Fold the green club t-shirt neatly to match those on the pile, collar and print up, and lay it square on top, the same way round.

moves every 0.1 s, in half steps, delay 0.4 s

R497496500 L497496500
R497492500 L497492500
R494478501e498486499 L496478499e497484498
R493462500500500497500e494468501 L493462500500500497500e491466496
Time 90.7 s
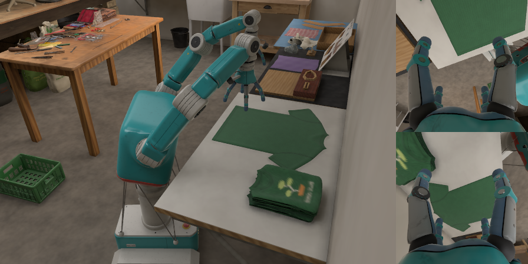C533 R542645532500600501504499600126t500427623i572500623m500572623r428500623e491627494 L561647627501600500496500400126t500573623i573500623m500427623r427500623e503630653

R493450500e492460507 L493448500e492460484
R497448500e490456517 L497446500e492460467
R500452500e491454516 L500452500e492458467
R497456500e493458510 L497456500e493460480
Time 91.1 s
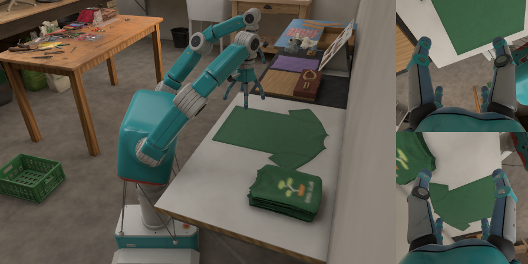C533 R542642532501600501504499600126t500427623i572500623m500572623r428500623e491626494 L561644627501600500496500400126t500573623i573500623m500427623r427500623e503629652

R497456500e494460508 L497458500e495464484
R500456500e496458509 L500456500e497462480
R500458500e496458509 L498454499e493460482
R500458500e497460508 L493446500501500498500e490456490
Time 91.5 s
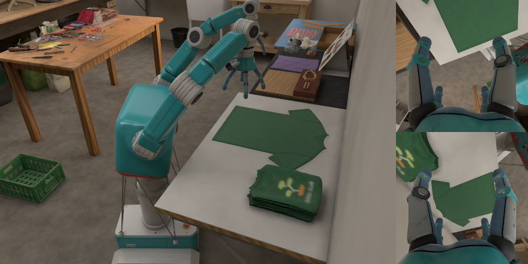C533 R541631532501600501504499600126t500427623i572500623m500572623r428500623e489616497 L560633627501600500496500400126t500573623i573500623m500427623r427500623e501620646

R500460500500500500500e502462501 L487444500500500497500e487452500
R500470500e502466494 L489456502e484452508
R503486500e501480496 L494476501e490470507
R502496501502500501500e502496501 Le495492504
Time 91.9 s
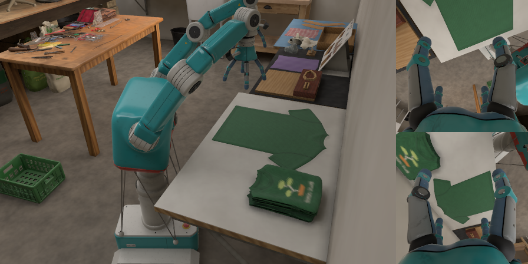C533 R541622532501600500504500600126t500427623i572500623m500572623r428500623e487607499 L560624627502600500496500400126t500573623i573500623m500427623r427500623e500611642

Re500504503
L497496500
R496494499 L496494499501500498500
hold
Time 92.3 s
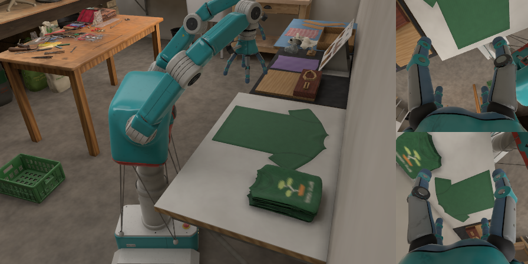C533 R542617532501600500504500600126t500427623i572500623m500572623r428500623e488600498 L558617627503600500496500400126t500573623i573500623m500427623r427500623e497602643

L497496500
hold
hold
hold
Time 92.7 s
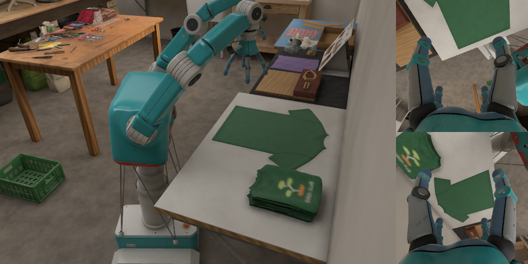C533 R542617532500600501504499600126t500427623i572500623m500572623r428500623e488600499 L558617627503600500496501400126t500573623i573500623m500427623r427500623e497602643

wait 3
B501500501
B503500503
B504500505
B505500507
B506500508
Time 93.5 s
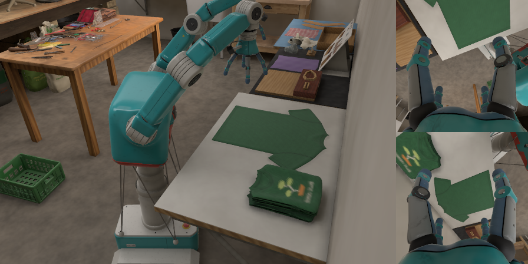C533 R542617532500600501504499600126t500427623i572500623m500572623r428500623e488600499 L558617627503600501496501400126t500573623i573500623m500427623r427500623e497602643

B507501508
B507501509
B508501509
B509502509
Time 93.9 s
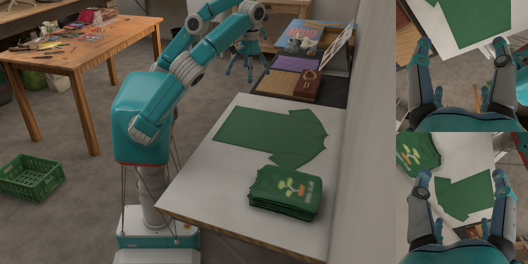C533 R544618532500600501503499600126t500427623i572500623m500572623r428500623e490600499 L560617628503600501497501400126t500573623i573500623m500427623r427500623e498602643

B510502509
B510503508
B510503507
B511504507
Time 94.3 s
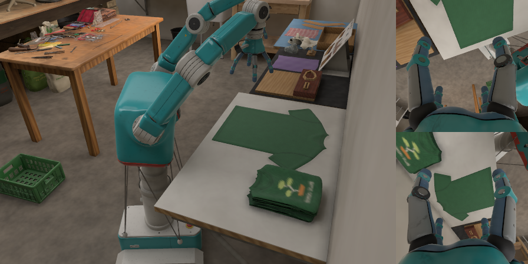C533 R548617535500600501500499600126t500427623i572500623m500572623r428500623e496600500 L561617631503600501500501400126t500573623i573500623m500427623r427500623e500602645

B511504507
B510505505
B509505505
B510506506
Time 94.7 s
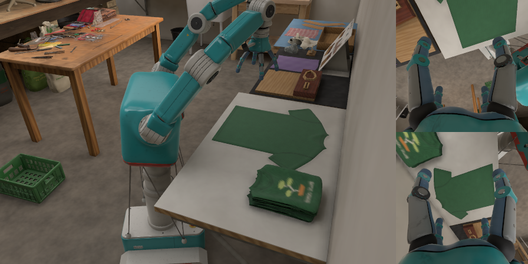C533 R554617538500600501497499600126t500427623i572500623m500572623r428500623e503600502 L564617635503600501503501400126t500573623i573500623m500427623r427500623e502602646

B510506507
B509506504
B508507504
B508507504
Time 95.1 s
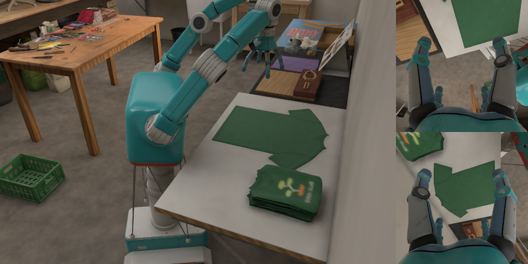C533 R560617541500600501494499600126t500427623i572500623m500572623r428500623e509600503 L566617638503600501506501400126t500573623i573500623m500427623r427500623e504602648

B508507504
B507507503
B505507502
B504508502
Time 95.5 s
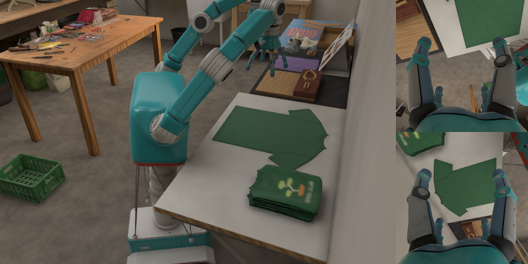C533 R564617544500600501492499600126t500427623i572500623m500572623r428500623e514600505 L568617641503600501508501400126t500573623i573500623m500427623r427500623e506602649

hold
hold
hold
hold
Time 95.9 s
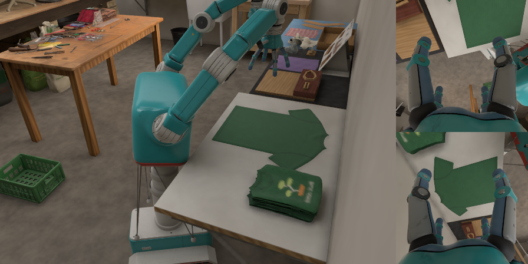C533 R566617545500600501491499600126t500427623i572500623m500572623r428500623e516600505 L570617642503600501509501400126t500573623i573500623m500427623r427500623e507602649

B500500500
hold
hold
hold
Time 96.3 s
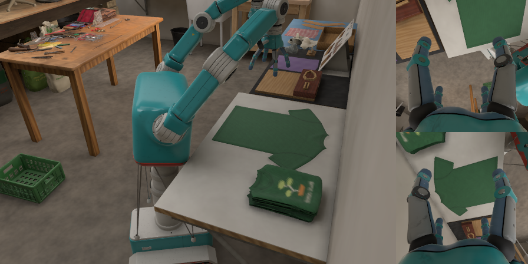C533 R566617545500600501491499600126t500427623i572500623m500572623r428500623e517600505 L570617642503600501509501400126t500573623i573500623m500427623r427500623e508602649

hold
hold
hold
hold
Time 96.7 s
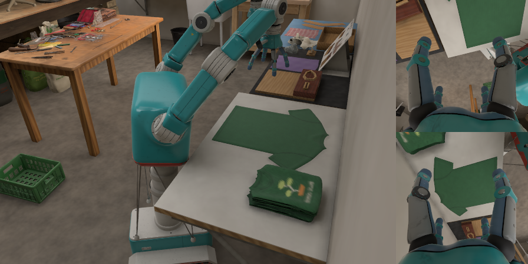C533 R565617545500600501491499600126t500427623i572500623m500572623r428500623e516600505 L569617642503600501509501400126t500573623i573500623m500427623r427500623e507602649

hold
hold
hold
hold
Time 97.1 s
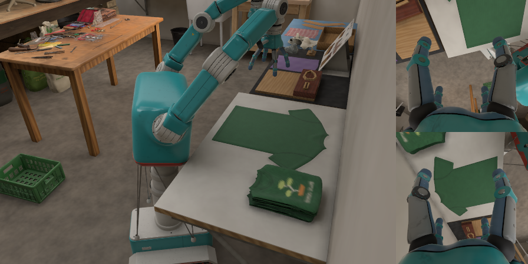C533 R566617545500600501491499600126t500427623i572500623m500572623r428500623e517600505 L570617642503600501509501400126t500573623i573500623m500427623r427500623e507602649

hold
hold
hold
Li501500500r499500500
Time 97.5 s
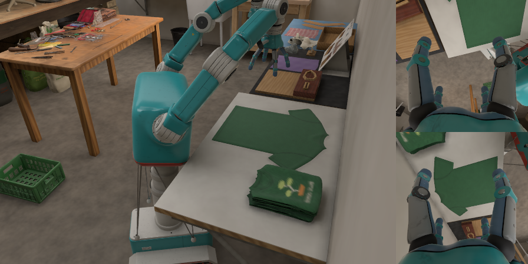C533 R566617545500600501491499600126t500427623i572500623m500572623r428500623e517600505 L570617642503600501509501400126t500573623i573500623m500427623r427500623e508602649

Li506500497r494500497
Li512500494r488500494
Li515500492r485500492
Li515500491r485500491
Li511500492r489500492
Li506500495
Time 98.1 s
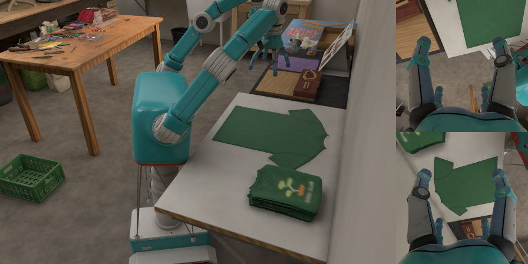C533 R566617545500600501491499600126t500427623i572500623m500572623r428500623e517600505 L570617642503600501509501400126t500573623i574500623m500427623r426500623e508602649

Li503500497
Li503500497r497500497
Ri501500500r499500500
Ri506500497r494500497
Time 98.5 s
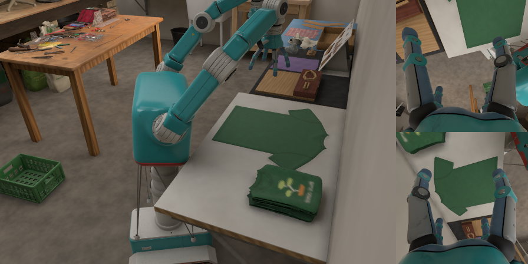C533 R566617545500600501491499600126t500427623i572500623m500572623r428500623e517600505 L570617642503600501509501400126t500573623i591500613m500427623r409500613e508602649

Ri512500494r488500494
Ri515500491r485500491
Ri515500491r485500491
Ri513500491r487500491
Ri509500493r491500493
Ri506500495r494500495
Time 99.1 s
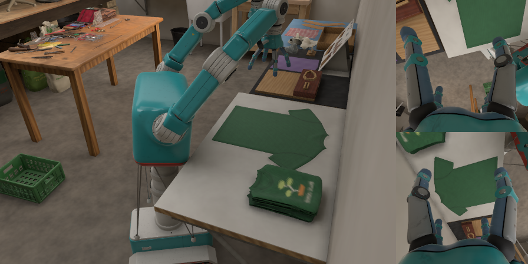C533 R566617545500600501491499600126t500427623i577500621m500572623r423500621e517600505 L570617642503600501509501400126t500573623i591500613m500427623r409500613e508602649

hold
Rt500507500m500494500 Lt500493500i506500495m500507500r494500495
R498500499t500512500m500488500 L495498496t500488500m500512500
R501502496500502500500t500512500 L492500491t500488500m500512500
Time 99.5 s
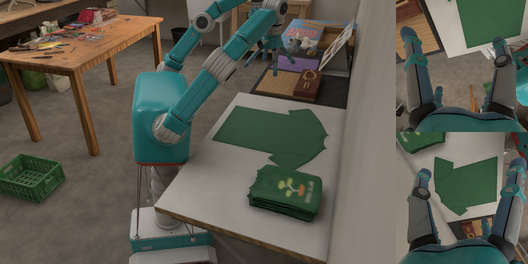C533 R566617545500600501491499600126t500427623i593500611m500572623r407500611e517600505 L570617642503600501509501400126t500573623i591500613m500427623r409500613e508602649

R503506492t500510499m500490499 L488502486500502500500t500490500m500511500
R504510491500502500500t500507500m500490500 L486506479500504500500t500493500m500511500r499500499e479486514
R506514489500504500500t500505500m500489500 L480510473500504500500m500511500e476484522
R508520486500506500500t500505500m500488500 L477514468500504500500t500495500m500511500e474484521
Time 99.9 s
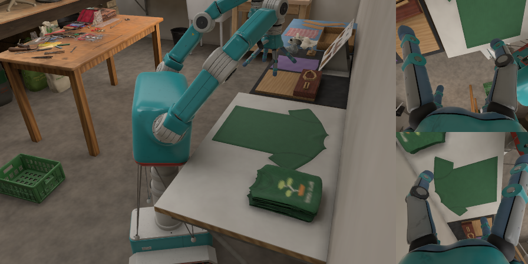C533 R566618545500600501491499600120t500433624i597500608m500567624r403500608e517600505 L570617642503600501509501400120t500566624i594500611m500433624r406500611e507602649

R509524482500506500500t500505500m500489500 L472516461500506500500t500495500m500511500e476486522
R511528478500508500500t500507500m500489500 L468520456500508500500t500493500m500511500e479490524
R513534480500508500500t500508500m500488500 L464524451499508502500t500492500m500512500e484494525
R514536478500508500500t500508500m500488500 L462530447499508502500t500492500m500512500e491498526
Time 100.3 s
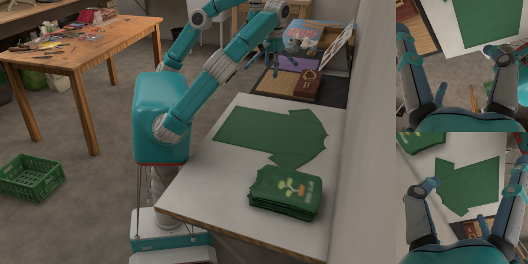C533 R568620543500600501493499600096t500444623i597500608m500554623r403500608e517601503 L567619637503600501507501400095t500556624i596500609m500447624r404500609e503599652

R515540476500510500500t500508500m500488500 L461534443500508500500t500492500m500512500e495500524
R516544475498510499500t500508500m500488500 L461536443500508500500t500492500m500513500
R515544476498510499500t500512500m500494500 L462538444499510502500t500488500m500506500
R512544477500510500500t500512500m500494500 L461540446499510502500t500488500m500506500e501502506
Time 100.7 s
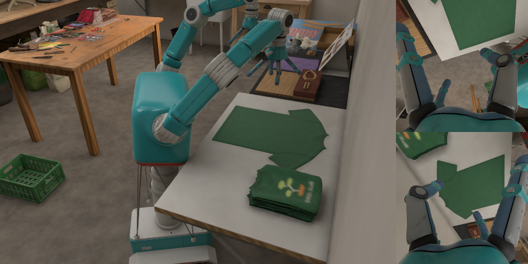C533 R571627539500600501499499600076t500452623i597500608m500541623r403500608e518602497 L560624628502600501502501400076t500549624i596500608m500459624r404500609e498596657

R514546475500510500500t500512500m500496500 L461542448497510500500t500487499e505504506
R514546478500510500500t500503499m500494498 L464544451497508500500t500494498i499500500m500512496r501500501e503502500
R513546480500510500500t500512495i498500502m500479491r502500502 L464544451500508500500t500498500i499500500m500502500r500500499e509504494
R513548480500510500500t500503499i499500500m500498499r501500500 L466546452500510500500t500495499m500507498r501500500e518508496
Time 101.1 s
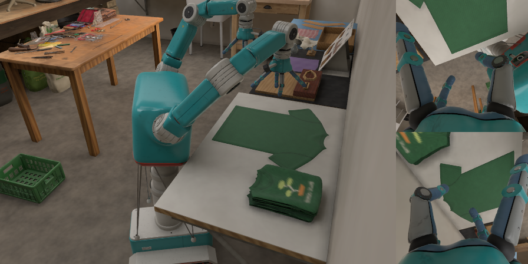C533 R575637534500600500506500600053t500462623i597500608m500529623r403500608e519605491 L552633615502600501495501400053t500538624i596500608m500472624r404500609e496596660

R513548480500510500500t500513496i498500501m500485494r502500501 L469548454499510502500t500484494i498500502m500519491r503500502
R512548481500508500500t500496502i501500499m500510504r499500499 L468550456499510502500t500497500i501500499m500497500r499500499
R512550481500510500500t500498502i502500498m500508503r498500498 L468550456499510502500i501500500m500493502r499500500
R512550481500510500500i502500498r498500498 L468550459500508500500i502500499
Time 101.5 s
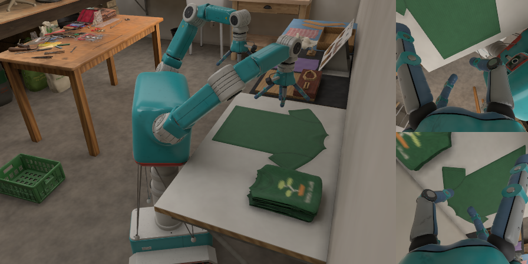C533 R578648529500600500514500599035t500472622i596500608m500521621r404500608e520608486 L544643604502600501488501401035t500527622i595500609m500480622r404500609e497596660

R510552483498510499500i503500497r497500497 L470552460500508500500r499500500
R509550482498510499500i502500498r498500498 L472554461499510502500
R509550482500510500500i502500498r498500498 L472554464499510502500e510506470
R509552484500510500500 L474554465500510500500e507504468
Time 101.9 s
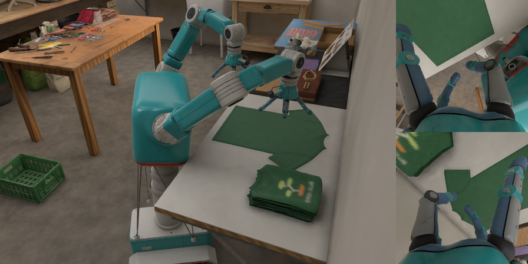C533 R581660524500600500521500598029t500477622i593500611m500519621r406500611e522612482 L538655594501600500480500402025t500521622i595500609m500483621r405500609e500598657

R508552486501508498500 L474554465500508500500r499500499e511508466
R508552486501506498500i504500496r498500498 L474556468500508500500e515510466
R508554486500508500500r498500498 L477558470500508500500e515512466
R508554486500508500500r498500498 L479562472499508502500e515514464
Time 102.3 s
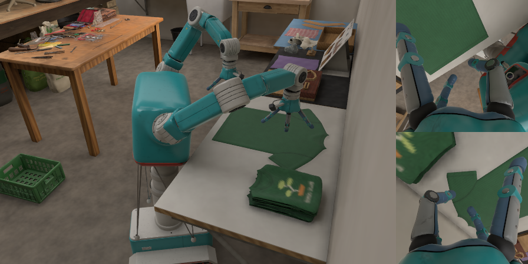C533 R584672521500600500529500596035t500475623i592500612m500524623r408500612e524615480 L532667586500600500473500404034t500524623i596500609m500476623r405500609e503599651

R507554488500506500500 L479562474498508499500r498500498
R506552489500506500500r496500497 L480560477498508499500
R503546492 L484554481500506500500
R503540492498504499500 L486548485500506500500
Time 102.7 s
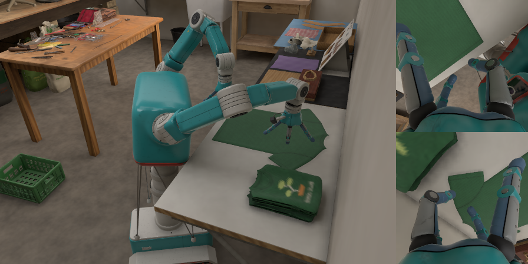C533 R586684518500600500535500594035t500475623i592500612m500524623r409500613e526619478 L526680578500600500467500406034t500524623i596500609m500476623r405500610e506601643

R502534494r497500497 L490542487
R501526496500504500500r497500497 L490534490500504500500
R502522497e505504504 L492528491
R502516497501502498500r498500498 L495520494
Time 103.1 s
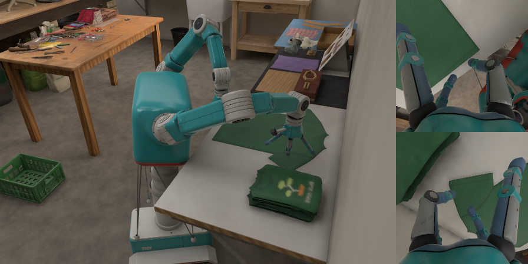C533 R588696515500600500538500592035t500475623i592500612m500524623r408500613e529624477 L523694573500600500462500408034t500524623i596500609m500476623r405500610e509604635

R500508500 L495512496
R498502499 L496506499500502500500
R498498499r498500498
Rr498500498
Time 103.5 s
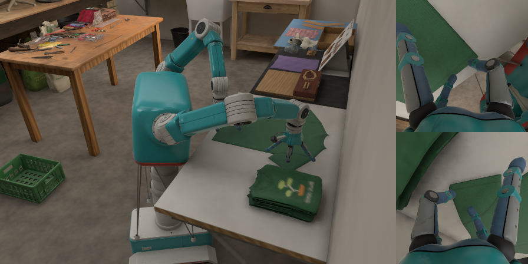C533 R589703514500600500541501591035t500475623i592500612m500524623r407500612e531626477 L521703571500600500459500409034t500524623i596500609m500476623r405500610e511608630

Rr498500498
hold
hold
hold
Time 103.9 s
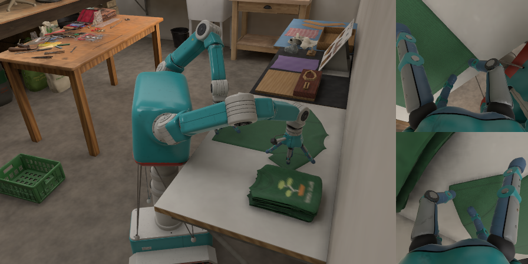C533 R589705514500600500541500591035t500475623i592500612m500524623r409500613e531626477 L520705570500600500458500409034t500524623i596500609m500476623r405500610e512609629

R497496500 L498494499
R497494500
L497496500
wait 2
R498500499 L498500499
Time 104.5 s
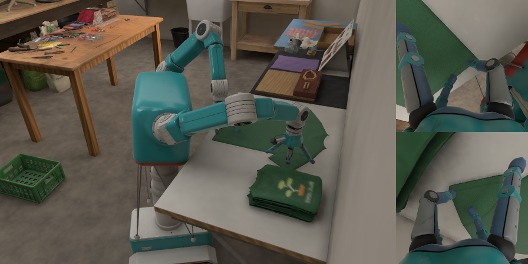C533 R589705514500600500541500591035t500475623i592500612m500524623r410500614e531626477 L520704570500600500458500409034t500524623i596500609m500476623r405500610e512608629

R498504499 L498504499
R500512500 L497512500
R500516500 L499516502
R501516498 L499518502
R501516498 L497518500
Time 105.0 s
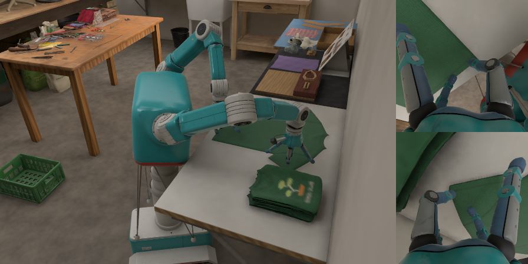C533 R589704514500600500541500591035t500475623i592500612m500524623r410500614e531626477 L520704570500600500458500409034t500524623i596500609m500476623r405500610e512608629

R500516500 L497516500498498499500
R500516500 L497516500
R500512500499502502500 L497512500e496502489
R500508500 L498508499
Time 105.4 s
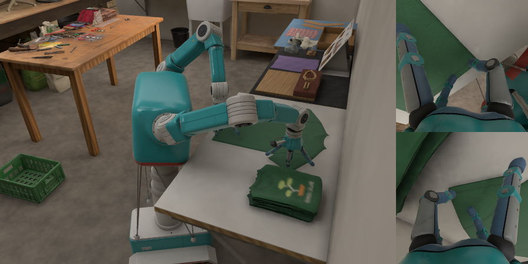C533 R589708514500600500541500591035t500475623i592500612m500524623r410500614e532628477 L520708570500600500458500409034t500524623i596500609m500476623r405500610e512610627

R500502500500500500500
hold
hold
R497496500
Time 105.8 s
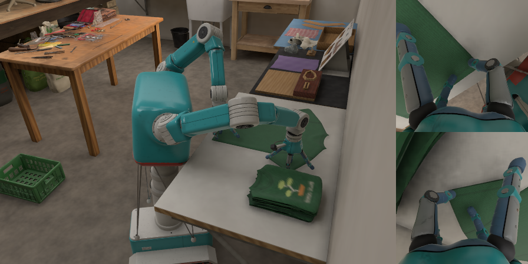C533 R590712514500600500542500591035t500475623i592500612m500524623r410500614e534629478 L520712570500600499459499409034t500524623i596500609m500476623r405500610e513611625

hold
R498498499 L499500502
R498502499 L499502502
R500504500 L498502499
R499502502 L498502499
R497502500 L499502502
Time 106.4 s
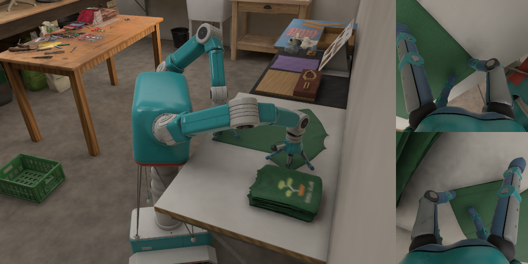C533 R590713514500600500542500591035t500475623i592500612m500524623r410500614e534630478 L520713570500600499459500409034t500524623i596500609m500476623r405500610e512611625

R497504500m500501501 L499504502
L498504499
L498504499
Rm500502501 Lm500499501
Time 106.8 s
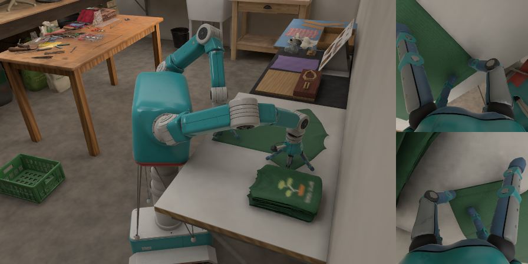C533 R590713514500600500542500591034t500476623i592500612m500523623r410500614e534630478 L520714570500600499459499409034t500524623i596500609m500476623r405500610e513611624

hold
Rt500500501 Lm500498502
Rm500503502
hold
R498504499 Lt500501501
Rm500503501 Lt500500501m500497502
Rm500504501
Rt500502500m500500501r494500495 Lt500499500m500499501
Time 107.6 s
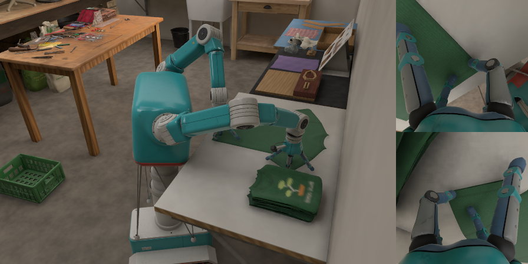C533 R590713514500600500542500591034t500476623i592500612m500523623r410500614e534630478 L520714570500600500459500409034t500524623i596500609m500477623r405500610e513612624

Rt500508497i503500497m500490497r495500496 L499502502t500489496i499500500m500514495r500500499
R499504502t500515493i501500499m500479490r498500498 L500502503t500480489i497500502m500527485r502500502
R500504503t500524486i499500501m500466478r502500501 L502502504t500471481i495500504m500538471r504500503
R500500503t500526482i497500502m500465471r505500504 L501500506t500475482i495500504m500533472r505500504
R499498504t500519487i496500503m500476480r505500504 L499498504t500483489i496500503m500523482r505500504
R499500504i496500503m500477482r505500504 L499500504t500483488i497500502r505500504
R500502503t500518487i495500504m500476480r506500504 L500502503t500481486m500526479r505500503
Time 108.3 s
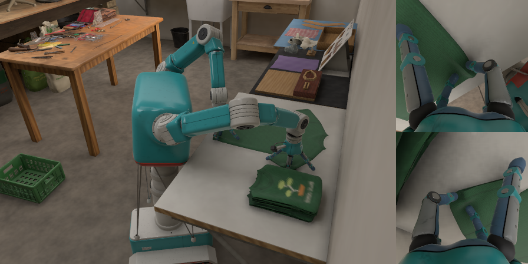C533 R590714514500600500542500591019t500483621i592500613m500516621r406500611e534630478 L520714571500600500459500409014t500514620i593500611m500487619r407500611e513612624

R500502503t500520485m500474478r505500504 L500502503t500479484m500527477r503500502
R499504504t500522484i498500501m500474477r505500503 L502502504t500480487i501500500m500524482
R501504506t500523484m500474477r504500502 L501504506t500480488m500524483r504500502
Rt500523484i499500500m500474478r502500501 L501504506r503500502
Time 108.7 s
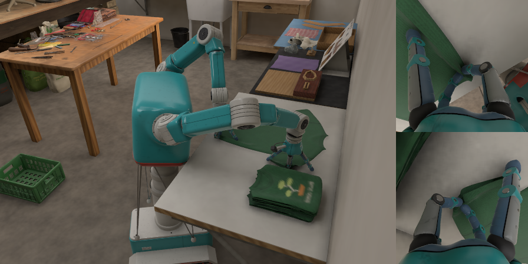C533 R590715515500600500542500591000t500492617i588500615m500504615r411500615e535631479 L521715572500600499459500409000t500508618i586500617m500495615r412500615e513612625

R500506503t500523483i497500502m500472476r503500501 L502504507t500477484m500528477r503500502
R502506504t500525481i496500502m500470473r504500502 L502504507t500474480i498500501m500531471r503500502
R502506504t500526480i496500502m500469471 L502504507t500473479m500532470r501500501
R502506504t500526479i498500501m500469470r504500502 L501504506t500473477m500532468
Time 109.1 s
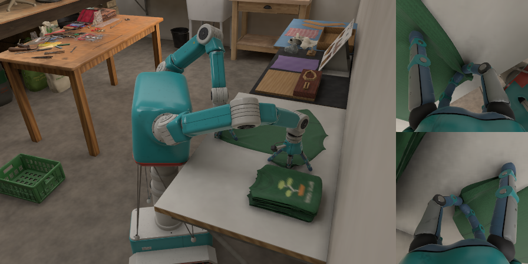C533 R591715516500600500542500591000t500492619i584500618m500503616r418500619e535631480 L521715572500600499459499409000t500508619i584500618m500495617r415500618e514612625

R500504503t500526478i497500501m500469469 L501504506i497500501r499500499
Rt500526477i497500501m500468467 Lm500533467r497500498
R499504502m500468468 L500502503i497500501
Ri497500501r501500500 Li496500502
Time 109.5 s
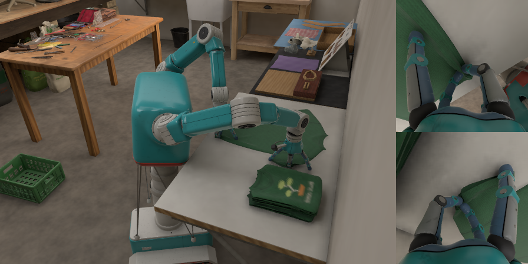C533 R591714516500600500542500591000t500492621i580500620m500504618r421500620e536631480 L521715573500600499459499409000t500508621i583500619m500495619r419500620e514612626

R498502499 Li495500502
Li496500502
hold
Rm500469468
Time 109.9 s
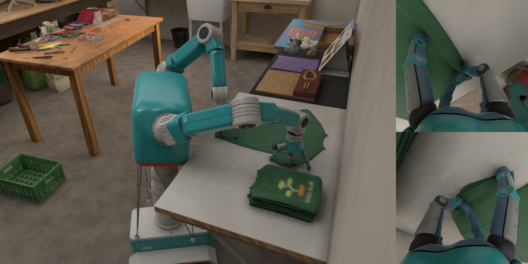C533 R591714517500600500542500591000t500493620i577500621m500504618r424500622e536631481 L522715574500600499459499409000t500508621i580500620m500495619r419500620e514612627

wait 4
Rm500470469
R500502497
R501496498 L499496502
R500490500 L500490503
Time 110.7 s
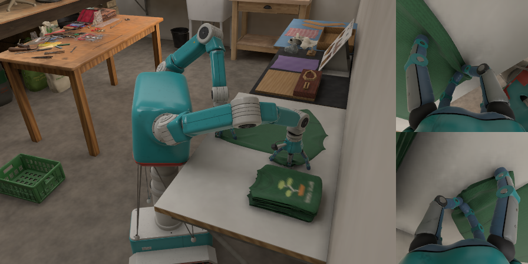C533 R591714517500600500542500591000t500493620i575500622m500502617r425500622e536631481 L522715574500600499459499409000t500508621i577500621m500495619r417500619e514611627

R500480503 L500484503
R499474504 L499478504
R499470504m500471470 L499478504
R501468506 L501480506
R504468508 L502482507
R502472507 L502486507
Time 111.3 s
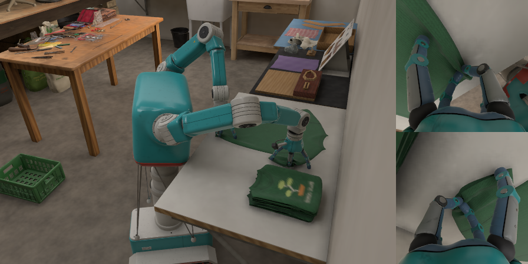C533 R592712517499600500542500591000t500493620i575500622m500502617r425500622e536630481 L522713574500600499459499409000t500508621i576500622m500495619r417500619e513611628

R500484503
L499496502
hold
hold
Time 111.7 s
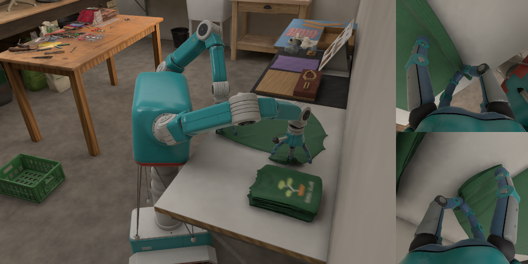C533 R592706519500600500542500591000t500493620i575500622m500502617r425500622e535628481 L522709576500600499459500409000t500508621i575500622m500495619r417500619e513609631

hold
hold
R499496502
hold
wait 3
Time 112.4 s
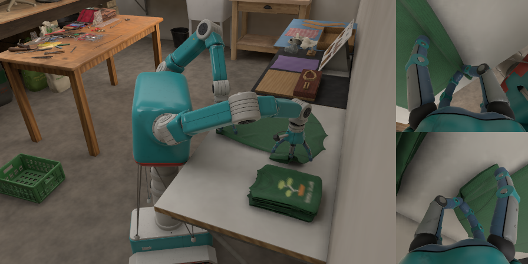C533 R592704519500600500542500591000t500493620i575500622m500502617r425500622e535628482 L523708576500600499459500409000t500508621i575500622m500495619r417500619e513609632

hold
hold
hold
hold
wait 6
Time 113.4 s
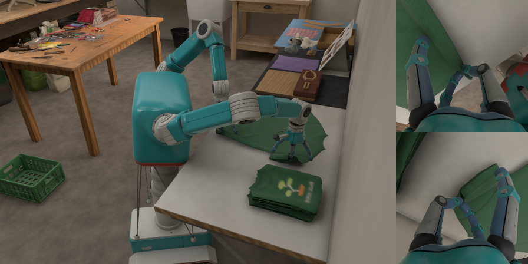C533 R592704519500600500542500591000t500493620i575500622m500502617r425500622e535628482 L523708576500600499459500409000t500508621i575500622m500495619r417500619e513609632

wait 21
R499494502
R500488503 L499496502
R501484506501500498500 L499494502497500500500
R501482508 L500494503
R503478510501500498500 L500494503497500500500
R505474514501500498500 L499494504496500502500
R507472518501500498500 L499492504495500504500
R508470523501500498500 L501492506495500504500
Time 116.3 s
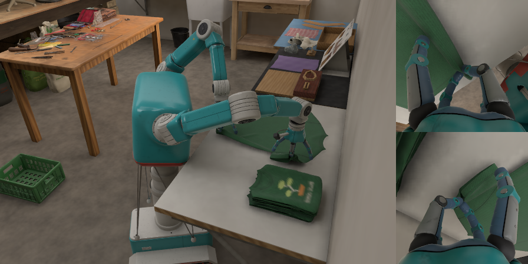C533 R593703520500600500542500591000t500493620i575500622m500502617r425500622e534627482 L523708576500600499459499409000t500508621i575500622m500495619r417500619e513609633

R509468524502500497500 L502492507493500502500
R511468528 L501492508493500502500
R514468535501500498500 L501492508493502502500
R515472536502500497500 L503492510493500502500
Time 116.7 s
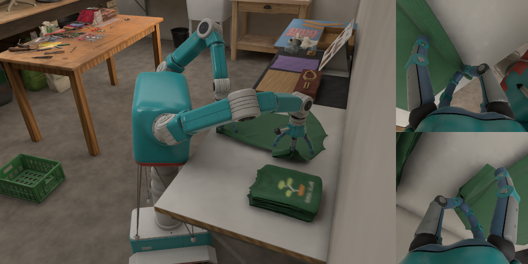C533 R594698523501600501542499591000t500493620i575500622m500502617r425500622e534626484 L523707577498600496459495409000t500508621i575500622m500495619r417500619e514609636

R517474538 L503494510495500504500
R516478539502500497500 L501494508495500504500
R516484542 L501494508493500502500
R517486540502500497500 L503496510493500502500
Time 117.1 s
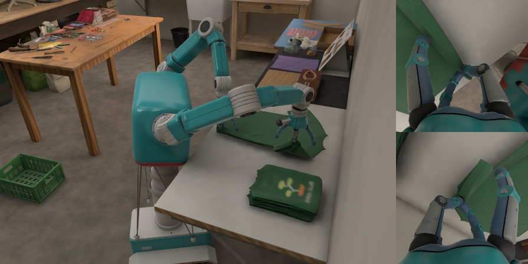C533 R597692529502600502542497591000t500493620i575500622m500502617r425500622e536625489 L524706579496599491459490410000t500508621i575500622m500495619r417500619e515609641

R519488542 L503498510493500502500
R519492544502500497500 L503498510493500502500
R518498543502500497500 L503498510493500502500
R518502543502500497500 L503498510493500502500
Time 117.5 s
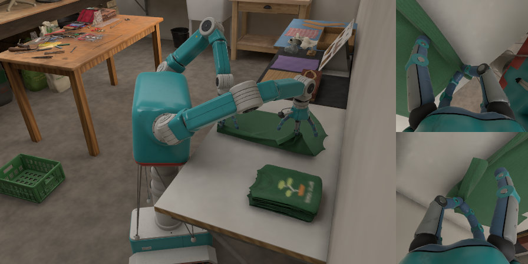C533 R601687538504600504542495591000t500493620i575500622m500502617r425500622e538625496 L525705580494599486459485410000t500508621i575500622m500495619r417500619e516610646

R518504543502500497500 L503500510494500505500
R519506542502500497500 L503500510494500505500
R517512540502500497500 L504502508493500502500
R516516539 L502502507493500502500
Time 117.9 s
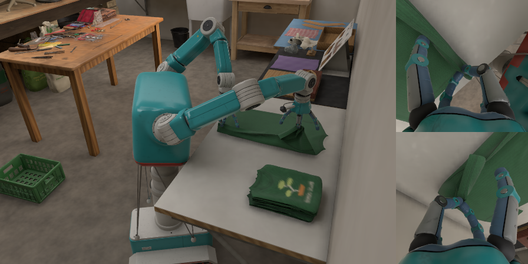C533 R605686548506600505542492591000t500493620i575500622m500502617r425500622e541628505 L526705583492598481459479411000t500508621i575500622m500495619r417500619e518612652

R515516536502500497500 L501502508493500502500
R515522536502500497500 L501504508493500502500
R515524534502500497500 L501506508493500502500
R513526530502500497500 L501506508493500502500
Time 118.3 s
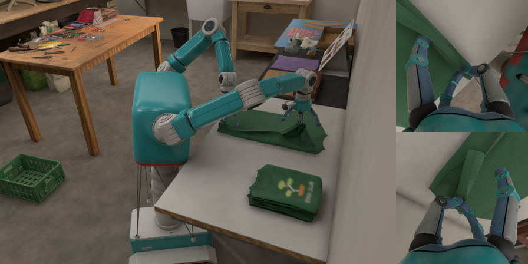C533 R609689557508599507542490590000t500493620i575500622m500502617r425500622e544633514 L527706584489596476460473412000t500508621i575500622m500495619r417500619e519614657

R511528528501498496500 L503506510493500502500
R509530524501498496500 L502506507493500502500
R507530520502500497500 L501506506495500504500
R505528516 L499506504495500504500
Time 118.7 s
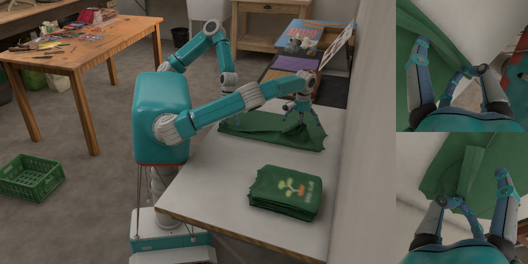C533 R613694565509599509542488590000t500493620i575500622m500502617r425500622e546640523 L527707586487595471461468414000t500508621i575500622m500495619r417500619e521617662

R505526514501500498500 L500504503496500502500
R503522510501500498500 L499504504496500502500
R501518506 L500504503496500502500
R501514506501500498500 L499502502
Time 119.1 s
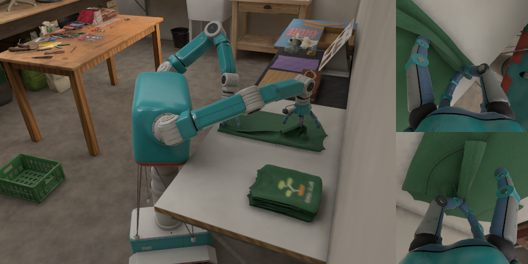C533 R615701571511599510541486590000t500493620i575500622m500502617r425500622e547646528 L528709588485593466462463415000t500508621i575500622m500495619r417500619e522621666

R499510504 L499500502497500500500
R499506502
L499500502
hold
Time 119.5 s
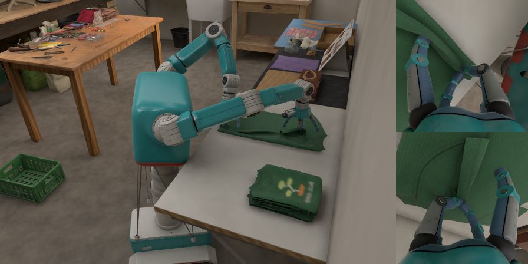C533 R616707573512599511541485590000t500493620i575500622m500501617r425500622e547650531 L528710588483591463462459417000t500508621i575500622m500495619r417500619e523623668

L498498499
hold
R498498499
hold
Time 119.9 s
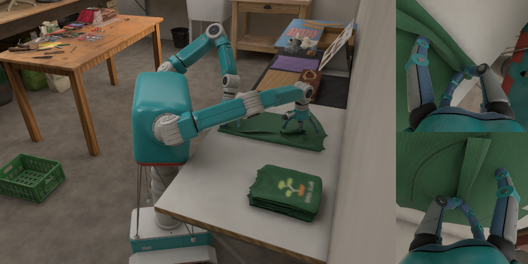C533 R617709574513599511541485590000t500493620i575500622m500501617r425500622e547651531 L528711589483591462462458417000t500508621i575500622m500495619r417500619e523624669

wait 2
R499498502 L499498504
R499502502t500525478 L501498506r498500498e498498503
R499504502t500519485i506500498m500478481r495500498 L501498506t500480485i505500497m500525479r496500497e498498503
Rt500504497i514500492m500497498r486500492 L501496506t500495496i513500493m500506496r493500495e499500504
R499498502t500491502i519500488m500514505r484500491 L501496506t500508502i516500491m500489504r487500490e498498506
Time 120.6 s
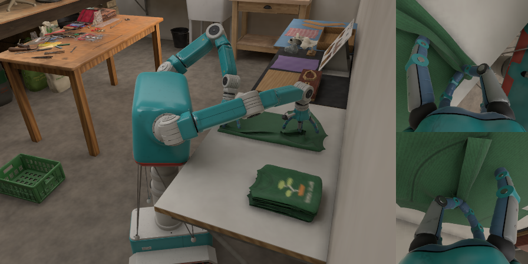C533 R617709574513599511541485590000t500493620i575500622m500501617r425500622e548651531 L528711589483591462462458417000t500508621i575500622m500495619r417500619e523624669

R499498504t500491503i514500490m500516506r486500491 L501496506t500509502i514500491m500487504
R499498504t500486503i510500492m500522506r490500492 L501496506t500514503i509500493m500482505
R502496504t500493501m500511503 L501494506t500507501m500491502r494500495
R500496503t500495500m500507501r497500497 L501494506t500505500m500494501r494500495
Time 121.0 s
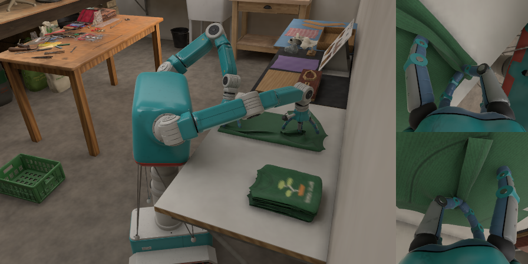C533 R617710574513599511541485590000t500492620i581500620m500502617r420500620e548652531 L529711590483591462462458417000t500508621i579500620m500495619r417500619e523624670

R499498504r498500498 L501496506r497500497
Rm500501500r498500498 L501496506r498500498
R499498502 L501498506
R500496500r498500498 Lr497500497
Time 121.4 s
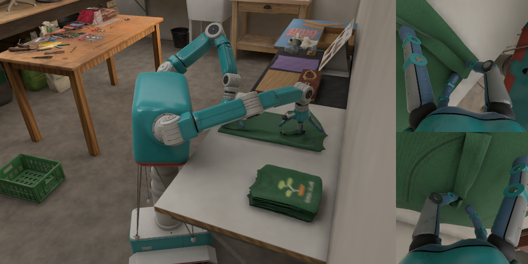C533 R617710575513599511541485590027t500480623i595500609m500520623r407500611e547654533 L529710591483591462462458417026t500520623i591500613m500480623r407500612e522624671

Rr498500498
Rr498500498
hold
hold
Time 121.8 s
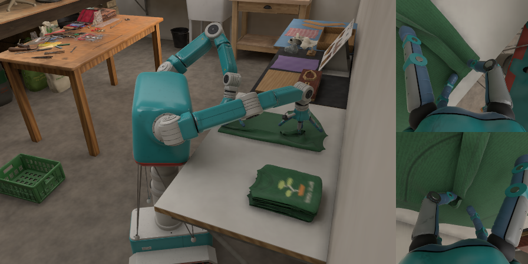C533 R617710576513599511540485590030t500479623i596500608m500522623r408500612e547655534 L530710592483591462462458417030t500522623i591500613m500479623r406500611e522624673

hold
R497496500501500498500 L498498499504500498500
L498498499508500496500
R498496499501500498500 L498498499509500494500
R499498502503500500500 L498498499512502494500
R498496503504500498500 L497500500518502493500
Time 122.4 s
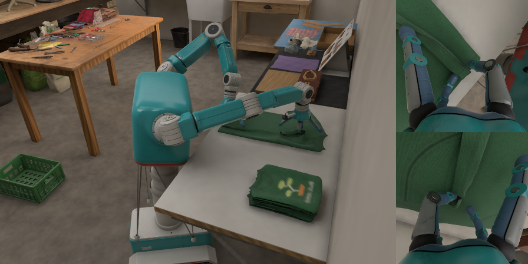C533 R618710576513599511541485590030t500479623i596500608m500522623r410500614e547655535 L530710592483591462462458417030t500522623i591500613m500479623r406500610e522624673

R498496503505500496500 L498500499522500491500
R498494506505500496500 L498500499524500488500
R498494509505500496500 L498500499527500488500
R498494509507500498500 L500498500527500488500
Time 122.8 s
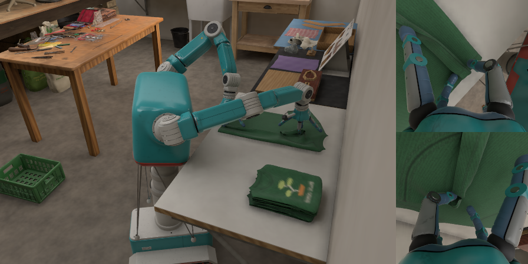C533 R618710576513598513540483590030t500479623i596500608m500522623r410500614e547654533 L530711592486594469461466415030t500522623i591500613m500479623r406500610e521621668

R497496510508500496500 L502498504519500492500
R498496513508500496500 L504498511509500494500
R497494518508500496500 L507498518505500496500
R497494520511500496500 L509496522505500496500
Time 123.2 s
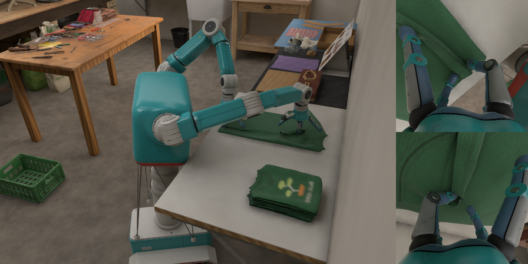C533 R617710577516597516540479589030t500479623i596500608m500522623r410500614e548651530 L530711593493599486459485410030t500522623i591500613m500478623r406500610e519614656

R497494520511500496500 L509496522505500496500
R497496520509498494500 L509498524506500499500e495494504
R496496522508498496500 L509498524e497496508
R497492520508500496500 L509496522501500498500e500500517
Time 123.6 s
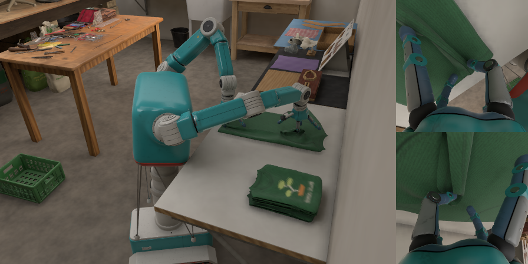C533 R617710581518596522539472588030t500479623i596500608m500522623r410500614e548650528 L532712595498600496458496409030t500522623i591500613m500478623r406500610e517611651

R496494522508500496500 L509498524e500504523
R497492520508500496500 L509498524e499504522
R498490519508500496500 L509496522e498502519
R495488516507500498500 L510494520e498500519
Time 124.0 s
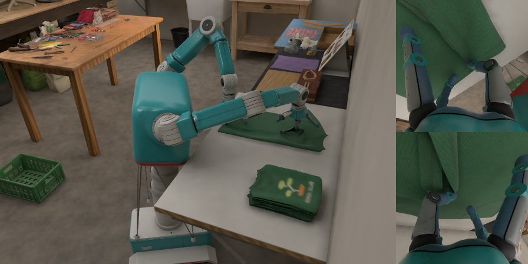C533 R617709585521593529538465586030t500479623i596500608m500522623r410500614e548649527 L534711600499600500458499409030t500522623i591500613m500478623r406500610e516610653

R494486515504500498500 L508490519
R495482514502500497500 L508484516
R493478512 L508478513
R492474511503500500500 L507474510
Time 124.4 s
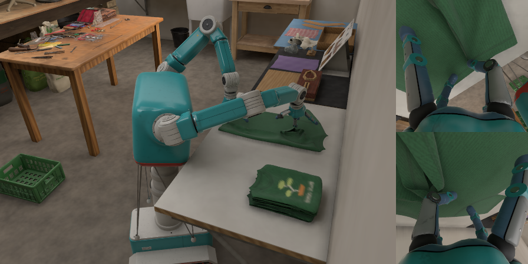C533 R617708590524591535537459583030t500479623i596500608m500522623r410500614e548648527 L537711606500600500458500409030t500522623i591500613m500478623r406500610e516611657

R493476510 L507474510
R495478506 L506476509
R494482505501500498500 L504480505
R493484502 L502482501
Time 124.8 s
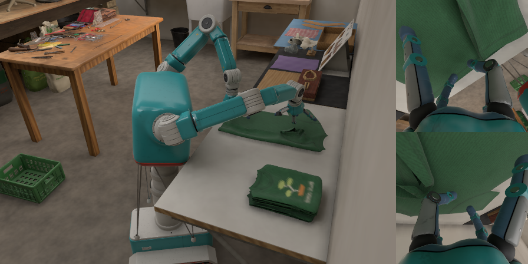C533 R616705593525590537536456582030t500479623i596500608m500522623r410500614e547646527 L539708609500600500458500409030t500522623i591500613m500478623r406500610e515610662

R497488500 L500486503
R497492500 L500492503
hold
R498496499 L498496499
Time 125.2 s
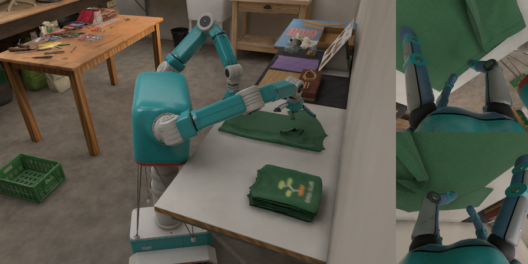C533 R615700595525589538536455582030t500479623i596500608m500522623r410500614e547644527 L540704611500600500458500409030t500522623i591500613m500478623r406500610e513610665

hold
hold
R494492498t500503500m500496500r494500495 L498496499t500497500i505500496m500503500r498500498
R489486494499500502500t500508497i499500502m500487495r495500495 L498492496t500492497i504500497m500512495r499500499
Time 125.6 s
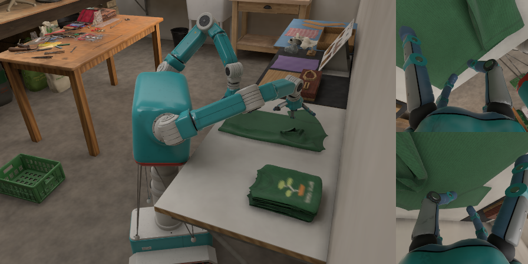C533 R614699595525589538536455582030t500479623i596500608m500522623r410500614e546643527 L541702612500600500458500409030t500522623i591500613m500478623r406500610e512609666

R483476490498498503500t500503500i500500501m500497500r494500495 L498484493t500497500i504500496m500503500r498500498
R474468485495498504500t500509496i498500502m500485493r497500498 L497480490t500491496i502500498m500514493r498500499
R464456478492500507500t500498502i500500499m500504502r497500497 L500474487t500484491i498500501m500523485r501500500
R457450470491500508500i501500499r498500498 L499468484t500502502i502500499m500496502r497500497
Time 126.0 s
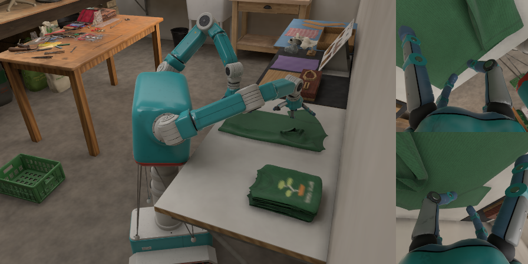C533 R614698595525589538536455582027t500480623i596500608m500520623r408500613e546643527 L541702611500600500458500409027t500520623i593500612m500480623r406500611e512609666

R452448467490500507500e478444476 L499464482
R451452466488500509500 L499462482e490488487
R450452463488500509500t500499500 L499462482e490488487
R450456460488500509500 L502462481m500497501e493490490
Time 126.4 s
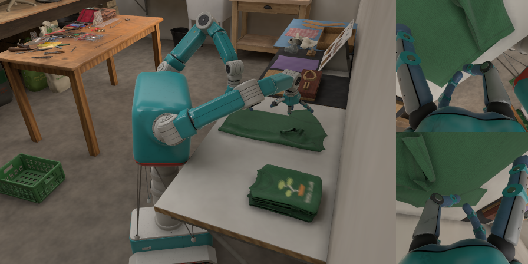C533 R607691591521592534537460584013t500485622i595500610m500512621r405500610e545636523 L541697609500600500458500409000t500508617i594500610m500497615r407500611e512608665

R450460460487498510500 L502462481t500501500e494492491
R448460459486498509500 L500462483e494492491
R448462459487500508500 L499464482e494492488
R448462456487502508500 L500462480
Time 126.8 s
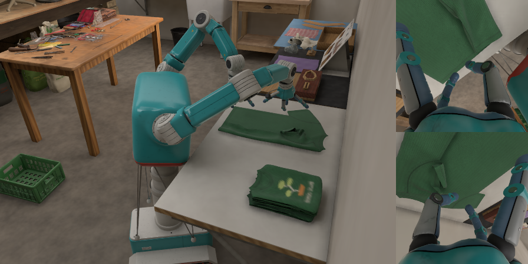C533 R597681582516595526539469587022t500482623i597500608m500518623r404500609e539624517 L541690605500600500458500409022t500518624i596500608m500482623r404500608e509606663

R448466453486500509500 L502460481
R449468452486500509500 L502462484
R450470453487500508500 L500464483
R452474457488500509500 L500464483
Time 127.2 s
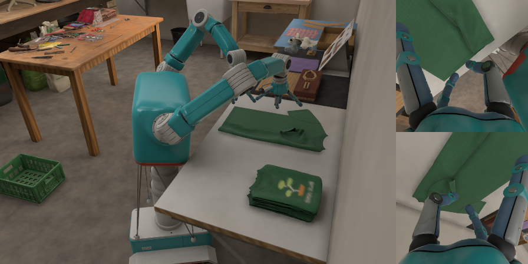C533 R586673573510598517540481589023t500482623i597500608m500518623r404500609e534616510 L541682601500600500458500409023t500518623i596500608m500482623r404500608e508604661

R460480463490500507500 L501470486
R470484470491500506500 L501476488
R478488479 L500484493
R485494486496500502500 L500490497
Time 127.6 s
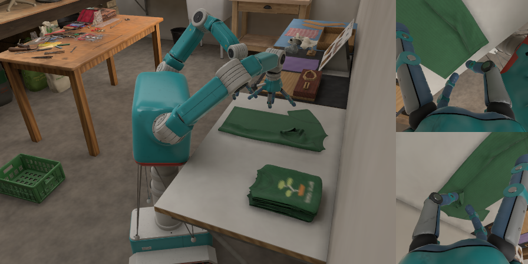C533 R575667562504600507541492591023t500482623i597500608m500518623r404500609e527609503 L542674597500600500458500409023t500519623i596500608m500482623r404500608e507603658

L498494499
R498496499
hold
hold
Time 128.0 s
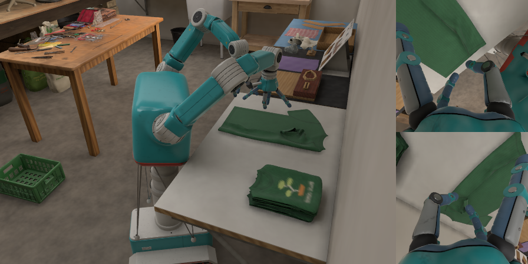C533 R569665556501600501541499591023t500482623i597500608m500518623r404500609e524607499 L543670595500600500458500409023t500519623i596500608m500482623r404500608e507602657

R500498500500498500500t500496500m500504500
R502500501500496500500t500494500m500507500
R503502500500494500500t500494500
R506504499500490500500
R508506499500486500500
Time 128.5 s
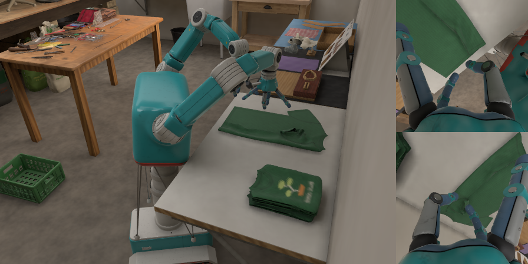C533 R569665555500600500541500591023t500482623i597500608m500518623r404500609e523606499 L543670595500600500458500409023t500519623i596500608m500482623r404500608e507602656

R510508500500482500500
R514510501500478500500
R517512500500476500500
R518516499500472500500
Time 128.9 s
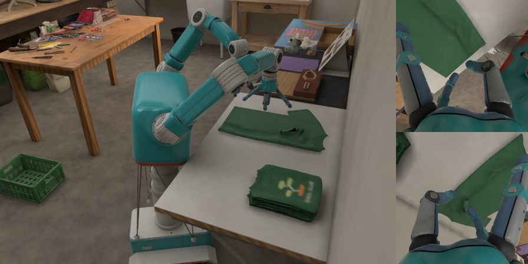C533 R570666555500600500537500593035t500476623i597500608m500524623r404500609e524607499 L543670595500600500458500409023t500519623i596500608m500482623r404500608e507602656

R520516500500468500500
R522518501500466500500
R522520501500466500500
R523522500500464500500
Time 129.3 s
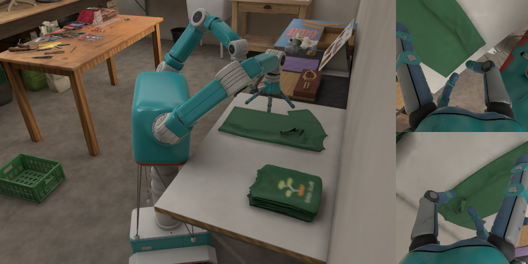C533 R573668555500600500522500598036t500475623i597500608m500525623r404500609e527610499 L543670595500600500458500409023t500519623i596500608m500482623r404500608e507602656

R523522500500464500500
R522520501500464500500
R519520502501464498500
R519522502501464498500
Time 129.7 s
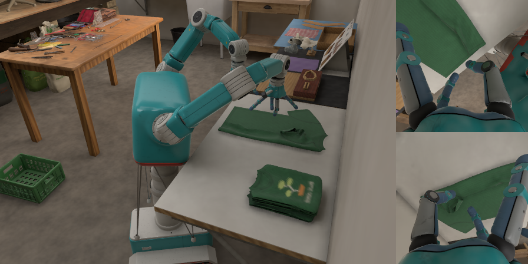C533 R578673556500600500496500600036t500475623i597500608m500525623r404500609e532615500 L543670595500600500458500409023t500519623i596500608m500482623r404500608e507602656

R520522500500464500500
R520522503500464500500
R519522504500464500500
R518522503500464500500
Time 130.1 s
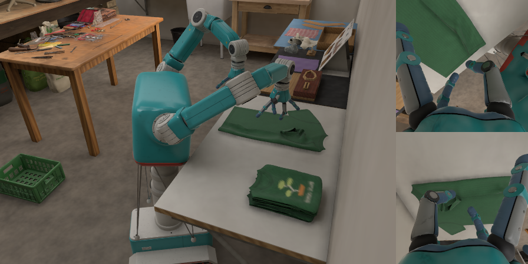C533 R584678556500600500469500595036t500475623i597500608m500525623r404500609e536620501 L543670595500600500458500409023t500519623i596500608m500482623r404500608e507602656

R519522502500464500500
R518524503500464500500
R518524503500464500500
R518522503501464498500
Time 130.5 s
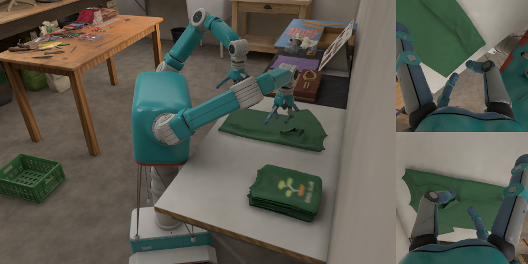C533 R588684556499600500444500583036t500475623i597500608m500525623r404500609e540625503 L543670595500600500458500409023t500519623i596500608m500482623r404500608e507602656

R515522504501464498500
R515524504500464500500
R515526506500464500500
R516524509500464500500
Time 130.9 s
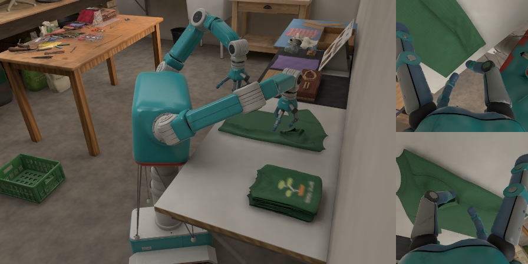C533 R593690557499600500423500564036t500475623i597500608m500525623r404500609e543631505 L543670595500600500458500409023t500519623i596500608m500482623r404500608e507602656

R514522508500466500500
R513524510500466500500
R513524510500468500500
R510520510500470500500
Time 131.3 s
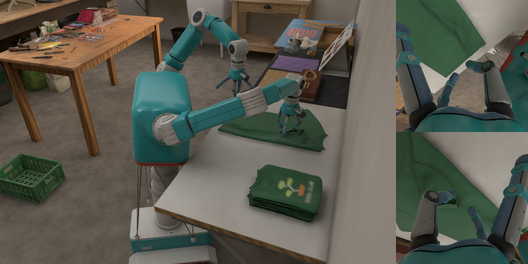C533 R597696558499600500408499540036t500475623i597500608m500525623r404500609e545636507 L543670595500600500458500409023t500519623i596500608m500482623r404500608e507602656

R508516509501474498500
R507514508501478498500
R505514506500482500500
R504510505500486500500
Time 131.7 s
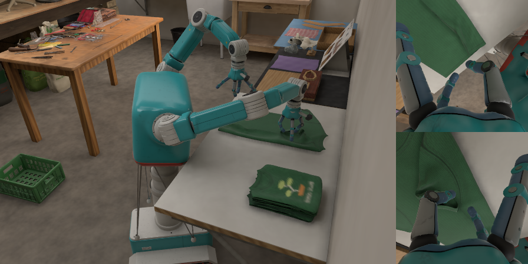C533 R600702560499600500401499515036t500475623i597500608m500525623r404500609e548642511 L543670595500600500458500409023t500519623i596500608m500482623r404500608e507602656

R502506504500488500500
R502502501500492500500
R500500500
R499498502500498500500
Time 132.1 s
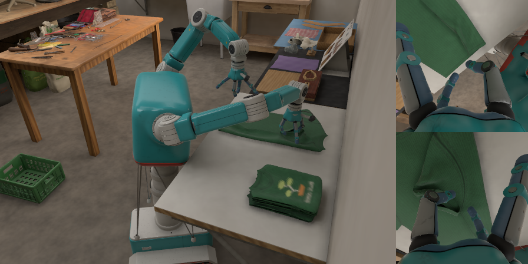C533 R602706562500600500400500497036t500475623i597500608m500525623r404500609e549645514 L543670595500600500458500409023t500519623i596500608m500482623r404500608e507602656

hold
hold
R498498499
hold
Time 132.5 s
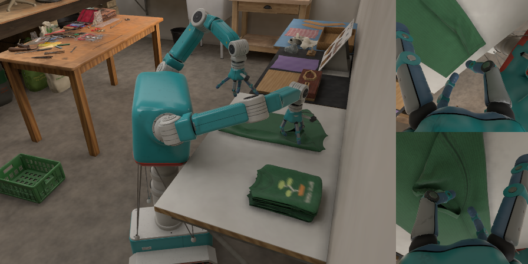C533 R603707563499600500400499491036t500475623i597500608m500525623r404500609e549647515 L543670595500600500458500409023t500519623i596500608m500482623r404500608e507602656

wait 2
R497498500
R497502500
R498504499
R500506500
R500506500
R499508502
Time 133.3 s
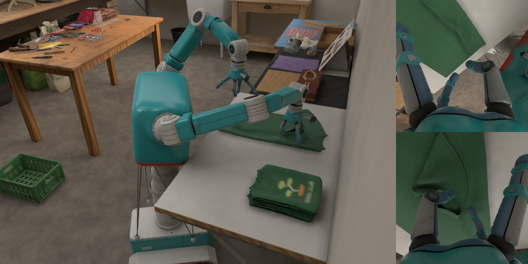C533 R603707563499600500400499490036t500475623i597500608m500525623r404500609e549647515 L543670595500600500458500409023t500519623i596500608m500482623r404500608e507602656

R499508502
R499506502
R499504504
R501500508
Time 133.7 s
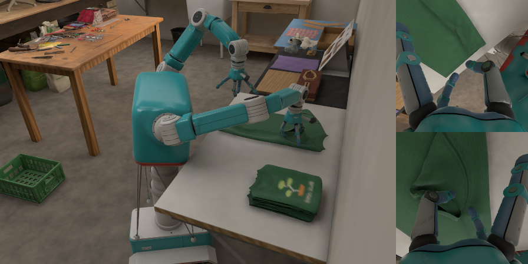C533 R603709563499600500400499490036t500475623i597500608m500525623r404500609e549648515 L543670595500600500458500409023t500519623i596500608m500482623r404500608e507602656

R503498512501500498500
R505496516
R506498519t500498500m500502500
R504498521501500498500
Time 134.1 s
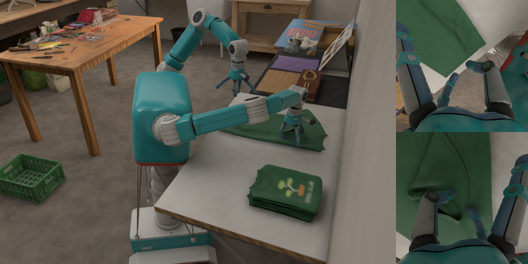C533 R603711563499600500400499490036t500475623i597500608m500525623r404500609e549649515 L543670595500600500458500409023t500519623i596500608m500482623r404500608e507602656

R506496519t500496500m500504500
R506496519501500498500
R504498521503500500500t500497500m500504500
R504498521504500498500t500496500m500504500
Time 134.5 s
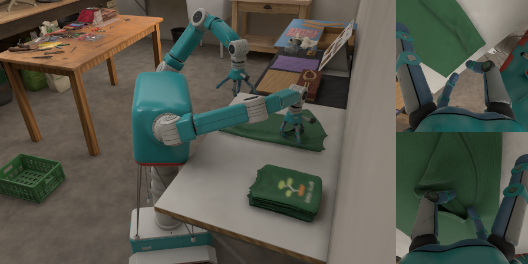C533 R604712567500600500400500490037t500475623i597500608m500525623r404500609e549651520 L543670595500600500458500409023t500519623i596500608m500482623r404500608e507602656

R504498521m500504500
R504496521504500498500t500495500m500505500
R502496521
R503496520502500497500t500494500m500506500
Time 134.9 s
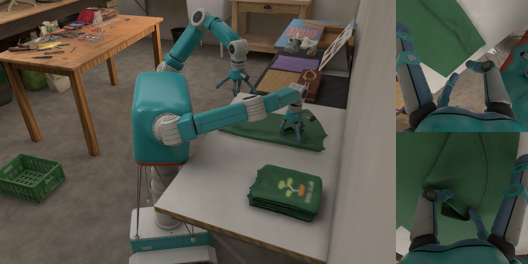C533 R606712571500600502400501491044t500471623i597500608m500529623r404500609e549653525 L543670595500600500458500409023t500519623i596500608m500482623r404500608e507602656

R503498522502500497500t500496500m500503500
R503496522503500500500t500493500m500506500
R503498522503500500500t500496500m500504500
R503496520504500498500t500495500m500506500
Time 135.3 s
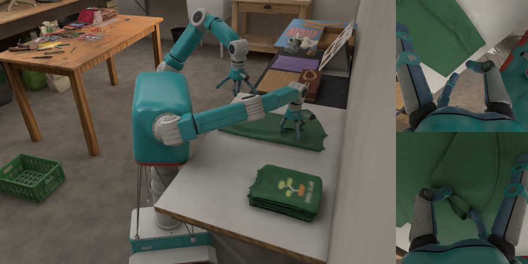C533 R607712576502600504400502491054t500466623i597500608m500534623r404500609e548654529 L543670595500600500458500409023t500519623i596500608m500482623r404500608e507602656

R501496518
R501496516502500497500t500495500m500506500
R496494515m500504500
R496484509t500494500m500506500
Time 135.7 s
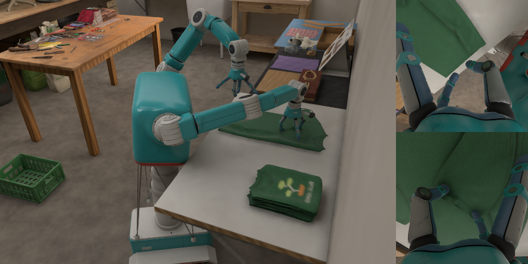C533 R608712581503600506400503491065t500460623i597500608m500539623r404500609e547657536 L543670595500600500458500409023t500519623i596500608m500482623r404500608e507602656

R493478510
R491474508
R488474506502500501500
R488476503
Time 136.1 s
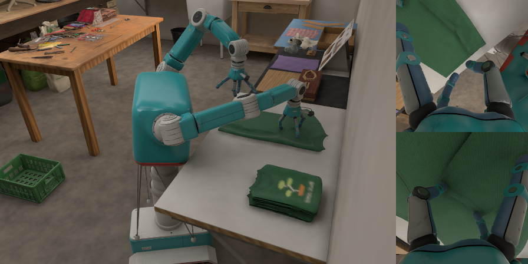C533 R608711585504600508401505491075t500456623i597500608m500544623r404500609e546658539 L543670595500600500458500409023t500519623i596500608m500482623r404500608e507602656

R490476503501500498500
R493480502
R494484501
R494488501
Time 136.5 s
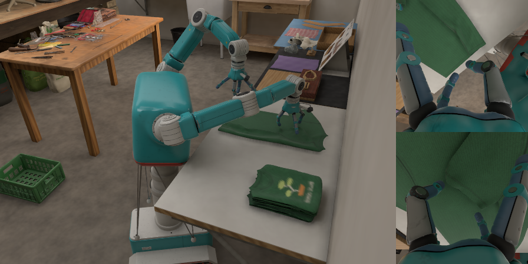C533 R606707586504600509401505491083t500451623i597500608m500548623r404500609e545655539 L543670595500600500458500409023t500519623i596500608m500482623r404500608e507602656

R494490501
hold
hold
hold
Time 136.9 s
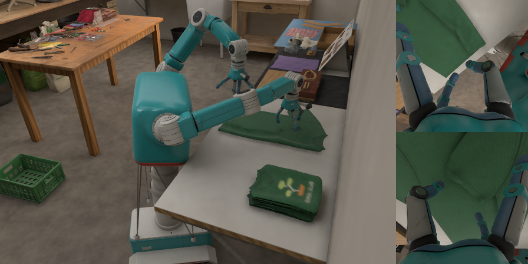C533 R605703587504599509401505491083t500451623i597500608m500548623r404500609e546652537 L543670595500600500458500409023t500519623i596500608m500482623r404500608e507602656

R498496499t500509500m500492500
R497494498500496500500t500512500m500488500
R492490497500492500500t500512500m500488500
R489486494497490500500t500512500m500488500
R488482493497486500500t500512500m500488500
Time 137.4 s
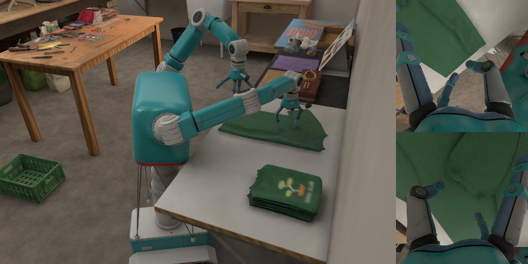C533 R605702587504599509401505491083t500452623i597500608m500548623r404500609e546651536 L543670595500600500458500409023t500519623i596500608m500482623r404500608e507602656

R485480494497482500500t500512500m500487500
R482476491497480500500t500513500m500487500
R480474490497478500500t500507500m500492500
R482474491497478500500t500510496i498500502m500485494r502500501
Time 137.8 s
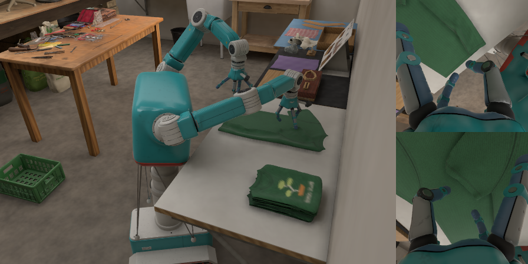C533 R603700586504600508401505484055t500466623i597500608m500535623r404500609e546649535 L543670595500600500458500409023t500519623i596500608m500482623r404500608e507602656

R482476491497478500500t500503500i499500500m500496500r499500500
R480476490497478500500t500509496i498500501m500488494r501500501
R480474490497478500500t500518490i497500503m500476485r502500502e495476484
R482474491497478500500t500502499i502500499m500496499r499500500
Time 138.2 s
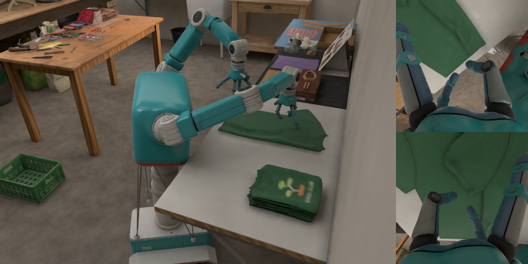C533 R600696584502600507405504469029t500479623i597500608m500522624r404500609e546645531 L543670595500600500458500409023t500519623i596500608m500482623r404500608e507602656

R482474491497478500500t500507497i501500499m500489495r503500502
R483474490497478500500t500489506i503500497m500514508r498500498
R480474490497476500500i503500497
R480476490497478500500i503500497r498500498
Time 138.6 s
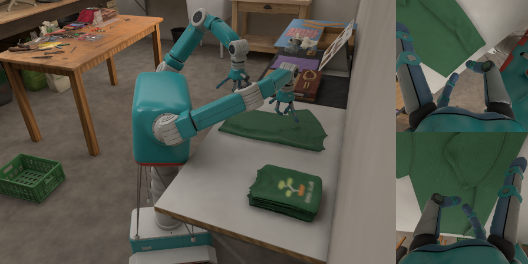C533 R596691582501600505412503453000t500493617i592500612m500504615r406500610e546641527 L543670595500600500458500409023t500519623i596500608m500482623r404500608e507602656

R482476491497478500500t500496502m500507503
R482476491497480500500r498500498
R483478492497482500500r496500496
R486482495499484502500
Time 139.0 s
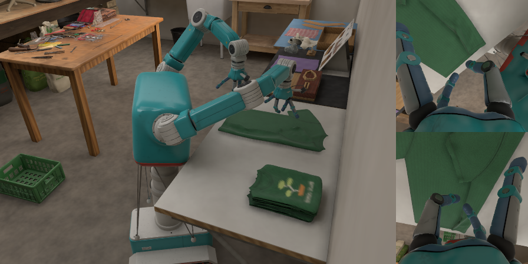C533 R592686580501600503422502438015t500485622i593500612m500513621r407500612e545637523 L543670595500600500458500409023t500519623i596500608m500482623r404500608e507602656

R489484494499488502500
R491488496499492502500
R494492498500496500500
hold
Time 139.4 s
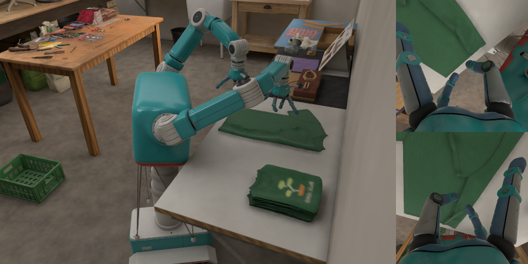C533 R588682578500600501432501427022t500482623i592500612m500518623r408500612e544634520 L543670595500600500458500409023t500519623i596500608m500482623r404500608e507602656

R497496500
hold
hold
hold
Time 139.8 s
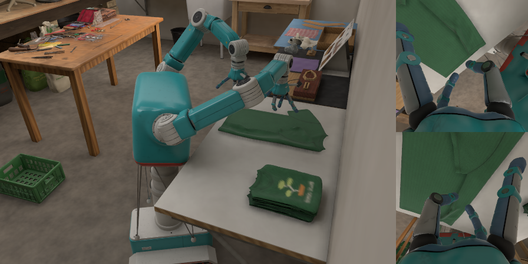C533 R587680577500600500436500423022t500482623i592500612m500518623r408500612e544633519 L543670595500600500458500409023t500519623i596500608m500482623r404500608e507602656

B499500504
B498500512
B496500523
R496496502498498499500 B495501533
B494502541
R500498503 L500498503 B492503548
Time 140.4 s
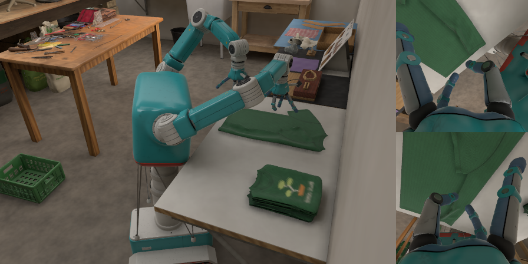C533 R587680578500600500436500423022t500482623i592500612m500518623r408500612e543633519 L543670595500600500459500409023t500519623i596500608m500482623r404500608e506602657

B491504556
B490506566
R503500502 B489507574
B500500495
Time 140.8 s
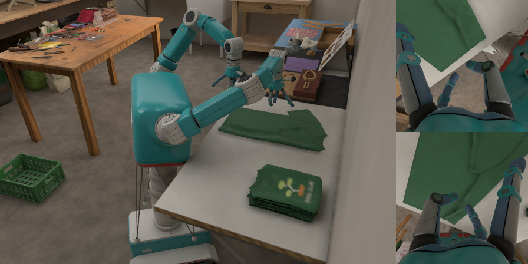C533 R584680590500600500445500417022t500482623i592500612m500518623r408500612e546632527 L538670603500600500468500405023t500519623i596500608m500482623r404500608e498602660

B499500492
hold
hold
hold
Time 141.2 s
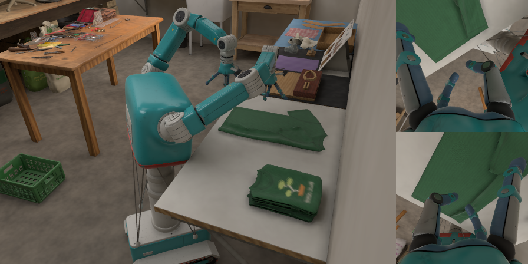C533 R579679602501600500453500412022t500482623i592500612m500518623r408500612e549633537 L532670611501600500477500403023t500519623i596500608m500482623r404500608e486602664

hold
hold
hold
hold
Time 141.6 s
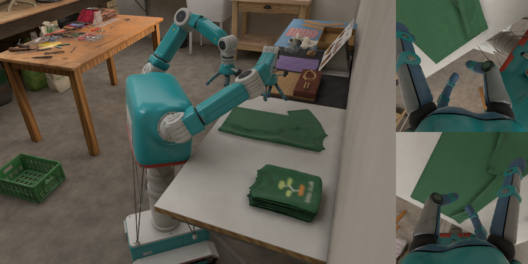C533 R580680601500600499452500412022t500482623i592500612m500518623r408500612e548633536 L533670610500600500476500403023t500519623i596500608m500482623r404500608e486602663

hold
hold
hold
hold
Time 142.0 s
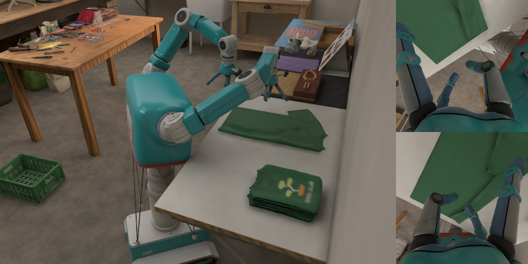C533 R580680601500600500452500413022t500482623i592500612m500518623r408500612e548633535 L533670610500600500476500403023t500519623i596500608m500482623r404500608e487602663

hold
hold
hold
hold
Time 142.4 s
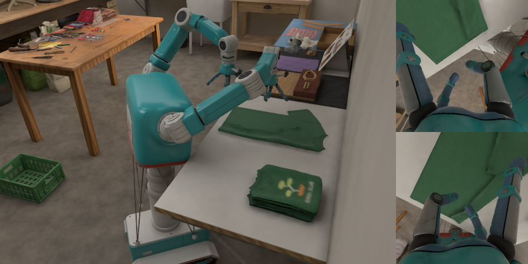C533 R580680600500600500451500413022t500482623i592500612m500518623r408500612e548633535 L533670609500600500476500403023t500519623i596500608m500482623r404500608e487602663

hold
R501498496 B501500496
R504498485500502500500 L503498490500502500500 B503500485
R505498476500504500500 L506498485500504500500 B500500501
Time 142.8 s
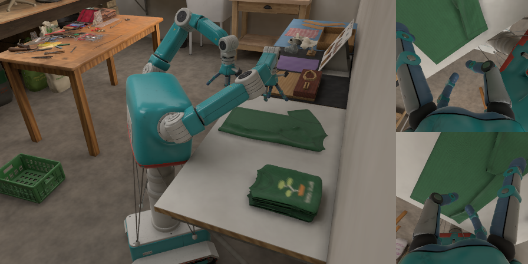C533 R580680600500600500451500413022t500482623i592500612m500518623r408500612e548633535 L533670609500600500476500403023t500519623i596500608m500482623r404500608e487602663

R501498488 L503498490
R496496502500500500500 L498498499500500500500 B498499512
R500498490500502500500 L503498492500502500500 B495499512
B485499508
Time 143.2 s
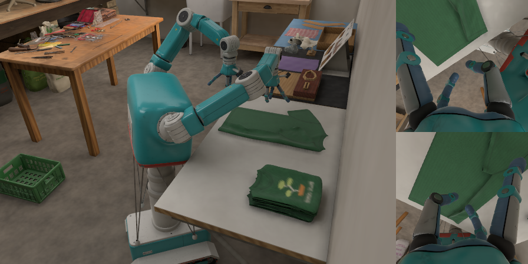C533 R582680596500600499449500414022t500482623i592500612m500518623r408500612e548632533 L535670607500600500473500404023t500519623i596500608m500482623r404500608e489602662

B470499505
B458499503
B453500501
R498498499 L498498499 B455500501
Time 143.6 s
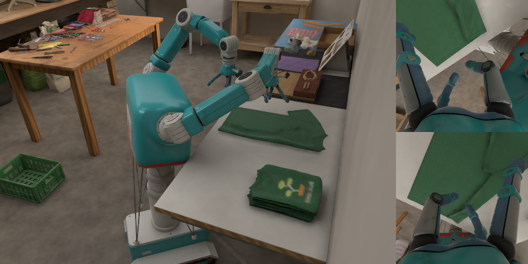C533 R580680597500600499449499414022t500482623i592500612m500518623r408500612e547632533 L534670607500600499473499404023t500519623i596500608m500482623r404500608e488602662

B463500501
B478500501
B492500503
B498500509
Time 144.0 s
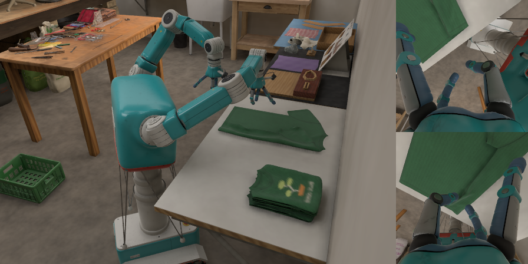C533 R562679592500600500450500414022t500482623i592500612m500518623r408500612e532632528 L515670602500600500474500404023t500519623i596500608m500482623r404500608e471602657

B499500519
B500500529
R494494501 B501501537
B501503546
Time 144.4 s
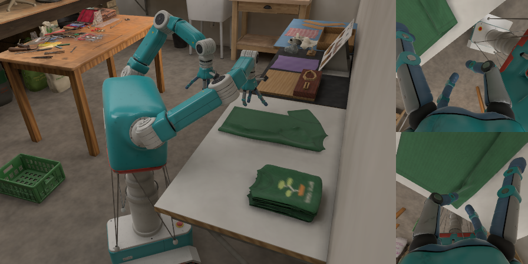C533 R555680591500600500450500413022t500482623i592500612m500518623r408500612e522632526 L508670600500600500474500403023t500519623i596500608m500482623r404500608e462602655

L500500503 B501504555
R497496500 B501505561
B500508564
B500510569
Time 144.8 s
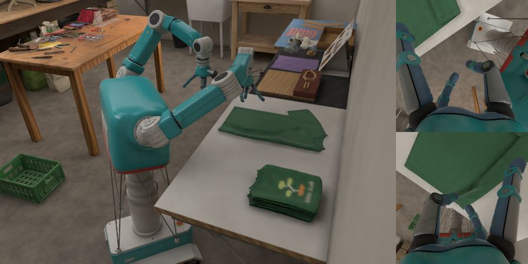C533 R552680602500600500459500409022t500482623i592500612m500518623r408500612e525632533 L504670607500600500484500401023t500519623i596500608m500482623r404500608e454602657

R499498502 L499498502 B500513574
B500516573
B499519573
B499522571
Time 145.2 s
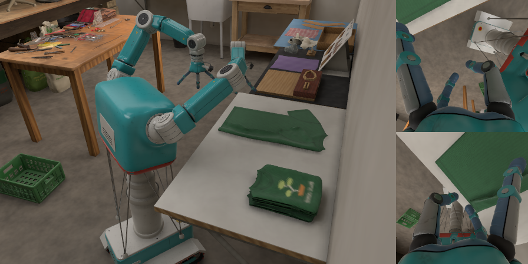C533 R544680626500600500477500403022t500482623i592500612m500518623r408500612e531632552 L497670622500600500503500400023t500519623i596500608m500482623r404500608e439602660

B499525568
B498528564
B498531561
B498534555
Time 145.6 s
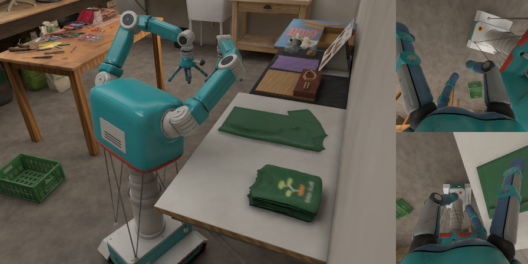C533 R529680652500600500501500400022t500482623i592500612m500518623r408500612e534632577 L484670637500600500527500404023t500519623i596500608m500482623r404500608e418603660

B498537544
B497539534
B497541524
B496543523
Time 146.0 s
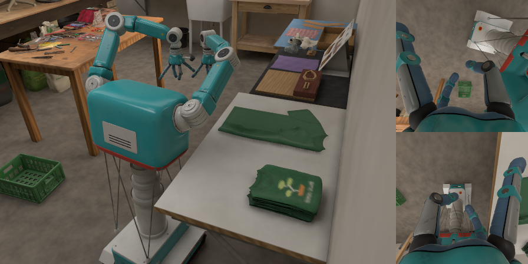C533 R510680673501600500524500403022t500482623i592500612m500518623r408500612e532632602 L470670648500600500548500412023t500519623i596500608m500482623r404500608e400603656

B496544518
R501496496 B497544516
B502545513
B511545506
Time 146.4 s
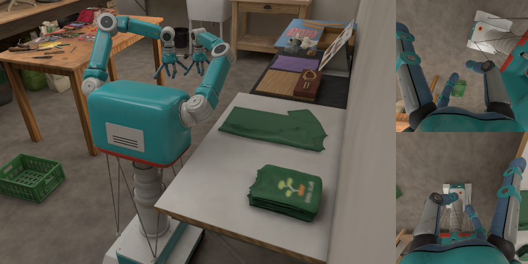C533 R500680683501600500534499406022t500482623i592500612m500518623r408500612e529632615 L462670653500600500557500418023t500519623i596500608m500482623r404500608e391603653

B524546486
R509500502 L506500502 B536545479
B546544478
B554543478
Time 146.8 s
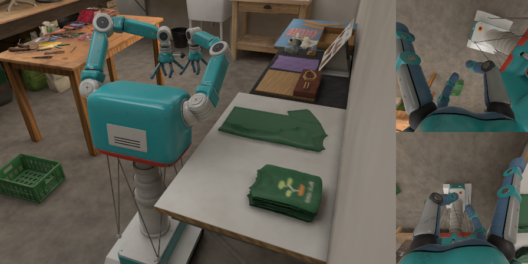C533 R493680687501600500540500408022t500482623i592500612m500518623r408500612e527632621 L457670655501600500562500422023t500519623i596500608m500482623r404500608e387602650

B560542478
B566541478
B567540478
B566539478
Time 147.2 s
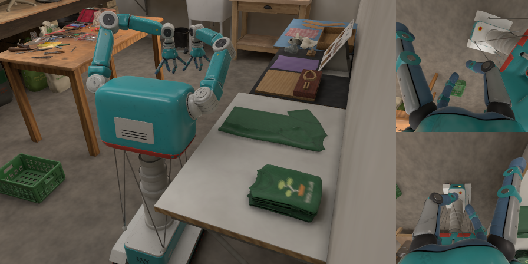C533 R499680703501600500540500408022t500482623i592500612m500518623r408500612e531632636 L463670671500600500563500422023t500519623i596500608m500482623r404500608e391603663

B563538477
B558537477
L501498498 B550537477
B540536476
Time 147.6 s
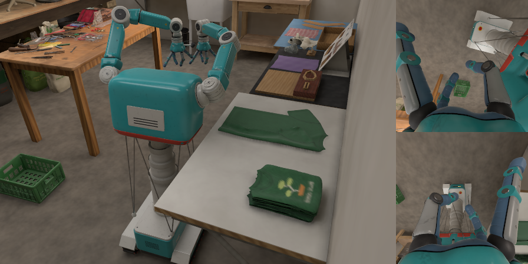C533 R508680729500600500541499409022t500482623i592500612m500518623r408500612e540632661 L473670697500600500563500422023t500519623i596500608m500482623r404500608e400602688

B529536476
B517536476
B508536474
B504535472
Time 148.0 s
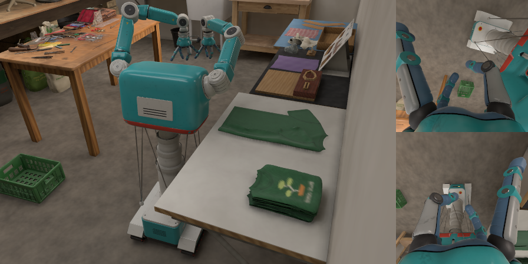C533 R516680751500600500541499409022t500482623i592500612m500518623r408500612e548632684 L480670719500600500563500422023t500519623i596500608m500482623r404500608e408603710

B503534475
B504533473
B505532463
B505531450
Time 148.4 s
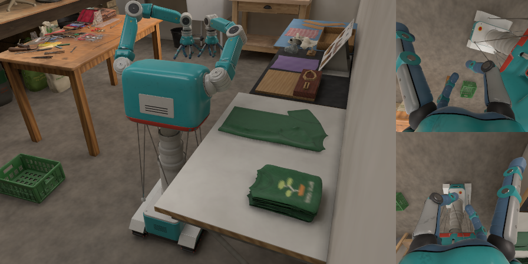C533 R522680753501600500537500407022t500482623i592500612m500518623r408500612e552632688 L485670722500600500560500420023t500519623i596500608m500482623r404500608e413603719

R504496495 B505529444
B506527440
L500498500500502500500 B507526431
L501498498 B507524420
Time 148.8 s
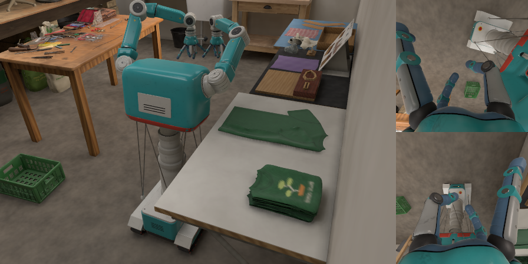C533 R530680748501600500530499404022t500482623i592500612m500518623r408500612e555632682 L491670721500600500553500415023t500519623i596500608m500482623r404500608e418603723

R502498497 B507521413
B506518413
R500498500500502500500 B506515410
L500498497 B507512411
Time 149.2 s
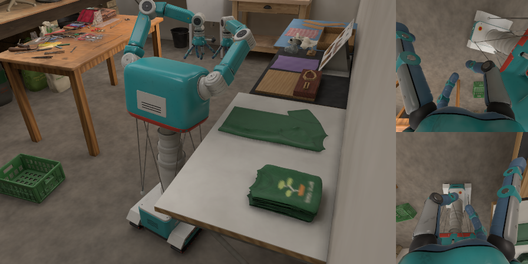C533 R547680738501600500514499401022t500482623i592500612m500518623r408500612e561632669 L504670717500600500539500408023t500519623i596500608m500482623r404500608e431603730

B507509410
B506506409
B507503414
L498496499 B507499421
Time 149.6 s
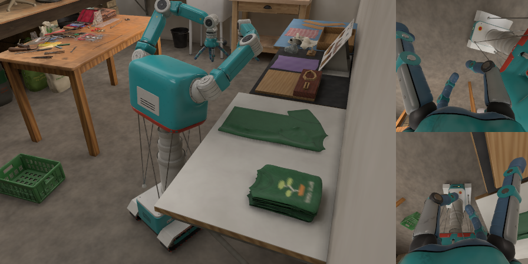C533 R568680717500600500490500401022t500482623i592500612m500518623r408500612e565632648 L521670707500600500516500401023t500519623i596500608m500482623r404500608e453603737

B507496423
B508493429
B508490439
B508488446
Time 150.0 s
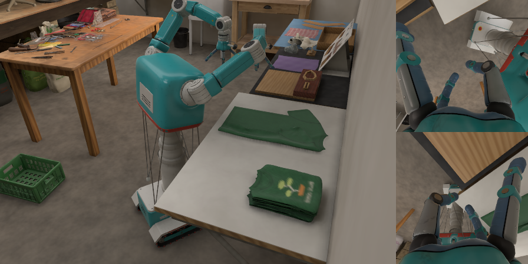C533 R584680691500600500465500406022t500482623i592500612m500518623r408500612e565632624 L536670692500600500491500400023t500519623i596500608m500482623r404500608e478603738

L500498500 B507485456
B506483467
R498498503500498500500 B504481474
B503479481
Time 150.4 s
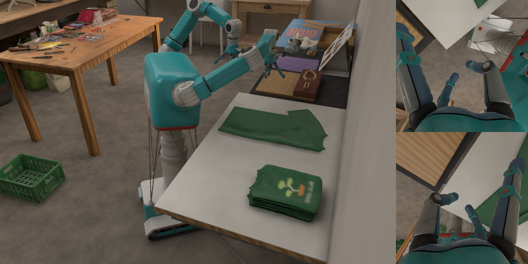C533 R593680664500600499445500417022t500482623i592500612m500518623r408500612e559632603 L547670677500600500468500405023t500519623i596500608m500482623r404500608e501603734

R496496502 B502478484
B500477494
L498496503500498500500
L496496502
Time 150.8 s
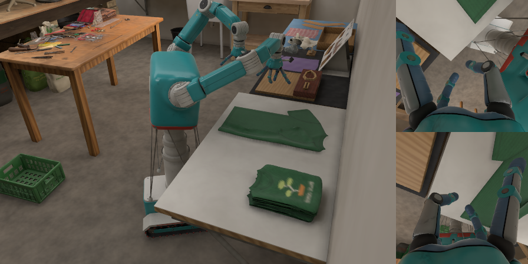C533 R597680650500600500436500423022t500482623i592500612m500518623r408500612e555632592 L553670667500600500457500410023t500519623i596500608m500482623r404500608e516603730

hold
R500498500
hold
hold
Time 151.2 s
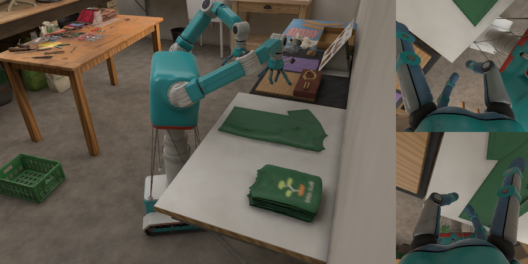C533 R598680647500600500434500425022t500482623i592500612m500518623r408500612e554632590 L554670666500600500456500410023t500519623i596500608m500482623r404500608e519603728

hold
B500500500
B505500498
B517500490
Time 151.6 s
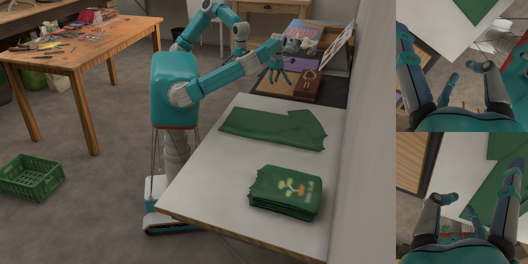C533 R598680647500600500434500425022t500482623i592500612m500518623r408500612e554632590 L554670666500600500456500410023t500519623i596500608m500482623r404500608e519603728

B530500487
B537500496
B535500495
B524500499
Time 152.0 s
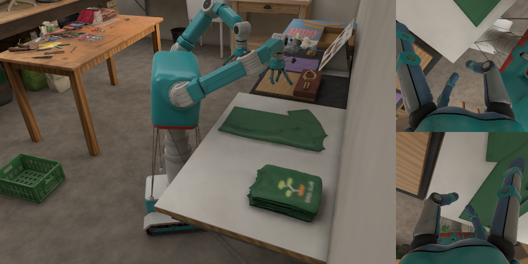C533 R600680645500600499433500426022t500482623i592500612m500518623r408500612e555632590 L556670665500600500454500411023t500519623i596500608m500482623r404500608e521603728

B510499509
hold
hold
hold
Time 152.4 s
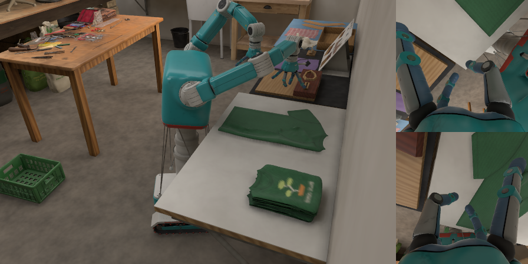C533 R616680639500600500429499430022t500482623i592500612m500518623r408500612e566632585 L573670661500600500450500414023t500519623i596500608m500482623r404500608e541603726

hold
hold
hold
hold
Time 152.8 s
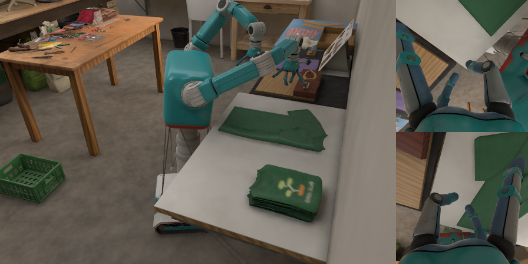C533 R616680641500600500430500428022t500482623i592500612m500518623r408500612e569632586 L573670662500600500451500413023t500519623i596500608m500482623r404500608e542603726

hold
hold
R500498497 L495498496t500499500 B500500500
R502498497500498500500 L492500494
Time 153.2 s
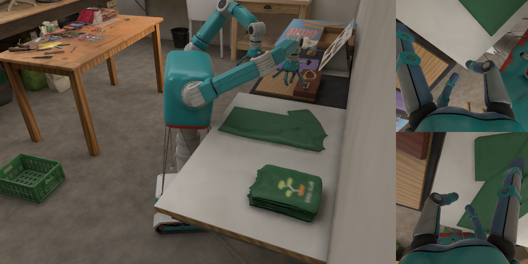C533 R616680641500600500430500428022t500482623i592500612m500518623r408500612e569632586 L573670662500600500451500413023t500519623i596500608m500482623r404500608e542603726

R508500493500496500500 L488502489
R512500491500494500500 L482504484500498500500
R517504488500494500500 L477508478500496500500
R519508484500492500500 L472514474
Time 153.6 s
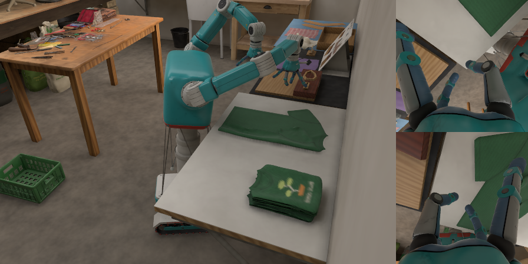C533 R617680641500600500430500428022t500482623i592500612m500518623r408500612e569632586 L573670662500600500451500413023t500518623i596500608m500482623r404500608e542603726

R523510482500490500500 L472518471500498500500
R524512481500488500500 L470520470500496500500
R523516482500488500500 L469524472500496500500
R523518482501488498500 L469526472500496500500
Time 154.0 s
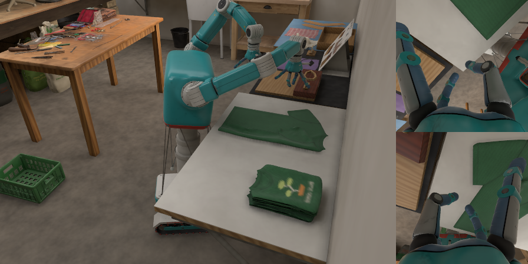C533 R620681639500600500434500425022t500482623i592500612m500518623r408500612e570634587 L569672658500600500453500412022t500518623i596500608m500482623r404500608e541602724

R524518485501488498500 L472528474500496500500
R522520484500490500500 L475530476500496500500e496500469
R521522486500490500500 L477530478
R520522487500488500500 L478532479500498500500
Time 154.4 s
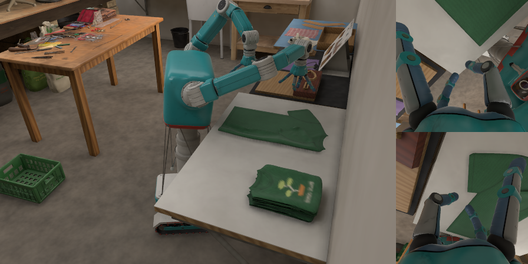C533 R626685635500600500441500420022t500482623i592500612m500518623r408500612e571637587 L563678651500600500455500411022t500518623i596500608m500482623r404500608e541602718

R520524487500490500500 L479536482500498500500
R520526487498492499500 L479538484
R518528489500492497500 L481540486
R517532490501492498500 L482544487
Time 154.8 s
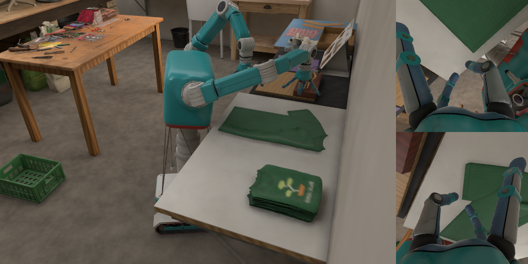C533 R631690632500600500448500415022t500482623i592500612m500518623r408500612e573642588 L558685646500600500457500410022t500518623i596500608m500482623r404500608e541602711

R516534489500494500500 L484546488
R513532492500494500500 L486544489e498510469
R509526494500494500500 L489536492e498508473
R506520495 L492526494e502508481
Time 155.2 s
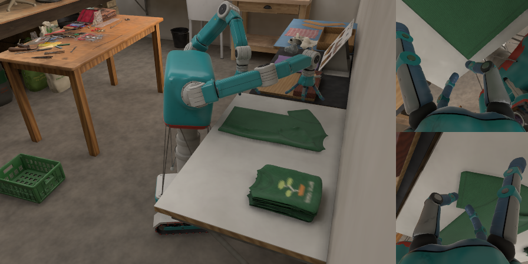C533 R636697629500600500454500411022t500482623i592500612m500518623r408500612e574646590 L554694643500600500458500409022t500518623i596500608m500482623r404500608e542604705

R505512496500498500500 L494518498e503508490
R503508500 L496510499
L498502499
L498498499
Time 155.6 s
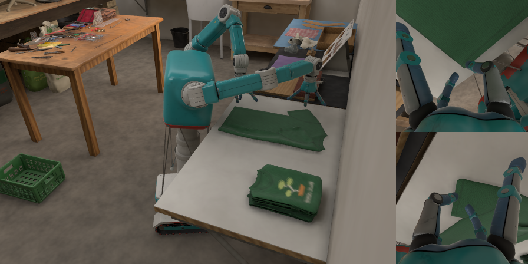C533 R639704627500600500458500409022t500482623i592500612m500518623r408500612e575652591 L552704640500600500458500409022t500518623i596500608m500482623r404500608e542607699

hold
hold
R500500500 L497502500
R500506500 L497508500
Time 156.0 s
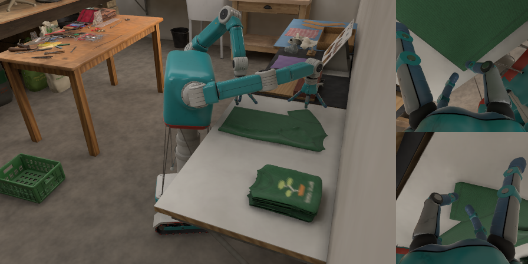C533 R639706627500600500458500409022t500482623i592500612m500518623r408500612e576654593 L551706640500600500458500409022t500518623i596500608m500482623r404500608e543608697

R502512501 L497512500
R503514502 L496516499498498499500
R504516501 L494518501
R503516500 L496518502
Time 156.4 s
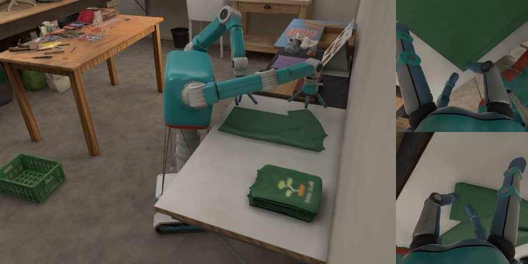C533 R640707627500600500458500409022t500482623i592500612m500518623r408500612e576654593 L551707640500600500458500409022t500518623i596500608m500482623r404500608e543608697

R502512501 L496514502
R502508501498500499500 L497510500
L497504500501500498500
hold
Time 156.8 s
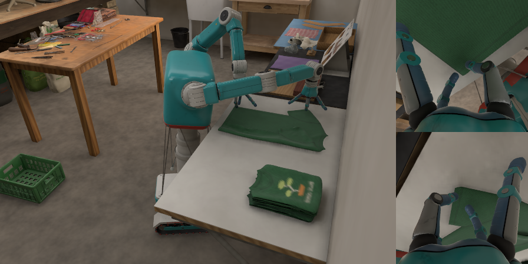C533 R641711627500600500458500409022t500482623i592500612m500518623r408500612e576657595 L551711640500600499459500409022t500518623i596500608m500482623r404500608e543610695

hold
hold
R499500502 L498500499
R497502500 L498502499
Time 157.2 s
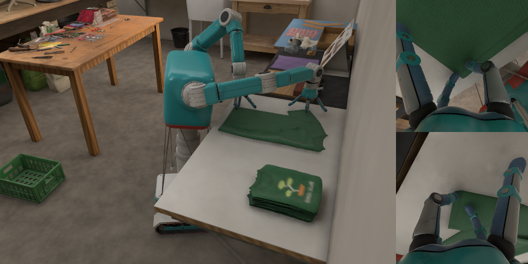C533 R641713628500600500458500409022t500482623i592500612m500518623r408500612e576658596 L550713640501600500459500409022t500518623i596500608m500482623r404500608e543611694

R498502499 L497502500
R498502499 L497502500
R499504502 L500502500
L500502500
R498504499 Lt500501500
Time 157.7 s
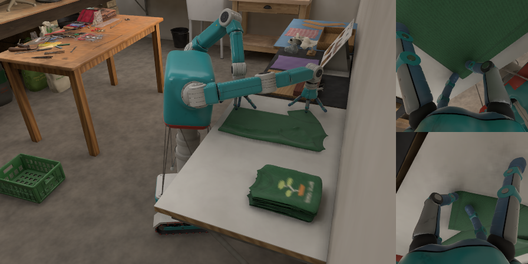C533 R641713628500600500458500409022t500482623i592500612m500518623r408500612e576658596 L550714640501600500459500409022t500518623i596500608m500482623r404500608e543611693

R498504499 L499502502
hold
hold
Rt500499501
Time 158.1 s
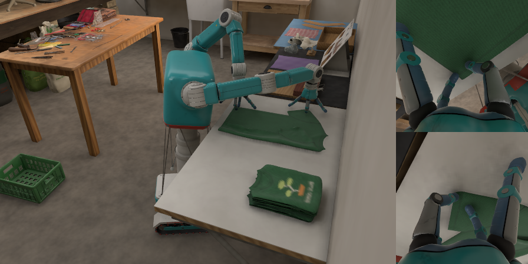C533 R641714628500600500458500409021t500483623i592500612m500518623r408500612e576659596 L550714640501600500459500409021t500517623i596500608m500482623r404500608e543611693

Rt500498501
hold
Rm500501501 Lt500502501
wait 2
Rt500504499m500494498 L498502499t500496498m500507497r500500501
R498504496t500512494i502500498m500482491r498500498 L498502496t500486493i496500504m500520489r503500503
R495502494t500522487i499500500m500469479r501500500 L496502495t500477485i495500504m500533476r505500504
R496500492t500527479i497500502m500464466r503500502 L495500494t500473479i495500504m500535467r507500506
R495498494t500521483i497500503m500473474r503500503 L495498494t500478483i495500504m500528473r507500505
R494500495i497500502m500475476r503500502 L495500494i495500504m500528474r505500504
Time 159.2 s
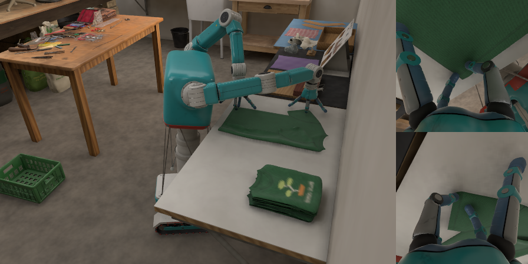C533 R641714628500600500458500409017t500485622i592500612m500515622r408500612e576659595 L550714640501600500459500409017t500516622i596500608m500485622r403500608e543611693

R496500492t500516488i497500502m500480483r503500502 L496502492i495500504
R496498492t500496505i510500492m500508508r490500492 L496500492t500478482i494500504m500529473r501500501
R495500494t500499505 L495500494t500477481i494500504m500530472
R496504495t500502504m500507507 L495502494t500476481r501500500
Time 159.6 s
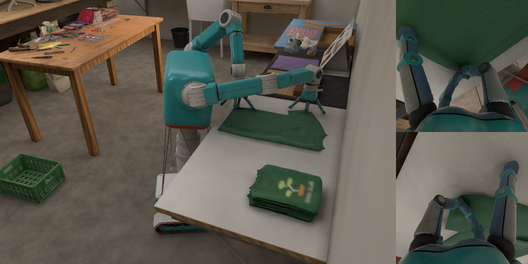C533 R640714626500600500458500409000t500495618i587500616m500501615r413500616e576658592 L550715639501600500459500409000t500507618i591500613m500495616r412500616e543612692

R496506495t500505502m500501503 L496502495i495500503
R495508494t500505502m500498502 L498502496t500476480i497500502m500531471
R496508492t500505501 L498504496t500476479m500531469r504500502
R496508495m500495500 Lr506500503
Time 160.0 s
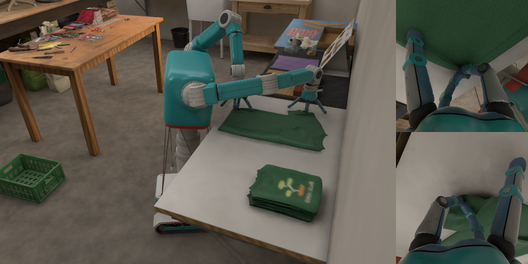C533 R640714625501600500458500409000t500494621i594500611m500506621r406500611e576657590 L549715637501600500459500409000t500508619i584500618m500495617r415500617e543612691

R498508496m500493501
R500506497m500492501 L500502500i501500499r505500502
Rt500506497m500488498 Lr504500502
R500508500t500522486i498500502m500474479r502500502
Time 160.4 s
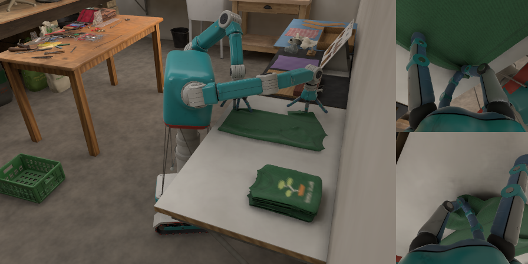C533 R639713624501600500458500409000t500498624i596500609m500507624r404500609e576656588 L548715636501600500459500409000t500507620i581500620m500495618r417500618e543612690

R500508500t500533472i496500504m500460457r504500504 Li498500501
Rt500538464i493500505m500456444r507500505 Li497500502
Ri494500505m500456447r506500505
Rt500535466i495500504m500455447r505500504 Li498500501
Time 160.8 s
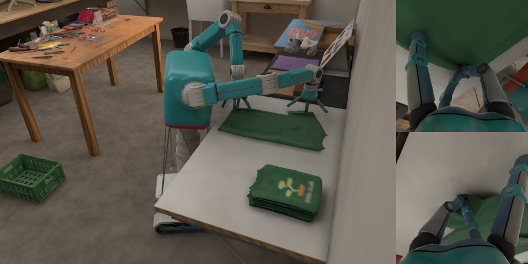C533 R639713624501600500458500409000t500495626i596500609m500504627r404500609e576656588 L548715636501600500459500409000t500507620i581500619m500495618r423500621e543612690

R498506499t500533468i494500504r506500504 Li500500499
Li501500499
Li499500500
R498498499i495500503r505500503 Li496500502
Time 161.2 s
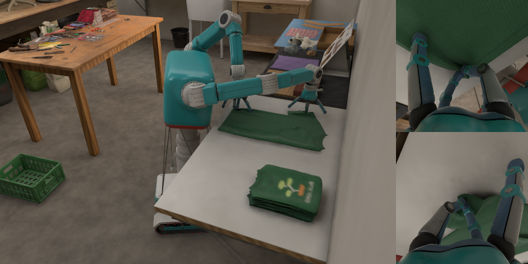C533 R639713624501600500458500409000t500500624i590500614m500505626r410500614e576656588 L549715636501600500459500409000t500507620i580500621m500495618r424500622e543612690

Ri494500503r506500503
R498492499t500531470i494500503m500453446r506500503
R498484499i496500502
R500478500i496500502r504500502
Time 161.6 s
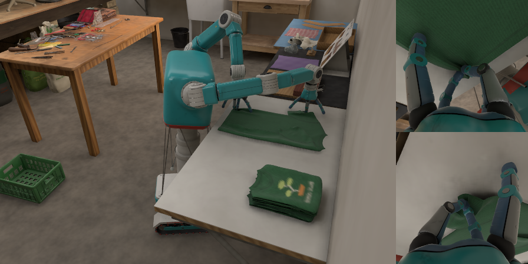C533 R639713624501600500458500409000t500501623i584500617m500506626r416500617e576656588 L549715636501600500459500409000t500507620i579500620m500495618r424500622e543612690

R500478500
R497484500i497500501
R497490500r502500501
hold
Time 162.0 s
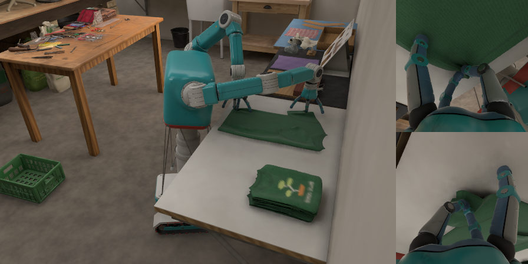C533 R639711624500600500458500409000t500502622i578500621m500506626r421500620e576655588 L549715636501600500459500409000t500507620i577500621m500495618r424500622e543612690

hold
R500498500
Rt500495501i508500496m500497497r493500496
Rt500494500i514500493m500498497r487500493
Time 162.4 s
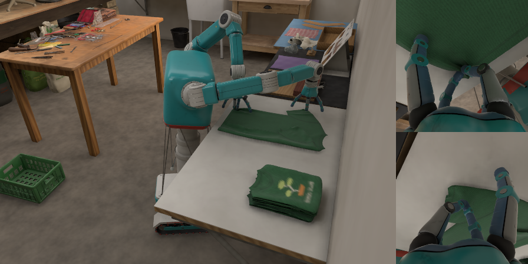C533 R639708624500600500458500409000t500502622i575500622m500506626r424500622e576654588 L549715636501600500459500409000t500507620i577500621m500495618r424500622e543612690

Ri516500491m500498497r484500491
Rt500504496i510500494m500490493r489500493
Rt500506495i501500499m500488492r499500499
R497498500t500498498i500500499m500498496r498500498
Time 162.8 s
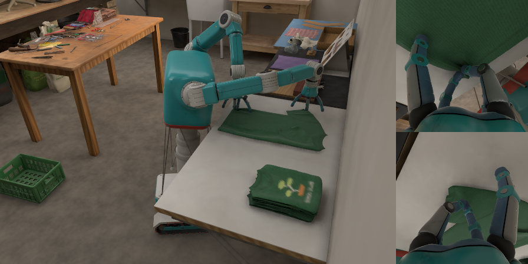C533 R639708624500600500458500409000t500499623i578500620m500507626r422500621e576654589 L549715636501600500459500409000t500507620i577500621m500495618r424500622e543612690

Rt500484501i504500497m500513500r494500495
Rt500477501i508500494m500521500r491500493
Rr493500494
Rt500490500r494500495
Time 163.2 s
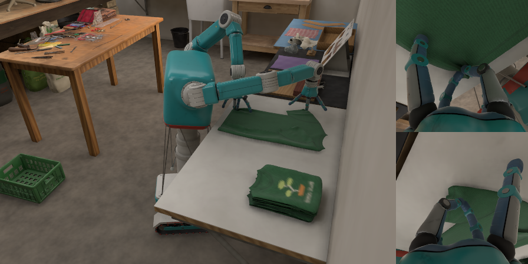C533 R639708624500600500458500409000t500496622i589500614m500505624r412500616e576654589 L549715636501600500459500409000t500507620i577500621m500495618r424500622e543612690

Rr497500497
Rm500502500
hold
R497496500t500501501
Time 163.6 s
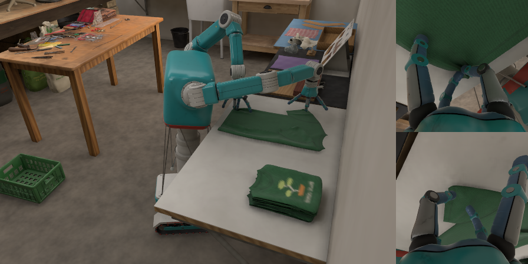C533 R639709624500600500458500409034t500475622i595500609m500522623r406500611e576654588 L549715636501600500459500409000t500507620i577500621m500495618r424500622e543612690

hold
R497496500m500499500
R496498502
hold
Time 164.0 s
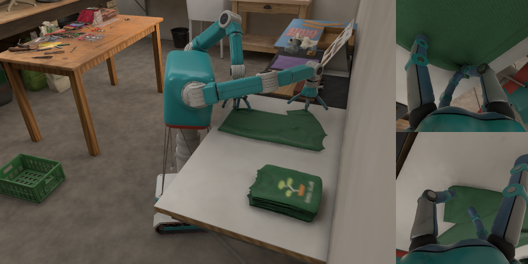C533 R639709624500600500458500409038t500474622i596500609m500526623r404500609e576654588 L549715636501600500459500409000t500507620i577500621m500495618r424500622e543612690

R497498500
R496496499
hold
R496498502
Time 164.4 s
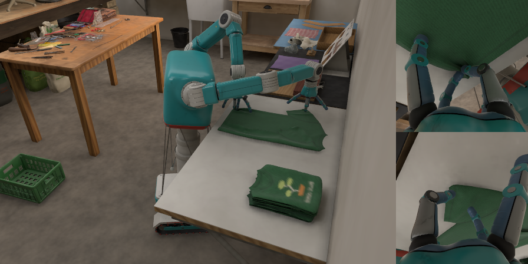C533 R639709624500600500458500409037t500475623i596500608m500525623r404500608e576654588 L549715636501600500459500409000t500507620i577500621m500495618r424500622e543612690

hold
R497500500
R500502500
R500506500
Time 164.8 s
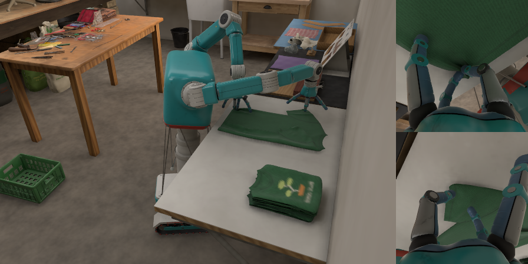C533 R638708624500600500458500409036t500475623i596500608m500525623r404500608e576653587 L549715636501600500459500409000t500507620i577500621m500495618r424500622e543612690

R499510502
R497510500
R497508500502498501500
R500506500
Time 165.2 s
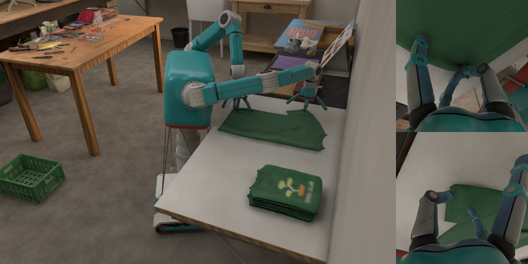C533 R638709624500600500458500409036t500475623i596500608m500525623r404500608e576654587 L549715636501600500459500409000t500507620i577500621m500495618r424500622e543612690

R500504500500500500500
hold
hold
hold
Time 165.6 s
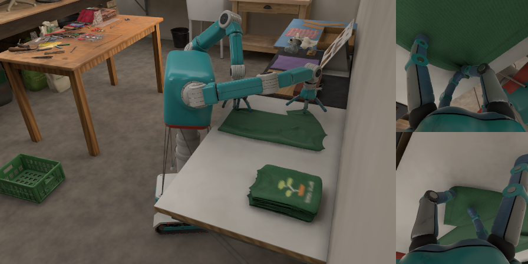C533 R638712625500600500459500409036t500475623i596500608m500525623r404500608e576655587 L549715636501600500459500409000t500507620i577500621m500495618r424500622e543612690

R497500500
R497502500
R500504500
R500504500
R500504500
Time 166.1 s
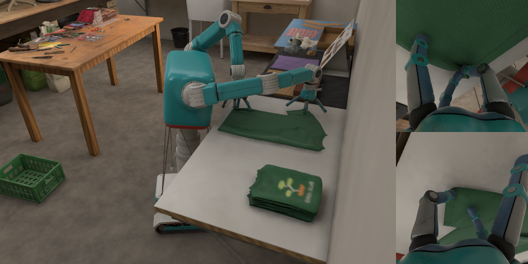C533 R638712625500600500459500409036t500475623i596500608m500525623r404500608e576655587 L549715636501600500459500409000t500507620i577500621m500495618r424500622e543612690

R498504499
hold
R498504499
hold
R498506499
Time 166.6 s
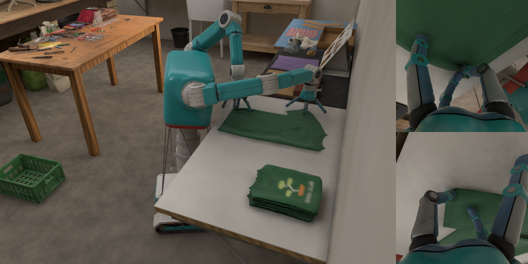C533 R638713625500600500459500409036t500476623i596500608m500525623r404500608e576656587 L549715636501600500459500409000t500507620i577500621m500495618r424500622e543612690

hold
hold
R498504499
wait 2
Rt500501500m500498500
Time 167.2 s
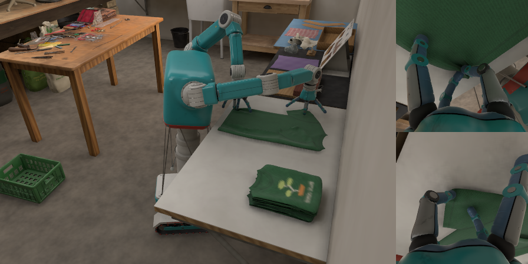C533 R638714625500600500459500409035t500476623i596500608m500524623r404500608e576656587 L549715636501600500459500409000t500507620i577500621m500495618r424500622e543612690

Rt500512495i498500502m500482492r503500503
R497504498t500523488i495500504m500468481r505500504
R496504495t500530479m500460467r505500504
Rt500523484i495500504m500470475r505500504
R497500498t500517489i495500504m500478483r505500504
R498502496t500517488i495500504r505500504
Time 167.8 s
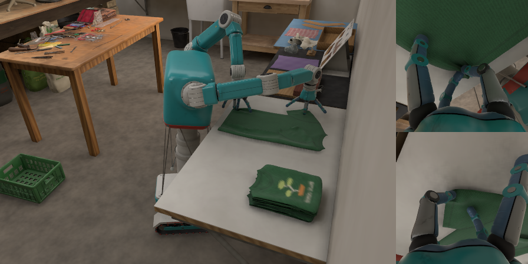C533 R638714625500600500458500409030t500478622i596500609m500521622r404500609e576656587 L549715636501600500459500409000t500507620i577500621m500495618r424500622e543612690

R498504496t500519486i494500504m500476480r506500504
R496504495t500521485i494500504m500474478r506500504
R496506495i495500503m500475479r506500504
R496506495t500524483i495500503m500473477r506500503
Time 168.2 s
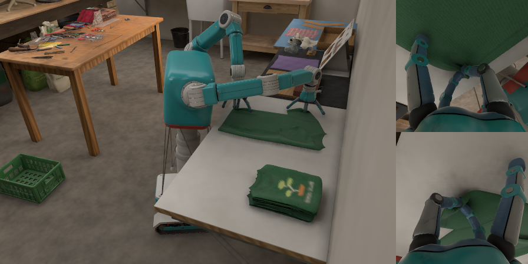C533 R638715624500600500459500409000t500491617i591500613m500504614r410500613e576656585 L549715636501600500459500409000t500507620i577500621m500495618r424500622e543612690

R496506495t500524484m500473478
R496506495t500525482i496500502m500472475
R496508495t500526480m500470473r504500502
R495508494t500527479i497500501m500469471r504500502
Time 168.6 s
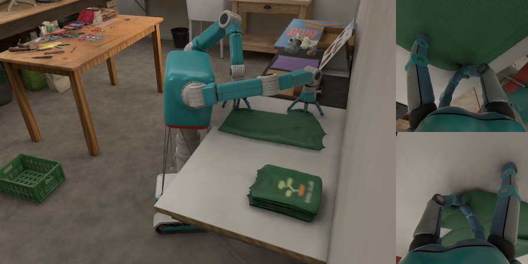C533 R638715623500600500458501409000t500491619i584500618m500503615r416500618e576656584 L549715636501600500459500409000t500507620i577500621m500495618r424500622e543612690

R496508492t500527478i497500501m500469470
R498508493i497500501m500469469
R498506496t500527477m500468468
hold
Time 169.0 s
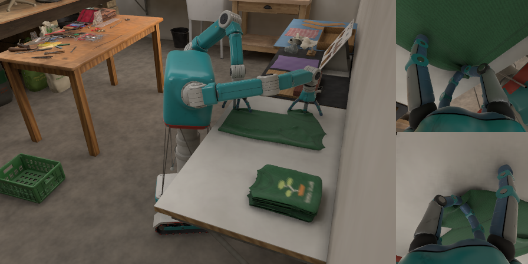C533 R637714623501600501459501409000t500492621i580500620m500504617r421500620e576656583 L549715636501600500459500409000t500507620i577500621m500495618r424500622e543612690

Rm500468467
Rt500527477
hold
hold
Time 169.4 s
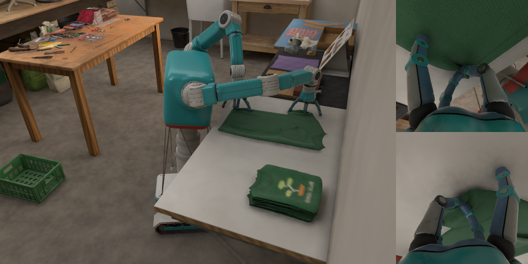C533 R637714622500600501459501409000t500492621i576500621m500504618r424500622e576655582 L549715636501600500459500409000t500507620i577500621m500495618r424500622e543612690

hold
Le509506502
Le528520516
Le545532526
L499504502e551542528
L499504502e551548528
Le553556530
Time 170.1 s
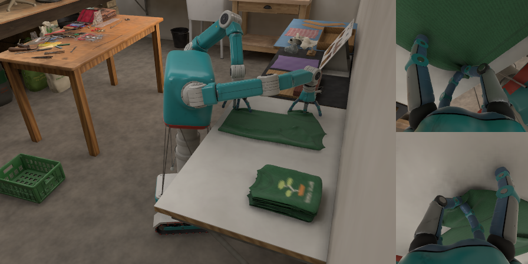C533 R637714622500600500459501409000t500492621i576500621m500504618r424500622e576655582 L549715636501600500459500409000t500507620i577500621m500495618r424500622e543612690

Le550560527
L499504502502500501500e546564525
Le545572524
L500504503e542578521
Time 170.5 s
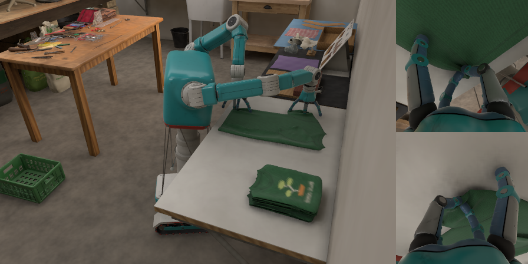C533 R637714622500600500459501409000t500492621i576500621m500504618r424500622e576655582 L548715636501600500459500409000t500507620i577500621m500495618r424500622e553620696

Le536580519
R498504499 Le524566511
R497498498 L500500503
R497494498500500500500 L499498502
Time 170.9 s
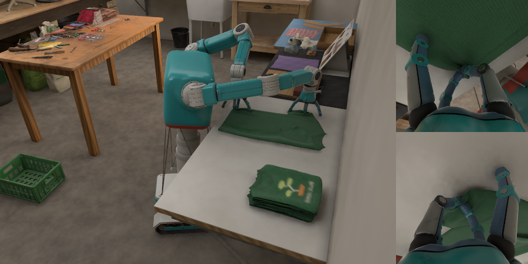C533 R637714622500600500459501409000t500492621i576500621m500504618r424500622e576655582 L548715636501600500458500409000t500507620i577500621m500495618r424500622e563634702

R498490499 L499496502
R498486499 L499494502
R498482499503500500500 L499494502499500502500
R497478498 L498492499
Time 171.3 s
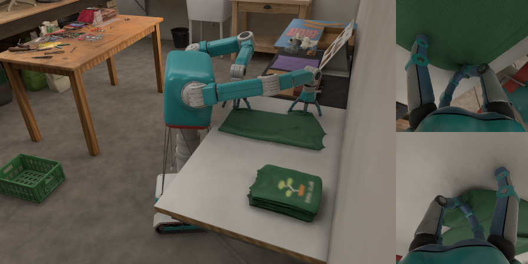C533 R637714622500600500459500409000t500492621i576500621m500504619r424500622e576655582 L549714636501600500459500409000t500507620i577500621m500495618r424500622e568645705

R496476495501500498500 L498490499
R496472495502500497500 L497486498497500500500
R496470492504500498500 L497486498
R494468488504500498500 L497486498497500500500
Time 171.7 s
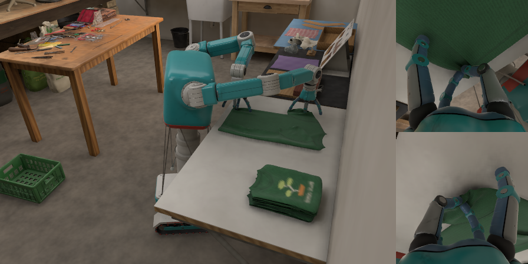C533 R637711621500600502459502409000t500492621i576500621m500504619r424500622e576654581 L549714636500600499459499409000t500507620i576500622m500496618r424500622e568645705

R494464485504500498500 L496484495
R490462483506500499500 L496484495499500502500
R488464479506500499500 L495484494498500503500
R488464476505500496500 L496484492496500502500
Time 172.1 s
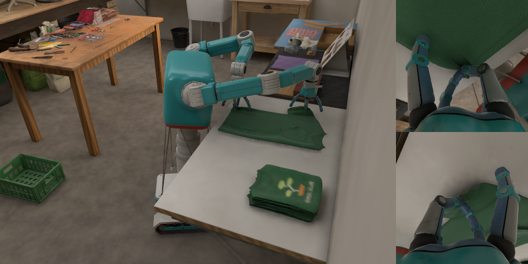C533 R636706620502600504459504409000t500492621i576500621m500504619r424500622e575651578 L548711636499600498459498409000t500507620i576500622m500496618r424500622e568644706

R488466473505500496500 L494486491
R484468471504500498500 L494486491497500500500
R484470468506500499500 L493486490
R485472466506500499500 L493486490497500500500
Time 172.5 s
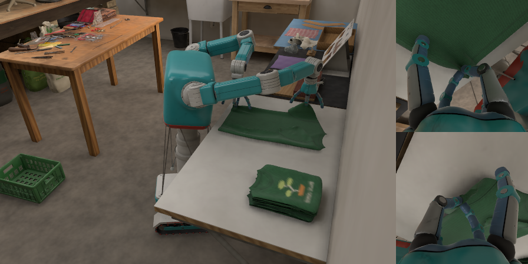C533 R635698616503600507459508409000t500492621i576500621m500504618r424500622e573647572 L548708634498600496459495409000t500507620i576500622m500496618r424500622e568643706

R482476464504500498500 L494488488496500502500
R482478464504500498500 L494490488
R482482464504500498500 L491492488499500502500
R480486460504500498500 L492492487497500500500
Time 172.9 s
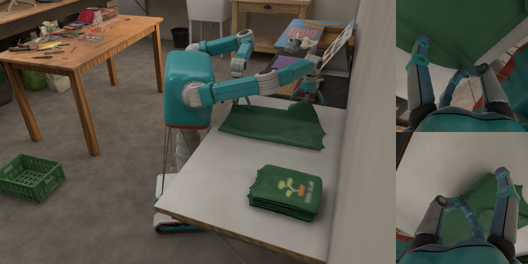C533 R632691609505599512459513410000t500492621i576500621m500504618r424500622e570643563 L547705632498600494458494409000t500507620i576500622m500496618r424500622e567642705

R480488457507500498500 L492492487496500502500
R480490460507500498500 L492494487
R480494460504500498500 L491496486497500500500
R480496460504500498500 L491496486497500500500
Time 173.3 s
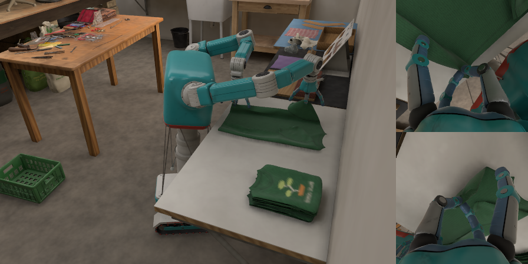C533 R628688601507599514459516410000t500492621i576500621m500504618r424500622e566641553 L545704630496600492459491409000t500507620i576500622m500496618r424500622e567642704

R480500457504500498500 L494496485496500502500
R480504457506500499500 L494498485
R480508460506500499500 L492502487497500500500
R480510460505500496500e469504464 L491502486497500500500
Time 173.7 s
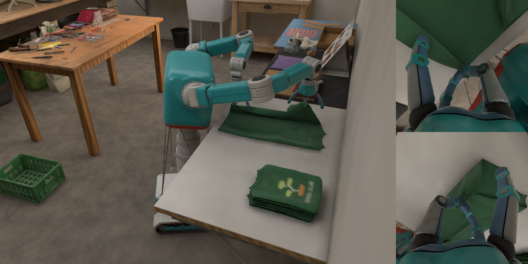C533 R624686592509598519459520411000t500492621i576500621m500504618r424500622e560641543 L544703626495599490459489410000t500507620i576500622m500496618r424500622e566642702

R480512463505500496500t500528476e470504467 L492502487497500500500
R482516464504500498500e472506471 L492504487496500502500
R484520465504500498500 L492506487
R484522465506500499500 L493506490497500500500
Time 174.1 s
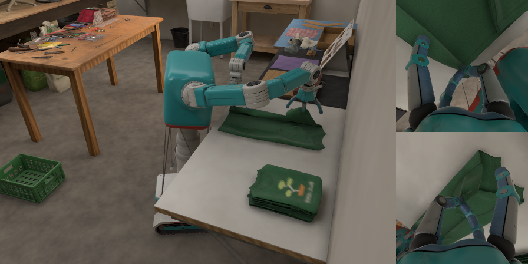C533 R620688583510597522460525412000t500492621i576500621m500503618r424500622e554642535 L543703623494599488459486410000t500507620i576500622m500496618r424500622e566643700

R484524468507500498500 L493506490497500500500
R484526471505500496500 L493508490
R486526475504500498500 L494508491498500503500
R490526477504500498500 L494508491496500502500
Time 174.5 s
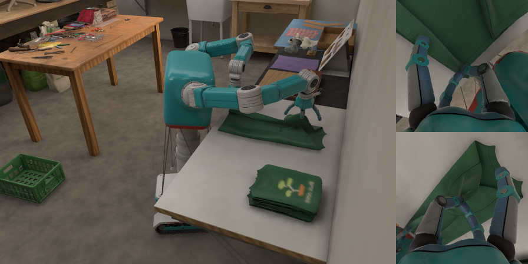C533 R617693575512596526460528413000t500492621i576500621m500503618r424500622e547644528 L541705620493599486459484410000t500507620i576500622m500496618r424500622e566645698

R492526481504500498500 L495508494
R491524486 L495508494
R492522487503500500500 L496508495499500502500
R494518491504500498500 L497506498
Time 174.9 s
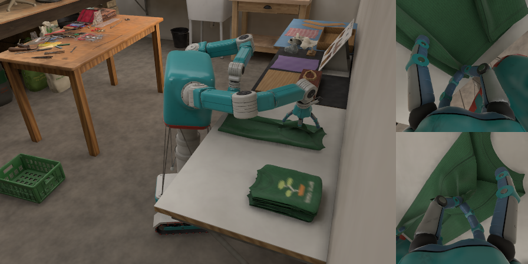C533 R615699568514595530461533414000t500492621i576500621m500503618r424500622e542646523 L540707618492598484459482411000t500507620i576500622m500496618r424500622e566646696

R496514492m500469468 L497504498497500500500
R496512495501500498500 L497504498
R497510498 L498502499
R497506498 L498502499
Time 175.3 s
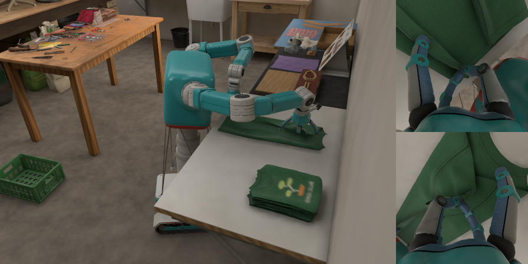C533 R613705565514594532461535415000t500492621i576500621m500503618r424500622e539649520 L540709617491598483459480411000t500507620i576500622m500496618r424500622e566648695

R497502498
R498500499501500498500
hold
hold
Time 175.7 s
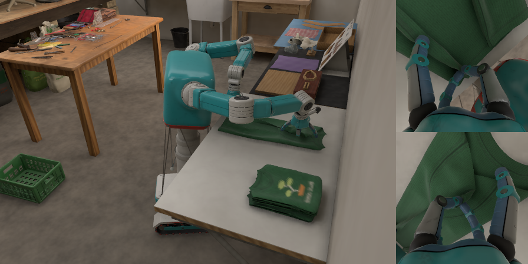C533 R613708564515593533461536415000t500492621i576500621m500503618r424500622e538650519 L540710616491598481459479411000t500507620i576500622m500496618r424500622e566649695

hold
hold
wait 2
R497496498 L497498498497500500500
R496498495 L495498496496500502500
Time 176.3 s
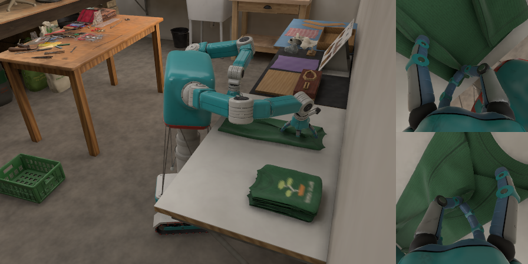C533 R613708564516593534461537416000t500492621i576500621m500503618r424500622e537650519 L540711616491598482459479411000t500507620i576500622m500496618r424500622e566649695

R495498494 L495498496496500502500
R494498491 L496498495496500502500
R494500491 L496498495496500502500
R494500491 L496498495496500502500
R495498494 L497498498496500502500
R496498495t500527476 L497498498496500502500m500530470
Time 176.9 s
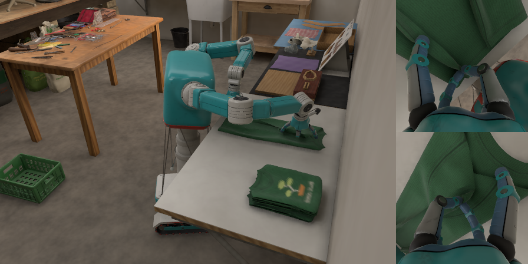C533 R613708563516593534461537416000t500492621i576500621m500503618r424500622e537650518 L539711615490597479460477411000t500507620i576500622m500496618r424500622e566650695

R497498498t500521484i505500498m500476480r495500497 L497498498496500502500t500482486i505500497m500523481r495500497
R497496498t500506496i512500494m500495497r488500494 L497498498496500502500t500497497i512500493m500504497r487500493
R497496498t500492501i517500489m500513504r484500490 L498496496494500501500t500509503i519500487m500488505r484500490
R498494496t500492502i514500490m500514505r486500490 L496496495494500501500t500511503m500485505r486500491
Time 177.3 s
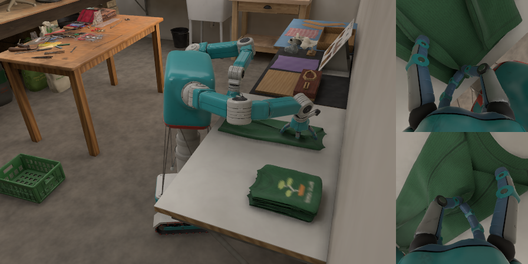C533 R612709561516593534461537416000t500492621i576500621m500503618r424500622e536650518 L539711614488596476460474412000t500507620i576500622m500496618r424500622e567651696

R496494495t500486502i510500492m500521505r490500492 L495498494496500502500t500515504i511500492m500480506r490500492
Rt500493502i506500495m500510503 L495498494496500502500t500507502m500490503r493500495
R497496498t500495500m500507501r493500494 L496498495496500502500t500504500i502500499m500494501
R497496498m500502500r497500497 L497498498496500502500i501500500m500499500
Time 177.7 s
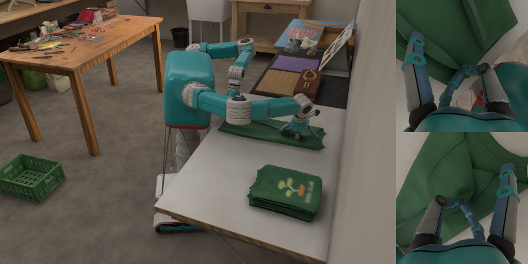C533 R611709561516593534461537416001t500490621i586500617m500504619r414500617e535650517 L538711614487595473460470413001t500509620i585500617m500495618r414500617e567652697

L498498499
hold
hold
Lm500499500
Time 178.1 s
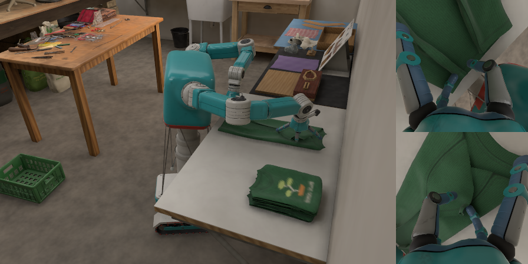C533 R611708560516593534461537415028t500479624i595500609m500521623r405500610e535650517 L538711612486594470461467414029t500521624i596500608m500479623r405500609e567653697

Li502500498
R498496499
L498498499
R497496498 L497498498
R495496496 L496496495497500500500
R495496494 L496496492494500501500
R495496494502500501500 L496496492493500502500
R494496491 L496496489492500504500
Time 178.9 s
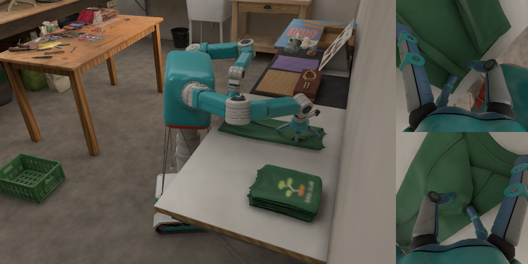C533 R611708560516593533461537416030t500478623i596500609m500522623r404500609e534650517 L538711612485594469461466415030t500522623i595500610m500478623r404500608e568653697

R491496488 L495496486490500503500
R491494488499500502500 L494494485490500503500
R491490488 L494494485489500504500
R490488487497500500500 L495494484488500506500
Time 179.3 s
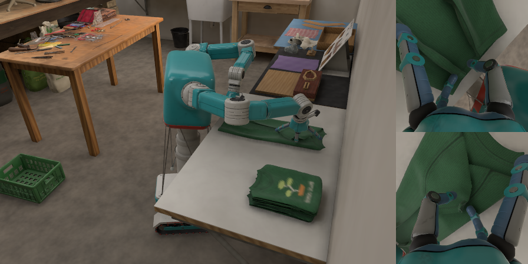C533 R610708558516593534461537416030t500478623i596500609m500522623r404500609e533650517 L537710610484593466461463416030t500522623i595500610m500478623r404500608e568654698

R488486489494500501500 L495494484491500506500
R488482493496500502500 L496494485492500504500
R490482497495502504500 L498492489
R488480499495506504500 L502486491
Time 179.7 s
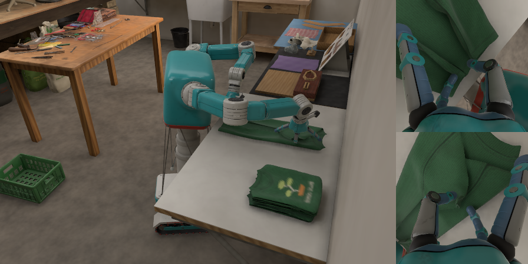C533 R609707556515593534461537416030t500478623i596500609m500522623r404500609e532650516 L536710607482589459463455419030t500522623i595500610m500478623r404500608e568657698

R487476500495506504500 L504482491
R487474500494506505500 L506478492
R489472502494506505500 L509474494
R488472503495506504500 L512474497
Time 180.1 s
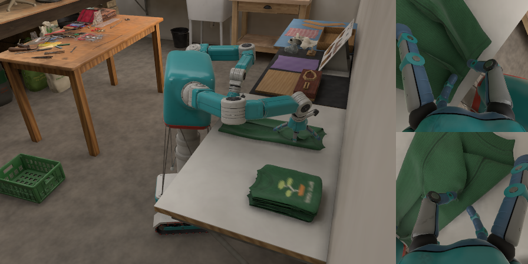C533 R606704554513594530460533415030t500478623i596500609m500522623r404500609e530648515 L536708604479586454464449422030t500522623i595500610m500478623r404500608e569659698

R487476500495504504500 L511476496
R490478500495502504500 L510478497501500498500
R494484501498502503500 L506486499
R496490502 L503490500
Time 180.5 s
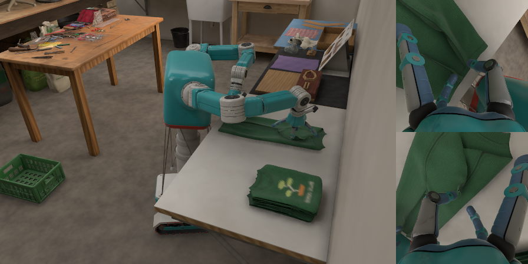C533 R604699554511596525455528415030t500478623i596500609m500522623r404500609e529646516 L537704602479586454464449422030t500522623i595500610m500478623r404500608e568657697

hold
hold
hold
R497496500500502500500t500497500m500503500 L500496503t500503500m500497500
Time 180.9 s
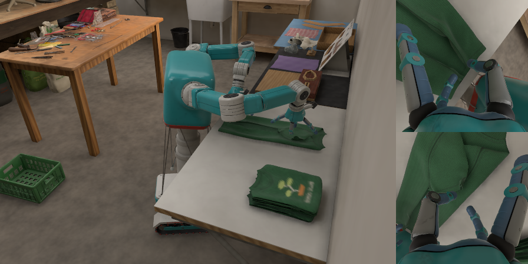C533 R602695554510597522452524416030t500478623i596500609m500522623r404500609e529645516 L540700602479587455464450421030t500522623i595500610m500478623r404500608e568655697

R496492502500504500500 L505492506501502498500
R495488504499508502500 L510486513504506495500
R492484507498512503500 L515482516505508494500m500499500
R492480511498516503500e499486504 L519478522508512493500
R490478513496520505500 L524472528510516490500
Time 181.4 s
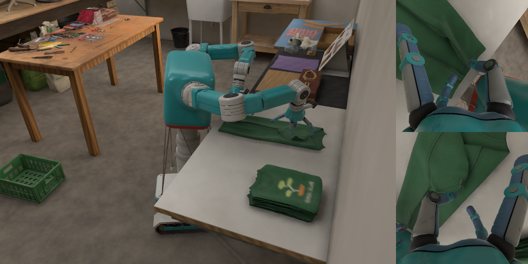C533 R602695554509597522451524416031t500478623i596500609m500522623r404500609e529645516 L540700602479587455464450421031t500522623i595500610m500478623r404500608e568655697

R489474514495524506500 L529466534510518487500
R488470516495528506500 L534464538511520486500
R488470516495530506500 L536464539514520485500
R487472518495530506500 L533466540514520485500
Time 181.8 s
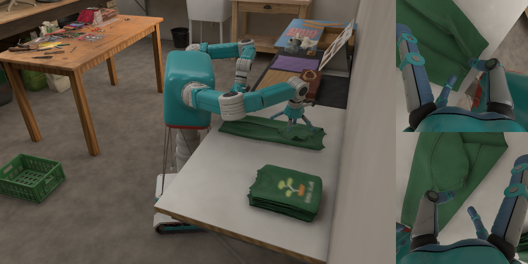C533 R601692556509598520444522420036t500475623i596500609m500525623r404500609e529643516 L544697605480589459457455422036t500525623i595500610m500475623r404500608e568653699

R488474519495528506500 L531468538514522485500
R491474518494528508500 L531470538514522485500
R490476517494528508500 L530472537512522487500
R490476517495530506500 L528474536511526488500
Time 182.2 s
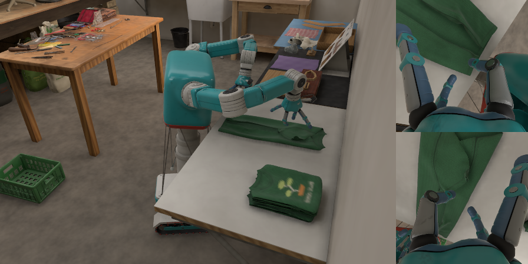C533 R598686559508599515427516433036t500475623i596500609m500525623r404500609e530641518 L551690614484594470442467426036t500525623i595500610m500475623r404500608e568647702

R490478517496532505500 L528474536508530489500
R491480518498534503500 L526476535506534492500
R491480518498534503500 L526478535506536495500
R491482518498534503500 L525478534506536495500
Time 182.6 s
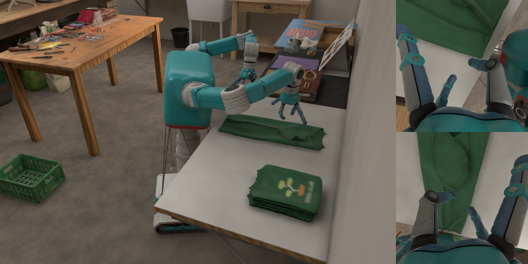C533 R596682563505599509414509450036t500475623i596500609m500525623r404500609e532639520 L558684623491598481427481434036t500525623i595500610m500475623r404500608e567642705

R491482518496534502500 L523480532505538494500
R492484517495534504500 L522482534506538492500
R492484517496536505500e508482513 L522482534506536492500
R492486517498534503500 L522482531505536494500
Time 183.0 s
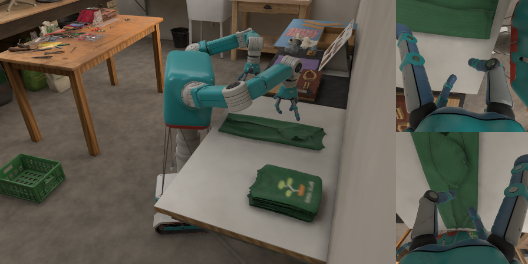C533 R594677566504600506404505473036t500475623i596500609m500525623r404500609e534637522 L565679631493599489412489454036t500525623i595500610m500475623r404500608e567640708

R494488515497530500500 L517486528506532495500e496486515
R495490514498526503500 L513488522505526496500e492474514
R496492512499520502500 L510490517504522495500e493480512
R496492509499516502500 L508492513502516497500
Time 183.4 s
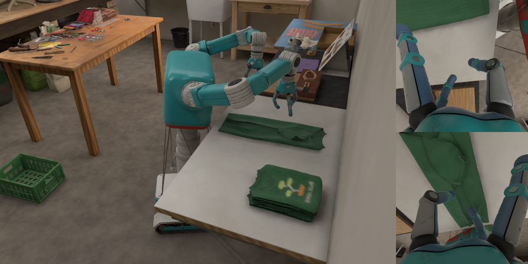C533 R593674570502600502400502500036t500475623i596500609m500525623r404500609e536634524 L570675638496600495402495481036t500525623i595500610m500475623r404500608e567639712

R496494505499510502500 L504496508501510498500
R499496502500506500500 L502496504501506498500
hold
L497496500
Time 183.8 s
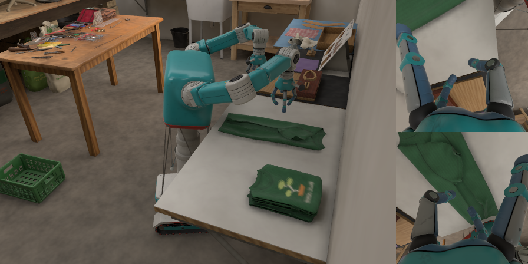C533 R592673573500600500402500520036t500475623i596500609m500525623r404500609e538632526 L574673644499600499400499502036t500525623i595500610m500475623r404500608e566635715

hold
hold
B499500500
B492500500
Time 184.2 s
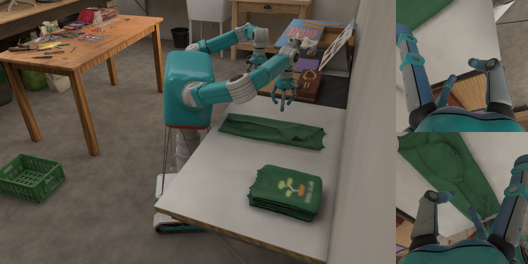C533 R592672574500600500403500525036t500475623i596500609m500525623r404500609e538632527 L575672645500600500400500507036t500525623i595500610m500475623r404500608e566635715

R497496500 B478500500
B464500500
L490494500 B454500500
B448500500
B444500500
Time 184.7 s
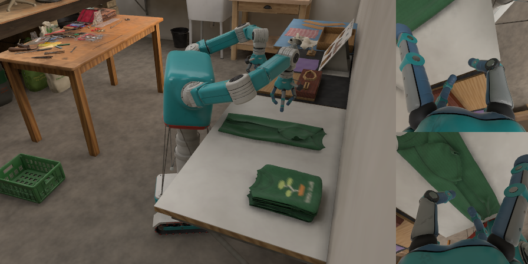C533 R591673574500600500403500525036t500475623i596500609m500525623r404500609e536632527 L574673645500600500400500507036t500525623i595500610m500475623r404500608e565635715

B446500500
B454500500
B464500500
B479500500
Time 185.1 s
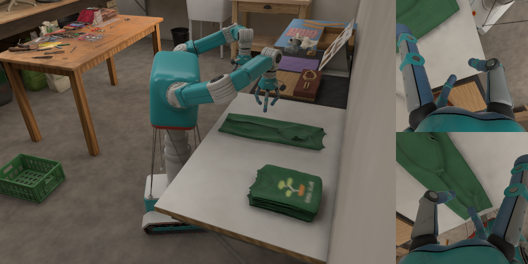C533 R571672573500600500403500525036t500475623i596500609m500525623r404500609e517632526 L554672644500600500400500507036t500525623i595500610m500475623r404500608e545635715

B492500498
B498500492
B500500481
L496496499500502500500 B501500470
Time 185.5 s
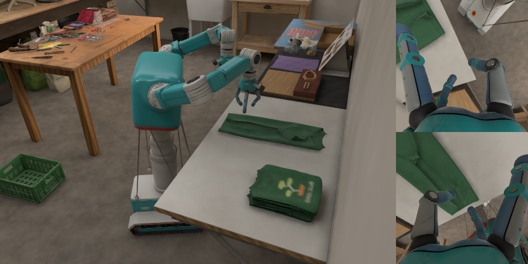C533 R551672573500600500403500525036t500475623i596500609m500525623r404500609e497632525 L534672644500600500400500507036t500525623i595500610m500475623r404500608e525635714

R494496498 L494496498 B501499461
B501497454
B501496446
R498498499500502500500 B501494440
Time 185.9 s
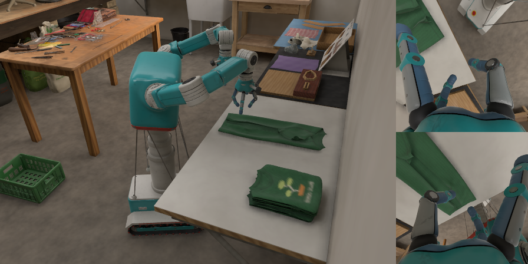C533 R547672570500600500404500528036t500475623i596500609m500525623r404500609e492632524 L532673642500600500400500510036t500525623i595500610m500475623r404500608e525635712

L498498499 B500492434
R498498499 L500498497 B500489431
B500487429
B500484428
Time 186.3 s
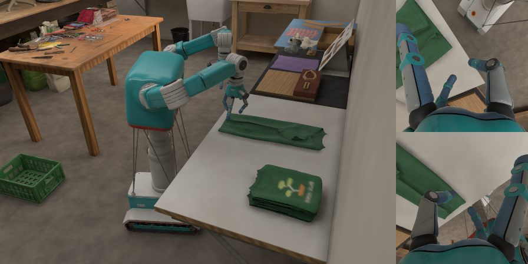C533 R535672557500600500409500541036t500475623i596500609m500525623r404500609e474632520 L530672630500600500403500524036t500525623i595500610m500475623r404500608e533635701

B499481430
B498478432
B498475431
R497496500 B499472427
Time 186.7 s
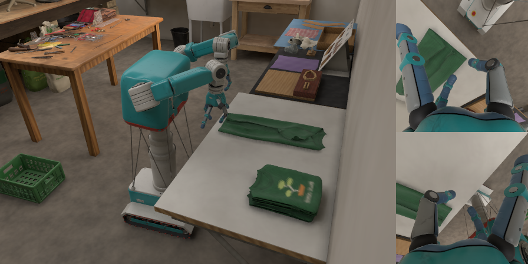C533 R512672540500600500421500561036t500475623i596500609m500525623r404500609e445632517 L524672612500600500411500545036t500525623i595500610m500475623r404500608e543635681

B500469433
B500466442
B501464444
B503463441
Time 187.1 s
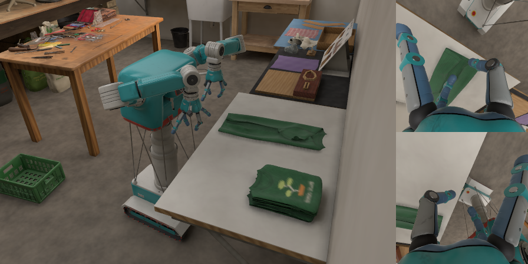C533 R487672529500600500436500577036t500475623i596500609m500525623r404500609e416632522 L515672597500600500423500564036t500525623i595500610m500475623r404500608e548635659

B505461452
R501500498 B506458479
B506456496
R502496504 B504456499
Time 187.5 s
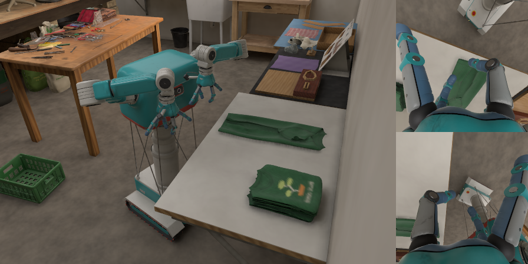C533 R465672525500600500450500587036t500475623i596500609m500525623r404500609e394632530 L505672587499600500436500577036t500525623i595500610m500475623r404500608e548635642

B505455507
B510456511
R501498498500498500500 L500498500 B519456534
B527457560
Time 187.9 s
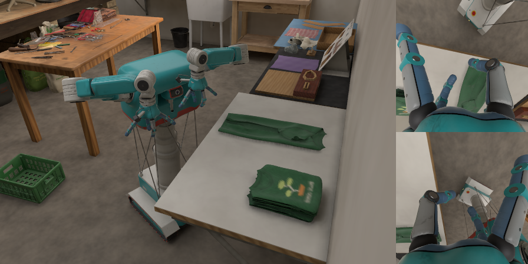C533 R451673523500600500462500593036t500475623i596500609m500525623r404500609e380632537 L497673579499600500446500584036t500525623i595500610m500475623r404500608e547635629

R507498500 L507500500500498500500 B532459579
B536462590
R502498501 B539465594
R503498500 L502498501 B541468598
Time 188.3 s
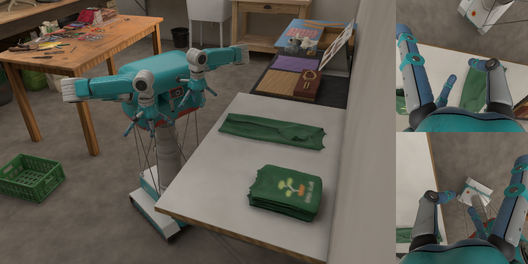C533 R452672520500600500461500592036t500475623i596500609m500525623r404500609e383632534 L498672576500600500446500584036t500525623i595500610m500475623r404500608e550635626

B540471596
B537474589
B533476578
B527479567
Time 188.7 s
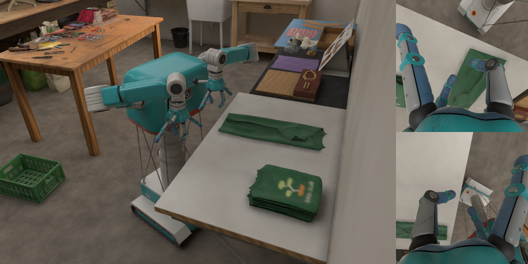C533 R484672512500600500446500584036t500475623i596500609m500525623r404500609e413632513 L520672575500600500432500573036t500525623i595500610m500475623r404500608e561635633

B520480554
hold
R493496502
R495496504 L496496502
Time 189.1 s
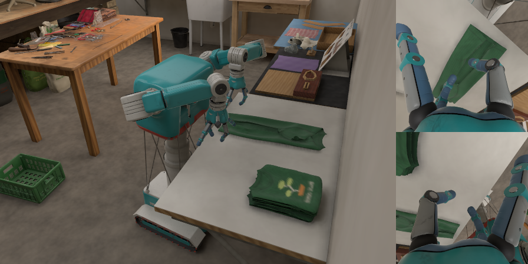C533 R518672510500600500431500573036t500475623i596500609m500525623r404500609e448632498 L541672579500600500419500559036t500525623i595500610m500475623r404500608e571635643

hold
hold
hold
R496496502
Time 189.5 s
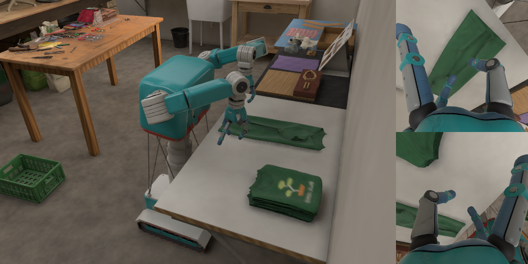C533 R532672512500600500425500566036t500475623i596500609m500525623r404500609e463632494 L549672583500600500414500552036t500525623i595500610m500475623r404500608e573635650

hold
hold
hold
B501500500
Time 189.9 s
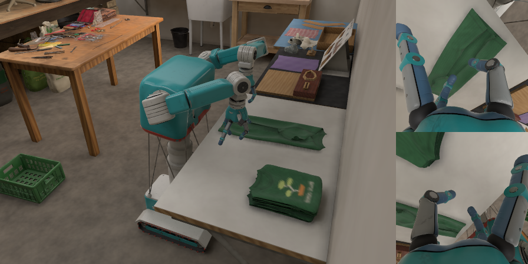C533 R533672512500600500425500566036t500475623i596500609m500525623r404500609e464632494 L550673583500600500414500551036t500525623i595500610m500475623r404500608e573635650

B510500503
B524500507
B535501513
B537501520
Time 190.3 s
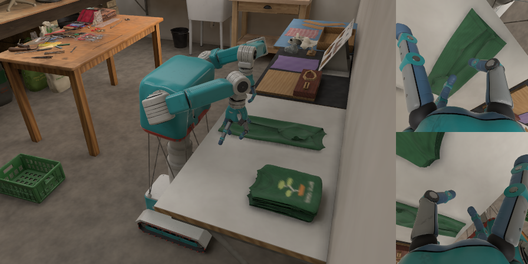C533 R533672512500600500425500566036t500475623i596500609m500525623r404500609e464632494 L550672583500600500414500551036t500525623i595500610m500475623r404500608e573635650

B528502519
B514502512
hold
hold
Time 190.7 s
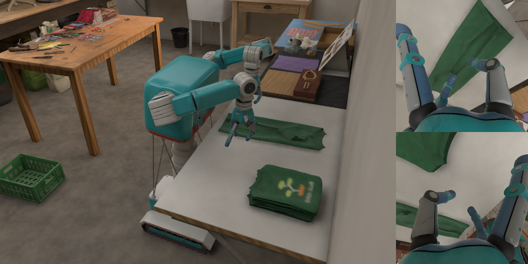C533 R542672508500600500425500566036t500475623i596500609m500525623r404500609e473632489 L558672579500600500414500551036t500525623i595500610m500475623r404500608e582635646

hold
hold
hold
hold
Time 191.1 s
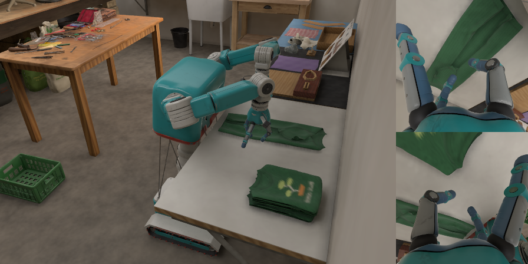C533 R552672507500600500422500563036t500475623i596500609m500525623r404500609e484632486 L566672578500600500412500548036t500525623i595500610m500475623r404500608e588635646

R500498503 L500498503500498500500 B500500500
R504498505500502500500 L505498504500496500500
R506498509500506500500 L510498507500494500500
R508496513501508498500 L512498511500492500500
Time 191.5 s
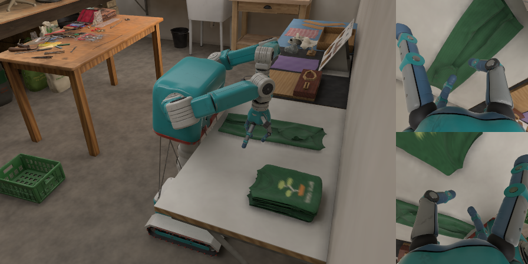C533 R553672507500600500422500563036t500475623i596500609m500525623r404500609e484632486 L567672578500600500412500548036t500525623i595500610m500475623r404500608e588635646

R514496518501510498500 L516498515497488500500
R519498522501512498500 L522498517497484500500
R524500525501516498500 L530498520499480502500
R527500528501518498500 L534500521500478500500
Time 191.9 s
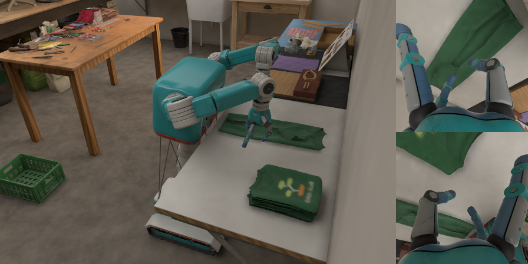C533 R554672508500600500424500564036t500475623i596500609m500525623r404500609e485632486 L568673579500600500411500546036t500525623i595500610m500475623r404500608e589635647

R532502531501520498500 L539502522498476499500
R536504535501522498500 L542504524497472500500
R538504536501524498500 L543506522497470500500
R538504533502524497500 L546506519497470500500
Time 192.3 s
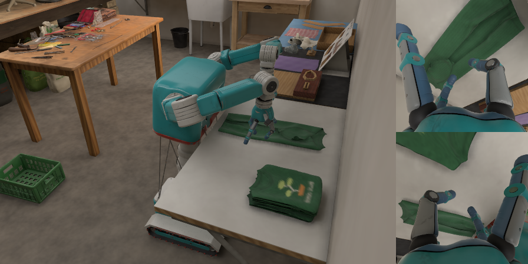C533 R558673512501600501430500572036t500475623i596500609m500525623r404500609e490631487 L573673582499600499406500535036t500525623i595500610m500475623r404500608e591636652

R539506532502524497500 L545506516497470500500
R539508532501524498500 L545506516497472500500
R542510531501524498500 L545508514497472500500
R540510530502524497500e535494524 L544510511497470500500
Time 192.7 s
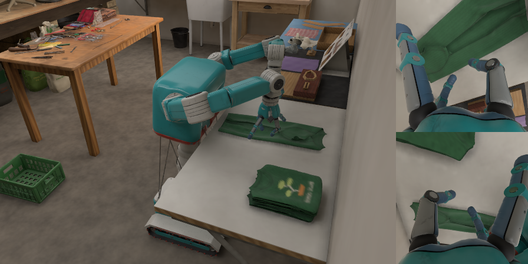C533 R566674520501600502443499582036t500475623i596500609m500525623r404500609e498630491 L583674587499600497401500514036t500525623i595500610m500475623r404500608e594637659

R541510528502524497500 L545510506497470500500
R541508528502524497500 L545510506497470500500
R542510527502524497500 L545510504497472500500
R542512524501522498500 L544512501497472500500
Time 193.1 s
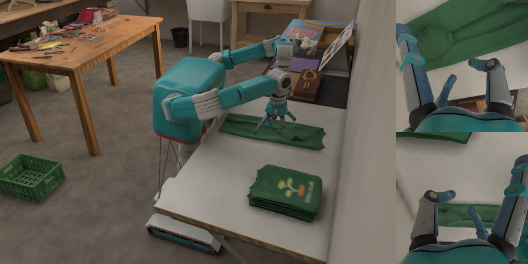C533 R575676527503600503459498591036t500475623i596500609m500525623r404500609e507630495 L593676590500600495400499492036t500525623i595500610m500475623r404500608e597639664

R543514522503520500500 L544514498498474503500
R543518522504518498500 L545518496498476503500
R544522521504518498500 L545522494496476502500
R546524522502518497500 L545524494496476502500
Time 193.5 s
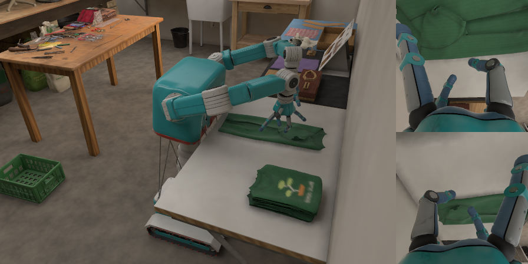C533 R585679533506600505477497597036t500475623i596500609m500525623r404500609e515629501 L604679592500600492405498470036t500525623i595500610m500475623r404500608e598641667

R547526520502518497500 L545526494496476502500
R548530519504518498500 L543530490497476500500
R548534519504518498500 L545534486497476500500
R548536519502518497500 L545534486496476502500
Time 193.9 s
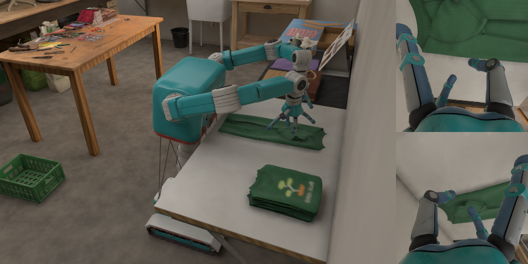C533 R595684538507600506491494599036t500475623i596500609m500525623r404500609e524632507 L614684590500600490413495452036t500525623i595500610m500475623r404500608e599644666

R545534516502516497500 L541534486496478502500
R540530513504514498500 L536530485497480500500
R534526511504512498500 L531526486499484502500
R528520509501510498500 L524522488499486502500
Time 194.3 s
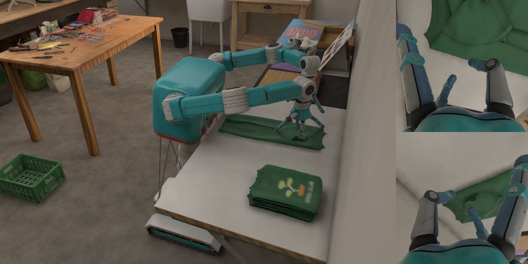C533 R606691542509599508505492600036t500475623i596500609m500525623r404500609e532637514 L624691588500599488423492437036t500525623i595500610m500475623r404500608e599649662

R522518507501508498500 L519516492497488500500
R518514506501506498500 L515512494498492499500
R512506504501504498500 L509508494498494499500
R506502502 L505502496
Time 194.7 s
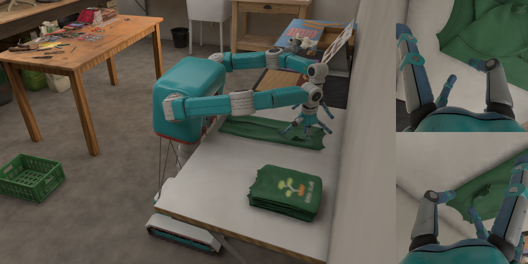C533 R615698545511599510516489598036t500475623i596500609m500525623r404500609e539644521 L633698585500599486434489426036t500525623i595500610m500475623r404500608e598654656

R502500501500502500500 L501498498
R499498502 L498498499500500500500
hold
hold
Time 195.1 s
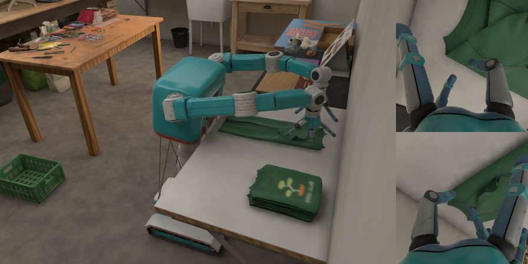C533 R620702546512599510521488597036t500475623i596500609m500525623r404500609e542647525 L637702583501599485439488421036t500525623i595500610m500475623r404500608e597656652

R500498500498500499500 L500498500
R502502501 L501502498
R503508500 L501508496
R504514498499500502500 L502514494503500500500
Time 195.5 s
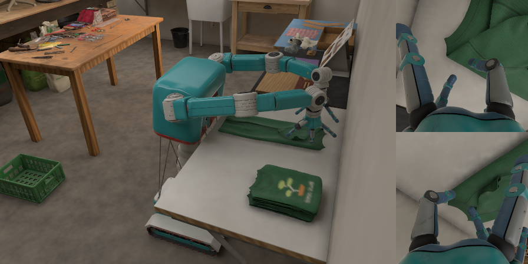C533 R620702547512599510522488597036t500475623i596500609m500525623r404500609e543648526 L637702583501599484440488421036t500525623i595500610m500475623r404500608e597656652

R506516499 L502516494
R507516500497500500500 L502516494501500498500
R506514499 L502516494501500498500
R506516499497500500500 L502516491
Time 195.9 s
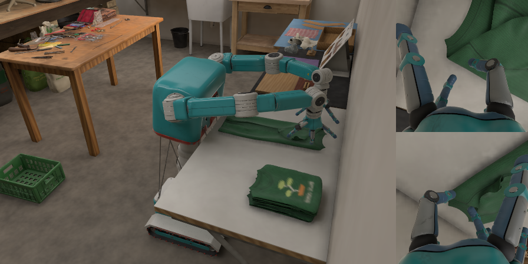C533 R621704546512599509522488597036t500475623i596500609m500525623r404500609e543649526 L638704582501599485440488421036t500525623i595500610m500475623r404500608e597657651

R507516498 L503516492503500500500
R506514499 L502514494
R503510500 L501510496501498498500
R503504500497500500500 L500506497
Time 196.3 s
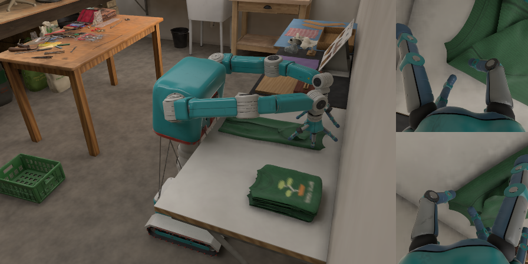C533 R623708546511599508522490597036t500475623i596500609m500525623r404500609e545652529 L639708580501599486440490421036t500525623i595500610m500475623r404500608e595659647

R500500500
L500498500
hold
hold
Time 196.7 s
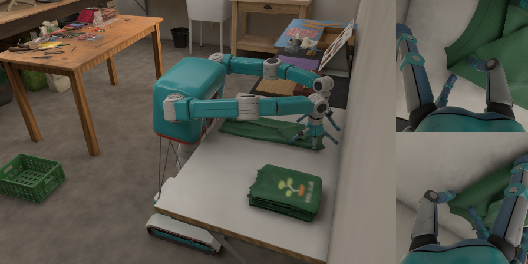C533 R624712546511599507522491597036t500475623i596500609m500525623r404500609e546655531 L639712579502599488440491420036t500525623i595500610m500475623r404500608e593661643

hold
R499500502 L497498500
R499502502 L497502500
R499504502 L500504500
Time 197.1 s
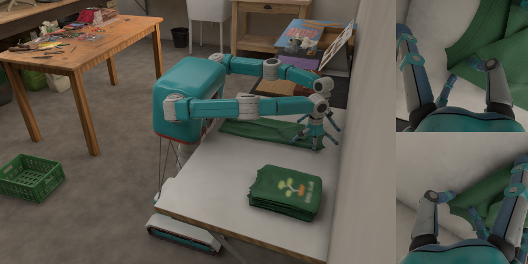C533 R624712546511599506522492597036t500475623i596500609m500525623r404500609e546655532 L640712579502599488440491420036t500525623i595500610m500475623r404500608e593662642

R500504500 L500504500
R500504500 L497504500
R499504502 L497506500
R499506502
hold
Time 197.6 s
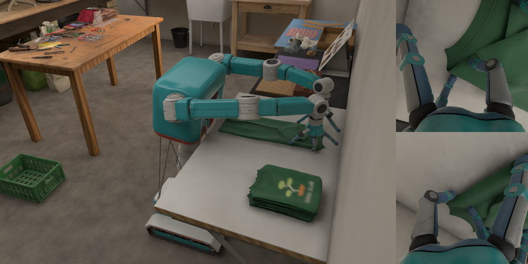C533 R624713546511599506522492597036t500475623i596500609m500525623r404500609e547655532 L640713579502599488440491420036t500525623i595500610m500475623r404500608e593662642

Lm500499501
Rt500499501
L498506499
R499504502 Lm500498502
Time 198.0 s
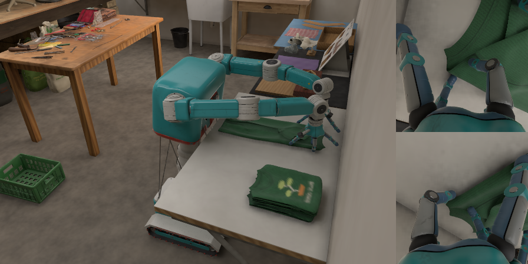C533 R624713546511599506522492597035t500476623i596500609m500525623r404500609e547656532 L640713579502599488440491420035t500524623i595500610m500476622r404500608e593663642

hold
L498504499t500501501
Lm500497502
hold
Rt500498501
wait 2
Lm500496502
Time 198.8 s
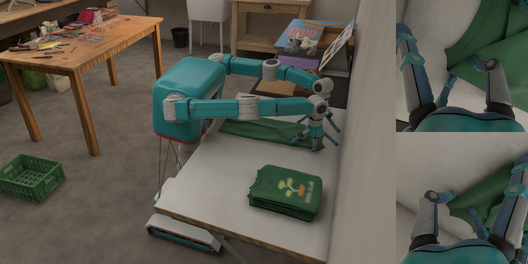C533 R624713546511599505522492597035t500476623i596500609m500525623r404500609e547656532 L640713579502599488440492420035t500525624i595500610m500476623r404500608e593663641

R499504502499500502500 L498506499503502500500
R499504502498500503500 L498504499504502498500
R499506502496500502500t500499501 L498504499504500498500t500498499i501500499m500497502
Rt500503499m500495499 Lt500494498m500506498
R499504502499500502500t500512495i497500503m500483493r503500503 L498506499t500487494i499500501m500518492r504500503
Rt500521490i495500504m500472485r505500504 Lt500481491i496500503m500527485r505500504
Rt500522488m500471482r505500504 Li494500505m500522488r505500504
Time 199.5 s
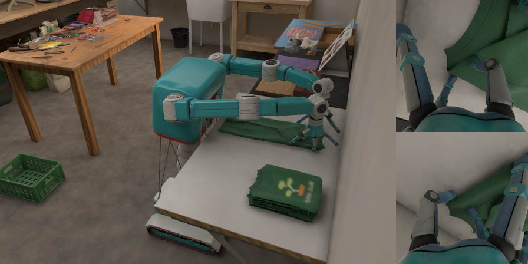C533 R624713546510599504522494597035t500475623i596500609m500524623r404500609e547656534 L639713578503599490440494420035t500525624i595500610m500476623r404500608e592662640

R500500500t500509496i495500504m500487494r505500504 Lt500493498i494500505m500509497r505500504
R499500502t500499502i495500504m500502503r505500504 L499498502t500500502i495500504m500499503r505500504
R499502502t500496504i495500504m500505505r505500504 L499502502t500502503i496500503m500496504r505500504
R498502499i495500504m500506505r506500504 Li497500502m500496504r506500504
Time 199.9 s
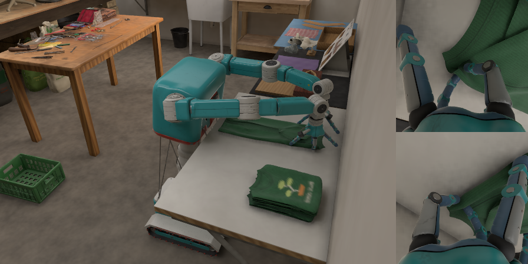C533 R624714546509600503522495597004t500490617i593500611m500507615r407500611e547657535 L639714578503599490440494420003t500510617i592500612m500494615r407500611e591663639

R500504500t500499502i495500504m500504504r505500503 L500504500t500500502i499500500r506500504
Rt500500502m500503504r502500501 L500506500t500501503i502500499m500498503r504500502
Ri499500501m500503504 Lm500498502r502500501
Ri501500499m500504503r497500498 Lt500503503i501500499m500498502r500500499
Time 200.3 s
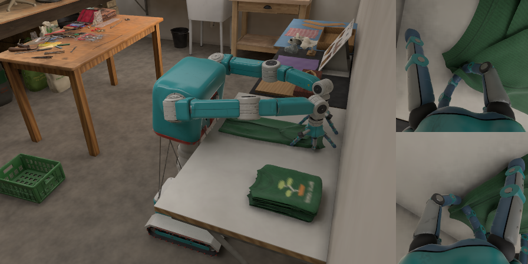C533 R624715546509600503522495597005t500489620i591500613m500507617r412500615e548657535 L639714578503599490440494420004t500510619i587500616m500493617r412500615e591663640

Rt500497502m500505503r497500498 Lt500504502i500500499m500498501r498500499
R500506503t500494502i503500497m500509503r493500495 L500506500t500508503i504500497m500495502r494500496
Rt500491502i506500494m500512504r491500493 Lt500511503i509500493m500492502r493500495
Rt500490502m500512504r491500493 Lt500511503m500491502r492500493
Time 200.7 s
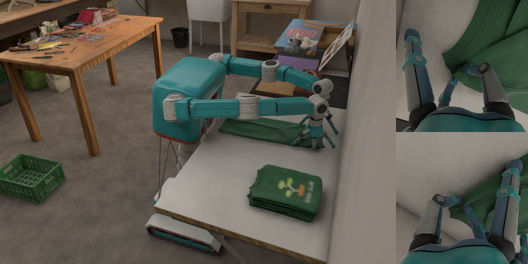C533 R624714546509600503522495597004t500490621i590500614m500507619r415500617e548657535 L639714578503599490440494420006t500508620i588500616m500490621r415500616e591663639

R500506500t500490502m500513504 Lt500512504i506500495m500490502
Rt500491503i506500495m500513505 Lt500511504m500490502
R500504500t500492503i505500496m500514505 L500504500t500511504m500490503r499500499
Rm500511505 Lt500508504m500493503r499500500
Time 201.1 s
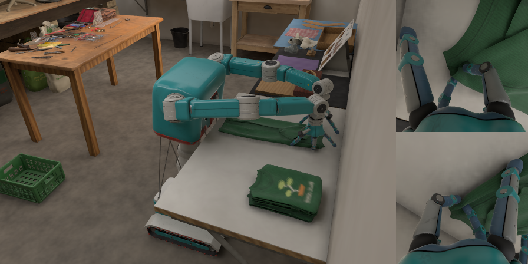C533 R624714546510600503522495597010t500487621i591500613m500511620r408500612e548657535 L639714578503599490440494420011t500512620i592500612m500487621r409500613e591663639

Rt500501500i502500498m500501501 Lt500500501i499500500m500503499
Rt500511496i499500501m500486494r503500503 L497508498t500488495i497500503m500518492r501500501
Rt500520489i496500504m500474484r505500504 L497506498t500478487i495500504m500531480r505500504
Rt500523486i495500504m500470479 Lt500478486i495500504m500531478r505500504
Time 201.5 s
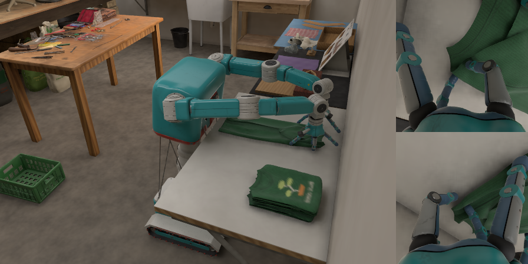C533 R625714546510599503522495597023t500480622i595500610m500517622r404500609e548657535 L640714578503599490440494420025t500519622i596500609m500480622r405500609e591663639

R499498502t500518488i495500504m500477482r505500504 Lt500479484i495500504m500527475r505500504
R499498502t500515490i495500504m500479485r505500504 L497500500t500482488i495500504m500524481r505500504
R500502503t500514491i495500504m500481487r505500504 L498504499t500484489i494500504m500522483r505500504
Rt500513492i495500504m500483489r506500504 Lt500485491m500520486r506500504
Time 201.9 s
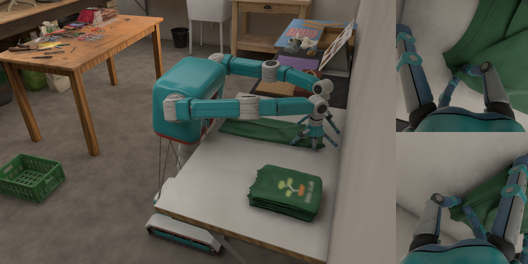C533 R625715546509600503522495597001t500491618i594500610m500505616r407500611e548657535 L639714578503599490440494420001t500509618i593500611m500494616r406500611e591663639

R500504500t500510495m500488493r505500504 Lt500489494i494500504m500515492
Rt500507497i495500504m500493497 Lt500492497i494500503m500509496r506500504
Rt500504499i493500505m500496500r504500502 Lt500495499i494500503m500505499r506500504
R502506501t500502500m500499501r502500501 Lt500497499i495500503m500502500
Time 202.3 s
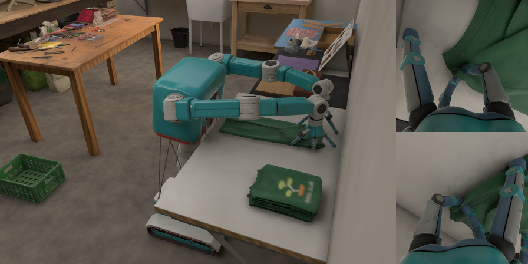C533 R625715547509600503522495597001t500490619i592500613m500504616r412500616e548657536 L639714578503599490440494420001t500509619i587500616m500495616r411500614e591663639

Rt500501500i496500503m500500501r499500499 Lt500498500i499500501m500501501r502500501
R502506501t500496503i503500497m500507504r489500493 L500506497t500504503i511500493m500494504r493500495
Rt500505499i506500495m500497499r488500491 Lt500497499i515500490m500503499r490500493
R500506503t500513493i503500497m500485490r494500496 Lt500489494i509500494m500515490r496500497
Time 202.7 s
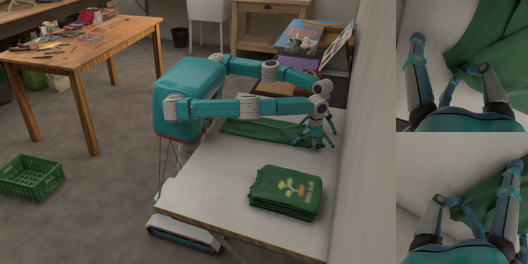C533 R624714547509600503522495597001t500491620i590500614m500505618r418500619e548657536 L639714578503599490440494420001t500509620i580500620m500494618r415500617e591663638

R502506504t500520486i499500500m500475480r502500501 L498506499t500486491i498500501m500523483r503500502
Rt500518487i496500503m500477482r505500504 L498504499t500488493i495500504m500520486
R500504503t500524480i496500503m500470472r505500504 Lt500480485i494500504m500530473r506500504
R500504503t500526478i496500503m500468469r506500504 Lt500476480i494500504m500534466r506500504
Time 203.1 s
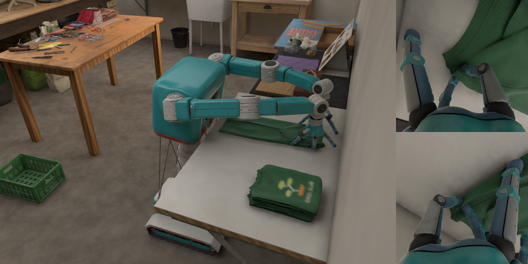C533 R625714547509600503522495597002t500491621i591500613m500506619r409500613e548657536 L639714577503599490440494420002t500507620i590500614m500491621r409500613e590663638

R502504504 L500504497i496500502m500535465r506500504
Rr502500502 Li496500502r506500503
Rr503500502 L498504496t500477480i496500502r506500503
Rr503500502 Li495500502r506500503
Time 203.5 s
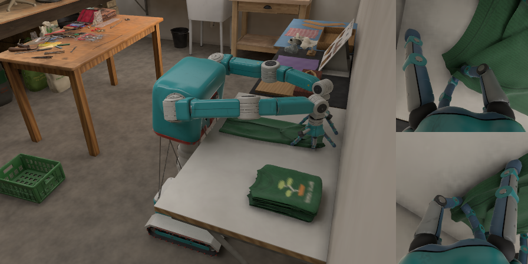C533 R625714547509600503522495597000t500492621i589500615m500506618r413500616e548657536 L639714577503599490440494420001t500506619i586500617m500492620r413500616e591663638

Ri496500503r502500501 Li495500502r506500503
R503506502 Li496500502
Lr506500503
R500504503r501500500
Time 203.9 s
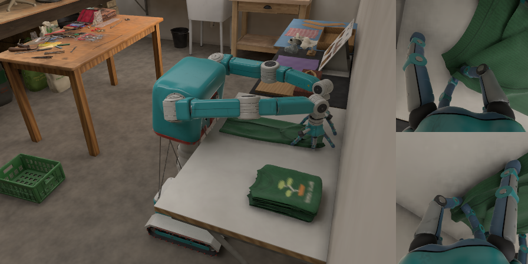C533 R625714547509600503522495597000t500492621i588500615m500505618r417500619e548658537 L639714577503600491440494420000t500505619i581500620m500492620r416500618e590663637

Rr502500501
Rr503500501 Li499500500
Rr503500501
Rr503500501
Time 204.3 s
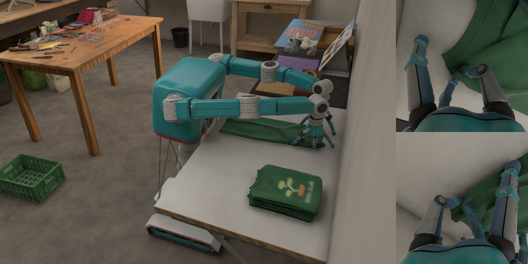C533 R625714547509600503522495597000t500492621i588500615m500505618r419500619e548658537 L639714577503600491440494420000t500505619i576500622m500492620r417500618e590663637

Rr503500501
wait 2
R502500501 L498500499
R502496501 L498496499
R502492501 L500492500
R499488502 L498486499
R499484502 L497482500r504500502
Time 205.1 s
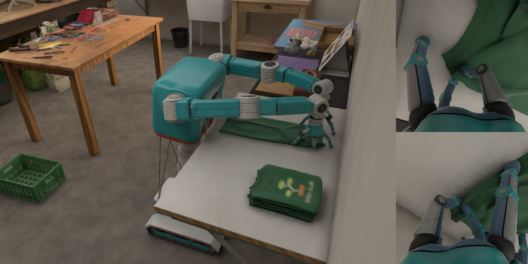C533 R625714547509600503522495597000t500492621i588500615m500505618r424500621e548658537 L639714577503600491440494420000t500505619i575500622m500492620r418500618e590663637

R496480502 L494478501r504500502
R493476502 L492476504
R490474503501500498500 L491474506r502500501
R489472504 L490472507
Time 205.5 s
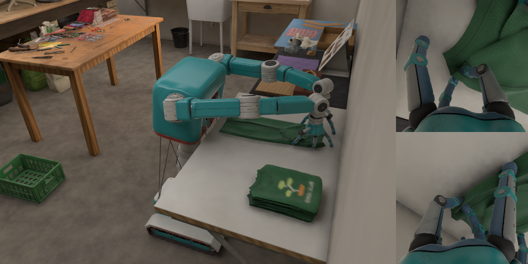C533 R625713547509600503522495597000t500492621i585500617m500505618r424500621e548657536 L639712577503600491440494420000t500505619i575500622m500492620r422500620e590662637

R486470505 L485470506
R482468507 L480470507
R478468509 L476468509
R473472510 L473472512
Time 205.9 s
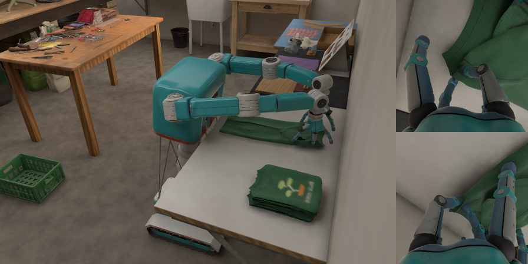C533 R624708548510599503522494597000t500492621i585500618m500505618r424500621e547653534 L637708578503599491440494420000t500505619i575500622m500492620r425500622e592659640

R473474510 L472476514
R472480511 L470482513
R470486513 L470486513502500501500
R469490512 L470490513
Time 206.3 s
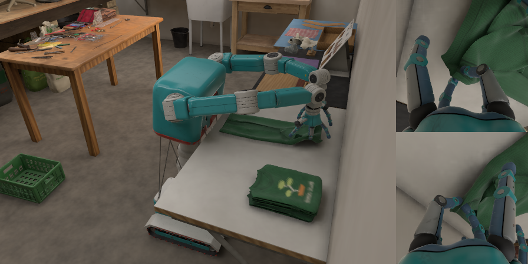C533 R620702549510599503522494597000t500492621i585500618m500505618r424500621e544648530 L633701579504599490440495420000t500505619i575500622m500492620r425500622e595655646

R469490512 L468490513
R469490512500500503500 L466492515
R468492513 L466492515500500503500
R468492513 L466492515
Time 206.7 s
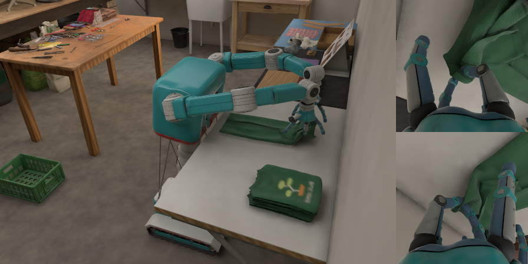C533 R614698552510599503522494597000t500492621i585500618m500505618r424500621e541642525 L627698582503600491440495420000t500505619i575500622m500492620r425500622e597652653

R468494513502500501500 L466494515
R466496515 L466496515
R466496515 L468498513
R466496512 L468496513502500501500
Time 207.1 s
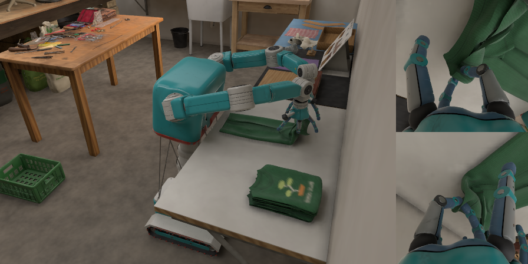C533 R607697554509600503522495597000t500492621i585500618m500505618r424500621e537639521 L620697585502600491440494420000t500505619i575500622m500492620r425500622e599651659

R468496513 L466496515
R468498513 L466496515
R468498513502500501500 L466498515
R468498513 L468498513500500503500
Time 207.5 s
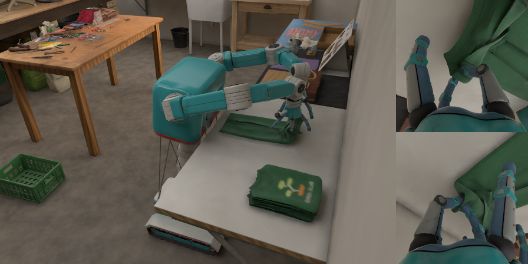C533 R600697557508600504522494597000t500492621i585500618m500505618r424500621e534636518 L613697588502600491440494420000t500505619i575500622m500492620r425500622e600650664

R466498515 L466498512
R468498513 L468498513
R470498513500500503500 L469498514
R474498511 L472498511
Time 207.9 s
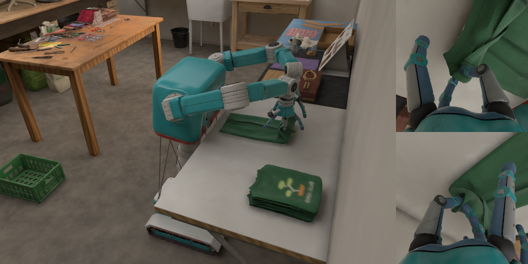C533 R593697560508600505522494597000t500492621i585500618m500505618r424500621e531633515 L606697591502600492440495420000t500505619i575500622m500492620r425500622e601649668

R476498509 L474500511
R478498509 L478498509
R481498508 L481498508
R487498508 L485498506
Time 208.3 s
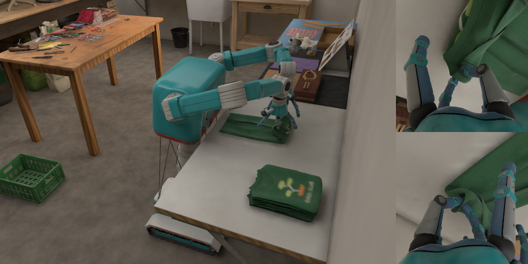C533 R586697563507600505522494597000t500492621i585500618m500505618r424500621e528631513 L599697594501600492440494420000t500505619i575500622m500492620r425500622e601648671

R489498504 L488498503
R492498504 L492498501
R493498502 L493498502
hold
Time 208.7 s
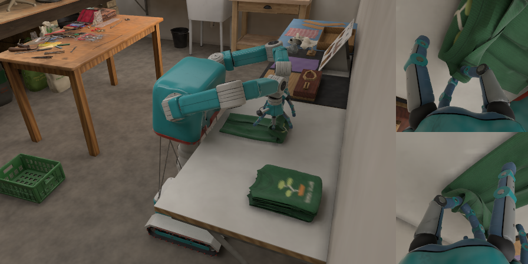C533 R582697564507600505522494597000t500492621i585500618m500505618r424500621e527630512 L595697596501600492440494420000t500505619i575500622m500492620r425500622e601648672

L499496502
hold
hold
hold
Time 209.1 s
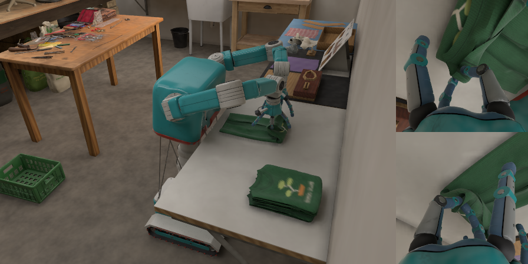C533 R581698565507600505522494597000t500492621i585500618m500505618r424500621e527630512 L593698596501600492440494420000t500505619i575500622m500492620r425500622e601648672

hold
B495500500
B482500500
B468500500
R492492504 B460500500
B461500500
B471500499
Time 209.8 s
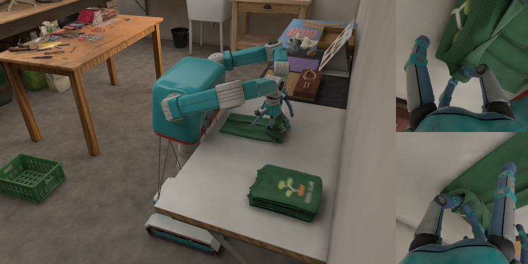C533 R579698565506600505522494597000t500492621i585500618m500505618r424500621e526630512 L592698597500600492440494420000t500505619i575500622m500492620r425500622e600648673

B486500499
hold
hold
hold
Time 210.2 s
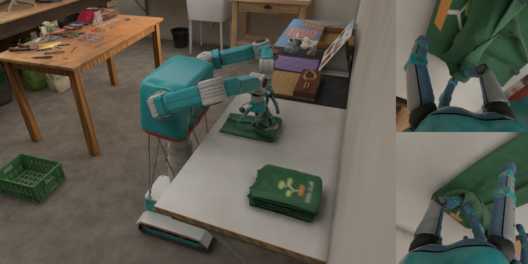C533 R564697572507600505522494597000t500492621i585500618m500505618r424500621e511630518 L576697603501600492440494420000t500505619i575500622m500492620r425500622e586648679

hold
hold
hold
hold
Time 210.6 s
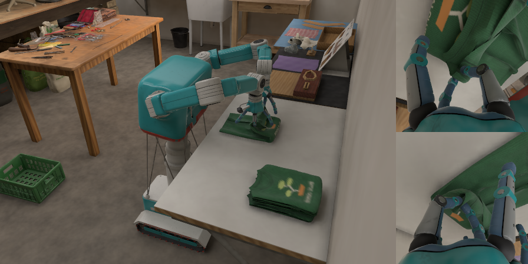C533 R562698573507600505522494597000t500492621i585500618m500505618r424500621e508630520 L575697604501600492440494420000t500505619i575500622m500492620r425500622e583648680

hold
R496498502 L496498502
R493498502 L493498502
R490496503 L489496504
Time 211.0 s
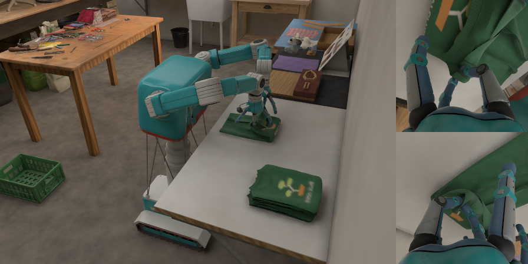C533 R562698573507600505522494597000t500492621i585500618m500505618r424500621e508630520 L575697604501600492440494420000t500505619i575500622m500492620r425500622e583648680

R486496505 L486496505
R482498507 L482498507
R478500509 L477500510
R474500511 L473500512
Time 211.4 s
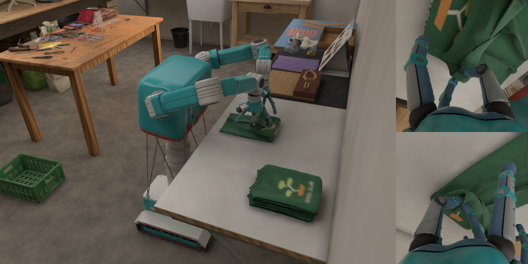C533 R561698573507600505522494597000t500492621i585500618m500505618r424500621e508630519 L574698604501600492440494420000t500505619i575500622m500492620r425500622e583648680

R472500511 L472500511
R470502513 L470502513
R472502511 L470502513
R473502512 L473504512
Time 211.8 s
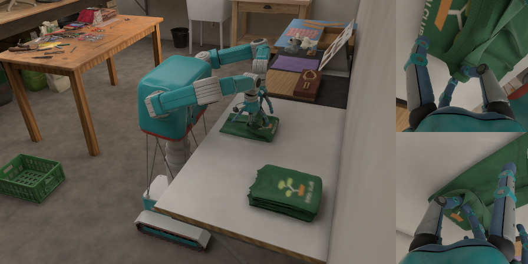C533 R558698574507600505522494597000t500492621i585500618m500505618r424500621e507629519 L570698606501600492440494420000t500505619i575500622m500492620r425500622e583648681

R473504512 L472504511
R472506511 L472506511
R472506511 L472506511
R473508512 L472508511
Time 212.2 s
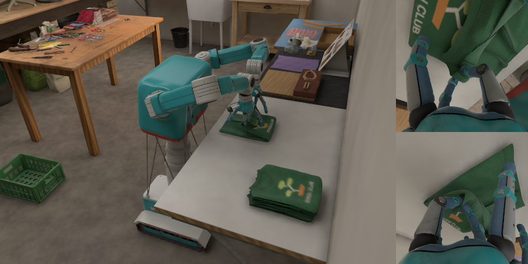C533 R551699576507600505522494597000t500492621i585500618m500505618r424500621e505628518 L564699608501600492440494420000t500505619i575500622m500492620r425500622e583647683

R473512512 L472510511
R473514510 L473514512
R474514511 L473516512
R476514512e500490510 L474516511
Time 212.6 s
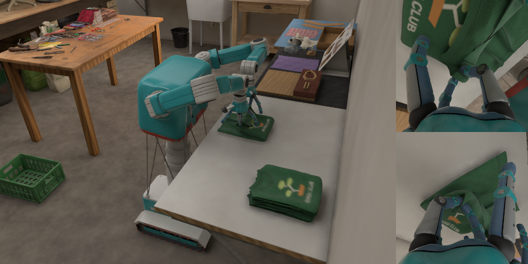C533 R546701579507600505523494597000t500492621i585500618m500505618r424500621e504627518 L558701610501600492440494420000t500505619i575500622m500492620r425500622e583648683

R477516510e496468525 L476516509
R478514509e493458532 L478514509
R481512508e494460535 L481512508
R485512506e496470529 L485512506
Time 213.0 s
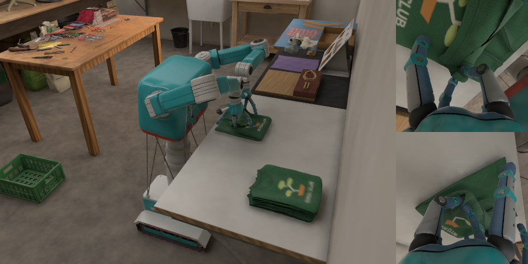C533 R540704581507600505523494597000t500492621i585500618m500505618r424500621e504627518 L552704613501600492440494420000t500505619i575500622m500492620r425500622e583649683

R489508504e498480523 L489510504
R493506502e498488516 L493506502
R494502501e499492512 L496502502
hold
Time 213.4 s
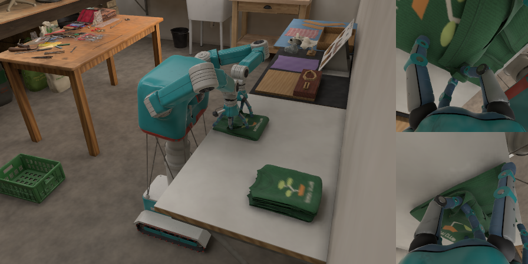C533 R536708583507600505523494597000t500492621i585500618m500505618r424500621e503619524 L548708615501600492440494420000t500505619i575500622m500492620r425500622e584650682

R499498502 L497498500
hold
hold
hold
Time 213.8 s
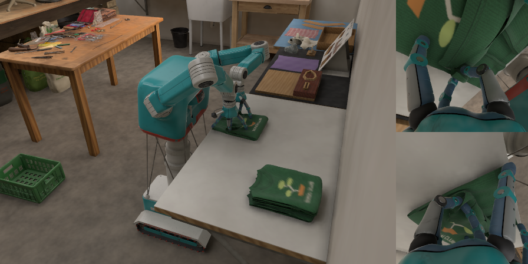C533 R535710583507600505523494597000t500492621i585500618m500505618r424500621e502615528 L547710615500600492440494420000t500505619i575500622m500492620r425500622e584651682

R496496499500498500500t500525479m500469470r499500500 L499496502t500478481i501500500m500534467r499500500
R497496498t500516488i504500497m500479484r493500497 L501496506t500486490i507500497m500525481r493500497
R496496495500498500500t500501498i507500495m500499499r485500491 L501496506t500502500i515500491m500505497r488500494
R496496495500496500500t500491502i511500491m500512504r485500490 L501496506t500511504i513500492m500492503r485500490
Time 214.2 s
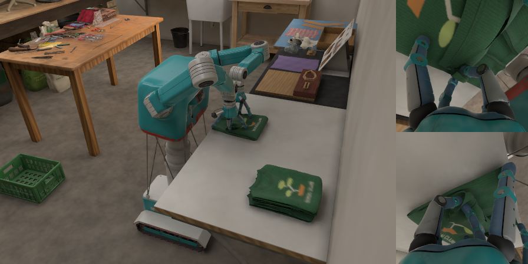C533 R535710583507600505523494597000t500492621i585500618m500505618r424500621e503615528 L547710615500600492440494420000t500505619i575500622m500492620r425500622e584651682

R495494494t500487503i511500491m500517505r487500491 L501494508t500516504i511500493m500487503r486500490
R495494494500498500500i507500494m500517505 L501494508i508500494r489500492
R496494495500498500500t500491501i505500495m500518503 L501496506t500515502i506500495m500489502
R496496495500496500500t500497500m500514502r497500497 L501496506t500506500i505500496m500496500
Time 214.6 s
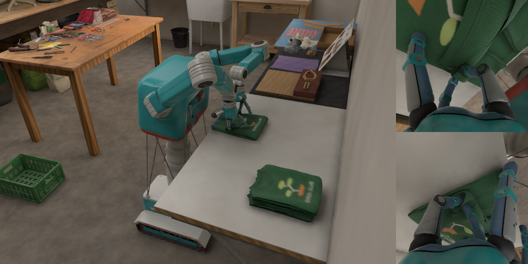C533 R535709582506600505521494598002t500491621i587500616m500506619r416500617e502615527 L547709616500600492440494420002t500507620i584500618m500492620r417500618e584651683

R495496496t500497500m500513501 L502496507t500504500m500495500
R495496496500498500500i502500498 L502496507t500500499r499500499
R496494495500498500500i502500498m500505500 L501494506t500499500
R497496498500498500500i502500498m500501500r500500501
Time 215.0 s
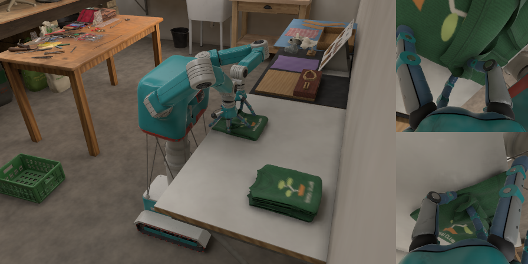C533 R534709581506600505519494598033t500478623i594500610m500524623r406500610e501615526 L548709617500600492440494420032t500524624i593500611m500479623r404500609e584651684

Rm500496500 L499496502r498500498
Ri502500498m500493500r499500500
R500496500i502500498m500493499
Ri502500498
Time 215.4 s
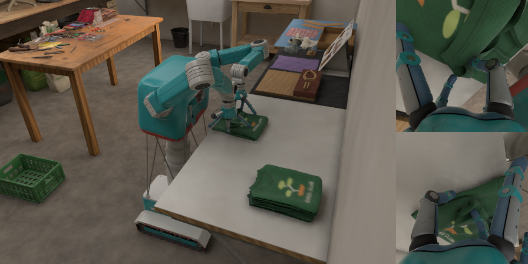C533 R533708580506600506517493598044t500476623i593500611m500533624r404500608e500615524 L549708618500600492440494420036t500525623i596500609m500475623r405500610e584650686

Ri502500498m500497499
Ri502500498
hold
R500498500m500499500 L500498500 B499500501
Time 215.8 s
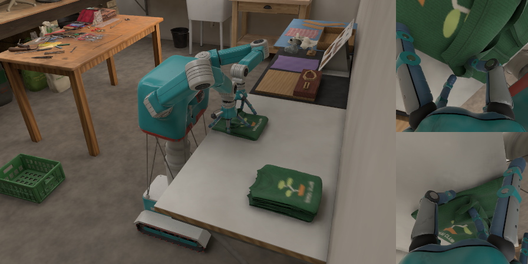C533 R533708580506600506517493598038t500476623i592500612m500527624r404500609e500615524 L549708618500600492440494420036t500525623i596500609m500475623r405500610e584650686

R503498500i504500497 L503498500 B497500501
R505498496 L507498498 B496500501
R508498496 L511496496 B494500501
R512498494i503500497 L512498494 B492500501
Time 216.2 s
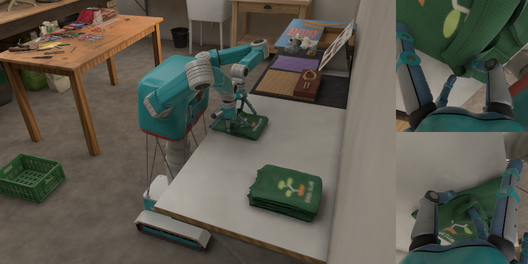C533 R534708580506600506517493598037t500476623i590500614m500526623r404500609e500615524 L549708618500600492440494420036t500525623i596500609m500475623r405500610e584650686

R515496494i503500497 L514498495 B491500501
R519496492i503500497 L518498493 B490500501
R522498491i502500498 L522498491 B488500501
R521498488 L523496490 B487500500
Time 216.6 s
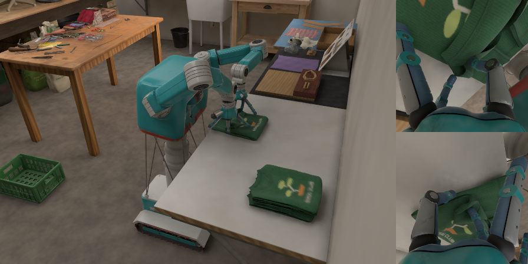C533 R533708580506600506517493598036t500476623i593500611m500525623r404500609e498616524 L549708618500600492440494420036t500525623i596500609m500475623r405500610e582651687

R523496490 L523496490e498496496 B486500500
R526498489i502500498 L527498488 B485500500
R526498489i502500498 L527496488 B485500500
R527498488i502500498 L527498488 B484500500
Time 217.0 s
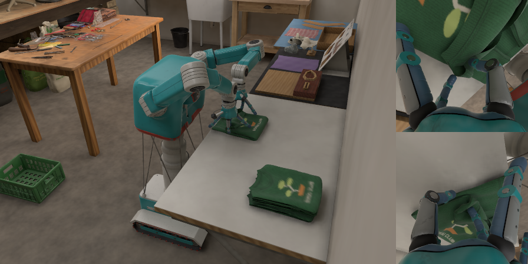C533 R534708580506600506517493598036t500476623i592500612m500525623r404500609e495618525 L549708619500600492440494420036t500525623i596500609m500475623r405500610e578651689

R527498488 L527498488 B483500500
R527496488 L527496490 B484500500
R526496489i504500497 L527496490 B485500500
R527498488 L527498488 B485500500
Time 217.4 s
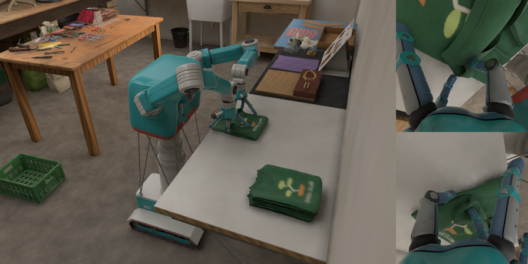C533 R534708580506600506517493598036t500476623i591500613m500525623r404500609e490620527 L549708618500600492440494420036t500525623i596500609m500475623r405500610e572651691

R526498489 L523498490 B485500500
R522498491i503500497 L522498491 B486500500
R519498492i503500497 L522498491 B488500500
R519498492i503500497 L519498492 B489500499
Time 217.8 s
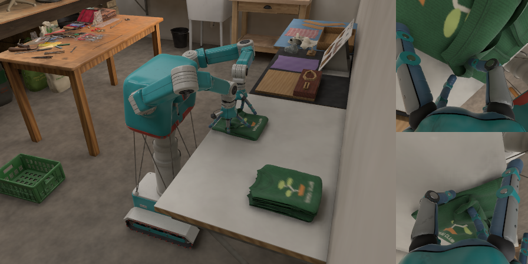C533 R533708580506600506517493598036t500476623i591500613m500525623r404500609e486622529 L549708618500600492440494420036t500525623i596500609m500475623r405500610e566652693

R516498492i502500498 L516498492 B490500499
R512496494 L512496494 B492500499
R511498496 L510498497 B494500499
R507498498i502500498 L507498498 B495500499
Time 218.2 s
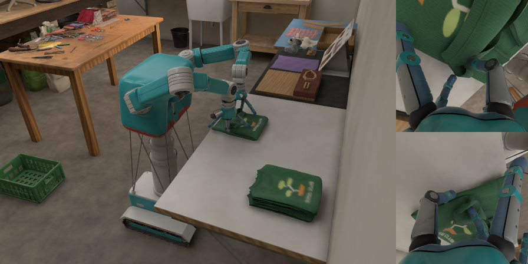C533 R533708580506600506517493598036t500476623i593500612m500525623r404500609e482625532 L549708618500600492440494420036t500525623i596500609m500475623r405500610e560653694

Ri502500498 L504498498
R500496500i502500498
R501498498
hold
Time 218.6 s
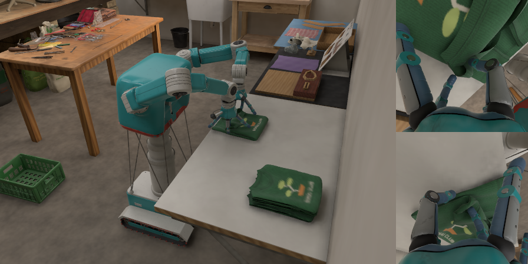C533 R533708580506600506517493598036t500476623i592500612m500525623r404500609e480626533 L548708619500600492440494420036t500525623i596500609m500475623r405500610e557654695

hold
B500500500
R500496500502500501500 L499496502502500501500
R500492500500498503500 L499494502
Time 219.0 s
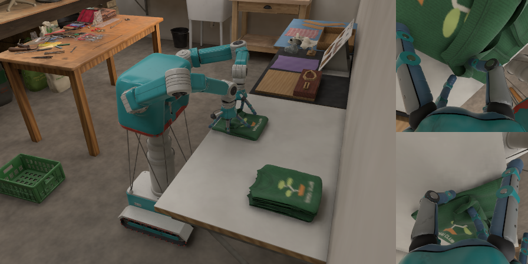C533 R533708580506600506517493598036t500476623i590500614m500525623r404500609e479626533 L548708618500600492440494420036t500525623i596500609m500475623r405500610e556654695

R500492500502498504500 L500492500502502504500
R500490503502498507500 L499490502502502507500
R502488501502496507500 L499488502504500508500
R502486501502494507500 L499486502504502508500
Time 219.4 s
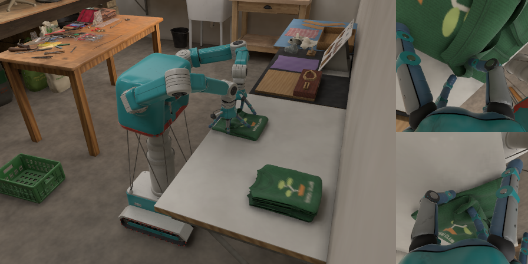C533 R533708580505600506517493598036t500476623i590500614m500525623r404500609e479626533 L548708619500600493440494420036t500525623i596500609m500475623r405500610e556654695

R502486501503496510500 L499486502506502509500
R503486502503496512500 L499486504507502510500
R502484504505494514500 L500486503507502510500
R500486503505492514500 L500486503509502512500
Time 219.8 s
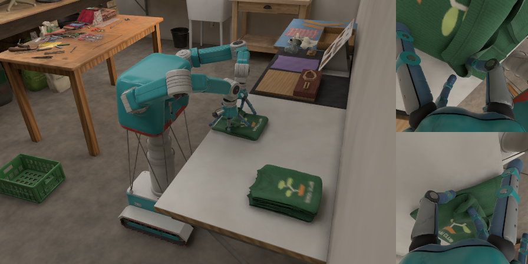C533 R534706580501600508514492599036t500476623i590500614m500525623r404500609e480627533 L548706619495600495440493421036t500525623i596500609m500475623r405500610e556654694

R500486503506492515500 L498488503509502514500
R500490503506492515500 L498490503509504514500
R499494504505494514500 L498494503509504514500
R498496506503494512500 L496496505509502512500
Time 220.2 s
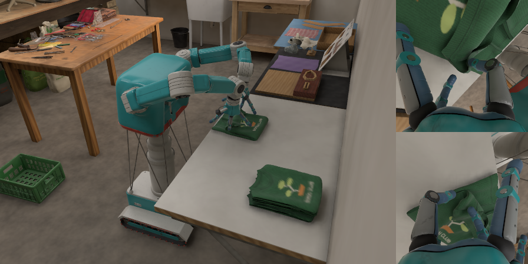C533 R534703580491599511511490599036t500476623i590500614m500525623r404500609e482629534 L548704619487599501439492421036t500525623i596500609m500475623r405500610e556654692

R497498508503496512500 L495500506507500510500
R495500506503498512500 L492502504507500508500
R492500507504498511500 L492502504507500508500
R492498507503496510500 L489500504507500508500
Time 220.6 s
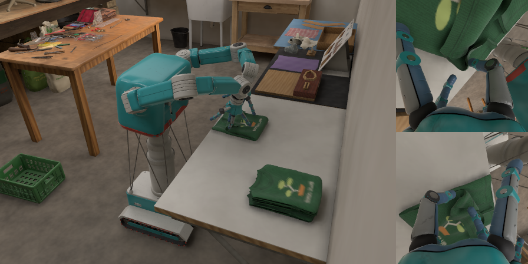C533 R534702581479597514507487599036t500476623i590500614m500525623r404500609e485632536 L548703620476597508438491422036t500525623i596500609m500475623r405500610e556654689

R491498508503496510500 L488500506507500508500
R488500509502498507500 L488500506505500506500
R487500508500500503500 L485500506
R484500508 L484498508
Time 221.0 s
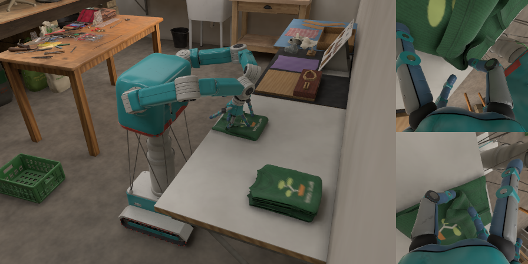C533 R533702582471594516505485599036t500476623i590500614m500525623r404500609e488635538 L547703621470594513439491422036t500525623i596500609m500475623r405500610e556656687

R480498510 L481498508
R480498510 L480498507
R478500509 L481498508
R477500510 L480496510
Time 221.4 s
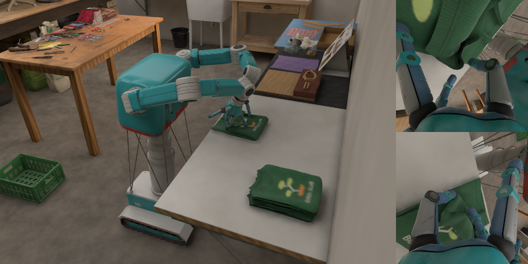C533 R531703584466593516505484599036t500476623i590500614m500525623r404500609e489636538 L544704623466593516439491421036t500525623i596500609m500475623r405500610e556657687

R478498509 L478496509
R480498510 L480498507
R480500510 L481498508
R481500508 L481498508
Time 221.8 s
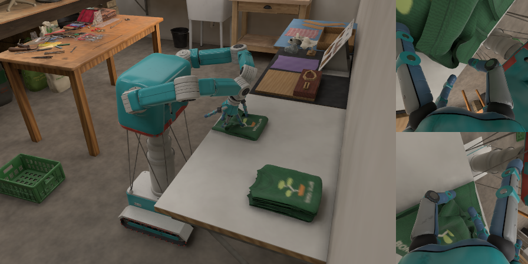C533 R526703586466593516505485599036t500476623i590500614m500525623r404500609e487635537 L540704624466593516439491421036t500525623i596500609m500475623r405500610e556657688

R481498508 L480498507
R480498507 L480498507
R480498507 L481498508
R481500508 L482498507
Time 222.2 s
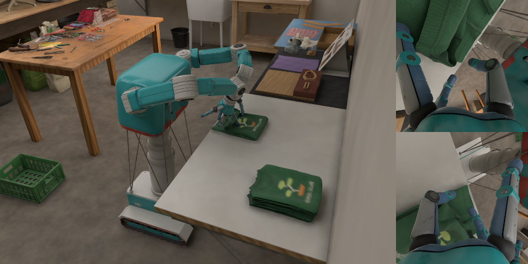C533 R522704588466593516505485599036t500476623i590500614m500525623r404500609e486634536 L536704626466593516439491421036t500525623i596500609m500475623r405500610e556657690

R484500508 L482498507
R485498506 L485498506
R488498506 L486498505
R489498504 L488498503
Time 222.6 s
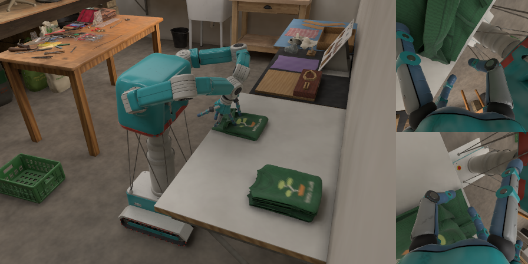C533 R518704590466593516505485599036t500476623i590500614m500525623r404500609e484632535 L532704628466593516439491421036t500525623i596500609m500475623r405500610e557656692

R489498504 L489498504
R492498504 L492498504
R493498502 L493498502
hold
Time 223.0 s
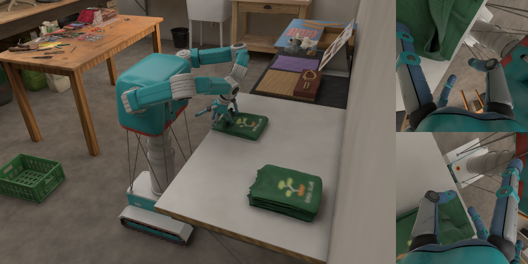C533 R515704591466593516505485599036t500476623i590500614m500525623r404500609e484632534 L529704629466593516439491421036t500525623i596500609m500475623r405500610e557656692

L496496502
hold
hold
R497498500
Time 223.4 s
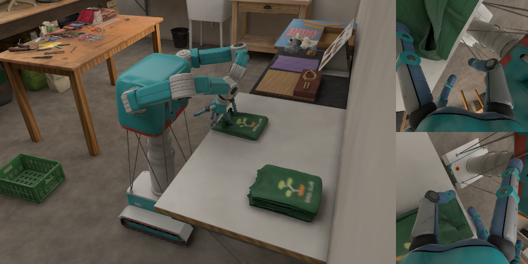C533 R514705591466593516505485599036t500476623i590500614m500525623r404500609e483631534 L527705629466593516439491421036t500525623i596500609m500475623r405500610e557656693

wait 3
L497498500
R496498502
R495498504 L494498501
R492496504 L493498502
R490498503 L492498504
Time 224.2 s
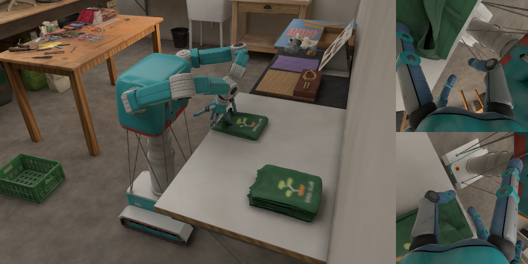C533 R514705591466593516505485599036t500476623i590500614m500525623r404500609e483631534 L527704629466593516439491421036t500525623i596500609m500475623r405500610e557656693

R489498504 L490498503
R488498506 L488498503
R485498506 L486500505e499492502
R482500507 L485500506e499492502
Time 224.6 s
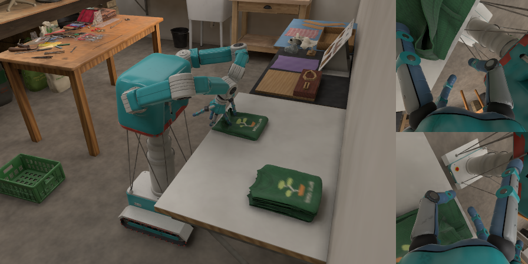C533 R513705592466593516505485599036t500476623i590500614m500525623r404500609e483631534 L526705629466593516439491421036t500525623i596500609m500475623r405500610e557656693

R480500507 L482498507
R478500509500498500500 L480498507
R477498510 L480498507
R477498510 L480498507502502501500
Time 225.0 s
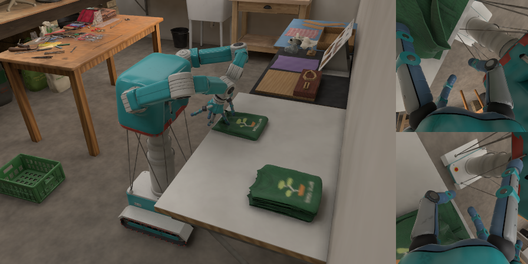C533 R510705593466593516505485599036t500476623i590500614m500525623r404500609e482630534 L524705630466593516439491421036t500525623i596500609m500475623r405500610e557656693

R477498510 L478498506
R474498511 L475498506
R470498513 L474498508
R470498513 L473498510
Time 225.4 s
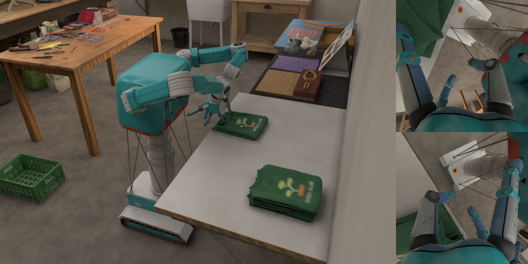C533 R505705595466593516504485599036t500476623i590500614m500525623r404500609e481629533 L520705632466593516439491422036t500525623i596500609m500475623r405500610e557655694

R473498510 L476498509
R478498509 L482498507
R485496506 L488496506498498499500
R493492502497504498500 L495492506497496498500
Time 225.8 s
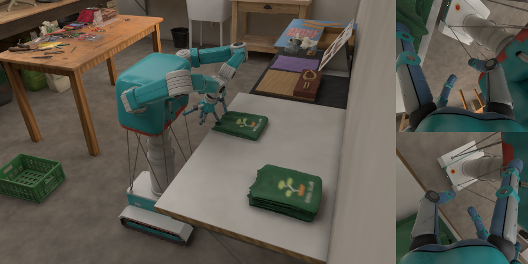C533 R500706597466593516504485599036t500476623i590500614m500525623r404500609e480628533 L515705633466593517438491422036t500525623i596500609m500475623r405500610e557655693

R498486499496508492500 L502486507495496494500
R501476496496508492500 L505478506496496492500
R500470493496508492500 L508472506496494492500
R503470492496508492500 L511470506494494491500
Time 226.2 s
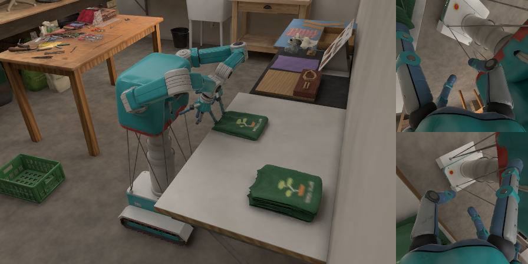C533 R496705598466593516504485599036t500476623i590500614m500525623r404500609e479626533 L511705635466593516439491421036t500525623i596500609m500475623r405500610e557655694

R503470492497508490500 L514470505494494491500
R504474491497510490500 L513476502494494491500
R507478490496512489500 L514480501493494492500
R509482492496512489500 L516482499493494492500
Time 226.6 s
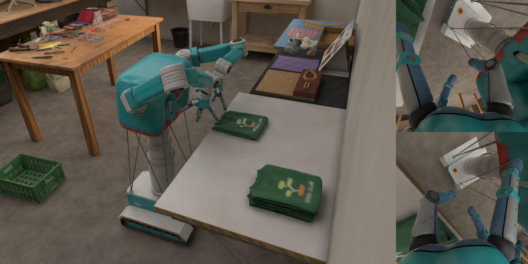C533 R496701597473595515510488599036t500476623i590500614m500525623r404500609e476622533 L513701636471595511442492419036t500525623i596500609m500475623r405500610e556651697

R510484490497512490500 L518484499493492490500
R512486487497514490500 L520486497493492490500
R515488486497514490500 L520488497493494492500
R516490489497510490500 L520490497495494494500
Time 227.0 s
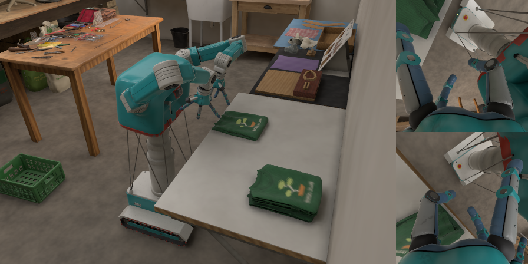C533 R498696595482597514517489598036t500476623i590500614m500525623r404500609e471618532 L517696636477597505445491417036t500525623i596500609m500475623r405500610e555648701

R514490491497510490500 L518490496495494494500
R512492491498508493500 L514492495495496494500
R510494493499506494500 L512494497495498494500
R509496494499506494500 L512494497495498496500
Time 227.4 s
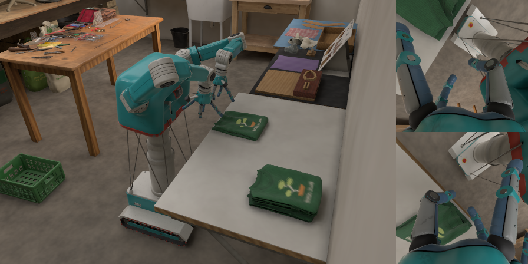C533 R502694592490599513526489596036t500476623i590500614m500525623r404500609e467615531 L522694635484599499449491415036t500525623i596500609m500475623r405500610e555645704

R506496495 L510496497497498498500
R502496497498502499500 L504496498
R502496497498502499500 L501496498
L500498500500498500500
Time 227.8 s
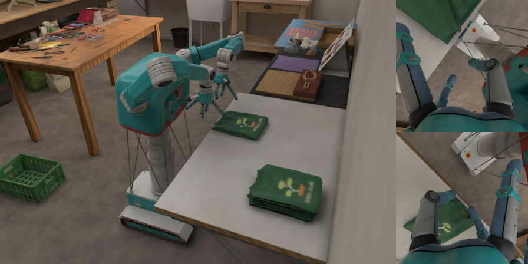C533 R505693590496599513531489595036t500476623i590500614m500525623r404500609e465614530 L525693634488599495451490414036t500525623i596500609m500475623r405500610e554645706

L499498502
hold
hold
R502498501t500498500m500502500 L501498498t500502500m500498500
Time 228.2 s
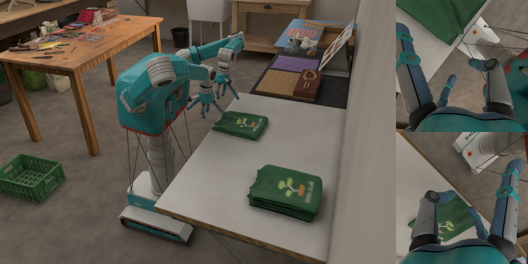C533 R506692590498599512532490594036t500476623i590500614m500525623r404500609e464614530 L527692633489599494452489413036t500525623i596500609m500475623r405500610e554645706

R507500500501502498500 L504500495500500497500
R514502501500504497500 L508502489
R521504498 L514504485500500497500
R526508499498504499500 L518508483498500496500
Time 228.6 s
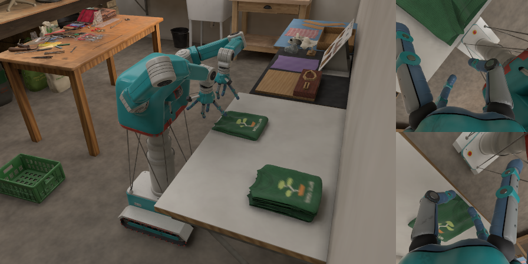C533 R506692590498599512532489594036t500476623i590500614m500525623r404500609e464614530 L527692634489599494452489413036t500525623i596500609m500475623r405500610e554645706

R528512499500506497500 L518512479498500496500
R528514499498506496500 L517514480498500496500e500500487
R526518499498504496500e516504515 L517514480498500496500e501504488
R523518500498504496500 L516516482498500496500e502510487
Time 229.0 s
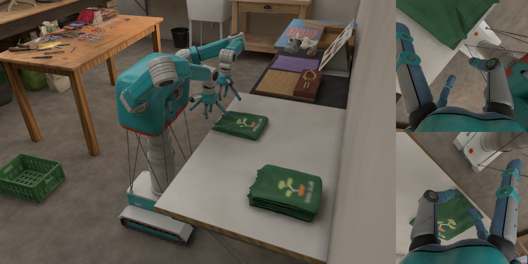C533 R510693589499599512534489593040t500474623i590500614m500527623r404500609e466614531 L529694631491599493452490413040t500526623i596500609m500473623r405500610e555645704

R523518500498506496500 L513518482498500496500
R521522498500506497500 L511522486498500496500
R518524499500504497500 L512526487
R516526499 L510526487498500499500
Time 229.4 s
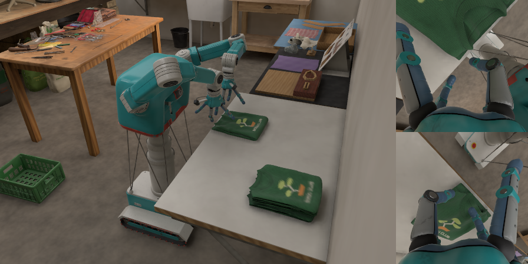C533 R517697589502599511537489592040t500474623i590500614m500527623r404500609e470616534 L534697626493599492452490413040t500526623i596500609m500473623r405500610e555646702

R513524500500504497500 L507524490
R507518500 L505516494
R502508501 L502508497
R500502500
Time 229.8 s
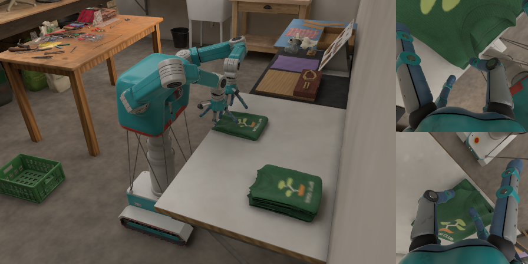C533 R521703589504599510541489591040t500474623i590500614m500527623r404500609e474618536 L537703623495599491451490413040t500526623i596500609m500473623r405500610e556649699

hold
L497498500
hold
hold
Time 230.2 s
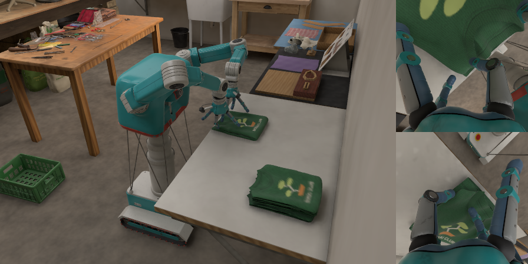C533 R523707589505599510542489590040t500474623i590500614m500527623r404500609e476620536 L538707621495599491451490413040t500526623i596500609m500473623r405500610e556652698

R499500502 L499500502
R500504500499500502500 L500504500501500498500
R501508498 L502508501
R500512497499500502500 L503510500
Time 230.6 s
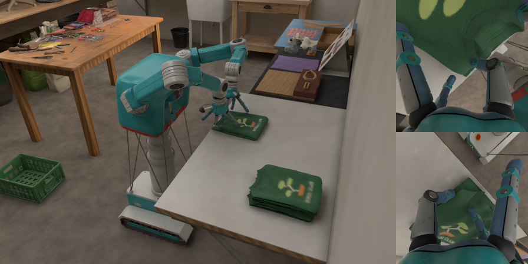C533 R523707589505599510542489590040t500474623i590500614m500527623r404500609e476620536 L538707621495599491451490413040t500526623i596500609m500473623r405500610e556652697

R498512499 L502512501501500498500
R500510500497500500500 L502512501
R501508498 L500510500
R501506498 L500506500
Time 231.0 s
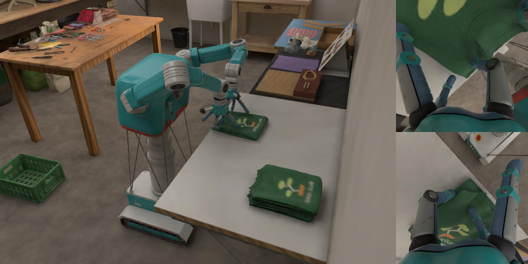C533 R524709588504599509542490590040t500474623i590500614m500527623r404500609e477621537 L538709621496600491451490413040t500526623i596500609m500473623r405500610e556653697

L500502500
R499498502
hold
hold
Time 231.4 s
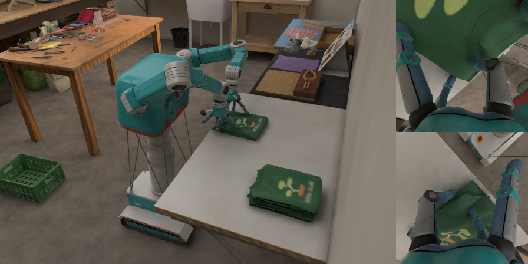C533 R524711588504600508542491590040t500474623i590500614m500527623r404500609e479622538 L539711621497600492451491413040t500526623i596500609m500473623r405500610e557654697

L497498500
R499500502 L497500500
R499502502 L497502500
R497504500 L499504502
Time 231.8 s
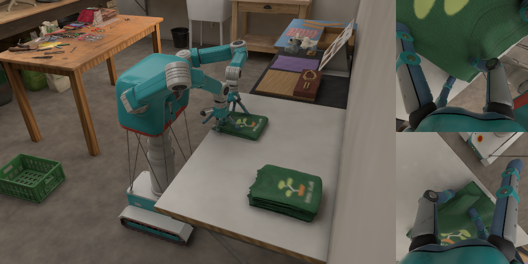C533 R524712588504600508542491590040t500474623i590500614m500527623r404500609e479622538 L539712621497600492451491413040t500527623i596500609m500473623r405500610e557654697

R498504499 L500504500
R499504502 L498504499
R499504502 L497504500
Lt500501500
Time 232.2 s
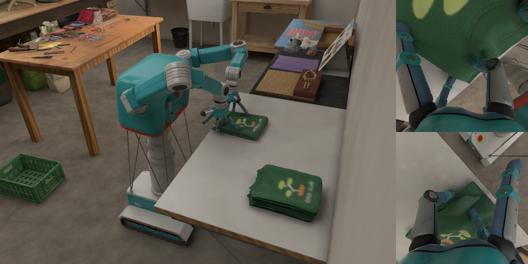C533 R524712588504600508542491590040t500474623i590500614m500527623r404500609e479622538 L539712621497600492451491413040t500526623i596500609m500473623r405500610e557655697

Rm500501501
R498502499 L500504500t500502500
Rm500502502
R498504499
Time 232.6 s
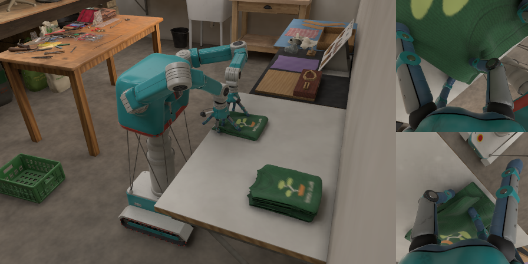C533 R524713588504600508542491590039t500474623i590500614m500526622r404500609e480623538 L539713621497600491451491413039t500526623i596500609m500473623r405500610e557655697

Lt500502501
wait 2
Rm500503502
Lt500502502
hold
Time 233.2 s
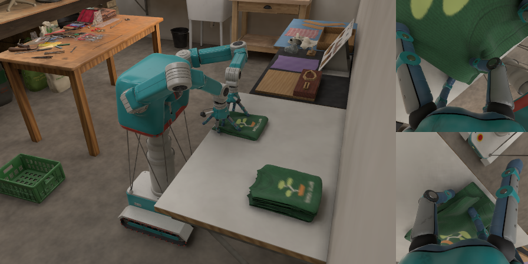C533 R524713588504600508542491590039t500474623i590500614m500526623r404500609e480623538 L539713621497600491451491413039t500526622i596500609m500474623r405500610e557655697

hold
Rm500504502
R498504499496500502500 L499504502504500498500t500503501
R498504499495500504500t500501500i506500495m500501501 L499504502507500498500t500501501m500501500
Rt500508497i505500496m500490497r501500501 Lt500494498i499500501m500509497r499500499
R499504502t500515494i502500498m500480492r503500503 L498504499t500498500i501500500m500502500
Rt500518492i497500502m500475488r506500505 Lt500492497i498500502m500511496
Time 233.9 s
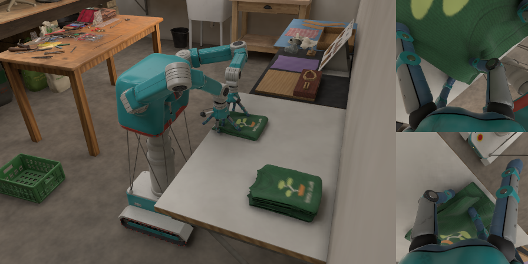C533 R524713588504600509542490590039t500474623i590500614m500526623r404500609e480623538 L539713621497600491451491413039t500526623i596500609m500473623r405500610e557655697

R498502499t500511495i494500505m500482492r507500505 Lt500487495i495500504m500517492r502500502
Rt500503500i495500504m500495499r506500505 L500504503i493500506r505500504
R500500500t500498503i494500504m500502503r505500504 Lt500493498i494500505m500509497r507500505
R499502502t500497503i495500503m500504504r506500504 Lt500499500i495500504m500499502r506500505
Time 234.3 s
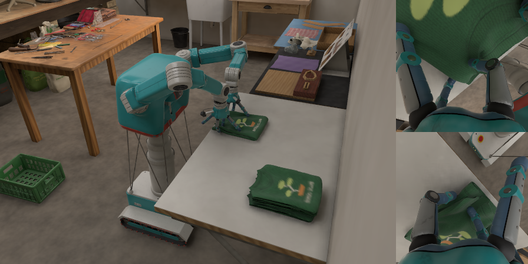C533 R524713589503600507542492590026t500480621i594500611m500520621r405500609e480623539 L539713621497600493451493413032t500524622i596500609m500478622r406500610e557655695

R497502500m500504503r504500503 L500504503t500501502i494500504m500495504r506500504
R497502500499500502500t500499502i498500501m500504504r501500501 Lt500501502i496500503m500495504r505500503
Lt500501502i499500501m500495503r501500501
Rt500500501i502500499m500504503r498500498
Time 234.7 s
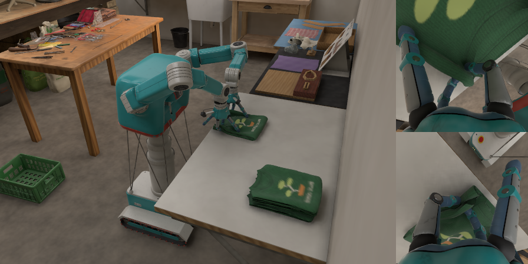C533 R524714588503600506542493590007t500488619i588500616m500509617r410500614e481623539 L539713621497600493451493413010t500515619i591500613m500491616r410500614e557655695

R497504500i503500498m500505503r498500498 Li501500499m500498501r499500499
Rt500498501i505500496m500507504r497500497 Lt500502502i503500498m500497501r497500497
R499504502t500495501i508500494m500510504r496500497 Lt500505502i503500497m500495501r493500495
Rt500493501i510500493m500512504r491500492 Lt500507502i504500496m500494501r491500493
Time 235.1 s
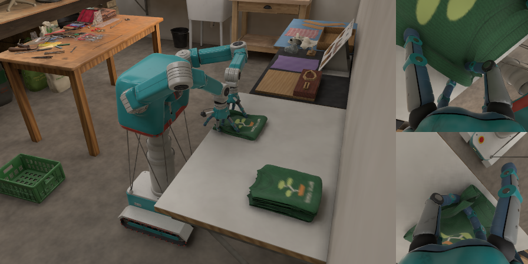C533 R524714589503600506542494590010t500486622i584500618m500509619r411500615e481623539 L539713621498600493451493413016t500516621i588500615m500486621r416500618e557655695

Rt500492501i508500494m500513505 Lt500507502i504500497m500495501r491500493
Rt500493501m500514505r493500493 L499504502t500508503
R498502499t500494501m500515505r496500496 Lt500508504i505500496
Rt500495501m500516505 Lt500509504
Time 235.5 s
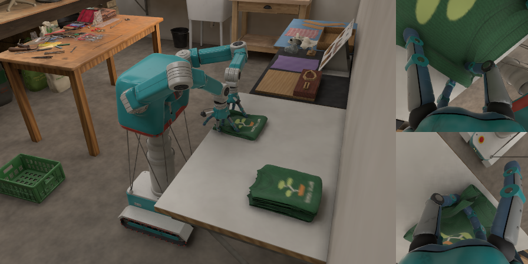C533 R524714589503600506542494590012t500485622i588500615m500510619r411500615e481623540 L539713621498600493451493413019t500516621i589500615m500483622r412500615e557655695

R499504502t500499500m500509504r497500497 Lt500506502i504500496
Rt500508497i500500499m500495499r498500498 Lt500495498i502500498m500512495r501500501
R500504503t500519491i498500501m500479490r499500500 L498506499t500486493i499500501m500523488r503500503
Rt500528483i496500503m500467477r502500501 L498504499t500480489i497500503m500531480r506500505
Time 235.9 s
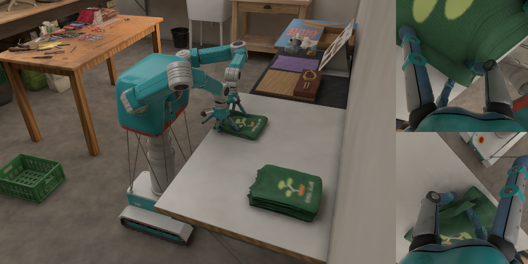C533 R524714589503600506542494590024t500478623i595500610m500516620r407500611e481623539 L539713621498600493451493413026t500518621i592500612m500479623r405500609e557655695

Rt500524484i496500504m500469476r504500503 Lt500485492i495500504m500522486r507500505
Rt500491506i505500495m500509506r497500497 L500502503t500491496i494500504m500510495r506500505
R497500500t500494505i506500495m500505505r499500499 Lt500495499i494500504m500504499r505500504
R497502500i501500499m500504504r504500503 L500504503t500498500m500500501r506500504
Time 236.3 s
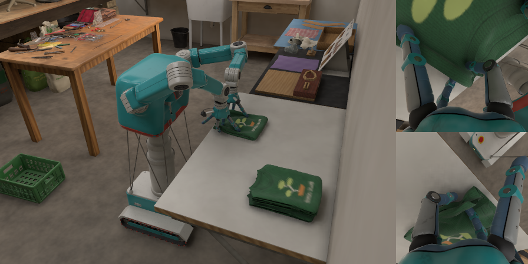C533 R524714589503600506542493590016t500484620i593500611m500513619r407500612e481623540 L539713621498600493451493413014t500515620i593500612m500487619r405500609e557655695

R497504500t500501501i495500504m500501503 Lt500499501i494500504m500499502r505500503
Ri495500504 L500506503t500499501m500498502r502500501
Ri496500503m500503504r504500503 Lm500498502r501500500
Rt500499501i500500499m500505504r501500501 Lt500501502i500500499m500497502r497500498
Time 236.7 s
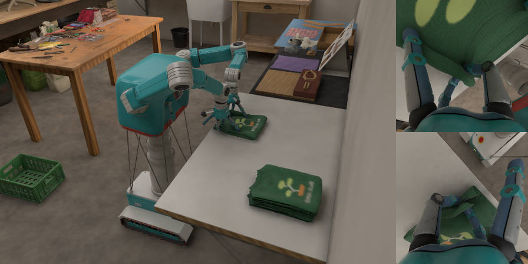C533 R524714589503600506542494590008t500487621i592500612m500508618r407500611e481623540 L539713620498600493451493413006t500512619i588500616m500493617r411500615e557655694

R498504499t500497501i505500496m500508504r496500497 Lt500504502i507500495m500495502r492500494
Rt500495501i508500494m500510504r493500494 Lt500506503i511500491m500493503r489500492
R497504500m500511505r493500494 L500504503t500507503i511500491m500494502r490500492
Rt500496501m500513505 Lt500507503
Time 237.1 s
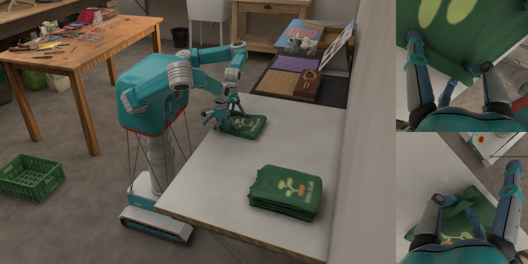C533 R524714589503600506542493590007t500487622i589500615m500507619r411500614e481623540 L539713620498600493451493413009t500512620i584500618m500490620r416500618e557655694

Rt500499500i501500499m500508504r498500498 Lt500505503i504500497m500500501
R499504502t500500501m500509505 L498506499t500498500i499500501m500509496r500500501
R499502502m500510506 Lt500492496i496500503m500519490r503500503
Ri502500498m500511506 L500504500t500487493i495500504m500524485r505500504
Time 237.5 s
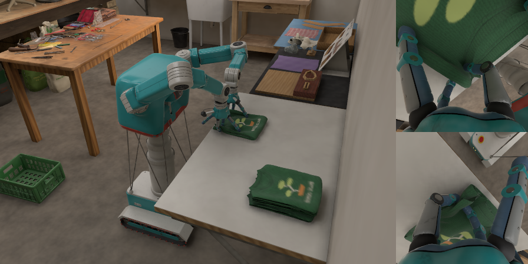C533 R524714589503600506542494590012t500484622i595500610m500509619r406500610e481623540 L539713620498600493451493413016t500513621i593500611m500483623r407500611e557655695

Rt500502500i502500498m500506504 Lt500488493i495500504m500521487r505500504
R500504503t500507497i501500499m500497499r501500501 Lt500481487i495500504m500527478r505500504
Rt500502500i502500498m500503503r499500500 L499504502t500481487i495500504r505500504
Rt500508497i501500499m500494498r502500502 Li495500504r506500504
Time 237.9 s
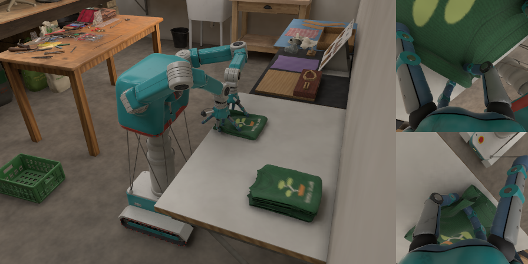C533 R524714589503600506542494590014t500483623i595500610m500511620r404500608e481623540 L538713620498600493451493413009t500511620i595500609m500489621r405500609e557655694

Rt500512494i498500501m500487493r505500504 Lt500483488i494500504m500525480r506500504
R498502499t500514492i495500504m500484491r507500506 L500506503t500483489m500524481r506500504
Rt500513492i495500504m500483490r506500505 Lt500481486i494500504m500527477r506500503
R498502499t500519486i496500503m500474480r504500503 L499504502t500477482i494500503m500531470r505500503
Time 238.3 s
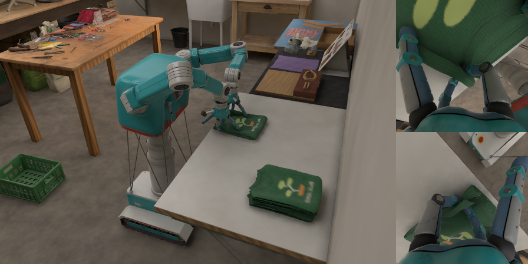C533 R525714589503600506542494590008t500488622i594500610m500509620r404500608e481623540 L538713620498600493451493413004t500510619i590500613m500492619r411500614e557655694

R499504502t500523481m500470473r504500503 Li494500503m500532469
Rt500525478i498500501m500468469 L500506500t500476481i494500503r504500502
R499502502t500526478 Li494500503r503500501
Rm500468468r503500502 L499504502r502500501
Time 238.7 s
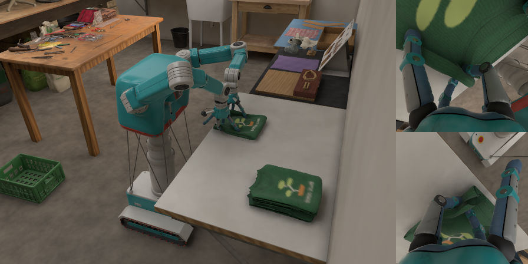C533 R525714589503600506542494590002t500491621i588500615m500507619r410500614e481623540 L538713620498600493451493413004t500509619i586500616m500492619r417500619e557655694

Rr503500502 L497504500r502500501
Ri503500498
R499504502i503500498 L499506502
Rr503500502
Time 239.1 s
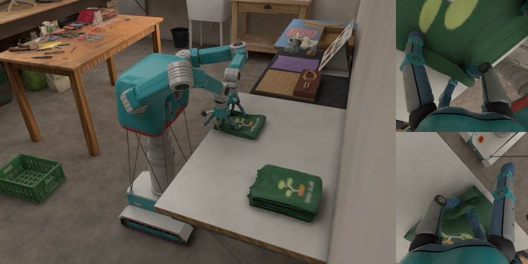C533 R525714590503600506542494590001t500492620i583500619m500506618r412500615e482623540 L538714620498600493451493413003t500509619i583500618m500492619r422500621e557655694

L499504502
R500502500
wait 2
R497496500r503500502 L499498502
R497488500 L499492502
R500482500 L500484500
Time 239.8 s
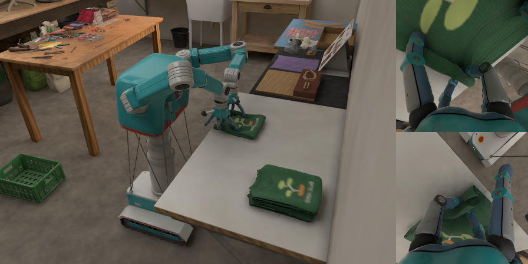C533 R525714590503600506542494590001t500492620i582500620m500506618r413500616e482623541 L538713620498600493451493413003t500509619i582500618m500492619r424500622e557655694

R500476500r503500502 L500476500i496500502
R503470500 L503472500i496500502m500532468
R506468499 L506468499
R505468496 L507468498
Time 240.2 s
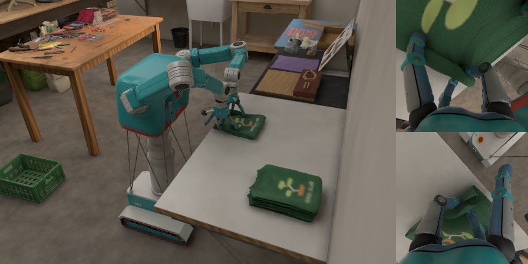C533 R525712590502600506542494590001t500492620i582500620m500506618r414500617e481623540 L538712620498600494451494413003t500509619i580500619m500492619r424500622e556655694

R505468496 L506468495
R507472498 L505470496
R507476498 L505474496
R502484497
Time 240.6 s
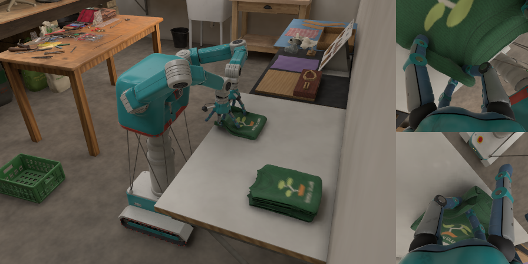C533 R526707589502600506542494590001t500492620i582500620m500506618r417500618e479621540 L539707619498600494451494413003t500509619i576500621m500492619r424500622e556652694

L500494500
R499498502 L499498502
hold
hold
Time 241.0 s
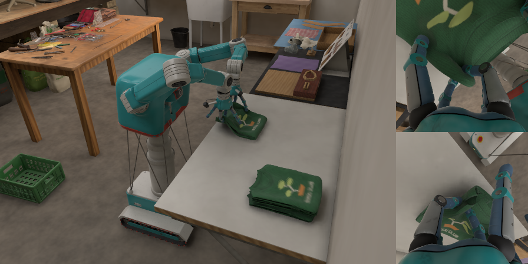C533 R527701589502600506542494591001t500492620i582500620m500506618r417500619e478619539 L541701618498600494451494413003t500509619i576500621m500492619r424500622e555649693

hold
hold
R498500499
hold
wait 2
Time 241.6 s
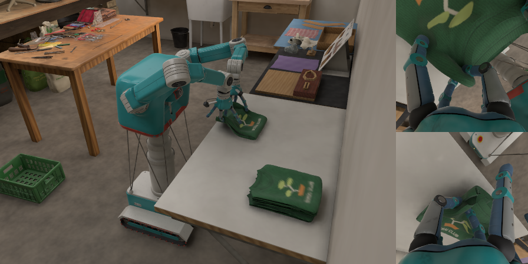C533 R528701589502600506542494590001t500492620i582500619m500506618r417500619e478619539 L541701618498600494451494413003t500509619i576500621m500492619r424500622e555649693

R499494502 L499496502
R500492500 L500494500
R501490498 L501490498498500499500
R501488498 L503486500
R504484498500500497500 L504482498
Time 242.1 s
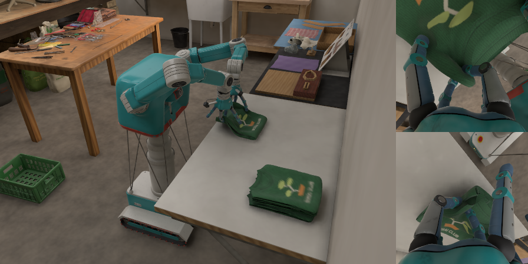C533 R528701588502600506542494590001t500492620i582500619m500506618r417500619e478619539 L541701618498600494451494413003t500509619i576500621m500492619r424500622e555649693

R506480499 L505480496500500497500
R507476498500500497500 L507476498
R508472496 L508472496
R509470494500502497500 L511470496498500499500
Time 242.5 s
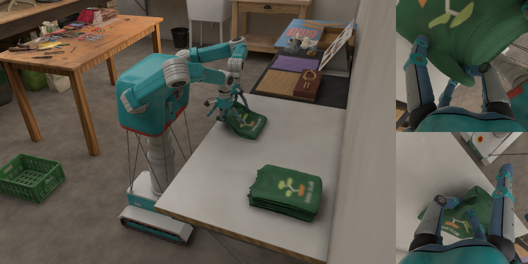C533 R528700588502600506542494590001t500492620i582500619m500506618r417500619e477619539 L542699618498600494451493413003t500509619i576500621m500492619r424500622e555649693

R510468493498502496500 L512468494498500496500
R513464492498500496500 L513464492498500496500
R515464494498500496500 L515464494498500496500
R516464492498500496500 L516464492498500496500
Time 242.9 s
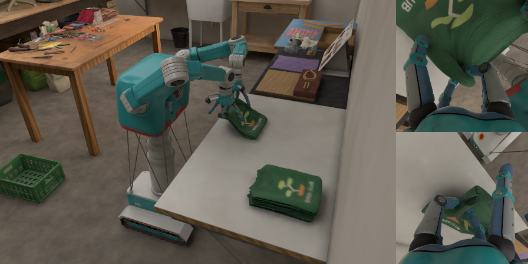C533 R530695587504600506542493590001t500492620i583500619m500506618r417500619e476618539 L544694617499600493451494413003t500509619i576500621m500492619r424500622e555646693

R516464492498500496500 L516464492498498496500
R516466492496500495500 L516466492498498493500
R516468492496500495500 L516468492498500493500
R518468493496500495500 L516468492496500495500
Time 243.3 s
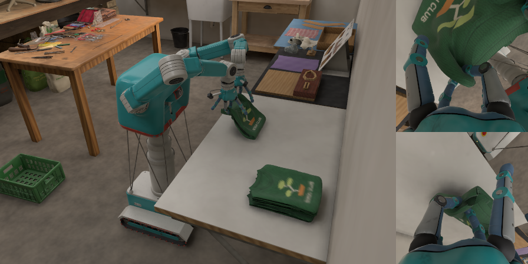C533 R534688585507600504542493590001t500492620i583500619m500506618r417500619e475616539 L547687615502600492451494413003t500509619i576500621m500492619r424500622e554643692

R519468492498500493500 L519468492496500495500
R517468490498498493500 L519470492498500493500
R518468489496498495500 L517470490498500493500
R518470489496500495500 L519470492498500493500
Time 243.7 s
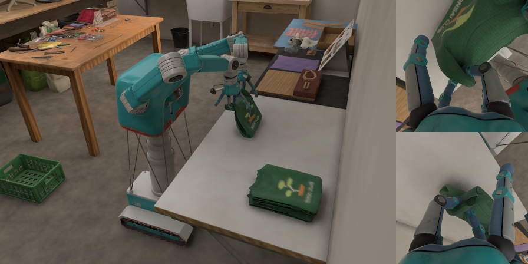C533 R538681584511599502542493590001t500492620i583500619m500506618r417500619e474614540 L551680613506599490451494413003t500509619i576500621m500492619r424500622e552640690

R519472492498500493500 L519470492498498493500
R517470490498500493500 L516470492498500493500
R517468490498500493500 L516470492498500493500
R519470492498500493500 L519470492496500495500
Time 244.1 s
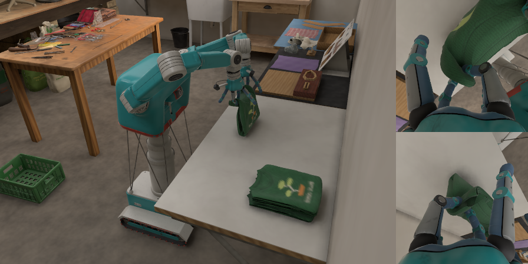C533 R543674581515599500541494591001t500492620i583500619m500506618r417500619e474613542 L556674611510599488451494413003t500509619i576500621m500492619r424500622e551638689

R519470492496500495500 L519470492496500495500
R519470492496500495500 L519470492498498493500
R519470492498500493500 L519468492498498493500
R518470489498498493500 L519468492496500492500
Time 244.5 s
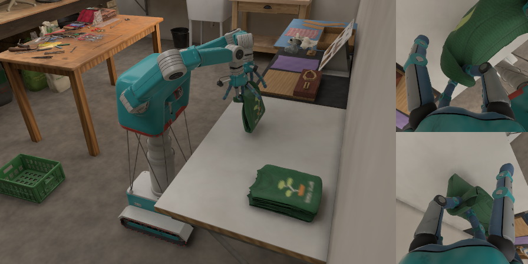C533 R547668579520598499541493591001t500492620i583500619m500506618r417500619e474613543 L560668609515598486451495413003t500509619i576500621m500492619r424500622e550635687

R517468490498498493500 L516470492496500492500
R515468494496500492500 L515470494498500493500
R514468495496500492500 L513468492498500493500
R512468494496500495500 L512466494498498493500
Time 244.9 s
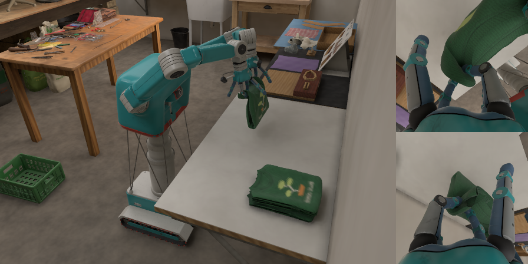C533 R552662577524597497540493591001t500492620i583500619m500506618r417500619e475612545 L565662607519597484452495413003t500509619i576500621m500492619r424500622e548633685

R512468494496500495500 L511468496496498492500
R509470494498500493500 L508470496496500492500
R508472496498500493500 L507470498496500495500
R506472495498500493500 L505474496498500496500
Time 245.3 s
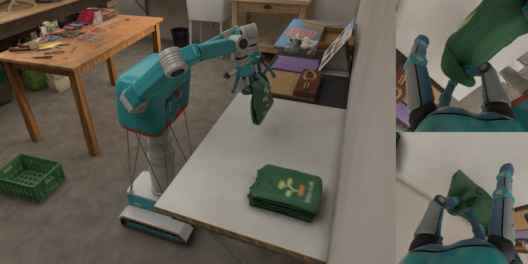C533 R556656575529595495539493592001t500492620i583500619m500506618r417500619e475612546 L569656605524595482452496413003t500509619i576500621m500492619r424500622e546630683

R504476498496498495500 L506476499499500494500
R503478500498498496500 L503478500499500494500
R503482500498500496500 L501482498498500496500
R501486498 L501486498
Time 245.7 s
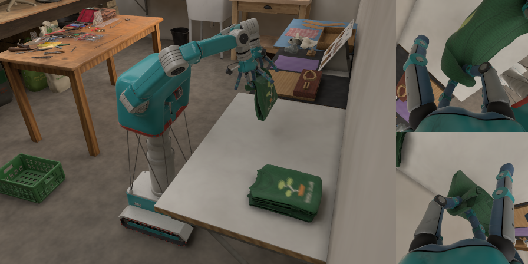C533 R558650574533594493539493592001t500492620i583500619m500506618r417500619e475611548 L571650604528594480452496412003t500509619i576500621m500492619r424500622e544627681

R500488500500500497500 L500488500498500499500
R500490500 L499490502
R498492499 L499492502500500497500
hold
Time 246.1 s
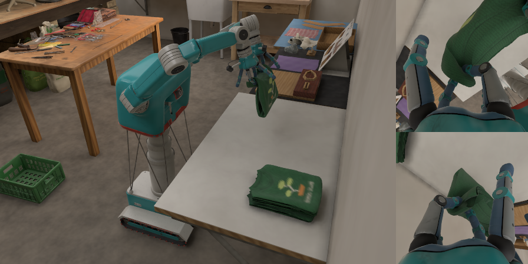C533 R560646573536593491538494592001t500492620i583500619m500506618r417500619e475610550 L572646603531593479452496412003t500509619i576500621m500492619r424500622e543626680

hold
hold
hold
hold
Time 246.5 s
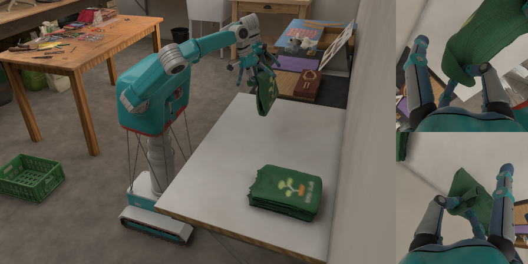C533 R560645573537592492538493592001t500492620i583500619m500506618r417500619e475610550 L573645603532592479452496412003t500509619i576500621m500492619r424500622e542625680

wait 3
B500500499
B500500495
B500500488
B500500481
B500499474
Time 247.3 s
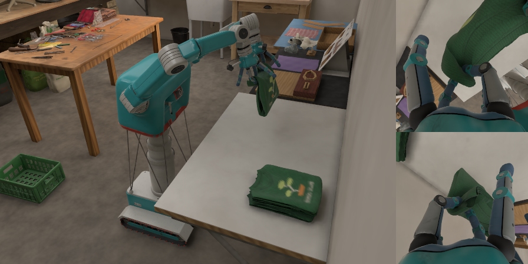C533 R560645573537592492538493592001t500492620i583500619m500506618r417500619e475610550 L573645603532592479452497412003t500509619i576500621m500492619r424500622e542625680

L496496499 B500498468
L498496499 B500497462
R498498499 B500496457
B500494452
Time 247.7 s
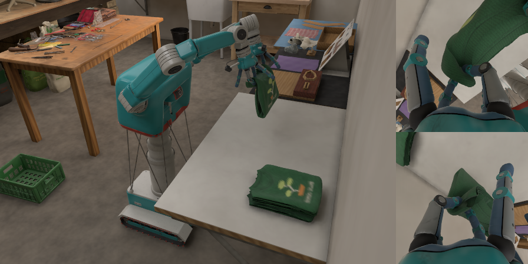C533 R557645569537592490541493591001t500492620i583500619m500506618r417500619e472610549 L571645599531592477448497414003t500509619i576500621m500492619r424500622e544625677

L498498499m500532469 B500492447
R498498499m500468469 L498498499 B500490442
B500488439
R497496500 B501486435
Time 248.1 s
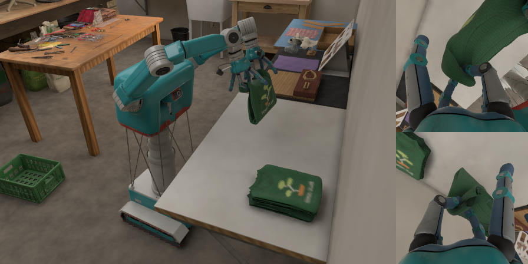C533 R548645556535592486552493585001t500492620i583500619m500506618r417500619e462610547 L565645584528592474438496421003t500509619i576500621m500492619r424500622e547625666

R497496500 L497496500 B501483431
B502481427
B503478424
R498496499500502500500 L498498499 B504475425
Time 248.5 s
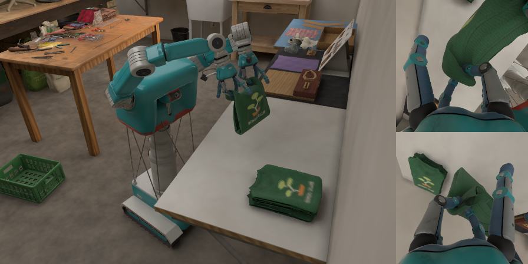C533 R531645539532592479567493574001t500492621i583500619m500506618r417500619e445610546 L553645563523592469425496434003t500509619i576500621m500493619r424500622e551625648

B505472428
B505469430
B504466434
R499498502 B504463437
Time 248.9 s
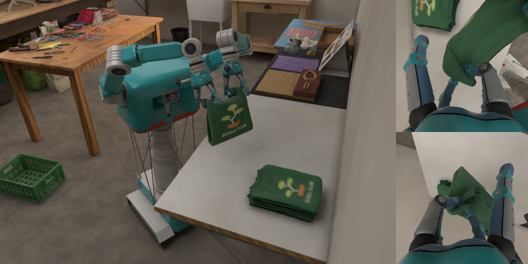C533 R504645522526592472583493556001t500491621i583500619m500506618r417500619e423610549 L532645540515592464411497454003t500509620i576500621m500493618r424500622e550625624

B504460436
L498500499 B503457440
B503454442
R500496503 B503451447
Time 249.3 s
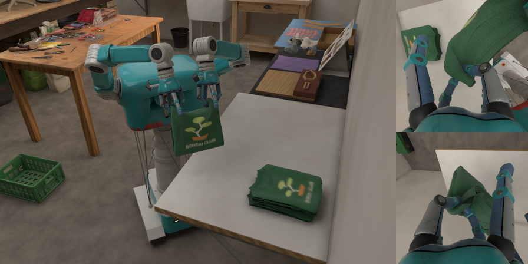C533 R473645509518593466595493532001t500491621i583500619m500505618r417500619e402610557 L505645520505592462402496479003t500509620i576500621m500493618r424500622e544625596

Lt500475479 B502448450
Lm500531469 B502445452
B502442457
B501440461
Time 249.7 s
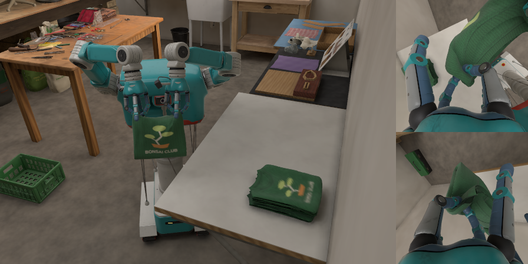C533 R442645505509592463600493507001t500491621i583500619m500505618r417500619e385610569 L474644507495592462400497504003t500510620i576500621m500494618r424500622e531625571

Lm500531470 B500437465
Rt500527477 B500435471
B499432477
B499431481
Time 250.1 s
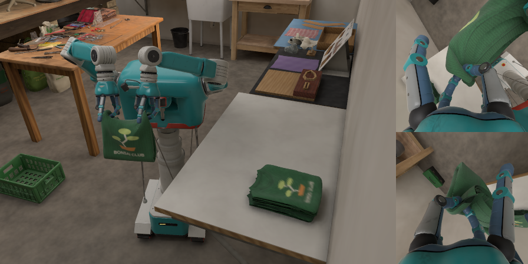C533 R416645506501593462599493487000t500491621i583500619m500505618r417500619e372610581 L448645501488592463403496524002t500510620i576500621m500494618r424500622e516625552

B499429488
L502496501 B498427494
L503496502 B497426501
R503496502 B496425507
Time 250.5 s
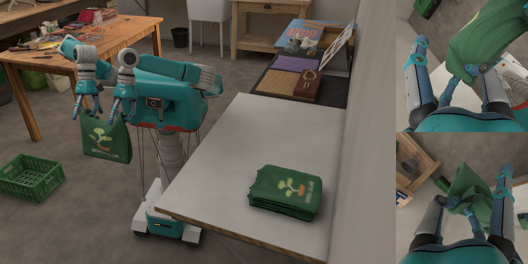C533 R397645510495593462596493472000t500491621i583500619m500505618r417500619e365610591 L428645500482592466408496539002t500510620i576500621m500495618r424500622e502625540

Lt500473478 B496424507
B496425498
B503426496
B515424514
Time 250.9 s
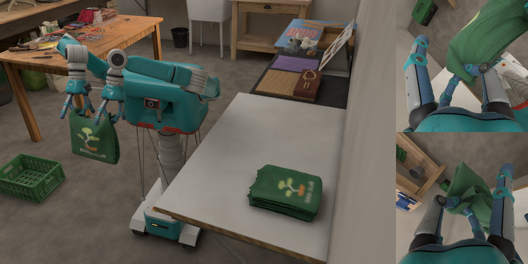C533 R389645511493593463594493466000t500491621i583500619m500505618r417500619e362610596 L420645500481592467410497544002t500511621i576500621m500495618r424500622e495625534

R505502494502498501500 B525425519
L504498498 B534426521
L499494504500500500500 B543426522
L500498500 B550427522
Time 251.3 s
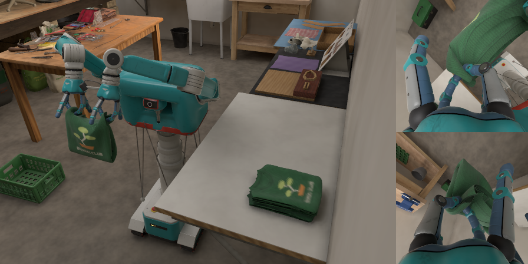C533 R385644510492592462593493464000t500491621i583500619m500505618r417500619e361610596 L415644499479592467411497546002t500511621i576500621m500495618r424500622e492625531

B556429523
R500498500 B559430523
B561431523
B561432523
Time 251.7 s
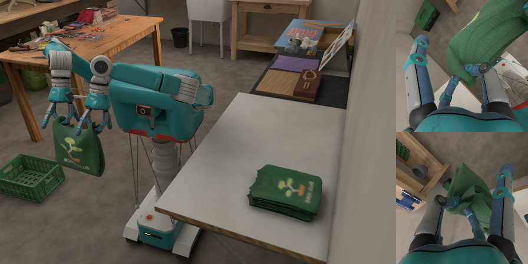C533 R378645493492592463593494464000t500491621i583500619m500505618r417500619e354610580 L408644481479592467411496546002t500511621i576500621m500495618r424500622e486625515

B559433523
B555434523
B550435523
B541436524
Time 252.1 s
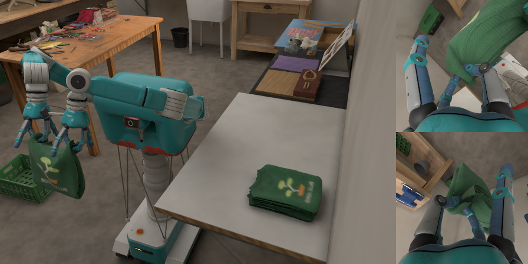C533 R368645467492593463593494464000t500491621i583500619m500505618r417500619e344610555 L398645455479592468412496546002t500511621i576500621m500495618r424500622e475625489

B532436524
B523436524
B512437524
L503496502 B503437525
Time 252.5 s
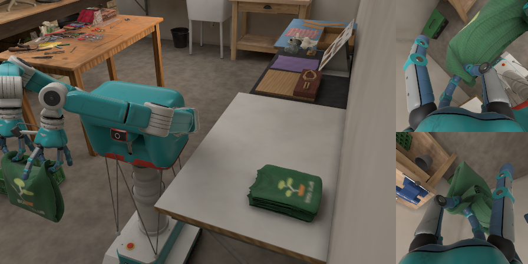C533 R358645444492593463593494464000t500491621i583500619m500505618r417500619e335610531 L388645431479592468412496547002t500511621i576500621m500495618r424500622e466625466

B498437529
B497438527
B496441506
B497442512
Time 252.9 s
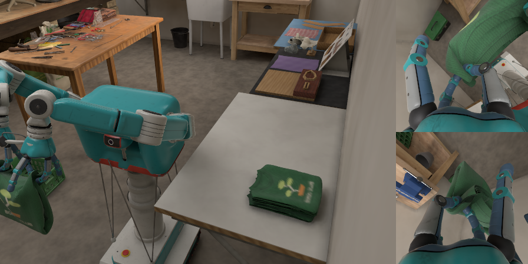C533 R355645435492593463593494464000t500491621i583500619m500505618r417500619e330610520 L385645423479592468411496546002t500511621i576500621m500495618r424500622e461625455

B499441536
R513494502 B499441552
R506494502 B499443563
L503496500 B498446557
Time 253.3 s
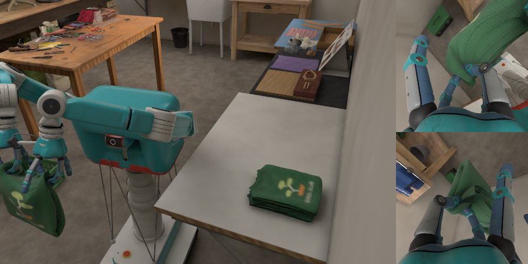C533 R361645431494593463595494470000t500491621i583500619m500505618r417500619e332610514 L392645421481592466409496541002t500511621i576500621m500495618r424500622e467625457

B498449552
L499498502 B500451560
L503498502500498500500 B501453564
L499498502 B502455578
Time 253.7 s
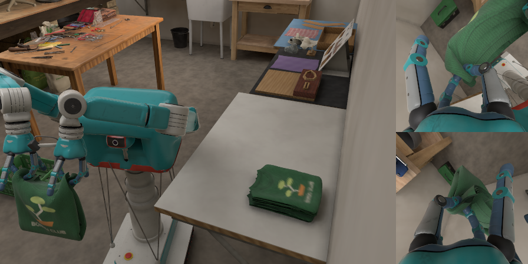C533 R379645424499593462598494484000t500491621i583500619m500505618r417500619e337610503 L411645418486592464404496528002t500511621i576500621m500495618r424500622e478625463

R504498501 L504496501 B502458586
B502461583
R499498502 B503465583
L499496502 B504468584
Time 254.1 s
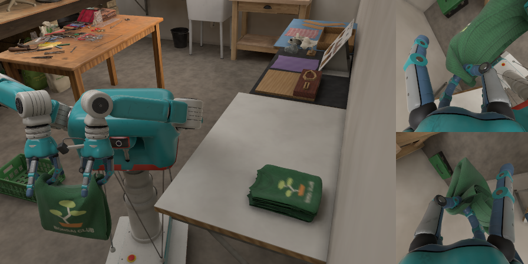C533 R399645418506593463600494500000t500491621i583500619m500505618r417500619e344610490 L432645418493592462401497511002t500510621i576500621m500495618r424500622e489625472

B505471591
L504496501 B506474593
L503498502 B506478592
B507481594
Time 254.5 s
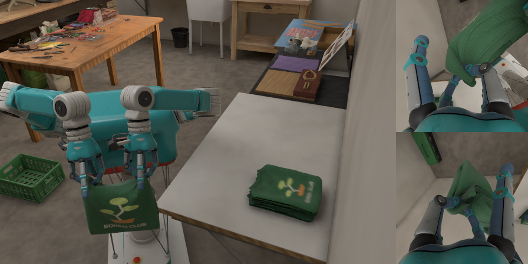C533 R429645416514593465597494522000t500491621i583500619m500505618r417500619e359610474 L461645423501592462401496488002t500510621i576500621m500495618r424500622e504625489

R503498502 B508485590
B509488589
B509491588
B509494585
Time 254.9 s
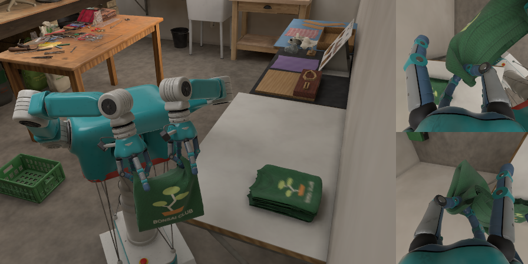C533 R462645421522593470588494546000t500491621i583500619m500505618r417500619e379610459 L491645436511592463407497463002t500510621i576500621m500495618r424500622e516625510

B510498578
B511501572
B510503569
B509505564
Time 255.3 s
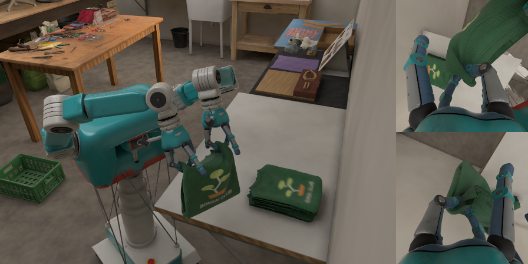C533 R492645432529593476574494567000t500491621i583500619m500505618r417500619e402610450 L517645454520592467419496442002t500510621i576500621m500495618r424500622e522625533

Lm500531469 B509508554
B508511546
R498498499 B507513538
R496496499 L497496500 B506515531
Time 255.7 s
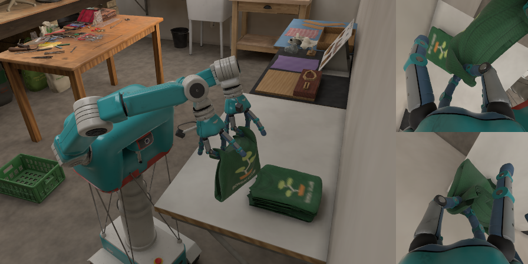C533 R516645448534593483558494581000t500491621i583500619m500505618r417500619e425610445 L535645474526592472433496425002t500510621i576500621m500495618r424500622e524625553

B504517522
B502518518
B501519516
B500520513
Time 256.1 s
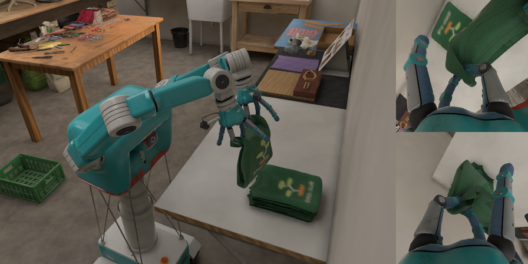C533 R532645462536593488544494589000t500491621i583500619m500505618r417500619e444610445 L547645491530592477446496416002t500510621i576500621m500495618r424500622e523625568

hold
L497496498
hold
hold
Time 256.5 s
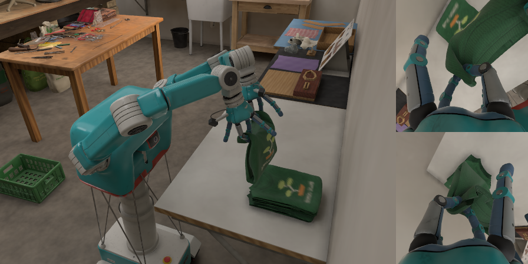C533 R537645467536593490540494592000t500491621i583500619m500505618r417500619e451610445 L551645496532592478450496413002t500510621i576500621m500495618r424500622e522625573

hold
hold
hold
R498496499
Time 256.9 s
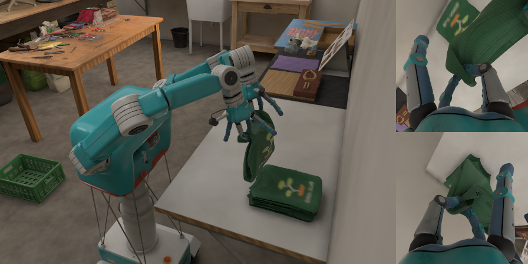C533 R538645467537593491539494592000t500491621i583500619m500505618r417500619e452610445 L551645497532592478451496413002t500510621i576500621m500495618r424500622e522625574

hold
hold
B500500500
hold
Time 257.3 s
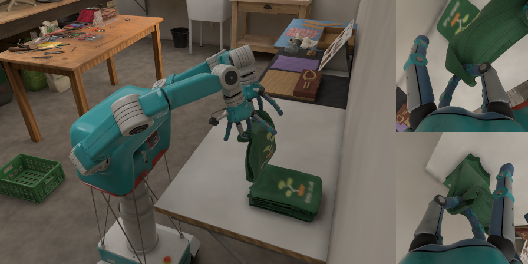C533 R538645468537593491539494592000t500491621i583500619m500505618r417500619e452610445 L551645497532592479451496413002t500510621i576500621m500495618r424500622e521625574

hold
hold
hold
hold
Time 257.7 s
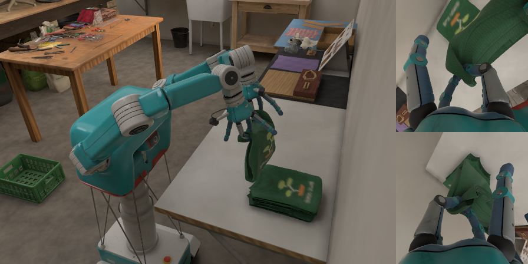C533 R538645468537593491539494592000t500491621i583500619m500505618r417500619e452610445 L551645497532592479451496413002t500510621i576500621m500495618r424500622e521625574

hold
hold
B502500499
B511500499
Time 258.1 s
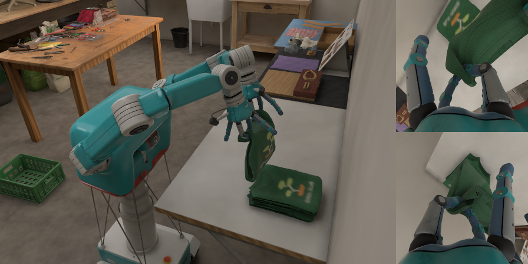C533 R538645468537593491539494592000t500491621i583500619m500505618r417500619e452610445 L551645498532592479451496413002t500510621i576500621m500495618r424500622e521625574

B525500499
B537500496
B542500494
B538499494
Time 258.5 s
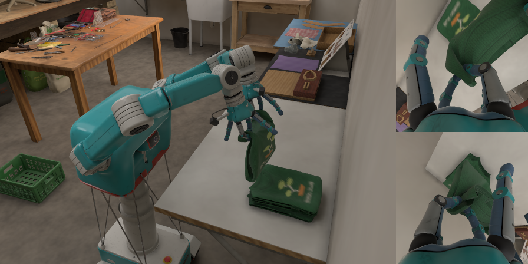C533 R538644468537593491539494592000t500491621i583500619m500505618r417500619e453610445 L551644498532592479452497413002t500510621i576500621m500495618r424500622e522625574

B527499494
hold
hold
hold
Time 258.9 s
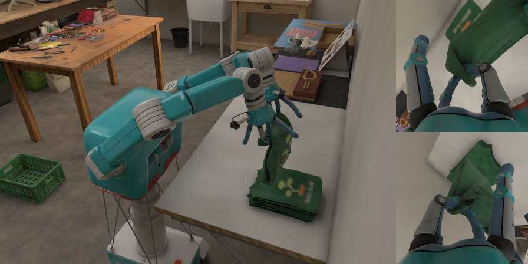C533 R555645462536593491538494592000t500491621i583500619m500505618r417500619e467610440 L568645492532592479452496412002t500510621i576500621m500495618r424500622e535625569

hold
hold
hold
hold
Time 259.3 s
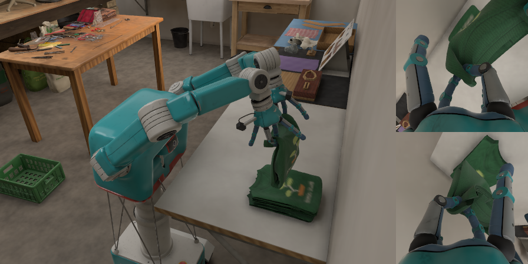C533 R557644459537592491539494592000t500491621i583500619m500505618r417500619e472610437 L570644489532592478451497413002t500510621i576500621m500495618r424500622e541625566

hold
hold
B500500500
hold
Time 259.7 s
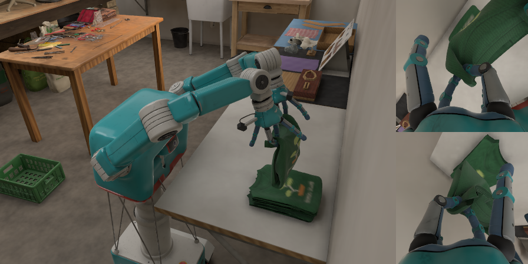C533 R558645459537593491539494592000t500491621i583500619m500505618r417500619e472610437 L571645489532592479451496413002t500510621i576500621m500495618r424500622e541625566

hold
R500496500 L500496500
R504496498498500499500 L504496498
R508498496 L508496496500500497500
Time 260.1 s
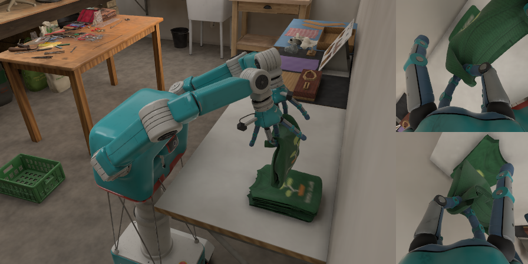C533 R558645459537593491539494592000t500491621i583500619m500505618r417500619e472610437 L571645489532592479451496413002t500510621i576500621m500495618r424500622e541625566

R510498493500500497500 L512498494498500496500
R513496492498498496500 L515498494
R516496492496498495500 L516496492498500496500
R519498492498500496500 L519496492499500494500
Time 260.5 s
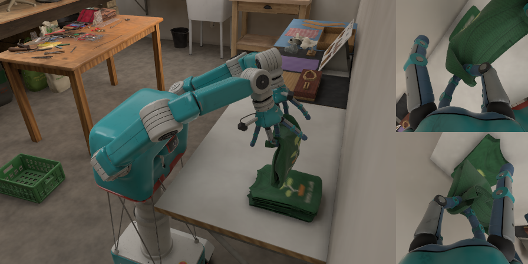C533 R559645459537592490539494592000t500491621i583500619m500505618r417500619e473610437 L572645489532592478451497413002t500510621i576500621m500495618r424500622e541625565

R520498490498500496500 L520498490499498494500
R521496488498500493500 L521498488496498495500
R521496488498500493500 L522496491496500495500
R520498490496500495500 L520496493498500496500
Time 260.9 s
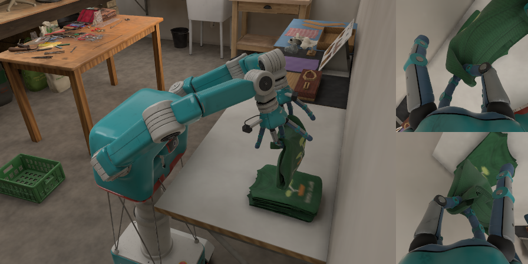C533 R562645457539591489538494592000t500491621i583500619m500505618r417500619e474611438 L575645487534591477451497413002t500510621i576500621m500495618r424500622e541626564

R520498490498500496500 L520498490499500494500
R518496489498498496500 L521498488498500493500
R520498490496498495500 L520498490
R520498490498500493500 L519498492498498496500
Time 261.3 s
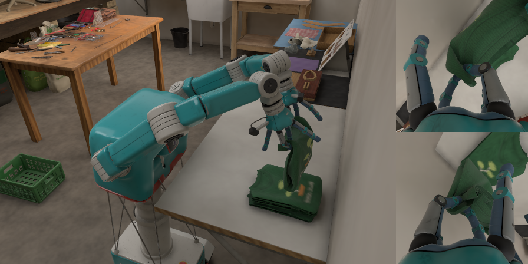C533 R568645454543590488538494592000t500491621i583500619m500505618r417500619e477613439 L581645484538590476451497413002t500510621i576500621m500495618r424500622e540626561

R520500490498500493500 L520500490498498493500
R520502490 L520502490498500493500
R520504490498500496500 L519504492496500495500
R520506490496500495500 L519504492496500495500
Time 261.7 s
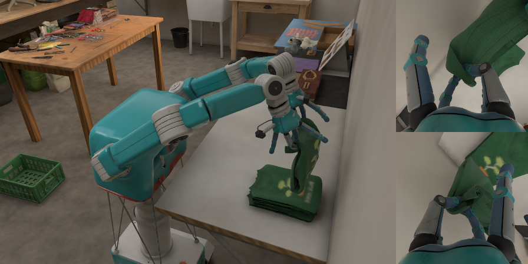C533 R573645452546588487537495593000t500491621i583500619m500505618r417500619e480615441 L586645482540588475451498413002t500510621i576500621m500495618r424500622e539627557

R517506490496500495500 L517506490498500496500
R517506490498500493500 L517508490499498494500
R517508490 L518508493499498494500
R515506494498500496500 L515506494498500496500
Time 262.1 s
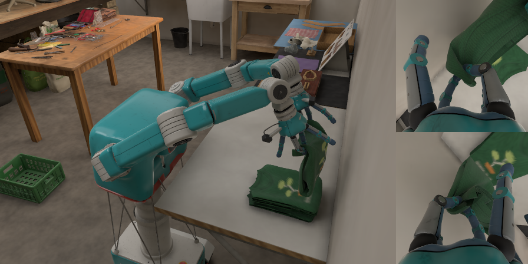C533 R578646449549586485537494593000t500491621i583500619m500505618r417500619e482618442 L590646480544586473451498413002t500510621i576500621m500495618r424500622e539629555

R512504497 L511504496498500496500
R507502498498498496500 L508502496
R504500498 L504500498
R502498497 L501500498498500499500
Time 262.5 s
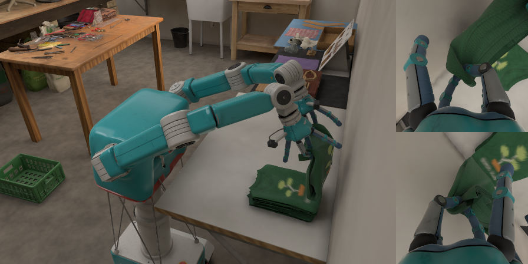C533 R582649447552584484537494593000t500491621i583500619m500505618r417500619e485621443 L595649477547584473452499413002t500510621i576500621m500495618r424500622e539631552

hold
R499498502
hold
hold
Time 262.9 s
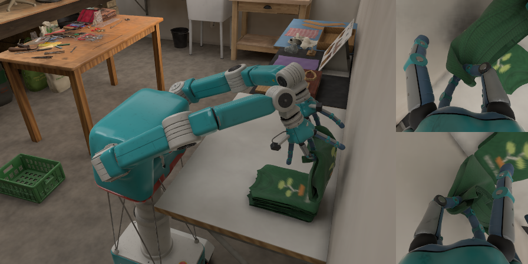C533 R584650446554583484536495593000t500491621i583500619m500505618r417500619e485622443 L597650476548583472451499413002t500510621i576500621m500495618r424500622e539632551

hold
hold
R497494500
hold
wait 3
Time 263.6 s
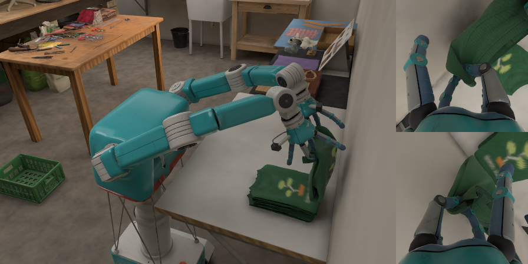C533 R584650446554583484536495593000t500491621i583500619m500505618r417500619e486622443 L597650476548583471451498413002t500510621i576500621m500495618r424500622e539632551

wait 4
R496496502
L498498503
R495498504 L495498504
R494500505 L494500505502498501500
R491502506500500503500 L492502507
R491504506 L490502507
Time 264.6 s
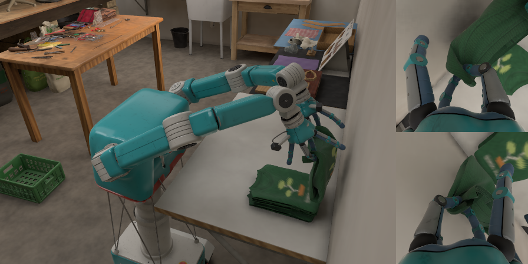C533 R584650446554583484536495593000t500491621i583500619m500505618r417500619e486622443 L597650476548583471451498413002t500510621i576500621m500495618r424500622e539632551

R490506510 L490506510500500503500
R488506509502500501500 L490508510
R488508506502500504500 L488508509500500503500
R490512507 L488510509500498503500
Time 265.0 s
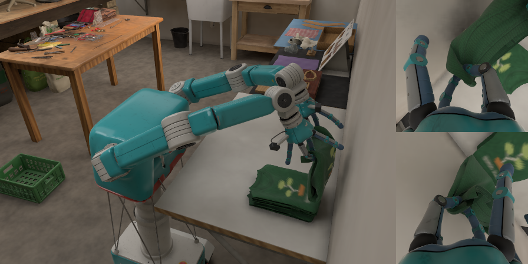C533 R583650447553583484536495593000t500491621i583500619m500505618r417500619e485622442 L596651477548583472452499412002t500510621i576500621m500495618r424500622e540632553

R490516507500500503500 L490516507502498504500
R489518504 L492520504
R492522504502500504500 L492522504502500504500
R492524504502500504500 L494524505502500504500
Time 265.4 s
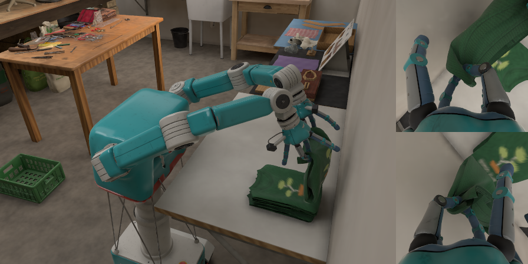C533 R581653449552584485537494593000t500491621i583500619m500505618r417500619e484621441 L594653479546584473452498413002t500510621i576500621m500495618r424500622e542632557

R491524506502500504500 L491522506502500504500
R488520506502500504500 L488520506502500504500
R484518508502500504500 L484518508502500504500
R481516508502500504500 L483516510502500504500
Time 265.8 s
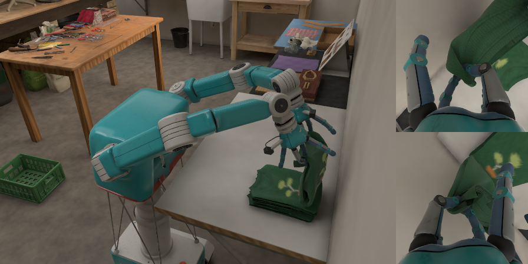C533 R579657450550586485537495593000t500491621i583500619m500505618r417500619e483621439 L592658480544586474452498412002t500510621i576500621m500495618r424500622e544634559

R481514508502500504500 L480514510502500504500
R481514508502500504500 L478514509502500504500
R480516510502500504500 L480516510502500504500
R480516510502500504500 L481516508502498504500
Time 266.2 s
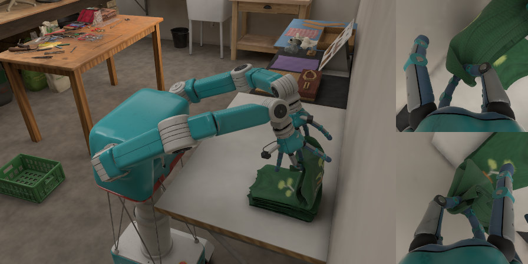C533 R577663451547587487537494593000t500491621i583500619m500505618r417500619e483621437 L590663481542588475452498412002t500510621i576500621m500495618r424500622e546636561

R481514508501500506500 L481514508502500504500
R481516508501500506500 L483514510501500506500
R483516510502500504500 L483516510502500507500
R483516510504500505500 L483516510504500505500
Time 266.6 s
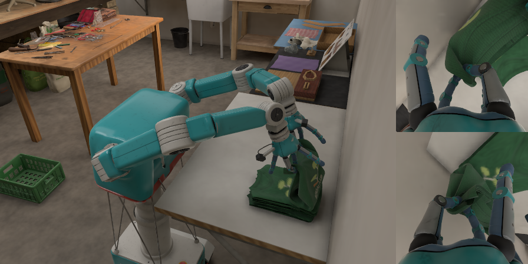C533 R573667453544589488538494592000t500491621i583500619m500505618r417500619e481620435 L586667483539589476452498412002t500510621i576500621m500495618r424500622e547637564

R482516507504500505500 L481516508502500504500
R482514507502498504500 L483516510502500504500
R483514510501500506500 L484514508502498504500
R483516510501500506500 L482514507502498504500
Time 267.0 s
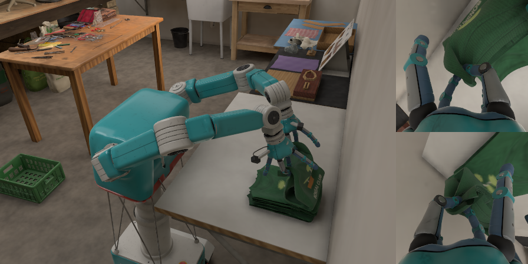C533 R569671455541591489538494592000t500491621i583500619m500505618r417500619e480620433 L582672485535591478452497412002t500510621i576500621m500495618r424500622e549638566

R484518508502500504500 L484516508502500507500
R484516505502500504500 L484518508
R484516508504500505500 L484516508502500504500
R484516508504500505500 L484516508504500505500
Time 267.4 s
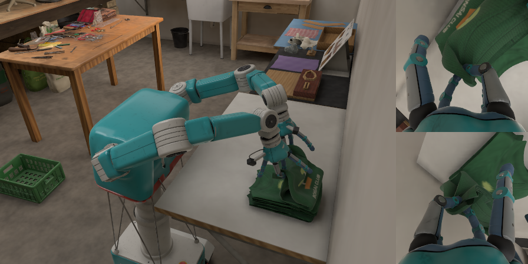C533 R566676456537592491538494592000t500491621i583500619m500505618r417500619e480620432 L579676487532592479452497412002t500510621i576500621m500495618r424500622e550640568

R485516506502500504500 L485516506502500507500
R485516506501500506500 L485518506501500506500
R487516508501500506500 L487516508502500504500
R487516508504500505500 L487514508502500504500
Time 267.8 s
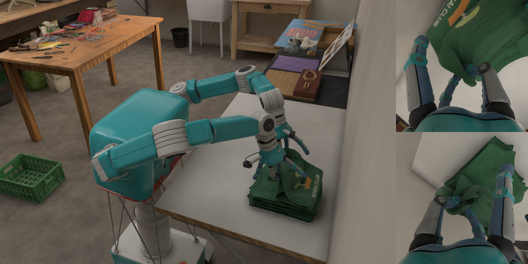C533 R562680458534594492538494592000t500491621i583500619m500505618r417500619e479621431 L575680488529594481452497412002t500510621i576500621m500495618r424500622e551641570

R486514505504500505500e500500500 L488514506502498504500
R489512504 L489512504502498504500
R491510506500498503500 L489512504502500504500
R491510506 L492510504502500504500
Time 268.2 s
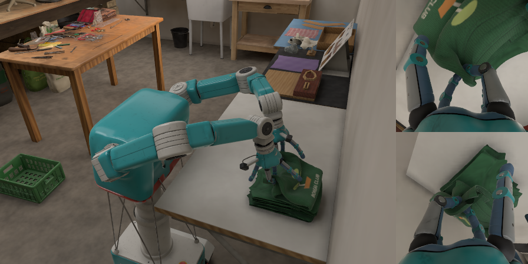C533 R560684460530595493539494592000t500491621i583500619m500505618r417500619e480622430 L572685490525595482452496412002t500510621i576500621m500495618r424500622e552643571

R492508504500500503500 L493508502
R493506502500500503500 L492506504500500503500
R494504501502500501500 L495504504
R496502502502500501500 L496502502
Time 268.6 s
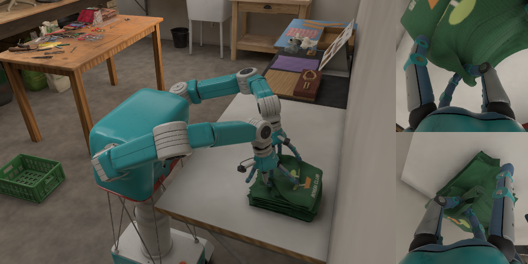C533 R557688461527596495539494592000t500491621i583500619m500505618r417500619e480622430 L570688491522596484453496412002t500510621i576500621m500495618r424500622e552645571

R496500502
hold
L499498502
hold
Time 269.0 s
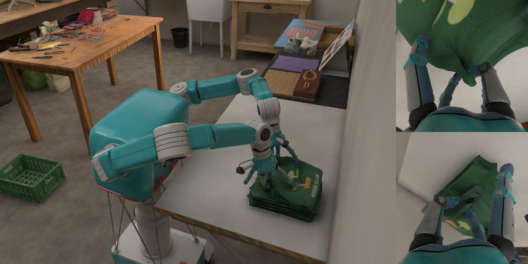C533 R556690461525597496539494592000t500491621i583500619m500505618r417500619e480623430 L569690491520597484453495412002t500510621i576500621m500495618r424500622e553646572

hold
hold
R497498500 L496498502502500501500
R496500502 L496500502
R495504504500500503500 L494502501
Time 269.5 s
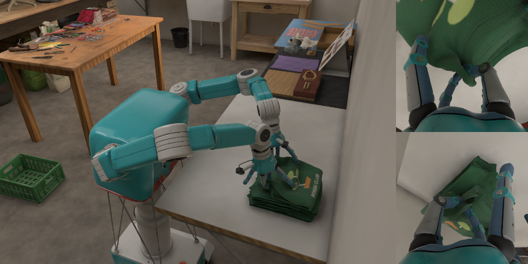C533 R556690461525597496539494592000t500491621i583500619m500505618r417500619e480623430 L569691491520597484453495412002t500510621i576500621m500495618r424500622e553646572

R495506504 L493504502502500501500
R493508502502500501500 L492508504502500504500
R490508503503500502500 L491510506
R492510504502500504500 L491510506500500503500
R491510506 L492508504502500504500
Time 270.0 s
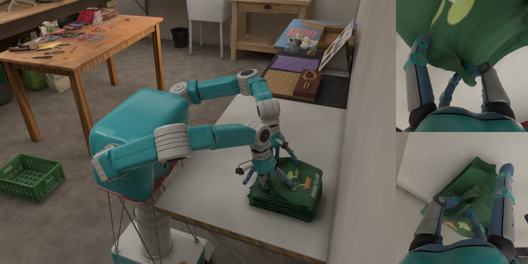C533 R555691461524597496539494592000t500491621i583500619m500505618r417500619e480623430 L568691492519597485453496412002t500510621i576500621m500495618r424500622e553646572

R492510504502500504500 L492508504502500504500
R490508503502500504500 L492508504502500504500
R492510504502500504500 L492510504
R492510504502500504500 L492510504502500504500
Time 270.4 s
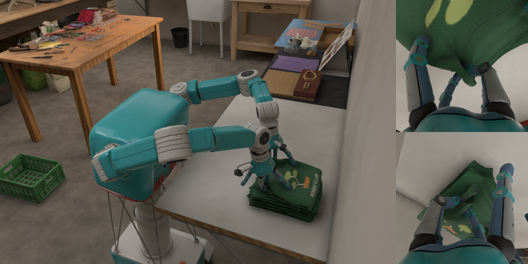C533 R554694462522598498539493592000t500491621i583500619m500505618r417500619e481624429 L567694492517598486453496412002t500510621i576500621m500495618r424500622e553648572

R492510504502500504500 L492510504502500504500
R492510504502498504500 L492510504502500504500
R492510504502498504500 L492512504502500504500
R493510502502500504500 L492514504504500505500
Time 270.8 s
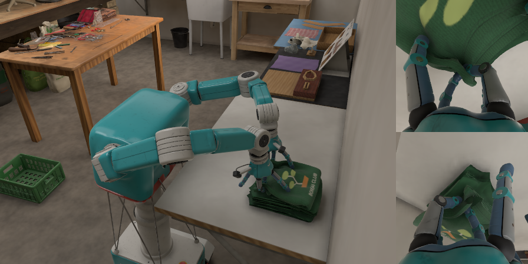C533 R552696463519598499539493592000t500491621i583500619m500505618r417500619e481625429 L565696493514598487453495412002t500510621i576500621m500495618r424500622e553649573

R494510501 L492514504
R496510502
L495514504
hold
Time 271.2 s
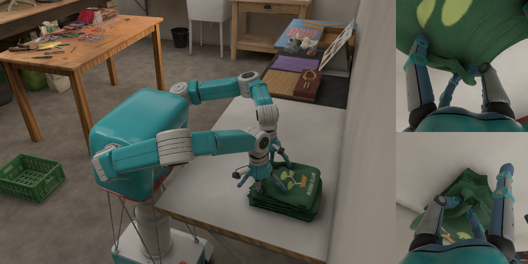C533 R551698464517599500539493592000t500491621i583500619m500505618r417500619e482626428 L564697494512599488453495412002t500510620i576500621m500495618r424500622e554650573

hold
hold
hold
R497506500 L496510502
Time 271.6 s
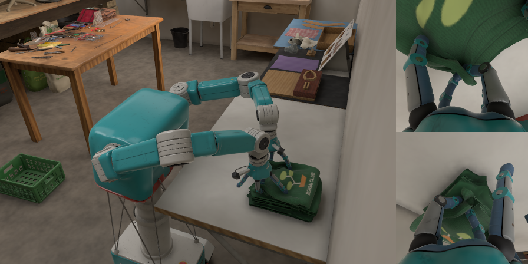C533 R551698464517599501539493592000t500491621i583500619m500505618r417500619e482626428 L564698494511599488453494412002t500510620i576500621m500495618r424500622e554650573

R497502500 L496506502
R497498500 L496502502
R498496499499500502500t500526478i503500498m500470471 L498498503t500474479m500531470
R497496498t500520485i504500497m500477481r497500498 L498498503t500480486i504500498m500524481r495500497
Rt500504496i506500496m500496497r494500496 L499498504t500496497i513500493m500504497r486500492
R495496496t500491502i510500492m500512505r489500491 L499498504t500507502i516500490m500488504r485500491
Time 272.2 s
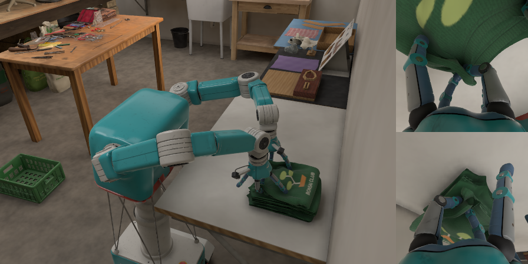C533 R551698464516599501539493592000t500491621i583500619m500505618r417500619e482626428 L563697494510599488453494412002t500510620i576500621m500495618r424500622e554650573

R496496495t500491502m500514505 L501498506t500509503i514500491m500486505r487500492
R496496495t500486503m500519506 L500498507t500512503i510500493m500482505r492500494
R496498495t500493501i505500496m500516504r495500495 L500498507t500511502i506500495m500488503r494500495
R496498495t500494500m500518503 L501498506t500513501m500492500
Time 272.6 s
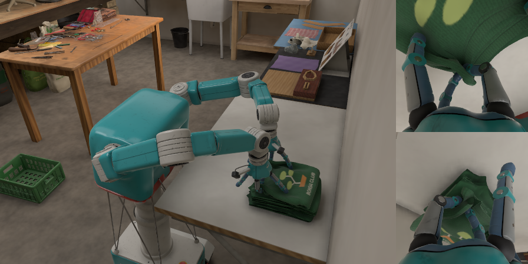C533 R551698464516599500539493592002t500490621i585500618m500506618r413500616e482626428 L564697494510599489453495412005t500512621i583500618m500494619r416500618e554649573

R497498498m500516502 L502498504t500510501i501500499m500498500r497500497
R497498498t500496500m500517501r495500496 L502498504t500512501m500497500
R497498498t500496500i503500497m500515501 L501498506t500511500i502500498m500496500
R495498496t500495500i503500497m500512500 L501498506t500509500i503500497m500496500r497500498
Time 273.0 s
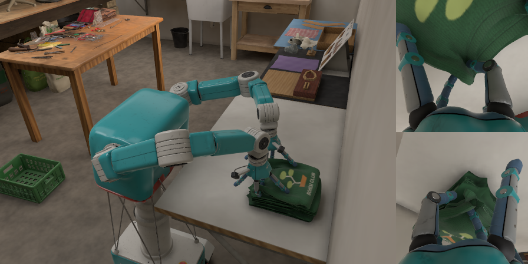C533 R550697462516599500539494592028t500478623i590500614m500520622r409500613e481626427 L564697496510599489453495412031t500521623i595500610m500477624r406500611e554649574

R495498496t500496500m500509500 L502496504t500507500m500496500r498500498
Ri502500498m500506500 L500496503t500503501r497500497
R498498499m500502500 Lt500501501r499500499
Rm500500501 L499498502t500499501
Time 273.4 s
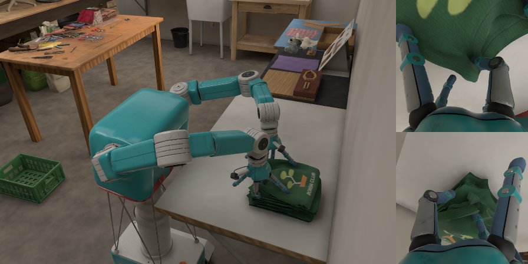C533 R549697461516599500539494592047t500474623i592500612m500534623r406500610e480625426 L565697497510599489453495412046t500533623i594500611m500474623r406500611e554649575

Rm500497501 Lt500498500
Rm500496501 Lt500497500
Rm500495500 Lt500496500
Rm500494500 Lt500495500
Rm500493499
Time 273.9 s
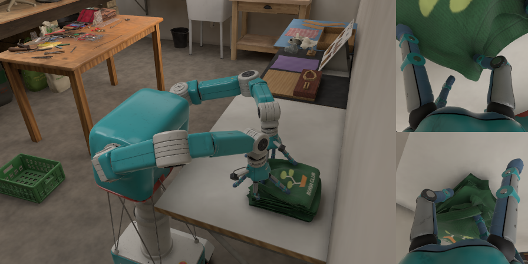C533 R549697461516599500539493592054t500471623i590500614m500538623r404500609e480625426 L565696497510599489453495412052t500536624i594500611m500471624r404500608e554649575

Rm500493499 Lt500496499
Rm500493499 Lt500497499
Lt500497499
hold
Rm500496499
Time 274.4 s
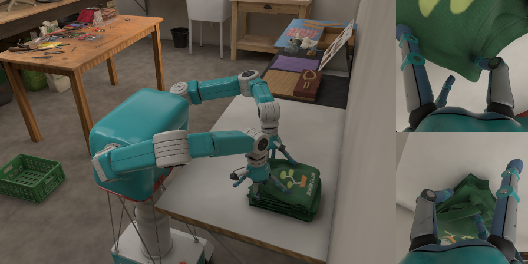C533 R549697461516599501539493592050t500471623i590500614m500534624r404500609e480625426 L565697497510599489453495412048t500531624i594500611m500470624r404500608e554649575

hold
Rm500498500
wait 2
Rm500499500
hold
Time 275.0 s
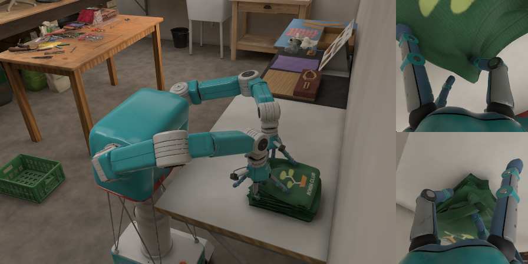C533 R549697461516599500539493592044t500471623i590500614m500528623r404500609e480625426 L565697497510599489453495412045t500529623i594500610m500470624r404500608e554649575

Rm500500499
R498496499m500501500 L499496502t500500501
hold
R498494499 L500494503
R497494498 L501494506
R495494496 L501494506t500500499
R495494494 L501494506
R494494491 L503494510
R493494490 L503496512i503500497
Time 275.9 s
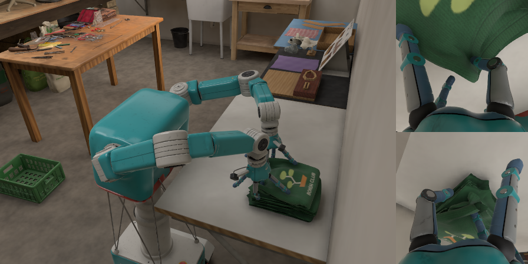C533 R549697460515599500539494592045t500471623i590500614m500529623r404500609e479625426 L565696497510599489453495412046t500530624i594500610m500470624r404500608e554649576

R491496486 L505496516
R489496482 L507496518
R487496478 L509496522
R485496476 L510498523
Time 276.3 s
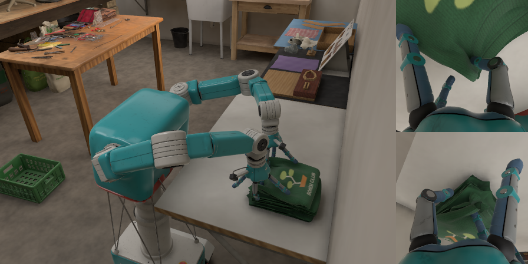C533 R548696459515599500539494592046t500471623i590500614m500529623r404500609e478625424 L566695499510599489453495412046t500530623i594500610m500470624r404500608e554649577

R484498478 L506498522
R484498481 L504496521
R486492485 L503492520
R487486488 L501488518
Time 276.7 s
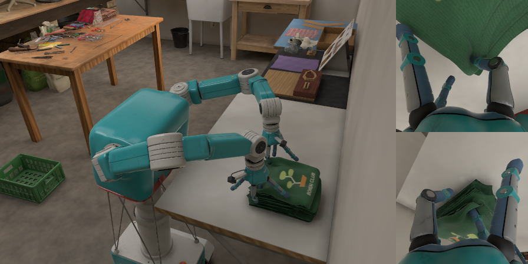C533 R546696455516599500539494592046t500471623i590500614m500530623r404500609e476624421 L568695503510599489453495412046t500530623i594500610m500470624r404500608e555649581

R486482489 L500482517
R487476490 L498476516
R488474493 L500472517
R485474496 L498472519
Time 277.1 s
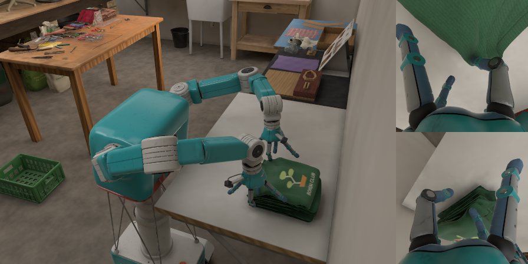C533 R543695450516599500539494592046t500471623i590500614m500530623r404500609e472624418 L569695507510599489453495412046t500530623i594500610m500470624r404500608e555649585

R484472498 L497472518
R484470501 L497472518
R483470502 L494470518
R482470501 L491470518
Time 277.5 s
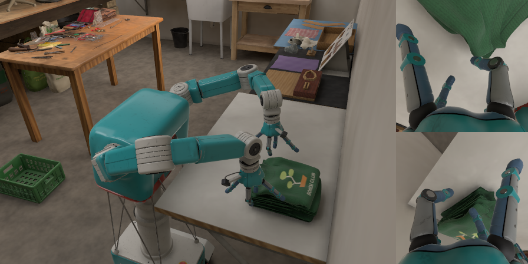C533 R541691448516599500539494592046t500471623i590500614m500529623r404500609e469622416 L569691511510599489453495412046t500530623i594500610m500470624r404500608e555647588

R480468500 L490468520
R479466502 L487466520
R480466503 L486466519
R480470503 L487470518
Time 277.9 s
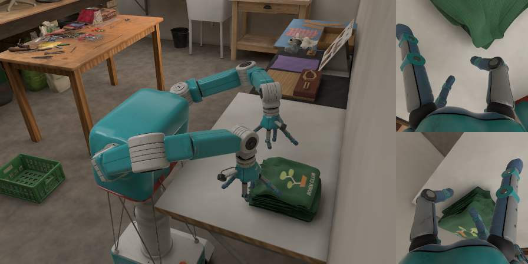C533 R538685448516599500539494592046t500471623i590500614m500529623r404500609e465619415 L569685515510599489453495412046t500530623i594500610m500470624r404500608e554644592

R482474501 L488472516
R484474501 L489474514
R486478502 L489478512
R489482502 L491482508
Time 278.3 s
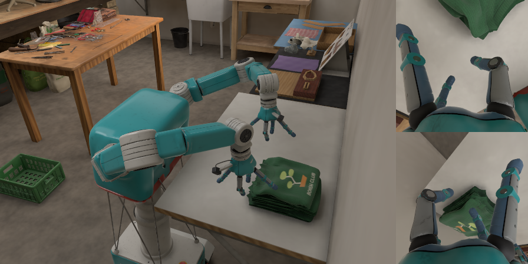C533 R534679448516599500539494592046t500471623i590500614m500529623r404500609e461617414 L566678519510599489453495412046t500530623i594500610m500470624r404500608e552641595

R492486501 L495486506
R494490501 L496490505
hold
hold
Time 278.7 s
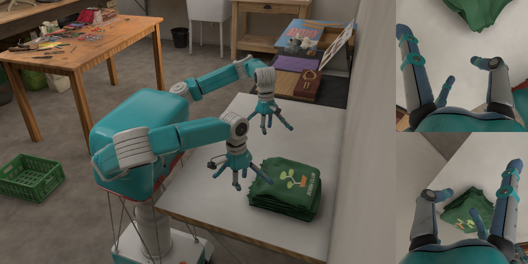C533 R530674448516599500539494592046t500471623i590500614m500529623r404500609e458615414 L564673522510599489453495412046t500530623i594500610m500470624r404500608e551639598

hold
hold
hold
hold
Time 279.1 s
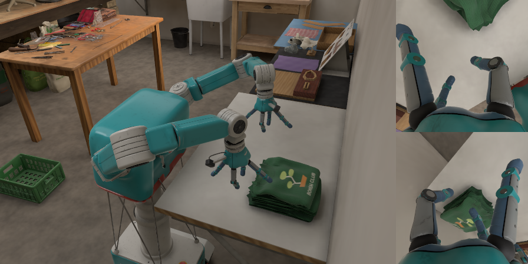C533 R529672448516599500539494592046t500471623i590500614m500529623r404500609e457614414 L564672523510599489453495412046t500530623i594500610m500470624r404500608e551638598

hold
R498500499502500501500
R501504496503500500500
R502510491506500499500
R501514486508498499500
R504522481511498498500
R505528476512498497500
R506528479514498495500
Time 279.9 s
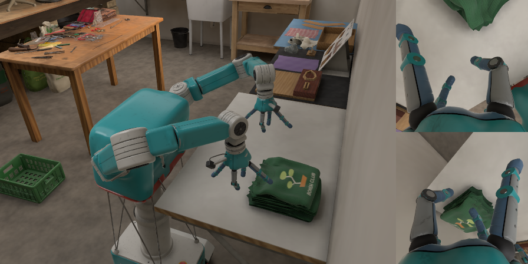C533 R530673447515599502539492592046t500471623i590500614m500529623r404500609e457615413 L564672523510599489453495412046t500530623i594500610m500470624r404500608e551638598

R506528479515496496500
R508530483514496498500
R509530484514498498500
R508530489514498498500
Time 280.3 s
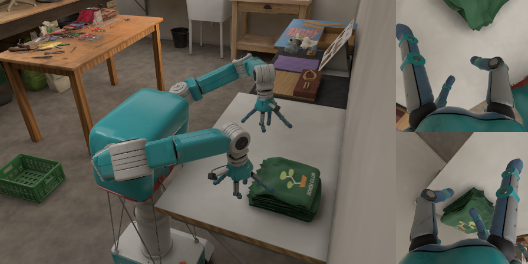C533 R531679443517598510537484591046t500470623i590500614m500529623r404500609e456619408 L564672523510599489453495412046t500530623i594500610m500470624r404500608e551638598

R507530490515498496500
R509530492515498496500
R510532490515498496500e504524488
R510532493515498496500
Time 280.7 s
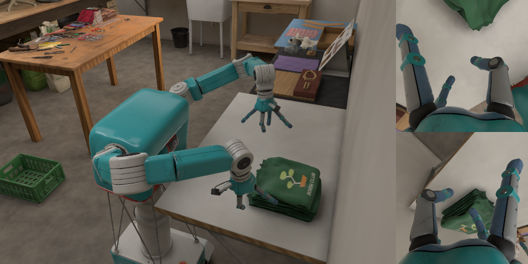C533 R533686439518596522535473590046t500470623i590500614m500529623r404500609e456626403 L564672523510599489453495412046t500530623i594500610m500470624r404500608e551638598

R509530494514498498500
R508524496511498498500
R507520498511498498500
R503512500
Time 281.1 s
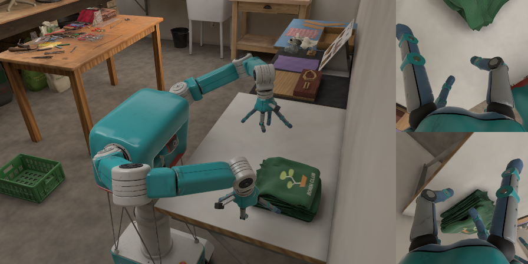C533 R536694438520592533533462586046t500470623i590500614m500529623r404500609e456632400 L564672523510599489453495412046t500530623i594500610m500470624r404500608e551638598

R500506500504498498500
hold
R500498500500500500500
hold
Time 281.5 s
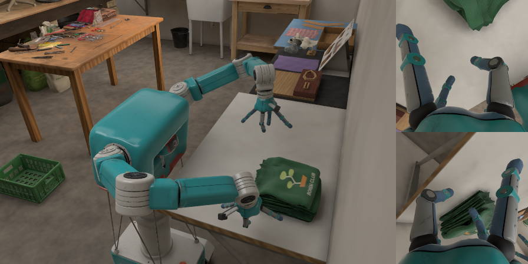C533 R538699437520589542531454583046t500470623i590500614m500529623r404500609e458637398 L564672523510599489453495412046t500530623i594500610m500470624r404500608e551638598

hold
R496492499t500498500m500502500 L495496504t500502500m500498499
R491484498497502500500t500496500m500504500 L494494505t500504500m500496499
R484470498493502502500t500495500m500505500 L490492507t500504500m500495500
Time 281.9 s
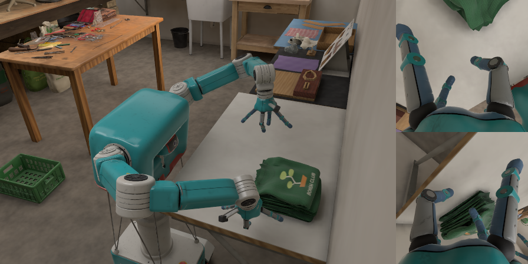C533 R538700437520588543530453583046t500470623i590500614m500529623r404500609e458638397 L564672523510599489453495412046t500530623i594500610m500470624r404500608e551638598

R478460496490502503500 L486492509t500504500e494490515
R472450497488502503500t500496500m500505500 L482490514499500502500t500504500m500495500
R466444499485502504500t500497500 L480488517t500504500m500496500
R463442502485504504500t500496500m500505500 L480488517t500504500m500495500
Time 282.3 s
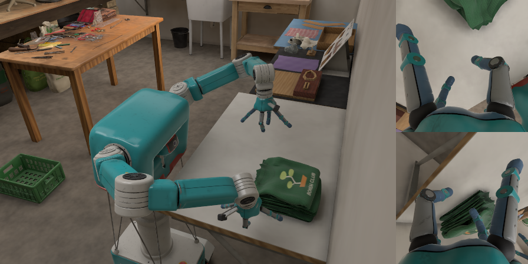C533 R537698436520589541531455583050t500468623i590500614m500531623r404500609e457638397 L563671523510599489453495412050t500532623i594500610m500469623r404500608e551638599

R460446503485504504500t500496500 L481488516t500504500m500496500
R457448508486504502500t500495500m500505500 L479488514498500499500t500504500m500495500
R458450513486504502500 L478488516t500504500m500496500
R456452519486504502500t500495500m500505500 L480488517t500504500m500495500
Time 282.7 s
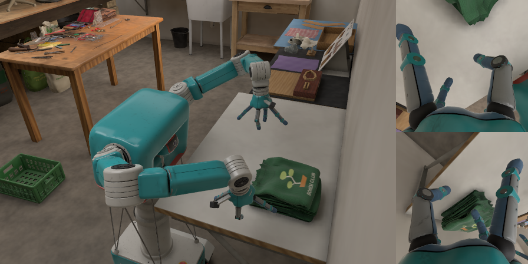C533 R531687436519593532534464587059t500464623i590500614m500536623r404500609e452631398 L559670526509599489453494412060t500537623i594500610m500464623r404500608e550636602

R453454520483506502500m500504500 L480488517t500504500m500496500
R450456523483506502500t500495500m500505500 L478488516499500502500t500505500m500495500
R451460528486504502500m500504500 L479488514
R454466528489504502500t500495500m500505500 L482490514t500505500m500495500
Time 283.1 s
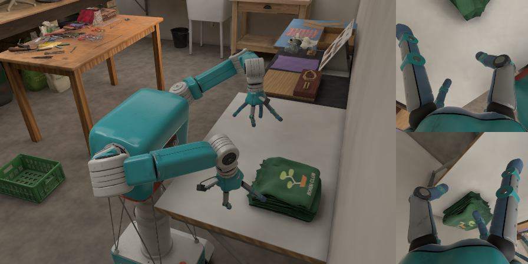C533 R522677437518596521537474589069t500459623i590500614m500541623r404500609e445624400 L555668530510599488453494412069t500541623i594500610m500459623r404500608e548635605

R462472524489504502500m500504500e481476516 L484490511
R474480518t500495500m500506500 L490492507t500505500m500495500
R484488511497502500500m500504500 L494494505m500496500
R492494504
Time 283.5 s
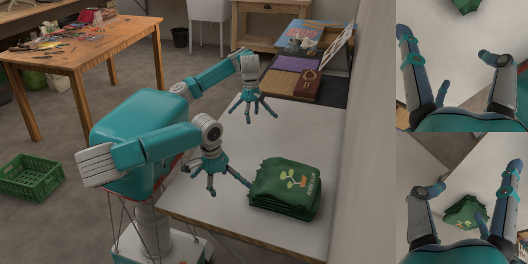C533 R511668442518598509541485590078t500454623i590500614m500546623r404500609e439618402 L551666533509599487453493412079t500546623i594500610m500454623r404500608e547634609

R496496502499500502500
hold
hold
hold
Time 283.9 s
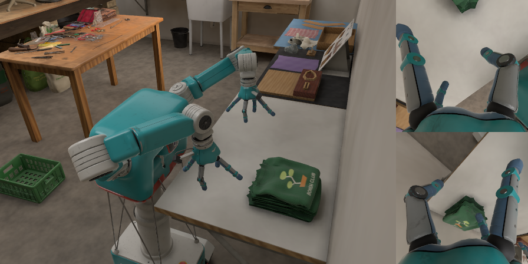C533 R506665445517598504543489590089t500449623i590500614m500551623r404500609e435615404 L549665534509599487453493412089t500551623i594500610m500449623r404500608e546634610

hold
hold
hold
hold
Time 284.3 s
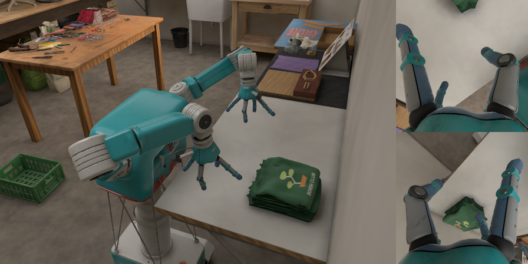C533 R506665445517599503543490590089t500448623i590500614m500551623r404500609e436614405 L549665534509599488453493412090t500552623i594500610m500449623r404500608e546634610

hold
hold
hold
hold
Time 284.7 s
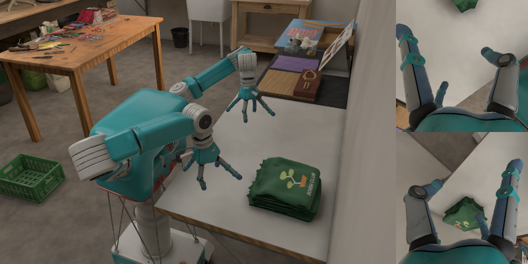C533 R506665445517599503543490590089t500448623i590500614m500551623r404500609e436614405 L549665534509599488453493412090t500552623i594500610m500449623r404500608e546634610

hold
hold
hold
hold
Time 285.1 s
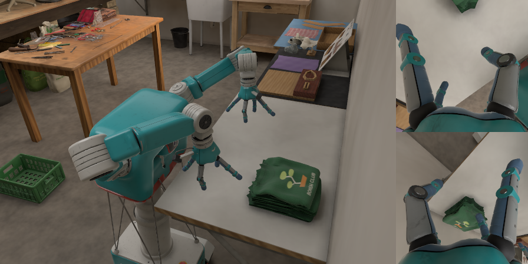C533 R506665445517599503543490590089t500448623i590500614m500551623r404500609e436614405 L549665534509599488453493412090t500552623i594500610m500449623r404500608e546634610

done
